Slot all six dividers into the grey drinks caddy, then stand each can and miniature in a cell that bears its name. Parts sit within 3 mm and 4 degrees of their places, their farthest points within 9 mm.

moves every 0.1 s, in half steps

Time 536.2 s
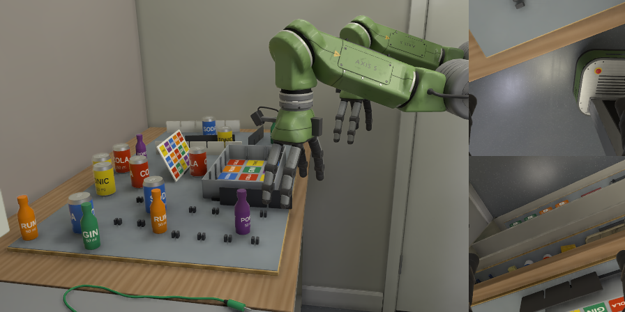C519 R574579525500600500443500418126t518426647i518574647m482574647r482426647e650533519 L522579435500600500557500582126t518574647i518426647m482426647r482574647e597536435

R504498502 L504498502
B502498503
B506492511
R502500501 L502498501 B513485521
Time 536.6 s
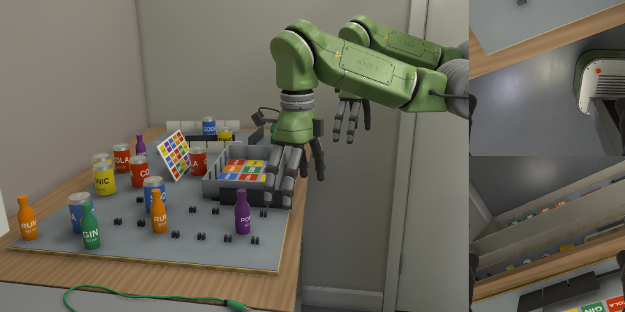C519 R573579525500600500445500417126t518426647i518574647m482574647r482426647e649533520 L523579434500600500555500583126t518574647i518426647m482426647r482574647e597536435

B520477532
B527470542
B532464551
B537459559
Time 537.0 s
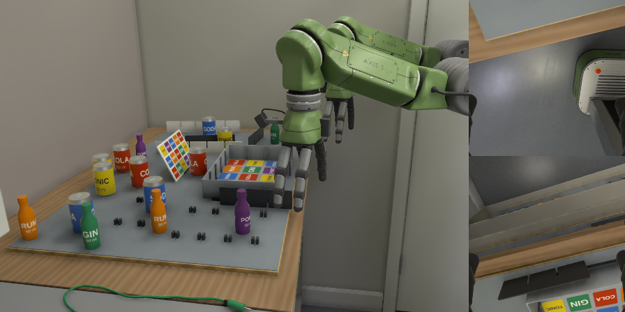C519 R565579528500600500454500411126t518426647i518574647m482574647r482426647e640533532 L525579432500600500546500589126t518574647i518426647m482426647r482574647e599536442

B541455565
B545452570
B546451572
B548450574
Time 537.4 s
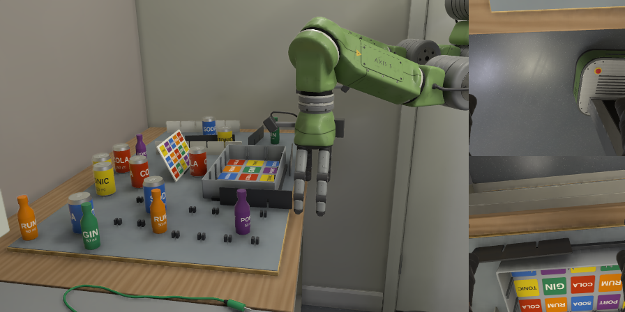C519 R547579531500600500476500403126t518426647i518574647m482574647r482426647e622533549 L530579428500600500524500597126t518574647i518426647m482426647r482574647e600536452

B547450574
B546451572
B543453568
B540457563
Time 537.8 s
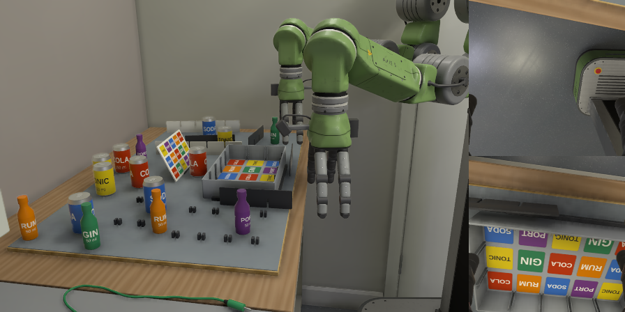C519 R532579530500600500494500400126t518426647i518574647m482574647r482426647e600533563 L535579425500600500506500600126t518574647i518426647m482426647r482574647e599536464

B536461557
B531466549
B525472540
B518479530
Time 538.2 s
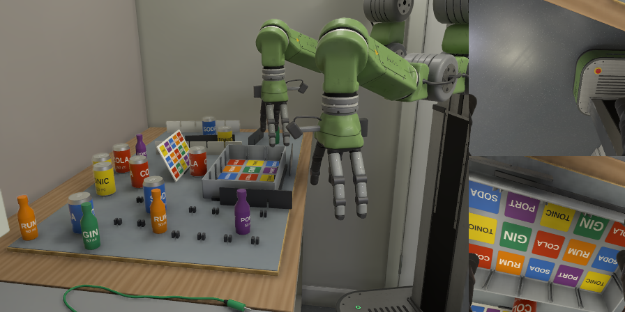C519 R521579527500600500509500400126t518426647i518574647m482574647r482426647e583533570 L539579424500600500491500600126t518574647i518426647m482426647r482574647e597536472

B511487519
B505494509
hold
hold
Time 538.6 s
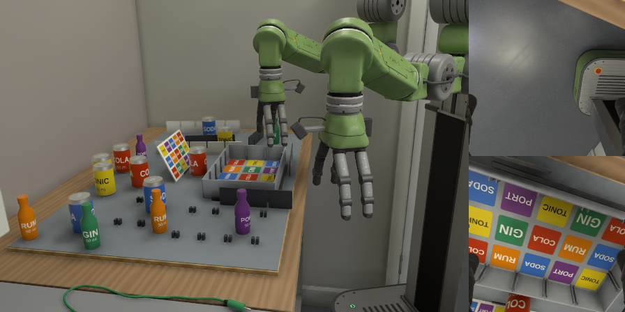C519 R519579525500600500513500401126t518426647i518574647m482574647r482426647e579533571 L541579423500600500487500599126t518574647i518426647m482426647r482574647e596536473

hold
hold
hold
hold
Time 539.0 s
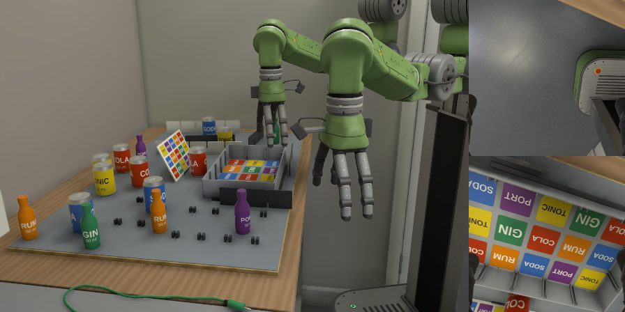C519 R519579525500600500513500401126t518426647i518574647m482574647r482426647e579533571 L540579423500600500487500599126t518574647i518426647m482426647r482574647e596536473

hold
hold
R498486514t500502500i500498500m500498500r500502500
R490470530499502502500t500508500i500492500m500492500r500508500
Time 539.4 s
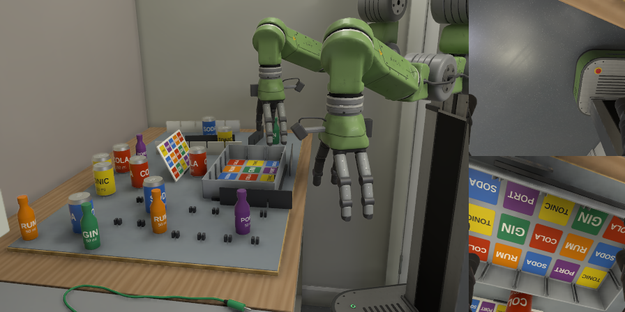C519 R518578526500600500513500401126t518427647i518573647m482573647r482427647e579533572 L541579423500600500487500599126t518574647i518426647m482426647r482574647e596536473

R479456556498502504500t500512500i500488500m500488500r500512500e496486520
R469452580500504504500t500510500i500489500m500489500r500511500e493492527
R460466602500504504500t500508499i500489499m500489499r500510499e488506534 Le498498499
R453482615500504506500t500506500i500489500m500489500r500511500e488512540 Le498496499
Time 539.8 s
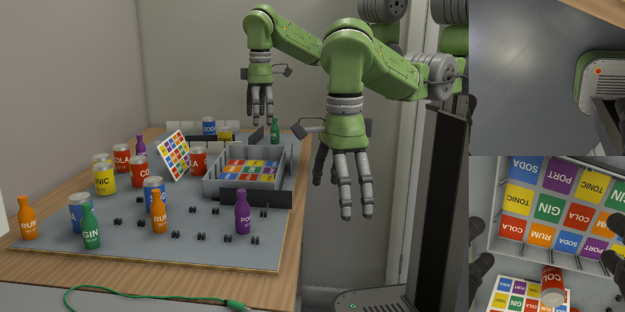C519 R512570541497600499510500401102t518440647i518558647m482558647r482441647e578532578 L540579423500600500487500599126t518574647i518426647m482426647r482574647e596536473

R451494618500506506500t500505500i500489500m500489500r500511500
R451498618501506507500t500506500i500488500m500488500r500512500
R453500619501506507500t500507500i500489500m500489500r500511500
R453500619501506507500t500508500i500488500m500488500r500511500
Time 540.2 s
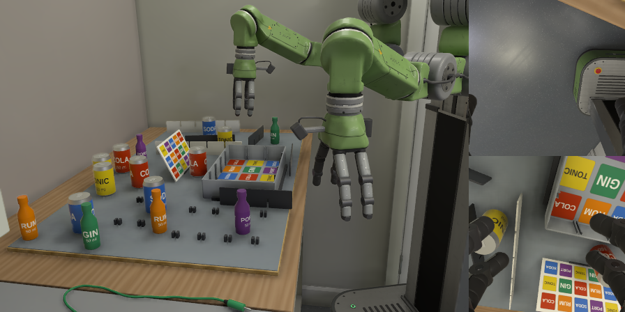C519 R500569566492600499507499400080t518448647i518544647m482544647r482455647e575534587 L540579423500600500487500599126t518574647i518426647m482426647r482574647e596535473

R451498620501506507500t500509500i500488500m500488500r500512500
R451500620501504507500t500509500i500488500m500488500r500512500
R451500620501504509500t500509500i500488500m500488500r500512500
R453498619501506509500t500510500i500488500m500488500r500512500
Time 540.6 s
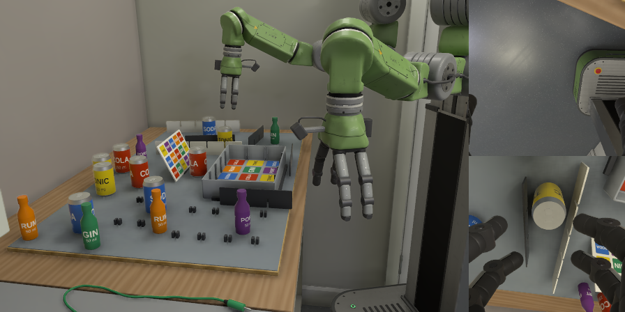C519 R488569595487599499503499400052t518461647i518528647m482528647r482471647e569534595 L540579423500600500487500599126t518574647i518426647m482426647r482574647e596535473

R453498619501506509500t500512500i500489500m500489500r500512500
R451500618501506507500t500512500i500494500m500494500r500506500
R451502618501506507500t500512500i500496500m500496500r500504500
R451506618501506509500t500503499i500494498m500494498r500506498
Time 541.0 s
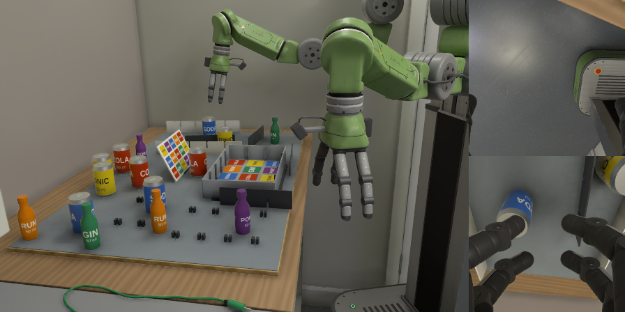C519 R478569617483599500499499400030t518475647i518520647m482520647r482479647e561533605 L540579423500600500487500599126t518574647i518426647m482426647r482574647e596535473

R451524618501506509500t500512496i500480492m500480492r500521492
R452544617503506510500t500505500i500501500m500501500r500500501
R453566608503504510500t500507499i500493498m500493498r500507498
R458582597501504509500t500499502i500510504m500510504r500490503
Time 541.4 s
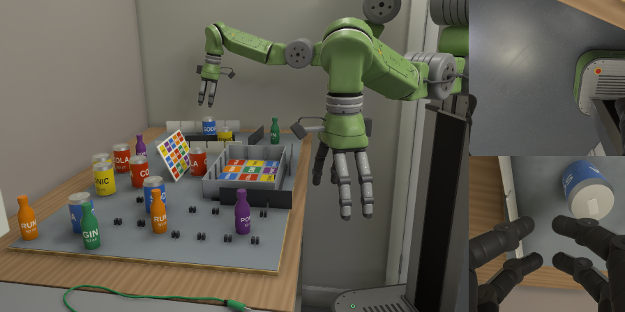C519 R466581644478597500495499400012t518483645i518511644m482511644r482489644e553534617 L540579423500600500487500599126t518574647i518426647m482426647r482574647e596535473

R467584575501504507500
R479576550502504505500t500498501
R490554524
R498532504i500501500m500501500
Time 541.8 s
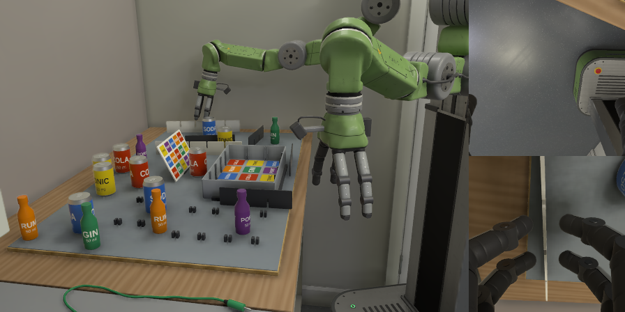C519 R462595654476597501493500400022t518481646i518519647m482519647r482482646e549535624 L540579424500600500487500599126t518574647i518426647m482426647r482574647e596535473

R502512496
hold
R501498498
hold
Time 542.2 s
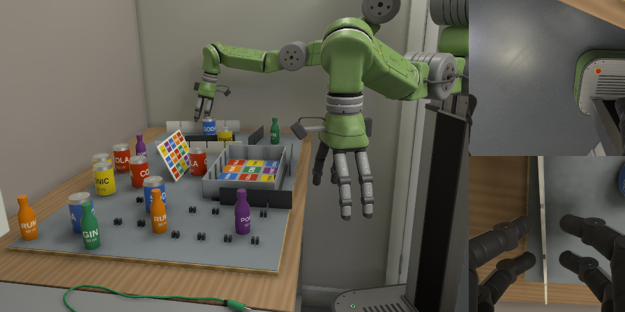C519 R462596654475597502493500400022t518481646i518519647m482519647r482481646e549536623 L540579423500600500487500599126t518574647i518426647m482426647r482574647e596535473

R500502500t500502500i500497500m500497500r500502500
R499510502t500505500i500495500m500495500r500504500
R498518504499502502500i500495500m500495500
R500522504t500505500i500495500m500495500r500504500
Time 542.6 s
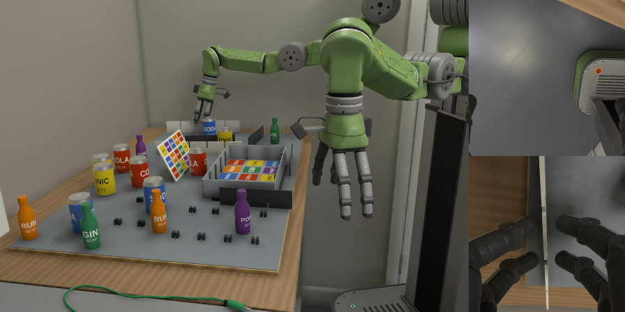C519 R461598654475597502493500400014t518485646i518515647m482515647r482484646e548537624 L540579423500600500487500599126t518574647i518426647m482426647r482574647e596535473

R500522504t500505500i500495500m500495500r500504500
R501518503500500500500t500505500i500495500m500495500r500504500
R500510500t500505500i500494500m500494500r500504500
Rt500505500i500494500m500494500r500504500
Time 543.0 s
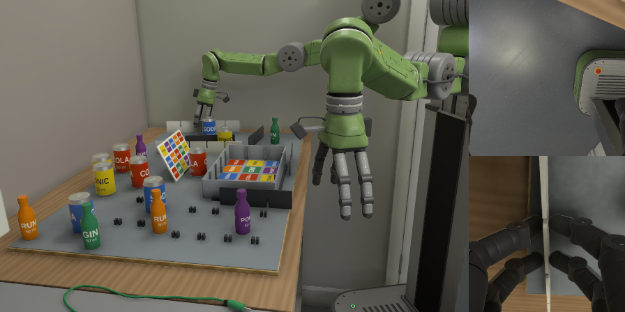C519 R461602655475597501492499400002t518491646i518509647m482509647r482489646e548537624 L540579424500600500487500599126t518574647i518426647m482426647r482574647e596535473

Rt500502500i500495500m500495500r500504500
Rt500499499i500500499m500499499r500504500
Rt500504498i500494497m500495497r500503498
Rt500511495i500486493m500486493r500511494
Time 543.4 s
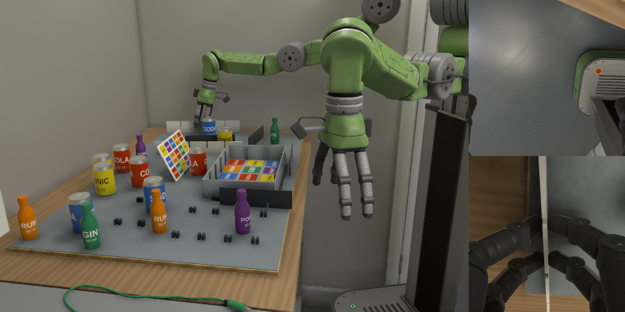C519 R461603655475597502492500400000t518491646i518508647m482507647r482491647e548537624 L540579423500600500487500599126t518574647i518426647m482426647r482574647e596535473

R504496500t500516493i500478489m500478489r500519490
R504484500t500517492i500476487m500476487r500521489
R503468497m500478488r500521489
R506440490500496500500i500476487
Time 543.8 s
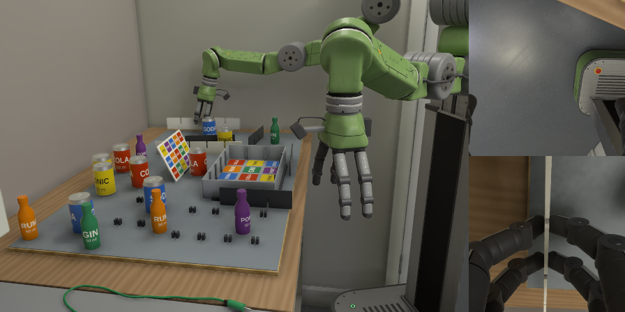C519 R461598654475597501492499400000t518494646i518506647m482505646r482492646e548537624 L540579424500600500487500599126t518574647i518426647m482426647r482574647e596535473

R513416475500490500500e505480487
R524406447500484500500e504486491 Le496504498
R533412420500476500500
R541438396500468500500
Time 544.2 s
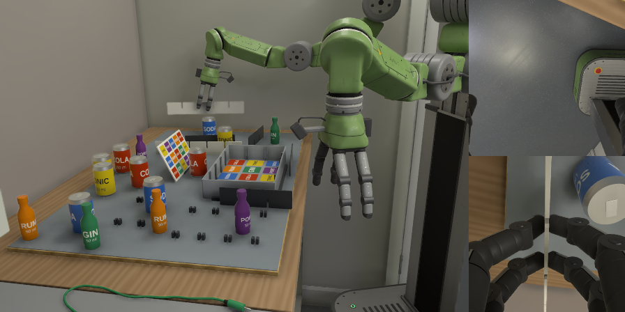C519 R466580642474597498506500400000t518494646i518506647m482505646r482492646e552536619 L540579424500600500487500599126t518574647i518426647m482426647r482574647e596536473

R546458383500462500500
R549482375499460497500
R549494375499458497500
R547500375499458497500
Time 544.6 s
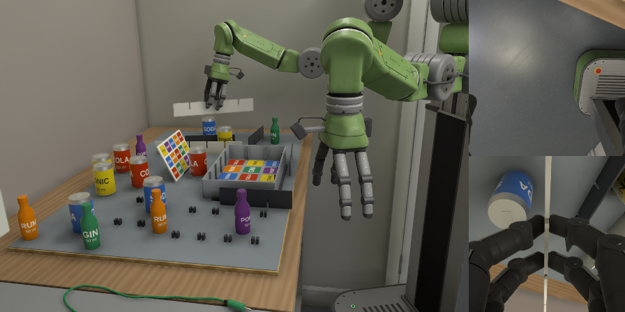C519 R476576616476597492535500406000t518494646i518506647m482505646r482492646e562541608 L540579423500600500487500599126t518574647i518426647m482426647r482574647e596536473

R547500375500460500500
R549500375498460499500
R549500375499458497500
R549500375499458497500
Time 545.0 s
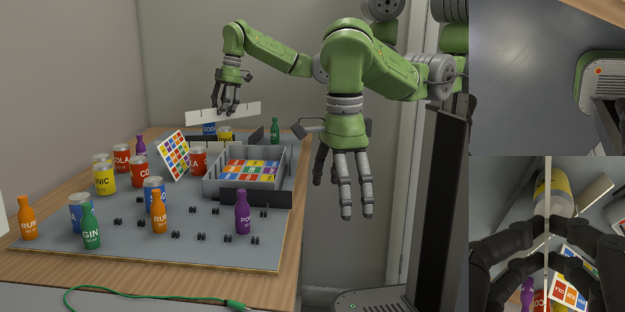C519 R486576589479597485560501420000t518494646i518506647m482505646r482492646e570544599 L540579423500600500487500599126t518574647i518426647m482426647r482574647e596536473

R549500375498460499500
R548500377498460499500
R548500379500460500500
R548498377498460499500
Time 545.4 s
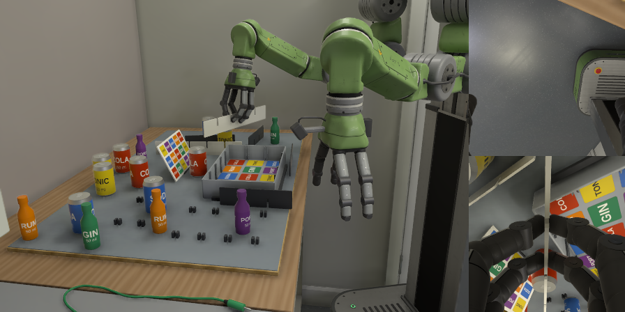C519 R496577563484597481581501441000t518494646i518506647m482505646r482492646e576546591 L540579423500600500487500599126t518574647i518426647m482426647r482574647e596536473

R548500377498460499500
R548504379498460499500
R547512381498460499500
R542528392498464499500
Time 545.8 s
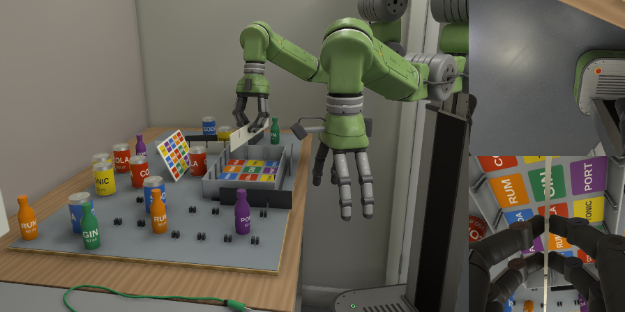C519 R505578540490597477593500463000t518494646i518506647m482505646r482492646e577546582 L540579423500600500487500599126t518574647i518426647m482426647r482574647e596536473

R536542407500470500500 L501498503
R527542435498478499500
R516530461497486501500
R509514484
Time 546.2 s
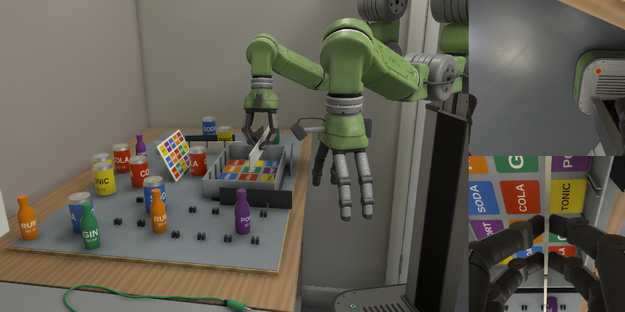C519 R512586524495597476598500480000t518494646i518506647m482505646r482492646e578549577 L540579423500600500487500599126t518574647i518426647m482426647r482574647e596536473

hold
Re503472503
hold
hold
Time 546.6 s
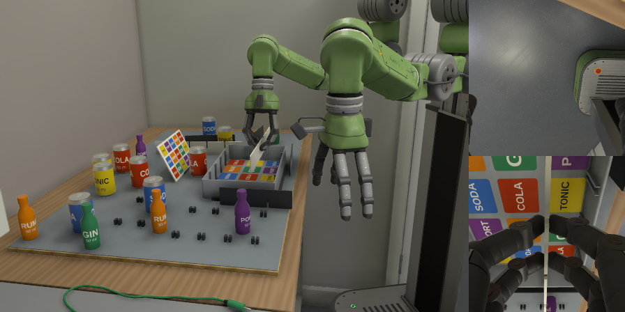C519 R512586524495597475598501480000t518494646i518506647m482505646r482492646e579549577 L540579423500600500487500599126t518574647i518426647m482426647r482574647e596536473

R495500502502496501500t500519489i500472483m500475485r500526485
R490502503504492502500t500528482i500460471m500463473r500538473
R493504501t500531479i500457466m500460469r500541469
R499506502m500459468
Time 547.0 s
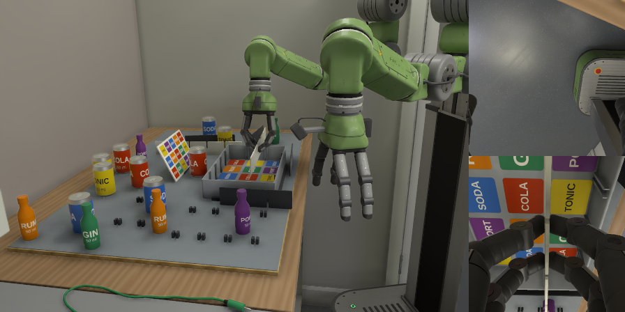C519 R510587524495597477599501484000t518494646i518506646m482505646r482493645e577548576 L540579423500600500487500599126t518574647i518426647m482426647r482574647e596536473

R503508503
R503510503
R503516503
R501522503
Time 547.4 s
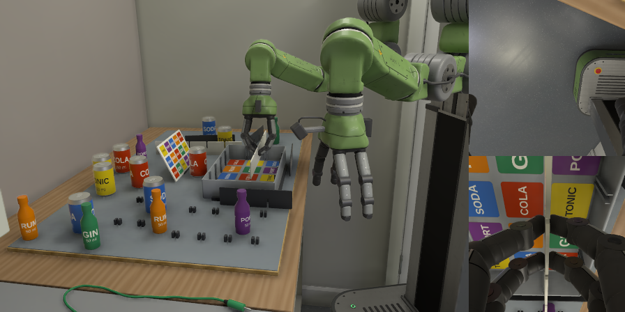C519 R510590524495597477599501484000t518494646i518506646m482505646r482493645e578549576 L540579423500600500487500599126t518574647i518426647m482426647r482574647e596536473

R501534503
R502542501
R504550502
R503550503i500457467m500458466
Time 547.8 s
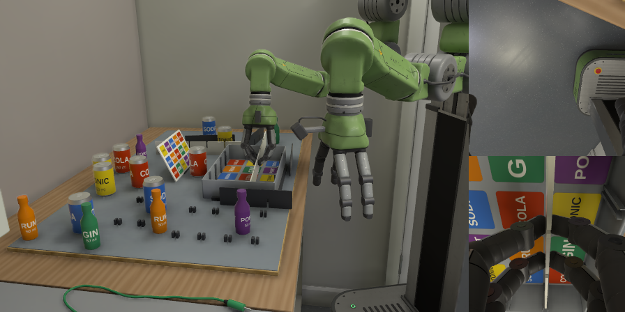C519 R510596523494597478599502484000t519495645i518507646m482506647r482494645e578551576 L541579423500600500487500599126t518574647i518426647m482426647r482574647e596536473

R503546503
R503548503
R503548503
hold
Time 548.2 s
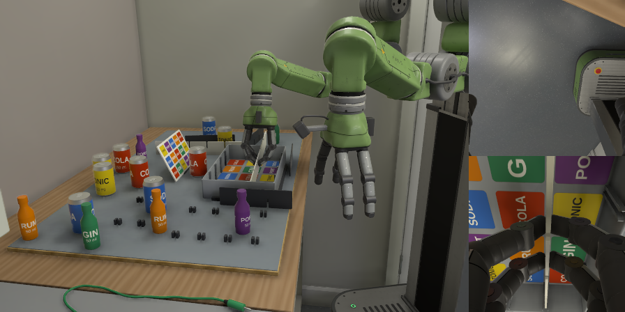C519 R510597523493597477599503484000t519495645i518507645m482505646r482494645e578552576 L541579424500600500487500599126t518574647i518426647m482426647r482574647e596536473

hold
hold
L487488510500502500500t500497500i500503500m500503500r500497500
L476476521499502502500t500495500i500505500m500505500r500495500
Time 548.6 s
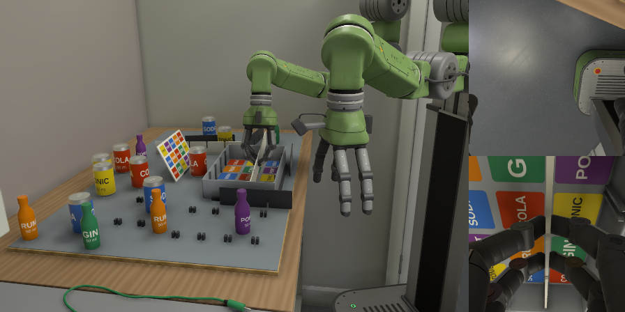C519 R510597523493597477599503483000t519495645i518507645m482505646r482494645e578552577 L541578424500600500488500599126t518573647i518427647m482427647r482573647e596535473

L460472540500506504500t500495500i500505500m500505500r500495500e490490513
L444476557500508506500t500496500i500505500m500505500r500495500e484500517
L428484574499510508500t500497500i500505500m500505500r500495500e479504524
Re507516505 L417494585500512511500t500497500i500504500m500504500r500496500e478506528
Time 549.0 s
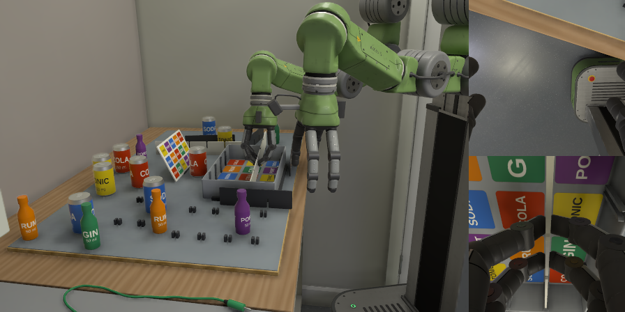C519 R510597523493597477599503484000t519495645i518507645m482505646r482494645e578553576 L528572438494600499494501600115t518566647i518435647m482435647r482565647e593535477

L413500592500514511500t500497500i500504500m500504500r500496500
L413504592500512511500t500497500i500504500m500504500r500496500
L413504592502512512500t500497500i500504500m500504500r500496500
L413504590502514512500t500497500i500504500m500504500r500496500
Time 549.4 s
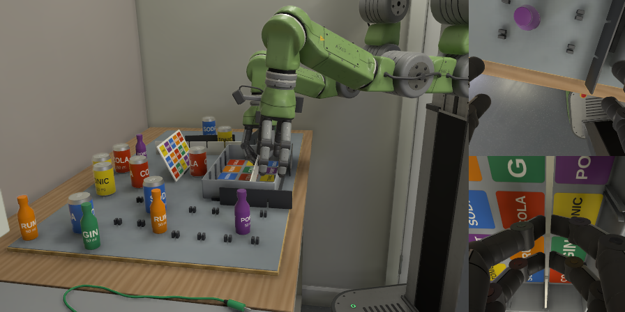C519 R510597523493597477599503484000t519495645i518507645m482505646r482494645e578553576 L510572457486599500504501600106t518562647i518440647m482440647r482560647e587536483

L414502588502514512500t500497500i500504500m500504500r500496500
L413502590504512512500t500497500i500504500m500504500r500496500
L413508590504512512500t500497500i500504500m500504500r500496500
L414516588502514512500t500497500i500504500m500504500r500496500
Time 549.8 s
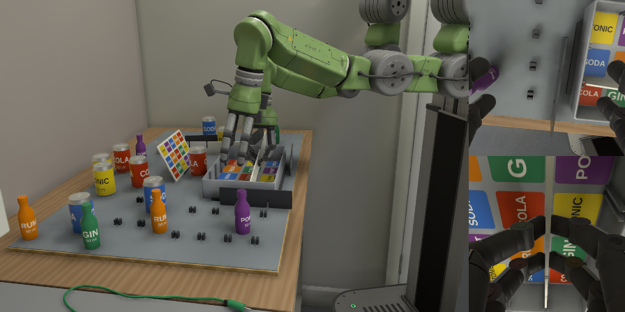C519 R510597523493597477599503484000t519495645i518507645m482505646r482494645e578553576 L492573477478598503513500599098t518558647i518445647m482445647r482555647e578535489

L421532582502512512500t500496500i500504500m500504500r500496500
L429548572502510512500t500496500i500504500m500504500r500496500
L446562553503508510500t500496500i500504500m500504500r500496500
L462566534501506507500t500497500i500505500m500505500r500495500
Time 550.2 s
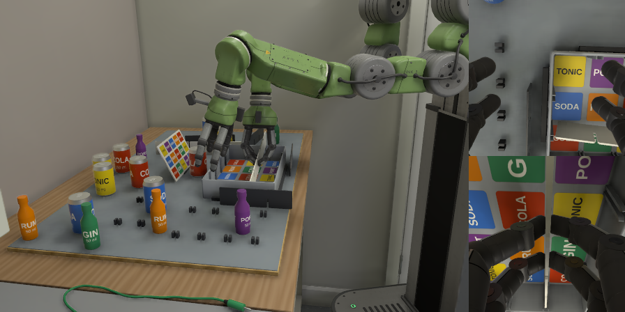C519 R510597523493597476599503484000t519495645i518507646m482505646r482494645e578553576 L479583491473596506520500598088t518553647i518449647m482449647r482551647e571538494

L478554517t500497500i500505500m500505500r500495500
L490536503t500496500i500505500m500505500r500495500
L496528498t500496500i500505500m500505500r500495500
L499526497t500496500i500505500m500505500r500495500
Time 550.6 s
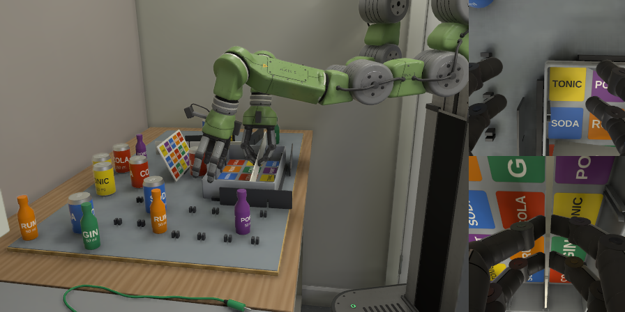C519 R510597523493597476599503484000t519495645i518507646m482505646r482494645e578553576 L478590492471596506521500598079t518549647i518455647m482455647r482545647e571541495

L496522498t500496500i500505500m500505500r500495500
L496516498t500496500i500505500m500505500r500495500
L496512498t500496500i500505500m500505500r500495500
L496510498t500496500i500505500m500505500r500495500
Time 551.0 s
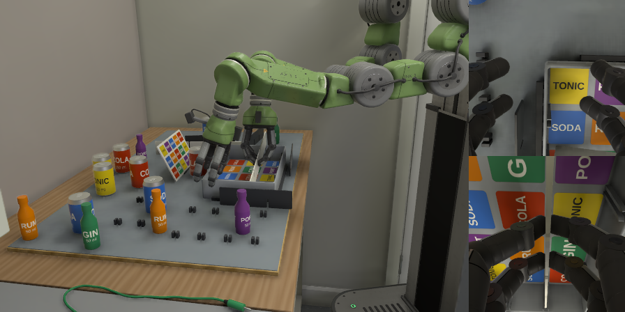C519 R510597523493597476599503484000t519495645i518507646m482505646r482494645e578553576 L478593492471596506521500598067t518544647i518461647m482461647r482539647e571542495

Lt500495500i500505500m500505500r500495500
Lt500495500i500505500m500505500r500495500
Lt500495500i500505500m500505500r500495500
Lt500495500i500505500m500505500r500495500
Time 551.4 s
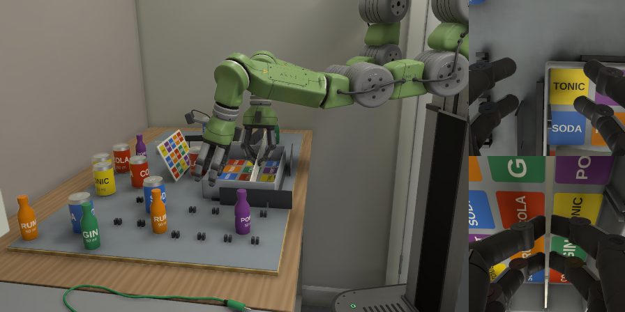C519 R510597523493597476599503484000t519495645i518507646m482505646r482494645e578553576 L478593492471596506521500598056t518538647i518466647m482466647r482534647e571543495

Lt500495500i500505500m500505500r500495500
Lt500495500i500505500m500505500r500495500
L494504498t500495500i500505500m500505500r500495500
L494506500t500495500i500505500m500505500r500495500
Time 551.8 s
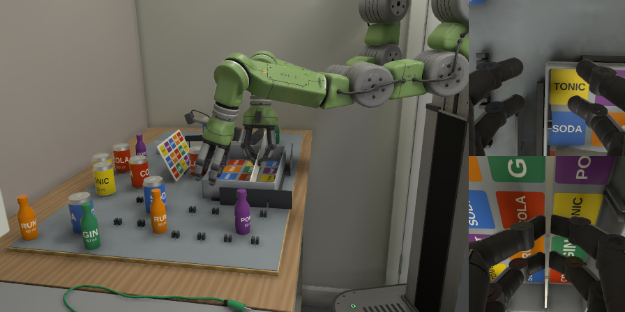C519 R510597523493597476599503484000t519495645i518507646m482505646r482494645e578553576 L477593492471596506521500598043t518531647i518473647m482473647r482527647e571542495

L494506500t500494500i500505500m500505500r500495500
Lt500494500i500505500m500505500r500495500
Lt500494500i500505500m500505500r500495500
Lt500494500i500505500m500505500r500495500
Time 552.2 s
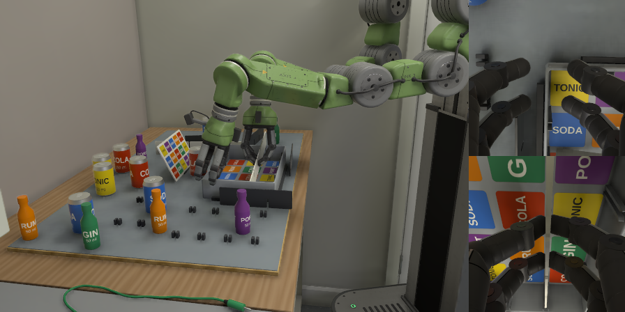C519 R510597523493597476599503484000t519495645i518507646m482505646r482494645e578553576 L477594492471596506521500598029t518524647i518479647m482479647r482521647e571542495

Lt500494500i500505500m500505500r500495500
Lt500494500i500505500m500505500r500495500
R505544504499500497500 Lt500494500i500505500m500505500r500494500
R505540504497500497500 Lt500494500i500506500m500506500r500494500
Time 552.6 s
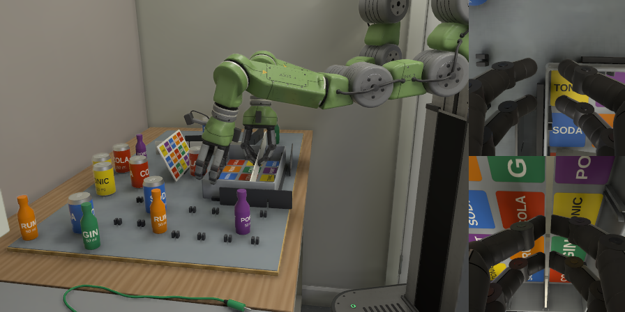C519 R510597524493597476599503483000t519495645i518507646m482505646r482494645e578553577 L477594492471596506521500598015t518516647i518485647m482485647r482515647e571542495

R504534506494500498500 Lt500494500i500506500m500506500r500494500
R504526506492500499500 Lt500497499i500504499m500504499r500496499
R504516506490500498500 Lt500489495i500516493m500516493r500484493
R506506507487500499500 Lt500497499i500504499m500504499r500496499
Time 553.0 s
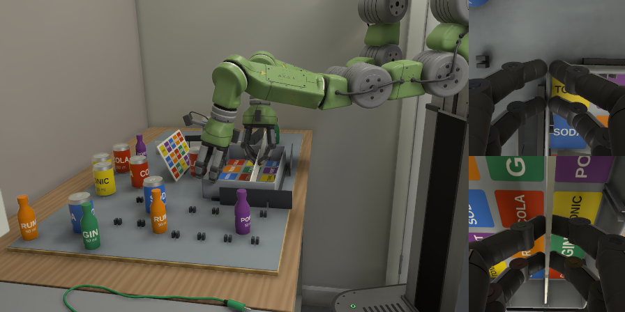C519 R510597524494596472599501484000t519495645i518507646m482505647r482494645e579554578 L477594492472596506521500598000t518507644i518495644m482495644r482509646e571543495

R506498507487500501500 Lt500493498i500510496m500510496r500488495
R506490507486500503500 Lt500500501i500501500m500500501r500496498
R503486503484500502500 Lt500502502i500496502m500495503r500501501
R503488499486500503500 L502494501m500494503r500502501
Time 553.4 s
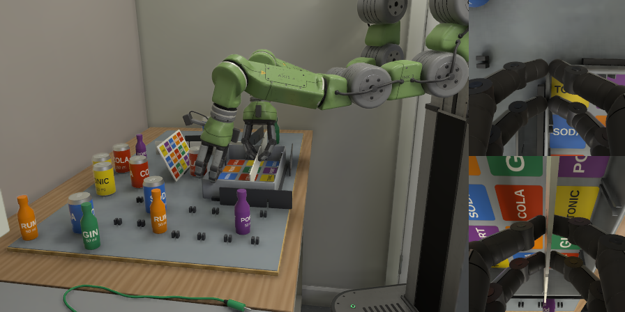C519 R510594524493593465599501483000t519495645i518507646m482505647r482493646e580555580 L477594492472596506521500598000t518509647i518492646m482492646r482510646e571543495

R500492494488500502500 L502486501m500494502
R499496491 L502470501m500498500
R499500493 L502456501m500500499
R502502494 L503446499m500501499
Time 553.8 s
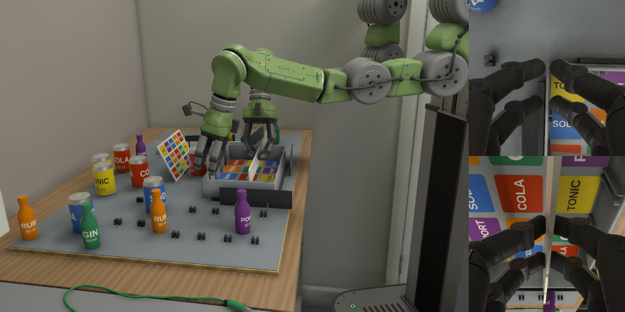C519 R510593523493593463599501483000t519495645i518507646m482505647r482493646e580555580 L477588492471596506521500598003t518510647i518491647m482489647r482510647e571540495

Re501502503 L502444501e490482498
R503502499 L502454501
L502468501
L501482498
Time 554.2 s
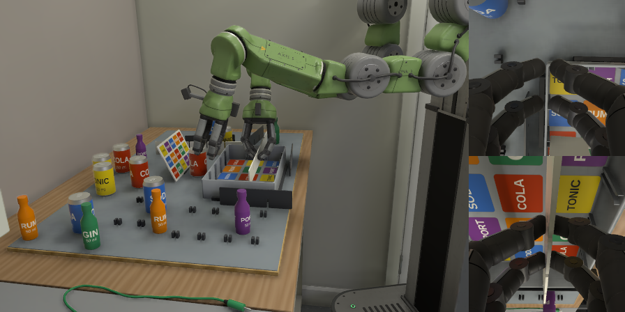C519 R510593522493593463599501483000t519495645i518507646m482505647r482493646e580555580 L477578492471596506521500598003t518510647i518491647m482490646r482510647e570537495

hold
L502500501
hold
hold
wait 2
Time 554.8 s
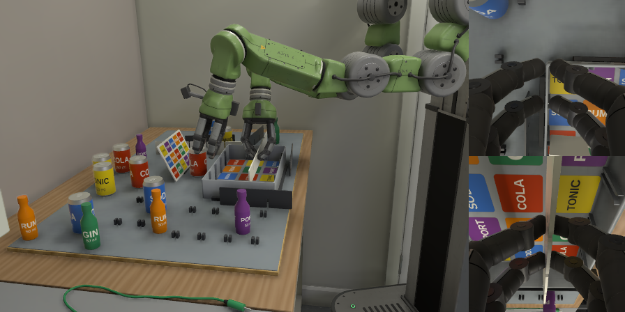C519 R510593522493593463599501483000t519495645i518507646m482505647r482493646e580555580 L477578492472596506521500598003t518510647i518491647m482490646r482510647e569536495

L506496500
hold
hold
hold
R503496499
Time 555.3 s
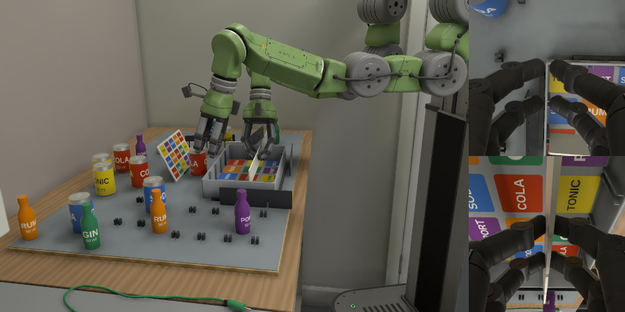C519 R510593522493593463599501483000t519495645i518507646m482505647r482493646e580555580 L477578492472596506521500598003t518510647i518491647m482490646r482510647e570536495

R503488499
R501480498494500500500
R500476500492498499500
R500476500492498499500 L504498502
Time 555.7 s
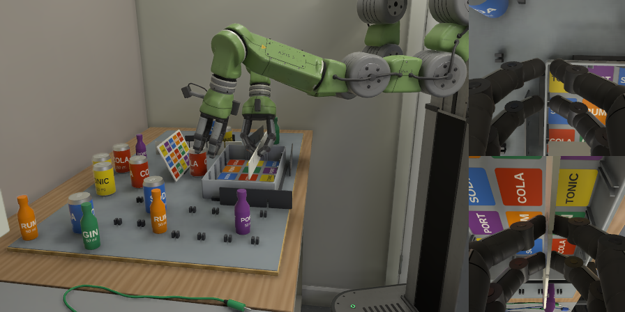C519 R510590522494592461599500483000t519495645i518507646m482505647r482494645e580554580 L477578492472596506521500598003t518510647i518491647m482490646r482510647e570536495

R502482501492498499500
R502486501
hold
R502496501498500499500
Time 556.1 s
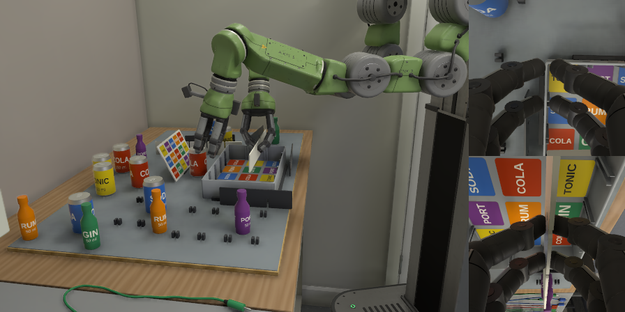C519 R510587522495590457599499485000t519495645i518507646m482505647r482494645e579553581 L477577492472596506521500598003t518510647i518491647m482490646r482510647e570536495

hold
hold
Ri500456465m500458465
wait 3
R504498502
hold
hold
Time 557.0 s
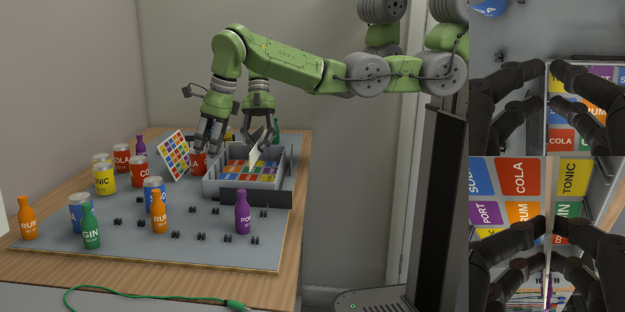C519 R510586522495590457599498485000t519495645i518507646m482505646r482494645e579553581 L477578492472596506521500598003t518510647i518491647m482490646r482510647e570536495

hold
R502504501505500498500
R501510498510500496500
R500516496508500497500
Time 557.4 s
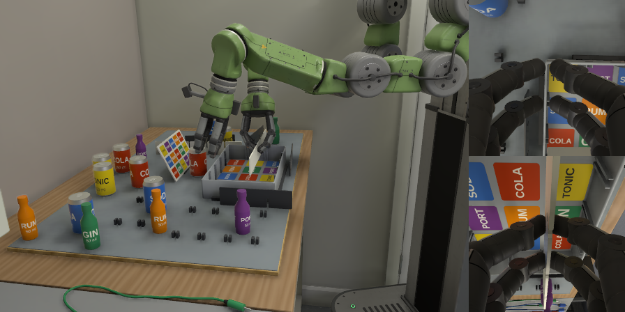C519 R510588522497592461599497485000t519495645i518507646m482505646r482494645e578553580 L477578492472596506521500598003t518510647i518491647m482490646r482510647e570536495

R501522498
R502524501
R504524502
R504532502
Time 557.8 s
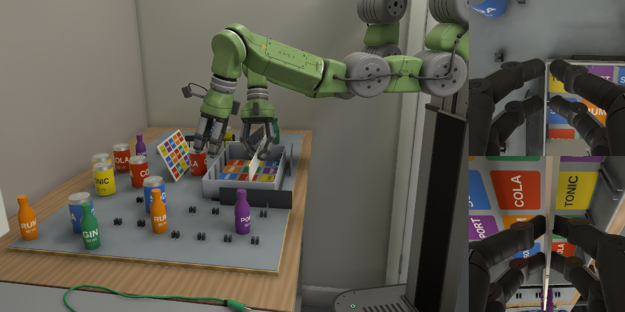C519 R509593522497592461599497485000t519495645i518507646m482505646r482494645e578554580 L477577492472596506521500598003t518510647i518491647m482490646r482510647e570536495

R504544502
R502552501
R502550501
R504536502500500500500m500458466r500539470
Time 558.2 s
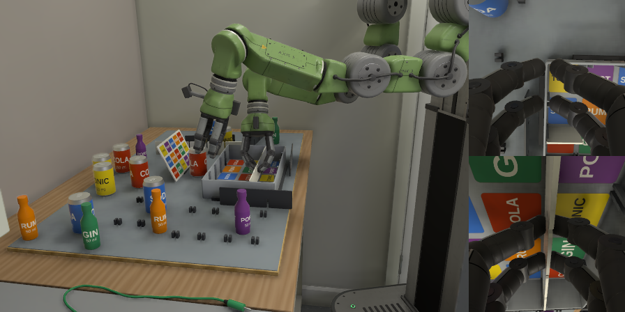C519 R509602522497592461599497485000t519495645i518507646m482505646r482494645e579557580 L477578492472596506521500598003t518510647i518491647m482490646r482510647e570536495

R504520502
hold
hold
hold
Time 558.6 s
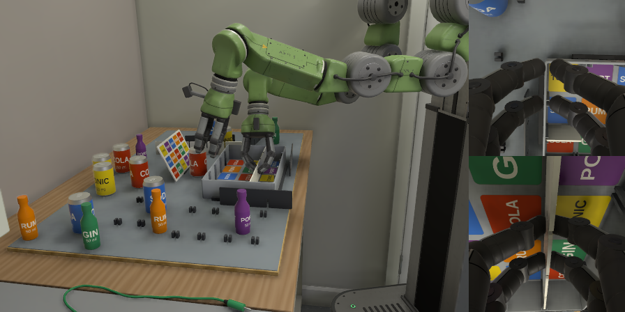C519 R509602522497592461599497485000t519495645i518507646m482505646r482494645e579557580 L477577492471596506521500598003t518510647i518491647m482490646r482510647e570536495

R504508502t500523486i500464476m500466477r500531480
R504504502t500508496i500486494m500487494r500512495
R504502502t500499500i500500501m500501500r500500501
Rt500499500i500501500r500499500
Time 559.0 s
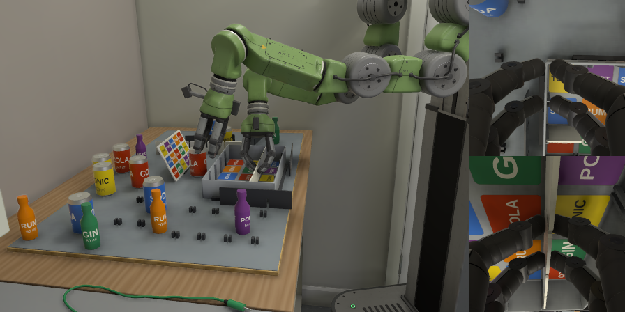C519 R509602522497592461599497485000t519493646i518508647m482507647r482492646e579557580 L477578492472596506521500598003t518510647i518491647m482490646r482510647e570536495

Rt500499499i500501499m500501499r500499499
Rt500498499i500501499m500501499r500499499
R502500501t500495500i500506500m500507500r500495500
R502494501t500488501i500511500m500513500r500489501
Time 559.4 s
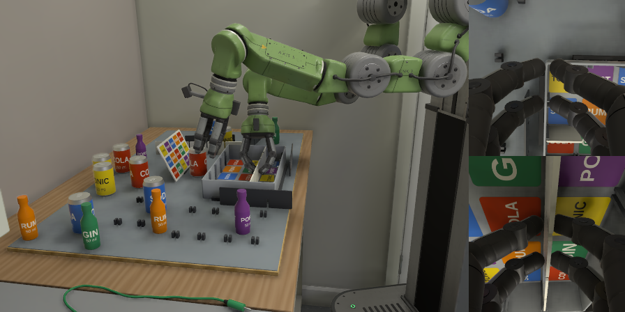C519 R510603522497592461599496485008t519489645i518512647m482511646r482488646e580558580 L477578492472596506521500598003t518510647i518491647m482490646r482510647e570536495

R502482501t500491501i500509500m500510500
R501470503t500495501i500505500r500495501
R498452506500504500500r500499500
R492438514503510499500
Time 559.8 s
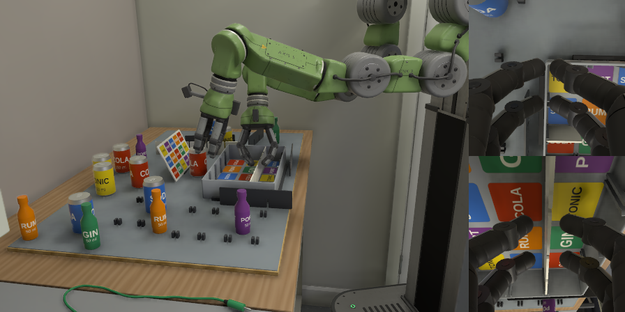C519 R509595522496592462598497483022t519481647i518519647m482519646r482481647e579556580 L477578492472596506521500598003t518510647i518491647m482490646r482510647e570536495

R482448529507520499500
R468468545509532499500
R455484562510546496500
R446492573513554495500
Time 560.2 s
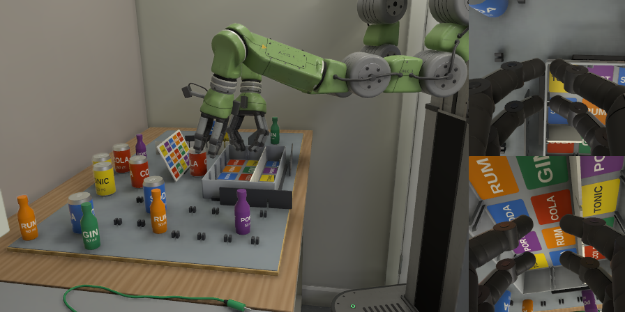C519 R502589531490594468592497461022t519481647i518519647m482519646r482481646e576553581 L477578492472596506521500598003t518510647i518491647m482490646r482510647e570536495

R443498580514558493500
R440500581514560493500
R441500580514560493500
R441498580513560490500
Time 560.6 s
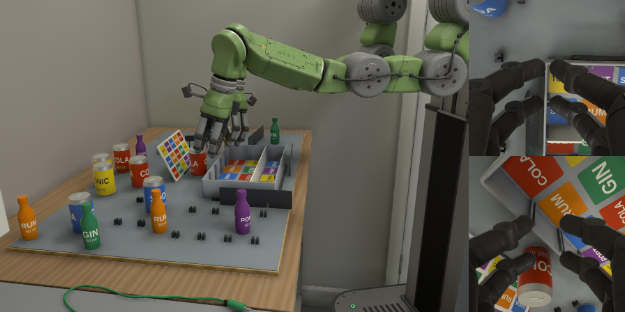C519 R487589551485598485563498422022t519481647i518519647m482519646r482481646e569549582 L477578492472596506521500598003t518510647i518491647m482490646r482510647e570536495

R440498581511560489500
R440498581509560489500
R440498581507560488500
R441496580505558487500
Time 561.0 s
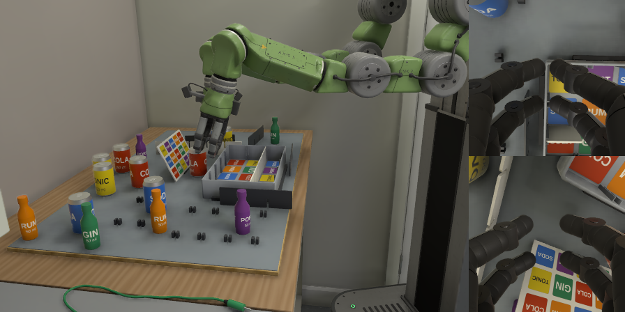C519 R476589566490599496528498404022t519481647i518519647m482519646r482481646e556543585 L477578492471596506521500598003t518510647i518491647m482490646r482510647e570536495

R445496575505554487500e431426519 Le496500500
R450498568503550488500e435424521
R464504550501538492500
R479514535500524496500
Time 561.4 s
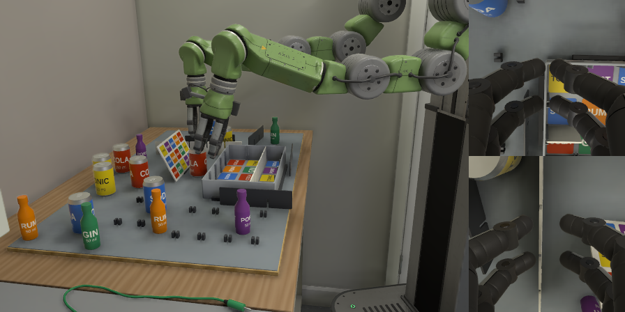C519 R464590581500600500490500400022t519481647i518519647m482519646r482481646e543530589 L477578492472596506521500598003t518510647i518491647m482490646r482510647e570537495

R489516517500512500500
R498520506
R503512499
hold
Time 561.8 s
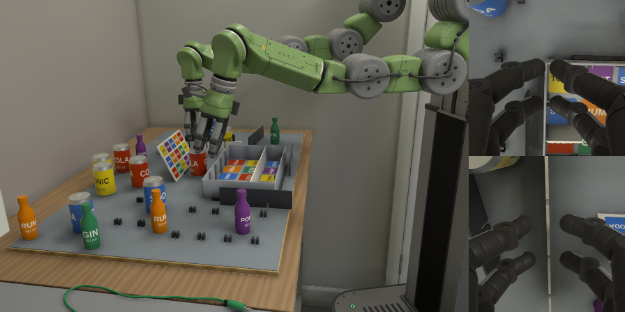C519 R463593582500600500487500401022t519481647i518519647m482519646r482481646e541530590 L477578492472596506521500598003t518510647i518491647m482490646r482510647e570537495

hold
R504498500500500500500
R504500500t500503500i500497500m500498500r500502500 L503496499t500503499i500497500m500498500r500502500
R504510500t500505500i500495500m500496500r500505500 L509488493t500508499i500492500m500493500r500507500
R504518500t500505500i500495500m500496500 L519480484t500509500i500491500m500492500r500508500
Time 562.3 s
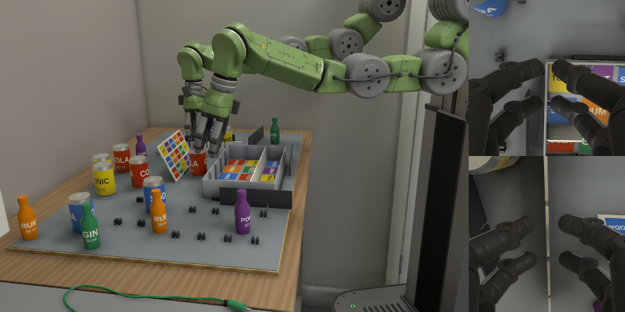C519 R463595582500600500487500401017t519484647i518517647m482518646r482483646e541530590 L478577492471596506521500598009t518513646i518488646m482488646r482513647e570537494

R504522500t500505500i500495500m500496500r500505500 L538480470
R504522500t500505500i500495500m500496500r500505500 L555482456
R504516500t500505500i500495500m500496500r500505500 L572490441
R504510500t500505500i500495500m500495500r500505500 L580494431501500498500r500501500
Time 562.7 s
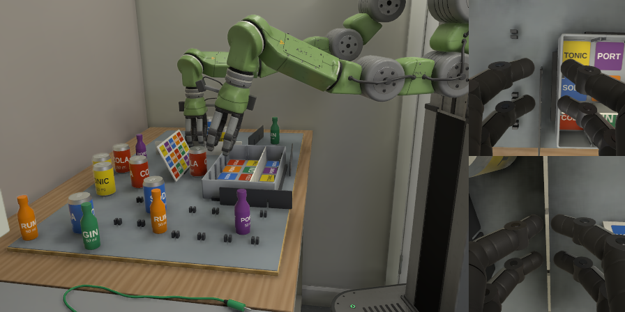C519 R463599582500600500487500401004t519491647i518511647m482513646r482489647e541532590 L488573483471596506521500598022t518519647i518481647m482482646r482518647e579539491

Rt500505500i500495500m500495500r500505500 L576498436
Rt500502500i500497500m500495500r500505500 L563500446
R504500502t500499500i500500499m500495500r500504500 L545502464
Rt500504498i500493497m500496498r500505498 L528500479
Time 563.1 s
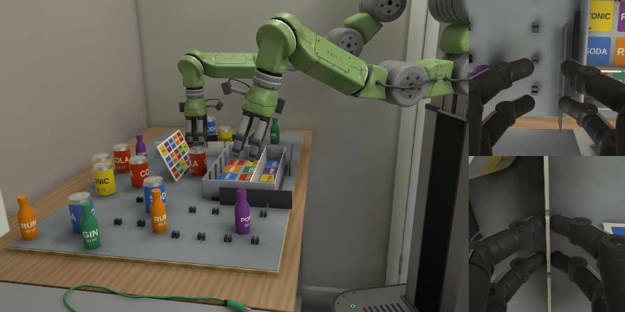C519 R463600582500600500487500401001t519492647i518509647m482509647r482493647e540532590 L501573472471596506521500598022t518519647i518481647m482481646r482519647e589541488

Rt500511495i500485493m500488494r500513493 L513500490
R504498502t500517492i500477489m500480489r500521488 L505500498
R504486500t500517491i500476487m500479488r500522487
R503468499r500521488
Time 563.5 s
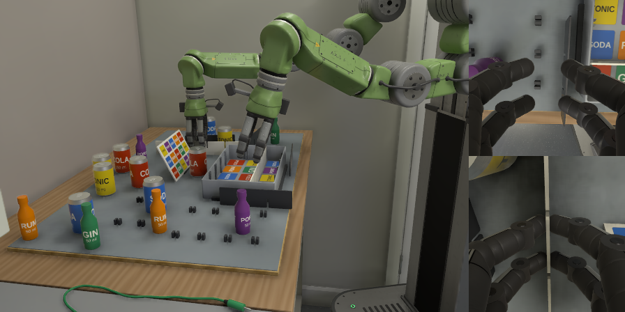C519 R463599582500600500487500401000t519495646i518508646m482508646r482495646e541532590 L503573470472596506521500598022t518519647i518481647m482481646r482519647e589541488

R503438499
R504414500500498500500
R510400491500492500500
R518400477501482498500
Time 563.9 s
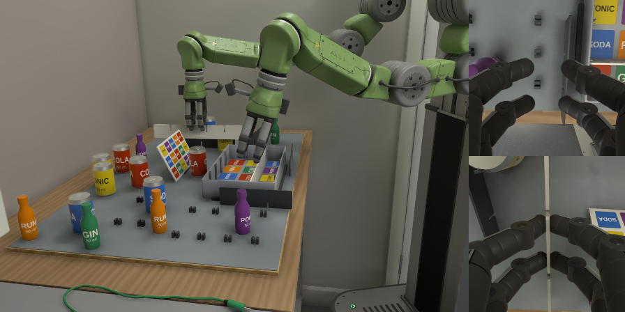C519 R464583581499600500489499401000t519495646i518508646m482508646r482495646e541526590 L503573471472596506521500598022t518519647i518481647m482481646r482519647e590541488

R529416456501466498500
R537436437500452500500
R546464424501442498500
R549484417501436498500
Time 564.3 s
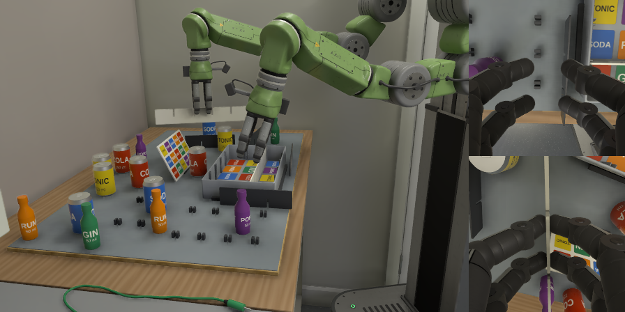C519 R471569569499600500521500402000t519495646i518508646m482508646r482495646e546521584 L503573471472596506521500598022t518519647i518481647m482481646r482519647e589541488

R550496415501434498500
R550500415500434500500
R550500415500436500500
R552504415501436498500
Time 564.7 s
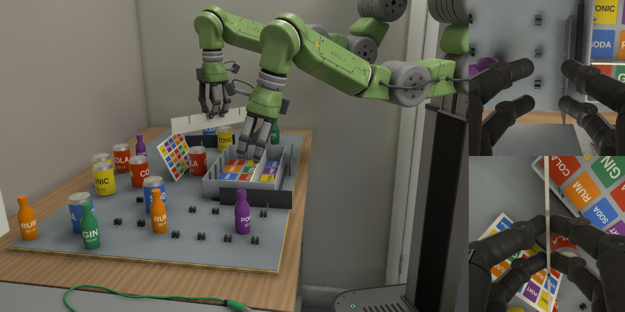C519 R480569553499600500560501420000t519495646i518508646m482508646r482495646e554521576 L503573470472596506521500598022t518519647i518481647m482481646r482519647e589541488

R551516417499436497500e522518463 Le496498498
R549534418498436499500
R544552425498440499500
R539560436500450500500
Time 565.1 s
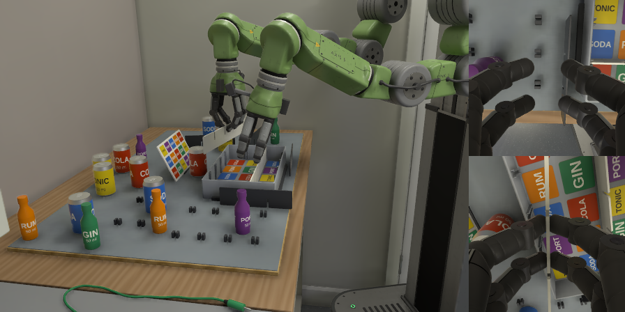C519 R491576533500600500592500461000t519495646i518508646m482508646r482495646e559526569 L503573470472596506521500598022t518519647i518481647m482481646r482519647e589541488

R529552456500464500500
R520534473498478499500
R509514489497490501500
hold
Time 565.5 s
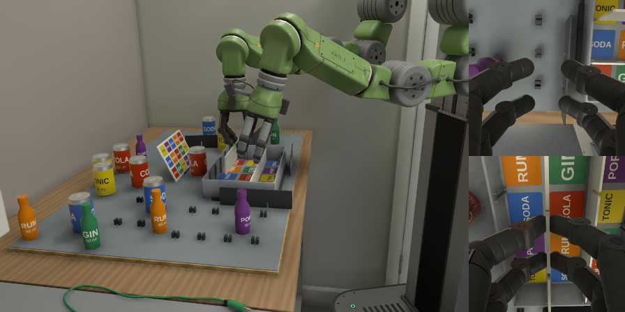C519 R496584526500600500598500479000t519495646i518508646m482508646r482495646e561530566 L503573470472596506521500598022t518519647i518481647m482481646r482519647e589541488

hold
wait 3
R501498503
hold
hold
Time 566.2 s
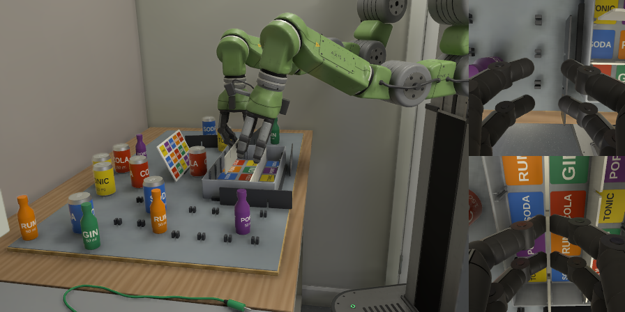C519 R495584526500600500598500479000t519495646i518508646m482508646r482495646e561531566 L503573470472596506521500598022t518519647i518481647m482481646r482519647e589541488

R503498503
hold
Rt500519490i500472484m500475486r500525485
R501504503501498498500t500528482i500460472m500463474r500537473
R501510503t500530479i500458467m500460470r500540468
R501514503503500499500i500457467
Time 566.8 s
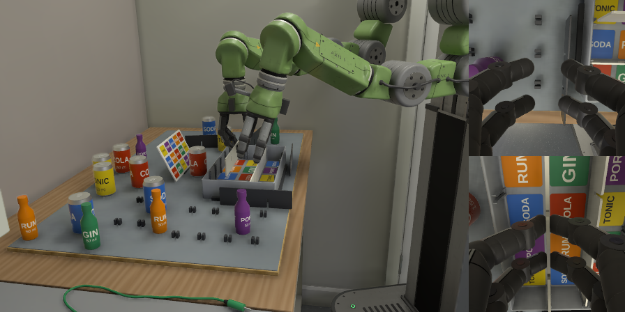C519 R495585526501600500598499480000t519495646i518507646m482507645r482495646e561531566 L503573470472596506521500598022t518519647i518481647m482481646r482519647e589541488

R502514501t500530479m500460470
R502518501500500500500
R504524502
R503532503
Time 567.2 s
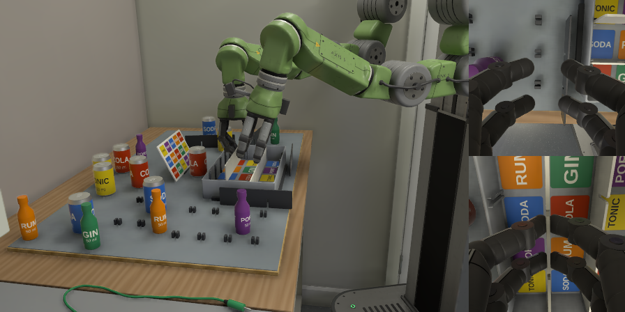C519 R495590526501600501598499480000t519495646i518507646m482507645r482495645e561533566 L503573470472596506521500598022t518519647i518481647m482481646r482519647e589541488

R503542503
R501548503
R501548503
R503536503
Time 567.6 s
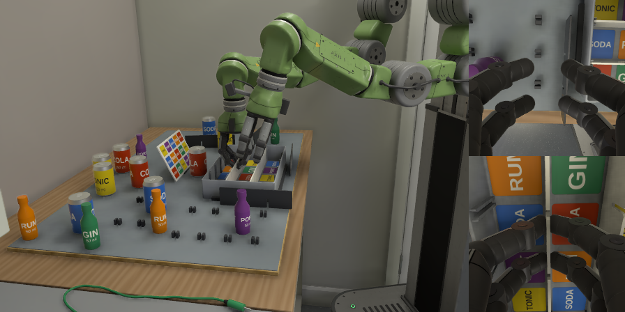C519 R495599526501600501598499480000t519496646i518507646m482507645r482495645e561537566 L503573470472596506521500598022t518519647i518481647m482481646r482519647e589541488

R503520503
hold
hold
hold
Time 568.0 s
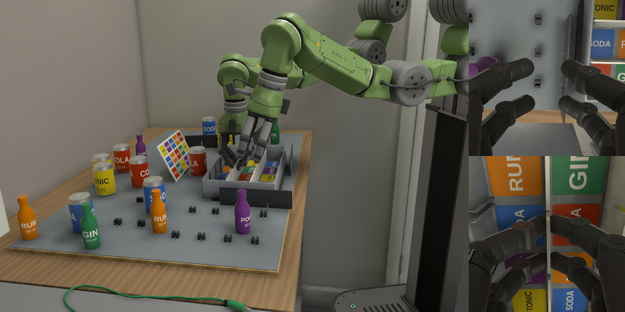C519 R495599526500600501598500479000t519496646i518507646m482507645r482495645e561538566 L503573470472596506521500598022t518519647i518481647m482481646r482519647e589541488

L501500503504502495500
L501500507511502489500
L502510512519504480500
L502524516525506471500
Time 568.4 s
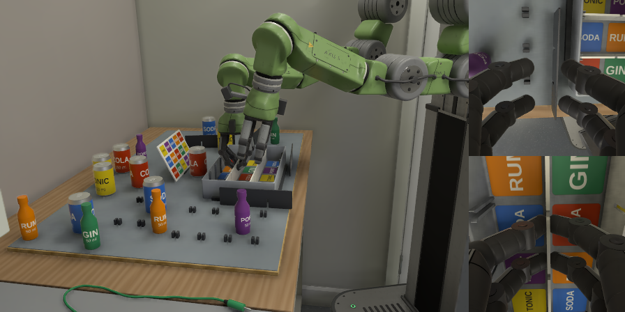C519 R495599526500600501598500480000t519496646i518507646m482507645r482495645e561538566 L504574472480597514522491597022t518519647i518481647m482481646r482519647e586537486

L502546520530506465500
L502562522530506465500
L501570518525506471500
L504566512517504481500
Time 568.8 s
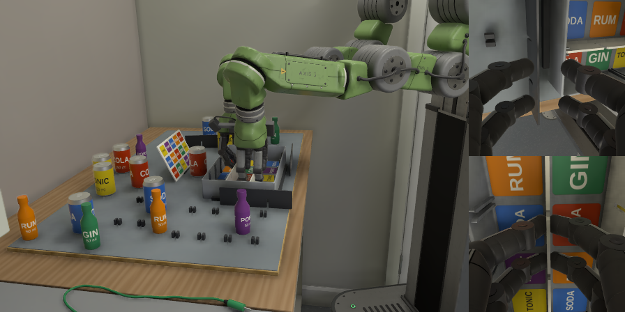C519 R495599526501600501598500479000t519496646i518507646m482507645r482495645e561538566 L504588477506593536521464591022t518519647i518481647m482481646r482519647e574531481

L503550508508502490500
L503530503
L499514502
hold
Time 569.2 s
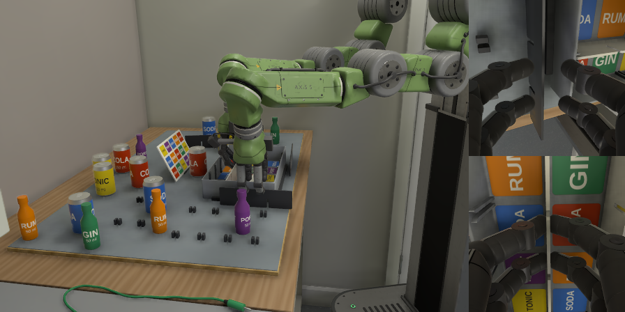C519 R495599526500600501598500480000t519496646i518507646m482507645r482495645e561538566 L505594477509592538520461590022t518519647i518481647m482481646r482519647e572533480

hold
L502498501
hold
R501500503500500500500
hold
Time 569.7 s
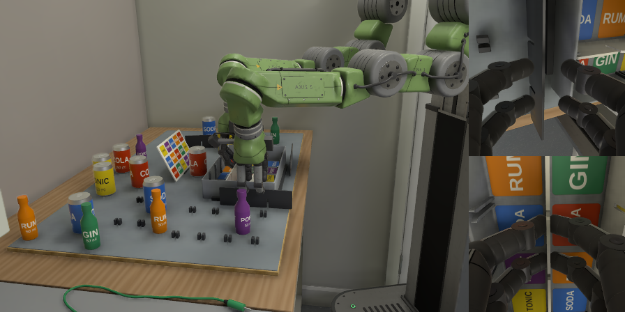C519 R495599526501600501598499480000t519496646i518507646m482507645r482495645e561537566 L505594477509592538521461590022t518519647i518481647m482481646r482519647e572534480

hold
hold
hold
R503498503
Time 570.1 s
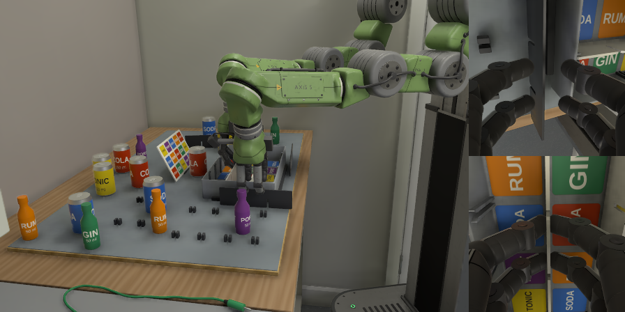C519 R495599526501600501598499480000t519496646i518507646m482507645r482495645e561537566 L505594477509592538521461590022t518519647i518481647m482481646r482519647e572534480

hold
Rt500529479
Rt500528479i500458467m500461470r500539469
Rt500522486i500466477m500469479r500531479 L503500503t500497500i500503500m500502500r500497500
R502498501t500507496i500488494m500489494r500511494 L505510504t500494500i500505500m500504500r500495500
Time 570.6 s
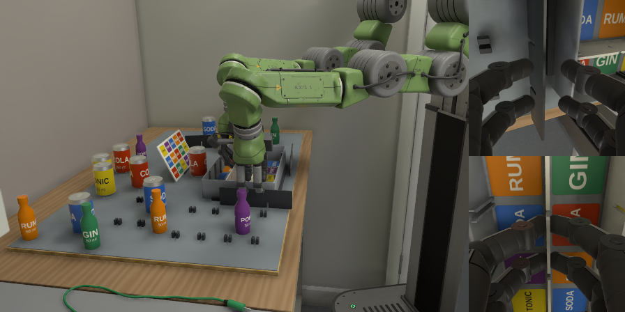C519 R495599526501600501598500480000t519495645i518507646m482507645r482495645e561538566 L505594477509592538520461590021t518518647i518482647m482482646r482519647e572534480

Rt500498500i500502500m500502500r500499500 L505520504i500505500m500504500r500495500
Rt500498500i500503500m500502500r500498500 L505524504t500494500i500505500m500504500r500495500
Rt500498500m500502500r500498500 L503522503t500494500i500505500m500505500r500495500
Rt500498500i500502500m500502500r500498500 L503518503t500494500i500505500r500495500
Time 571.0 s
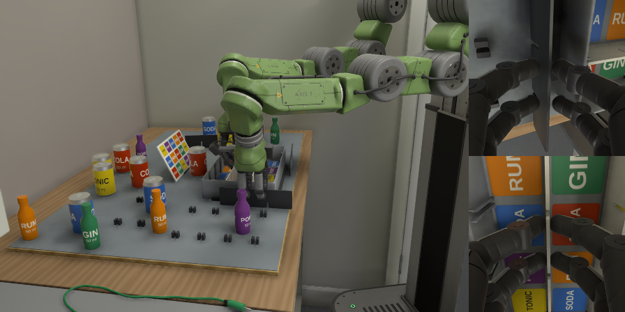C519 R495599526501600501598500479002t519492646i518510646m482510646r482492646e561538566 L505599478509592538521461590009t518512647i518487647m482486646r482513647e573536480

R503500503t500494500i500505500m500505500r500495500 L503510503t500494500i500505500m500505500r500495500
R503506503t500490500i500509500m500510500r500490500 Li500505500m500505500r500495500
R503508503m500507501r500491501 Lt500500499i500500499m500505500r500494500
R503494503t500495501i500504500 Lt500495498i500505498m500504499r500495498
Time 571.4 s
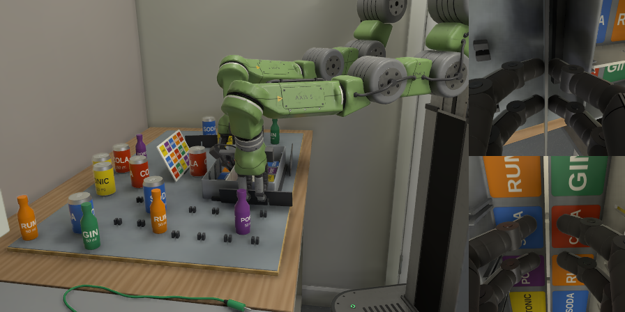C519 R495600526501600501598499479016t519484646i518516646m482516646r482486646e561538566 L505601478509592538521461590000t518507648i518491647m482491647r482508647e573537480

R503472503500498500500 Lt500489495i500514493m500512494r500488493
R500444511500494500500 Lt500484493i500522489m500520489r500481489
R498426521500488500500r500499500 L502496501t500484492i500525487m500522488r500479488
R491434542500474500500 L502486501m500521488
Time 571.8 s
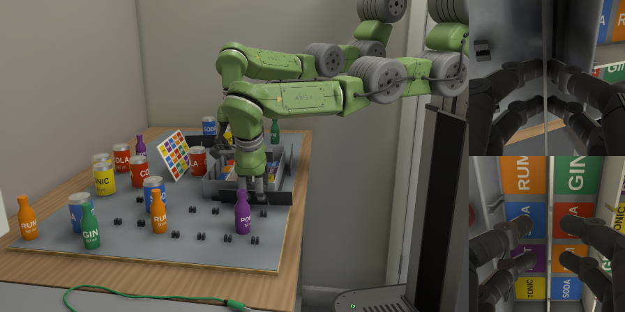C519 R495590528500600501599500484022t519481647i518519646m482519647r482482647e561534567 L505601477509592538520461590000t518505646i518492646m482493646r482506646e573537480

R485454563500460500500 L503474503
R479476582501448498500 L502452505e498490499
R474490595501440498500e488494540 L501434509m500520489e497482503
R472498599500436500500e489498543 L495428522493500501500e496486500
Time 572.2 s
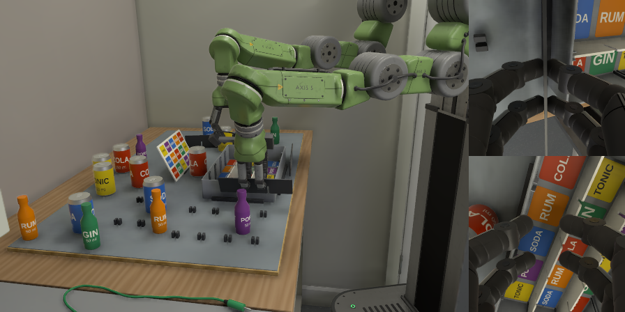C519 R490584544500600501598499520022t519481647i518519646m482519647r482481647e560530574 L505591478508592538520461590000t518505646i518492646m482493646r482506646e573534481

R473500601500434500500 L492434540483500504500
R474500600500434500500e487500542 L488456566472500506500
R474498600499434502500 L484474586465500507500
R473498601499434502500e481506540 L482492592464498509500e503490566
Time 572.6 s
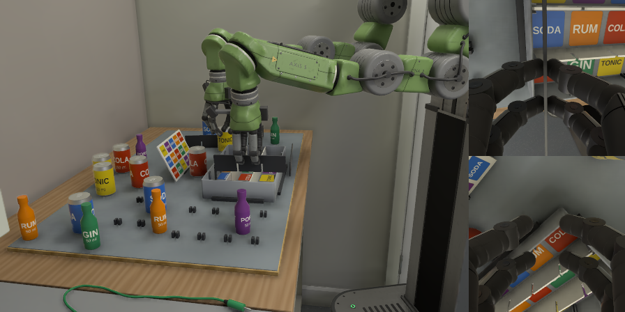C519 R484584562500600500581500558022t519481647i518519646m482519647r482481647e558530584 L503582487505597523521476595000t518505646i518492646m482493646r482506646e574534490

R472496599500434500500e479500541 L482502581466498508500
R473500597500434500500e475498539 L487512557476500505500e496500531
R473502597500434500500 L493516534486500503500e496512526
R473506591502436501500 L498508514493500501500
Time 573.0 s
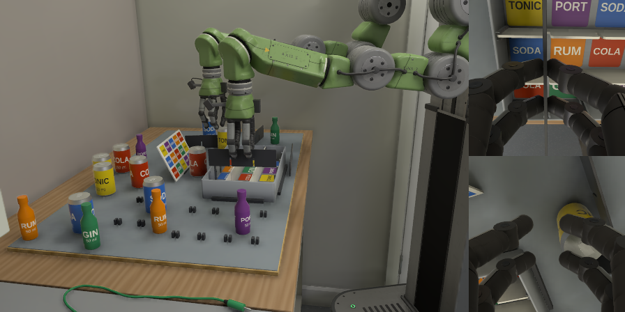C519 R477584586500600499539501592022t519481647i518519646m482519647r482481647e554529592 L498584502501600501521499598000t518505646i518492646m482493646r482506646e574534500

R477516581502442501500 L503504503
R485534563499456502500
R490548546499470502500
R496544524502484501500
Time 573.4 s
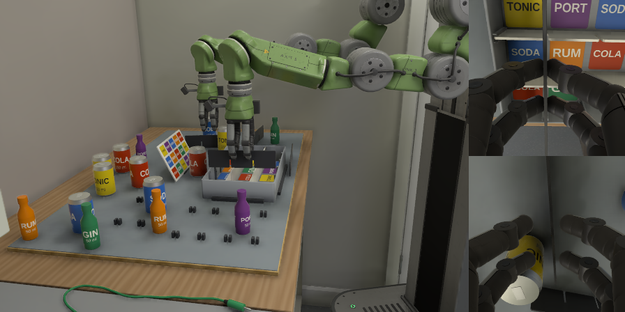C519 R472591601501600499506501600022t519481647i518519646m482519647r482481647e550529599 L498584503501600500521500598000t518505646i518492646m482493646r482506646e575534501

R500528506502494501500
R503514499
hold
hold
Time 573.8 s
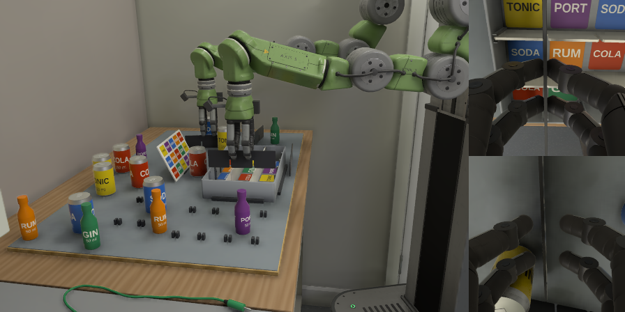C519 R472596602501600500504500600022t519481647i518519646m482519647r482481647e549530599 L498584503501600500521500598000t518505646i518492646m482493646r482506646e574534501

hold
hold
hold
R503498497
R504498495
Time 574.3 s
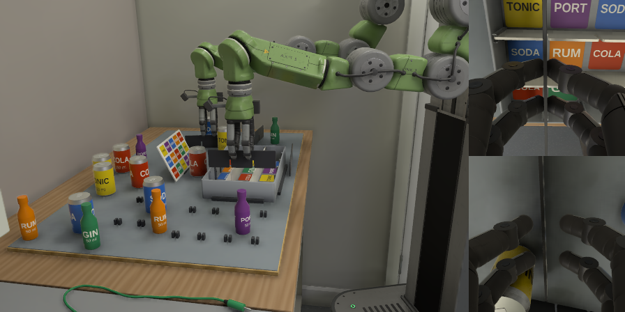C519 R472596602500600500504500600022t519481647i518519646m482519647r482481647e549531599 L498584503501600500521500598000t518505646i518492646m482493646r482506646e574534501

hold
hold
hold
L502504501501504503500t500477486i500534477m500531479r500470480
L502510501502506505500t500471479i500542467m500539469r500461470
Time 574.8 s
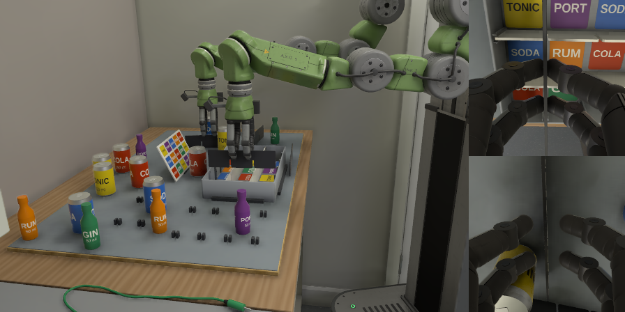C519 R472596601500600500504500600022t519481647i518519646m482519647r482481647e550531599 L498584503500600500521500598000t518505646i518492646m482493646r482506646e575535501

L502516501t500470479i500543466m500540469
R503498499 L503516499r500461470
L503518499
L503524499
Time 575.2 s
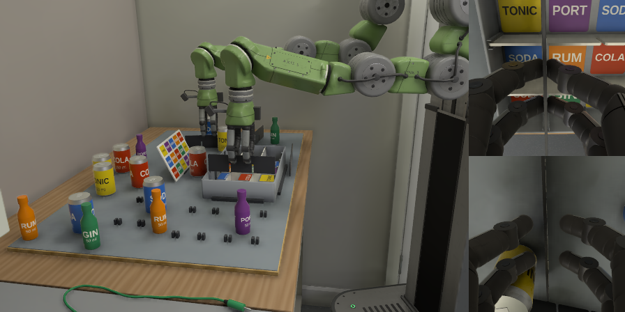C519 R472596601500600500504500600022t519481647i518519646m482519647r482481647e549531599 L498589503498600501524499597000t518504646i518492646m482493645r482505645e576537500

L502534501
L502542501
L503546499
L503546499
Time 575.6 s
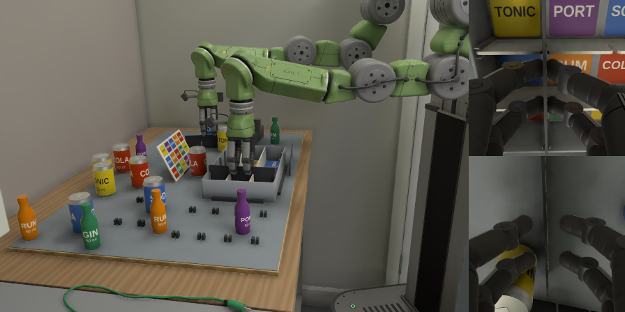C519 R472596601500600500504500600022t519481647i518519646m482519647r482481647e549531599 L498597503498600501524499597000t518504646i518492646m482493645r482505645e576541500

L503534499
L502520501
hold
hold
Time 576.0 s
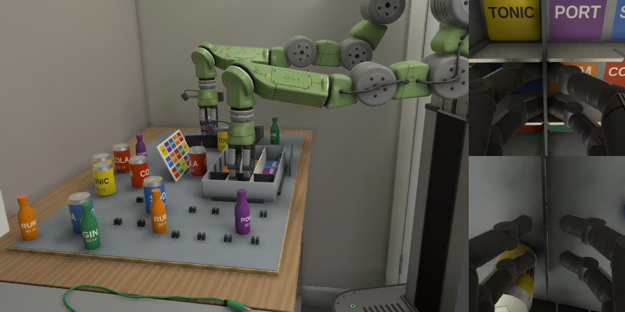C519 R472595601500600500504500600022t519481647i518519646m482519647r482481647e549531599 L498600503498600501524500597000t518504646i518492646m482493645r482505645e576543500

hold
R486488498
R472478499
R466480499
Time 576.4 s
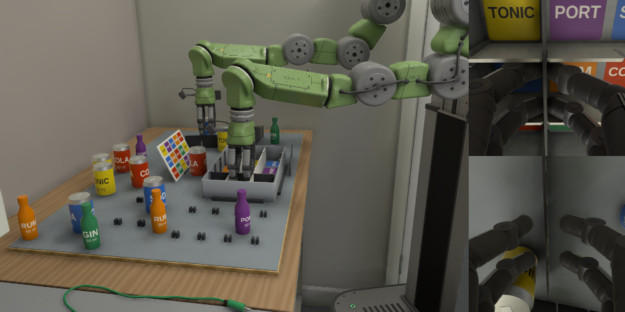C519 R469593601500600500504500600022t519481647i518519646m482519647r482481647e546528599 L498600503498600501524500597000t518504646i518492646m482493645r482505645e576543500

R470492499
R481502499
R492508499
hold
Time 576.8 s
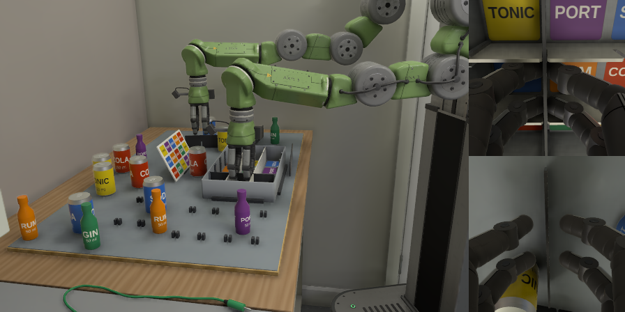C519 R465593601501600500504500600022t519481647i518519646m482519647r482481647e542525599 L498600503498600501524500597000t518504646i518492646m482493645r482505645e576543500

hold
R503500499
hold
hold
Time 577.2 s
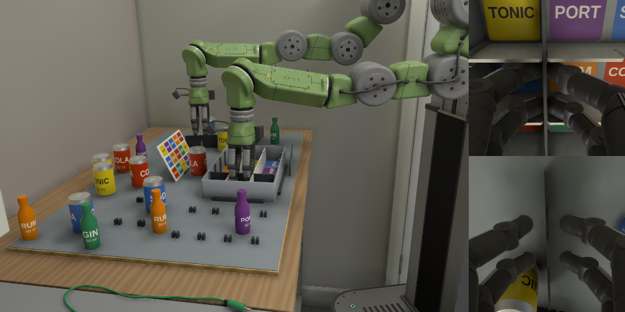C519 R465594601500600500504500600022t519481647i518519646m482519647r482481647e542526599 L498600503498600501524500597000t518504646i518492646m482493645r482505645e576543500

hold
hold
R500500500
R498500499
Lt500471480i500543466r500462472
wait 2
L501500498500500500500
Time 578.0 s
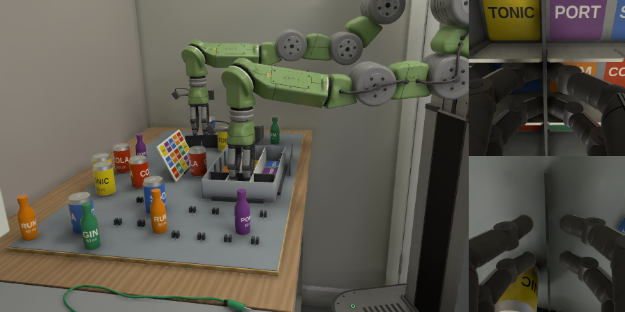C519 R465594601500600500504500600022t519481647i518519646m482519647r482481647e542526599 L498600503498600501524500597000t518504646i518492646m482493645r482505645e576543500

hold
hold
hold
L503498499
hold
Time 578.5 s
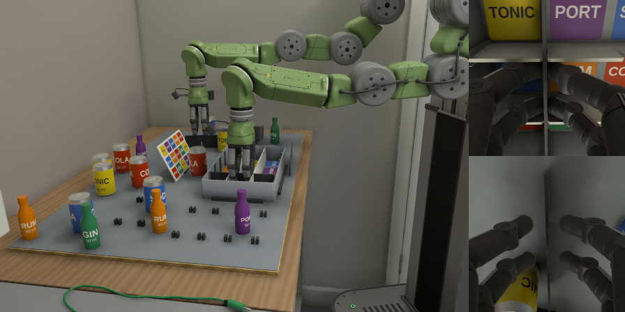C519 R464594601500600500504500600022t519481647i518519646m482519647r482481647e542526599 L498600503498600501524500597000t518504646i518492646m482493645r482505645e576543500

hold
hold
Lt500472480i500542466m500539470r500463472
R504504500t500506500i500495500m500495500r500505500 Lt500485491i500524486m500522487r500479488
R503514499499500502500 Lt500501500i500499500m500499500r500501500
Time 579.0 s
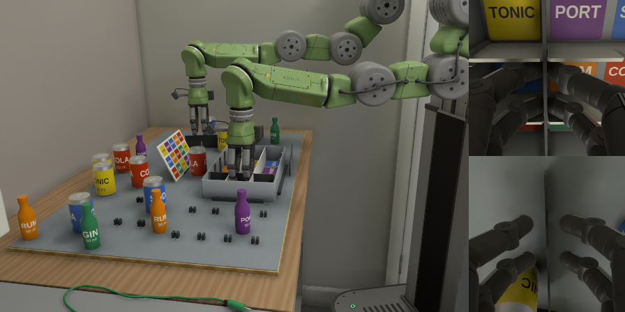C519 R464594601500600500504500600021t519482647i518519646m482519647r482481647e542526599 L498600503498600501524500597000t518504646i518492646m482493645r482505645e576543500

R503522499t500506500m500495500r500505500e498524499 Lt500502500i500498500m500498500r500502500e496498500
R504524500t500506500i500495500m500495500r500505500 Lt500502500i500498500m500498500r500502500
R504520500t500506500i500495500m500495500r500505500 Lt500502500i500498500m500498500
R503512499t500506500i500495500m500495500r500505500 Lt500502500i500498500m500498500r500502500
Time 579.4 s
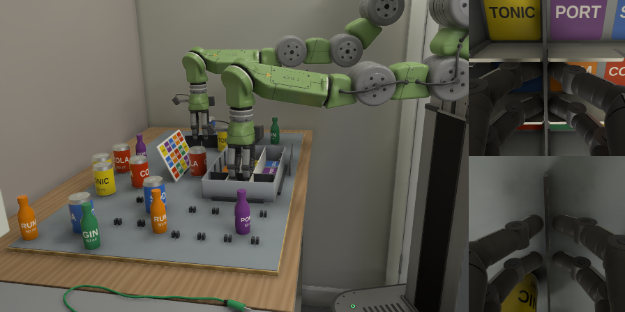C519 R465599601500600499504501600005t519491647i518512647m482511647r482488647e542530599 L498600503498600501524500597003t518508646i518489646m482490646r482509646e577542500

R503506499t500505500i500495500m500495500r500506500 L503502499t500509500i500492500m500492500r500509500
Rt500501500i500495500m500495500r500506500 L504508500t500511500i500492500m500491501r500512501
Rt500504498i500496498m500496498r500504498 L504500502t500508500i500494500m500493501r500509501
Rt500510495i500487494m500488494r500512494 L502484501r500505501
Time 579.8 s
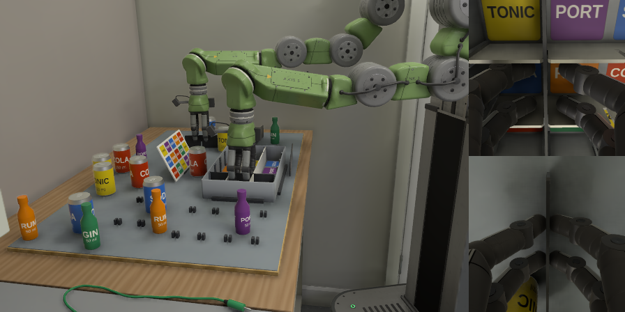C519 R464600601500600500504500600000t519493647i518509647m482508647r482492647e542530599 L498601503498600501524500597020t518518646i518482646m482482646r482518646e577543500

Rt500516492i500480489m500480489r500520489 L502456494r500503500
Rt500517491i500478488m500478488r500521488 L505428483r500501500
R504490500 L508410464r500499500
R504476500 L509408441
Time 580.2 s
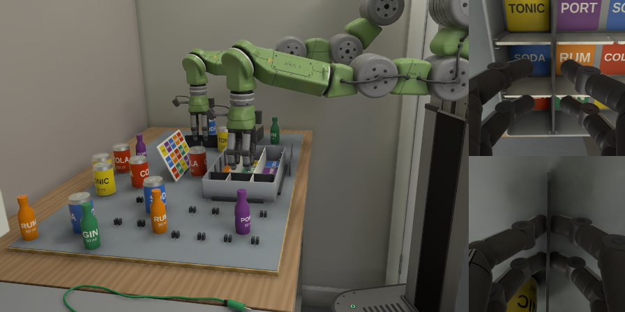C519 R464600601500600499504501600000t519495646i518508646m482507646r482494646e542530599 L498587500498600501524500597022t518519646i518481646m482481646r482520646e577536499

R503454499i500478488 L510422433
R503428497 L509444447
R503410497 L507468468e490488487
R505406498
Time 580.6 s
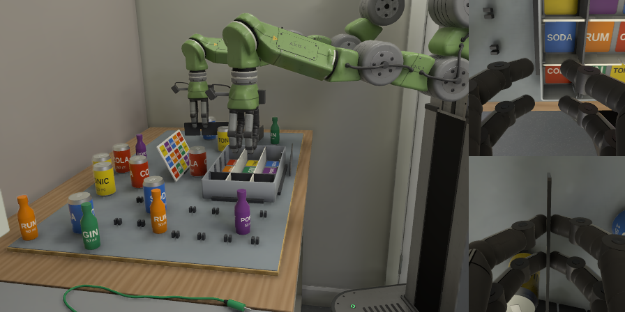C519 R465586601499600499504501600000t519495646i518508646m482507646r482494646e543524599 L500575489498600501524499597022t518519646i518481646m482481646r482519646e577530495

R509422489
R517448468500502500500
R530474443501504498500
R543490416501506498500
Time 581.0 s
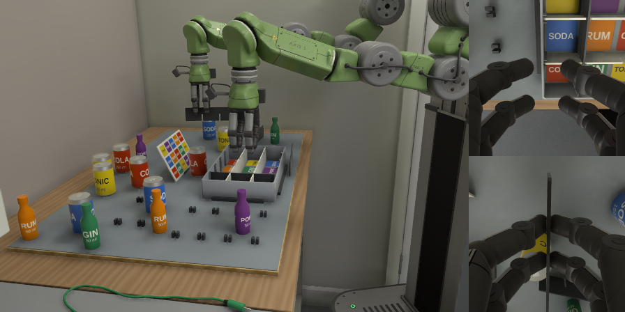C519 R468575595499600500505500600000t519495646i518508646m482507646r482494646e546520596 L500575489498600501524500597022t518519646i518481646m482481646r482519646e576530495

R552496394501508498500
R557498383500510500500
R558500381500510500500
R558500381499508497500
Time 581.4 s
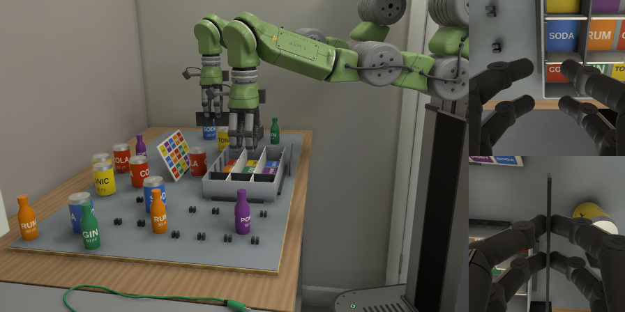C519 R477574574499600500511500599000t519495646i518508646m482507646r482494646e555525586 L500575488498600501524500597022t518519646i518481646m482481646r482519646e576530495

R558502381499508497500
R557508383498508499500
R555522388498508499500
R550538399500508500500
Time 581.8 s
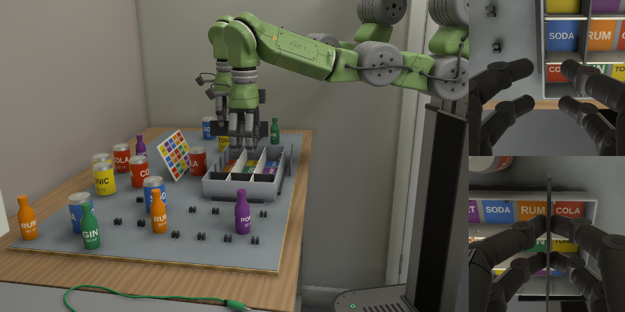C519 R491577546499600500518500598000t519495646i518508646m482507646r482494646e561529575 L500575488498600501524500597022t518519646i518481646m482481646r482519646e576530495

R539544421500506500500
R527536451498504499500
R515520474
R508508492
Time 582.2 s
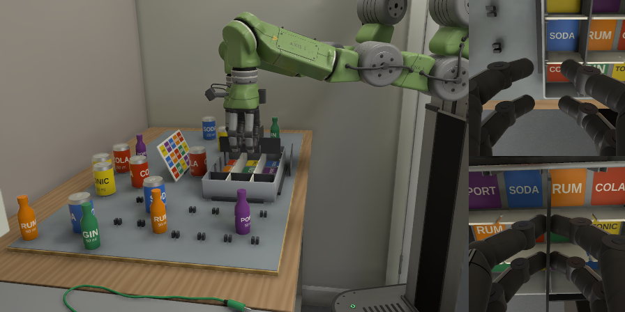C519 R497584533500600500521500598000t519495646i518508646m482507646r482494646e564534570 L500575488498600501524500597022t518519646i518481646m482481646r482519646e576530495

hold
hold
Re490516498
hold
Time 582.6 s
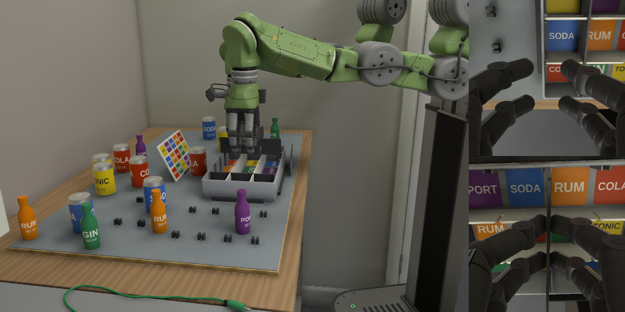C519 R497585533500600500521500598000t519495646i518508646m482507646r482494646e564535570 L500575488498600501524500597022t518519646i518481646m482481646r482519646e576530495

hold
Re492506499 L502498501
hold
hold
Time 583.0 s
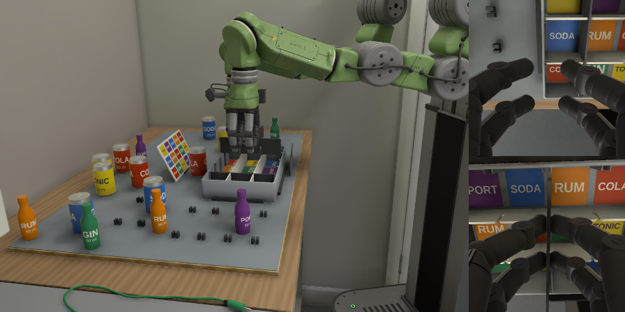C519 R497585533500600500521500598000t519495646i518508646m482507646r482494646e564536570 L500575488498600501524500597022t518519646i518481646m482481646r482519646e576530495

hold
R502500501
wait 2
L503498503
Rr500519490
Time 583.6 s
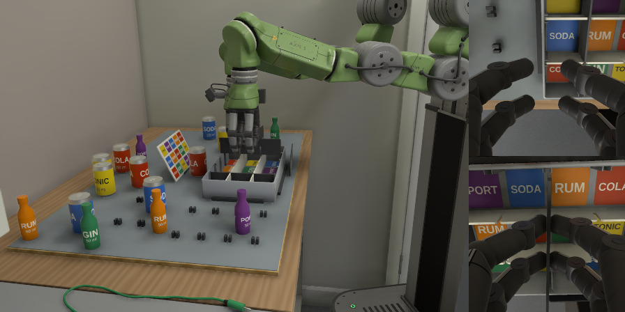C519 R497585533500600500521500598000t519495646i518508646m482507646r482494646e564536570 L500575488498600501524500597022t518519646i518481646m482481646r482519646e576530495

hold
hold
R508500501503496503500t500523486i500467478m500469480r500530481
R513502499504492506500t500530479i500459468m500460470r500538471
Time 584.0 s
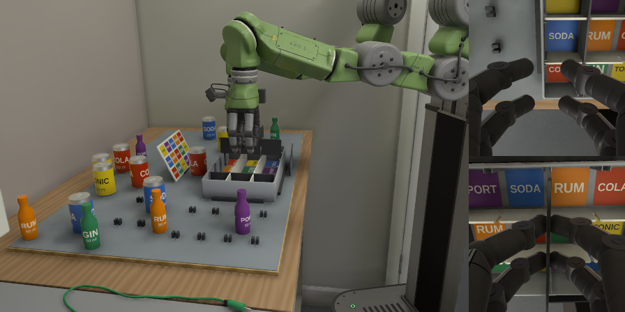C519 R498585533498600501519499598000t519496646i518508646m482507646r482494646e565536570 L500575489498600501524500597022t518519646i518481646m482481646r482519646e576530495

R512508498505494504500i500458467m500460469r500539470
R504510500
R502512501 L502498501
R501514503
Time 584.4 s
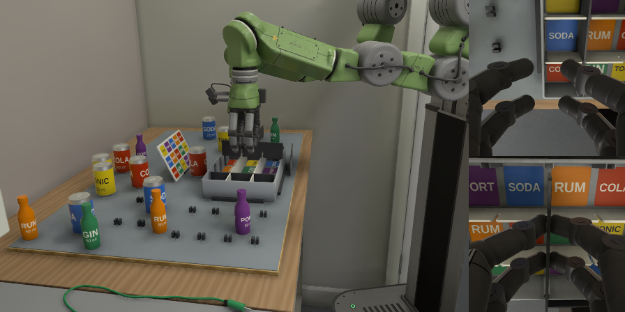C519 R498587533497600503517498598000t519496646i518508646m482506645r482494646e566538570 L500575488498600501524500597022t518519646i518481646m482481646r482519646e576530495

R501518503 L502498501
R504522502
R504518502499498502500e506502502
R504514502e504504502 Le498494499
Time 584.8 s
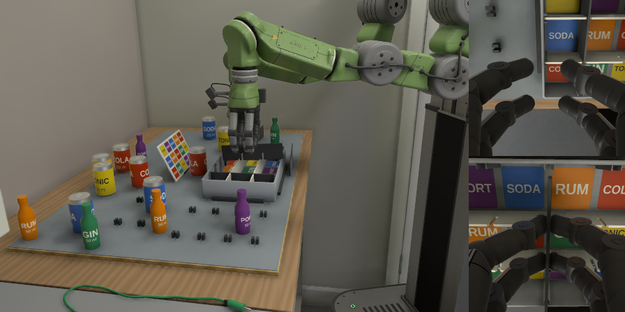C519 R498590533498600502517499599000t519496646i518508646m482506644r482494645e566539570 L500574488498600501524500597022t518519646i518481646m482481646r482519646e576530495

R504512502m500462472r500538472
hold
hold
hold
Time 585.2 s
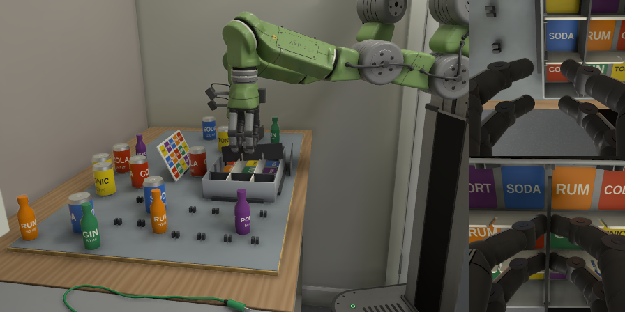C519 R498590533499600501517499599000t519496646i518508646m482506644r482494644e566539570 L500575488498600501524500597022t518519646i518481646m482481646r482519646e576529495

R504504502501500503500t500524485i500466477m500470481r500530481
R502500501500500500500t500508496i500487494m500488495r500512495
R503498499t500499500i500501500m500499500r500501500
Rt500499500m500501500r500499500
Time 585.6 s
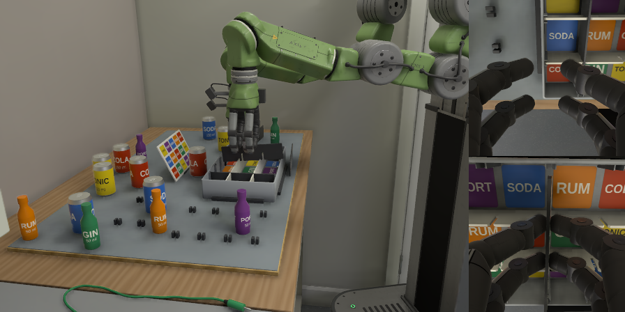C519 R498590533500600501517499599000t519494647i518509646m482507645r482493645e565538570 L500575488498600501524500597022t518519646i518481646m482481646r482519646e576529495

R504500502t500499500i500501500m500501500r500499500
R506500502t500498499i500501499m500501499r500499499
R515496500499502502500t500493500i500505500m500505500r500495500
R525494497497504501500t500491500i500507500m500509501r500491501
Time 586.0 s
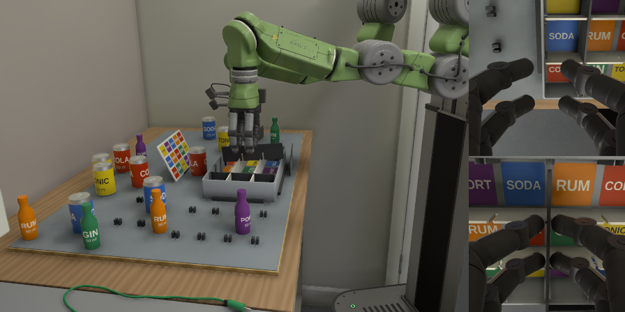C519 R500590532499600501518499598008t519489646i518513646m482511645r482489645e566539570 L500575488498600501524500597022t518519646i518481646m482481646r482519646e576529495

R529496497497506501500i500505500r500493501
R529496499i500502500m500504501r500497501
R520498499500502500500m500500501
hold
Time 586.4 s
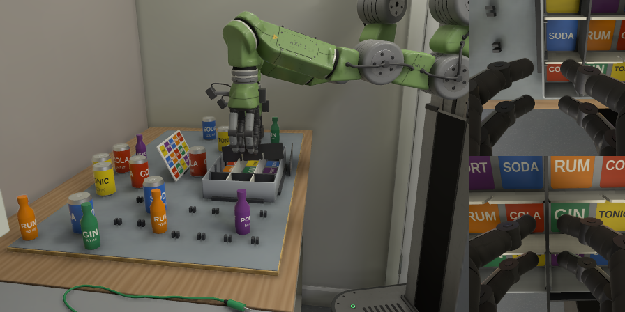C519 R504590532498600500520500598017t519484647i518516646m482517646r482484646e571541571 L500575488498600501524500597022t518519646i518481646m482481646r482519646e576529495

hold
hold
hold
hold
R503498503
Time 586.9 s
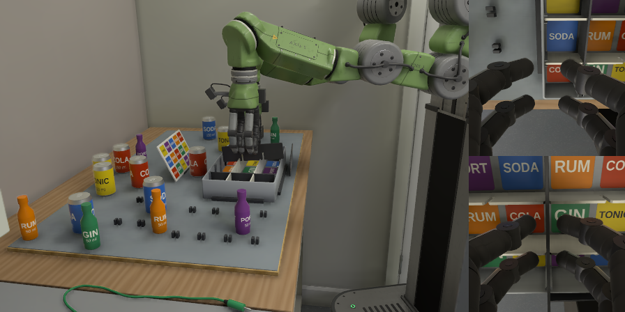C519 R504590532498600500520500598017t519484647i518516646m482516647r482484646e570541571 L500575488498600501524500597022t518519646i518481646m482481646r482519646e576529495

hold
R503498503
hold
hold
Rt500503500i500498500m500497500r500502500
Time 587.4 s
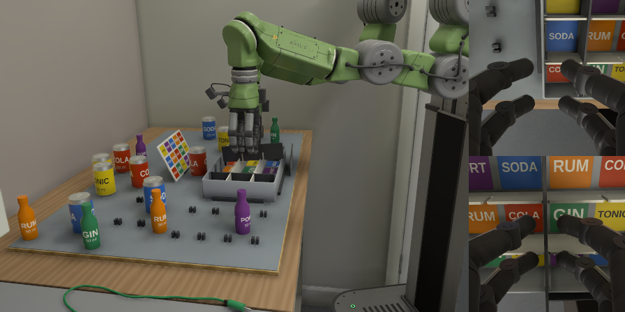C519 R504590532498600500520500598017t519484647i518516646m482516647r482484646e571541572 L500575488498600501524500597022t518519646i518481646m482481646r482519646e576529495

R502500501t500505500i500496500m500495500r500505500
Rt500505500i500496500m500495500
Rt500505500i500496500m500495500r500505500
Rt500505500i500496500m500495500r500505500
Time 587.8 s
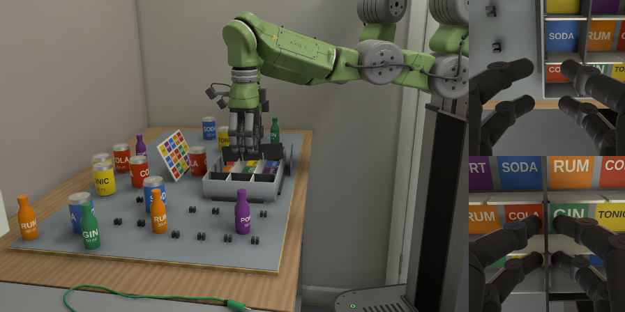C519 R504590532498600500520500598007t519490647i518512646m482511647r482489646e571541572 L500575488498600501524500597022t518519646i518481646m482481646r482519646e576529495

Rt500505500i500496500m500495500r500505500
Rt500505500i500496500m500495500r500505500
R502500501t499500500i500496500m500499499r500501500
R502508501500502500500t500506497i500492496m500489495r500509496
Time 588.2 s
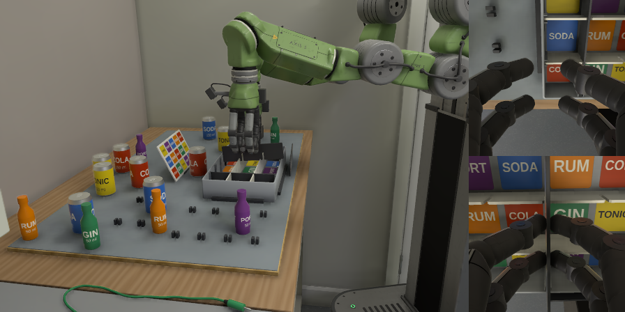C519 R504590532498600500520500598000t519493647i518510647m482508648r482492647e571541571 L500575488498600501524500597022t518519646i518481646m482481646r482519646e576529495

R502518501t500519490i500475486m500472484r500526485
R502530501t500529481i500463473m500460471r500539471
R504538502t500531478i500460469m500457466r500541467
R504544502m500458467r500540469
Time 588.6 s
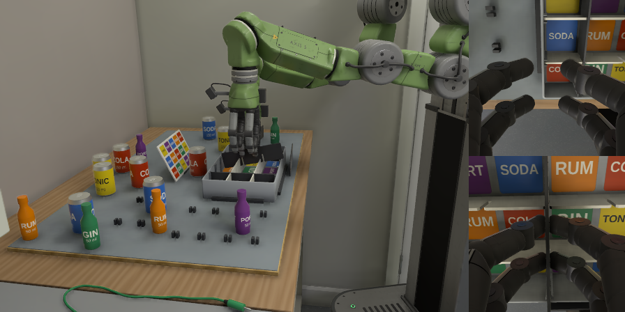C519 R504593532498600500521500598000t519495646i518507645m482507645r482495645e570542571 L500575488498600501524500597022t518519646i518481646m482481646r482519646e576529495

R505554504500500500500m500458468
R505558504m500458469
R505562504t500529480r500539471
hold
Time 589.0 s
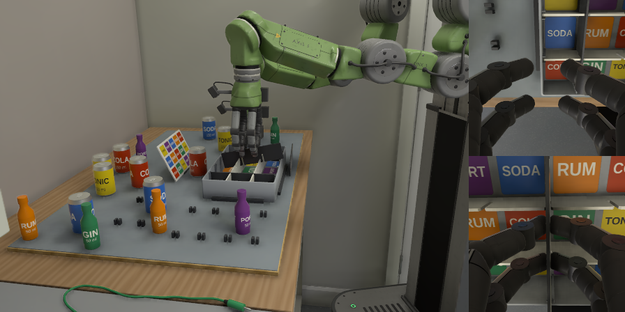C519 R504594532497600498521502598000t519496645i518507645m482507644r482496643e570543571 L501574489498600501524500597022t518519646i518481646m482481646r482519646e576529495

hold
R507542505 L494502500501506503500t500498500i500502500m500502500r500497500
R505524504 L496502500503512508500t500496500i500504500m500504500r500495500
R505510504 L497502501505522513500t500496500i500504500m500505500
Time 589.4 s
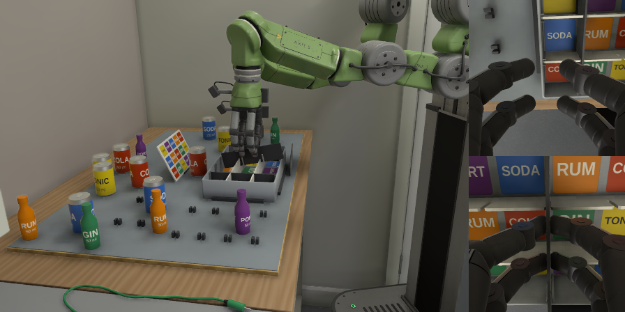C519 R504594532497600499521502598000t519496645i518507644m482507645r482496644e570543571 L501574489496600501527500596020t518517646i518482646m482482646r482518647e578531495

R506500502 L501500503509534521500t500496500i500504500m500505500r500495500
R504500502 L507498503513542527500t500496500i500504500m500505500r500495500
R506500502 L511498505518548531500t500496500i500504500m500504500
L509498504522550531500t500499500i500501500m500501500r500499500
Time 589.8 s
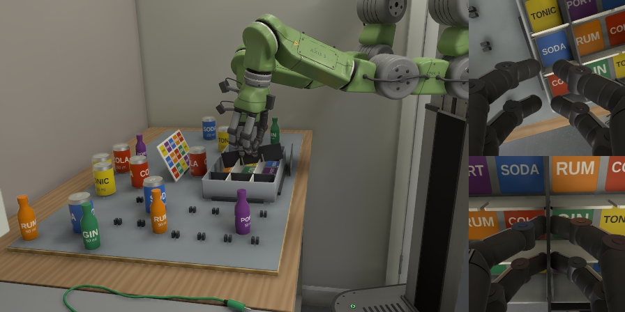C519 R504593532499600500521500598000t519496645i518507645m482507645r482496644e570543571 L500575489482598512550499586009t518512646i518487646m482488646r482512647e586539493

R504500502 L506500502523550527500t500495498i500507497m500507497r500492497
L503500503526550526500t500499500i500502500m500501500r500499500
L503502503529552523500t500497499i500505498m500505498r500495498
L505502504530552521500t500493497i500510496m500511495r500489495
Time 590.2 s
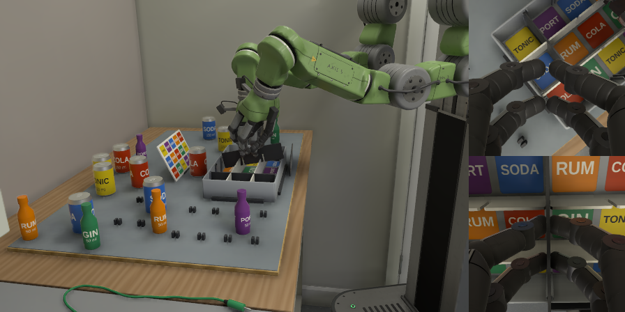C519 R504593532499600500521501598000t519496645i518507645m482507645r482496644e570543571 L501575491472586542582499558002t518509646i518491645m482492645r482508646e589543488

L503506503532550517500t500501501i500499501m500498501r500502501
L503518503531546513500r500504502
L503532503529542510500
L503548503523534507500
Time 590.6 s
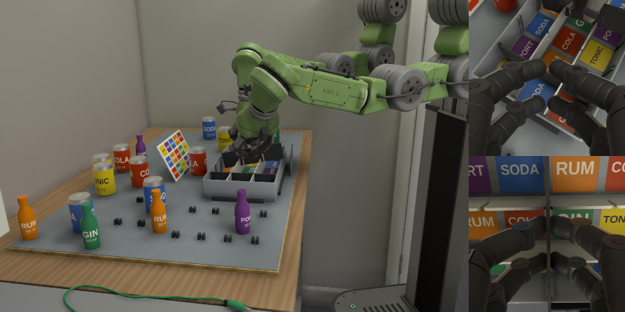C519 R504593532499600500521501598000t519496645i518507645m482507645r482496644e570543572 L502578492482571568597499526003t518509646i518491646m482491646r482509646e583542481

L501556503516522504500
L503548503507510503500
L503532503502504501500
L503524503
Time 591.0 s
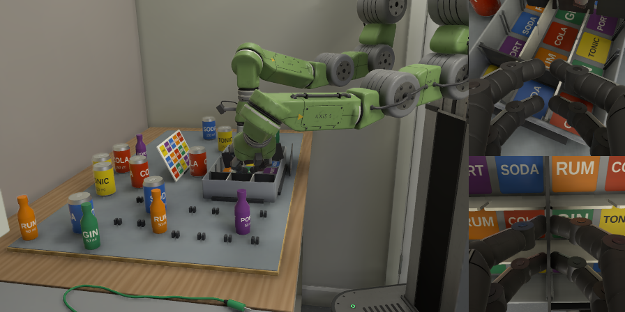C519 R504593532499600500521500598000t519496645i518507645m482507645r482496644e570543572 L502588492489565575599500515003t518509647i518490646m482490646r482510647e579544478

L501520503
L504518502
L502512501
L502508501
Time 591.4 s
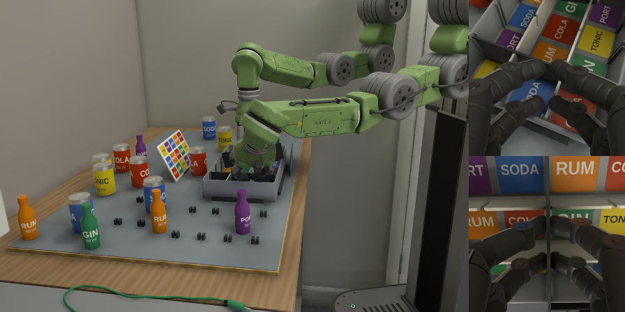C519 R504593532499600500521500598000t519496645i518507645m482507645r482496644e570543572 L502592492489566575599499515003t518509647i518490646m482490646r482510647e579546478

L501504503
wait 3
Rt500515492i500477488m500475487r500522488
Rt500499500i500499500m500499500r500501500
Ri500501500m500501500r500499500
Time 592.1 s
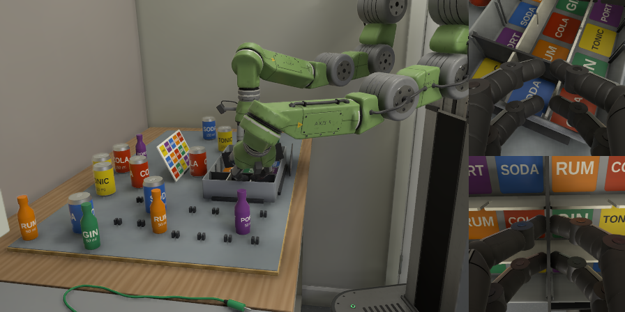C519 R504593532499600500521501598000t519495646i518508645m482508646r482495645e570542572 L502592492489566575599499515003t518509647i518490646m482490646r482510647e579546478

Rt500499500 Lm500499501
Rt500499499i500501499m500501499r500499499 Lr500499500
Rt500498499i500502499m500502499r500498499
Rt500492500i500507500m500506500r500493500
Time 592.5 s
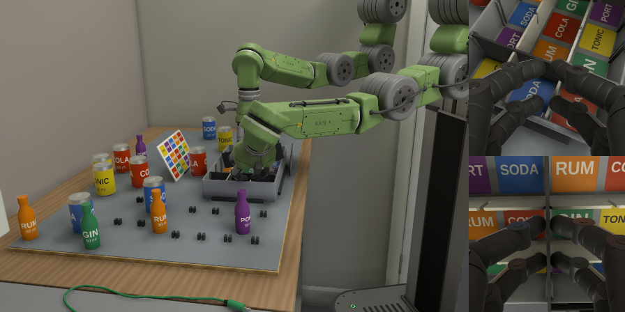C519 R504593532499600500521500598003t519492645i518510645m482510646r482492645e570543572 L502592492489566575599499515003t518510647i518490646m482490647r482510647e579546478

Rt500492501i500508501m500507501r500492502
Ri500504501m500504501
hold
hold
hold
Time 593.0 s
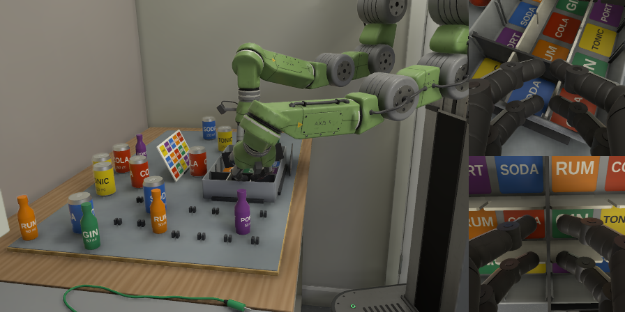C519 R504593532498600500521500598016t519484646i518516646m482516646r482485646e570543572 L502592492489566574599499515003t518510647i518490646m482490647r482510647e579546478

R501500503499500497500 Lm500499500
R501498503497500490500i500500501
R502498501496500483500
R502498501495498476500
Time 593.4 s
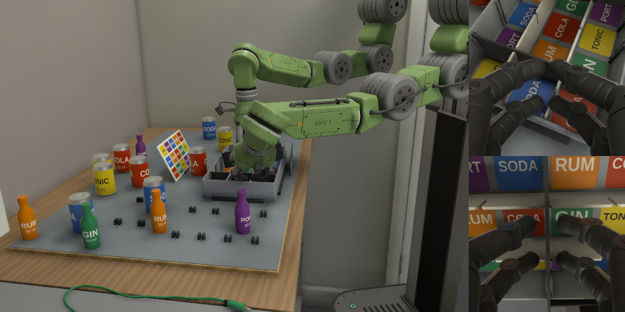C519 R504593532503600499521500598016t519484646i518517646m482516646r482485646e568541571 L502592492489566574599499515003t518510647i518490646m482490647r482510647e579546478

R504498502493498475500
R503496503493500480500
R503498503497500486500
R501498503
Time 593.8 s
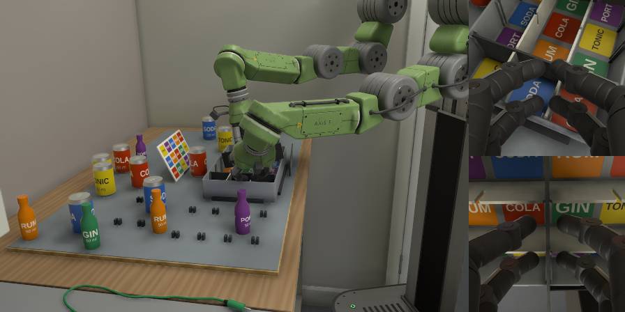C519 R505593532519598495520501598016t519484646i518516647m482516646r482485646e561536570 L502592492489566574599499515003t518510647i518490646m482490646r482510647e579546478

hold
hold
Rt500504500i500494500m500495500r500505500
R501496503
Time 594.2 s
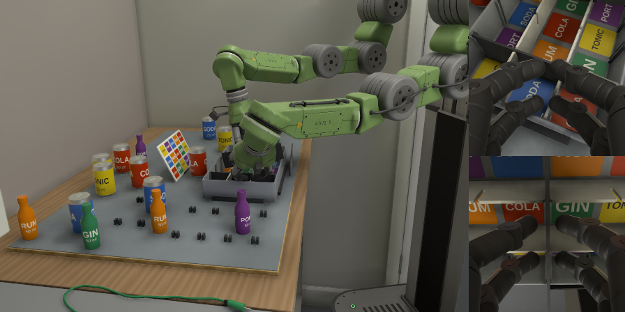C519 R505593532521598495520500598014t519485646i518515647m482515647r482485647e561536570 L502592492489566575599499515003t518510647i518490646m482490647r482510647e579546478

Rt500504500i500494500m500495500r500505500
Rt500504500i500494499m500495500r500505500
Rt500504500i500494499m500495500r500505500
Rt500504500i500494500m500495500r500505500
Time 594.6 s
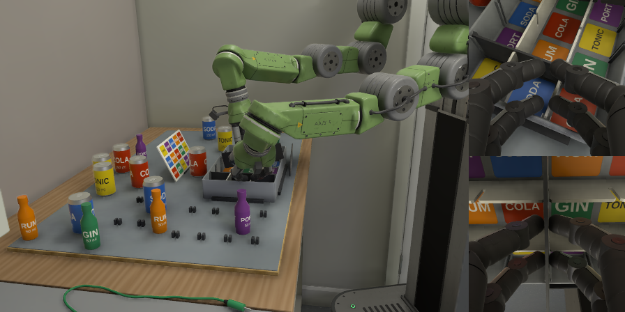C519 R505593532521598495520500598002t519491646i518509647m482509647r482491647e561536570 L502592492489566575599499515003t518510647i518490646m482490647r482510647e579546478

Rt500504500i500500499m500495500r500501500
Rt500505498i500491496m500492496r500509496
Rt500516491i500474485m500475485r500526485
Rt500526482i500460471m500462471r500539471
R502494501499500502500t500529479i500458466m500458466r500542466
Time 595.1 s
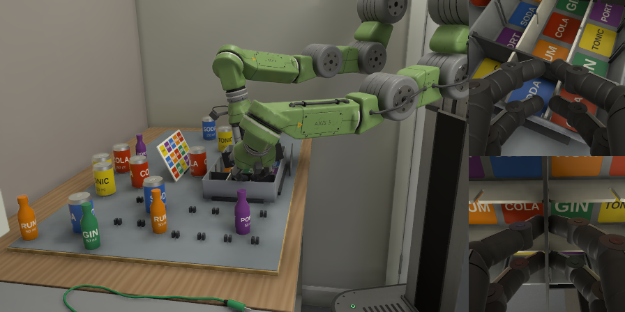C519 R505593532521598495520500598000t519494646i518506646m482506646r482494646e561536570 L502592492489566574599499515003t518510647i518490646m482490647r482510647e579546478

R504490502500500504500t500528480i500458467m500459467r500542467
R504484500501500509500t500528481r500541468
R504480500502500512500
R504476500503500514500
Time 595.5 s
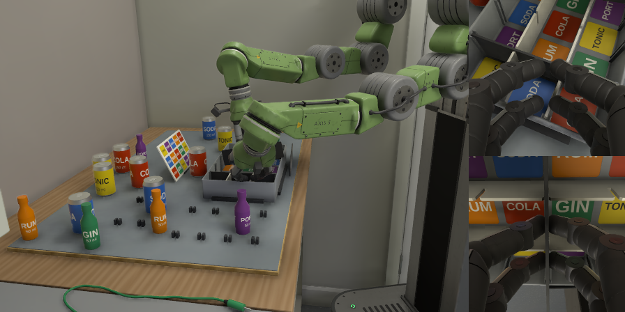C519 R505591532515599496520501598000t519495645i518506646m482506646r482494646e564536571 L502592492489566574599499515003t518510647i518490646m482490647r482510647e579546478

R504474502504500517500
R504476502504500517500
R503478503505500515500 L503500503
R500478504504500510500 L503492503
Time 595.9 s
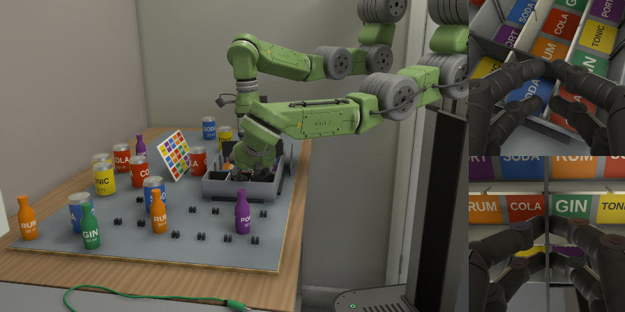C519 R505587532504600499520500598000t519495645i518506646m482506646r482494646e569538571 L502592492489566575599499515003t518510647i518490646m482489647r482510647e579546478

R498482504503500508500 L504482502
R499492502 L502466501
R499498502501500503500 L502454501m500501500
L501444503r500501500
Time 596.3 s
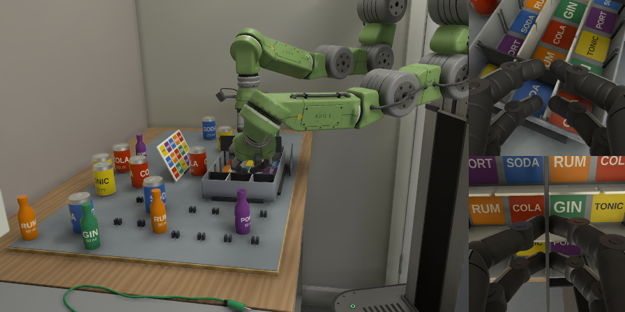C519 R504584532500600500520500598000t519495645i518506646m482506646r482494646e569537571 L502586492489566574599499515003t518510647i518490646m482489647r482509647e579543478

L503444503
L503454503
L503468503
L502484501500500500500
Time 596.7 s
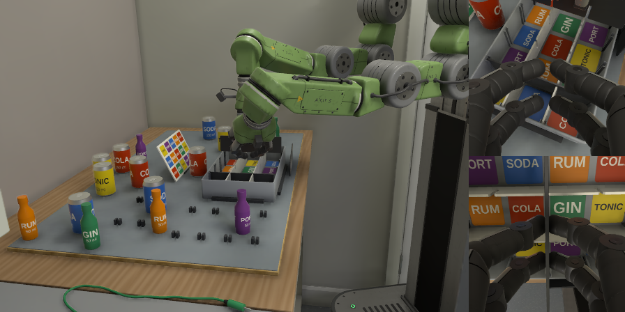C519 R505584532500600500520500598000t519495645i518506646m482506646r482494646e570537571 L502577493489566574599499515003t518510647i518490646m482490647r482510647e579539478

hold
L501498503
L503498503
R501500503
R500504504501500503500
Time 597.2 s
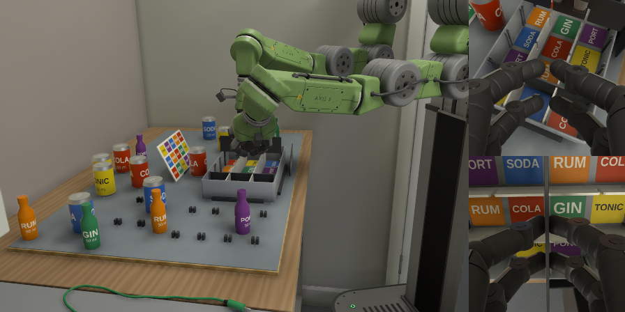C519 R504585532500600501520500598000t519495645i518506646m482506646r482494646e569537571 L502576492489566574599499515003t518510647i518490646m482490647r482510647e579539478

R498508504502498505500
R501516503
R502522501
R501526503
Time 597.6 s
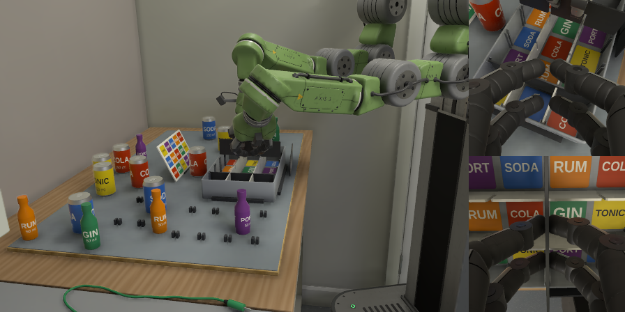C519 R504588532498600502519499598000t519495645i518506646m482506646r482494646e570539571 L502576492489566574599499515003t518510647i518490646m482490647r482510647e579539478

R501526503
R503534503
R503542503
R504548502
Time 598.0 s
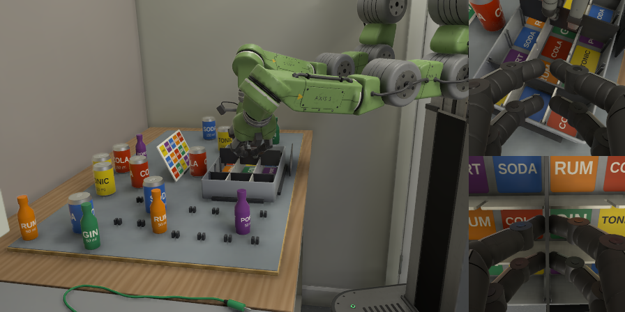C519 R504595532498600502519499598000t519495645i518506646m482506646r482494646e571543571 L502576493489566574599499515003t518510647i518490646m482490647r482510647e579539478

R502546501
R502534501499500502500
R501518503
R503512503
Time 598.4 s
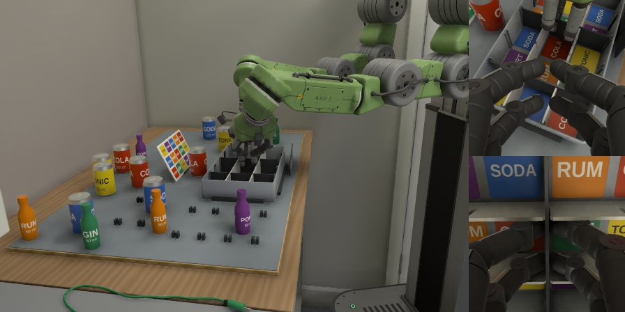C519 R504601532497600501519499598000t519495645i518506646m482506645r482494645e571546571 L502576493489566574599499515003t518510647i518490646m482490647r482510647e579539478

hold
hold
R503508503t500515492i500476486m500477487r500523487
R503504503t500499500i500499500m500499500r500501500
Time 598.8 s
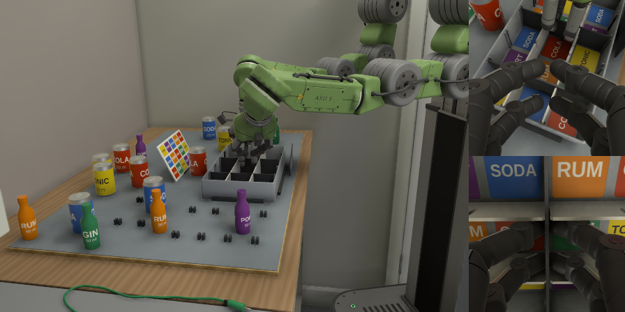C519 R504601532497600501519499598000t519494645i518507646m482506645r482494645e571546571 L502576493489566574599499515003t518510647i518490646m482490647r482510647e579539478

Ri500501500m500501500r500499500
Rt500499500i500501500m500501500r500499500
Rt500499500i500501500m500501500r500499500
R502498501t500498500i500502500m500502500r500499500
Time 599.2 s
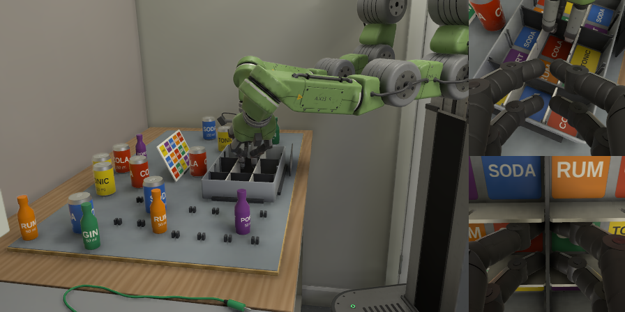C519 R504602532498600501519499598001t519492646i518509647m482509646r482491646e571547572 L502576492489566574599499515003t518510647i518490646m482490647r482510647e579539478

R502494501t500490500i500509500m500509500r500491500
R502492501t500485501i500515500m500515500r500485500
R502482501t500487501
R501466503500502500500
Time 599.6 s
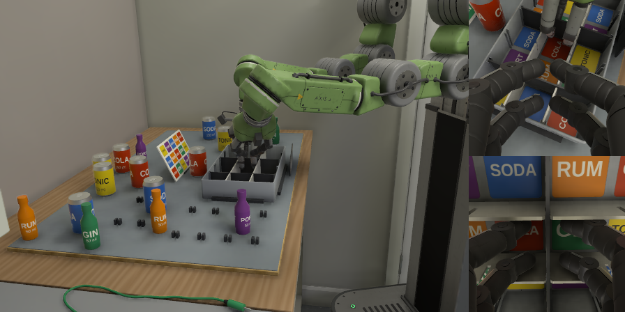C519 R504600532497600501519499598028t519478647i518521647m482521646r482479646e571546572 L502576492489566574599499515003t518510647i518490646m482490647r482510647e579539478

R500440511500506500500
R498420521503512499500r500498500
R490412541503524497500
R484418560503538497500m500501500
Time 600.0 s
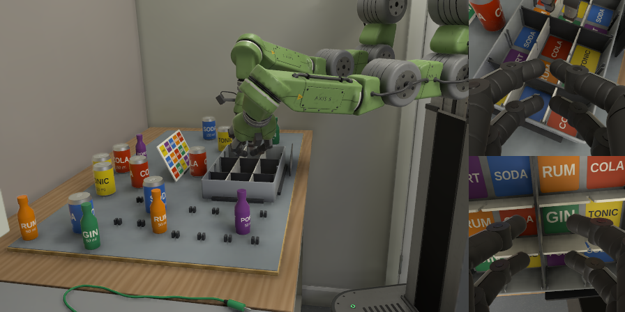C519 R503588535498600502526498597033t519476647i518525647m482524646r482476646e570538572 L502576492489566575599499515003t518510647i518490646m482490647r482510647e579539478

R478440580506550496500
R473466593507560494500
R470484600508564492500
R470496600508564492500e467472534
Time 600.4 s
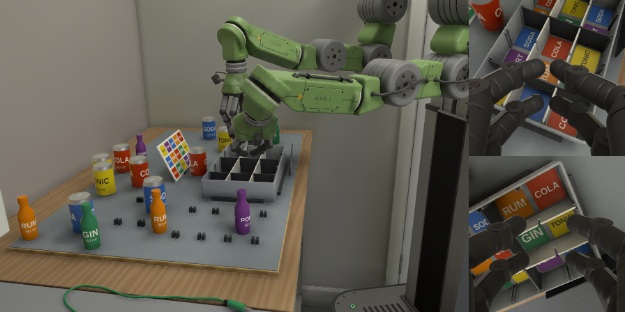C519 R497576554504600506565493576033t519476647i518525647m482525646r482475646e565532578 L502576492489566574599499515003t518510647i518490646m482490647r482510647e579539478

R470500598506564492500e466472536
R472498599503564493500e476482521 Le496516498
R473500601503562493500
R472498599503562493500
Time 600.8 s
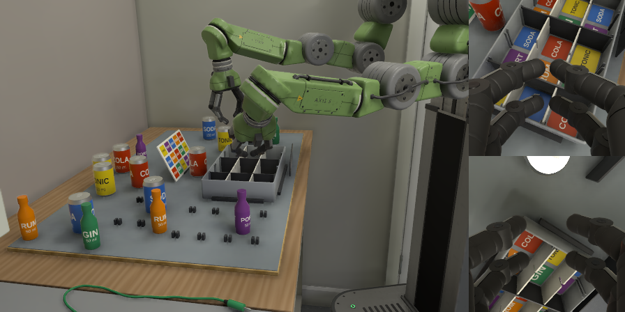C519 R491577573512599506589487543033t519476647i518525647m482525646r482475646e557528586 L502577493489566574599499515003t518510647i518490646m482490647r482510647e579541478

R472496588501556492500
R480502576500548494500
R486498555502534496500
R493498534501522498500
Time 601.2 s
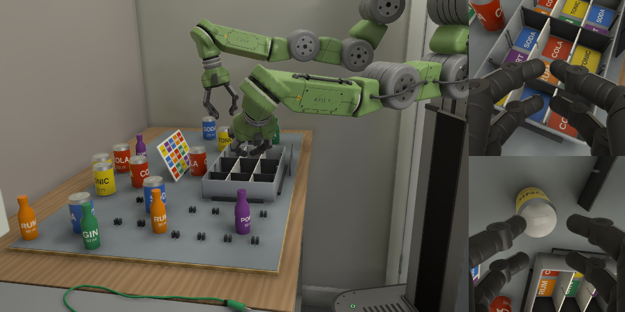C519 R485577591519598500598481503033t519476647i518525647m482525646r482475646e550525594 L502576493489566574599499515003t518510647i518490646m482490647r482510647e579540478

R498498514
R503498503
hold
R502498501500500500500
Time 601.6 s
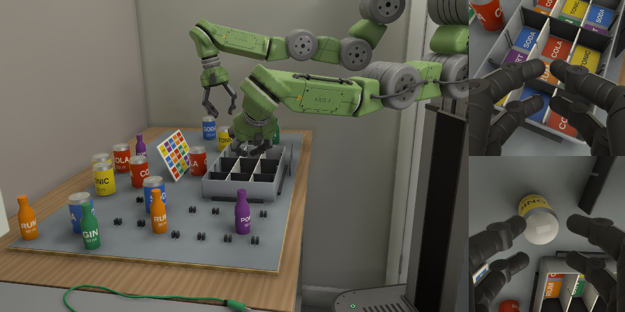C519 R485577593519598499598481499033t519476647i518525647m482525646r482475646e549525595 L502576493489566574599499515003t518510647i518490646m482490647r482510647e579540478

hold
hold
B500501499
B499506491
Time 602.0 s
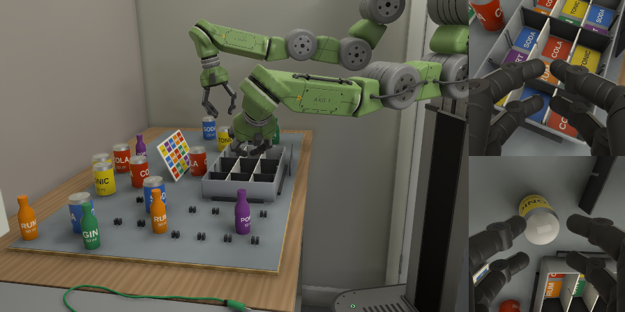C519 R484577593520598499598480499033t519476647i518525647m482525646r482475646e549525595 L502576493489566574599499515003t518510647i518490646m482490647r482510647e579540478

B497516475
B495528457
B494537444
B494542436
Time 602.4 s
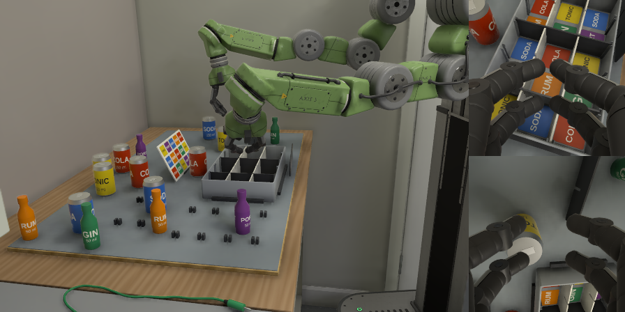C519 R493577601519598497597480488033t519476647i518525647m482525646r482475646e558525595 L499576499497566575600499504003t518510647i518490646m482490647r482510647e575540475

B494544434
B494542437
B495536445
B497527458
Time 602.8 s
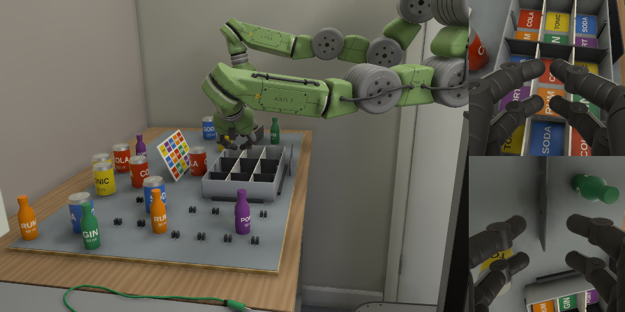C519 R507576607518598494594481472033t519476647i518525647m482525646r482475646e571525592 L496576506510566575599499487003t518510647i518490646m482490647r482510647e566540471

B498516475
hold
hold
hold
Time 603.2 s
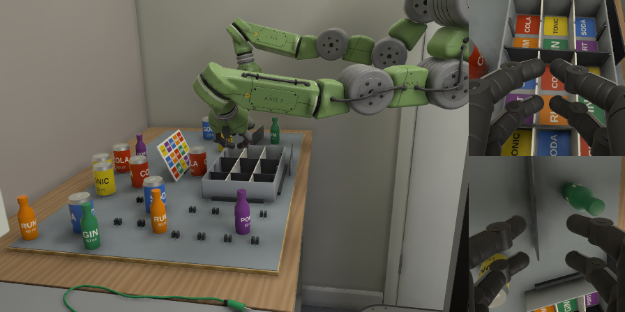C519 R512577610518598493592480466033t519476647i518525647m482525646r482475646e574525591 L495576510515566574598499481003t518510647i518490646m482490647r482510647e563540470

hold
hold
hold
R508486508501500503500t500505500i500495500m500496500r500504500 Lt500505500i500495501m500496500r500504500
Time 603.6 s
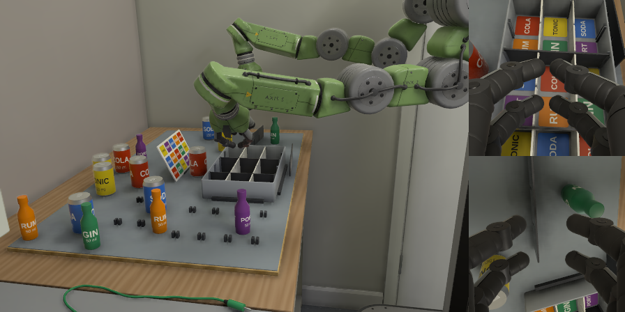C519 R513577610518598493592480466033t519476647i518525647m482525646r482475646e574525591 L495576510514566574598499481003t518510647i518490646m482490647r482510647e563540470

R516478524502500505500 L503496499t500509500i500491501m500491500r500509500
R532480548504500512500t500504500i500495500m500496500r500504500 L504494502t500508500r500508500
R544488566506500518500t500503499i500496499m500496499r500504499 L505492504i500495500
R549494574508500518500t500509497i500488496m500488497r500512497e550526521 L508492508498506504500
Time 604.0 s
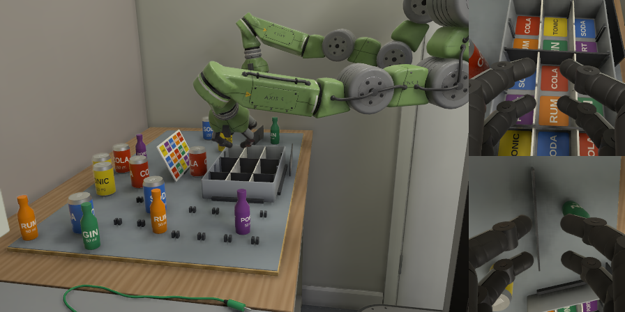C519 R518573619510599495593489465022t519481647i518519647m482520646r482480646e582527593 L495576510514566574598499481020t518518647i518482647m482482647r482518647e564540470

R546496573506500518500t500502500i500498500m500499500r500501500e547520517 L511492511498514510500
R534498555505500513500t500497501i500503501m500502501r500498501e534512512 L517492522496526520500
R521500533503500508500e519508506 L525492534493538527500
R509500515m500502501r500498501e505506504 L532492543493550534500
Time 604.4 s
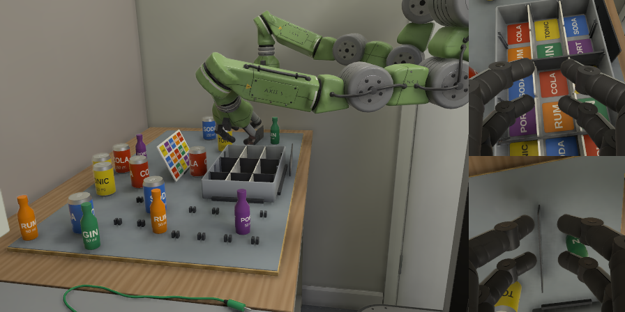C519 R524573631500600499594499465019t519482646i518517646m482518646r482482646e590530596 L498574513517569570594509468021t518519647i518482647m482481647r482519647e564540473

R505500504 L539494548493558538500
L540494551492562540500e509492536
Re497498501 L540496551493564538500e513478538
L541496554496566537500
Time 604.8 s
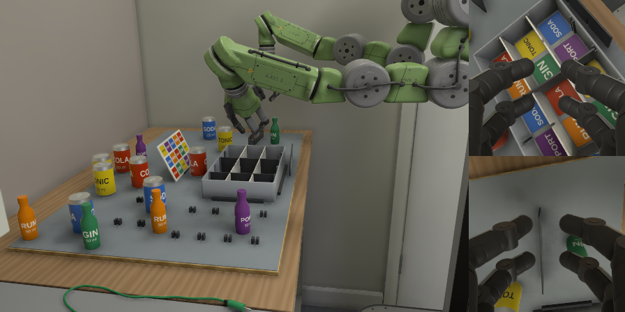C519 R524573632500600499594500465022t519481646i518519646m482519647r482481647e590530596 L505574524524579556567529431021t518519647i518481647m482481647r482519647e567538481

R503500499502500501500 L541498552496568537500
L540498551496568535500
L540498551497570533500
L541498552498572532500
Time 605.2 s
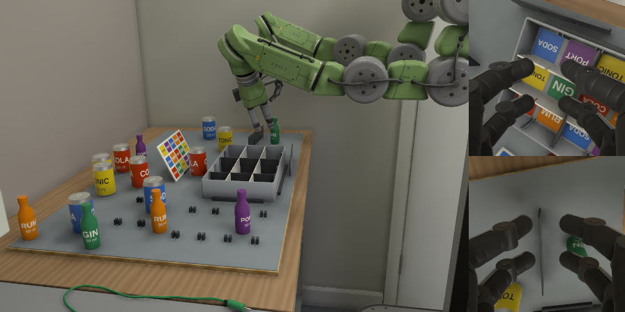C519 R525573632499600500594500465022t519481646i518519646m482519647r482481647e590531596 L515574536526589538509538408021t518519647i518481647m482481647r482519647e570538489

L541498552499572530500
L541496552499572530500
L541498552497572527500
L542498550497574527500
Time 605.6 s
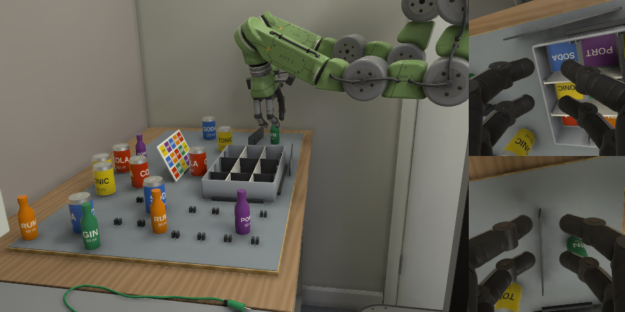C519 R525573632499600500594500465022t519481646i518519646m482519647r482481647e590531596 L523574547522595523452531418021t518519647i518481647m482481647r482519647e573538497

L540500549498574525500
L540508549496574524500
L542518550496576524500
L542540550495578522500
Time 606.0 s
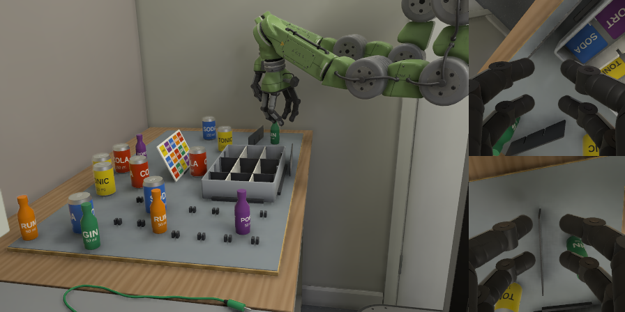C519 R525573632499600500594500465022t519481646i518519646m482519647r482481647e590531596 L531576558513599510411516457021t518519647i518481647m482481647r482519647e578540505

L540558549496576520500
L537566546495568517500
L532564537495560517500
L524550525497542512500
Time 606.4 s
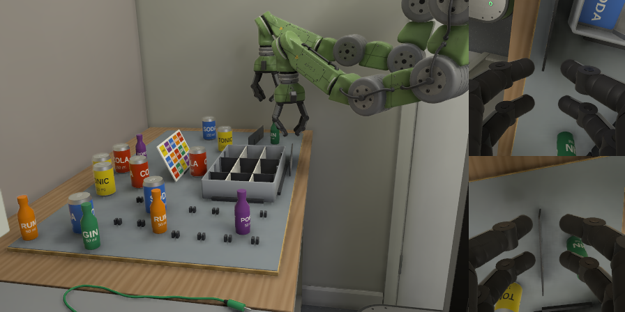C519 R525573633499600500594500465022t519481646i518519646m482519647r482481647e590531596 L538589568503600501400503506021t518519647i518481647m482481647r482519647e583553512

L516532513500526506500
L509512504500512504500
L503502497499504502500
hold
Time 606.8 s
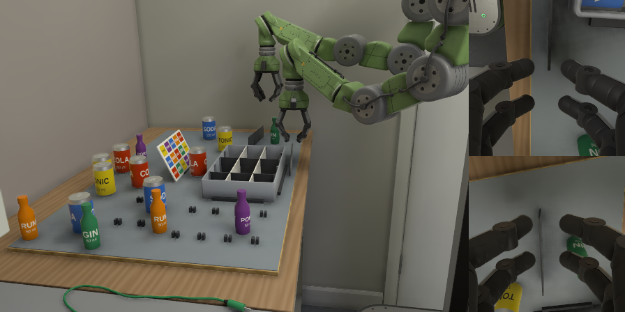C519 R525573632499600500594500465022t519481646i518519646m482519647r482481647e590531596 L540594570499600500402499518021t518519647i518481647m482481647r482519647e585557513

hold
hold
hold
R502496496
hold
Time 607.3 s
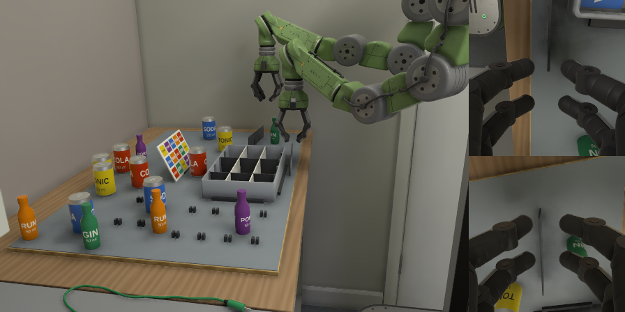C519 R525573632499600499594500465022t519481646i518519646m482519647r482481647e590531596 L540594570500600500402500518021t518519647i518481647m482481647r482519647e584557513

hold
R502498496
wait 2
L499510497t500495500i500506500m500506500r500495500
L498520499
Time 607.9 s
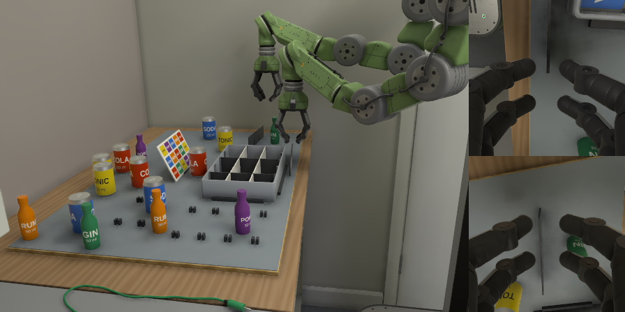C519 R525573632499600499594500465022t519481646i518519646m482519647r482481647e590531596 L540595570500600500402500518019t518518647i518483647m482482647r482518647e584558513

L498524499t500495500i500506500m500506500r500495500
L501524498t500495500i500506500m500506500r500495500
L501518498t500495500i500506500m500506500r500495500
L503510499t500495500i500506500m500506500r500495500
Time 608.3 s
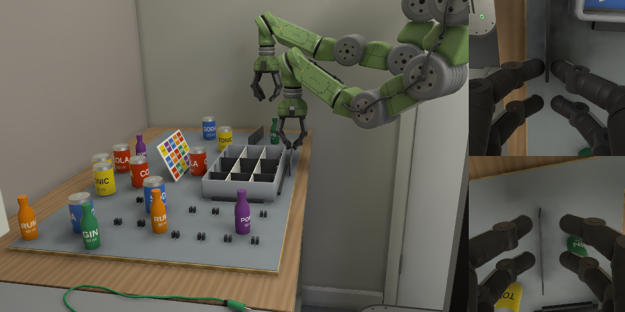C519 R524573632499600499594500465022t519481646i518519646m482519647r482481647e590531596 L539600570500600500402500518004t518510647i518490647m482490647r482512647e585560512

Lt500495500i500506500m500506500r500495500
Lt500499500i500502500r500494500
Lt500494497i500510495m500509496r500492496
Lt500482490i500527483m500525484r500476485
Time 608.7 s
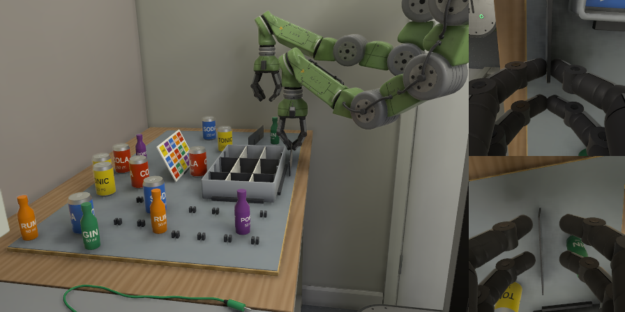C519 R525573632499600499594500465022t519481646i518519646m482519647r482481647e590531596 L539600571500600500402500518000t518508647i518493647m482494647r482507647e585561512

Lt500471481i500540470m500538470r500463472
L501496498t500469479i500542466m500541466r500460468
L502486496m500540467
L502470496502498501500r500461469
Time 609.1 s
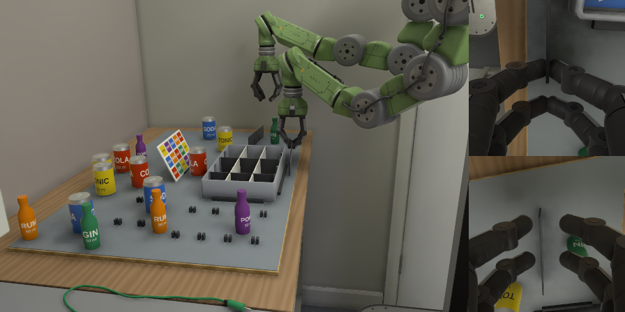C519 R524573632499600499594500465022t519481646i518519646m482519647r482481647e590531596 L539599570500600500402500518000t518506646i518494646m482496645r482505645e585560512

L500444496
L494424493500494500500
L480426481498484499500
L462442467498472499500
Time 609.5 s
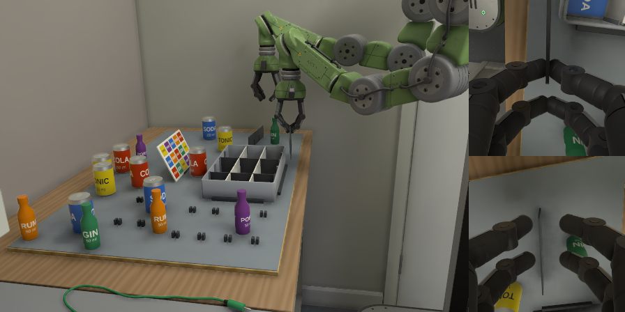C519 R525573632499600499594500465022t519481646i518519646m482519647r482481647e590531596 L536584568500600500400500509000t518506645i518494646m482496645r482505645e583552513

L440466451498458499500
L424484438498446499500
L414494430500440500500
L412498429500438500500
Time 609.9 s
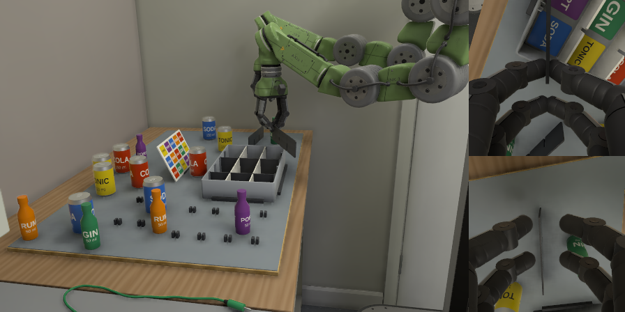C519 R524573632499600499594500465022t519481646i518519646m482519647r482481647e590531596 L520582555501600500405500470000t518506645i518494646m482496645r482505645e576545509

L412500429498436499500
L414498430497436501500
L412498429497436501500
L412498429499438502500
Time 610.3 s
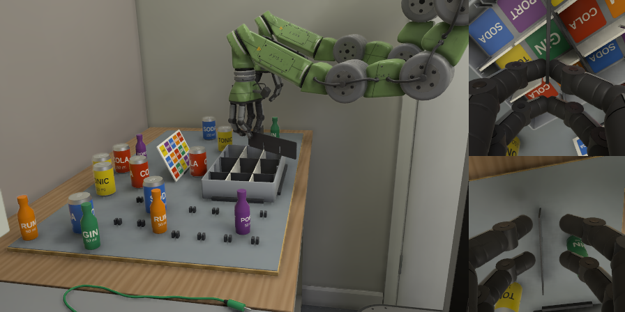C519 R525573632499600499594500465022t519481646i518519646m482519647r482481647e590531596 L501582540502600499429500429000t518506645i518494646m482496645r482505645e565541504

L412498429500438500500
L414498430500438500500
L421500435499442502500
L434504445499452502500
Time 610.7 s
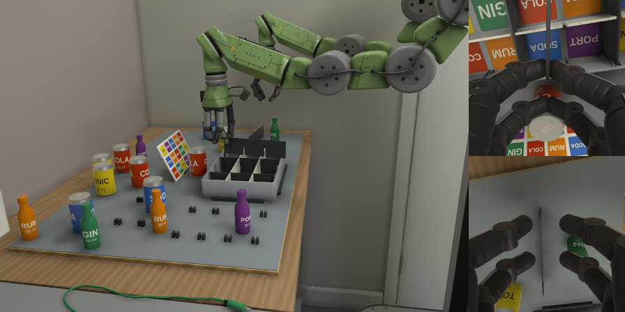C519 R524573632499600500594500465022t519481646i518519646m482519647r482481647e590531596 L484582528503600499462501408000t518506645i518494646m482496645r482505645e553535499

L455510462499466502500
L474514479499480502500
L489510489499490502500
hold
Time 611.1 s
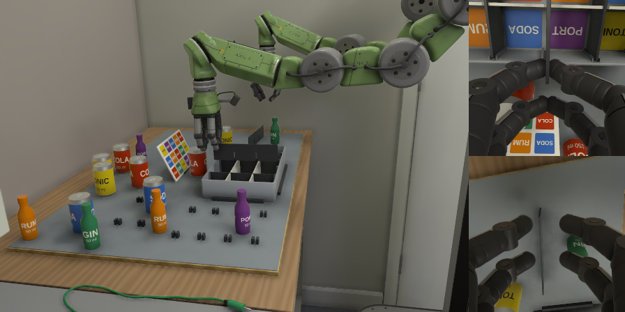C519 R524573632499600500594500465022t519481646i518519646m482519647r482481647e590531596 L477585522503600499480500402000t518506645i518494646m482496645r482505645e548533497

hold
hold
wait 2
L504498500
hold
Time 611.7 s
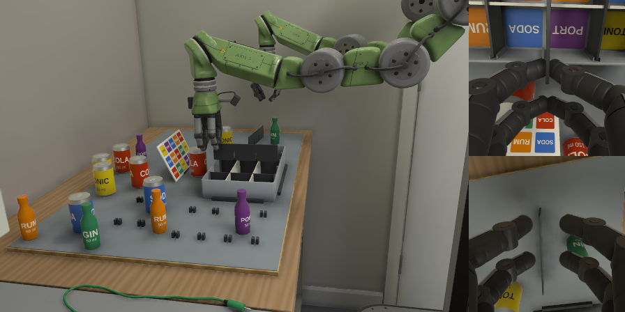C519 R524573632499600500594500465022t519481646i518519646m482519647r482481647e590531596 L477585522503600499479500402000t518506645i518494646m482496645r482505645e548533497

hold
hold
L503504499504502500500
L503512499507502499500
L503516497
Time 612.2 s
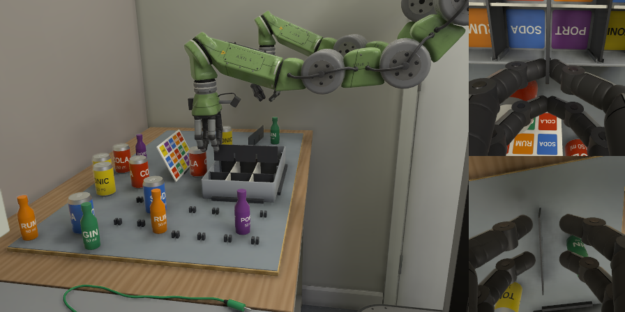C519 R524573632499600499594500465022t519481646i518519646m482519647r482481647e590531596 L477586522503600502478502402000t518506645i518494646m482496645r482505645e548534497

L503516497
L504518500
L504520500
L503514499
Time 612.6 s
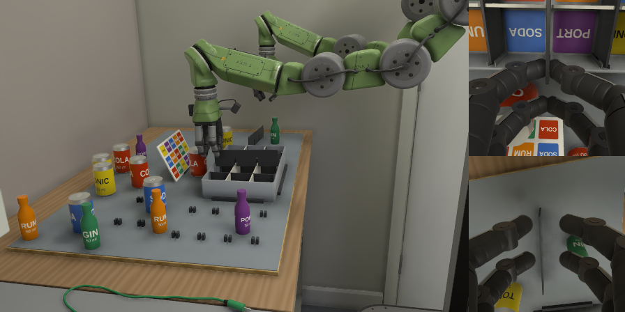C519 R524573632499600500594500465022t519481646i518519646m482519647r482481647e590531596 L477589522504600502478503402000t518506645i518494646m482496645r482505645e548536496

L503510497
L503504497
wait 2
Lt500477487i500534477m500532478r500469479
Lt500492496i500513494m500512494r500488494
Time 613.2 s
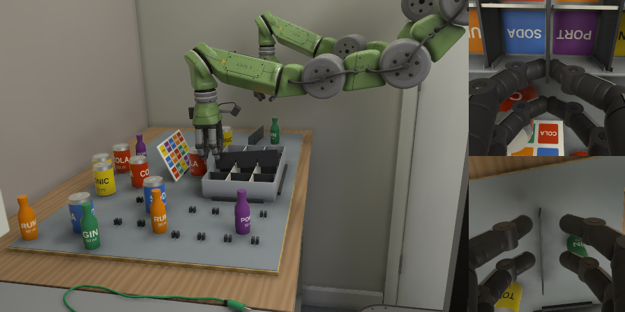C519 R524573632499600500594500465022t519481646i518519646m482519647r482481647e590531596 L477591522504600502478503402000t519506646i518494646m482496645r482506645e548537496

Lt500501500i500499500m500499500r500500501
Lt500501500r500501500
Lt500501500i500499500m500499500r500501500
L503498497t500502499i500499499m500499499r500502499
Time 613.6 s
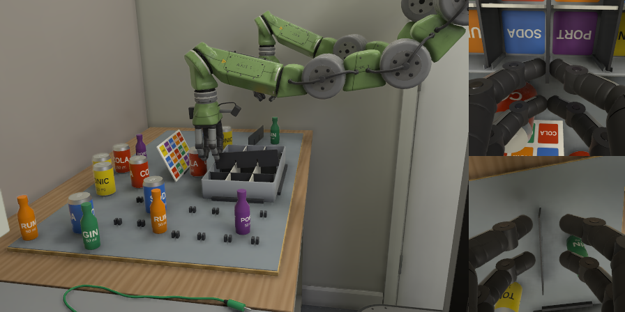C519 R524573632499600500594500465022t519481646i518519646m482519647r482481647e590531596 L478591522504600502478503402001t519509646i518492647m482493646r482508646e549537496

L513498495t500505500i500493500m500494500r500505500
L529498492t500507500i500491499m500492500r500506500
L553498487498500499500t500505501i500494500m500493501r500506501
L572496482m500495501
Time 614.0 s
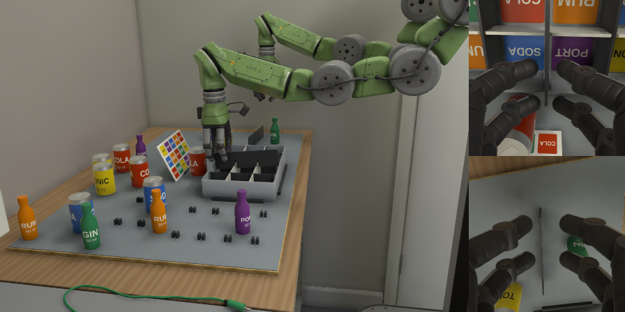C519 R524573632500600499594500465022t519481646i518519646m482519647r482481647e590531596 L485591521503600502478502402015t519516646i518484646m482486646r482514646e554540495

L584498480497500501500
L582500480
L563500485496498498500m500499500r500501500
L539500490
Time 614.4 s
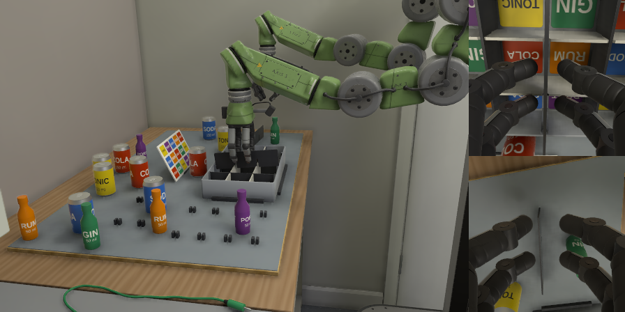C519 R525573632499600499594500465022t519481646i518519646m482519647r482481647e590531596 L500591517502600500479500402016t519516647i518484646m482484647r482515646e568547491

L517500496
L505500498
hold
hold
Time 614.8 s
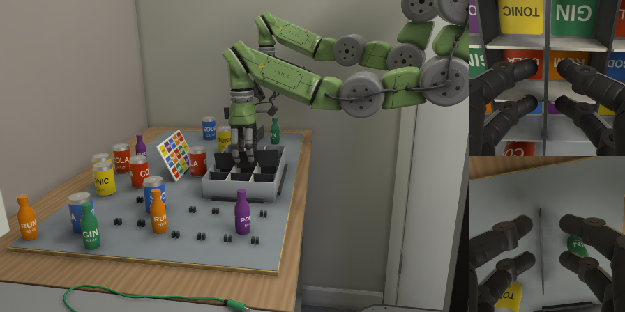C519 R524573632499600499594500465022t519481646i518519646m482519647r482481647e590531596 L501591517503600499479500402016t519516647i518484646m482484647r482516646e569547491

Lt500497500i500502500m500503500r500498500
Lt500495500i500504500m500506500r500496500
Lt500495500i500504500r500496500
Lt500495500i500504500m500506500r500495500
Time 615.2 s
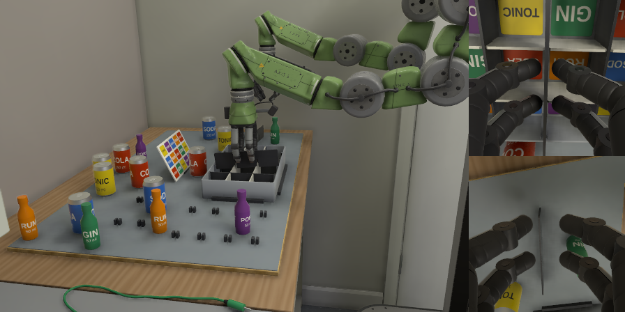C519 R525573632499600500594500465022t519481646i518519646m482519647r482481647e590531596 L501591517503600499479500402007t519511647i518488646m482489647r482512646e569547491

Lt500495500i500504500m500506500r500495500
Lt500495500i500504500m500506500r500495500
Lt500498500i500504500m500501499r500495500
L503500499t500500499i500504500r500495500
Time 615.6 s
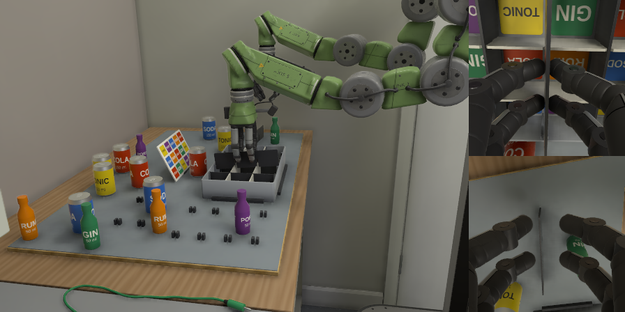C519 R524573632499600500594500465022t519481646i518519646m482519647r482481647e590531596 L501591517503600499479500402001t519508647i518491647m482491647r482508647e569547491

L503508499t500493497i500508497m500511495r500492496
L503516499t500481490i500524486m500529484r500476485
L503526499t500471482i500538473m500542471r500463472
L503534499t500469479i500541468m500544465r500459467
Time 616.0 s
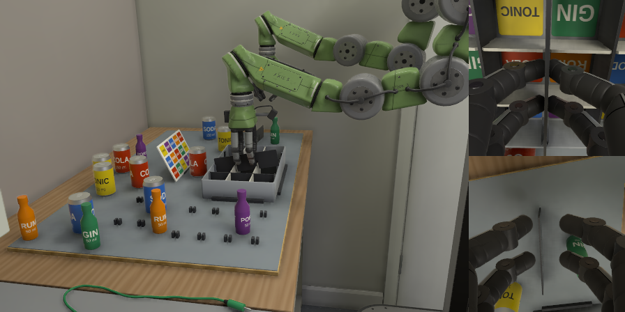C519 R525573632499600500594500465022t519481646i518519646m482519647r482481647e590531596 L501594517503600499479500402000t519505646i518493645m482493646r482506646e569548491

L503540497i500540470
L506546496500500500500
L506552496i500539471m500543466r500460468
L506554496
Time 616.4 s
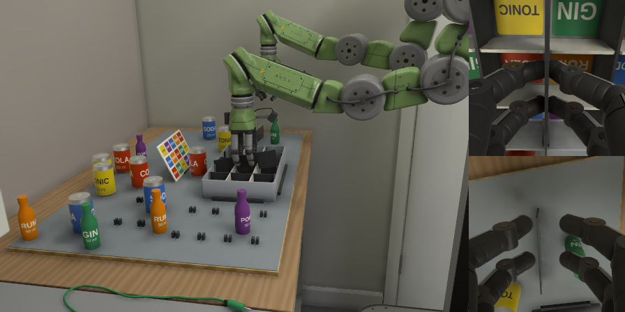C519 R526572632499600499594501465022t519481646i518519646m482519647r482481647e590531596 L500595518502600500479500402000t519505645i518494644m482494646r482506645e568549491

hold
hold
L506536496
L506520496
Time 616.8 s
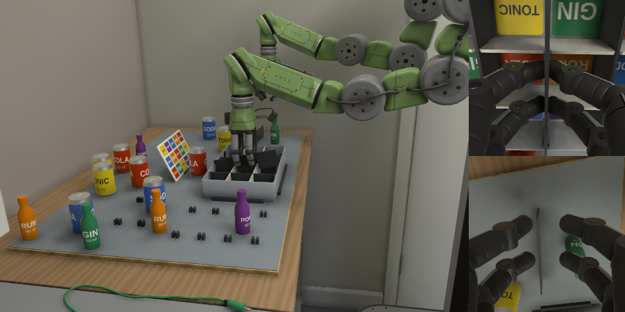C519 R525573632499600499594501465022t519481646i518519646m482519647r482481647e590531596 L500595518502600500479500402000t519505645i518494644m482494646r482506645e569549491

L503510497
L503500497e504504500
L505498498e502506501
hold
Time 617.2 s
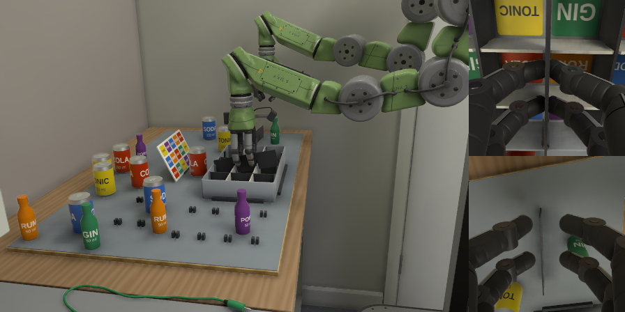C519 R524573632499600500594500465022t519481646i518519646m482519647r482481647e590531596 L500595518503600499479500402000t519505646i518494644m482494646r482506645e569549491

hold
R510496487500494500500t500503500i500498500m500497500r500503500 L503500497t500476485i500531480m500535477r500468478
R513494473502486501500t500505500i500496500m500495500r500505500 L503500497t500491496i500512495m500513494r500488494
R511496453504472500500t500505500i500496500m500495500r500505500 Lt500501500i500500501m500500501r500500501
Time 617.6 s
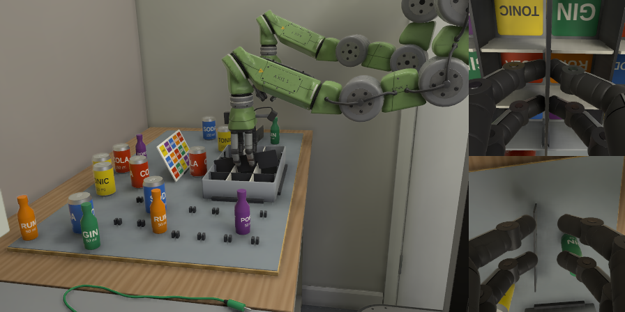C519 R526572630499600500595501470018t519484647i518517646m482517647r482483647e592531594 L501595518503600499479500402000t519506646i518493644m482494646r482507646e569550491

R504496432507458499500t500505500i500496500m500495500r500505500 Lt500501500i500499500m500499500r500501500
R500498416509446499500t500505500i500496500m500495500r500505500 Lt500501499i500499499m500499499
R500498405511440500500i500496500e521516450 Lt500501499i500498499m500498499r500501499e497500501
R502500401513438501500t500503499i500496499m500495498r500505498 L501498498501500498500t500506500i500494500m500494500r500505500
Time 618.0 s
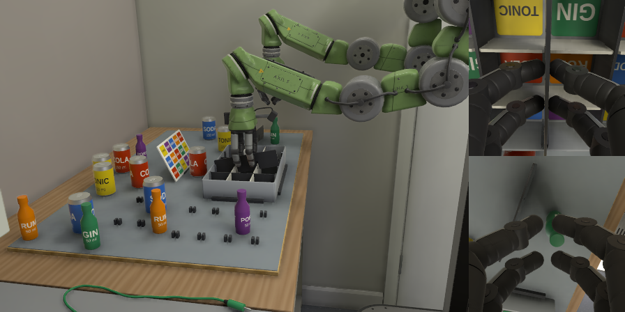C519 R526572611497600508599502513006t519490646i518512646m482511647r482489647e597533585 L501595517504600499479500402003t519509646i518490644m482491646r482509646e569550491

R502500401513436501500t500508496i500487495m500487494r500513494 L501496498500500496500t500507500i500491501m500492500r500508500
R501498403510436502500t500499500i500499500m500500501r500500501 L500492500497500490500t500505501i500493502r500506501
R503500404509438504500t500497502m500503502r500497502 L497490501496500488500i500497501m500497500
R503500404508438506500t500497502i500503502 L497490503497498486500t500501500i500501501
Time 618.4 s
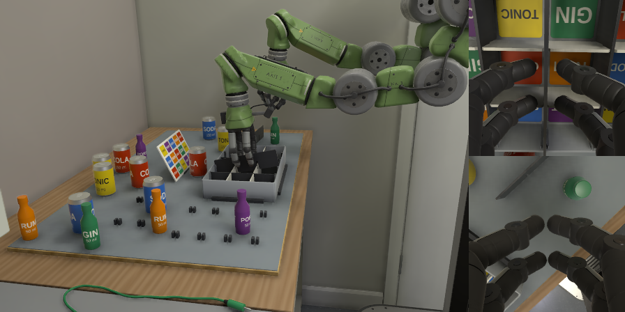C519 R526572590490599514583501556003t519490646i518509646m482509646r482491646e604536575 L500593517511599498479500402016t519515647i518483646m482484646r482515647e566546492

R503502404508436508500 L497492501497498486500t500501500
R502502406508436508500 L500492500496500488500i500501500
R504508406505438509500 L500494500
R504524411505442509500 L503496499499500497500
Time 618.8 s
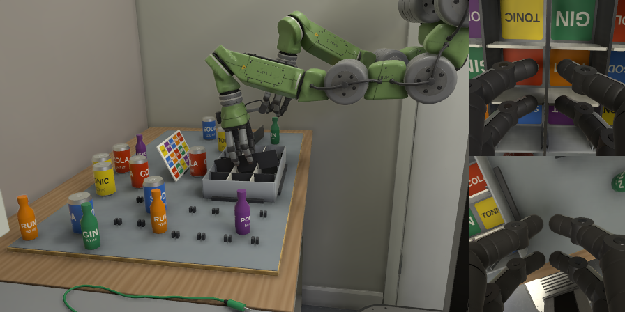C519 R526573570478597512548500588004t519490647i518510647m482509647r482491646e610541569 L500592518518598496480500402015t519516646i518484646m482484646r482516647e561540494

R503542419503446508500
R503558436501458507500
R502566458500472506500
R502552479498486504500
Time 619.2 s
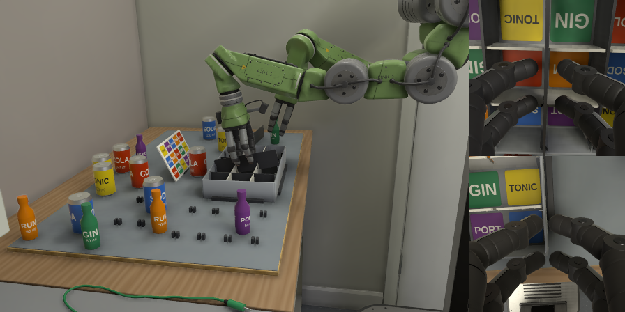C519 R526584558471596507524500597004t519490647i518510647m482509647r482491646e616548568 L500592517519598496480500402016t519516646i518484646m482484646r482516647e561540494

R501534492499494502500
R503524499 L502498501
R502522501
R502518501
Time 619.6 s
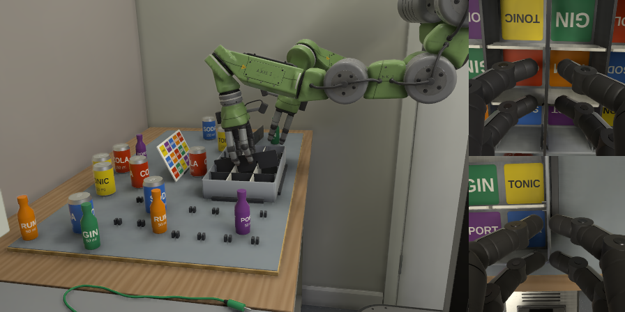C519 R526591557471595506521500598004t519490647i518510647m482509647r482491646e618551568 L500592518519598496480500402016t519516646i518484646m482484646r482516647e561540494

R503514499
R503508499
R502504501
hold
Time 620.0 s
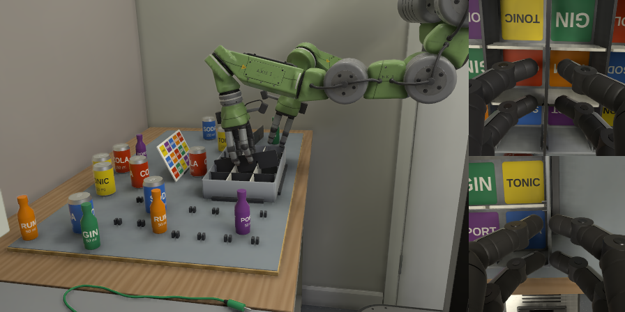C519 R526593557471595506521500598004t519490647i518510647m482509647r482491646e618552568 L500592518519598496480500402016t519516646i518484646m482484646r482516647e561540494

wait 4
R502500501
hold
hold
hold
Lt500495500i500504500m500504500r500495500
R503500499
Lt500495500i500504500m500504500r500494500
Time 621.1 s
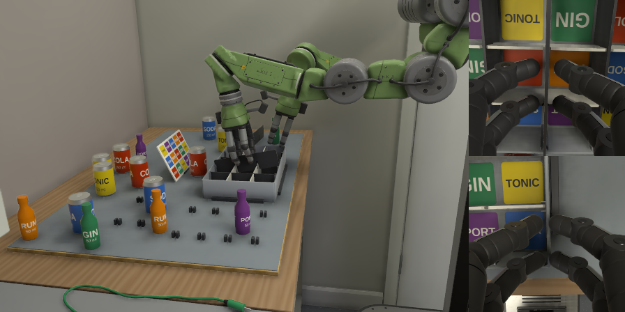C519 R526593558471595506521500598004t519490647i518510647m482509647r482491646e618553568 L500592518519598496480500402011t519513647i518486646m482486646r482514647e561540494

Lt500495500i500504500m500505500r500494500
R502500501 Lt500495500i500504500r500494500
Lt500495500i500504500m500505500r500495499
Lt500498500i500504500m500505500r500499499
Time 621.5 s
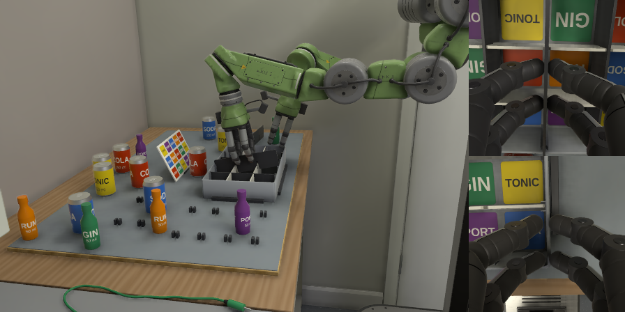C519 R526593558471595506521500598004t519490647i518510647m482509647r482491646e618553568 L500592518519598496480500402001t519507647i518490647m482490647r482507647e560540494

Lt500494497i500509496m500509496r500490495
Lt500482489i500525485m500525485r500473484
Lt500472481i500538472m500538471r500460470
L503494499501500503500t500470479i500540469m500541468r500458467
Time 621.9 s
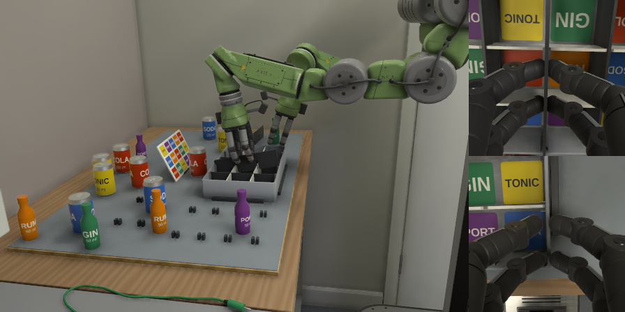C519 R526593558471595506521500598004t519490647i518510647m482509647r482491646e618553568 L500592517519598496480500402000t519505646i518493645m482493646r482505646e561540494

L504490500502500505500m500540469
Re498502499 L507484499503500510500e516500493
L507480499504500512500e522500494
Re498502499 L507478499503500514500e525502493
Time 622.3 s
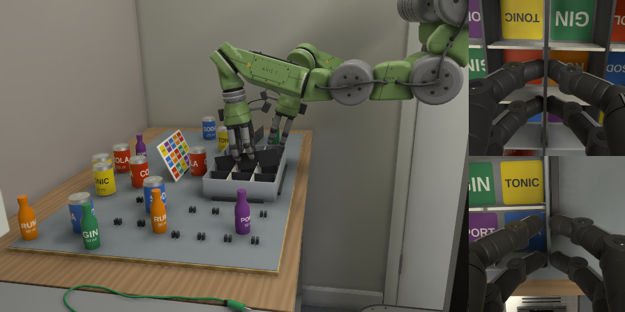C519 R526593558471595506521500598004t519490647i518510647m482509647r482491646e618553568 L501590517513599498480500402000t519505645i518493645m482493646r482505646e564540493

L507474499505500515500e525508491
Re496504498 L507474499504500517500e527506492
R502496501 L505478498503500514500e523508492
R502490501 L503482499504500512500e518506494
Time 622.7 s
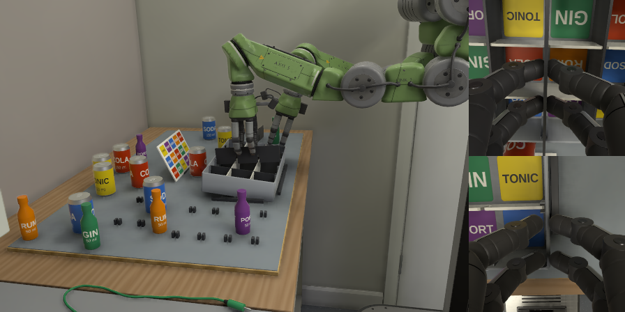C519 R526593558471595506521500598004t519490647i518510647m482509647r482491646e618553568 L501587517504600500479500402000t519505645i518493645m482493646r482505646e570542491

R503480499e498498499 L502486501503500510500e512504496
R503464499 L502488501501500507500
R503454499 L502494501
R502446501
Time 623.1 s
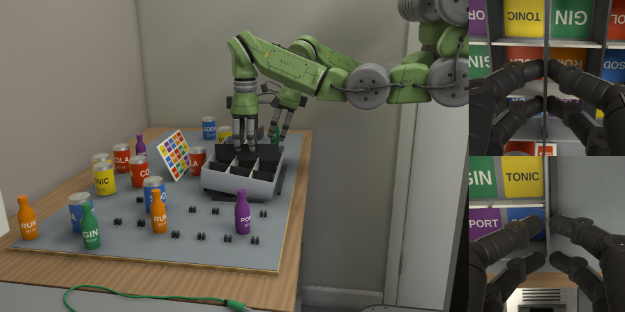C519 R526588558470595506521500598004t519490647i518510647m482509647r482491646e617551568 L501585517499600501479501402000t519505645i518493645m482493646r482505646e572542490

R502444501e480488496
R503454499e480492496 L503496499501500503500
R503470499e486492498
R503484499
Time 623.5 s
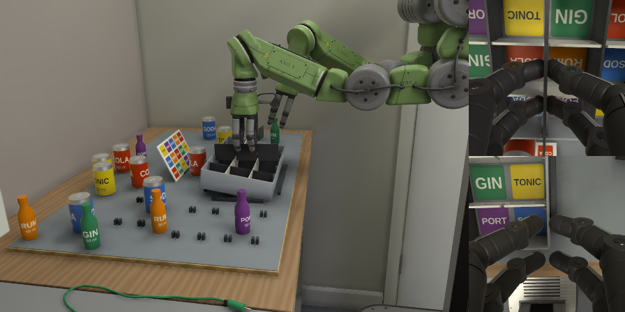C519 R526578558470595506521501598004t519490647i518510647m482509647r482491646e614549567 L501585517498600501479501402000t519505645i518493645m482493646r482505646e572543490

Lt500472481m500541468
hold
R502498501
hold
L500498500500500500500
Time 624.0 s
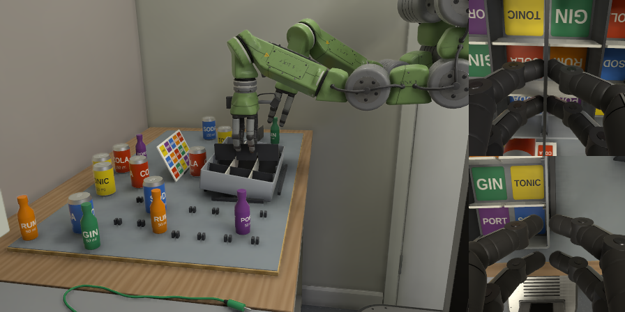C519 R526577558471595506521500598004t519490647i518510647m482509647r482491646e614549567 L501585517498600501479501402000t519505645i518493645m482493646r482505646e572543490

L499498502499500497500
L497500501500500496500
L495502502498500495500
L497504501499500493500
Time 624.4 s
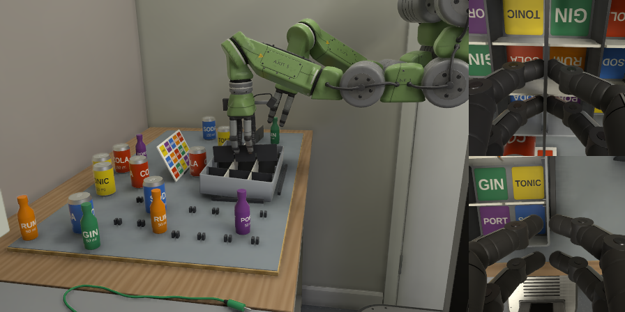C519 R526577558471595506521500598004t519490647i518510647m482509647r482491646e614549567 L500586517503600500479500402000t519505645i518493645m482493646r482505646e569541491

L499502502499500493500
L503500499
L507500499500500500500r500460469
L510500497500500500500
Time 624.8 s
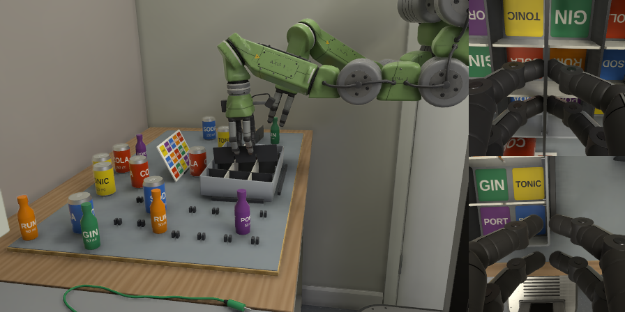C519 R526577558471595506521500598004t519490647i518510647m482509647r482491646e614549567 L500586517506600500479501402000t519505645i518493645m482493646r482505646e567540492

L512500498499500497500
hold
L504502500499500497500
L502502501500500496500
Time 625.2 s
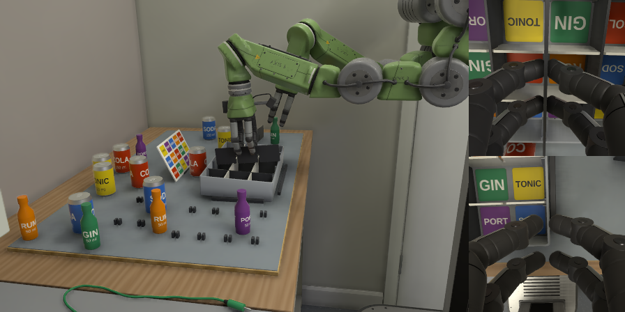C519 R526577558471595506521500598004t519490647i518510647m482509647r482491646e614549567 L501587517507600499479500402000t519505645i518493645m482493646r482505646e568539492

L500502500500500496500
L497502501500500496500
L497504501500500496500
L498502499499500497500
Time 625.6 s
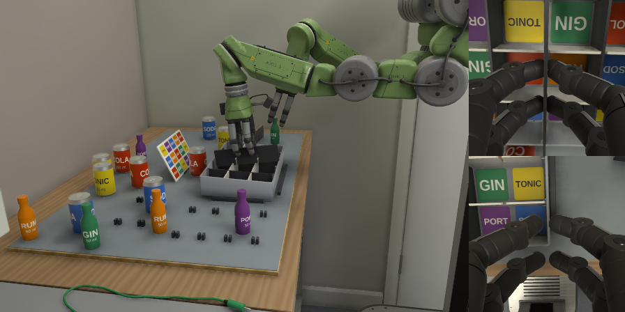C519 R526577558471595506521500598004t519490647i518510647m482509647r482491646e614549567 L500587517511599499479501402000t519505645i518493645m482493646r482505646e565538492

hold
hold
R488498497497500501500
R471498492496500500500
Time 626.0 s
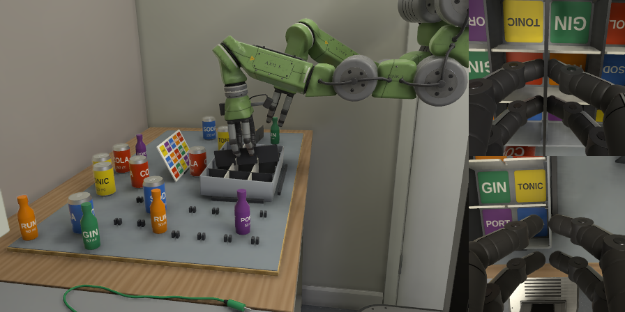C519 R524577557470595505521502598004t519490647i518510647m482509647r482491646e613549567 L500588517511599498479501402000t519505645i518493645m482493646r482505646e565538492

R442496489491500501500
R414494484488500504500
R391492481482498506500
R377494478481498505500
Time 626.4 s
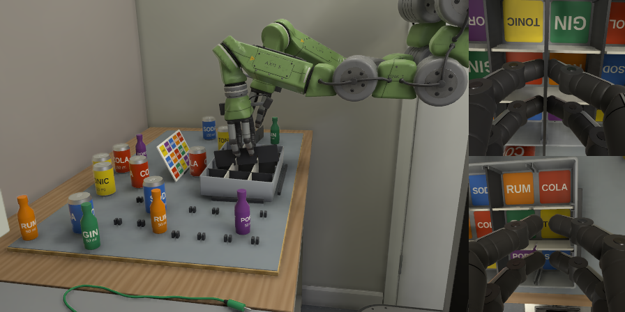C519 R508576554470595497521510597004t519490647i518510647m482509647r482490646e597546566 L500588517511599498479501402000t519505645i518493645m482493646r482505646e565538492

R377500478481498505500
R387510480482498508500
R412530483486500507500
R437544489489500506500
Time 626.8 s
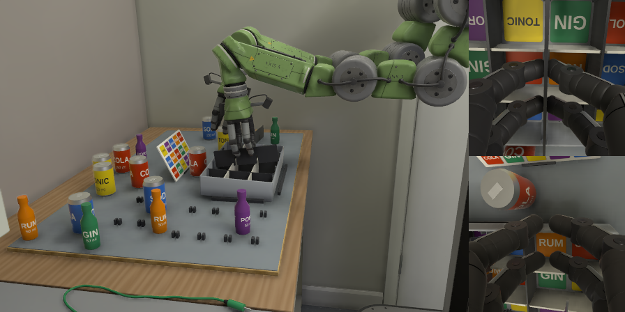C519 R482581548468594485519522596004t519490647i518510647m482510647r482490646e578541565 L500588517511599498479501402000t519505645i518493645m482493646r482505646e565538492

R467542495 Li500540469m500541467r500460470
R489532500
R500526500
R503522499
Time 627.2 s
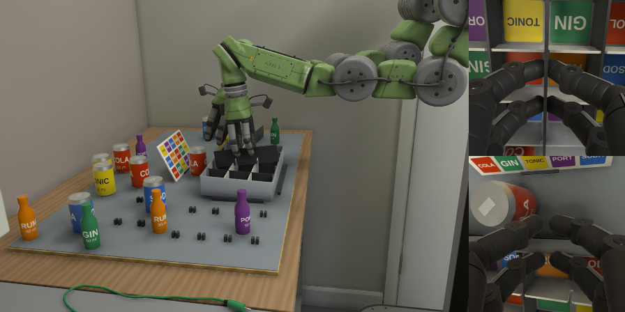C519 R479587548467593483519524595004t519490647i518510647m482510647r482490646e576543566 L500588517511599498479501402000t519505645i518493645m482493646r482505646e565538492

R503516499 L502498501
R502512501
R502510501
R502508501
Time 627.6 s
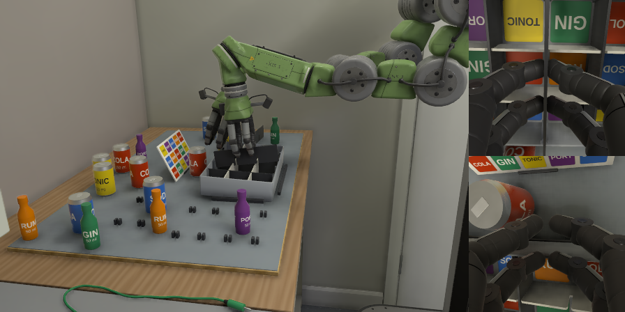C519 R479590548466593483519525595004t519490647i518510647m482508646r482490646e576544566 L500588517511599498479501402000t519505645i518493645m482493646r482505646e565538492

Rm500502501 L504496500501500503500
L507492499501500507500
Rm500504502 L509486499504500512500
L509482499504500517500
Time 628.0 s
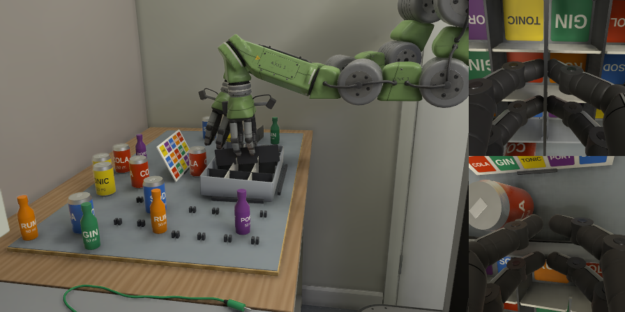C519 R479590548466593483519525595004t519490647i518510647m482507645r482490646e576544566 L501587517505600500479501402000t519505645i518493645m482493646r482505646e568540491

Rm500506503 L506480500504500517500
L506484500503500514500
Rm500506503 L502490501502500512500
Rm500506503 L497496501501500507500
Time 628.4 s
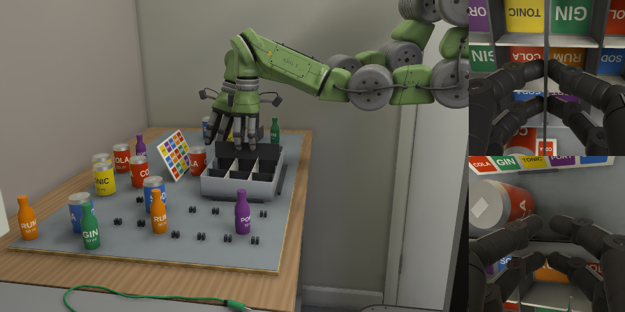C519 R479590548466592483519525595004t519490647i518510647m482508646r482490646e576544566 L501583517495600502479501402000t519505645i518493645m482493646r482505646e573543490

Rm500507503 L495498502
hold
Rm500508504 L499500502
hold
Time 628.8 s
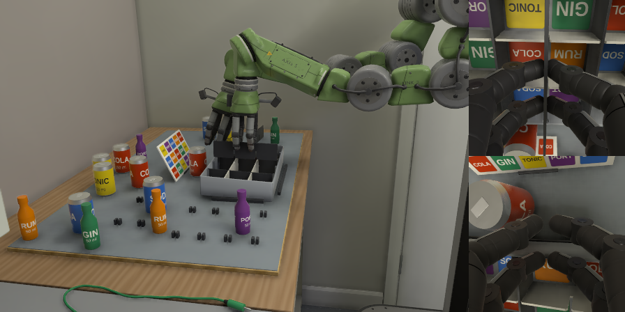C519 R479590548466592483519525595004t519490647i518510647m482508646r482490646e576544566 L500584518495600502479501402000t519505645i518493645m482493646r482505646e573543490

Rm500509504 L500498500
hold
Rm500510504
hold
hold
Rm500511504
hold
hold
Rm500512504 L501500503
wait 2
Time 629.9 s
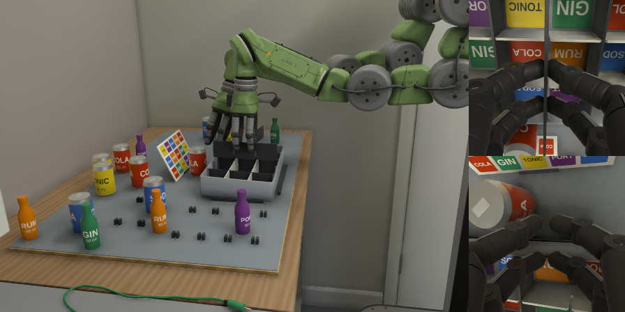C519 R479590548466592483519525595004t519490647i518510647m482508646r482490646e576544566 L500584518495600502479501402000t519505645i518493645m482493646r482505646e573543490

Rm500513504
L501502498499500502500
L502506496500500504500
L502512496
Rm500513504 L501514498
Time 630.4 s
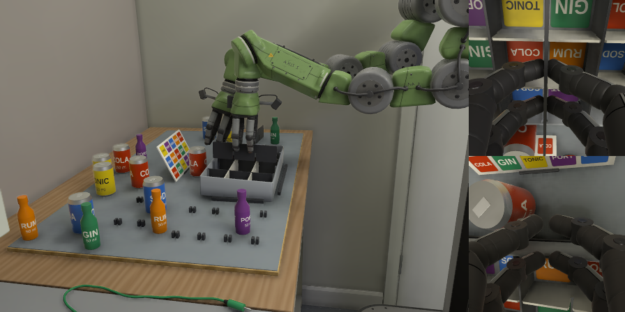C519 R479590548466592483519525595004t519490647i518510647m482509646r482490646e576544566 L500585517493600502479501402000t519505645i518493645m482493646r482505646e574545490

L502518501
Rm500514504 L501520503
L499528502
L499538502
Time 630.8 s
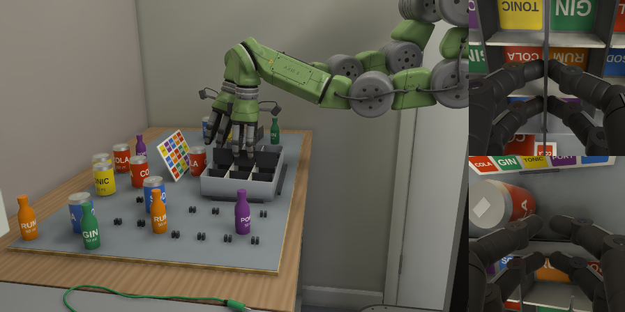C519 R479590548466592482519525595004t519490647i518510647m482509646r482490646e576544566 L500590517493600502479501402000t519505645i518493645m482493646r482505646e574547490

L500546500
L500548500
L500542500
Rm500514504 L500526500
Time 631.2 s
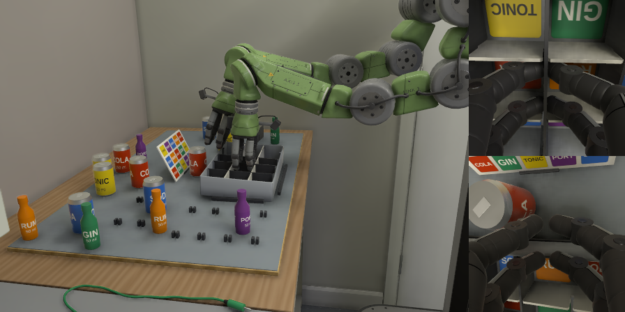C519 R479590548466592482519525595004t519490647i518510647m482510646r482490646e576544566 L499599517493600502479501402000t519505645i518493645m482493645r482505646e575552489

L500514500
L500514500500500500500
hold
Rm500511504
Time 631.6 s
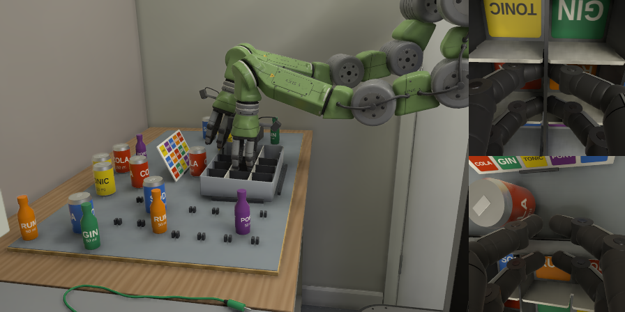C519 R479589548466592483519525595004t519490647i518510647m482512647r482490646e576544566 L499599517492600502479501402000t519505645i518493645m482493645r482505646e575552489

hold
R499504502t500495500i500506500m500517503r500494500 L500512500t499473482m500541466
R499492502t500491500i500509500m500522502r500490500 L500506500
R500478504501502498500m500522502r500492500 L500502500
R503468508501506498500r500495500 L500498500
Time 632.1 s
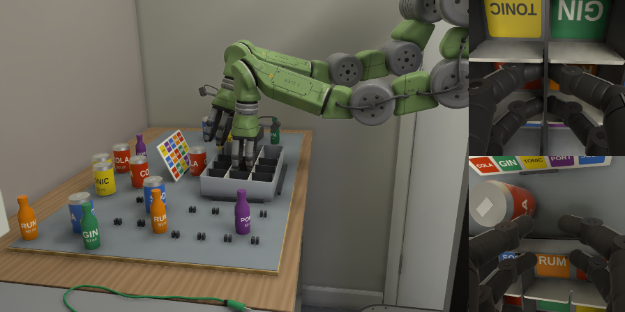C519 R479587549467593483520524595020t519481647i518518647m482531649r482482646e576543566 L499599517493600502479501402000t518505645i518493645m482493645r482505646e575552489

R510466517503514497500m500499499 L502496501
R522482531505526493500m500489498
R529492544508538490500m500487498 L504496500
R537498558510550487500 L507496499
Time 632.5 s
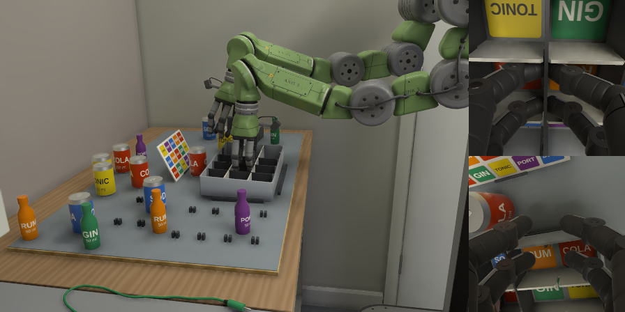C519 R483583556469595494542519589022t519481647i518519647m482522647r482481646e578542566 L499599517493600502479501402000t518505645i518493645m482493645r482505646e575552489

R540498566509556484500 L509496499
R540498571507558483500 L509496499
R539498572506558481500 L510496497
R541500573504560480500 L510496497
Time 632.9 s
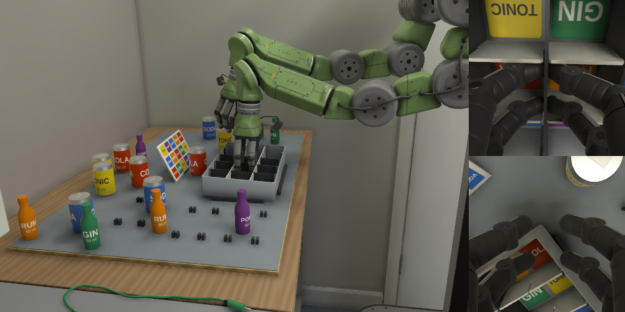C519 R491583570480598508573510568022t519481647i518519647m482520647r482481646e578541568 L501599517492600502479501402000t518505645i518493645m482493645r482505646e576552489

R541498573501560481500
R539498572499560480500 L505498498
R539498574498560480500 L503496497500502500500
R540498575495558481500 L503498499499502497500
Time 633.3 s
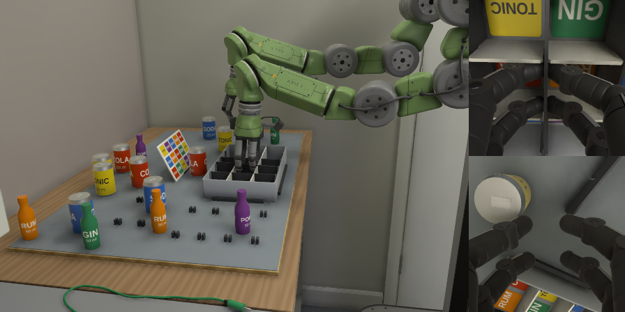C519 R500583588501599511597496525022t519481647i518519647m482520647r482481646e576536574 L501599517493600502478501402000t518505645i518493645m482493645r482505646e577552489

R541498573492558482500 L503500499498500495500
R541498573492558484500 L503500499
R540504571491556485500 L501504498499500497500
R538514565490552487500 L500506500500500496500
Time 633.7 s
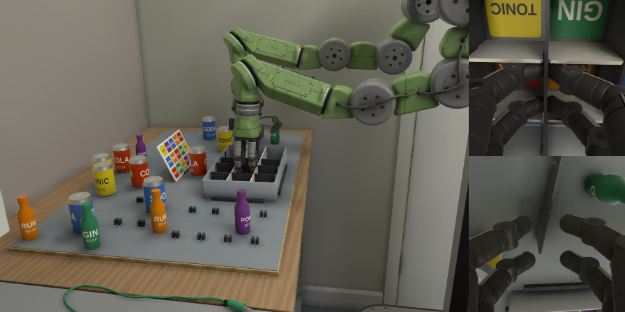C519 R507584601514599503598487489022t519481647i518519647m482520647r482481646e574532584 L501599517496600501479500402000t518505645i518493645m482493645r482505646e575551489

R530528553491542490500 L500510500
R521544539494530493500 L500512500
R514546523497518497500 L501512498
R508536508498508499500
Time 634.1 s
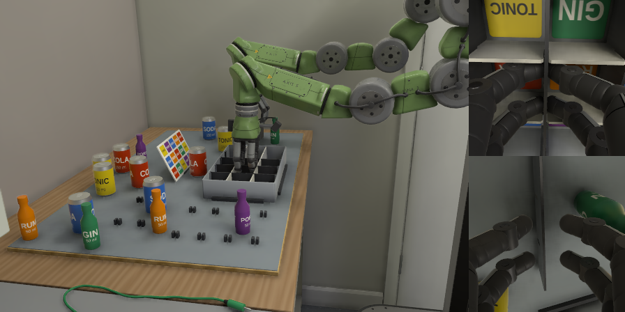C519 R513593610519598493592480466022t519481647i518519647m482520647r482481646e574536591 L501600517497600501479501402000t518505645i518493645m482493645r482505646e574551489

R500520500
R499508497
hold
R501500498
hold
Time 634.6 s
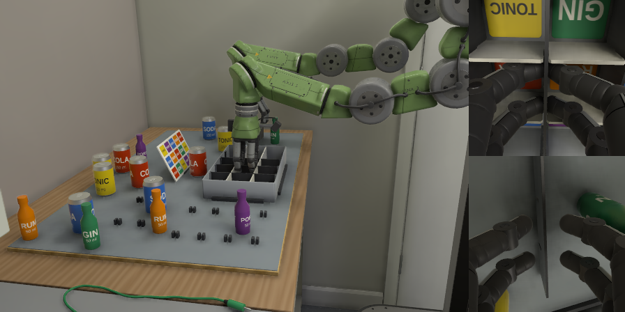C519 R513595610519598493592480466022t519481647i518519647m482520647r482481646e574538591 L501600517497600501479501402000t518505645i518493645m482493645r482505646e574551489

hold
hold
R499498497
hold
R499500497
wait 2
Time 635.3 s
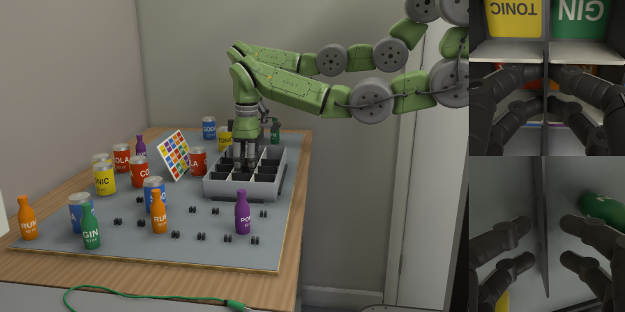C519 R512595610519598493592480466022t519481647i518519647m482520647r482481646e574538591 L501600517497600501479501402000t518505645i518493645m482493645r482505646e574551489

R501508498t500503500i500497500m500497500r500503500 L503506499t500479488i500532479m500534477r500468480
R501518498501500498500t500506500i500495500m500495500r500505500 L503504499t500492497i500512495m500513494r500488495
R503524499i500495500m500495500 Lt500501500i500500501m500499500r500500501
R503522499t500506500i500495500m500495500r500505500 L503504499i500499500r500501500
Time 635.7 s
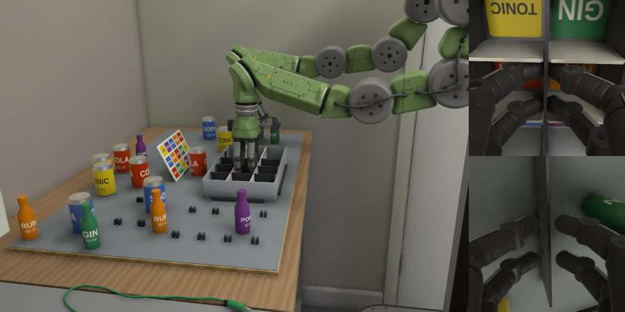C519 R512599610520598493592479466012t519486647i518514647m482515647r482485647e573539591 L501600517497600501479501402000t518507646i518491646m482491646r482507647e574551489

R503516499t500506500i500495500m500495500r500505500 L503504499t500502499i500499499m500499499r500501499
R503508499t500506500i500495500m500495500r500505500 Li500499499m500499500r500501499
R503502499t500506500i500495500m500494500r500505500 L503498499t500506500i500495500m500495500r500507500
Ri500495500m500494500r500505500 L503494499t500512501i500487501m500487501r500515500
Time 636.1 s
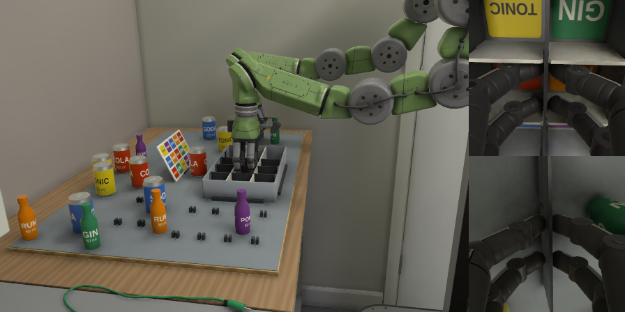C519 R512601610520598493592479466001t519493647i518510647m482510647r482490647e574541591 L501600517497600501479501402004t518509645i518489645m482489646r482509646e574551489

Rt500500499i500499500m500497500r500505500 L503482499t500517501i500483501m500483501r500518500
Rt500504498i500494497m500495498r500504498 L503468499t500518501i500481501m500482501r500519500
Rt500511495i500485493m500487493r500512494 L499444497500496500500t500518500i500482500m500482500r500518500
R503496499t500517492i500478488m500479488r500520489 L494424493499490497500t500517500i500482500m500482500r500518500
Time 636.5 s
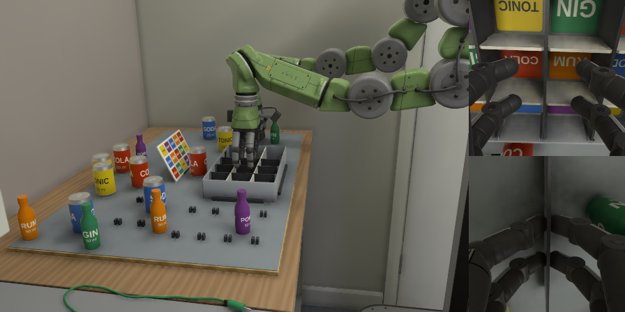C519 R512601610520598493592479466000t519495647i518508647m482507646r482493646e574541591 L501591517497600501481501402053t518534647i518466647m482466647r482534646e574548490

R503486499t500517491i500477487m500478488r500521488 L482422486499476493500t500517500i500481500m500482500r500518500
R503472497 L470436479500464489500t500512500i500487500r500513500
R500448494502496501500 L459460472502452486500t500507500i500494500
R500428485501490503500 L453482468501444483500
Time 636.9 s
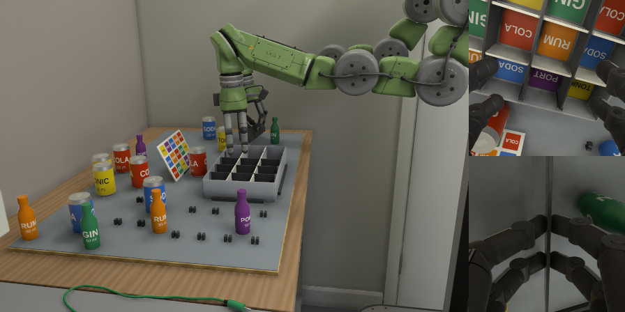C519 R512593610519598494592480467000t519495646i518508646m482507646r482493646e574538590 L494580512506600502510501401082t518549647i518451647m482451647r482548647e565534490

R498426469501478503500 L452494463502440484500
R499438454501466503500e496472488 L452498463504440484500e436462482
R498460436501454503500 L452498463508440486500e436474478
R497482428500446504500 L451498462510438487500e438480472
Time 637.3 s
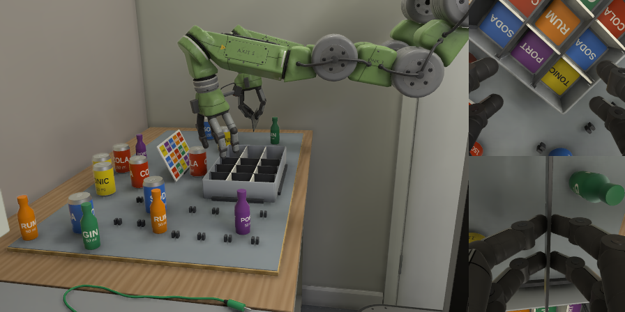C519 R511582599517599500598483494000t519495646i518508646m482507646r482493646e575532584 L483580505516598511553501415082t518549647i518451647m482451647r482549647e551525486

R495494422500442506500e510486459 L451498462510438487500e442486467
R496498420498440506500 L452500463511440489500e448492463
R498498421498440506500 L454498464515440491500e461490462
R497500423496440505500e505504478 L454500464516438492500e467488458
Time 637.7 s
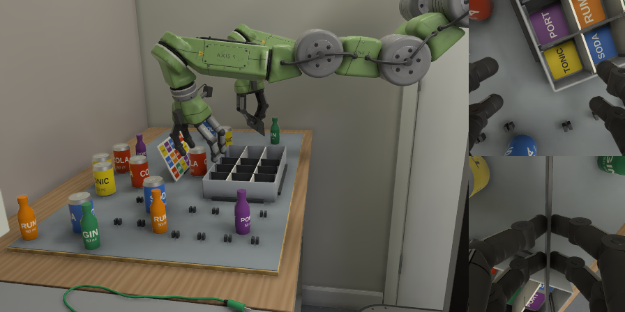C519 R510582584512599505594487532000t519495646i518508646m482507646r482493646e579531575 L474580498518595525581500442082t518549647i518451647m482451647r482549647e540522479

R495498422495442507500 L454498466516440493500
R497500423495442507500 L454498464515440495500
R498500426496440505500 L456498465516440498500
R496498425494440504500 L458500465517438501500
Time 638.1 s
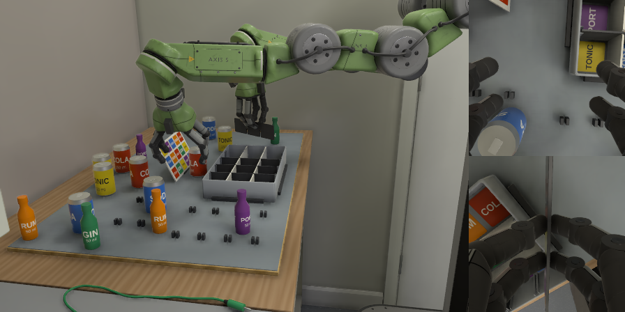C519 R508582566505600506567492573000t519495646i518508646m482507646r482493646e582532568 L462580490505590544599500489082t518549647i518451647m482451647r482549647e536519470

R496498425492442503500 L457500467518438503500
R497500428492442503500 L457500467518438503500
R498504436492448503500 L457500467517440505500
R499506445494458504500 L459498468517442507500
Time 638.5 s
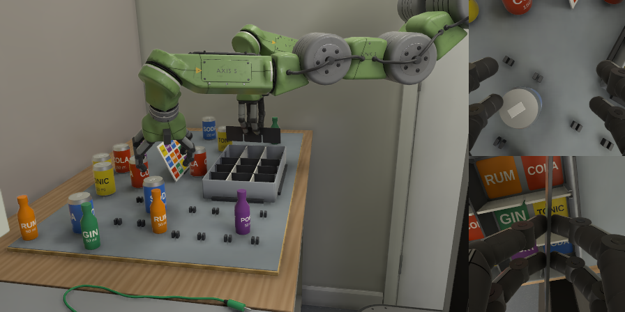C519 R507583551502600502533497594000t519495646i518508646m482507646r482493646e582532563 L451580483481583552594500534082t518549647i518451647m482451647r482549647e539523463

R498510462495470502500 L463498474514446508500
R500514478497480501500 L470498479512454507500
R503510493 L480500485508468506500
R503504499 L490500494505482504500
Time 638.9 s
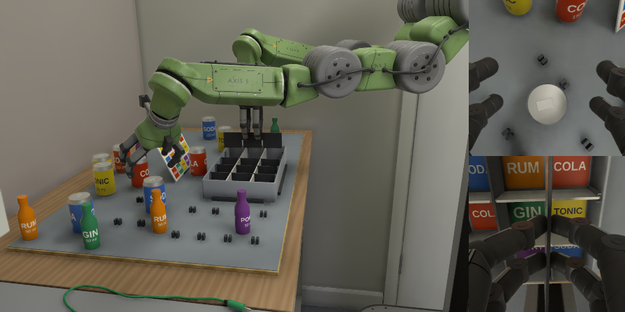C519 R507585546501600501521499598000t519495646i518508646m482507646r482493646e582533561 L444580478463578550580500560082t518549647i518451647m482451647r482549647e544529461

L496504498501492503500
L502508501
L504506502
hold
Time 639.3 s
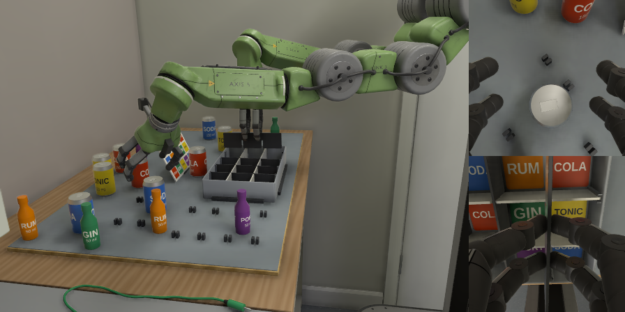C519 R507585546501600501522499598000t519495646i518508646m482507646r482493646e582533561 L443581478461578550579500561082t518549647i518451647m482451647r482549647e544531461

hold
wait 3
R505498504 L506496502
R507496505
L506496502
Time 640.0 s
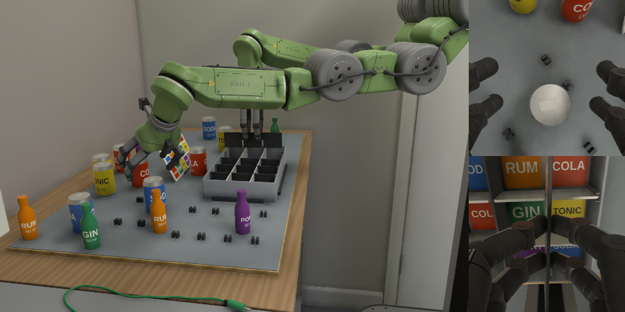C519 R507585546501600501522499598000t519495646i518508646m482507646r482493646e582533561 L444581478461578550579500561082t518549647i518451647m482451647r482549647e544531461

hold
hold
R504502500504494502500
R504502500509490504500t500523486i500466478m500469480r500531480
R506504500507492503500t500530480i500458468m500460470r500539470
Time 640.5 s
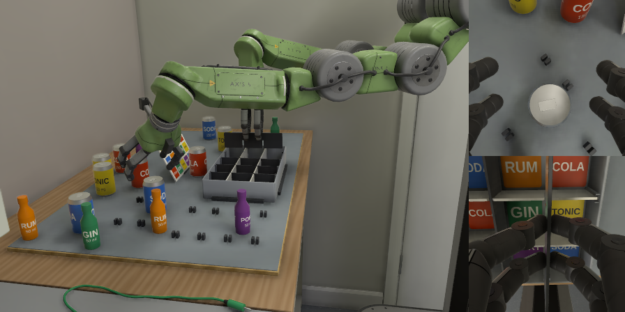C519 R507585546500600503519497598000t519495646i518508646m482507646r482494646e583533560 L444581478461578550579500561082t518549647i518451647m482451647r482549647e545531461

R504504502t500530479i500457467m500460469r500540469
R504506502
R504508502 L503498503
R504510502
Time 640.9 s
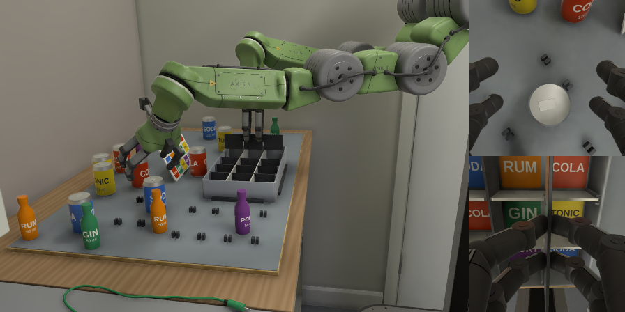C519 R507587546499600505517495598000t519496646i518508646m482506646r482494645e584534560 L444581478461578550579500561082t518549647i518451647m482451647r482549647e545531461

R502512501
R504516502
R504522502
R504532502
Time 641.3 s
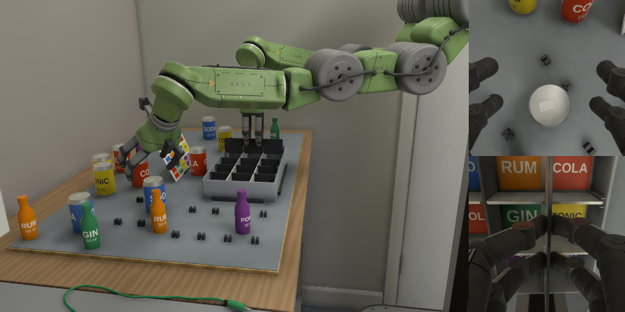C519 R507590546499600505517495598000t519496646i518508646m482506646r482494645e584536560 L444581478461578550579500561082t518549647i518451647m482451647r482549647e545531461

R504542502
R503548503
R503546503
R502532501
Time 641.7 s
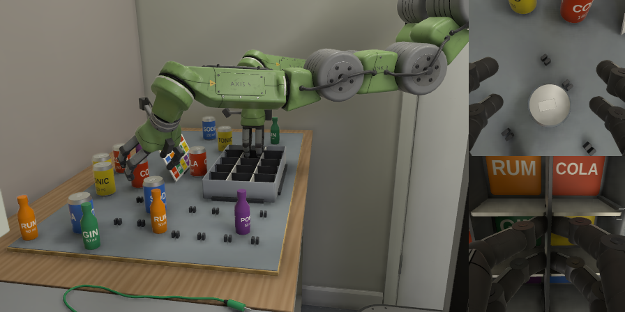C519 R508599546499600505517495598000t519496646i518508646m482506646r482494645e584541560 L444581478461578550579500561082t518549647i518451647m482451647r482549647e545531461

R502518501
hold
hold
hold
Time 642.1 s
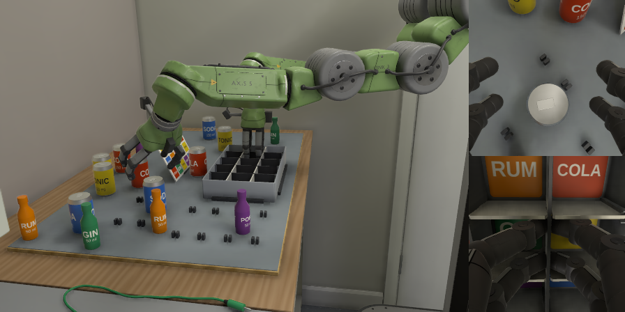C519 R507600546498600505517495598000t519496646i518508646m482506646r482494645e584541560 L444581478461577550579500561082t518549647i518451647m482451647r482549647e544531461

R503510503t500516491i500475486m500477487r500522487 L501516503t500493500i500505500m500505500r500494500
R503506503t500499500i500499500m500499500r500501500 L502532505t500488500i500511500m500510500r500489500
R503506503i500501500m500501500r500499500 L502542505t500489500i500511500m500511500r500488500
Rt500499500i500501500m500501500r500499500 L503538503t500491500i500512500m500511500r500488500
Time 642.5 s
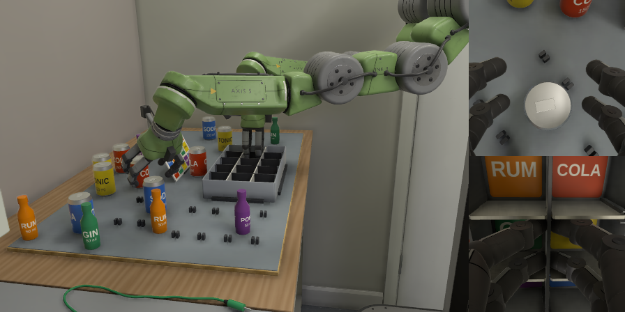C519 R507600546499600505517495598000t519494646i518510647m482508646r482492646e584541560 L444587479461578550579500561063t518539647i518460647m482459647r482540647e544533462

Rt500499500i500501500m500501500r500499500 L504528502t500489500i500512500m500512500r500488500
R504498502t500498500i500502500m500502500r500498500 L504514502t500488500i500512500m500512500r500488500
Rt500490500i500508500m500509500r500491500 L504502500t500488500i500513500m500513500r500496500
R504492502t500484500i500515499m500514500r500485500 Lt500499499i500502499m500503499r500497499
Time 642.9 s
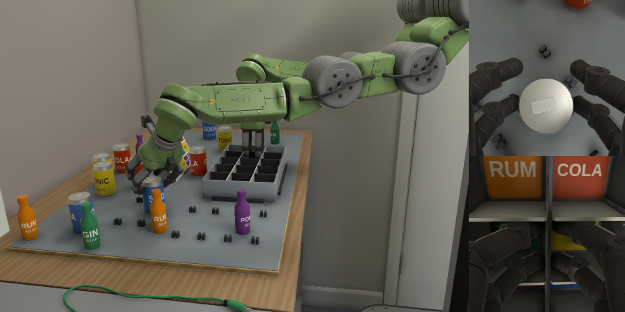C519 R507601546499600505517495598007t519490646i518513647m482511646r482489646e584542560 L444591478461578550579500561035t518525647i518474647m482469648r482531647e544534462

R504482502t500482500i500517500m500517500r500481501 L506500502t500500499i500504498m500508497r500492498
R501468503t500483500i500518500m500518500r500477500 Lt500497497i500508496m500513495r500485496
R499444508t500483500i500517500m500518500r500474499 Lt500494498i500510497m500515496r500484496
R494422519t500483500i500518500m500519500r500481500 L504496502i500507498
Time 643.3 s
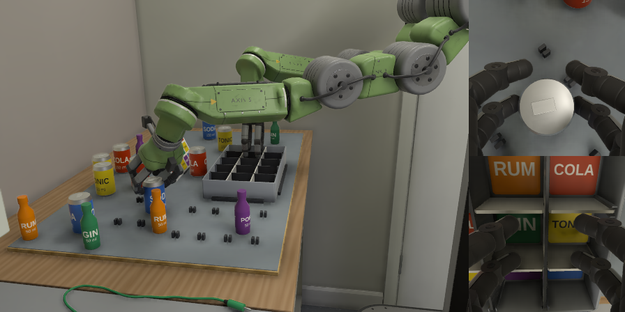C519 R507596547499600505517495598046t519470646i518531647m482530646r482467646e584539560 L444591479461578550579500561027t518523645i518480644m482470646r482530646e545535462

R482408543497500501500t500484500i500517500m500517500r500486500 L504484502
R472410568i500511500r500494501 L505468504i500501500
R460426592497500501500i500505500 L509442510497496501500
R455450605496500500500e449468544 L518426520498492499500
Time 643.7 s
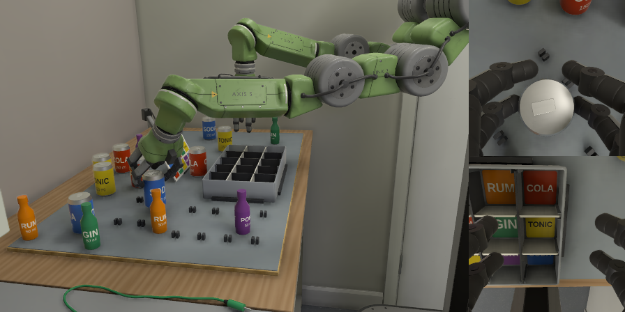C519 R502578557498600504517497599081t519452647i518549647m482548647r482450647e578528565 L444587479461578550579500561019t518520644i518485643m482470646r482530646e546534462

R457474604496500500500 L535424540500486500500
R463490589497500503500 L553438561500478500500
R477498562 L570464581500470500500
R487498538 L580480594500464500500
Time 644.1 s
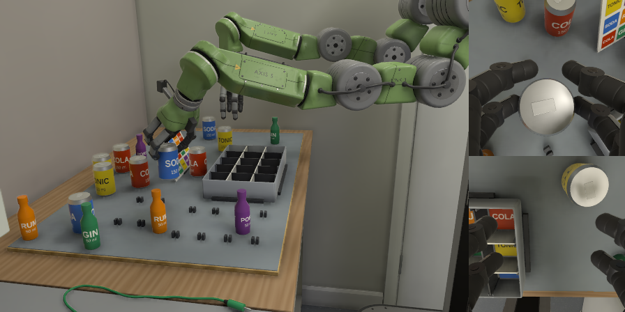C519 R492574578498600500517500599082t519451647i518549647m482549647r482450647e570524574 L454573491453578542568501574019t518520644i518485643m482470646r482530646e560539470

R495498517 L587494599500462500500e596546555
L586496600502462501500e590540550
L586500600503460499500e581530544
L583500599501462498500e568518539
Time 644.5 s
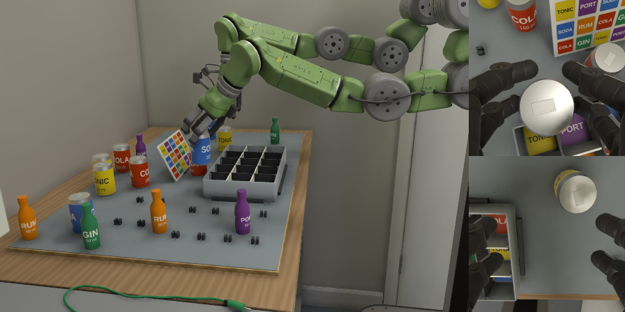C519 R491573580497600501517500599082t519451647i518549647m482549647r482450647e569523575 L471573511443578527543501590019t518520644i518485643m482470646r482530646e580547481

L574502589500466500500
L563506573500472500500
L546512551500480500500
L528516531501488498500
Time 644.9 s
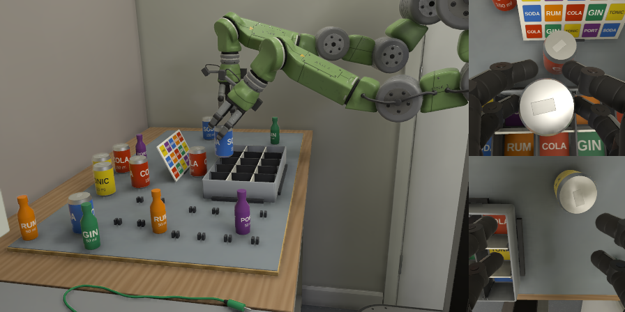C519 R491573580497600501517500599082t519451647i518549647m482549647r482450647e569524575 L484574527438577514523501597019t518520644i518485643m482470646r482530646e589549486

L512510513503494499500
L506502502
L503498499500500500500
L503498499
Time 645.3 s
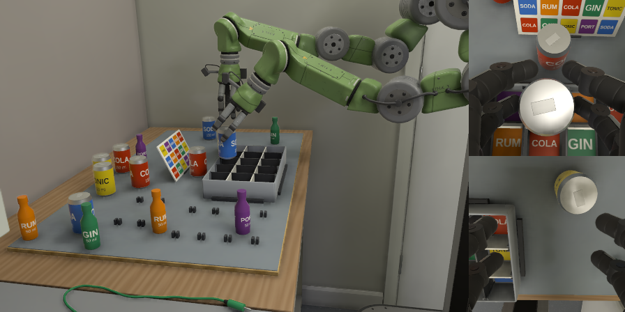C519 R491574580497600501517500599082t519451647i518549647m482549647r482450647e569524575 L485576528438578513521500598019t518520644i518485643m482470646r482530646e590550487

hold
hold
hold
R503498497 L502498496
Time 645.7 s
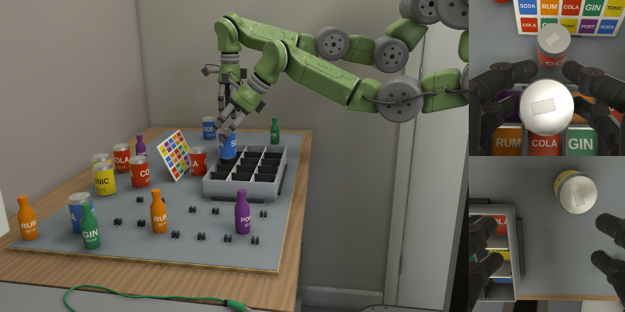C519 R491574580497600501517500599082t519451647i518549647m482549647r482450647e569524575 L485576529438578513521501598019t518520644i518485643m482470646r482530646e590550487

hold
L503498499
hold
hold
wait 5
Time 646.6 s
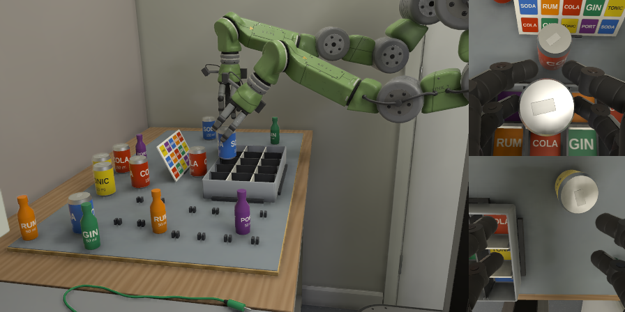C519 R491573580497600501517500599082t519451647i518549647m482549647r482450647e569524575 L485576528438578513521501598019t518520644i518485643m482470646r482530646e590550487

L501510498502500501500e502492496
Re497492501 L500522500e502498496
L501534498
L503544499
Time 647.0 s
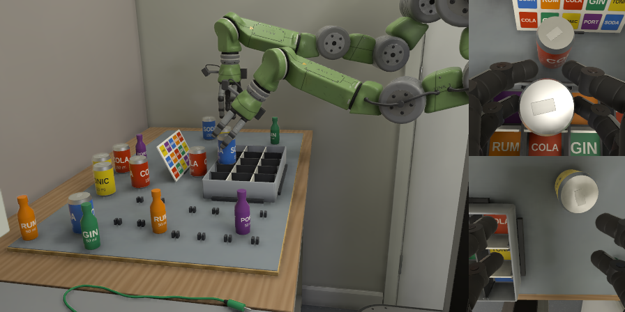C519 R491574580497600501517500599082t519451647i518549647m482549647r482450647e569523575 L485580528438578513521500598019t518520644i518485643m482470646r482530646e591550486

L503542499
L502536501
L503526499
L503516499
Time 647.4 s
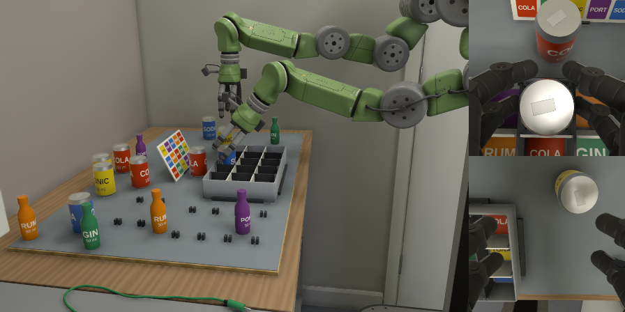C519 R491573580497600501517500599082t519451647i518549647m482549647r482450647e569523575 L485589528438577513521500598019t518520644i518485643m482470646r482530646e592553485

L504510500
L504506502
hold
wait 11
Rt500495500i500505500m500505500r500495500 L503498499t500503501i500496501m500511498r500489498
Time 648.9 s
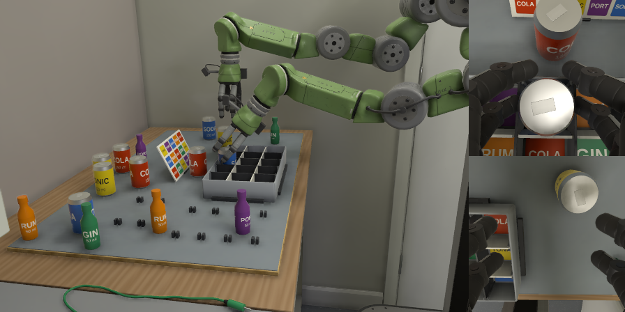C519 R491573580497600501517500599082t519451647i518549647m482549647r482450647e569523575 L485590528438577513521500598019t518520644i518485643m482470646r482530646e592553485

Rt500494500i500506500m500506500 L503496499t500516503i500482504m500497501r500503501
Lt500530503i500467504m500481501r500519501
L500496500t500530501i500466502m500476500r500525500
R506500492500500504500 L502488501m500480499
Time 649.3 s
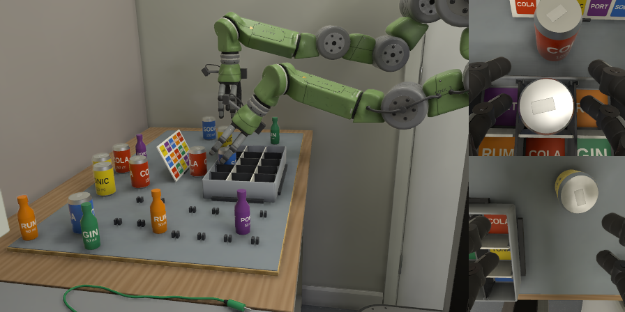C519 R491573580497600501517500599094t519445647i518555647m482555647r482446647e569523575 L485590528438577513521500598076t518547648i518456648m482455648r482545648e592553485

R509502482504500512500 L503474499
R516502466506502526500 L502452496i500496499
R523500449508504538500 L499436493r500501500
R530500432508504549500 L488436482
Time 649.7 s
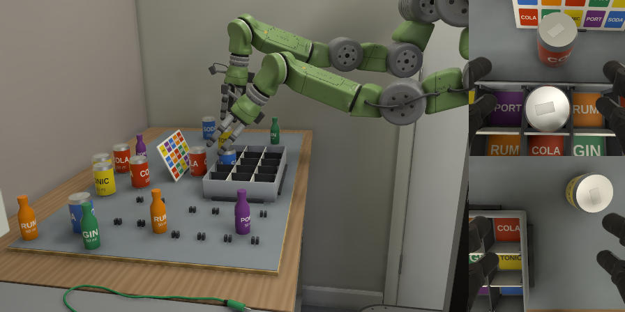C519 R493574573480598505518499598094t519445647i518555647m482555647r482446647e581534571 L484581528438577513521500598094t518555647i518445647m482445647r482555647e591550486

R532500427510504554500 L475452466500502500500
R528502432511502552500 L456474445501504498500
R522502442510502545500 L439488427500504500500
R515508459507502531500 L430498417500504500500
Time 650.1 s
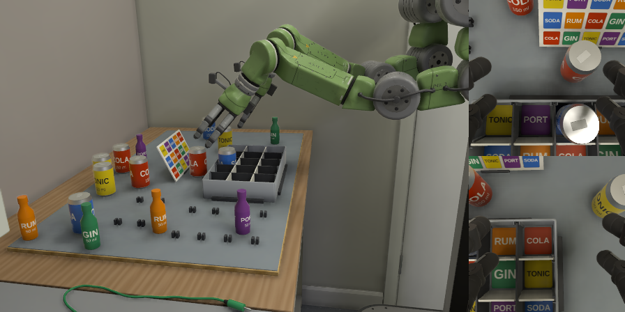C519 R498573561449585511520499598094t519445647i518555647m482555647r482446647e602551565 L478575519439578515523499597094t518555647i518445647m482445647r482555647e584547484

R511510474503502519500 L425500413500506500500
R505506489501500509500 L423498408499506502500
R503502497 L425498409499504502500
L427498409499504502500
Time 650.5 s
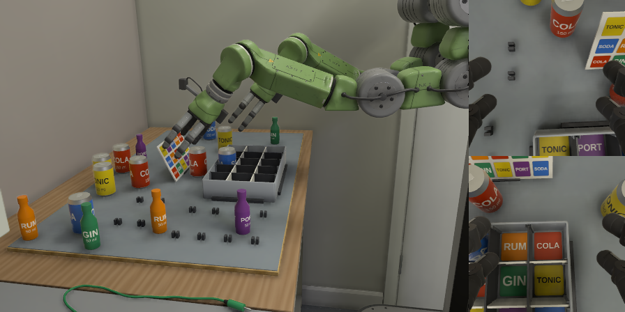C519 R499575556439578513521500598094t519445647i518555647m482555647r482446647e607554564 L459575498440578517527499596094t518555647i518445647m482445647r482555647e572544479

L431496411499504502500
L438496420499504502500
L449498436499504502500
L464498457
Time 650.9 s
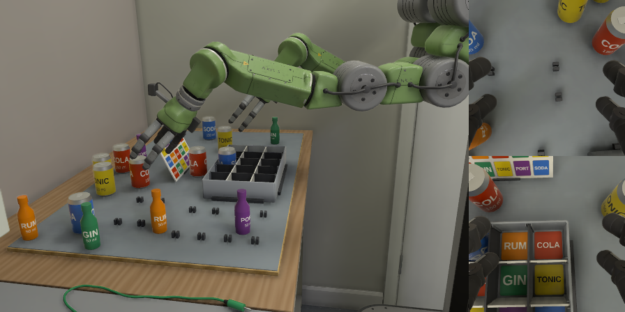C519 R499575556439578513521500598094t519445647i518555647m482555647r482446647e607554564 L447575482440578519530500595094t518555647i518445647m482445647r482555647e560538472

L480498475
L494498489
hold
L503496503500500500500
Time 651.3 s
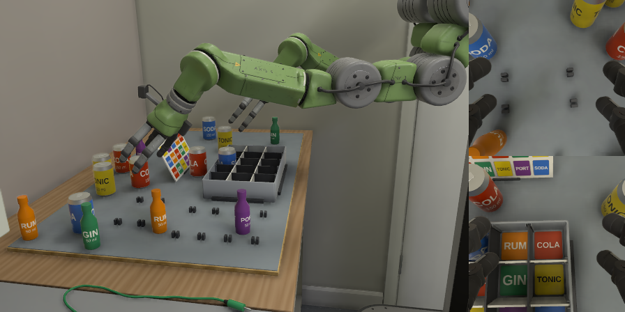C519 R499575556439578513521500598094t519445647i518555647m482555647r482446647e607554564 L442575476440577519531500595094t518555647i518445647m482445647r482555647e557537470

hold
hold
hold
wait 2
L503498503
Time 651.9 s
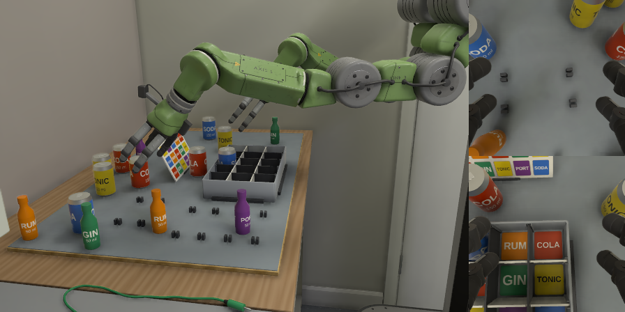C519 R499575556439578513521500598094t519445647i518555647m482555647r482446647e607554564 L442574477440578520531500595094t518555647i518445647m482445647r482555647e557537470

hold
hold
hold
B503502500
B511509500
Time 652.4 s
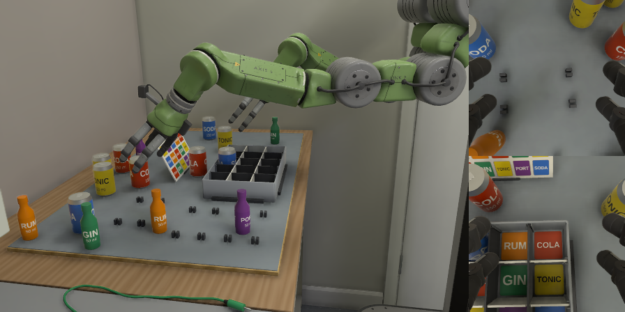C519 R499575556439578513521500598094t519445647i518555647m482555647r482446647e607554564 L442574477440578520531500595094t518555647i518445647m482445647r482555647e556537470

R500500500 B522520500
B533530500
B540536501
B543539501
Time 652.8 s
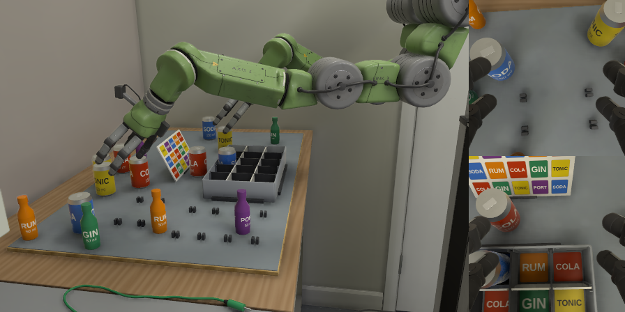C519 R485575548439578513521500598094t519445647i518555647m482555647r482446647e592554556 L428574469440577519531500595094t518555647i518445647m482445647r482555647e541536462

B542538501
B537534500
B529526500
B518516500
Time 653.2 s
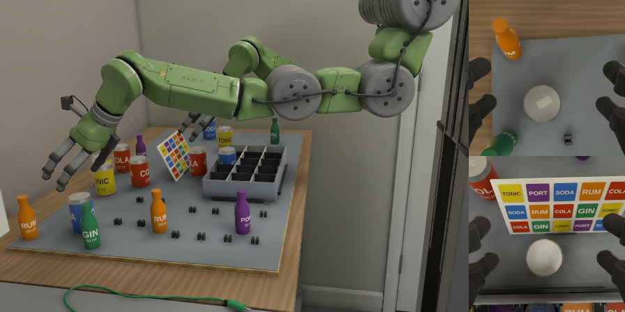C519 R464575535439578513521500598094t519445647i518555647m482555647r482446647e574554545 L408576457440578520530499595094t518555647i518445647m482445647r482555647e523537451

B507506501
hold
hold
hold
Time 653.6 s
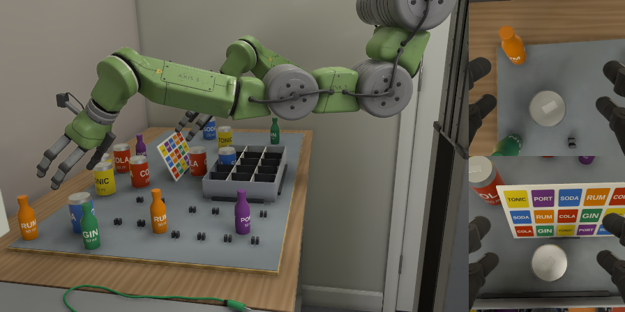C519 R464574535439578513521500598094t519445647i518555647m482555647r482446647e572555544 L408574456440577519530500595094t518555647i518445647m482445647r482555647e522537450

hold
hold
hold
hold
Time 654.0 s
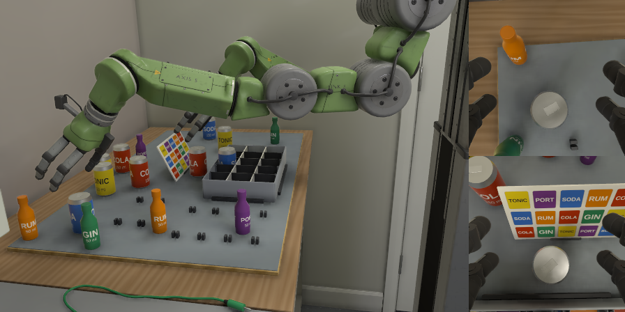C519 R463575535439578513521500598094t519445647i518555647m482555647r482446647e571554544 L407575456440578519530500595094t518555647i518445647m482445647r482555647e521537450

hold
hold
R507514503t500507500i500497500m500496500r500502500
R507532503t500513500i500492500m500491500r500508500
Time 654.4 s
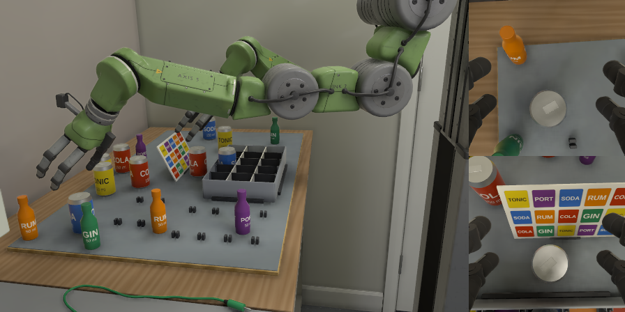C519 R463575535439578513521500598094t519445647i518555647m482555647r482446647e572555544 L407574456440578519530500595094t518555647i518445647m482445647r482555647e521537450

R507546505t500513500i500489500m500488500r500511500
R507552505499502502500t500507500i500488500m500488500r500511500
R507550503i500488500m500488500r500511500
R506542500t500502500i500488500m500488500r500511500
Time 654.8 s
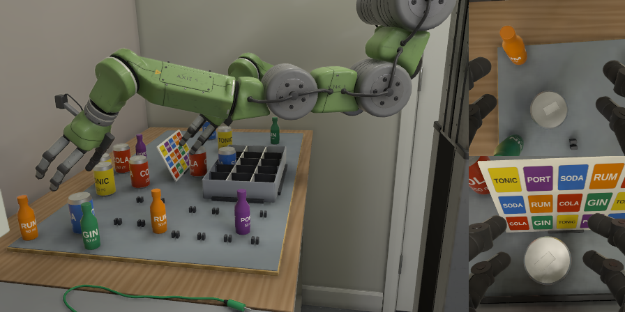C519 R465586535439578513522500598066t519459647i518541647m482540647r482459647e576559545 L407575456440578519530500595094t518555647i518445647m482445647r482555647e521537450

R504528502t500504500i500488500m500488500r500512500
R504516502t500509500i500488500m500488500r500512500
Rt500512500i500488500m500488500r500513500
Rt500512500i500494500m500501500r500500499
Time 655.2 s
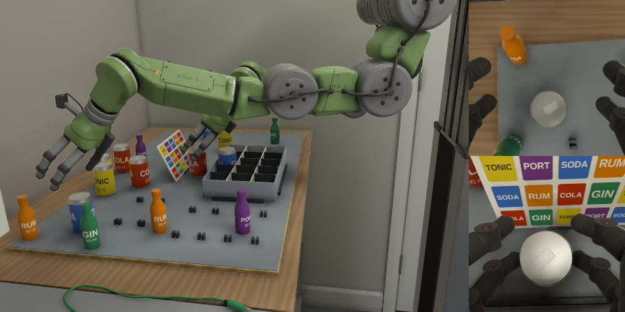C519 R465590535438578513522500598043t519468647i518526647m482529647r482469648e577560545 L407575456440578519530500595094t518555647i518445647m482445647r482555647e521537450

Rt500511500i500495500r500500499
Rt500500499i500496499m500493498r500508498
Rt500501498i500491497m500486497r500514497
R502496501t500504497i500487495m500481495r500519495
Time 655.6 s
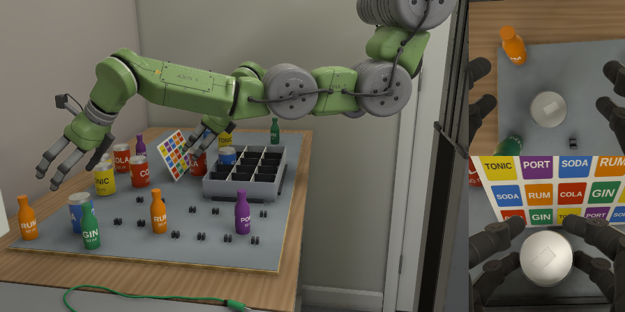C519 R465591535438578513522501598029t519475646i518519646m482530647r482469647e577560545 L407575456440578519530500595094t518555647i518445647m482445647r482555647e521537450

R502484501t500506498r500519495
R502468501
R502438501t500501500i500498499
R506416500
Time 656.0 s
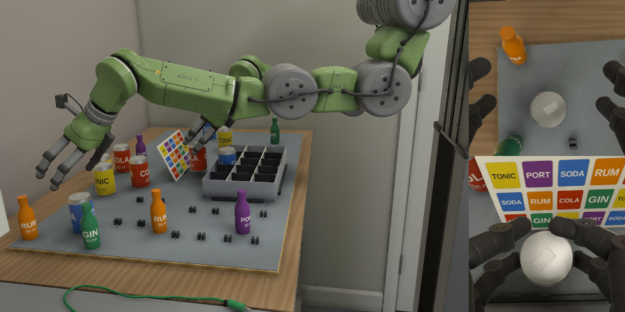C519 R465587535439578513521500598014t519480644i518510642m482529647r482470647e575559545 L407575456440578519530500595094t518555647i518445647m482445647r482555647e521537450

R519400497i500500501
R538402492
R568416482
R593436473
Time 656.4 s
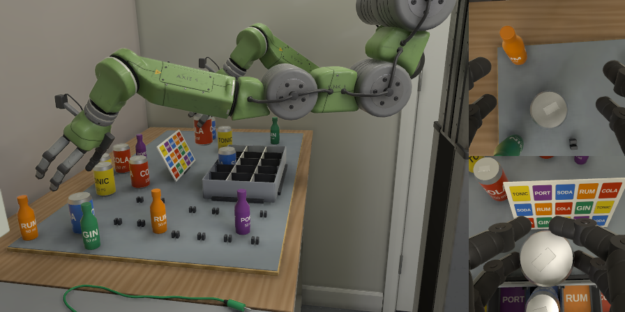C519 R472565533438577513521501598014t519480644i518510643m482529647r482470647e577553544 L407575456440578519530500595094t518555647i518445647m482445647r482555647e521537450

R612464468
R617490468i500500499e574512515 Le497496501
R599516474501500498500e566522518 Le497494501
R575536481
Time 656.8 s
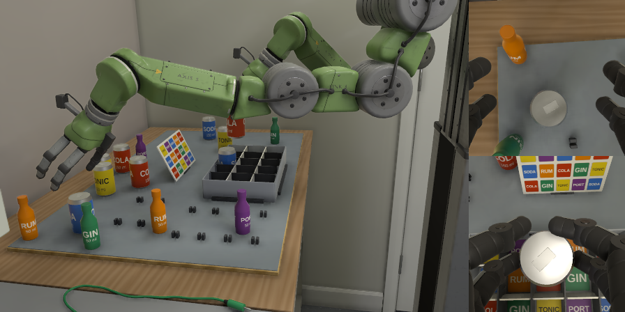C519 R495561527438577513521501598014t519480644i518509642m482529647r482470647e592555548 L407575456440578519530500595094t518555647i518445647m482445647r482555647e521536450

R544554488
R522564494
R510552497
R506534500
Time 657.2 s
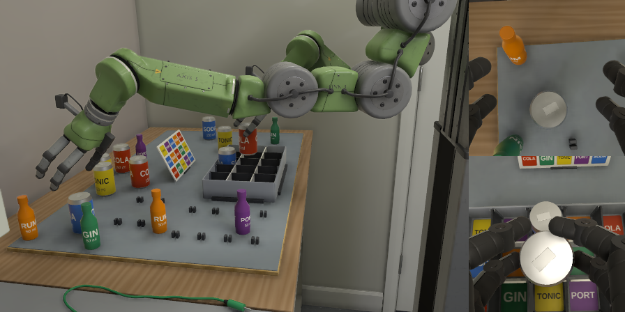C519 R501573525438578513521500598014t519480644i518510642m482529647r482470647e599559551 L407575456440578519530500595094t518555647i518445647m482445647r482555647e521536450

R504514502
R504504502
hold
hold
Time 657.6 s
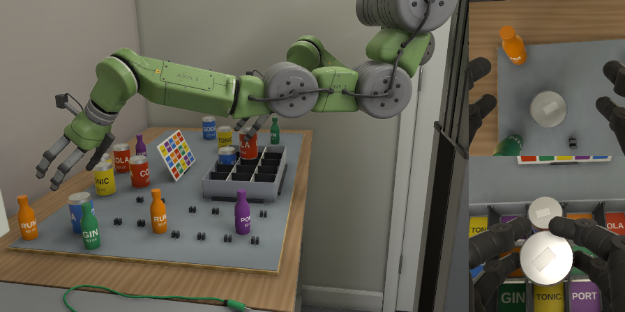C519 R501575525438578513521500598014t519480644i518510642m482529647r482470647e600560552 L407575456440578519530500595094t518555647i518445647m482445647r482555647e521536450

hold
hold
R502498501
R500498500
hold
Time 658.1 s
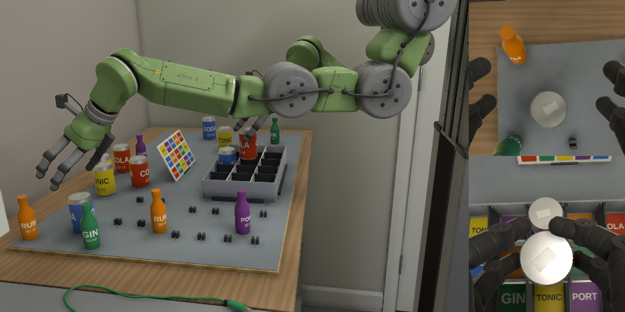C519 R501575525438578513521500598014t519480644i518510642m482529647r482470647e600560551 L407575456440578519530500595094t518555647i518445647m482445647r482555647e521536450

hold
hold
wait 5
R504510500502500501500e509492504 Le498488499
R504522500e512496507
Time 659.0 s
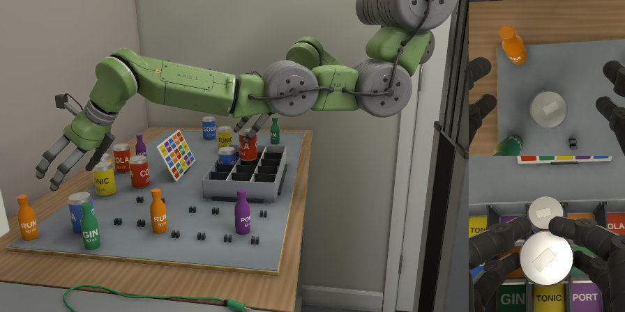C519 R501577525438577514521499598014t519480644i518510642m482529647r482470647e600560552 L407574456440578519530500595094t518555647i518445647m482445647r482555647e521535450

R504536502
R502546501
R502544501
R502538501
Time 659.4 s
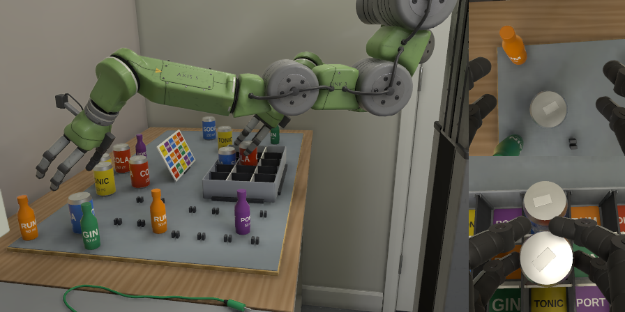C519 R501586525438577514522499598014t519480644i518510642m482529647r482470647e603562553 L407575456440578519530500595094t518555647i518445647m482445647r482555647e521535450

R502526501
R504518502
R504510502
R504506502
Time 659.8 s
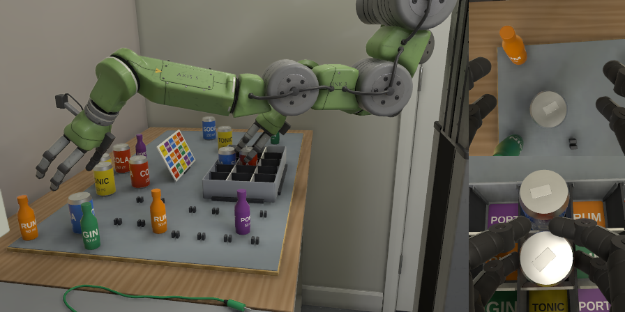C519 R501590525438577514521499598014t519480644i518510642m482529647r482470647e604563554 L407575456440578519530500595094t518555647i518445647m482445647r482555647e521535450

R502502501
hold
hold
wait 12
R502500501i500501501r500518496 L506514502t500496500i500503500m500503500r500497500
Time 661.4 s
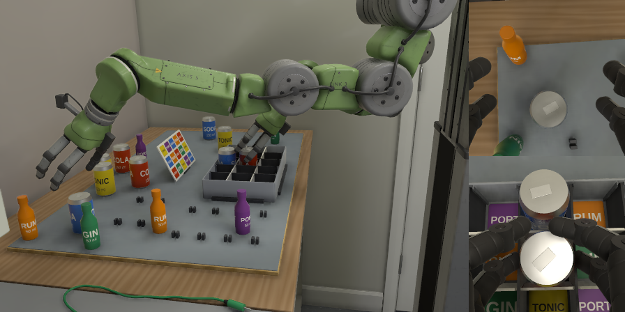C519 R501590525438577514521500598014t519480644i518510642m482529647r482470646e604563554 L407575456440578519530500595094t518555647i518445647m482445647r482555647e521535450

R502498501t500493502i500510503m500491498r500509498 L509532504t500491500i500509500m500509500r500492500
Rt500480503i500526505m500507500r500493500 L509548504t500488500i500512500m500512500r500488500
R502496501t500473502i500536504m500519500r500482500 L507552503i500512500m500512500r500488500
R502484501t500479501i500529502m500520500r500481500 L506550502t500495500i500512500m500512500r500488500
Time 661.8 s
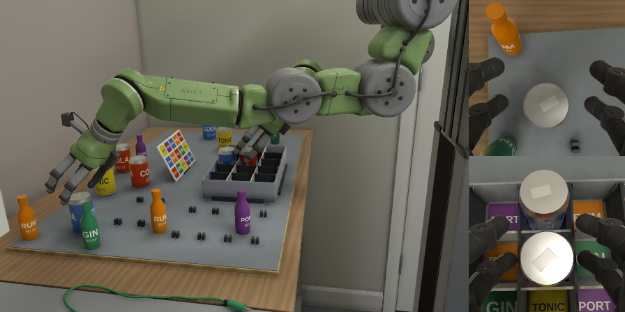C519 R501589525438577514521499598066t519457647i518538648m482541647r482459647e604563554 L408585456440578519530500595069t518543647i518458647m482458647r482543647e523539450

R502470501 L504540502t500497500i500512500m500512500r500488500
R502450505i500507499m500505500r500495500 L504528500t500495500i500512500m500512500r500488500
R499440513500504500500m500501500 L504514500t500492500i500512500m500512500r500488500
R494452534500508500500 L502506501t500488500i500512500m500512500r500488500
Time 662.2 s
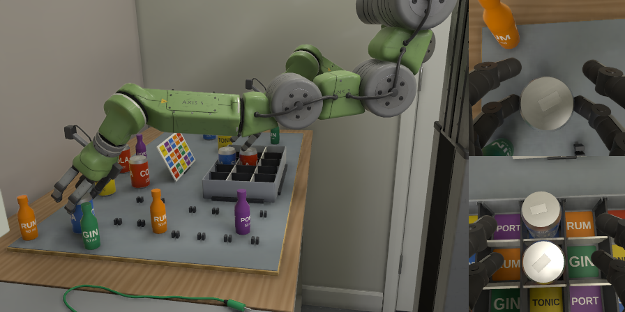C519 R500579527438577515523500597083t519451647i518549647m482549647r482451647e602560553 L408591456440577519530500595047t518536647i518472647m482470647r482531647e523541450

R487474562500514500500 L502502501t500488500i500505500m500499500r500500499
R480490591500520500500 Lt500488500i500505500r500500499
R471496612500524500500 Lt500500499i500503499m500507498r500493498
R471498624500526500500 Lt500500498i500508497m500513497r500487497
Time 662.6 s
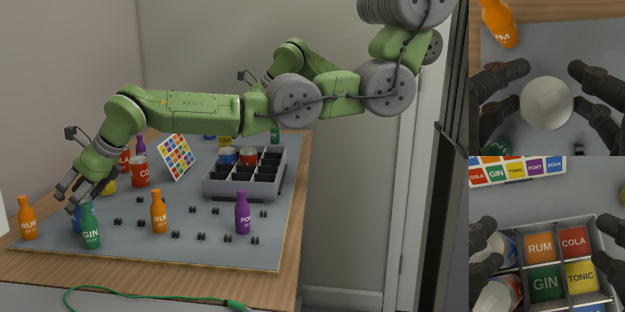C519 R496577544441578522535500594083t519451647i518549647m482549647r482451647e600560551 L408591456440578519530500595031t518525647i518478646m482469647r482531646e523541450

R471498629502528501500 L502496501t500497498i500512496m500518496r500482496
R471498629502528501500 L504484502t500494498i500511496m500519495r500482495
R472500627500528500500 L504468502i500507498r500482496
R473500623499528502500 L511440505
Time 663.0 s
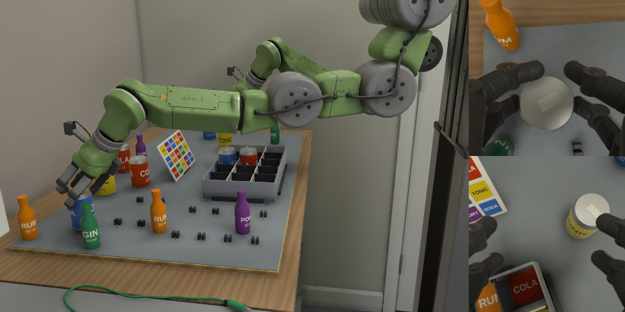C519 R488577575448578534555501584083t519451647i518549647m482549647r482451647e593560551 L409587457440578519530500595015t518521644i518490642m482470647r482530646e523541450

R475500613502526501500 L526422511i500501500
R481504587502520501500 L551422523
R488510560502514501500 L575438533500498500500
R496518531 L598464545498496499500
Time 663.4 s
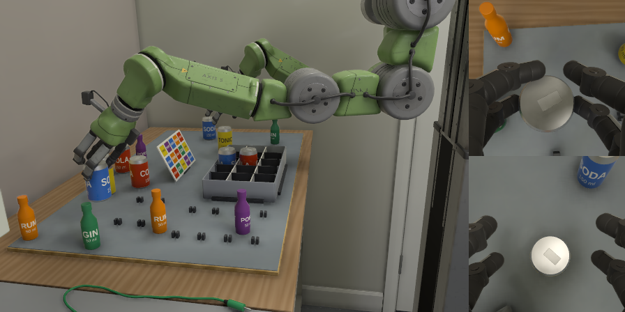C519 R484579592453578541565500576083t519451647i518549647m482549647r482451647e584560553 L420573462439577518529500596014t518521644i518491642m482470647r482530647e532539452

R502522512 L613482551
R501514503 L621494554501496498500
R502504501 L621498554
L619500553501496498500
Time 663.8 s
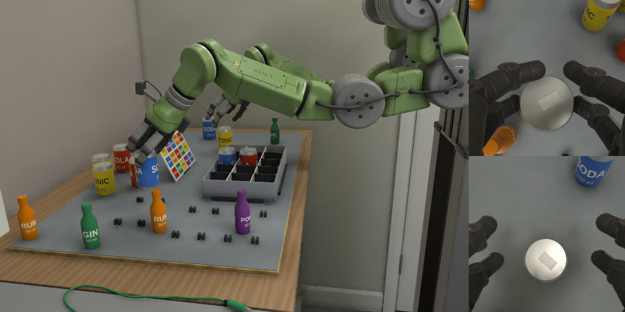C519 R484582593452578541565500576083t519451647i518549647m482549647r482451647e585561553 L445572473439577516526500596014t518521644i518491642m482470647r482530647e555544456

L619500553
L621500554501498498500
L621500554501496498500
L621500554
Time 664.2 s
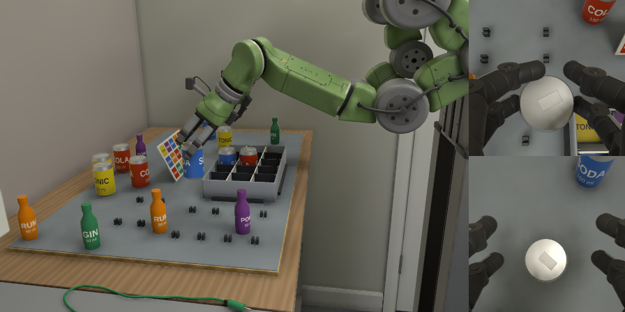C519 R484582593452578541565500576083t519451647i518549647m482549647r482451647e584561553 L470572485438577514523500597014t518521644i518491642m482470647r482530647e576547454

L619500553500498500500
L608502549500496500500
L592506540
L564514529
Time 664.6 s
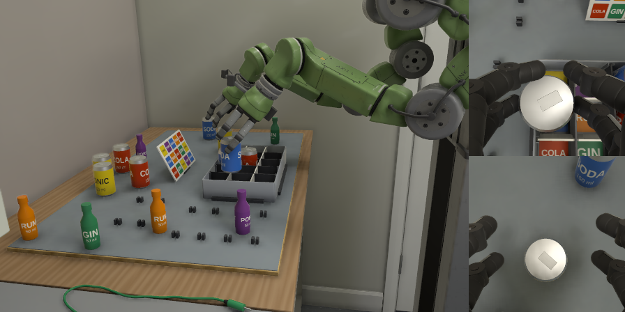C519 R484581593452578541565500576083t519451647i518549647m482549647r482451647e584561553 L489573494438577513521501598014t518521644i518491642m482470647r482530647e590548446

L541518517501500498500
L520512508
hold
hold
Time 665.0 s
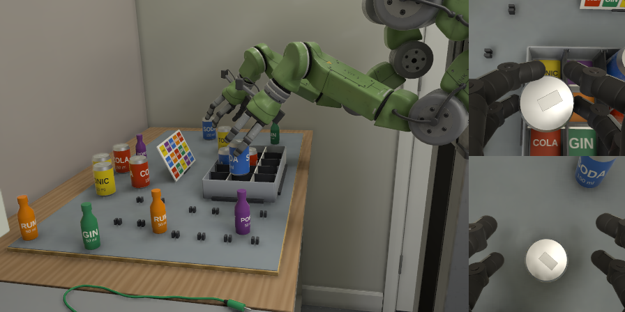C519 R484582593452578541565500576083t519451647i518549647m482549647r482451647e584561553 L494575496438577513521500598014t518521644i518491642m482470647r482530647e592550444

hold
hold
hold
hold
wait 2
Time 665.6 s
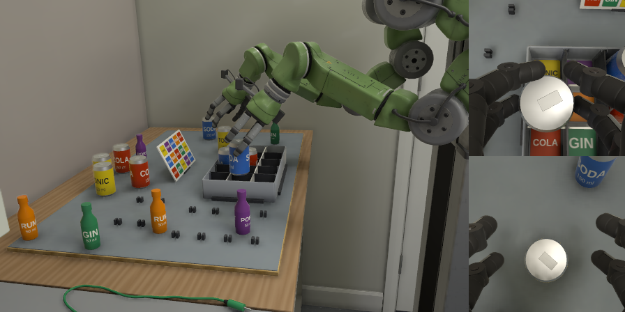C519 R484582593452578541565500576083t519451647i518549647m482549647r482451647e584561553 L494575496438578513521500598014t518521644i518491642m482470647r482530647e592550444

Re500498500 L504510500e501514498
Re500496500 L504524500502500501500e503522497
L504536500
L503542499
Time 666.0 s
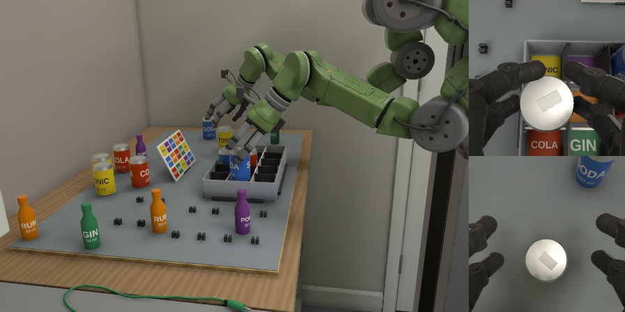C519 R484581593452578541565500576083t519451647i518549647m482549647r482451647e585560553 L494581496438577514521500598014t518521644i518491642m482470647r482530647e592553443

L502544501
L502538501
L503528499
L503516499
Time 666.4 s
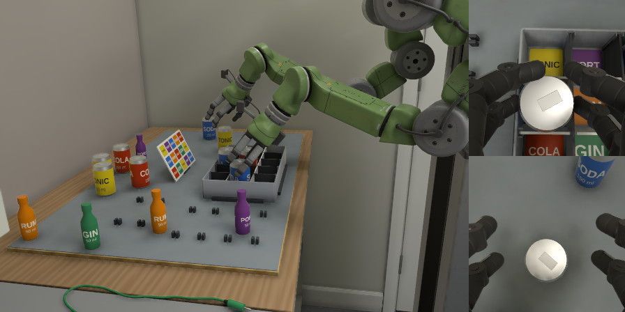C519 R484582593452578541565500576083t519451647i518549647m482549647r482451647e585560553 L494589496438577514521500598014t518521644i518491642m482470647r482530647e593555442

L503510499
L503506499
hold
L503502499
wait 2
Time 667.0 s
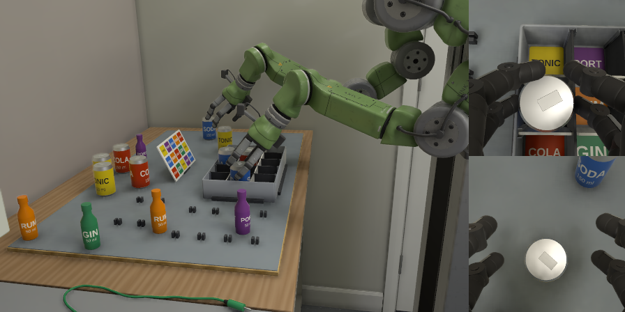C519 R484582593452578541565500576083t519451647i518549647m482549647r482451647e585560553 L494590496438577514521499598014t518521644i518491642m482470647r482530647e594555442

hold
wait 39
R500514500t500503500i500498500m500499500r500502500 L502500501i500499500
R498530499t500509500i500492500m500493500r500508500 L502498501t500506502i500492503m500511498r500490498
R498538499t500512500i500488500m500489500r500512500e503506499 Lt500518503i500475505m500495500r500506500e498508499
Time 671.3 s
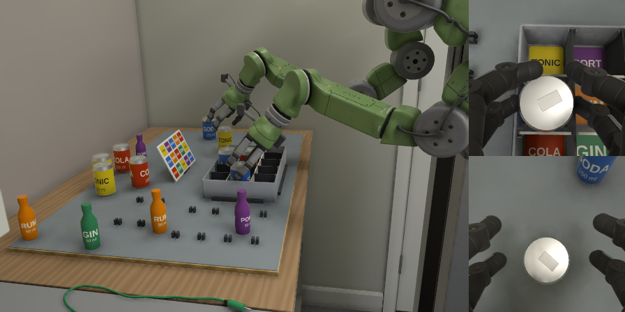C519 R484585593452578541565500576077t519454647i518547647m482548647r482453647e585561553 L494590496438577514521500598017t518522644i518489643m482470647r482530647e594555442

R500534500i500488500m500489500r500512500e509512499 L502496501t500526502i500464504m500482500r500518500e499506502
R503526499t500506500i500488500m500488500r500512500e504508500 L503488499t500521501i500469502m500480500r500520500e497506501
R503516499t500509500i500488500m500488500r500512500e504506500 L503472499r500514500
Rt500512500i500488500m500488500r500512500 L500448500i500492499m500494500
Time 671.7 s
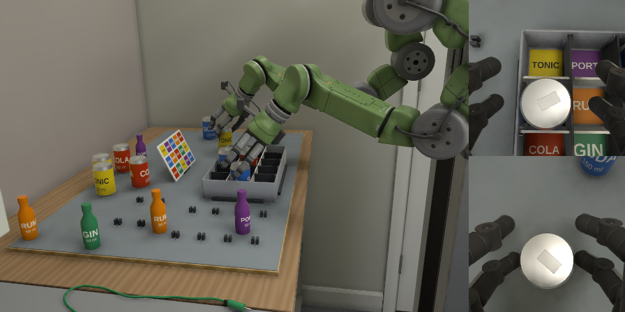C519 R483591593452578541565500576050t519466647i518532647m482533647r482468647e586563553 L494587496438577514521499598079t518548647i518453647m482452647r482548647e593557442

Rt500513500i500489500m500488500r500507500 L495434502
Rt500501499i500498499m500495499r500504499 L475436507499504502500
Rt500500498i500496498m500490497r500509497 L453450513499508502500
Rt500503497i500492496m500485495r500516495 L428472522500510504500
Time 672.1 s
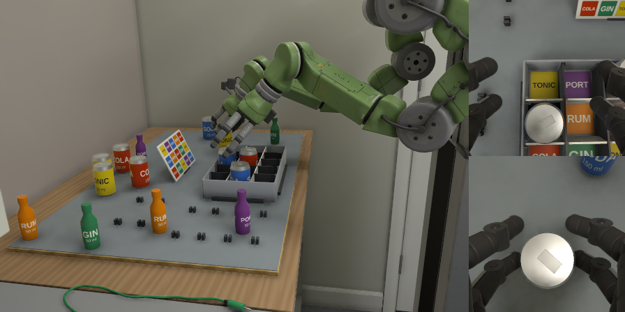C519 R484591592452578541565500576033t519474646i518523645m482530647r482470647e586563553 L487574498438577516525500597083t518549647i518450647m482450647r482549647e587554448

R500498500t500506498i500491497m500484495r500517495 L407488531502514505500
R500488500r500516496 L393498534502516505500
R501474498 L388498536501518507500
R505450493499498502500 L386498535503518508500
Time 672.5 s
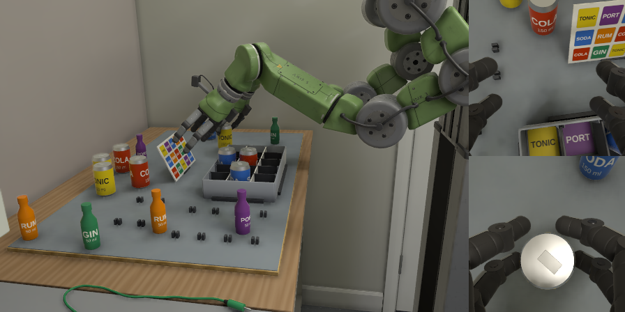C519 R483588592452578541565500576020t519479644i518515643m482530647r482471647e586562553 L464574506438574524536500593083t518549647i518450647m482450647r482549647e570555458

R513432484500494500500 L386498535504518506500
R524426469500488500500 L388500536504518506500
R534436449500480500500 L387498538503518508500
R547456428500472500500 L386500535503518508500
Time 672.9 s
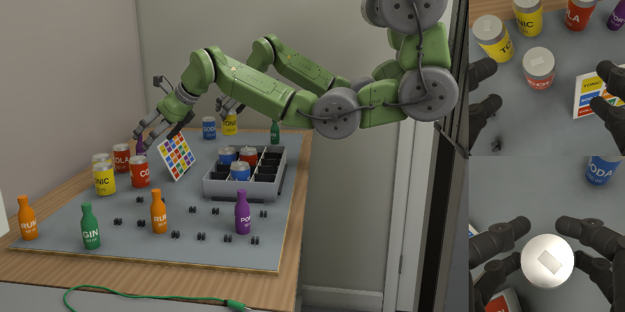C519 R488574584447577535556500583020t519480644i518515643m482530647r482471647e589559552 L439574514439572534548500588083t518549647i518450647m482450647r482549647e549552465

R556476411500466500500 L386498535505518509500
R562492402500464500500 L385500537506518507500
R561498404500464500500 L386500535504518506500
R554504416499468497500 L394502532504516506500
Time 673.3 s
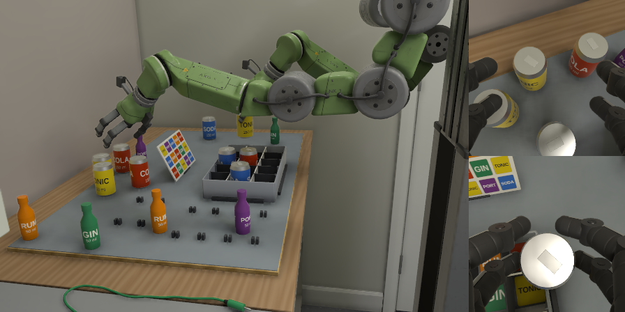C519 R501572564440577521533500594020t519480644i518515643m482530647r482470647e606559550 L414574522442569544560500580083t518549647i518450647m482450647r482549647e526543471

R544508430499472497500 L408506529504514506500
R531514450498480499500 L432522524502510505500
R522516468498486499500 L455534516502506505500
R513512484 L480536507
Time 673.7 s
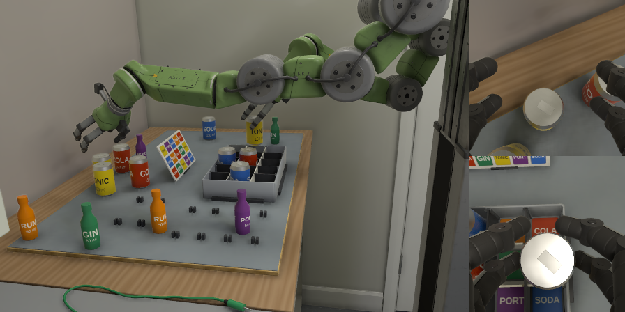C519 R506575555438578513522500598020t519480644i518515643m482530647r482470647e615559552 L401578526443567549565500576083t518549647i518450647m482450647r482549647e511534474

R507502494500498500500 L496526500
L503514499
L503504499500500500500
hold
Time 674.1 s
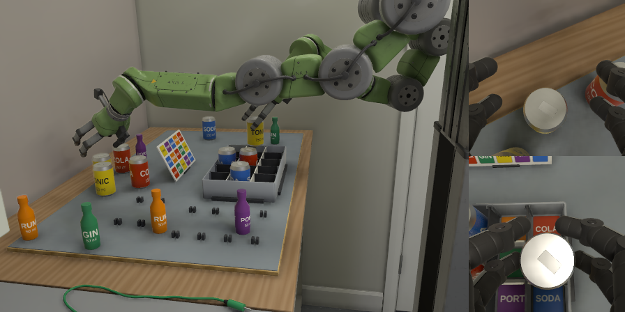C519 R507575555438578513521500598020t519480644i518515643m482530647r482470647e616559552 L400581526443566549565500576083t518549647i518450647m482450647r482549647e510534474

hold
hold
hold
L503498497
L504498495
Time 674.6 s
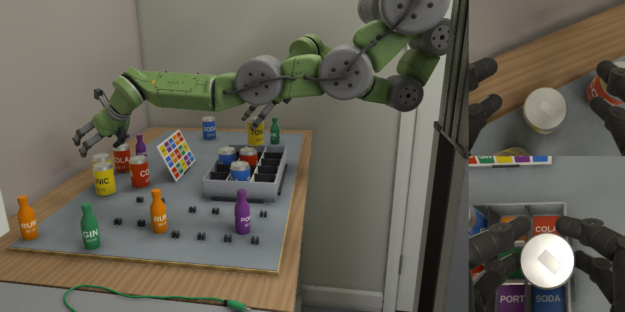C519 R507575555438578513521500598020t519480644i518515643m482530647r482470647e615559552 L400581526443566549565500576083t518549647i518450647m482450647r482549647e510534474

hold
hold
hold
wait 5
R502510496e502494501 Le496484500
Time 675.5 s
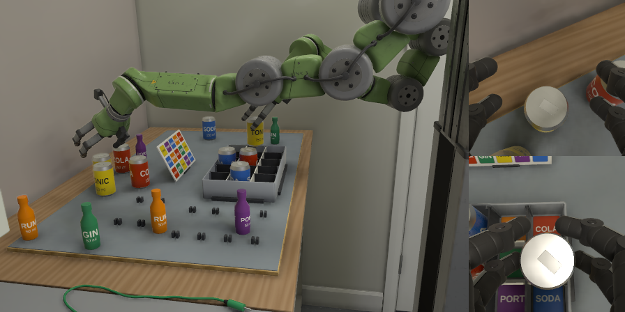C519 R507575555438578513521500598020t519480644i518515643m482530647r482471647e615559552 L400581526443566549565500576083t518549647i518450647m482450647r482549647e510535474

R502522496
R502536496
R503546499
R501544498
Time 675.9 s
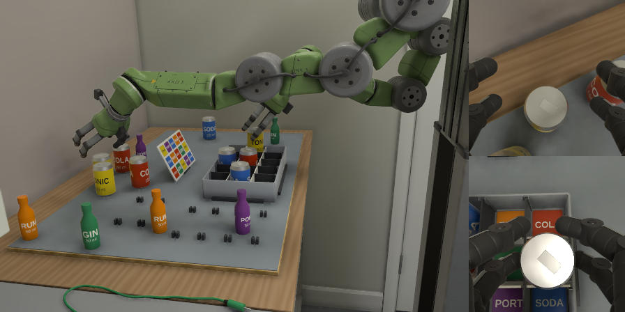C519 R506584554438578513521500598020t519480644i518515643m482530647r482471647e618560552 L400581526443566549565500576083t518549647i518450647m482450647r482549647e510533474

R503536499
R503526499
R503516499
R503510499
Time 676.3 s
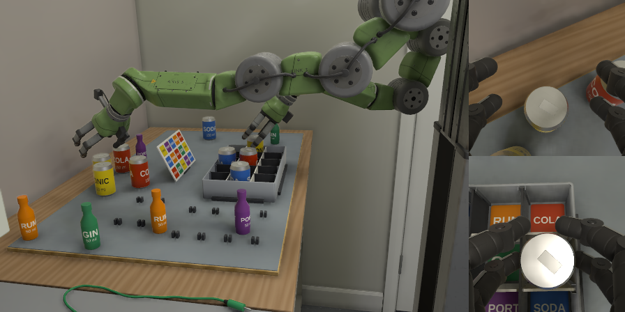C519 R506590554438578513521500598020t519480644i518515643m482530647r482471647e619561552 L400581526443566549565500576083t518549647i518450647m482450647r482549647e510533474

R503506499
hold
R503500499
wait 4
R501502498
hold
hold
hold
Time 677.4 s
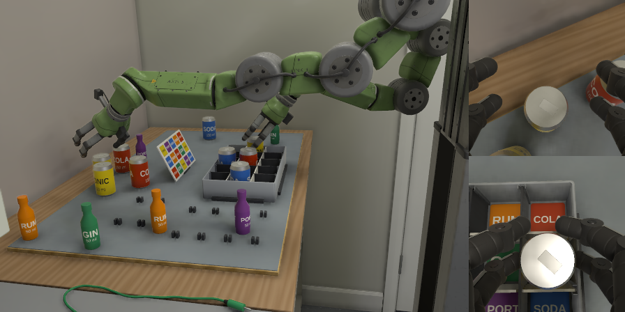C519 R506590554438578513521500598020t519480644i518515643m482530646r482471647e620561553 L400581526443566549565500576083t518549647i518450647m482450647r482549647e510533474

hold
hold
R503500499
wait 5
Rt500499500i500501500m500486496r500514496 L503514499t500496500i500504500m500503500r500497500
R503498499t500491502i500511503m500495499r500504499 L503528499t500490500i500509500m500508500r500491500
Rt500478502i500526504m500510500r500489500 L502536501t500488500i500512500m500511500r500489500
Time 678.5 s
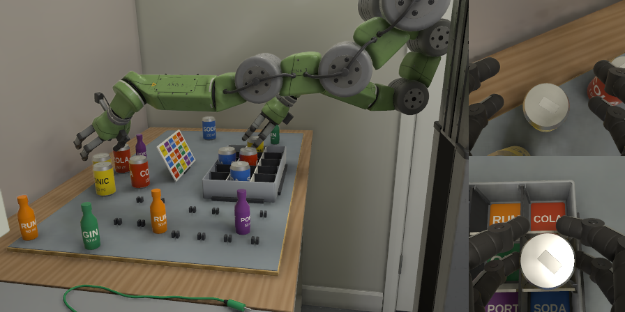C519 R507590554438578513521500598025t519477645i518518644m482530646r482470646e620561553 L400585526443566549565500576075t518545647i518454647m482453647r482546647e510534474

R500496500t500474502i500531503m500518500r500481500e494508500 L502532501i500512500m500511500r500489500e495500502
R500484500i500524501m500520500r500481500e487512499 L503524499t500493500i500512500m500512500r500488500e495504502
R502470501m500512500r500489500 L503514499t500490500i500512500m500512500r500488500
R500456500m500504500 L503506499t500488500i500512500m500513500r500488500
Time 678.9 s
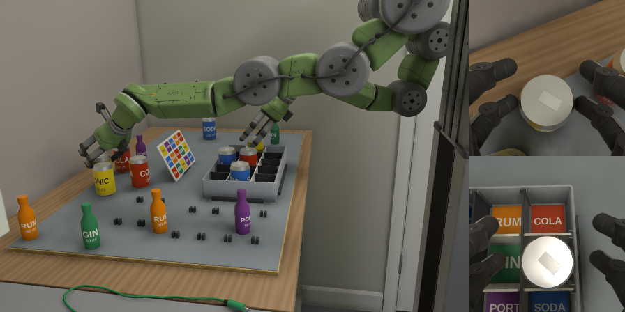C519 R506587554438578513521500598081t519452647i518548647m482549647r482452647e618563552 L400590526443566549565500576048t518533647i518469647m482467647r482532647e509535474

R493452506 Li500507500
R473466519501504498500 Lt500500499i500503499m500506498r500495498
R449484535501506498500 Lt500499498i500506497m500511496r500489496
R423494555500508500500 Lt500495497i500510496m500516495r500484495
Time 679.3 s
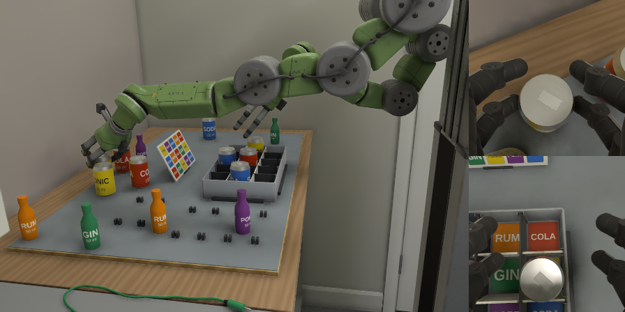C519 R500580558439578514523500597083t519451647i518549647m482550647r482451647e609562551 L400591526443566549565500576033t518526646i518477645m482470647r482530647e509535474

R408498570499510502500 L500496500
R407498583501512503500 L503484499
R413498590502514501500 L504466500t500499500i500501500
R427496598502514501500 L513438499
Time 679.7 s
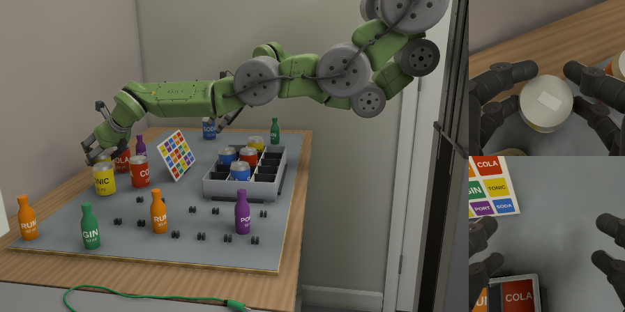C519 R480581575441578519531500595083t519451647i518550647m482550647r482451647e588562552 L400588526443566549565500576020t518521644i518485643m482470647r482530646e510534474

R440496603501512503500 L529416499
R454496611501512503500 L557402498500498500500e551512491
R466498618499514502500 L586400496500494500500
R481498626501514503500 L610414496500494500500
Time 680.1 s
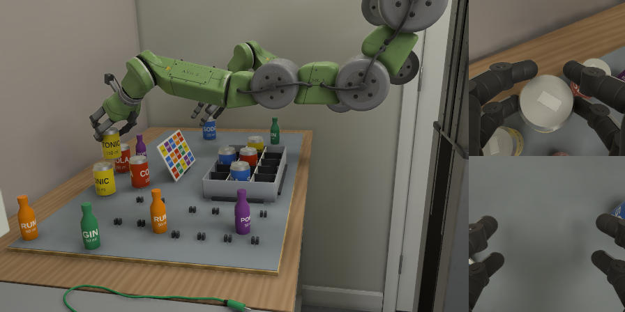C519 R469580599443578524540501592083t519451647i518550647m482550647r482451647e574559559 L411569525442566548563500577020t518520644i518485643m482470647r482530646e521537472

R491500626502512501500 L625434495500492500500
R499498618502512501500 L632460496500492500500
R502498605502510501500 L632482496501492498500
R504500575502508501500 L632496494501492498500
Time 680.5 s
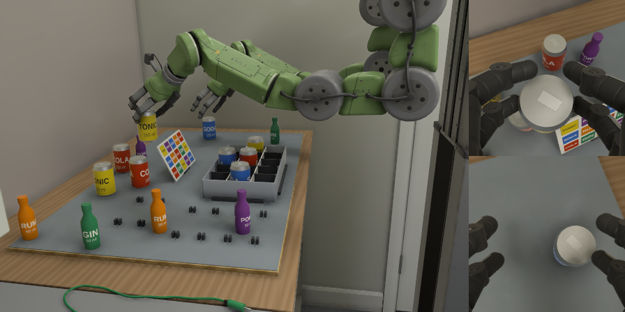C519 R468580624445578529547500588083t519451647i518550647m482550647r482451647e566555569 L437560525438565544558500581020t518520644i518485643m482470647r482530646e544544468

R503500545 L630498493499492497500
R504506517 L630498493499492497500
R503508503 L632498494500492500500
L633500492500492500500
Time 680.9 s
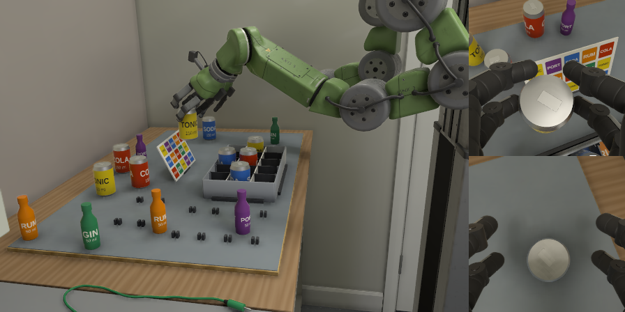C519 R468581630445578530548500588083t519451647i518550647m482550647r482451647e565555572 L465560524436565540553500585020t518520644i518485643m482470647r482530646e566548461

L633502492501492498500
R501500498 L632502494499492497500
L630500495499492497500
L628502494501492498500
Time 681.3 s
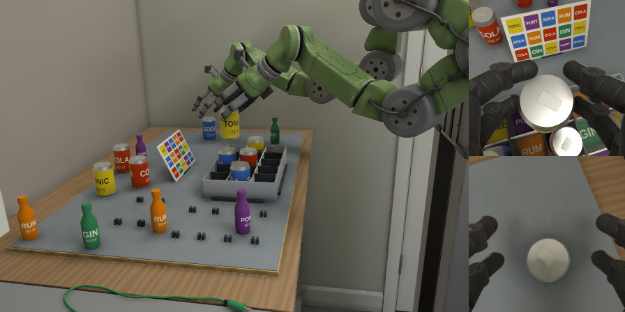C519 R468582630445578530548500587083t519451647i518550647m482550647r482451647e565555572 L489560523434566536548500588020t518520644i518485643m482470647r482530646e583548448

L622506494500494500500
L600520494498494499500
L573538496
L544554499
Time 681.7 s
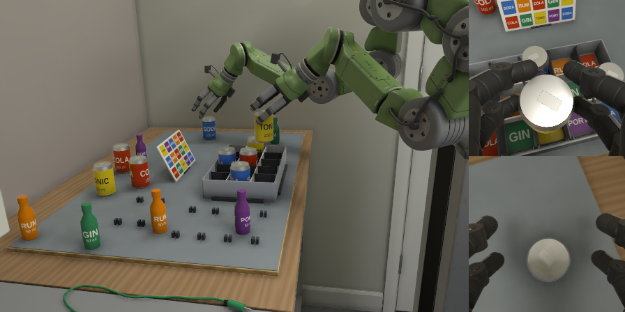C519 R468582630445578530548500587083t519451647i518550647m482550647r482451647e565555572 L512562522432565533544500590020t518520644i518485643m482470647r482530646e586552437

L522562498500498500500
L510550497
L505532498
L503514499
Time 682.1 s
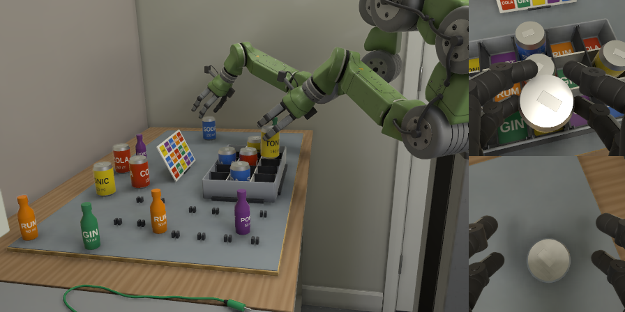C519 R468582630445578530548500587083t519451647i518550647m482550647r482451647e565555572 L516574522432566532543500590020t518520644i518485643m482470647r482530646e586554433

hold
hold
hold
hold
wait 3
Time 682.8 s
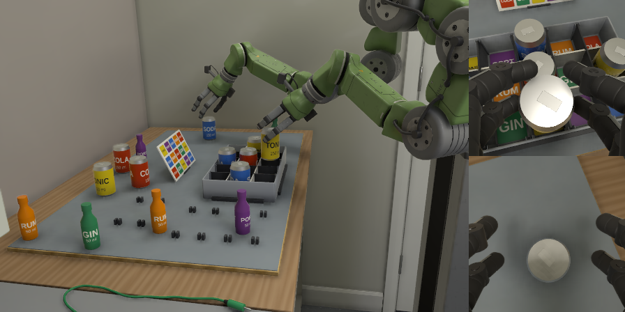C519 R468582630445578530548500587083t519451647i518550647m482550647r482451647e565555572 L516575522432566532543500590020t518520644i518485643m482470647r482530646e586554433

Re500498500 L500510500501500498500e501510503
Re500496500 L499524502e501518503
L500538500
L503544499
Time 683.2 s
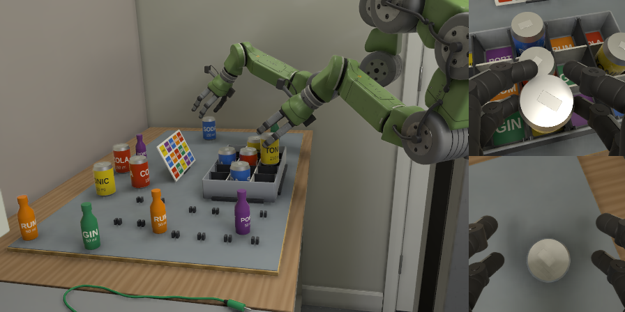C519 R468582630445578530548500587083t519451647i518550647m482550647r482451647e565555572 L515580522432566533543500590020t518520644i518485643m482470647r482530646e586557433

L503544499
L503538499
L503526499
L503518499
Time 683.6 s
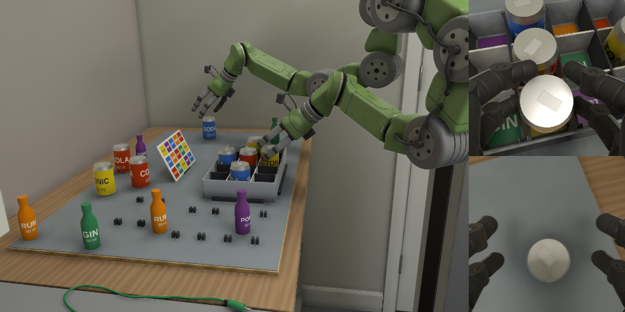C519 R468582630445578530548500587083t519451647i518550647m482550647r482451647e565555572 L515588522432566532543500590020t518520644i518485643m482470647r482530646e587558432

L503510499
L503508499
hold
hold
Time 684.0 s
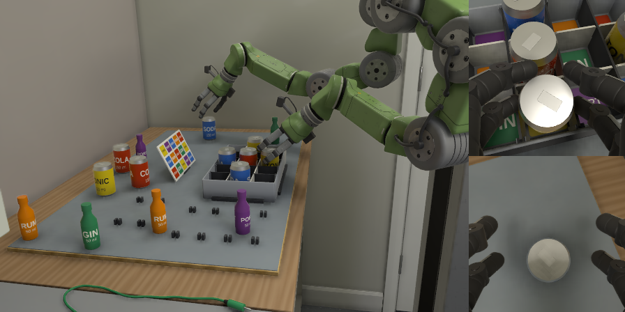C519 R468582630445578530548500587083t519451647i518550647m482550647r482451647e565555572 L516590523432566533543500590020t518520644i518485643m482470647r482530646e587559431

hold
hold
hold
L500502496
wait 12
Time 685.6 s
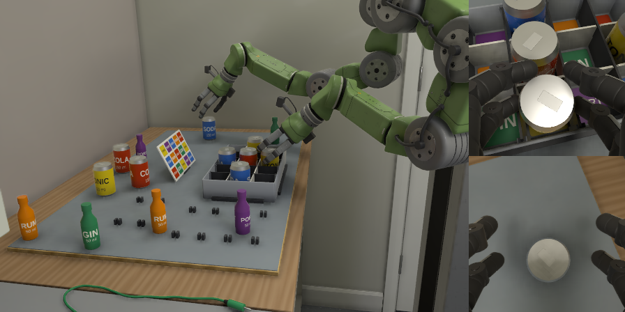C519 R468582630445578530548500587083t519451647i518550647m482550647r482451647e565555572 L515590522432566533543499590020t518520644i518485643m482470646r482530646e587559431

R501514498t500504500i500497500m500497500r500503500 L501500498t500501500m500514496r500485496
R501528498t500510500i500492500m500491500r500509500 Lt500508502i500491503m500505499r500494499
R501536498t500512500i500488500m500488500r500512500e503506499 Lt500520503i500476504m500490501r500509501e499508502
R500532500i500488500m500488500r500512500e505512498 L501496498t500526502i500469503m500481500r500518500e499506502
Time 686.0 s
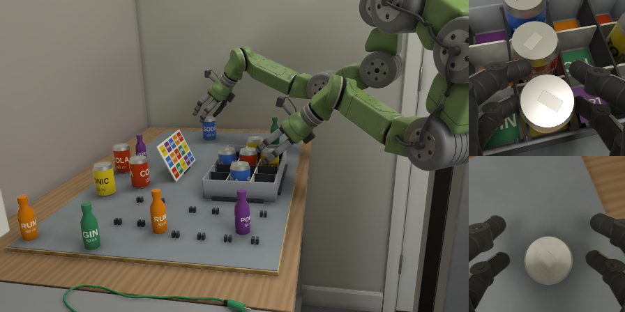C519 R468587630445578530548500587067t519460647i518543647m482542647r482458647e565556571 L515590522432566532543500590039t518530646i518475646m482469647r482532647e587559431

R503524499t500509500i500488500m500488500r500512500e503508499 L501486498i500475501m500481500r500519500e498510504
R503514499499502502500t500512500i500488500m500488500r500512500 L503470499r500512499
R503506499t500512500i500488500m500488500r500512500 L500448500m500495500
Rt500502499i500499499m500498499r500502499 L492432499500498500500t500501500m500499500r500501500
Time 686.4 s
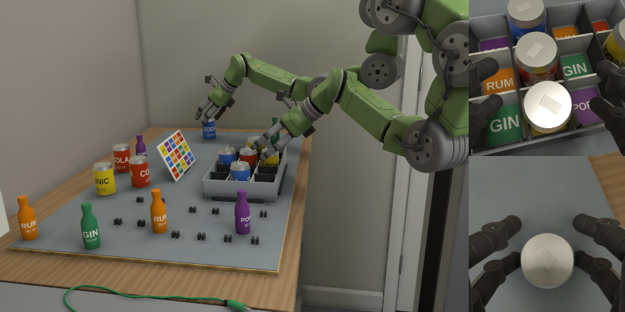C519 R467591630445578531549501587043t519472647i518530647m482531647r482469647e566557571 L515586522432566532543500590081t518548647i518451647m482451647r482549647e587560432

Rt500500499i500497498m500494498r500507498 L472438499501494498500t500501500
Rt500503498i500493497m500489497r500512496 L449456498499488497500
Rt500507498i500488497m500485496r500516496 L419476497497482497500
R500496500 L396490496498478495500
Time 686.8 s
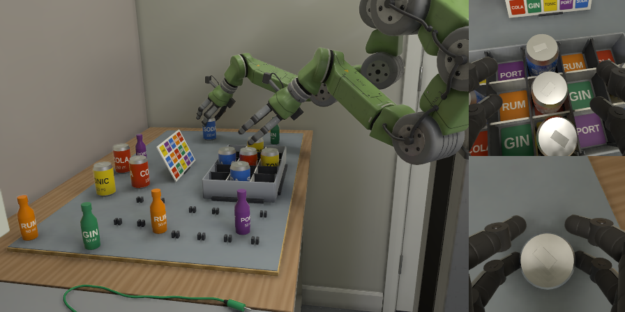C519 R468591630445578531549501587028t519477645i518521644m482530646r482470646e566557571 L504574522431568526536500593083t518549647i518451647m482451647r482549647e584559443

R501486498i500495499 L383496495498476495500
R502470496 L379498494498476495500
R503442488 L376498492498474495500
R506420474502498501500 L376498492498474495500
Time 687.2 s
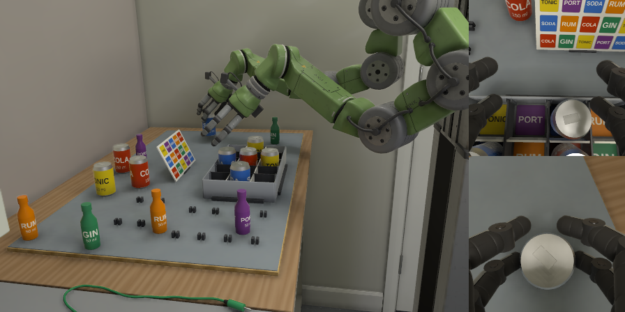C519 R468585630445578531549501587021t519480644i518516643m482530646r482470646e566556571 L478574520431572513518500598083t518549647i518451647m482451647r482549647e571558461

R509408447500494500500 L378498493500474494500
R513410421501492498500 L378498493500474494500
R518428397501492498500 L376496492500474496500
R525454381500490500500 L378498491502474496500
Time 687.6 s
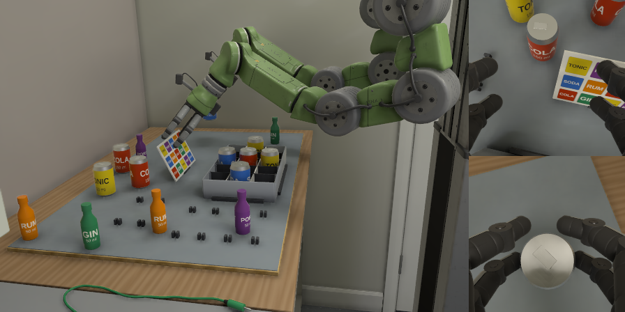C519 R470568615443577529545500589021t519480644i518516643m482530646r482470646e568552566 L451574518434575499499500600083t518549647i518451647m482451647r482549647e551552474

R531478377498490499500 L386500492502476496500
R539490380498490499500 L398504495502480496500
R547496385498488499500 L422518496501484498500
R558498392500488500500 L449534498501490498500
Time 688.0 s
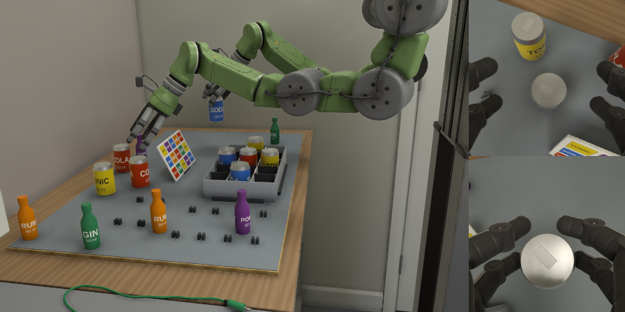C519 R478565590441577524538500592021t519480644i518516643m482530646r482470646e579555556 L429576516438578489484500599083t518549647i518451647m482451647r482549647e533542483

R568500398500488500500 L477534499
R578500405499488497500 L494526500
R589500411499490497500 L503516499501500503500
R594498418498490499500
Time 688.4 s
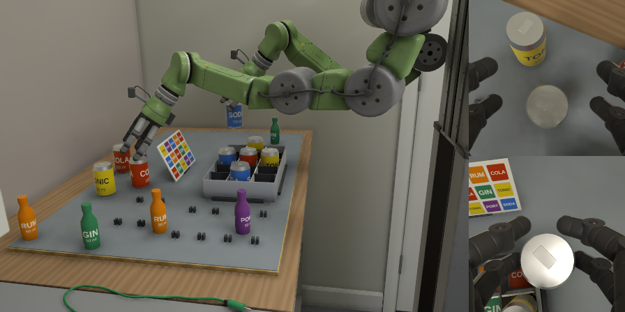C519 R494565570440577520531500595021t519480644i518516643m482530646r482470646e597557551 L426582516439578488482500598083t518549647i518451647m482451647r482549647e530543483

R599500422498488499500
R601502429499488497500
R591508442499490497500
R575516455
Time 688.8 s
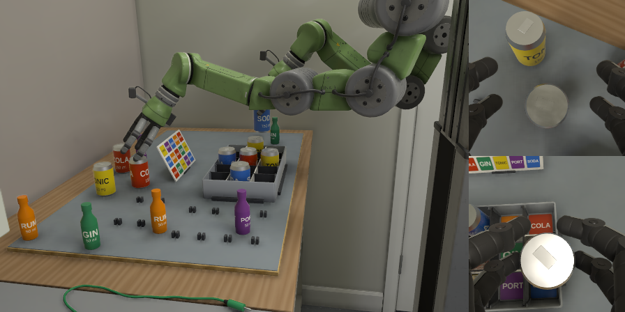C519 R514565555438577514523500597021t519480644i518516643m482530646r482470646e618557553 L426582516438578488482500598083t518549647i518451647m482451647r482549647e530543483

R551532471500496500500
R528544484
R512542492
R504528495
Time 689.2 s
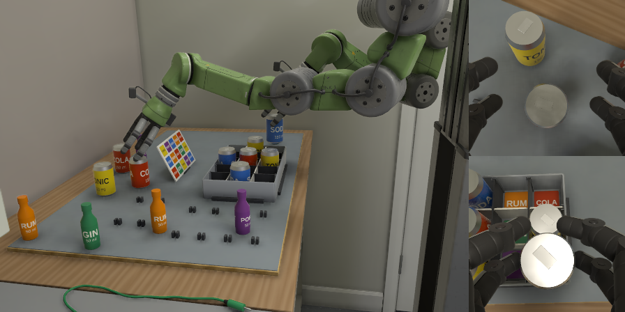C519 R521573551438577513521500598021t519480644i518516643m482530646r482470646e628558557 L426582516438578488482500598083t518549647i518451647m482451647r482549647e530543484

R503514497
L503498499
hold
R503498499
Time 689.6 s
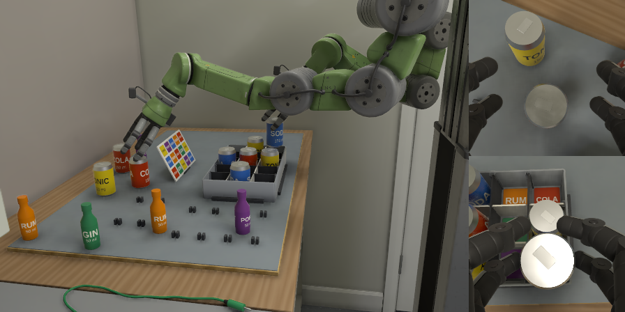C519 R521575551438577513521500598021t519480644i518516643m482530646r482470646e629558557 L426582516438578488482500598083t518549647i518451647m482451647r482549647e530543484

hold
hold
hold
L501496498
hold
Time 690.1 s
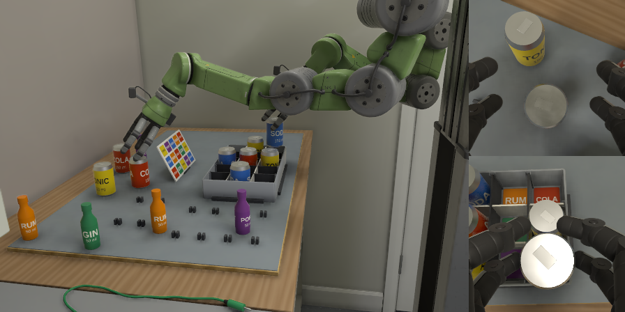C519 R521575551438577513521500598021t519480644i518516643m482530646r482470646e629558557 L426582517438578488482500598083t518549647i518451647m482451647r482549647e530543484

L503498499
hold
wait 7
R503500499e503486499 Le500486500
R503510499501500498500e504492500
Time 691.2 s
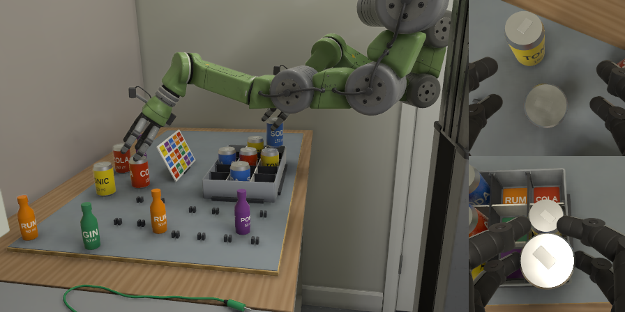C519 R521575551438577513521500598021t519480644i518516643m482530646r482470646e629558557 L426581517438578488482500598083t518549647i518451647m482451647r482549647e530542484

R501522498
R501536498
R501542498
R503544499
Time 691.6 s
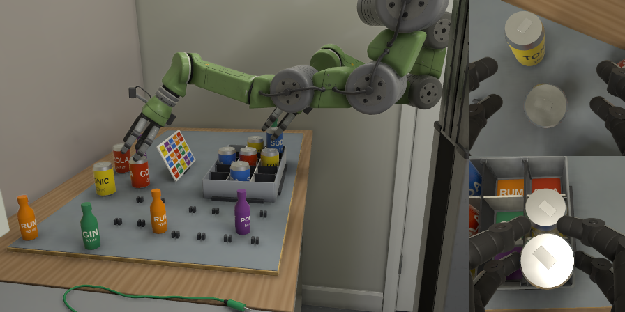C519 R521583551439578514521500598021t519480644i518516643m482530646r482470646e631559557 L426582517438578488482500598083t518549647i518451647m482451647r482549647e530541484

R503538499
R503526499
R502516496
R503510497
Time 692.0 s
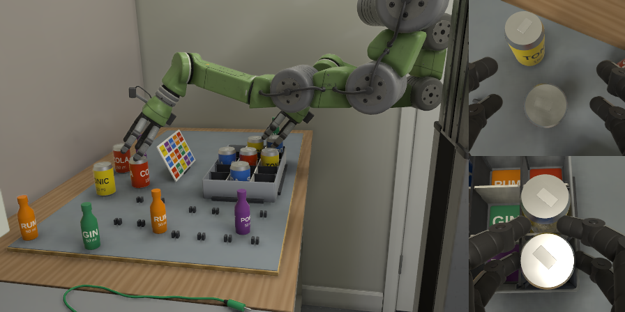C519 R521589551439578514521500598021t519480644i518516643m482530646r482470646e632560558 L426582517438578488482500598083t518549647i518451647m482451647r482549647e530541484

R503506499
R503504499
hold
hold
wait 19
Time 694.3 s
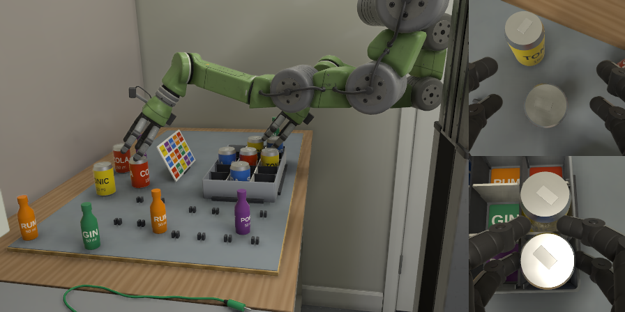C519 R521590551439578513521500598021t519480644i518516643m482530646r482470646e633560558 L426582517438578488482500598083t518549647i518451647m482451647r482549647e530541484

L503514499t500498500i500501500m500502500r500498500
R501498498t500494501i500507501m500492498r500508498 L503528499t500492500i500507500m500508500r500492500
Rt500482503i500521504m500506501r500493501e496506498 L503536497t500488500i500511500m500512500r500488500
R501496498t500474502i500530503m500517500r500482500 L501534498i500511500m500512500r500488500
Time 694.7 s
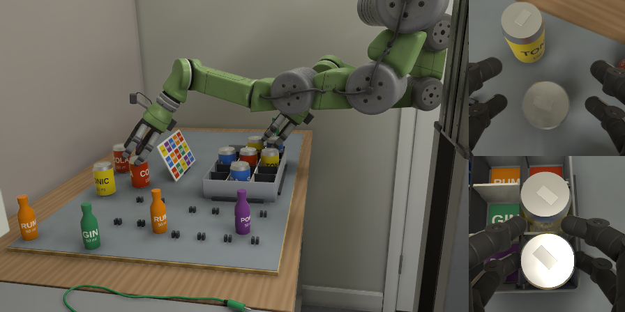C519 R521590551439578513521500598028t519476645i518520644m482531646r482470646e632560558 L426586517438578488482500598074t518544647i518454647m482455647r482545647e530543483

R503488499t500478501i500526502m500519500r500480500 L501526498t500493500i500512500m500512500r500488500
R500474500i500515500r500486500 L503512499t500491500i500512500m500512500r500488500
R500454500t500496500m500506500r500494500 L503506497t500488500i500512500m500512500r500488500
R497438501r500499500 Lt500488500i500512500m500507500r500493500
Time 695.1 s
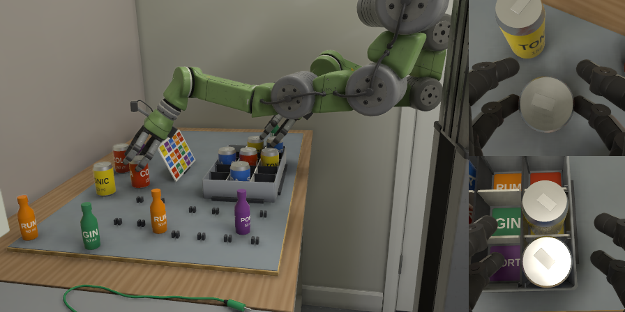C519 R521587551439578514521500598081t519451647i518548647m482549646r482451647e631560557 L426591517438578488482500598048t518532647i518469647m482469647r482531647e531545483

R483436504 Lt500500499i500502499m500504499r500496499
R468446509 Lt500500499i500504498m500509498r500491498
R451464514 Lt500497498i500508497m500515496r500485496
R445482518 L501498498t500493498i500510496m500517495r500483495
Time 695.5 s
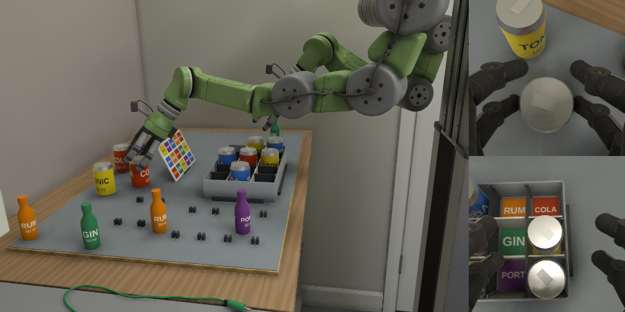C519 R514574553439578513521500598082t519451647i518549647m482550647r482451647e621560554 L426591516438578488482500598032t518525646i518478645m482470647r482530647e531545483

R455494516 L503488499
R472498510 L503472499i500503499
R490498504 L512442498
L525420493500502500500
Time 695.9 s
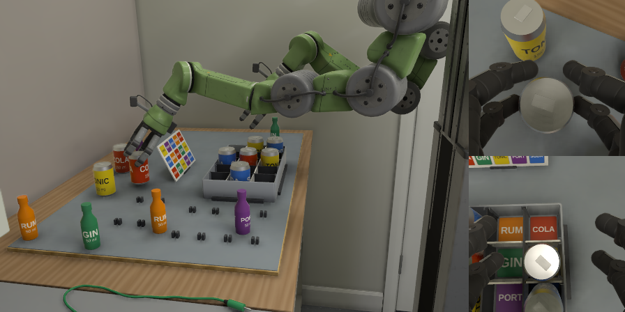C519 R507573556439578514521500598082t519451647i518549647m482550647r482451647e613560552 L427585516438578488482500598020t518520644i518485643m482470647r482530647e531544483

L547410485500506500500
R503498497 L570412477500510500500
L595430470500512500500
Re471552497 L610452463500514500500
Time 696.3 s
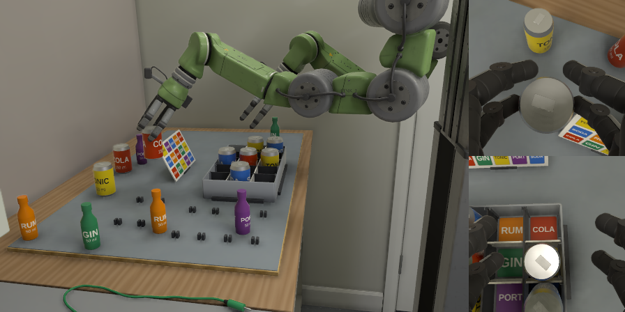C519 R507573556439578513521500598082t519451647i518549647m482550647r482451647e613560552 L440568513437577493488500599020t518520644i518485643m482470647r482530647e542544477

L617476462499516497500
L619490463499516497500
Re472552499 L621498463498516499500e591538442
Re472552499 L622500461498516499500e586546443
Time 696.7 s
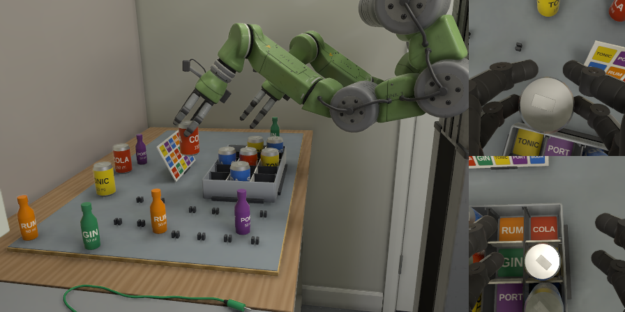C519 R507573556439578513521500598082t519451647i518549647m482550647r482451647e613561552 L466565505436577501501500600020t518520644i518485643m482470647r482530647e562551465

Re473552497 L622500461499516497500e588534439
Re473552497 L619500463499516497500e591516431
L619500463499516497500
L615502463499516497500
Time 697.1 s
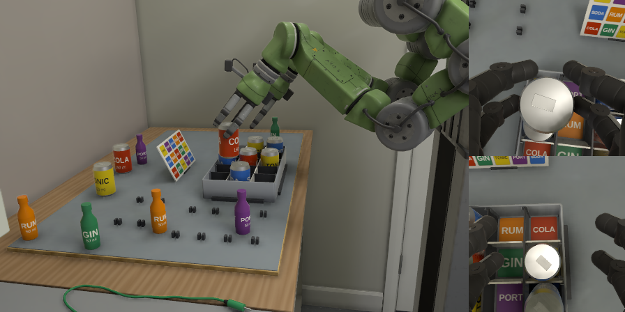C519 R507573556439578513521500598082t519451647i518549647m482550647r482451647e613561552 L491565498437577508513500599020t518520644i518485643m482470647r482530647e582555451

L597508469501512498500
L576516477501510498500
L549532486499506497500
L525546491
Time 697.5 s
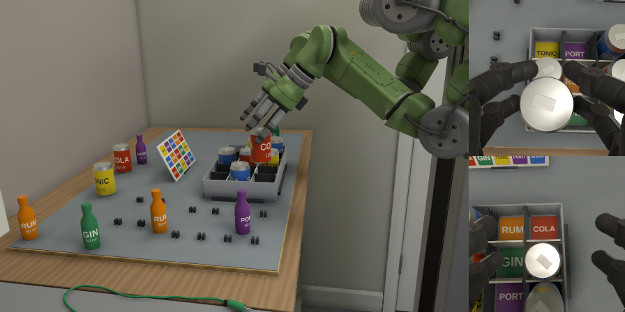C519 R507573556439578514521500598082t519451647i518549647m482550647r482451647e613561552 L507568493438577513521500598020t518520644i518485643m482470647r482530647e595555437

L510542497
L504528500500502500500
L502514501
hold
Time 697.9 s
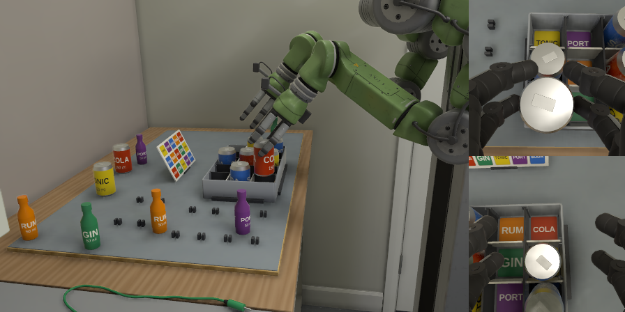C519 R507573556439578514521500598082t519451647i518549647m482550647r482451647e613561552 L509575493438577514521500598020t518520644i518485643m482470647r482530647e598556434

hold
Re472550499 Le476558522
Le476558522
hold
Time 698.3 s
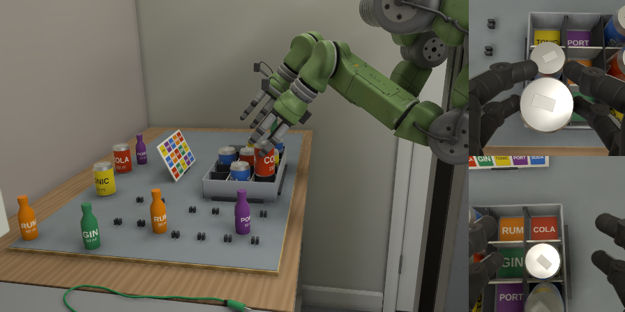C519 R507573556438577514521500598082t519451647i518549647m482550647r482451647e610567551 L509575493438577514521500598020t518520644i518485643m482470647r482530647e598556434

Le476558522
hold
L503498499
hold
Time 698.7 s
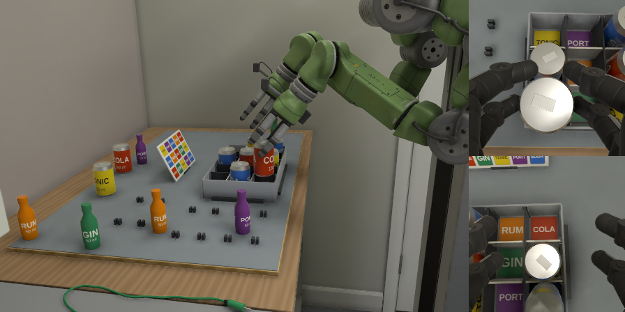C519 R507573556439578514521500598082t519451647i518549647m482550647r482451647e610567551 L509575493438577514521500598020t518520644i518485643m482470647r482530647e598556434

hold
hold
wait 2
Re511488500 L499510502
L498524504
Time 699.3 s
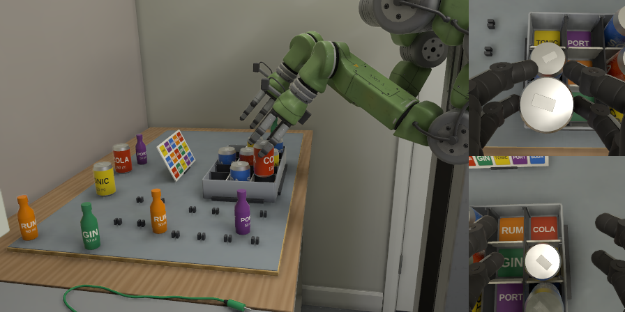C519 R507573556439578514521500598082t519451647i518549647m482550647r482451647e610566551 L508576493438578514521500598020t518520644i518485643m482470647r482530647e598556434

L499536502
L502546501498500499500
L500544500
L502538501
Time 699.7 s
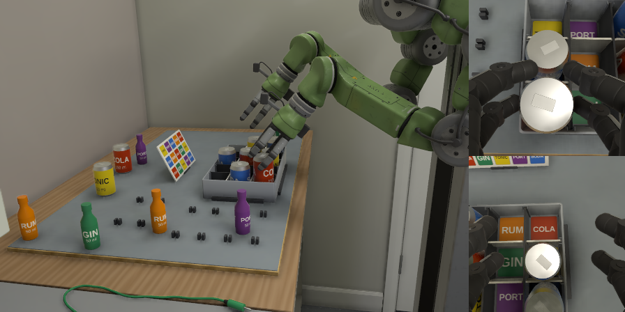C519 R507573556439578514521500598082t519451647i518549647m482550647r482451647e611565551 L508585493439578513521501598020t518520644i518485643m482470647r482530647e599557433

L503526499
L503518499
L500512500
L500508500
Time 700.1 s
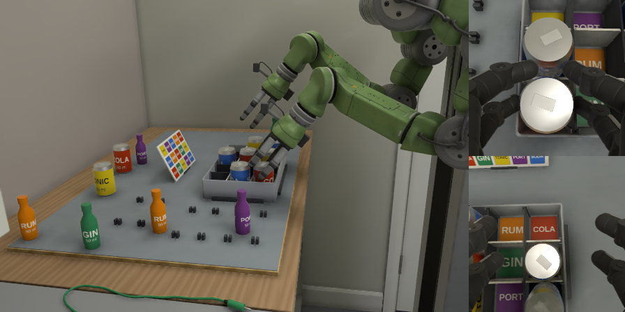C519 R507573556439578514521500598082t519451647i518549647m482550647r482451647e611565551 L508590493438578513521500598020t518520644i518485643m482470647r482530647e600558432

hold
hold
hold
hold
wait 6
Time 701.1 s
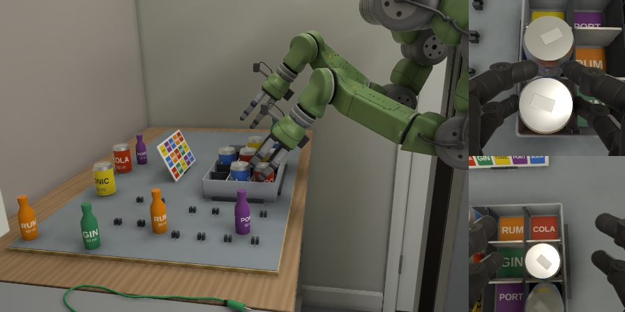C519 R507573556439578514521500598082t519451647i518549647m482550647r482451647e611565551 L508590493439578513521501598020t518520644i518485643m482470647r482529646e600558432

R487500499
R471500497499502502500 L502498501t500504501i500496502m500512498r500489498
R444498494501504503500 Lt500516502i500482504m500498500r500503500e499506502
R416500494500504504500 L499496502t500525502i500470503m500484500r500516500
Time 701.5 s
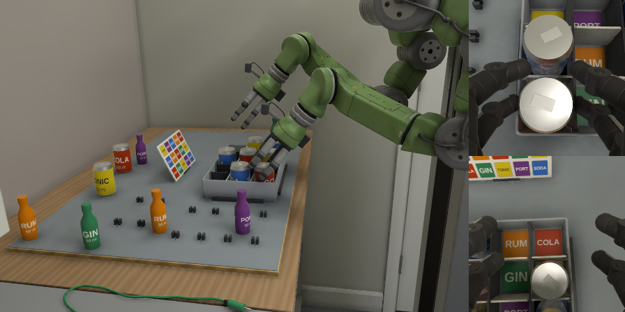C519 R498573555438577515523500597082t519451647i518549647m482550647r482451647e604566551 L509590493439578513521501598041t518531646i518474646m482468647r482532647e600558432

R393500493502506505500e450506497 L497486501t500523501i500472502m500481500r500519500e495510507
R378500491501506507500 L497470501i500482500r500516500e491514511
R372498491502506505500e434494492 L497446503r500508500e483518521
R370496490501508507500 L490428504e470520535
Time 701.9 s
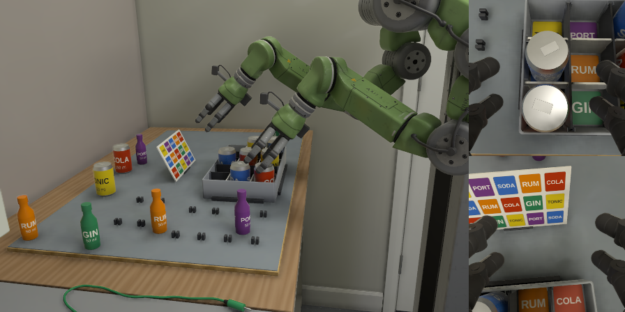C519 R476574553436574518527499596082t519451647i518549647m482550647r482451647e584563549 L508584493438578513521500598081t518549646i518452647m482451647r482549647e598561434

R372496491501508507500e437484491 L471434514e455520553
R372498491501506507500 L457454521e447516560
R372498491501506507500 L457474521
R372496491501508507500 L468490515
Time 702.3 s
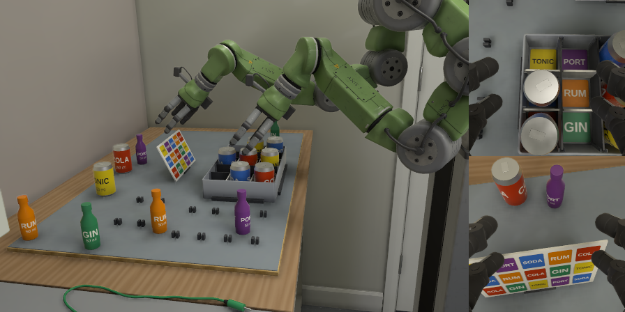C519 R448573551434571523532499595082t519451647i518549647m482550647r482451647e561556546 L500573497439578513521501598082t518549646i518451647m482450647r482550647e588564445

R375498489501508509500 L484498508
R375496489501506509500 L497498501502500501500
R383500491503506508500 L504498500
R393504491503504508500
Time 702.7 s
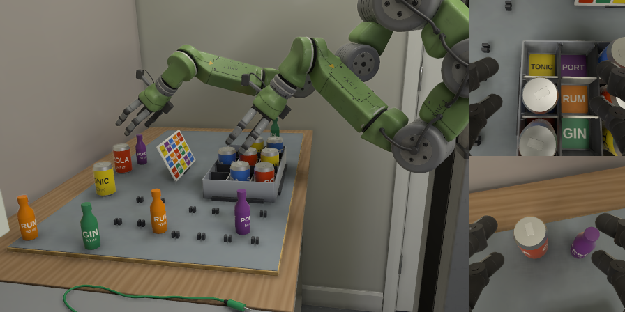C519 R418573549433568529539499592082t519451647i518549647m482550647r482451647e539544542 L498573498438578513521500598082t518549646i518451647m482450647r482550647e587564446

R419520492501504507500
R445534497
R474536500
R493526501
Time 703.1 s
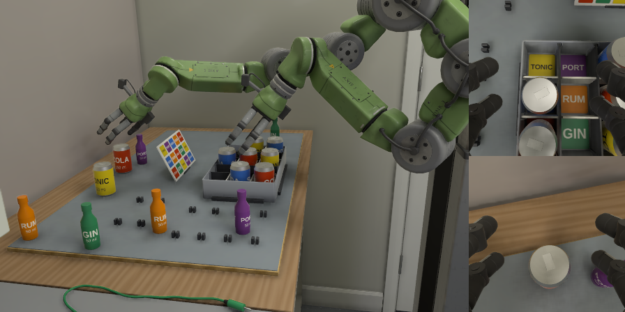C519 R408579548432566530540500592082t519451647i518549647m482550647r482451647e527535540 L498573498439578513521500598082t518549646i518451647m482450647r482550647e587564446

R504514502
R504504502499500502500
hold
hold
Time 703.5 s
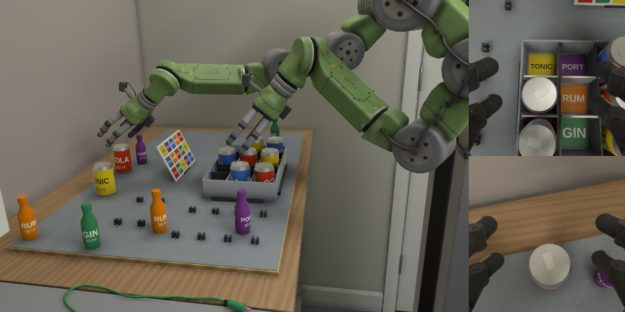C519 R408581548431566530540500592082t519451647i518549647m482550647r482451647e527536540 L498573498438578513521500598082t518549646i518451647m482450647r482550647e587564446

hold
hold
R504498502
L503498503
R503496503
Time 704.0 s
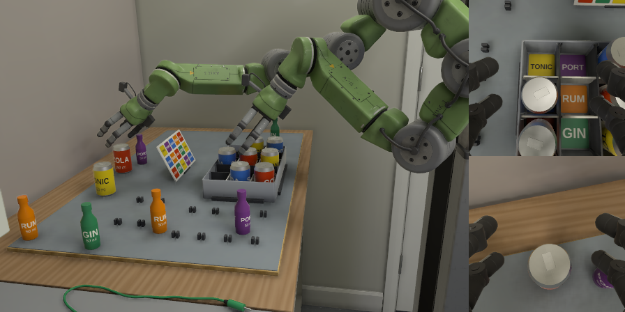C519 R408581548431566530540500592082t519451647i518549647m482550647r482451647e528536540 L498573498439578513521500598082t518549646i518451647m482450647r482550647e587564446

hold
R504498502 L502500501
hold
R503506499t500506500i500495500m500494500r500505500
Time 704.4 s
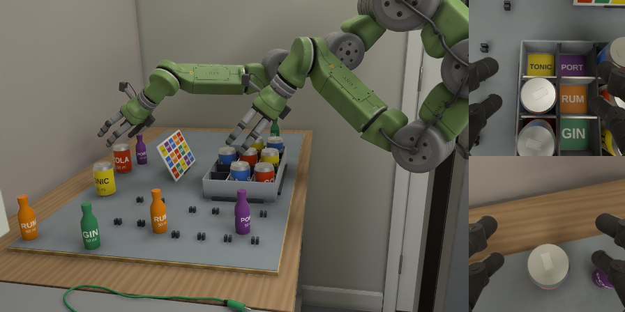C519 R408581548431566530540500592082t519451647i518549647m482550647r482451647e528536540 L498573498439578513521500598082t518549646i518451647m482450647r482550647e587564446

R502520501t500512500i500489500m500489500r500511500
R504534502i500489500m500488500r500511500
R504536502t500508500i500488500m500488500r500512500
R502530501t500509500i500488500m500488500r500512500
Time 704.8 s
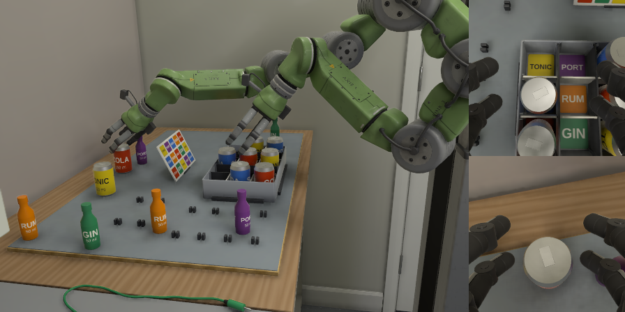C519 R408587548431566530540500592059t519463647i518537647m482537647r482463647e527537540 L498573498439578513521500598082t518549646i518451647m482450647r482550647e587564446

R502520501t500512500i500488500m500488500r500512500e497514501 Le499498502
R504510500t500513500i500488500m500488500r500513500
Rt500501499i500498499m500497499r500503499
Rt500500499i500496498m500492498r500508498
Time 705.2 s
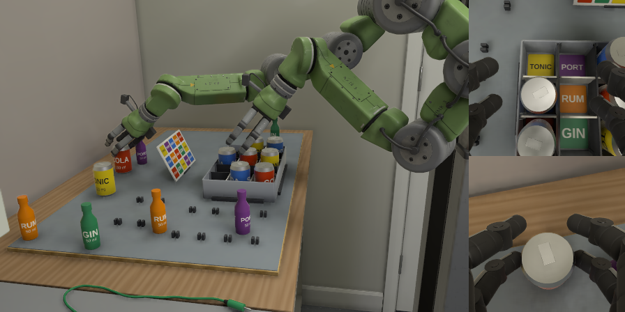C519 R408590548431566530540500592034t519475647i518525647m482531647r482470648e527539540 L498573498438578513521500598082t518549646i518451647m482450647r482550647e587564446

Rt500503498i500492497m500486496r500514496
Rt500507498i500490497m500484496r500516496
Rt500505498r500516496
R504494502
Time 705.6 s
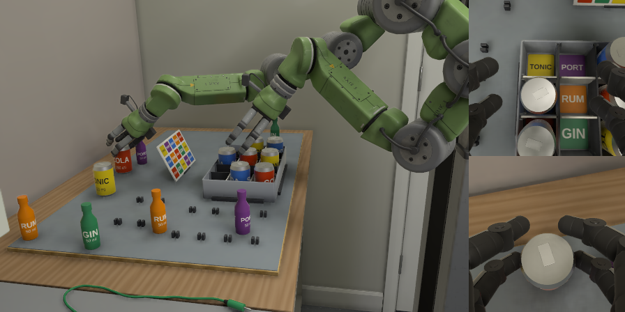C519 R408590548431566530540500592021t519479644i518516643m482530647r482470647e527539540 L498573498439578513521500598082t518549646i518451647m482450647r482550647e587564446

R504480502
R510454502
R521422502500498500500
R545404506
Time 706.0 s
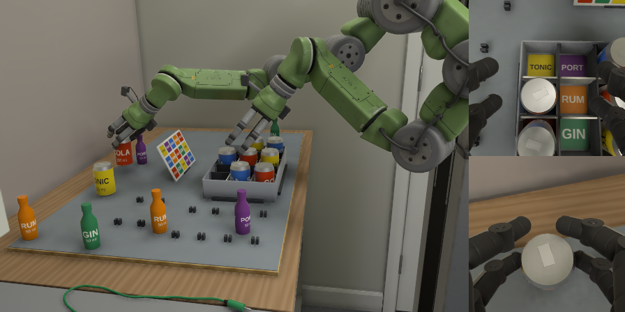C519 R409582548431566529539500592020t519480644i518515643m482530647r482470647e530541541 L498573498439578513521500598082t518549646i518451647m482450647r482550647e587564446

R574394509500496500500
R603406512500494500500
R622424513500492500500
R632450515500492500500
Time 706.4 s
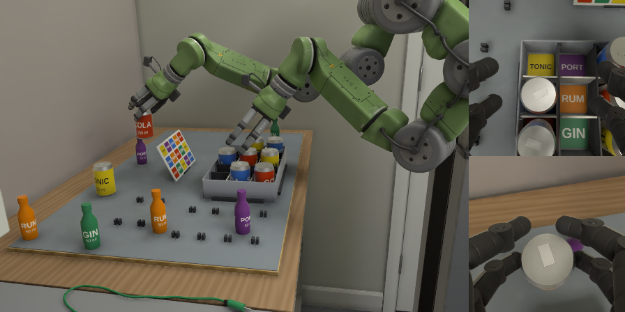C519 R429563550429566526535501594020t519480644i518515643m482530647r482470647e545549544 L498573498439578514521500598082t518549646i518451647m482450647r482550647e587564446

R635474514501492498500
R635492514501492498500
R634500516501492498500
R636510517501492498500
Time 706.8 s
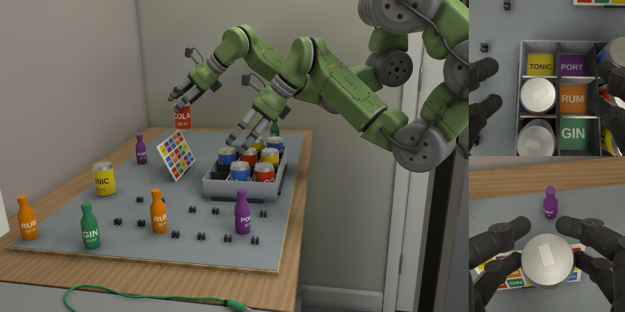C519 R458560554428566521529501596020t519480644i518515643m482530647r482470647e569558547 L498573498439578514521500598082t518549646i518451647m482450647r482550647e587564446

R635524514501492498500
R627542513501492498500
R614560512501494498500
R591560509501496498500
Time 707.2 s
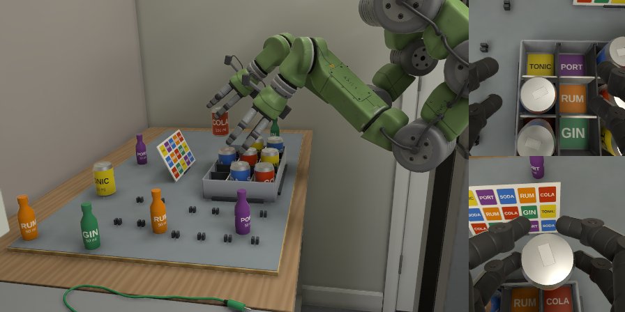C519 R481566556427566517523500597020t519480644i518515643m482530647r482470647e596565550 L498573498439578514521500598082t518549646i518451647m482450647r482550647e586564447

R562546506500496500500
R535526504
R514512502
hold
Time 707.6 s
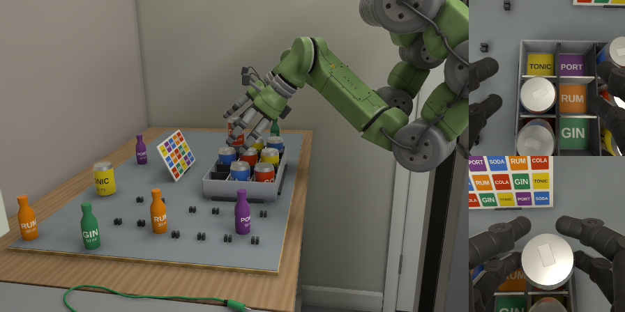C519 R493574557426566515521500598020t519480644i518515643m482530647r482470647e608567551 L498573498438578513521500598082t518549646i518451647m482450647r482550647e586564447

hold
hold
hold
hold
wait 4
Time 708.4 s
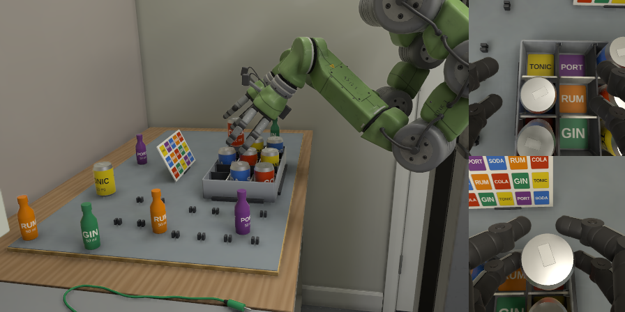C519 R493575557426566516521500598020t519480644i518515643m482530647r482470647e608567551 L498573498438578513521500598082t518549646i518451647m482450647r482550647e586564447

R500500500e504486500 Le504486495
R500510500e508488501
R498522499e508498501
R501538498
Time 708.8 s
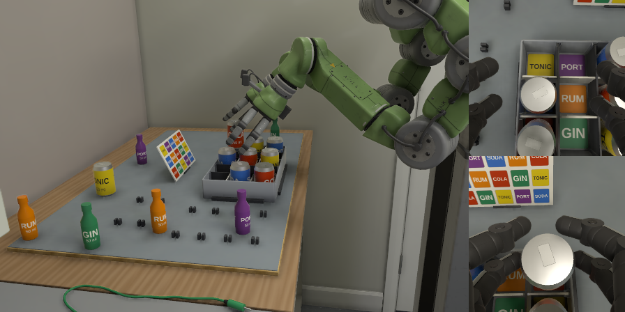C519 R492576557427566516521500598020t519480644i518515643m482530647r482470647e609566551 L498573498439578513521500598082t518549646i518451647m482450647r482550647e587563446

R500544500
R500546500
R500538500
R503526499
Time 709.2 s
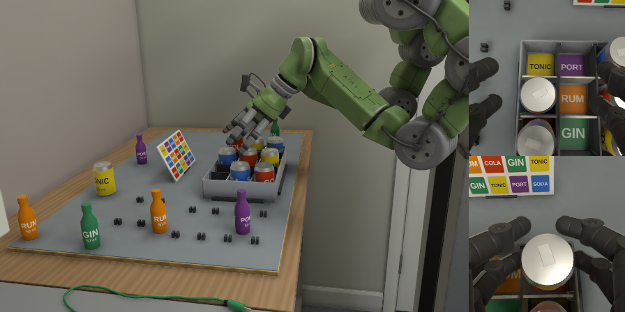C519 R492586557426566516521500598020t519480644i518515643m482530647r482470647e612567551 L498573498439578513521500598082t518549646i518451647m482450647r482550647e587563446

R503518499
R503510499
R503508499
hold
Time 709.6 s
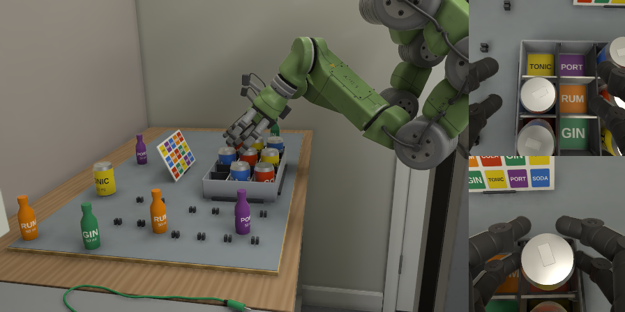C519 R492589557426566516521500598020t519480644i518515643m482530646r482470647e612568551 L498573498438578513521500598082t518549646i518451647m482450647r482550647e587563446

R502504501501500498500
Rr500515496
hold
hold
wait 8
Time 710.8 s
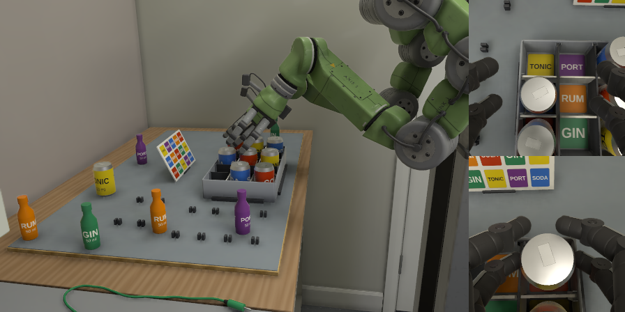C519 R492589557426566516521500598020t519480644i518515643m482530646r482470647e612568551 L498573498438578513521500598082t518549646i518451647m482450647r482550647e587563446

R503502499t500499500i500501500m500486496 L490498503
R503500499t500492502i500509502m500494498r500506498 L475498503
R502500501t500481503i500522504m500507500r500492500 L448500505
R500498500t500476502i500529503m500516500r500484500 L423500507
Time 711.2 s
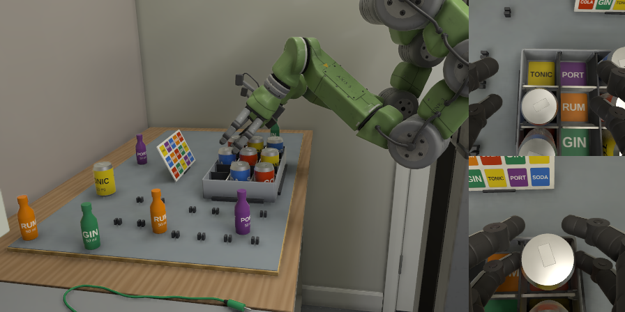C519 R492589557427566516521500598038t519471646i518524645m482532646r482469646e612568551 L492573499439578513521500598082t518549646i518451647m482450647r482550647e583563450

R500486500m500517500r500483500 L403500510
R500470500m500511500r500489500 L388498510
R497450501m500504500 L379498511
R491432501i500502500r500499500 L379498511
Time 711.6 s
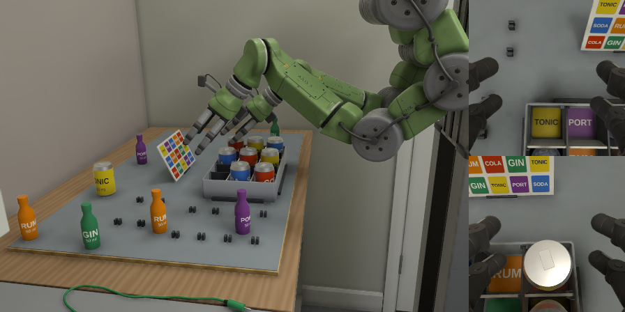C519 R492583557427566516521500598076t519454646i518546647m482547646r482453647e610567551 L469573501439578513521500598082t518549646i518451647m482450647r482550647e566562460

R470436499 L379498511
R449454498 L379498511501498503500
R431476500 L379498511
R424490501 L381498511
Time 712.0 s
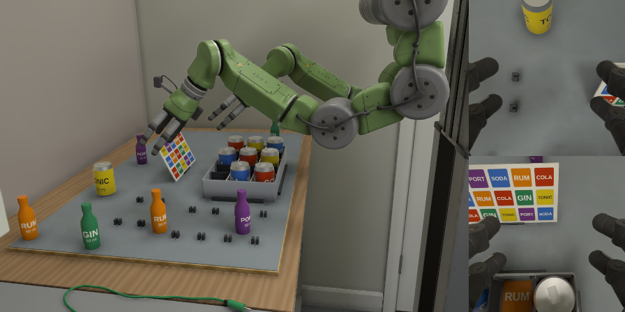C519 R482574557427566516521500598077t519454646i518546647m482547647r482453647e597565551 L443574503439578513520500598082t518549646i518451647m482450647r482550647e546557468

R440498499e455496499 L381496511e402464527
R462498497 L383496512
R486498498 L392500510
L406506509
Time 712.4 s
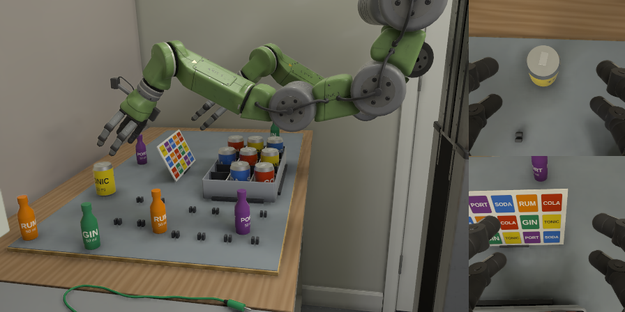C519 R472573557427566516521500598077t519454646i518546647m482547647r482453647e588564550 L417574505439578513520500598082t518549646i518451647m482450647r482550647e526547472

L430522506
L455534505
L480536502
L494526500
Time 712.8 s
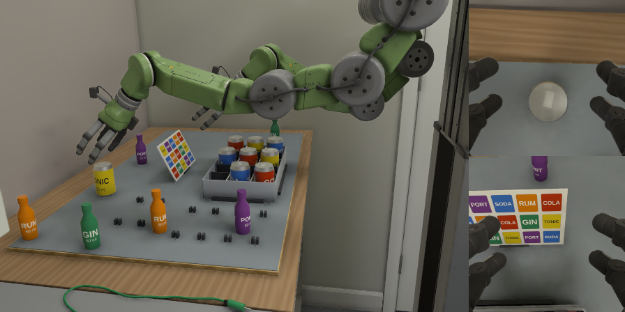C519 R472573557427566516521500598077t519454646i518546647m482547647r482453647e588564550 L406580506439578513520500598082t518549646i518451647m482450647r482550647e517542474

L502514501
L502504501500500500500
hold
hold
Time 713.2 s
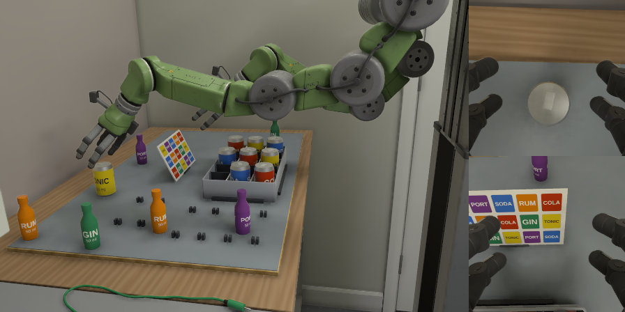C519 R472573557427566516521500598077t519454646i518546647m482547647r482453647e588564550 L406582506439578513520500598082t518549646i518451647m482450647r482550647e517543474

hold
L503498499
R501498498
L503498497
hold
R503500499
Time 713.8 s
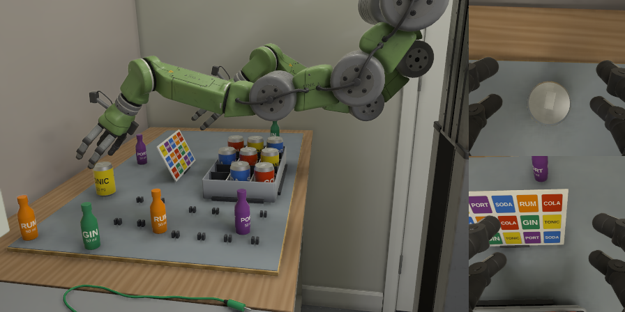C519 R472573557427566516521500598077t519454646i518546647m482547647r482453647e588564550 L406582506439578513520500598082t518549646i518451647m482450647r482550647e517543474

hold
hold
L501512503t500493500i500505500m500505500r500495500
L500528504t500488500i500511500m500510500r500490500
L503536503t500488500i500512500m500511500r500489500
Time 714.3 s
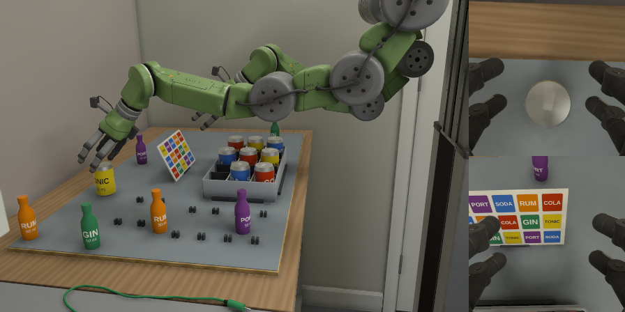C519 R472573557427566516521500598077t519454646i518546647m482547647r482453647e588564550 L405586506439578513520500598066t518540646i518458647m482457647r482543647e517543474

L503532503t500490500i500512500m500512500r500488500
L502524501t500489500i500512500m500512500r500488500
L503514499t500489500i500512500m500512500r500488500
L503506499t500489500i500512500m500512500r500487500
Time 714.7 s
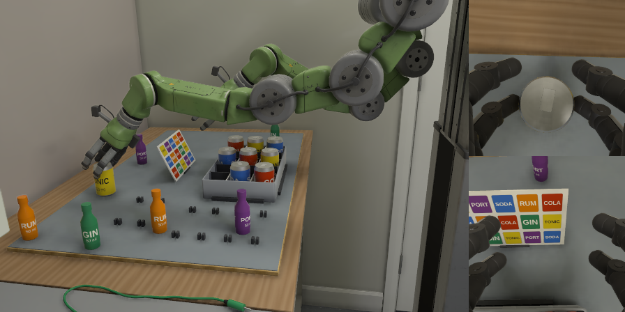C519 R472574557427566516521500598077t519454646i518546647m482547647r482453647e588564550 L405591506439578513520500598042t518528647i518471647m482469647r482531647e518545474

Lt500499500i500502499m500503499r500497499
Lt500499499i500504498m500508498r500493498
Lt500496498i500508497m500514496r500487496
Lt500493498i500510497m500516496r500485496
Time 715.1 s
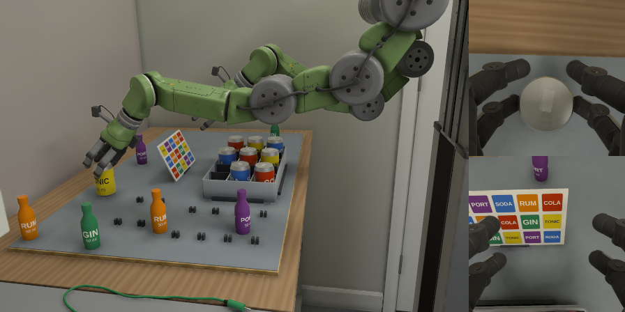C519 R472573557427566516521500598077t519454646i518546647m482547647r482453647e588564550 L405591506438578513520500598029t518523646i518478645m482470647r482530647e518545474

L503498499t500495498r500485496
L503488499t500498499m500515496
L504472500
L511444500
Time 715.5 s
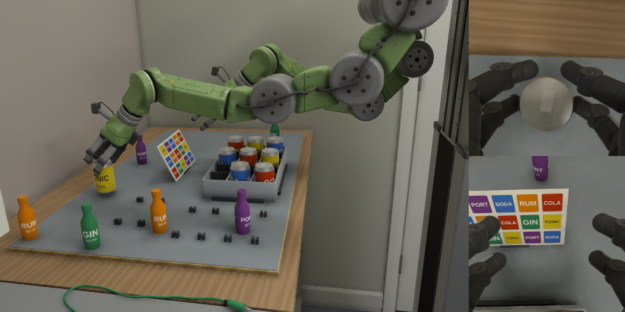C519 R472574557427566516521500598077t519454646i518546647m482547647r482453647e588564550 L406587506439578513520500598018t518519644i518485643m482470647r482530647e518545474

L522426498
L545424495
L570434492
L596460488
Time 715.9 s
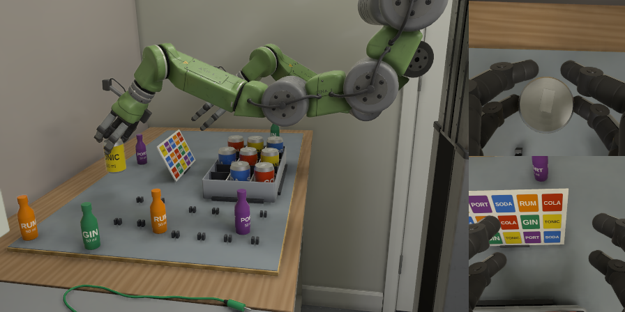C519 R472574557427566516521500598077t519454646i518546647m482547647r482453647e588564550 L417573505438577513521500598017t518519644i518485643m482470647r482530647e524546473

L614480486
L623494486
L625496486
L623500486
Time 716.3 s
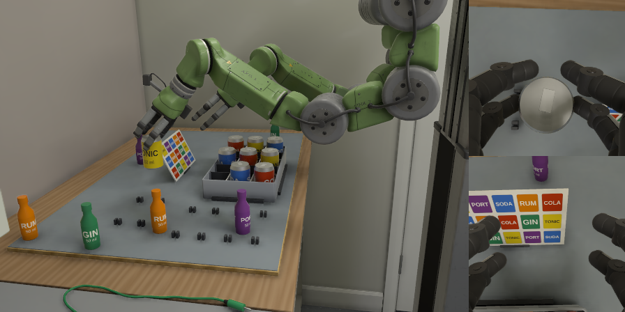C519 R472573557427566516521500598077t519454646i518546647m482547647r482453647e588564550 L439572503438577513521500598017t518519644i518485643m482470647r482530647e544555468

L622500487
L622500487
L622500487
L609502487
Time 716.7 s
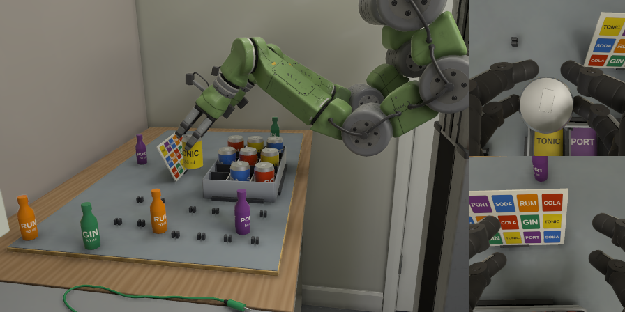C519 R472573557427566516521500598077t519454646i518546647m482547647r482453647e588564550 L468572500438577513521500598017t518519644i518485643m482470647r482530647e564560461

L591506488
L564512492
L540516497
L520512499
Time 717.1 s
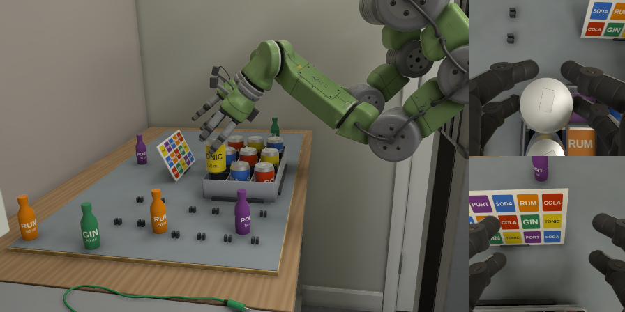C519 R472573557427566516521500598077t519454646i518546647m482547647r482453647e588564550 L480575499438578513520500598017t518519644i518485643m482470647r482530647e576561455

hold
hold
L503498499
hold
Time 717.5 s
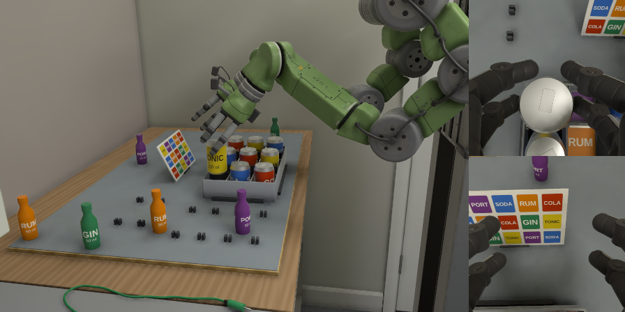C519 R472573557427566516521500598077t519454646i518546647m482547647r482453647e588564550 L480575499438578513520500598017t518519644i518485643m482470647r482530647e577561455

hold
hold
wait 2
L500510500
L499522502
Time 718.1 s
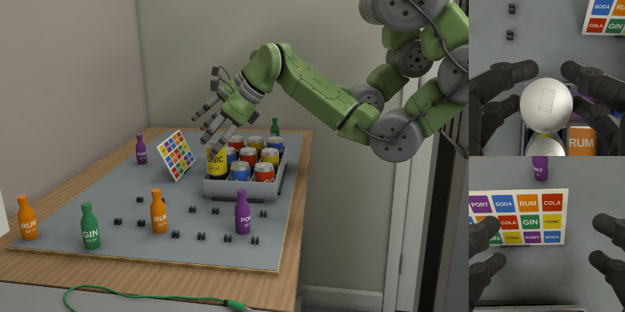C519 R472573557427566516521500598077t519454646i518546647m482547647r482453647e588564550 L479577499439578513520500598017t518519644i518485643m482470647r482530647e577562455

L499536502499500502500
L502544501
L503544499
L503538499
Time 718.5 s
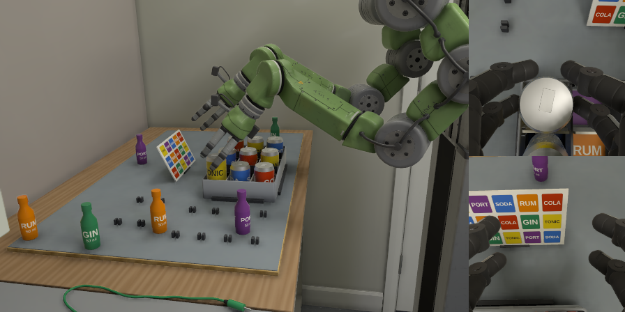C519 R472573557427566516521500598077t519454646i518546647m482547647r482453647e588564550 L479586499438577513520500598017t518519644i518485643m482470647r482530647e579564453

L502526501
L502518501
L503512499
L503508499
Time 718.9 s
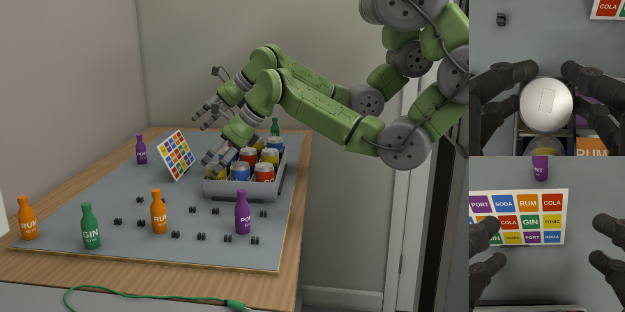C519 R472573557427566516521500598077t519454646i518546647m482547647r482453647e588564550 L479590499438577513520500598017t518519644i518485643m482470647r482530646e580565452

hold
hold
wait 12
R500498500t500501500m500499500r500501500
R489498500500504500500t500506500i500494500m500494500r500506500 L503500499t500503501i500496501m500511497r500489497
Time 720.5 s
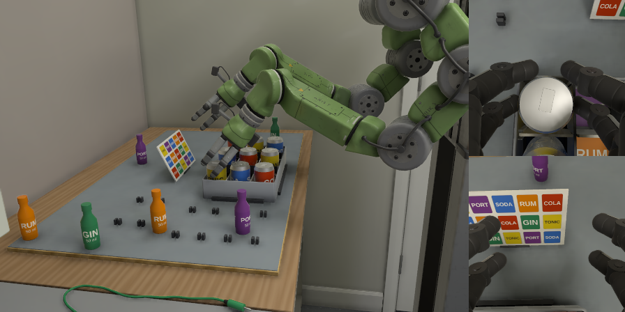C519 R471573557427566516521500598076t519454646i518546647m482547647r482454647e588564550 L479590499438577513520500598018t518519644i518485643m482470646r482529646e580565452

R475498503500508500500t500512500i500489500m500488500r500512500 L503498499t500514503i500484504m500499500r500501500
R449498507500516500500t500507500i500493500m500493500r500507500 Lt500524502i500472503m500487500r500513500
R424498512500524500500t500504500i500494500m500494500r500506500 L502496501t500523501i500473502m500484500r500517500
R401498513500532500500t500501500i500498500m500498500r500502500 L500484500m500485500r500515500
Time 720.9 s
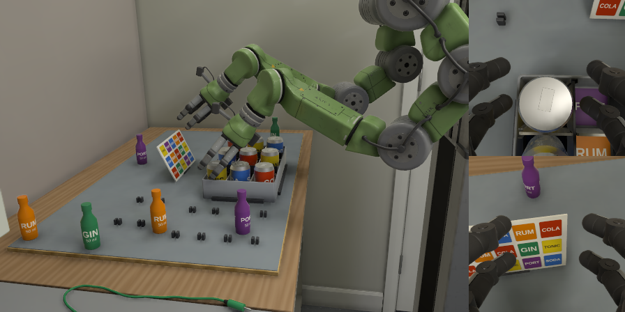C519 R461574559429567524532500595059t519463647i518538647m482538647r482462647e576562549 L479590499438577513520500598064t518541646i518461647m482460647r482540647e580565452

R385498516499538502500i500498500m500498500r500502500 L500470500t500506500m500493500r500508500
R378496517501540503500t500506499i500492499m500492499r500508499 L496450498r500502500
R378496517501538503500t500501500i500498500m500498500r500502500 L489436495500502500500
R387494516499536502500t500505499i500492499m500492499r500508499 L466446488500508500500
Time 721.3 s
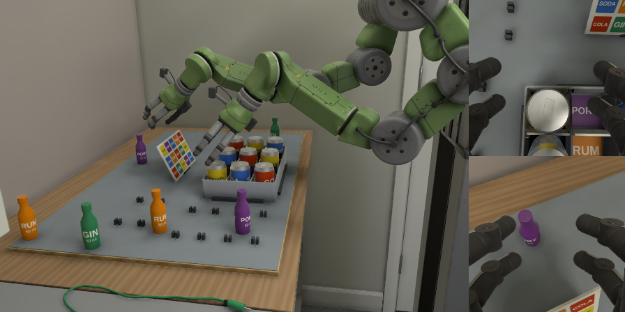C519 R433574563440566545560500580050t519466646i518533646m482533646r482468646e549551545 L477579499438577514522500598077t518547646i518453647m482453647r482547647e577563454

R403496516499532502500t500499500i500501500m500502500r500498500 L440468482500512500500
R426500513501524503500i500502500 L411486470500516500500
R451508508501514503500t500498501 L391494460500522500500
R477514503499506502500 L386496451500524500500
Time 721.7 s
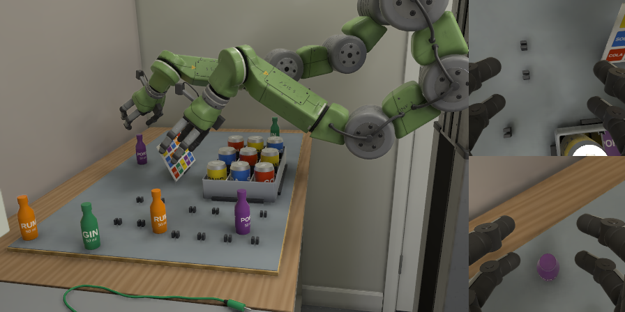C519 R419575566447566554571500570051t519466646i518533646m482534646r482467646e529536542 L460576493441578520533500595077t518547646i518453647m482453647r482547647e564560459

R496516500 L390496442500524500500
R503510499500500500500 L399498430499524502500
L410498420501524503500
L420498406501524503500
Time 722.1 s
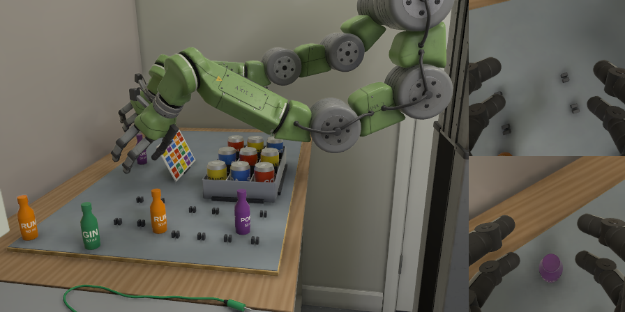C519 R418577566448566554572500569052t519466647i518534646m482534646r482466646e528535542 L436576476446578532551500586077t518547646i518453647m482453647r482547647e544556456

R504498502 L428498397500524500500
Re497496501 L440498389500524500500e419468445
L448498384499524502500
L460498388499522502500
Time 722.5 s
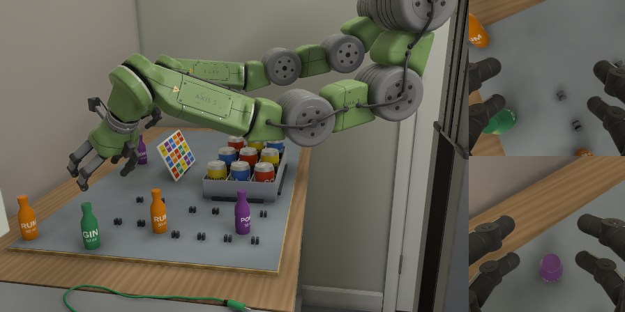C519 R418577566448566554572500570052t519466647i518534646m482534646r482466646e528535542 L423576452453578542566500575077t518547646i518453647m482453647r482547647e528548444

L471496404499518502500
L482496432499512502500
L491498459499506502500
L498502484498502499500
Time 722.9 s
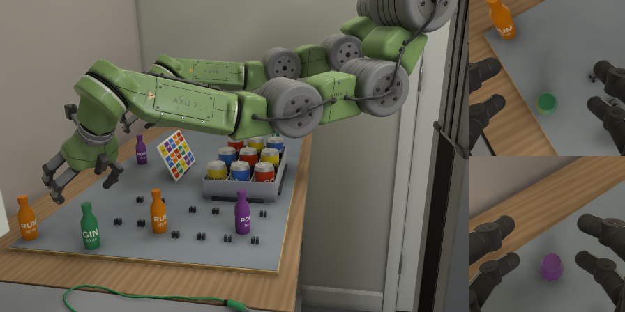C519 R418577566448566554572500570052t519466647i518534646m482534646r482466646e528535542 L419577439456577546572500569077t518547646i518453647m482453647r482547647e520541435

L502508496
L503506503
hold
hold
hold
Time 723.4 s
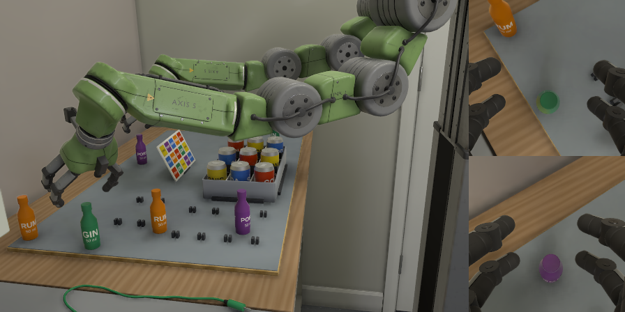C519 R418577566448566554572500570052t519466647i518534646m482534646r482466646e528535542 L419578439457578545572500569077t518547646i518453647m482453647r482547647e519541435

hold
hold
R505498504 L505498504
hold
hold
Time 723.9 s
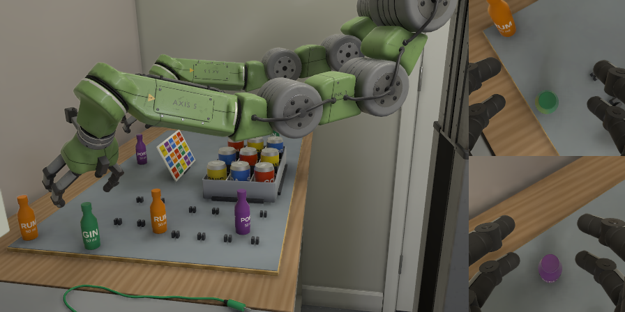C519 R418577566448566554572500570052t519466647i518534646m482534646r482466646e528535542 L419578439457578545572500569077t518547646i518453647m482453647r482547647e519541435

hold
R505510504t500503500i500497501m500498501r500502501
R505520504t500509500i500492501m500492501r500508501
R505526504t500512500i500488500m500488500r500512500
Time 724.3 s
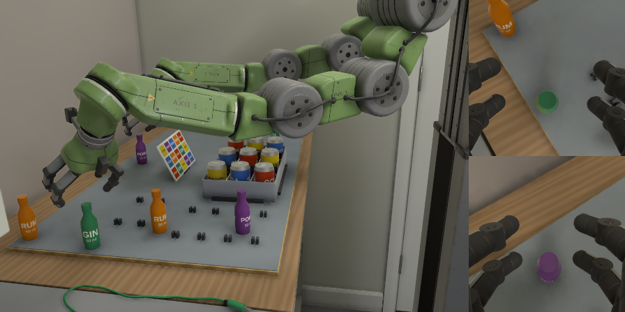C519 R418580566448566554572500570041t519472647i518529647m482530647r482470647e528536542 L419578439457578545572500569077t518547646i518453647m482453647r482547647e519541435

R503524503t500513500i500487500m500488500r500513500
R506520502t500513500i500487500m500487500r500513500
R504510502t500511500i500488500m500488500r500513500
Rt500506500i500493500m500494500r500506500
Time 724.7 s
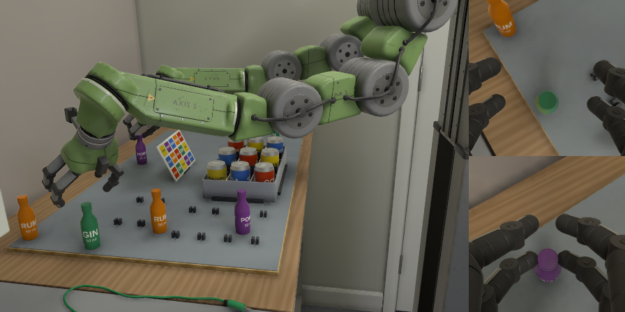C519 R418584566448566554572500570014t519486647i518516647m482517647r482484647e528537542 L419578439457578545572500569077t518547646i518453647m482453647r482547647e519541435

R504500502t500501499i500497499m500498499r500502499
Rt500503498i500495497m500493497r500507497
Rt500506497i500491495m500488495r500512495
hold
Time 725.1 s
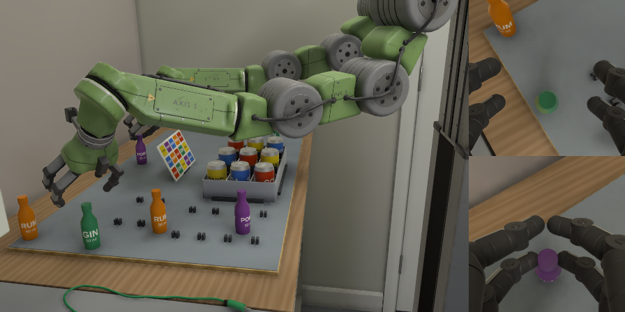C519 R418584566448566554572500570000t519492644i518507644m482516646r482485647e528537542 L419578439457578545572500569077t518547646i518453647m482453647r482547647e519541435

R504496502i500495498
R504486502
R506470500t500498501i500503501m500494498r500506498
R512442496
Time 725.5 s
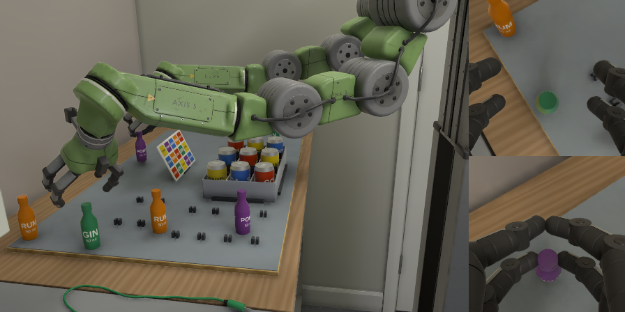C519 R418582566448566554572500570000t519492645i518506644m482516646r482485647e528537542 L419578439457578545572500569077t518547646i518453647m482453647r482547647e519541435

R522420488500502500500t499500500i500500501m500492497r500508497 L504496502
R540406471t500503499i500496499m500489496r500511496
R560404455500504500500
R579414440
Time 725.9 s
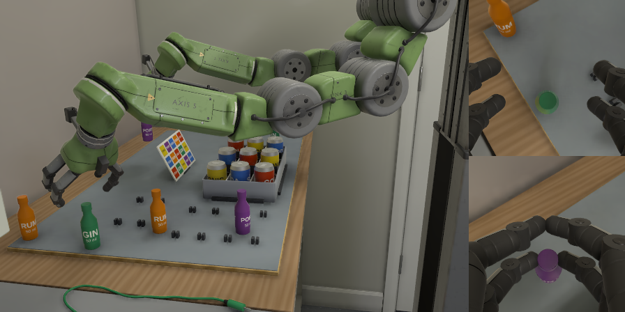C519 R426564561448566554573500569000t518493645i518506644m482516646r482485647e534536539 L419578439457578545572500569077t518547646i518453647m482453647r482547647e519541435

R592430428500506500500t500499501i500501501m500493498r500507498
R601456423t500498501i500502501m500494498r500505498
R601478423501506498500t500499500i500500499m500492498r500508498
R601494423501506498500t500503498i500496498m500489496r500511496
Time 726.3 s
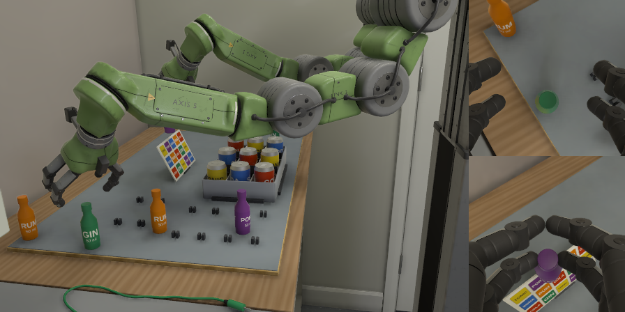C519 R449553543450566556575501567000t519491645i518507644m482516647r482485647e547540533 L419578439457578545572500569077t518547646i518453647m482453647r482547647e519541435

R599498422501508498500
R599500422t500502499i500497499m500489496
R599500422501506498500t500499501i500502501m500493498r500507498
R598502426501506498500t500498501i500503501m500494498r500506498
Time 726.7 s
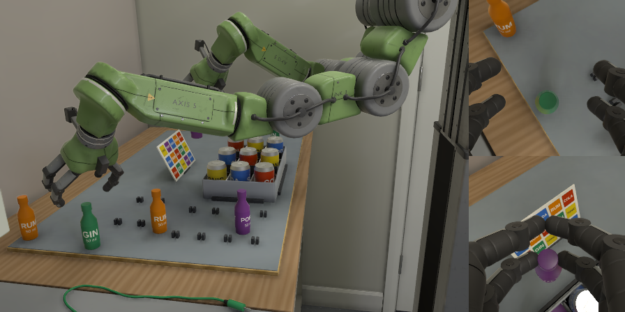C519 R467553528451566557576501564000t519492645i518506644m482516647r482485647e559543528 L419578439457578545572500569077t518547646i518453647m482453647r482547647e519541435

R591506431500506500500
R573520444500506500500t500502499i500497499m500489496r500510496
R554538459t500503499r500511496
R531554478t500503499
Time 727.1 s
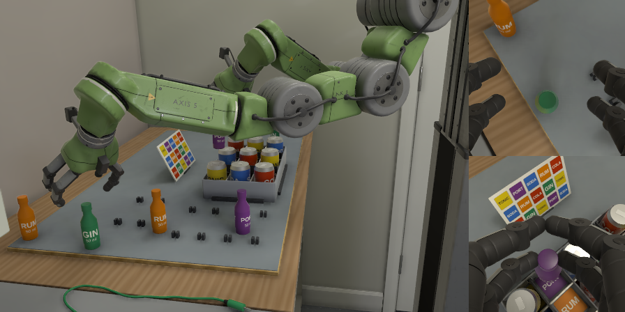C519 R483559515453566559578501562000t519492645i518506644m482516647r482485647e568544525 L419578439457578545572500569077t518547646i518453647m482453647r482547647e519541435

R515560491i500497499m500489496
R505548498t500499501i500501501m500493498r500506498
R504530502t500498501i500502501m500494498r500505498
R504514502t500500499i500500499m500492497r500508497
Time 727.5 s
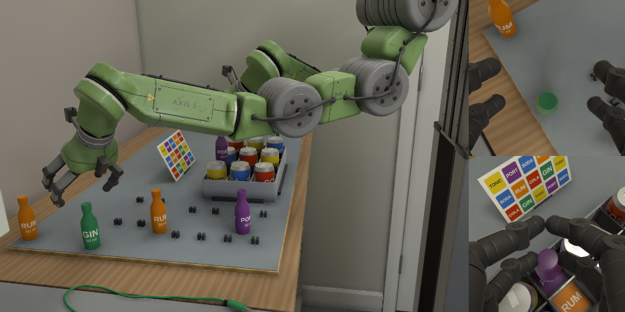C519 R484568515453566559579500562000t519491645i518507645m482516647r482485647e570549526 L419578439457578545572500569077t518547646i518453647m482453647r482547647e519541435

Rt500503498i500496498m500489496r500511496
hold
Ri500497499m500489496
Rt500498501i500503501m500494498r500506498
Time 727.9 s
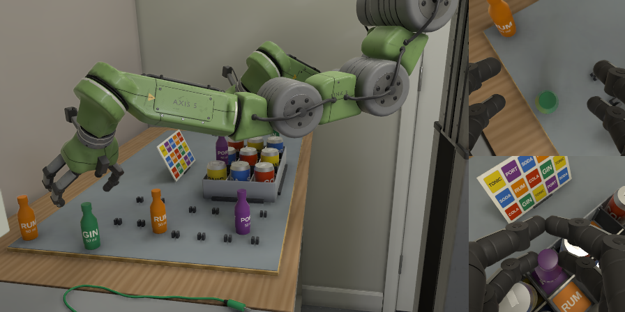C519 R484568514453566559579500562000t519492644i518506644m482516647r482485647e570549526 L419578439457578545572500569077t518547646i518453647m482453647r482547647e519541435

hold
R503504503t500499500i500501500m500493497r500507497
R503514503501500498500t500503499i500496499m500489496r500511496
R501526503
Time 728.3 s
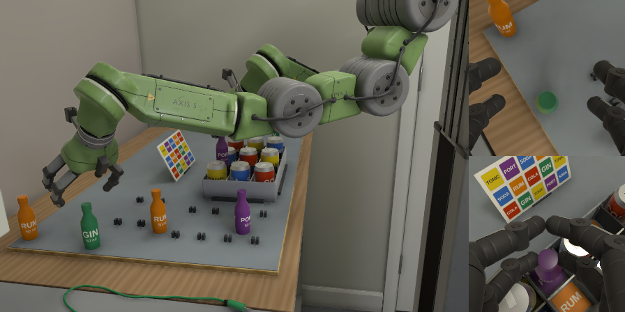C519 R484571515454566559579499562000t519492645i518506644m482516647r482485647e570550526 L419578439457578545572500569077t518547646i518453647m482453647r482547647e519541435

R501540503
R502544501t500499500i500501500m500492497r500508497
R504542502t500498501i500503501m500494498r500505498
R504534502t500499500i500501500m500492498r500507498
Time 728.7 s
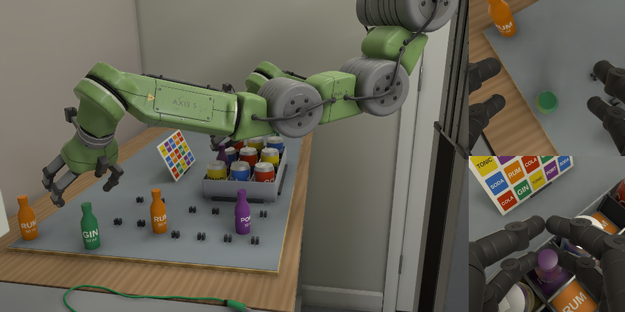C519 R484580515454566560579499562000t519491645i518508645m482516647r482485647e570554527 L419578439457578545572500569077t518547646i518453647m482453647r482547647e519541435

R504524502t500503499i500496498m500489496r500511496e505500504
R502514501e503496503
R502510501m500489496e502500501
R504508502498500499500t500499500i500501500m500492497r500508497e500506500
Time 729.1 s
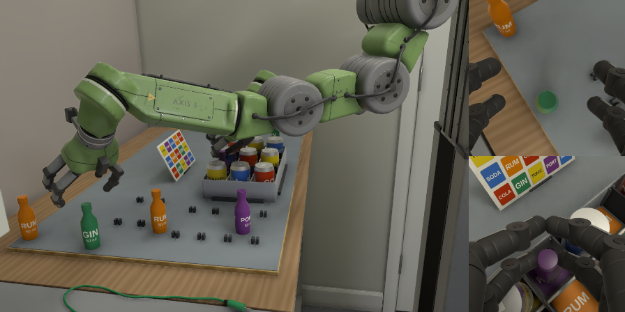C519 R484583515454566559579499562000t519493645i518506644m482516647r482485647e571554527 L419578439457578545572500569077t518547646i518453647m482453647r482547647e519540435

Rt500498501i500503501m500494498r500506498
Ri500502501
Rt500502499i500497499m500490496r500510496
Ri500495498m500489496r500511496
Rt500501499i500498499m500491497r500509497 L503500503t500494500i500505500m500505500r500495500
Rt500490502i500510502m500501499r500498499 L502502505t500489500i500511500m500510500r500489500
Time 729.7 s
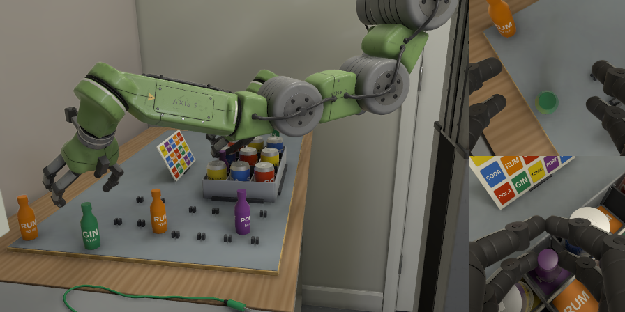C519 R484583515454567559579500562000t519492645i518506644m482516646r482485647e571554527 L419578439457578545572500569072t518543647i518456647m482456647r482544647e519540435

R501498503t500479502i500523503m500513500r500486500 L502508505t500488500i500512500m500512500r500488500
Rt500476501i500526502m500517500r500481500 L500512504t500488500i500512500m500512500r500488500
R502492501t500484500m500515500 L500516504t500488500i500512500m500512500r500488500
R504480502t500493500i500509500m500508500 L502516505t500488500i500512500m500512500r500488500
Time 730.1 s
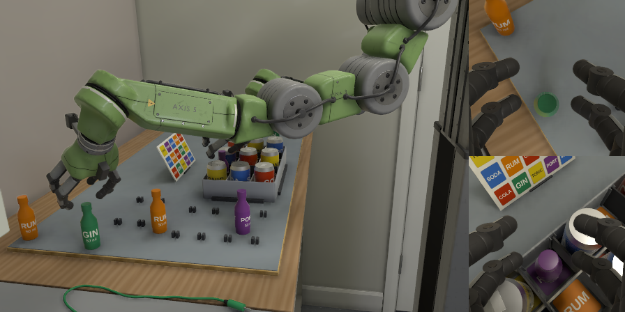C519 R484582515454567559579500562049t519467646i518532646m482532646r482468647e571554527 L419581440457578545572500569040t518527647i518471647m482470647r482529647e519541435

R505468504 L503516503t500488500i500512500m500512500r500488500
R508462512500502500500 L503512503t500488500i500512500m500513500r500488500
R515466526500504500500 L504508502t500489500i500512500m500513500r500488500
R525480549500510500500 L504506502t500495500i500506500m500506500r500494500
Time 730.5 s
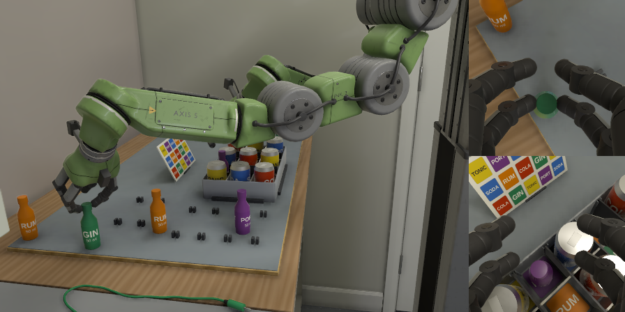C519 R486576518455567560580500560051t519466646i518533646m482533646r482466647e572552528 L419584440457578545572500569012t518512647i518485647m482484647r482516647e520543435

R537494574500514500500 Lt500497500i500506500m500501500
R547498597502518501500 Lt500498499i500504498m500506498r500494498
R554500611502520501500 Lt500495498i500508497m500511496r500489496
R556500616502522501500 Lt500494497i500508496m500512495r500488495
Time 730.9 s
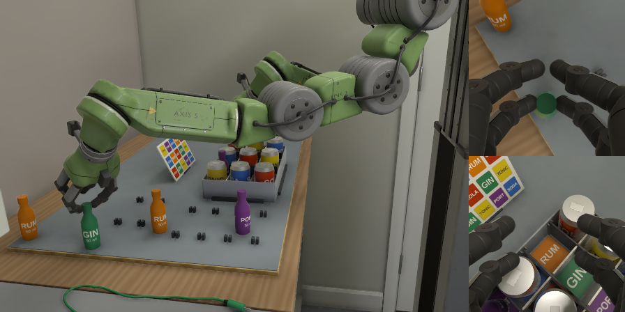C519 R496575539463566565587500550052t519466646i518533646m482534646r482466647e580554538 L419584440457578545572500569001t518508645i518492645m482485647r482515647e519543435

R556500616500524500500 Lt500496498
R556500616500524500500 Li500503499r500489496
R556500616502522501500 L502494501t500501500i500499500m500508497r500492497
R558500617503522499500 L502482501t500502501i500497501m500506498r500495498
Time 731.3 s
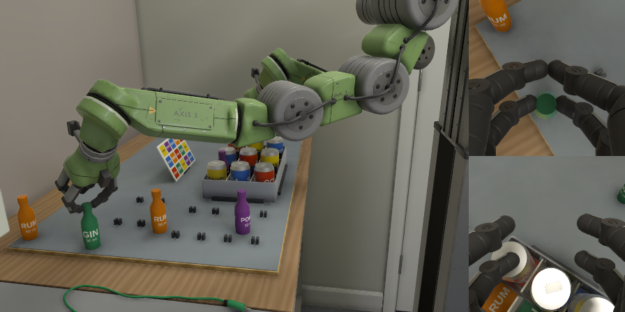C519 R507576564473567570593501536052t519466646i518533646m482534646r482466647e591556547 L419584440457578545572500569000t518508645i518493644m482484647r482515647e519543435

R558500617503524499500 L504458506t500501500i500499500m500508497r500493497
R558500617502524501500 L511430515t500498499i500503499m500512496r500489496
R560500618502522501500 L523410533t500497499
R559500619503522499500 L537400556
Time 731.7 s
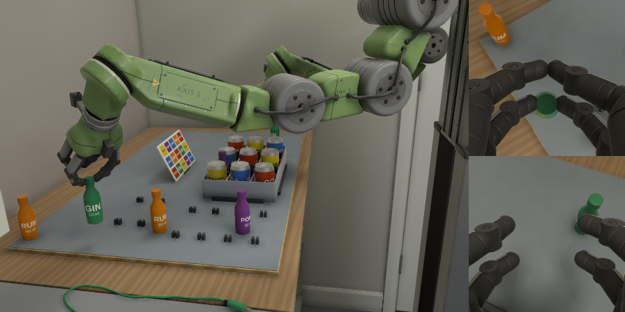C519 R519575589485567573598500520052t519466646i518533646m482534646r482466647e601557551 L422569445456578545572500570000t518507644i518493644m482485647r482515646e521540437

R556500612503520499500 L552400580500502500500
R548500598500518500500 L566404596t500502501i500497501m500506498r500494498
R538500576500516500500 L576420605
R524500551502510501500 L580446604t500501500i500499500m500508497r500492497
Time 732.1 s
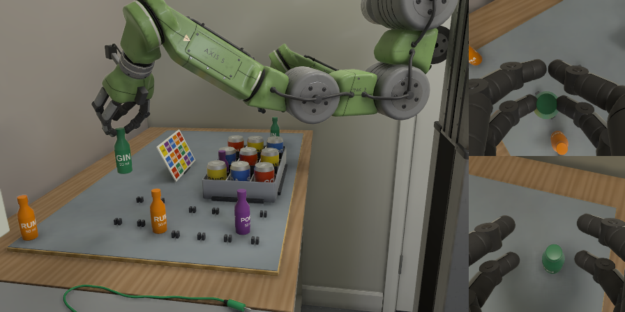C519 R528576607494567574600500508052t519466646i518533646m482534646r482466647e604559550 L436551465456578545572501569001t518508645i518491645m482485647r482516647e529538446

R515502528502506501500 L584470600t500497499i500504498m500512496r500489496
R506508511 L587488594
R504510502 L592496587503504499500t500498499
L597498579
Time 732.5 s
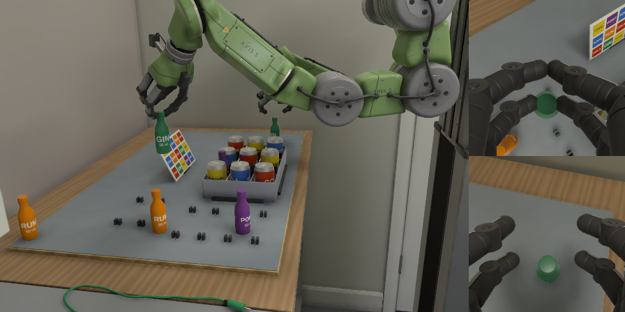C519 R529577610496566575600500506052t519466646i518533646m482534646r482466647e604560550 L454549484456578545573501569000t518507644i518493644m482485647r482516647e543542454

L604498573t500502501i500497501m500506498r500494498
L609500566
L614504560t500501500i500499501m500508497r500492498
L617512552t500497499i500504499m500511496r500488496
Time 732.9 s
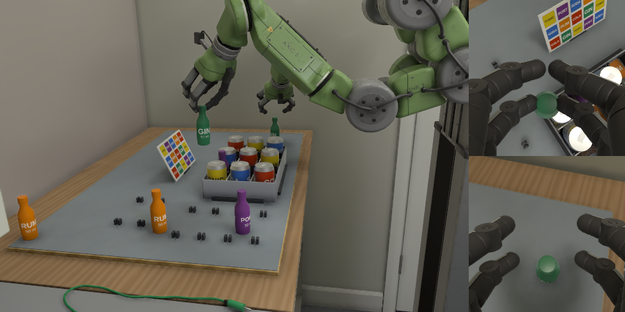C519 R529577610496566575600500506052t519466646i518533646m482534646r482466647e604560550 L477549498456577546573501569001t518508645i518491644m482485647r482516647e562546457

L620526545
L624550540t500498499
L622566535501504498500r500489496
L611572530t500503501i500497501m500506498r500494498
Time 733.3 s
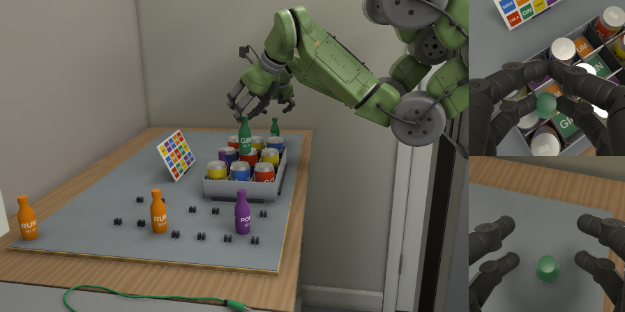C519 R529577610495566575600500506052t519466646i518533646m482534646r482466647e604560550 L501560506457577546573501568000t518507645i518493644m482485647r482515647e584553451

L590566522
L561548514t500501500i500499500m500508497r500492497
L534526507t500497499i500504499m500512496r500489496
Li500505498
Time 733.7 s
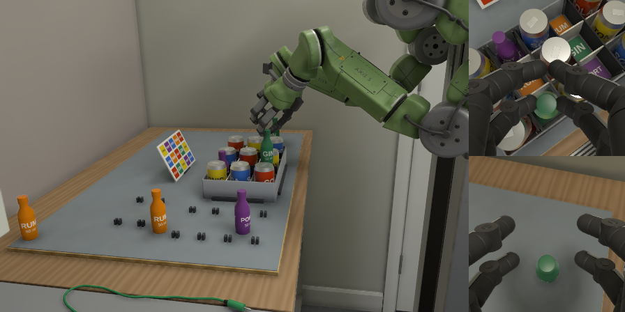C519 R529577610495566575600500506052t519466646i518533646m482534646r482466647e604560550 L513568509457577547574500568000t518507645i518493644m482485647r482516647e596555442

L504502502r500489496
R500500500 Li500502499
Lt500502501i500497501m500506498r500494498
hold
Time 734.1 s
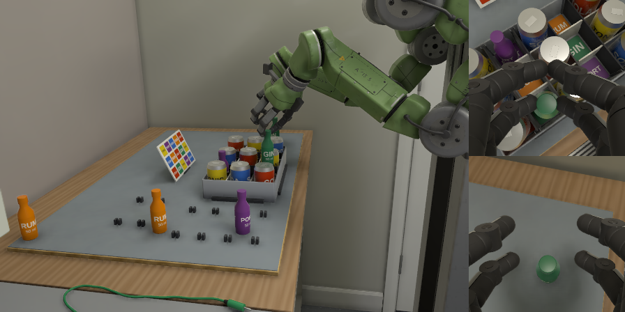C519 R529577610495566575600500506052t519466646i518533646m482534646r482466647e604560550 L513569510457578547574500567000t518508645i518492644m482485647r482516647e596555442

L501500498t500501500i500499500m500508497r500492497
R499500497 L499502497t500497498i500504498m500512495r500488496
hold
L501500498t500498499i500503499
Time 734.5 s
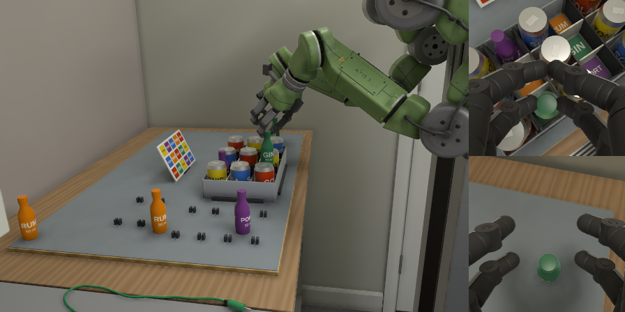C519 R529577609495566575600500506052t519466646i518533646m482534646r482466647e604560550 L513569509458578547574500567000t518507644i518493643m482485647r482516647e596555442

Lm500511496
Lt500502501i500497501m500506498r500494498
hold
L500504500t500501500i500499500m500508497r500492497
L498514499t500497499i500504499m500512496r500488496
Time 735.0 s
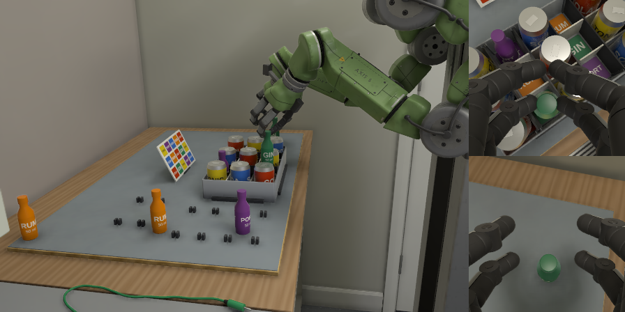C519 R529577609495566575600500506052t519466646i518533646m482534646r482466647e604560550 L513569509458578547574500567001t518509645i518491644m482485647r482516647e596556442

Re500498500 L499528497e504520500
L499540497
L500546500
L502542501t500502501i500497501m500506498r500494498
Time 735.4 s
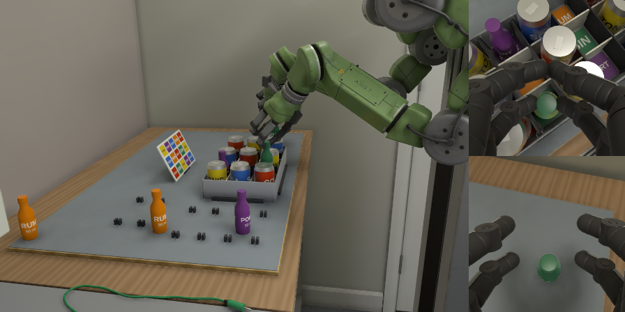C519 R529577609495566575600500506052t519466646i518533646m482534646r482466647e604559550 L512577509458578547574500567000t518507645i518493644m482485647r482516647e598559441

L502536501
L501524498t500501500i500499500m500508497r500492497
L503516499t500497498i500504498m500512495r500488495
L502510501
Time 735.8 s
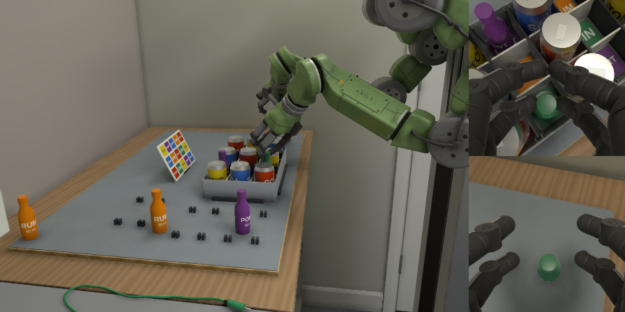C519 R529577609495566575600500506052t519466646i518533646m482534646r482466647e604559550 L512583509458578547574500567000t518508645i518492644m482485647r482516647e599560440

L500506500t500498499i500503499r500489496
Lm500511496
Lt500502501i500497501m500506498r500494498
hold
Lt500501501i500499501m500507498r500492498
Lt500501501i500499501m500506498r500493498
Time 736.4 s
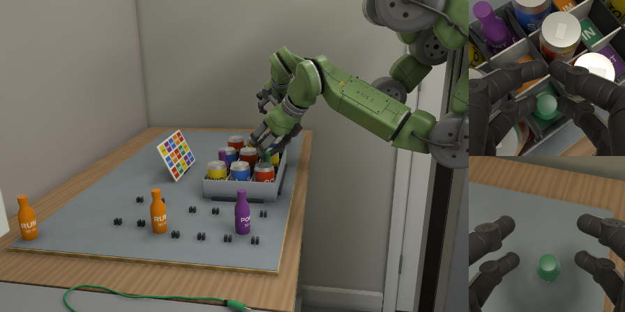C519 R529577609495566575600500506052t519466646i518533646m482534646r482466647e604559550 L512583509457577547574500567002t518509645i518491644m482485647r482516646e599560440

L500500500t500510501i500491501m500497499r500502499
Lt500521501i500480502m500486500r500513500e497506501
Lt500523501i500477501m500482500r500518500
L502492501i500483501
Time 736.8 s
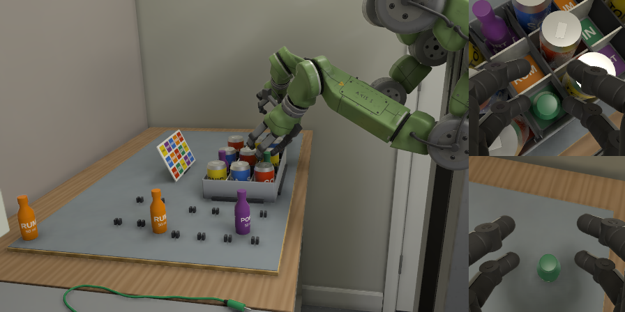C519 R529577609495566575600500506052t519466646i518533646m482534646r482466647e604560550 L512584509458578547574500567029t518524646i518478646m482477646r482523646e599561440

L502478501m500492500
L498470499
L487466501
R500500500 L466472503
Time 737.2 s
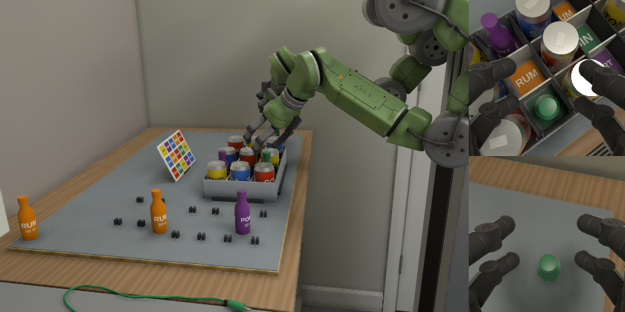C519 R529577609495566575600500506052t519466646i518533646m482534646r482466647e604560550 L511578509457577547574500567052t518534647i518466647m482466647r482534646e597560442

L436484508
L405496511
L380500509
L369498502500498500500
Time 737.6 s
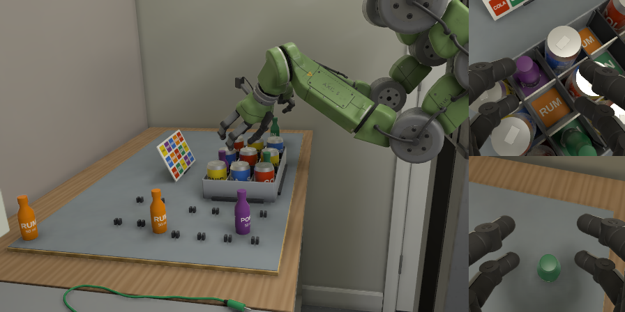C519 R529577609495566575600500506052t519466646i518533646m482534646r482466647e604560550 L496576511458578547574500567052t518534647i518466647m482466647r482534646e581561452

L373498493
L383498480
L397498466
L413498449
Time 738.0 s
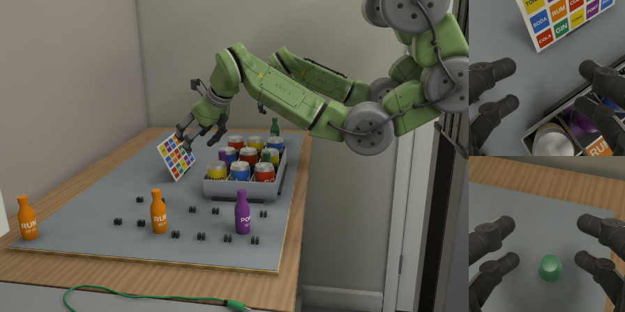C519 R528577610495566575600500506052t519466646i518533646m482534646r482466647e604560550 L467576507458578547574499567052t518534647i518466647m482466647r482534646e561558459

L426498433
L441498417499498502500
L456498402
L469500386499498502500
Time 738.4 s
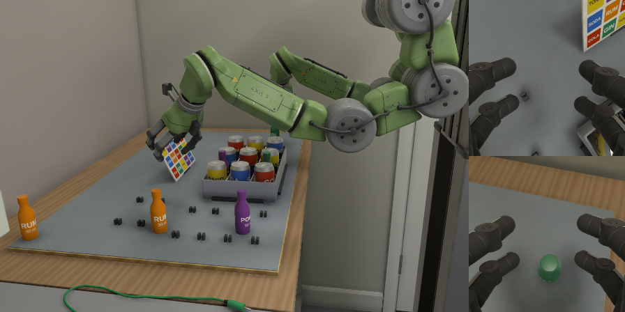C519 R529577610495566575600500506052t519466646i518533646m482534646r482466647e604560550 L454576493458578546574499568052t518534647i518466647m482466647r482534646e551556456

L479500372
L488498372
L496498379500498500500
L499500402
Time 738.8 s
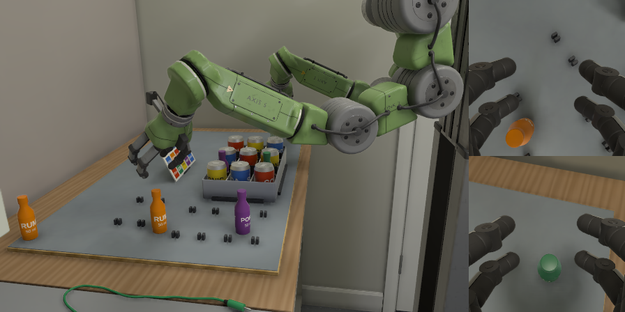C519 R529577609495566575600500506052t519466646i518533646m482534646r482466647e604560550 L450576467457578546573500568052t518534647i518466647m482466647r482534646e548554448

L501500434
L502500464
L503506488
L503508499
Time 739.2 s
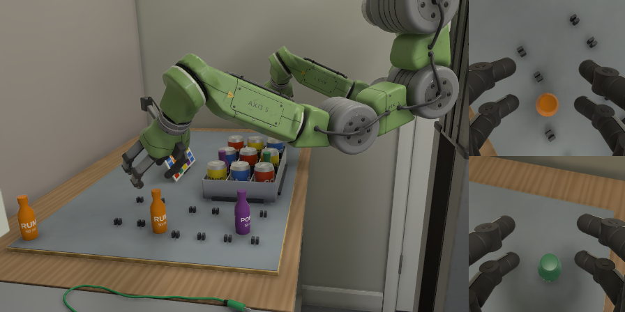C519 R529577609495566575600500506052t519466646i518533646m482534646r482466647e604560550 L450577454457578546573499569052t518534647i518466647m482466647r482534646e547553445

Le489542500
L502500501
hold
hold
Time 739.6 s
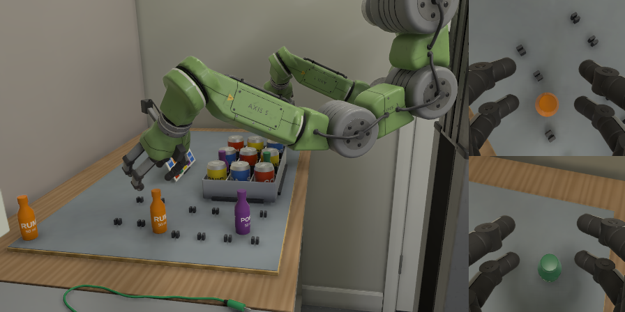C519 R529577609495566575600500506052t519466646i518533646m482534646r482466647e604560550 L450578454457578546573500569052t518534647i518466647m482466647r482534646e547555445

hold
hold
hold
L504498502
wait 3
L502510501t500495500i500505500m500505500r500495500
L503520503t500489500i500511500m500511500r500490500
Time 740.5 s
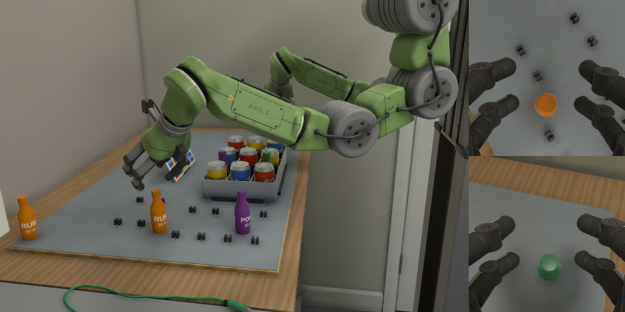C519 R529577609495566575600500506052t519466646i518533646m482534646r482466647e604560550 L450579454457578546573500569050t518533647i518467647m482467647r482533646e547555445

L503526503t500488500i500512500m500512500r500488500
L502526501t500487500i500513500m500512500r500488500
L502520501t500487500i500513500m500512500r500488500
L502512501t500492500i500511500m500511500r500488500
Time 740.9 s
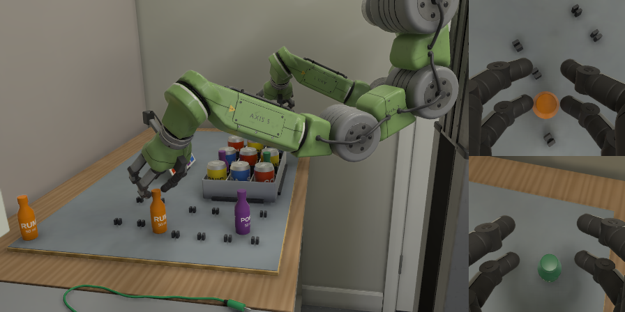C519 R529577609495566575600500506052t519466646i518533646m482534646r482466647e604560550 L450584454457578546573499569018t518516647i518482647m482482647r482519647e549557446

Lt500494500i500506500m500505500r500495500
Lt500498499i500502499m500503499r500498499
Lt500496498i500506497m500508497r500493497
Lt500495497i500508496m500511495r500490496
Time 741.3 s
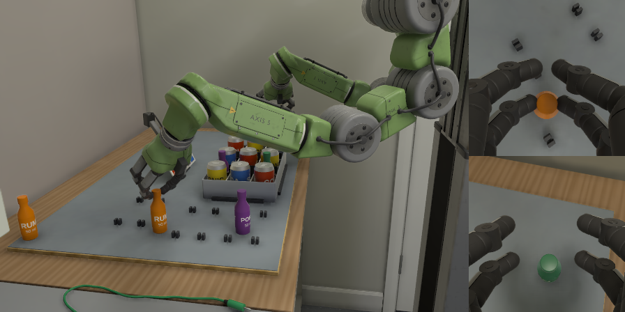C519 R529577609495566575600500506052t519466646i518533646m482534646r482466647e604560550 L450584455457578546573500569005t518510646i518489646m482485647r482516647e549557446

Lr500490496
L503498499
L504486500
L504470502
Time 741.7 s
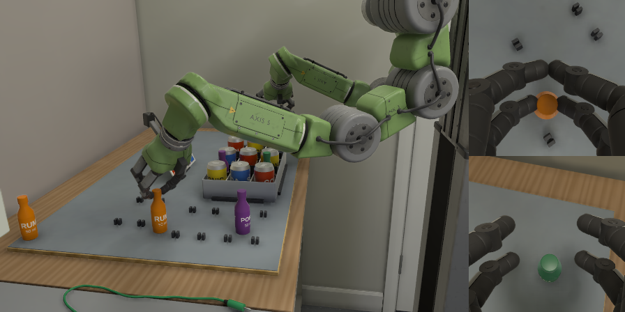C519 R529577609495566575600500506052t519466646i518533646m482534646r482466647e604560550 L451584454457578546573500569000t518508644i518494644m482485646r482516646e549557446

L502444512t500501501i500498501m500506498r500495498
L505424524t500502501i500497501m500505498
L510408549t500501500i500499500m500507498r500493498
L514406575t500498499i500503498m500510496r500490496
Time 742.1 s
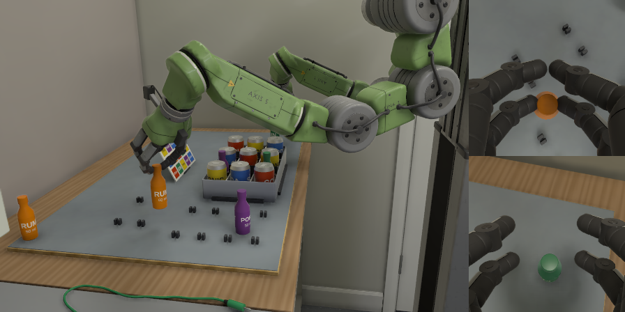C519 R529577609495566575600500506052t519466646i518533646m482534646r482466647e604560550 L451572458457578546572500569001t518509645i518492644m482485646r482516646e547552447

L522414600t500497499
L529430614500502500500i500503499
L540454614r500490497e516494535
L552478606e526508530
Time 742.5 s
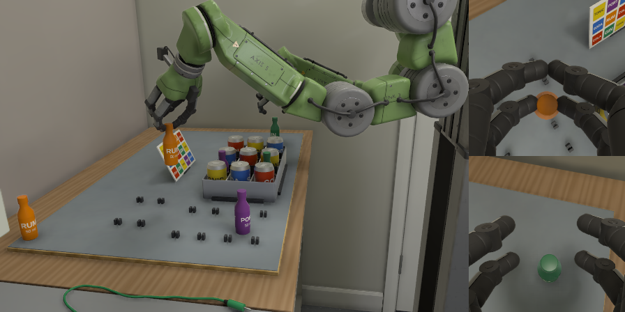C519 R529577609495566575600500506052t519466646i518533646m482534646r482466647e604560550 L456555480457578545573500569000t518507644i518494643m482485646r482516646e549547454

L565492594t500502501i500497502m500504499r500496499
L576496583502502501500
L590498571t500501500i500499500m500507498r500493498
L600500561t500498499i500504498m500510496r500490497
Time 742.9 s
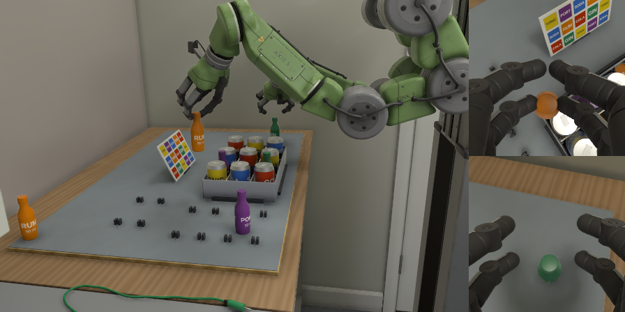C519 R529577610496566575600500506052t519466646i518533646m482534646r482466647e603560550 L470554499456578546573501568002t518509645i518491645m482485647r482516646e560550458

L607502550501504498500
L604508543t500498499m500510496r500490496
L587522531
L565538520
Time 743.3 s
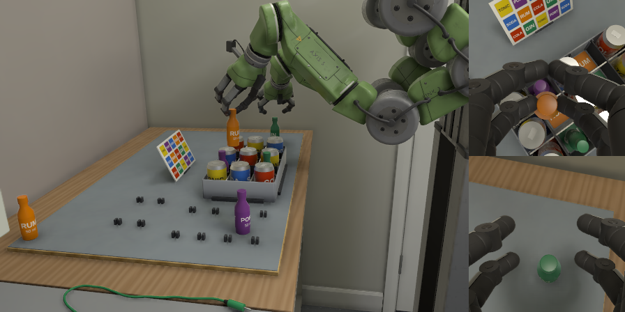C519 R529577610495566575600500506052t519466646i518533646m482534646r482466647e603560550 L493556511457577546574500568000t518508644i518494644m482485646r482516646e575553455

L537554511t500501501i500498501m500506498r500495498
L516560504t500502501i500497501m500505498r500496499
L506550500t500501500i500499500m500507498r500493498
L503532499t500498498i500503498m500510496r500490496
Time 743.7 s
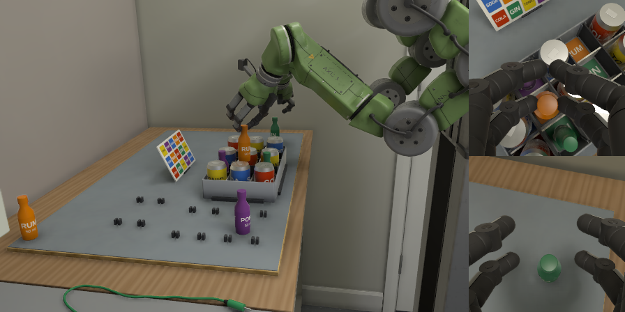C519 R529577609495566575600500506052t519466646i518533646m482534646r482466647e603560550 L498566512458578547574500567001t518509645i518492644m482485646r482517646e582558452

L501514498
Lt500498499i500503499
Lt500499500r500490497
hold
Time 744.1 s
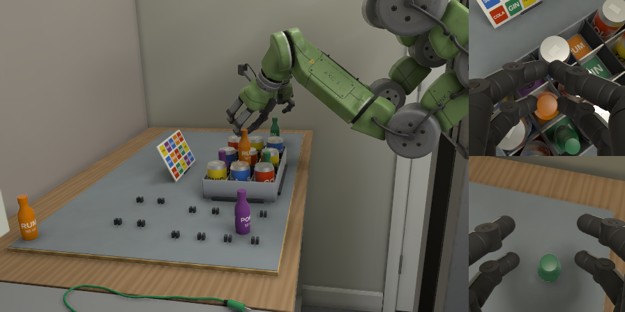C519 R529577610495566575600500506052t519466646i518533646m482534646r482466647e603560550 L498569512458578547574500567000t518508644i518494643m482485646r482516646e583559451

hold
hold
hold
L501500498
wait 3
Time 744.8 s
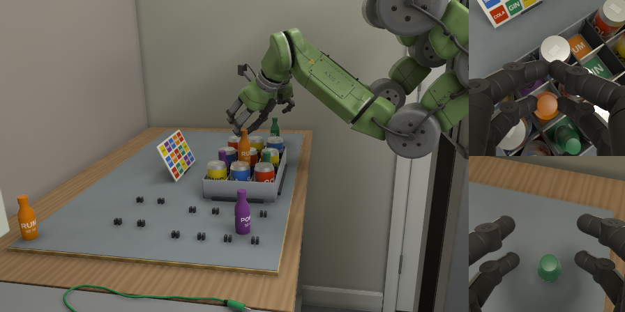C519 R529577610495566575600500506052t519466646i518533646m482534646r482466647e603560550 L498569512458578547574500567000t518508644i518494643m482485646r482516646e583559451

hold
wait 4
Re504488500 L501510498e509492495
L500522500503500499500e514498493
L500538500
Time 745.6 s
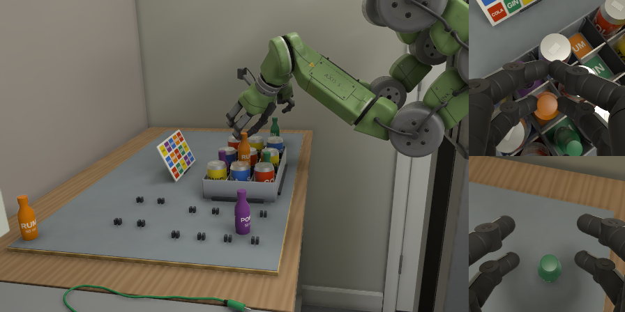C519 R529577609495566575600500506052t519466646i518533646m482534646r482466647e604559550 L498572512458577548574499567000t518508644i518494643m482485646r482516646e584558451

L501546498
L501544498
L503538499
L503528499
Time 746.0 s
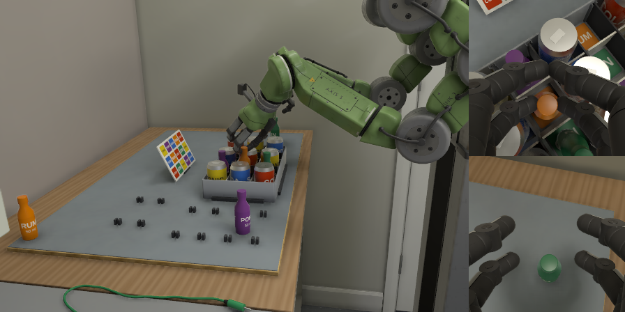C519 R529577610495566575600500506052t519466646i518533646m482534646r482466647e604559550 L498581512458577548574499567000t518508644i518494643m482485646r482516646e587561449

L503518499
L500512500
L500506500
L503502499
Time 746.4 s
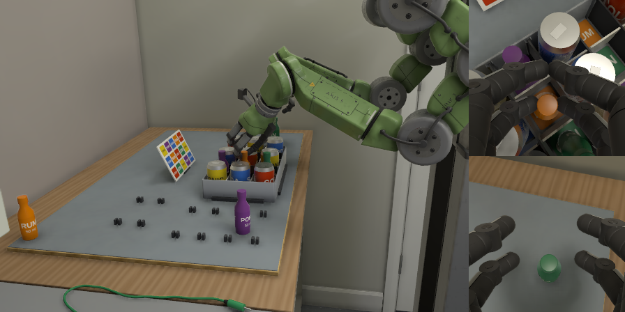C519 R529577610495566575600500506052t519466646i518533646m482534646r482466647e604559550 L497584512458577548574499567000t518508644i518494643m482486646r482516646e588561449

L503502499
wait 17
L503500499i500501500m500509497r500491497
Lt500507502i500492502m500500499r500499499
L500498500t500519502i500480503m500488500r500511500
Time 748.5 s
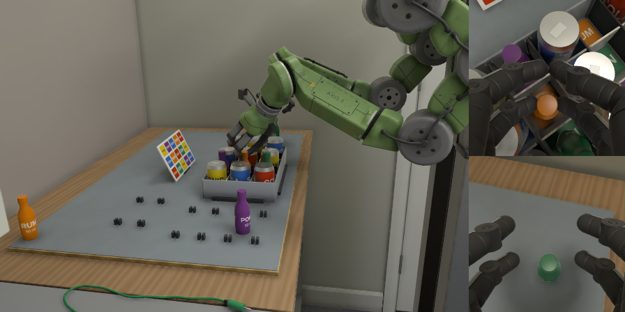C519 R529577610495566575600500506052t519466646i518533646m482534646r482466647e604559550 L498584512458577548574499567006t518512645i518490645m482484646r482517646e588561449

L500496500t500524502i500474502m500481500r500517500
L500484500t500518501m500483501r500516501
L501470498t500509500i500489500
L501456492499496502500r500504500
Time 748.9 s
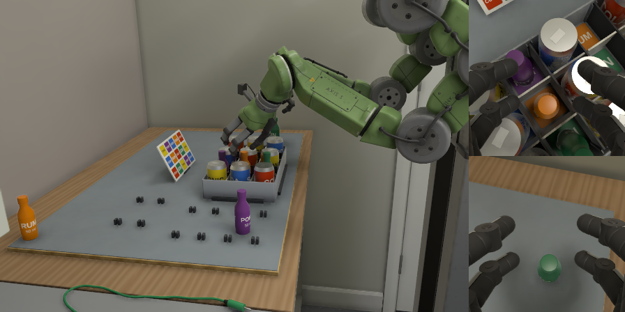C519 R529577610495566575600500506052t519466646i518533646m482534646r482466647e604559550 L497580512458577547574499567050t518534647i518467646m482467647r482533647e587560449

L501448481501488503500m500499500
L500460457503476503500
L500482431503462503500
L499496407504450506500
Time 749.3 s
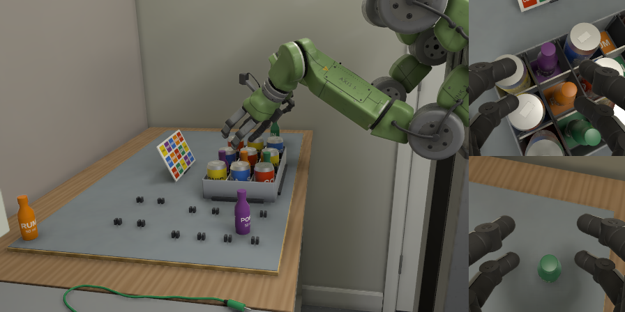C519 R529577610495566575600500506052t519466646i518533646m482534646r482466647e604559550 L497573501447575539558499581052t518534647i518466646m482466647r482534647e592558447

L498500393503440508500
L498500384503436508500
L498500384501434509500
L496500384499434508500
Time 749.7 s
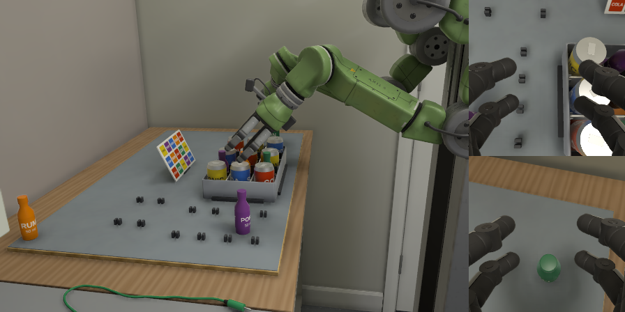C519 R529577609495566575600500506052t519466646i518533646m482534646r482466647e604559550 L496573476431571512516499599052t518534647i518466646m482466647r482534647e605557443

L495500386498434510500
L496502390498436510500
L494502400497442507500
L495508422496454505500
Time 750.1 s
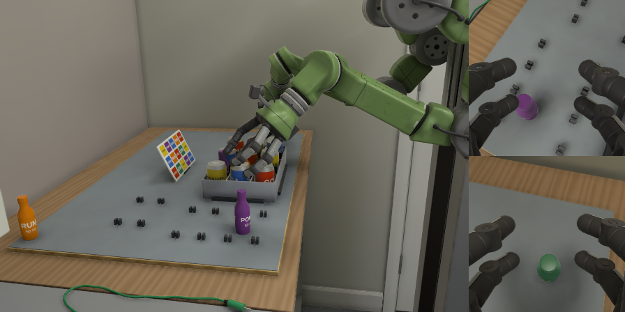C519 R529577609495566575600500506052t519466646i518533646m482534646r482466647e604559550 L496573455428568484477499597052t518534647i518466646m482466647r482534647e609557444

L497514445496468505500
L499520471498482504500
L500522489
L501516498498498499500
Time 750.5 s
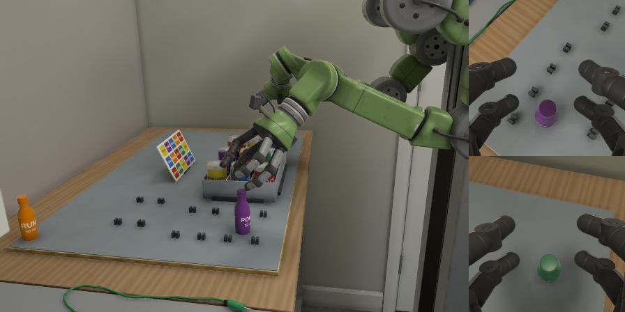C519 R529577609495566575600500506052t519466646i518533646m482534646r482466647e604559550 L495577447430566472462500593052t518534647i518466646m482466647r482534647e610558445

hold
hold
hold
hold
L499512502t500497500i500502500m500503500r500497500
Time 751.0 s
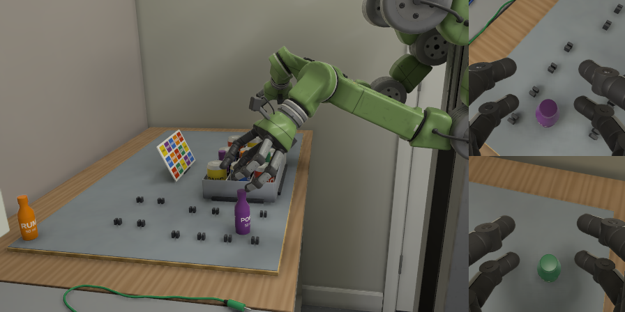C519 R529577609495566575600500506052t519466646i518533646m482534646r482466647e604559550 L495577447430566471462500593052t518534647i518466646m482466647r482534647e609559445

L499522502t500492500i500508500m500509500r500491500e501512498
L501528503t500488500i500512500m500512500r500488500
L501528503t500488500i500512500m500513500r500488500
L500520500t500488500i500511500m500513500r500488500
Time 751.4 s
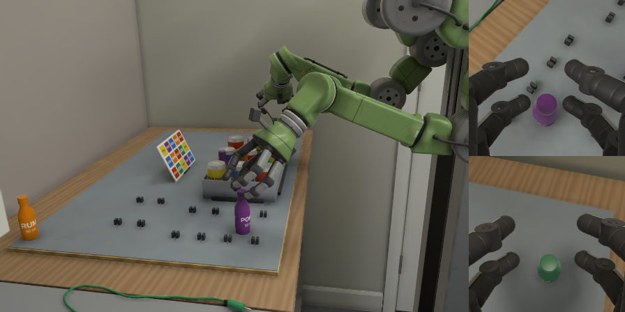C519 R529577609495566575600500506052t519466646i518533646m482534646r482466647e604560550 L495583448431566471462500593029t518522647i518477646m482477647r482523647e610560444

L500512500t500488500i500511500m500512500r500488500
Lt500495500i500510500m500506500r500494500
Lt500496500i500505500m500501499r500499499
Li500501499m500505498r500495498
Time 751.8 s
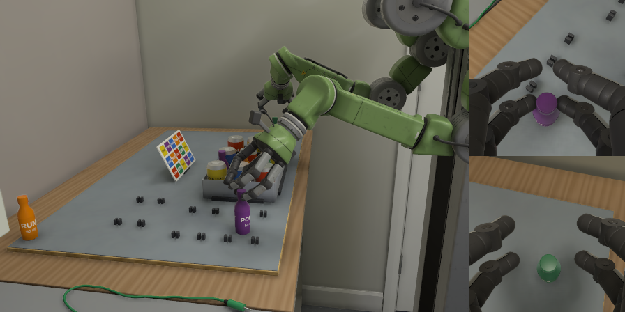C519 R529577609495566575600500506052t519466646i518533646m482534646r482466647e604560550 L495584448430566471462500593008t518512647i518488646m482484647r482517647e610561444

Lt500495498i500504497m500511496r500490496
Lt500494497i500507496m500514495r500487495
L500498500r500487496
L502488501i500504499
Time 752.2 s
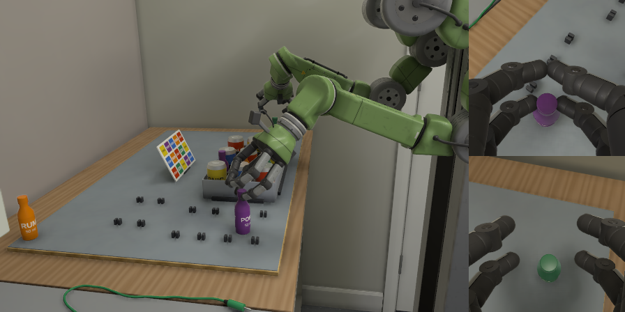C519 R529577609495566575600500506052t519466646i518533646m482534646r482466647e604560550 L495584448431566471462500593000t518507644i518493643m482485647r482516647e610561444

L502474501
L503448508502504501500t500501500i500498501m500508497r500492497
L505426519500508500500t500502501i500497502m500507498r500493498
L514412540500518500500t500500501i500499501m500510497r500491497
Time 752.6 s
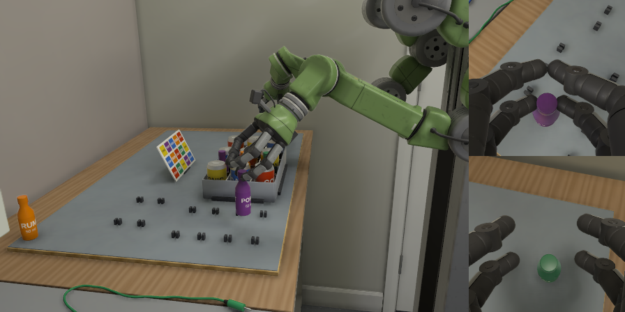C519 R529577609495566575600500506052t519466646i518533646m482534646r482466647e604560550 L496572451429566475466500594001t518508645i518491645m482485647r482516647e608559444

L520408562500528500500t500498499i500504498m500513495r500487495
L527416587500538500500
L531428604500544500500t500498499
L533452613500548500500i500502499
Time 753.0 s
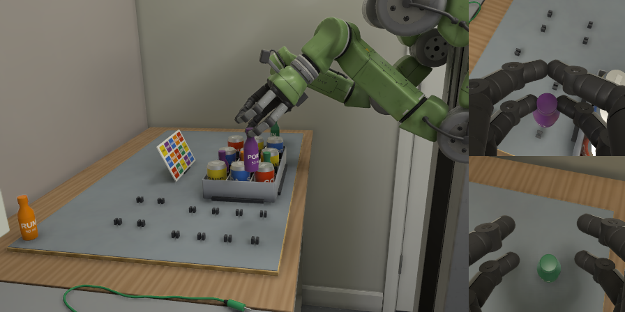C519 R529577609495566575600500506052t519466646i518533646m482534646r482466647e604560550 L501555471425566495494500600000t518507644i518493643m482485647r482516647e603557439

L533476615500550500500t500502501i500497502m500507498r500493498
L533492615501550498500
L533498615501550498500t500501500i500499500m500510497r500491497
L534500618502552501500t500497499i500504498m500513495r500487495
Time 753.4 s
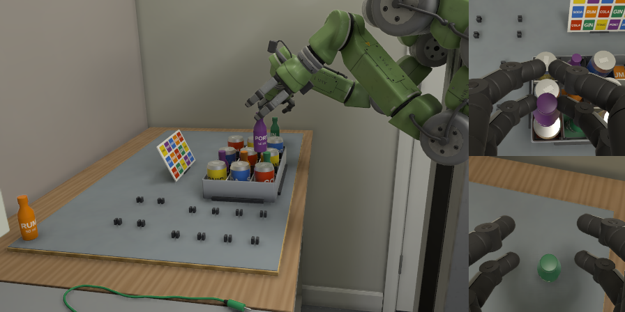C519 R529577609495566575600500506052t519466646i518533646m482534646r482466647e604560550 L507553493427566518525501597001t518508645i518491645m482485647r482516647e595557435

L534500618502552501500
L532500617501552498500
L533500615501550498500
L532502611502548501500t500502501i500497501m500507497r500493498
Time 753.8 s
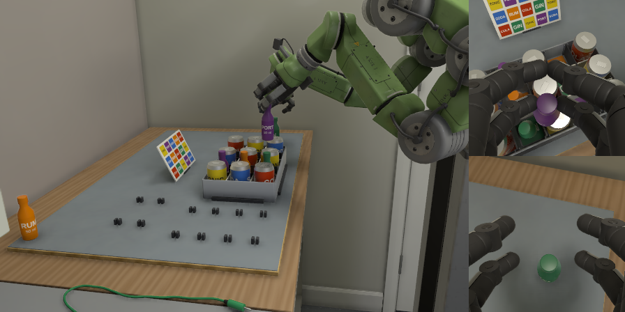C519 R529577609495566575600500506052t519466646i518533646m482534646r482466647e604560550 L514554518439566543558501581000t518507645i518493644m482485647r482516647e587558440

L529508603502546501500
L522524583503536499500t500501500i500499500m500510497r500491497
L515540558501526498500t500497498i500504498m500513495r500487495
L510554532501516498500
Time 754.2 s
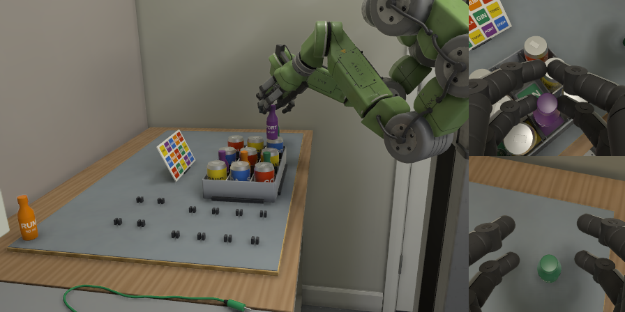C519 R529577610495566575600500506052t519466646i518533646m482534646r482466647e604560550 L519558536452566557577501564000t518507645i518492644m482485647r482516647e583560446

L505558513t500498499
L502548501502502501500
L501530498t500502501i500497501m500507497r500493497
L501512498
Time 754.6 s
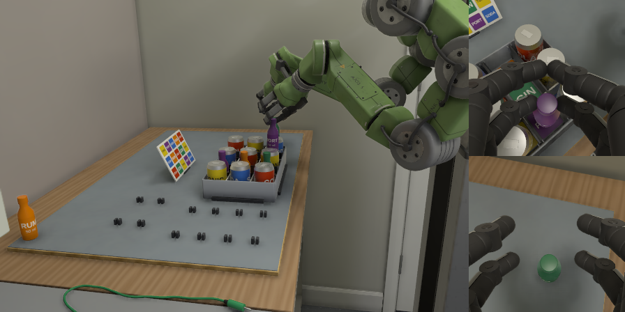C519 R529577609495566575600500506052t519466646i518533646m482534646r482466647e604560550 L519568538454566559579500561000t518508645i518492644m482485647r482516647e585563443

Lt500500501i500500501m500509497r500491497
L502500501t500497499i500504499m500513496r500487496
hold
hold
L501498498t500499499m500513495
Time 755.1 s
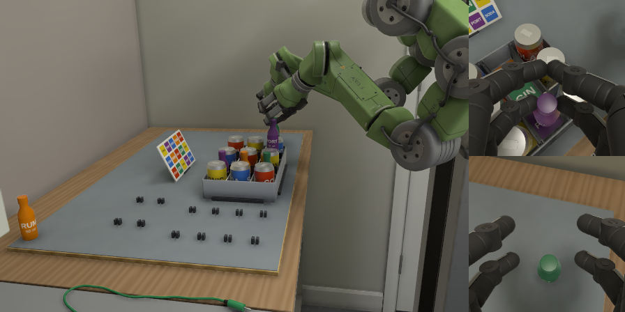C519 R529577610495566575600500506052t519466646i518533646m482534646r482466647e604560550 L519569538454566559579500561000t518506645i518493644m482485647r482516647e585563443

Re504488500 L501504498t500503501i500497501m500507497r500493498e504486495
L500516500498500499500e506488492
L500530500t500501500i500499500m500509496r500490496e506498492
Re500502500 L501544498t500497498i500504498m500513495r500487495e506512490
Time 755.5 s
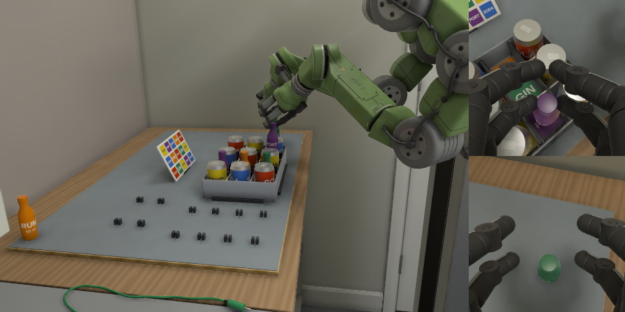C519 R529577610495566575600500506052t519466646i518533646m482534646r482466647e604558550 L519572538454567559579500561002t518509645i518491645m482485647r482516647e586561442

L501546498
L500542500t500498499
L500534500
L501524498
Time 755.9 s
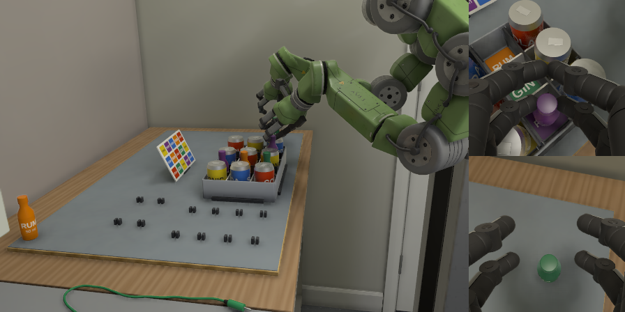C519 R529577610495566575600500506052t519466646i518533646m482534646r482466647e604558550 L519580538454567559579500561000t518507644i518493643m482485647r482516647e587564439

L503514499
L503508499
L500504500
hold
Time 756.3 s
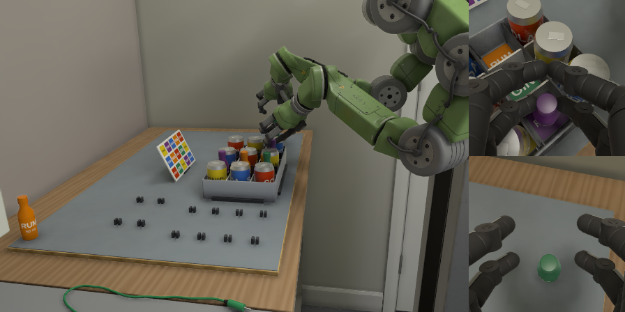C519 R529577609495566575600500506052t519466646i518533646m482534646r482466647e604558550 L519583538454566559579500561000t518507644i518493643m482485647r482515647e588564439

hold
R502512501t500503500i500498500m500497500r500503500 Lt500499500i500502500r500488496
R502524501t500508500i500492500m500492500r500508500 L500500500t500505501i500495501m500505497r500495497
R502528501t500512500i500488500m500488500r500512500 Lt500518503i500483503m500491500r500508500
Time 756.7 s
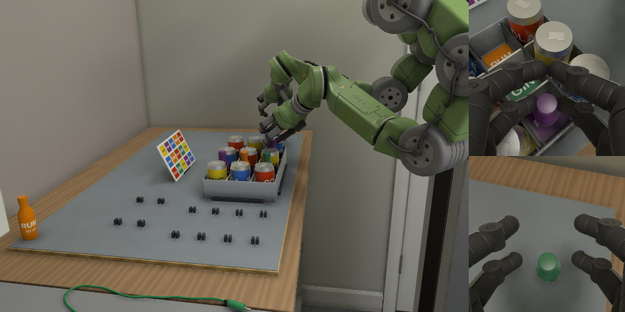C519 R529580610495566575600500506046t519469647i518531646m482531646r482469647e605559549 L519583538454567559579500561000t518508644i518492644m482485647r482516647e587564439

R500526500t500512500i500488500m500488500r500512500 L502498501t500525502i500475503m500482500r500517500
R500520500t500512500i500488500m500488500r500512500 L503486499t500520501i500478502m500481500r500518500
R500512500t500512500i500488500m500488500r500512500 L501472498m500488500r500512500
Rt500502499i500497499m500497499r500503499 L493464495
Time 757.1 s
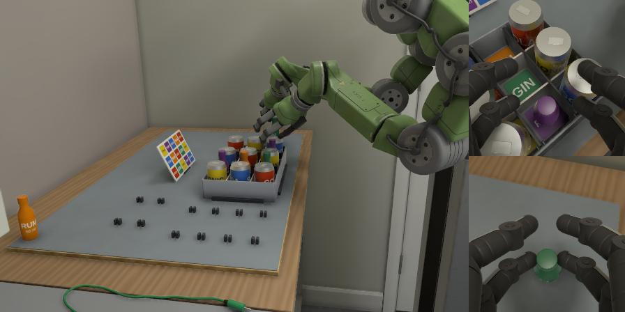C519 R529584610496566575600500506015t519485647i518516647m482516647r482483647e605561549 L519581538454567559579500561049t518533647i518468647m482467647r482533647e587563439

R503500499t500504498i500493497m500493497r500508497 L485464489500498500500i500498500
Rt500504498i500493497m500491496r500510496 L462478476500492500500
Ri500493498m500490497 L441492460500488500500
L418498447500486500500
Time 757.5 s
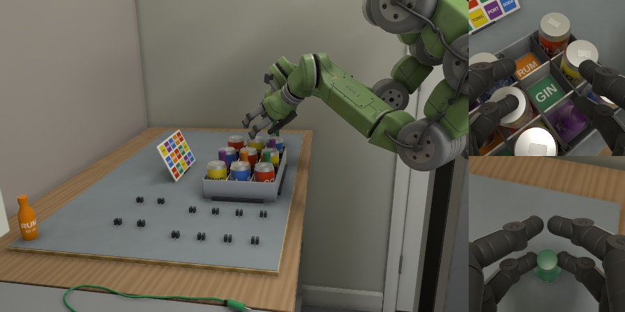C519 R529584610495566575600500506003t519490645i518509644m482515646r482484646e606561549 L511576533451567557576500565052t518534647i518466647m482466647r482534647e588562442

R501498498 L402500438500484500500
R500488500 L394500432500482500500
R499472497 L390500431499480502500
R497446490500498500500 L390498431499480502500
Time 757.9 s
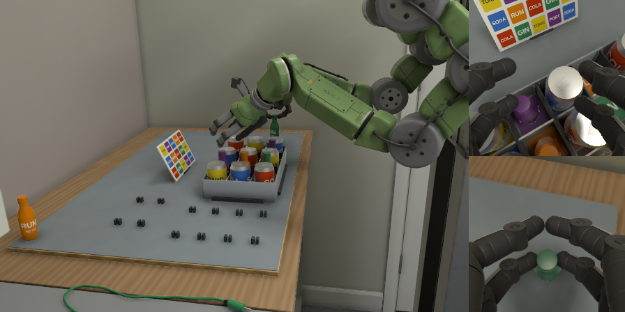C519 R529580609495566575600500506000t519491644i518507643m482515646r482484646e605560549 L486576517444567550566500575052t518534647i518466647m482466647r482534647e584563450

R494424478500494500500 L393498430499480502500
R488412456500488500500 L393498430499480502500
R478412433500482500500e484482507 L393500430499480502500e466498514
R469432407500474500500e480496507 L392498432500480500500
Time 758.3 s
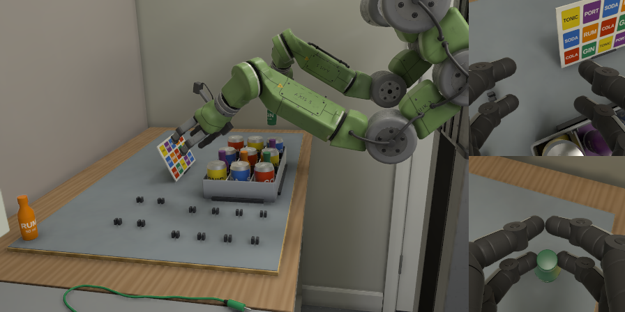C519 R525563598487566574599501517000t519491644i518507643m482515646r482484646e603555550 L463576501438566542555500583052t518534647i518466647m482466647r482534647e573562456

R464456392500470500500e485494505 L392498432500480500500
R461478384501468498500e486496503 L392498432499480502500
R459492384500468500500 L392500432499480502500
R462498383500466500500 L391500434499480502500
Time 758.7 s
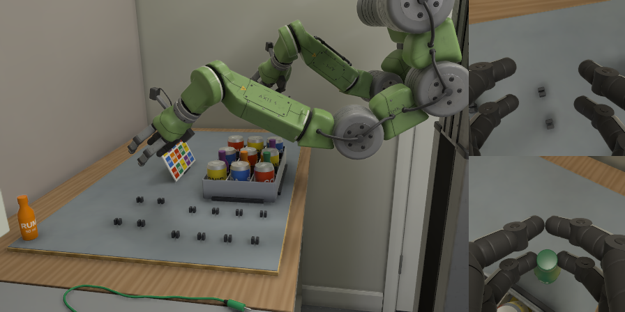C519 R516558574470566569592500540000t519491644i518507643m482515646r482484646e600554551 L439576486433566533544499590052t518534647i518466647m482466647r482534647e556560457

R462498383500466500500 L391496434499480502500
R461500384498466499500 L394498432499480502500
R463502390498468499500 L393498434499480502500
R470508405497472501500 L393498434499480502500
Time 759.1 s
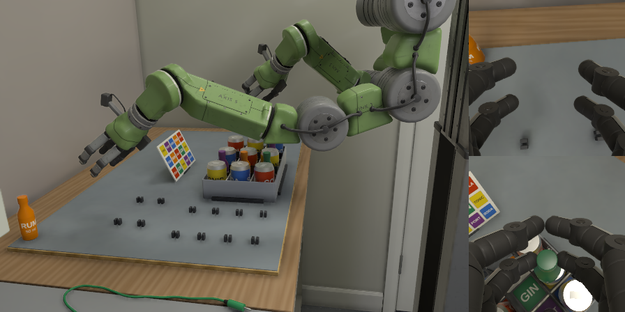C519 R508559550455566560580499560000t519491644i518507643m482515646r482484646e594554548 L415576471429566524531499595052t518534647i518466647m482466647r482534647e538554455

R477516425499478502500 L393496434499480502500
R485532453500486500500 L393498434497482501500
R493544475498492499500 L396496438497482501500
R499540491 L405496446499482502500
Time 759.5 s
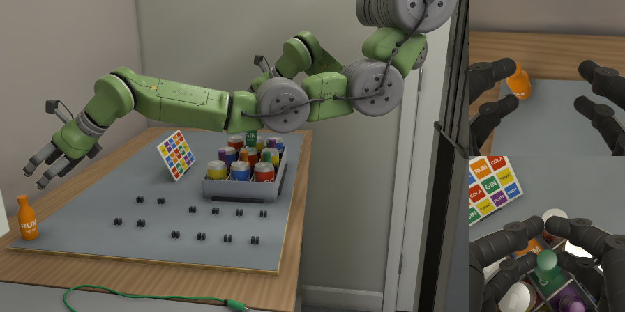C519 R504565541450566556575499567000t519491644i518507643m482515646r482484646e592557546 L395576458427566515520500598052t518534647i518466647m482466647r482534647e518543452

R503526499 L421496455499484502500
R504512502 L448496470499490502500
L470496483499494502500
L489504495
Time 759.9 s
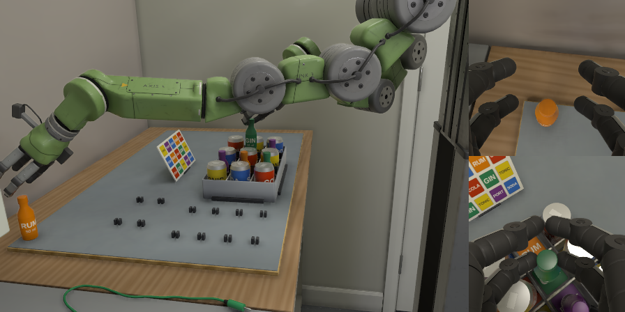C519 R504569540450566556574500567000t519491644i518507643m482515646r482484646e593558547 L382576449425566509512500599052t518534647i518466647m482466647r482534647e506533449

L499506502
L502506505
hold
R502500501
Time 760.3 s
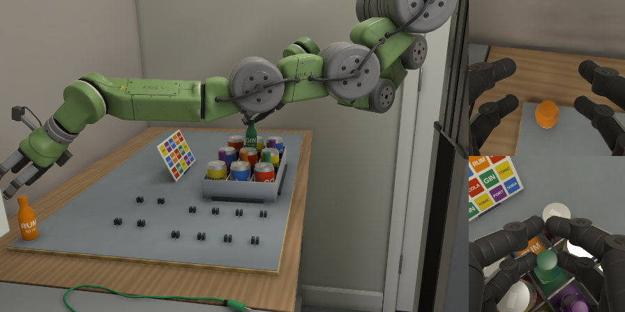C519 R504569540450566555574500567000t519491644i518507643m482515646r482484646e593558547 L381577449425566509511500599052t518534647i518466647m482466647r482534647e506533449

hold
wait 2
R504498502 L506496502
hold
R503498503
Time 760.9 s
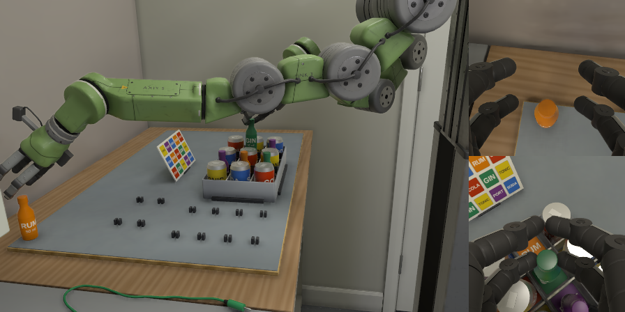C519 R504569540450566555574500567000t519491644i518507643m482515646r482484646e593558547 L382578450425566509511500599052t518534647i518466647m482466647r482534647e506533449

hold
R504498502
hold
L504496502
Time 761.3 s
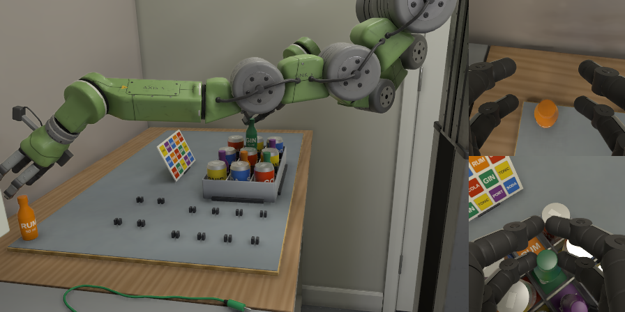C519 R504569541450566555574500567000t519491644i518507643m482515646r482484646e593558547 L382577450425566509511500599052t518534647i518466647m482466647r482534647e506533449

hold
hold
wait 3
R501510503501500498500e503492503 Le496482500
R501524503e505496504
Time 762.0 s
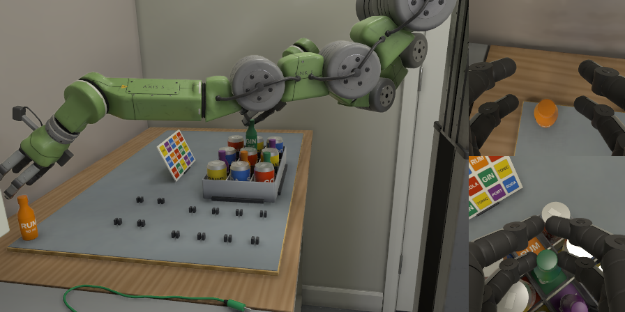C519 R504570541450566556574499567000t519491644i518507643m482515646r482484646e594558547 L382577450425566509512500599052t518534647i518466647m482466647r482534647e506532449

R503538503501500498500e505510504 Le497490501
R504548502
R502546501
R502538501
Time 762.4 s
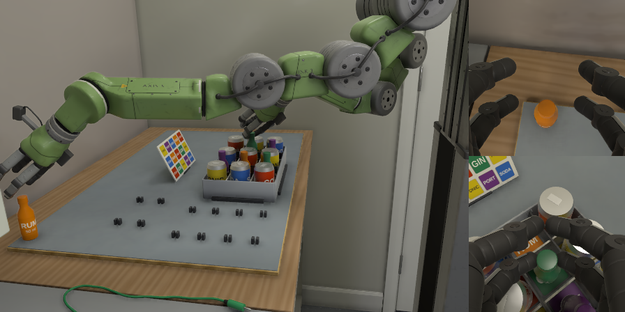C519 R504580541451567556574498567000t519491644i518507643m482515646r482484646e595561548 L382577450425566509511500599052t518534647i518466647m482466647r482534647e506531449

R504528502
R504518502
R502510501
R502508501
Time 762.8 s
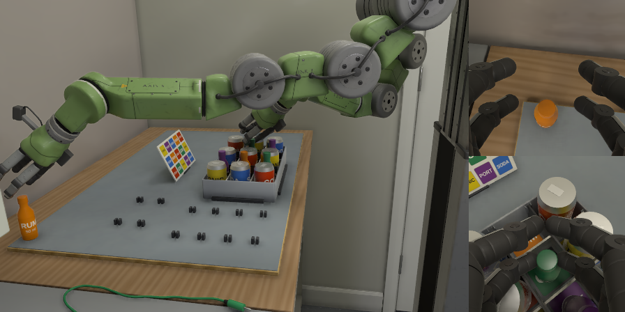C519 R504583541451567556574498567000t519491644i518507643m482515646r482484646e596562549 L382577450425566509511500599052t518534647i518466647m482466647r482534647e506531449

hold
hold
hold
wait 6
Ri500501500m500492497r500508497 L504510502t500496500i500504500m500504500r500496500
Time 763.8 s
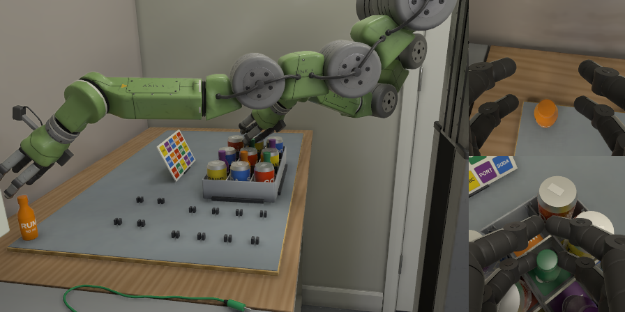C519 R504584541451567556574499567000t519491644i518507643m482515646r482484646e596562549 L382577450425566509511500599052t518534647i518466647m482466647r482534647e506531449

R504500502t500491501i500510502m500501499r500499499 L503522503t500491500i500510500m500510500r500490500
Rt500478502i500523503m500515500r500485500 L503528503t500488500i500512500m500512500r500488500
R502498501t500474502i500528503m500522501r500479501 L502524501t500488500i500512500m500513500r500487500
R502484501t500481501i500522502r500481501 L504520502t500488500i500512500m500513500r500487500
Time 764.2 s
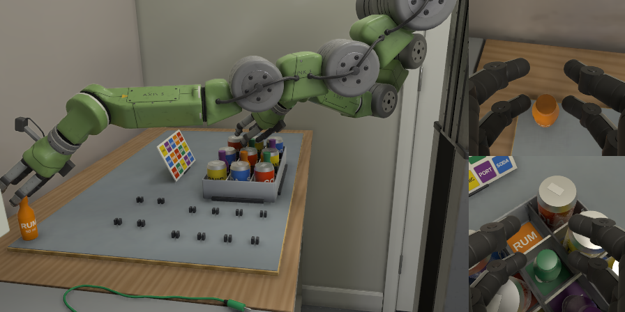C519 R504584541451567556574498567039t519471647i518526646m482527647r482473646e596562549 L382583450425566509511500599028t518521647i518478647m482478647r482522647e506532449

R503468503t500491500i500512500m500511500 L504510502t500491500i500509500
R506456511 L504502502t500496499i500507498m500507498r500494498
R510450523 Lt500495498i500510496m500510496r500490496
R516464550 Lt500496498
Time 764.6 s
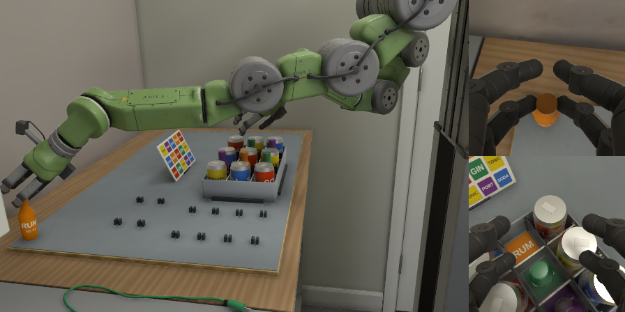C519 R505574544451567556574499567060t519462647i518538647m482538647r482462647e596560549 L382585450425566509511500599005t518511645i518491644m482485647r482516647e505533449

R522484578 Li500505498r500490496
R528496605 Lm500509496
R535498620499500502500 L504496502
R538500628 L504486502
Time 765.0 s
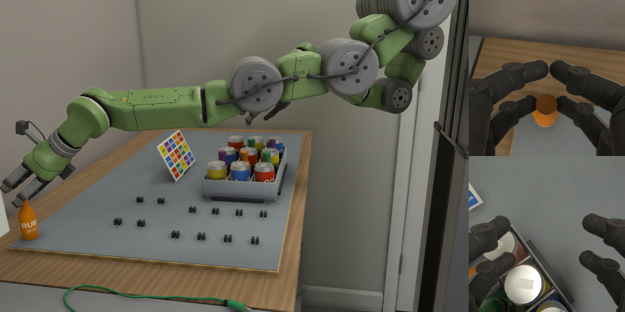C519 R511574567450567555574500568060t519462647i518538646m482538647r482462647e608561554 L382584450425566509512500599000t518510644i518493643m482485646r482515646e505533449

R538500628 L506468502
R534500618 L510440506
R530498601501502503500 L520422515500502500500
R522498572 L539410531500508500500e530508510
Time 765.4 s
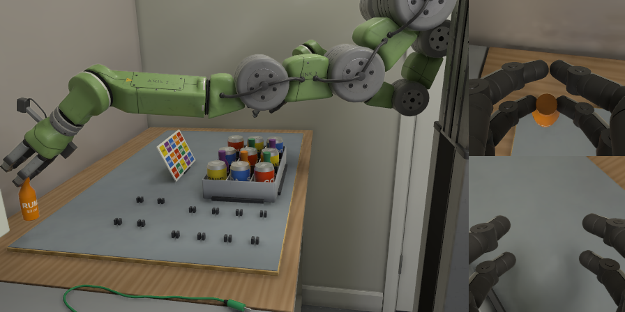C519 R517573590450567555574500567060t519462647i518538646m482538647r482462647e619561549 L385572452425566509513500599000t518510644i518493643m482485646r482515646e508532450

R516500545 L560412549501514498500e542518513
R508500523e492514492 L580430568500518500500e525508508
Re491514501 L593454579500520500500e564532522
L600480582500520500500
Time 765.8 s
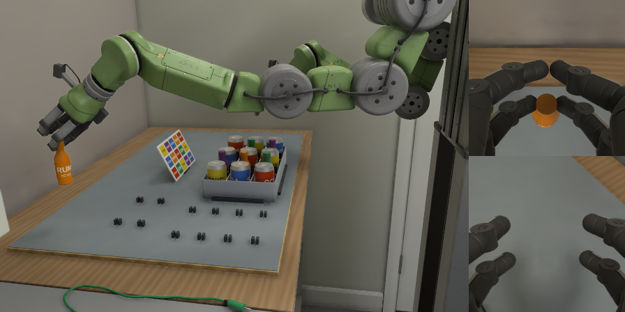C519 R518574594450567555574500567060t519462647i518538646m482538647r482462647e619563547 L402559467427566519525500597000t518510644i518493643m482485646r482515646e520537454

L600492582500520500500
L598496583501522498500
L598500583501522498500
L598500583501522498500
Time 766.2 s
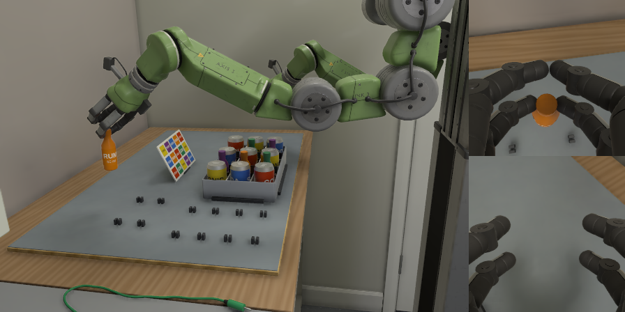C519 R518573594450567555574500567060t519462647i518538646m482538647r482462647e619563547 L422559484431566529539501592000t518510644i518493643m482485646r482515646e535545458

L598500583501522498500
L598500583503522499500
L600500582503522499500
L600500582500522500500
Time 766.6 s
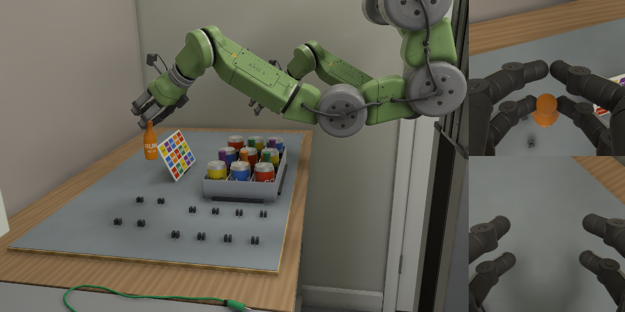C519 R518574594450567555574500567060t519462647i518538646m482538647r482462647e619563547 L443558502436566539552500585000t518510644i518493643m482485646r482515646e549549461

L598500583500522500500
L598500583501522498500
L598500582501522498500
L598500582501522498500
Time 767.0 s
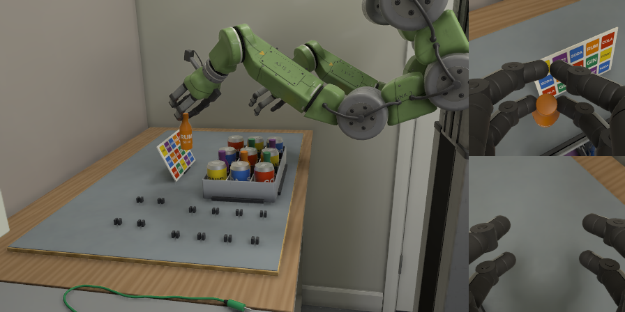C519 R518574594450567555574500567060t519462647i518538646m482538647r482462647e619563547 L463559520442566548564501577000t518510644i518493643m482485646r482515646e561551461

L600500582501522498500
L598498582501522498500
L595502580501522498500
L582506568500520500500
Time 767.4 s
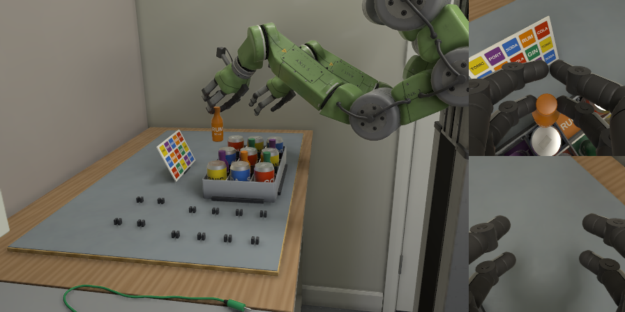C519 R518574594450567555574500567060t519462647i518538646m482538647r482462647e619563547 L483559537450566556575500566000t518510644i518493643m482485646r482515646e568552461

L566514555502516501500
L542530535503510499500
L523544518501506498500
L510542506
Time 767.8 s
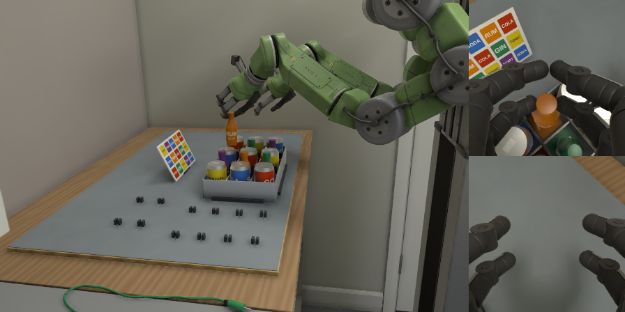C519 R518574594450567555574500567060t519462647i518538646m482538647r482462647e619563547 L490566544454566559579500561000t518510644i518493643m482485646r482515646e572554460

L506530500
L503514499
hold
hold
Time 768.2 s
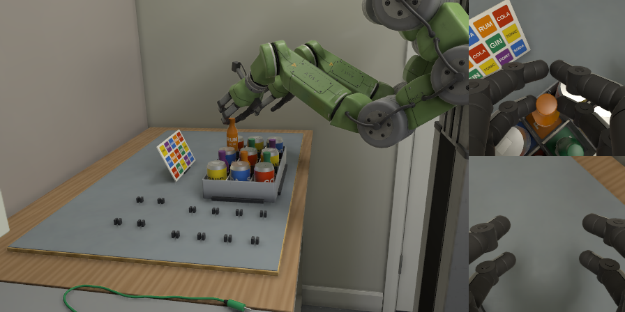C519 R518574594450567555574500567060t519462647i518538646m482538647r482462647e619563547 L491569544454566559579500561000t518510644i518493643m482485646r482515646e573555459

hold
hold
L501498498
R501500498 L499498497
R500500496
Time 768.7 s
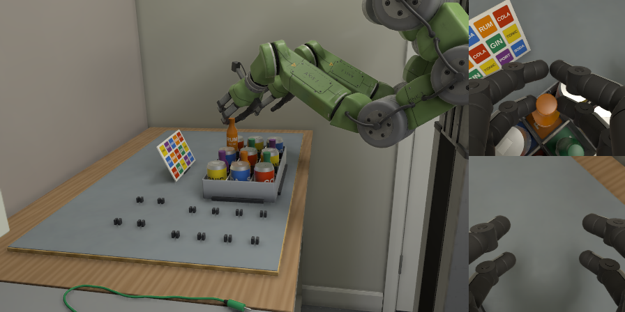C519 R518574594450567555574500567060t519462647i518538646m482538647r482462647e619563547 L490569544454566559579500561000t518510644i518493643m482485646r482515646e572555459

L501500498
hold
hold
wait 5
L501500498
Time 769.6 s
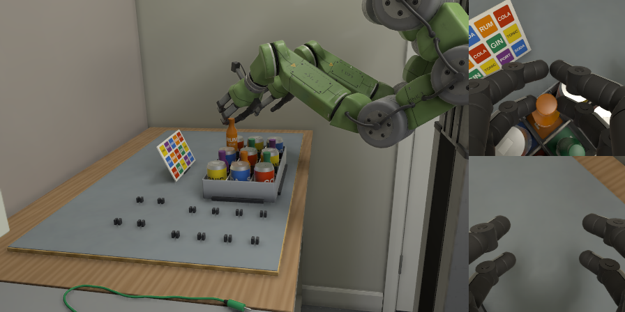C519 R518574594450567555574500567060t519462647i518538646m482538647r482462647e619563547 L490569544454566559579500561000t518510644i518493643m482485646r482515646e572555459

L500510500
L500522500503500499500
L500536500
L501544498
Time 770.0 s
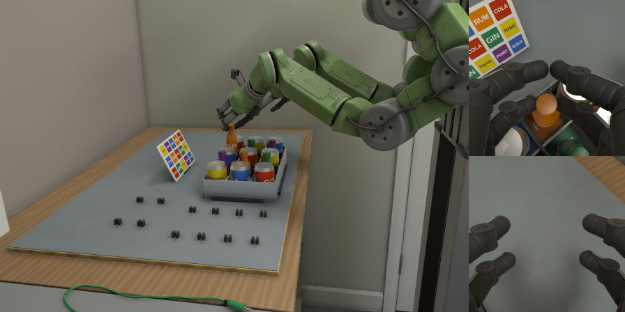C519 R518574594450567555574500567060t519462647i518538646m482538647r482462647e619563547 L490575544455566560579499561000t518510644i518493643m482485646r482515646e573557458

L501544498
L501540498
L501528498
L503518499
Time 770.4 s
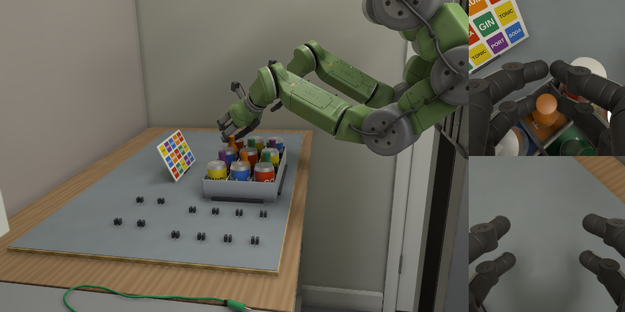C519 R518574594450567555574500567060t519462647i518538646m482538647r482462647e619563547 L490582544454566560579499561000t518510644i518493643m482485646r482515646e574559457

L503510499
L503508499
hold
hold
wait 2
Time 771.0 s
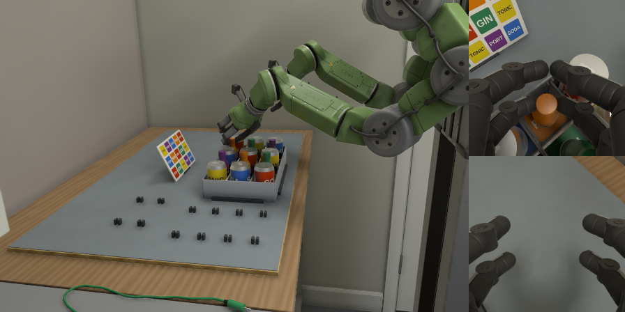C519 R518574594450567555574500567060t519462647i518538646m482538647r482462647e619563547 L490584544454566560579499561000t518510644i518493643m482485646r482515646e575560457

hold
L501498498t500504501i500495501m500504498r500496498
Lt500514502i500484503m500493500r500507500
L500496500t500520502i500477503m500485500r500515500
L500484500t500517501i500481502m500484501r500516501
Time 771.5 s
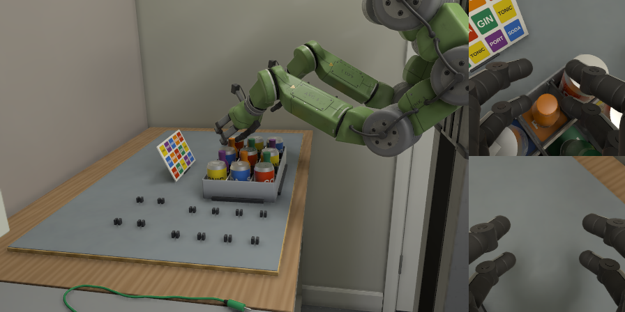C519 R518574594450567555574500567060t519462647i518538646m482538647r482462647e619563547 L490583544454566560579499561034t518526647i518476646m482475646r482525646e575560457

L501468498m500490501r500510501
L494448493t500503500r500504500
L481432488i500498500
L456442475
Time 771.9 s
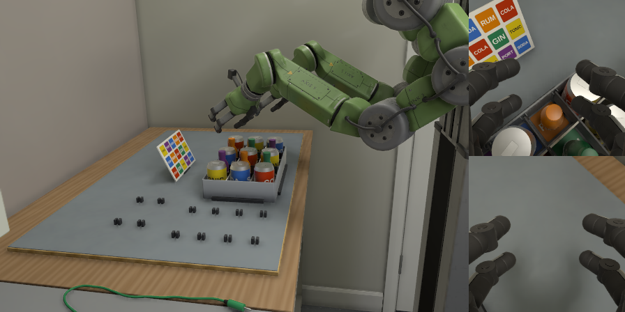C519 R518574594450567555574500567060t519462647i518538646m482538647r482462647e619563547 L487572542454565560579499561047t518532647i518469646m482469647r482531647e573557458

L432462461
R500500500 L411482444
L399492430
L406498418
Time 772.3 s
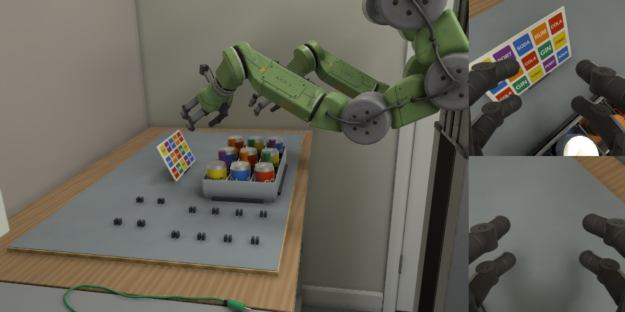C519 R518574594450567555574500567060t519462647i518538646m482538647r482462647e619563547 L468568530455566560579499561047t518532647i518469646m482469647r482531647e563554461

L418498410
L438500399
L454500390
L471500382497498501500
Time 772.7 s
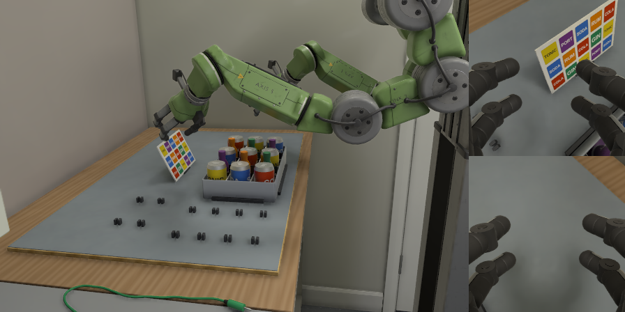C519 R518574594450567555574500567060t519462647i518538646m482538647r482462647e619563547 L456569511455566561579499561047t518532647i518469646m482469647r482531647e556552458

L483498378
L494498383
L500498394
L503498424
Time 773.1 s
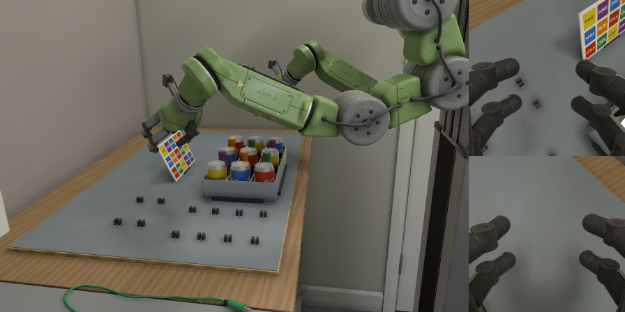C519 R518574594450567555574500567060t519462647i518538646m482538647r482462647e619563547 L454568484454566560579499561047t518532647i518469646m482469647r482531647e555551453

L504500454
L503500482
hold
L502498501499500502500
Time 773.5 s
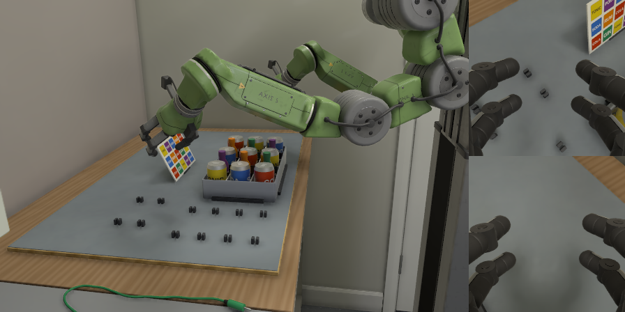C519 R518574594450567555574500567060t519462647i518538646m482538647r482462647e619563547 L454569480454566560579500561047t518532647i518469646m482469647r482531647e555551451

hold
L503500499
hold
hold
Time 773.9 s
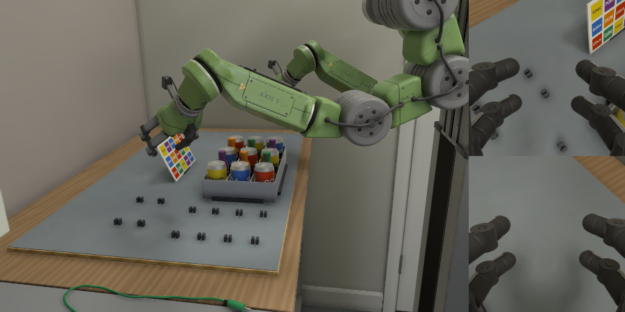C519 R518574594450567555574500567060t519462647i518538646m482538647r482462647e619563547 L454569480454566560579500561047t518532647i518469646m482469647r482531647e556551451

hold
hold
hold
hold
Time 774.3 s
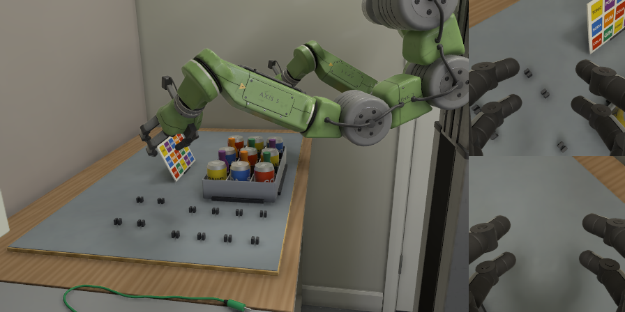C519 R518574594450567555574500567060t519462647i518538646m482538647r482462647e619563547 L454569480454566560579500561047t518532647i518469646m482469647r482531647e556551451

done
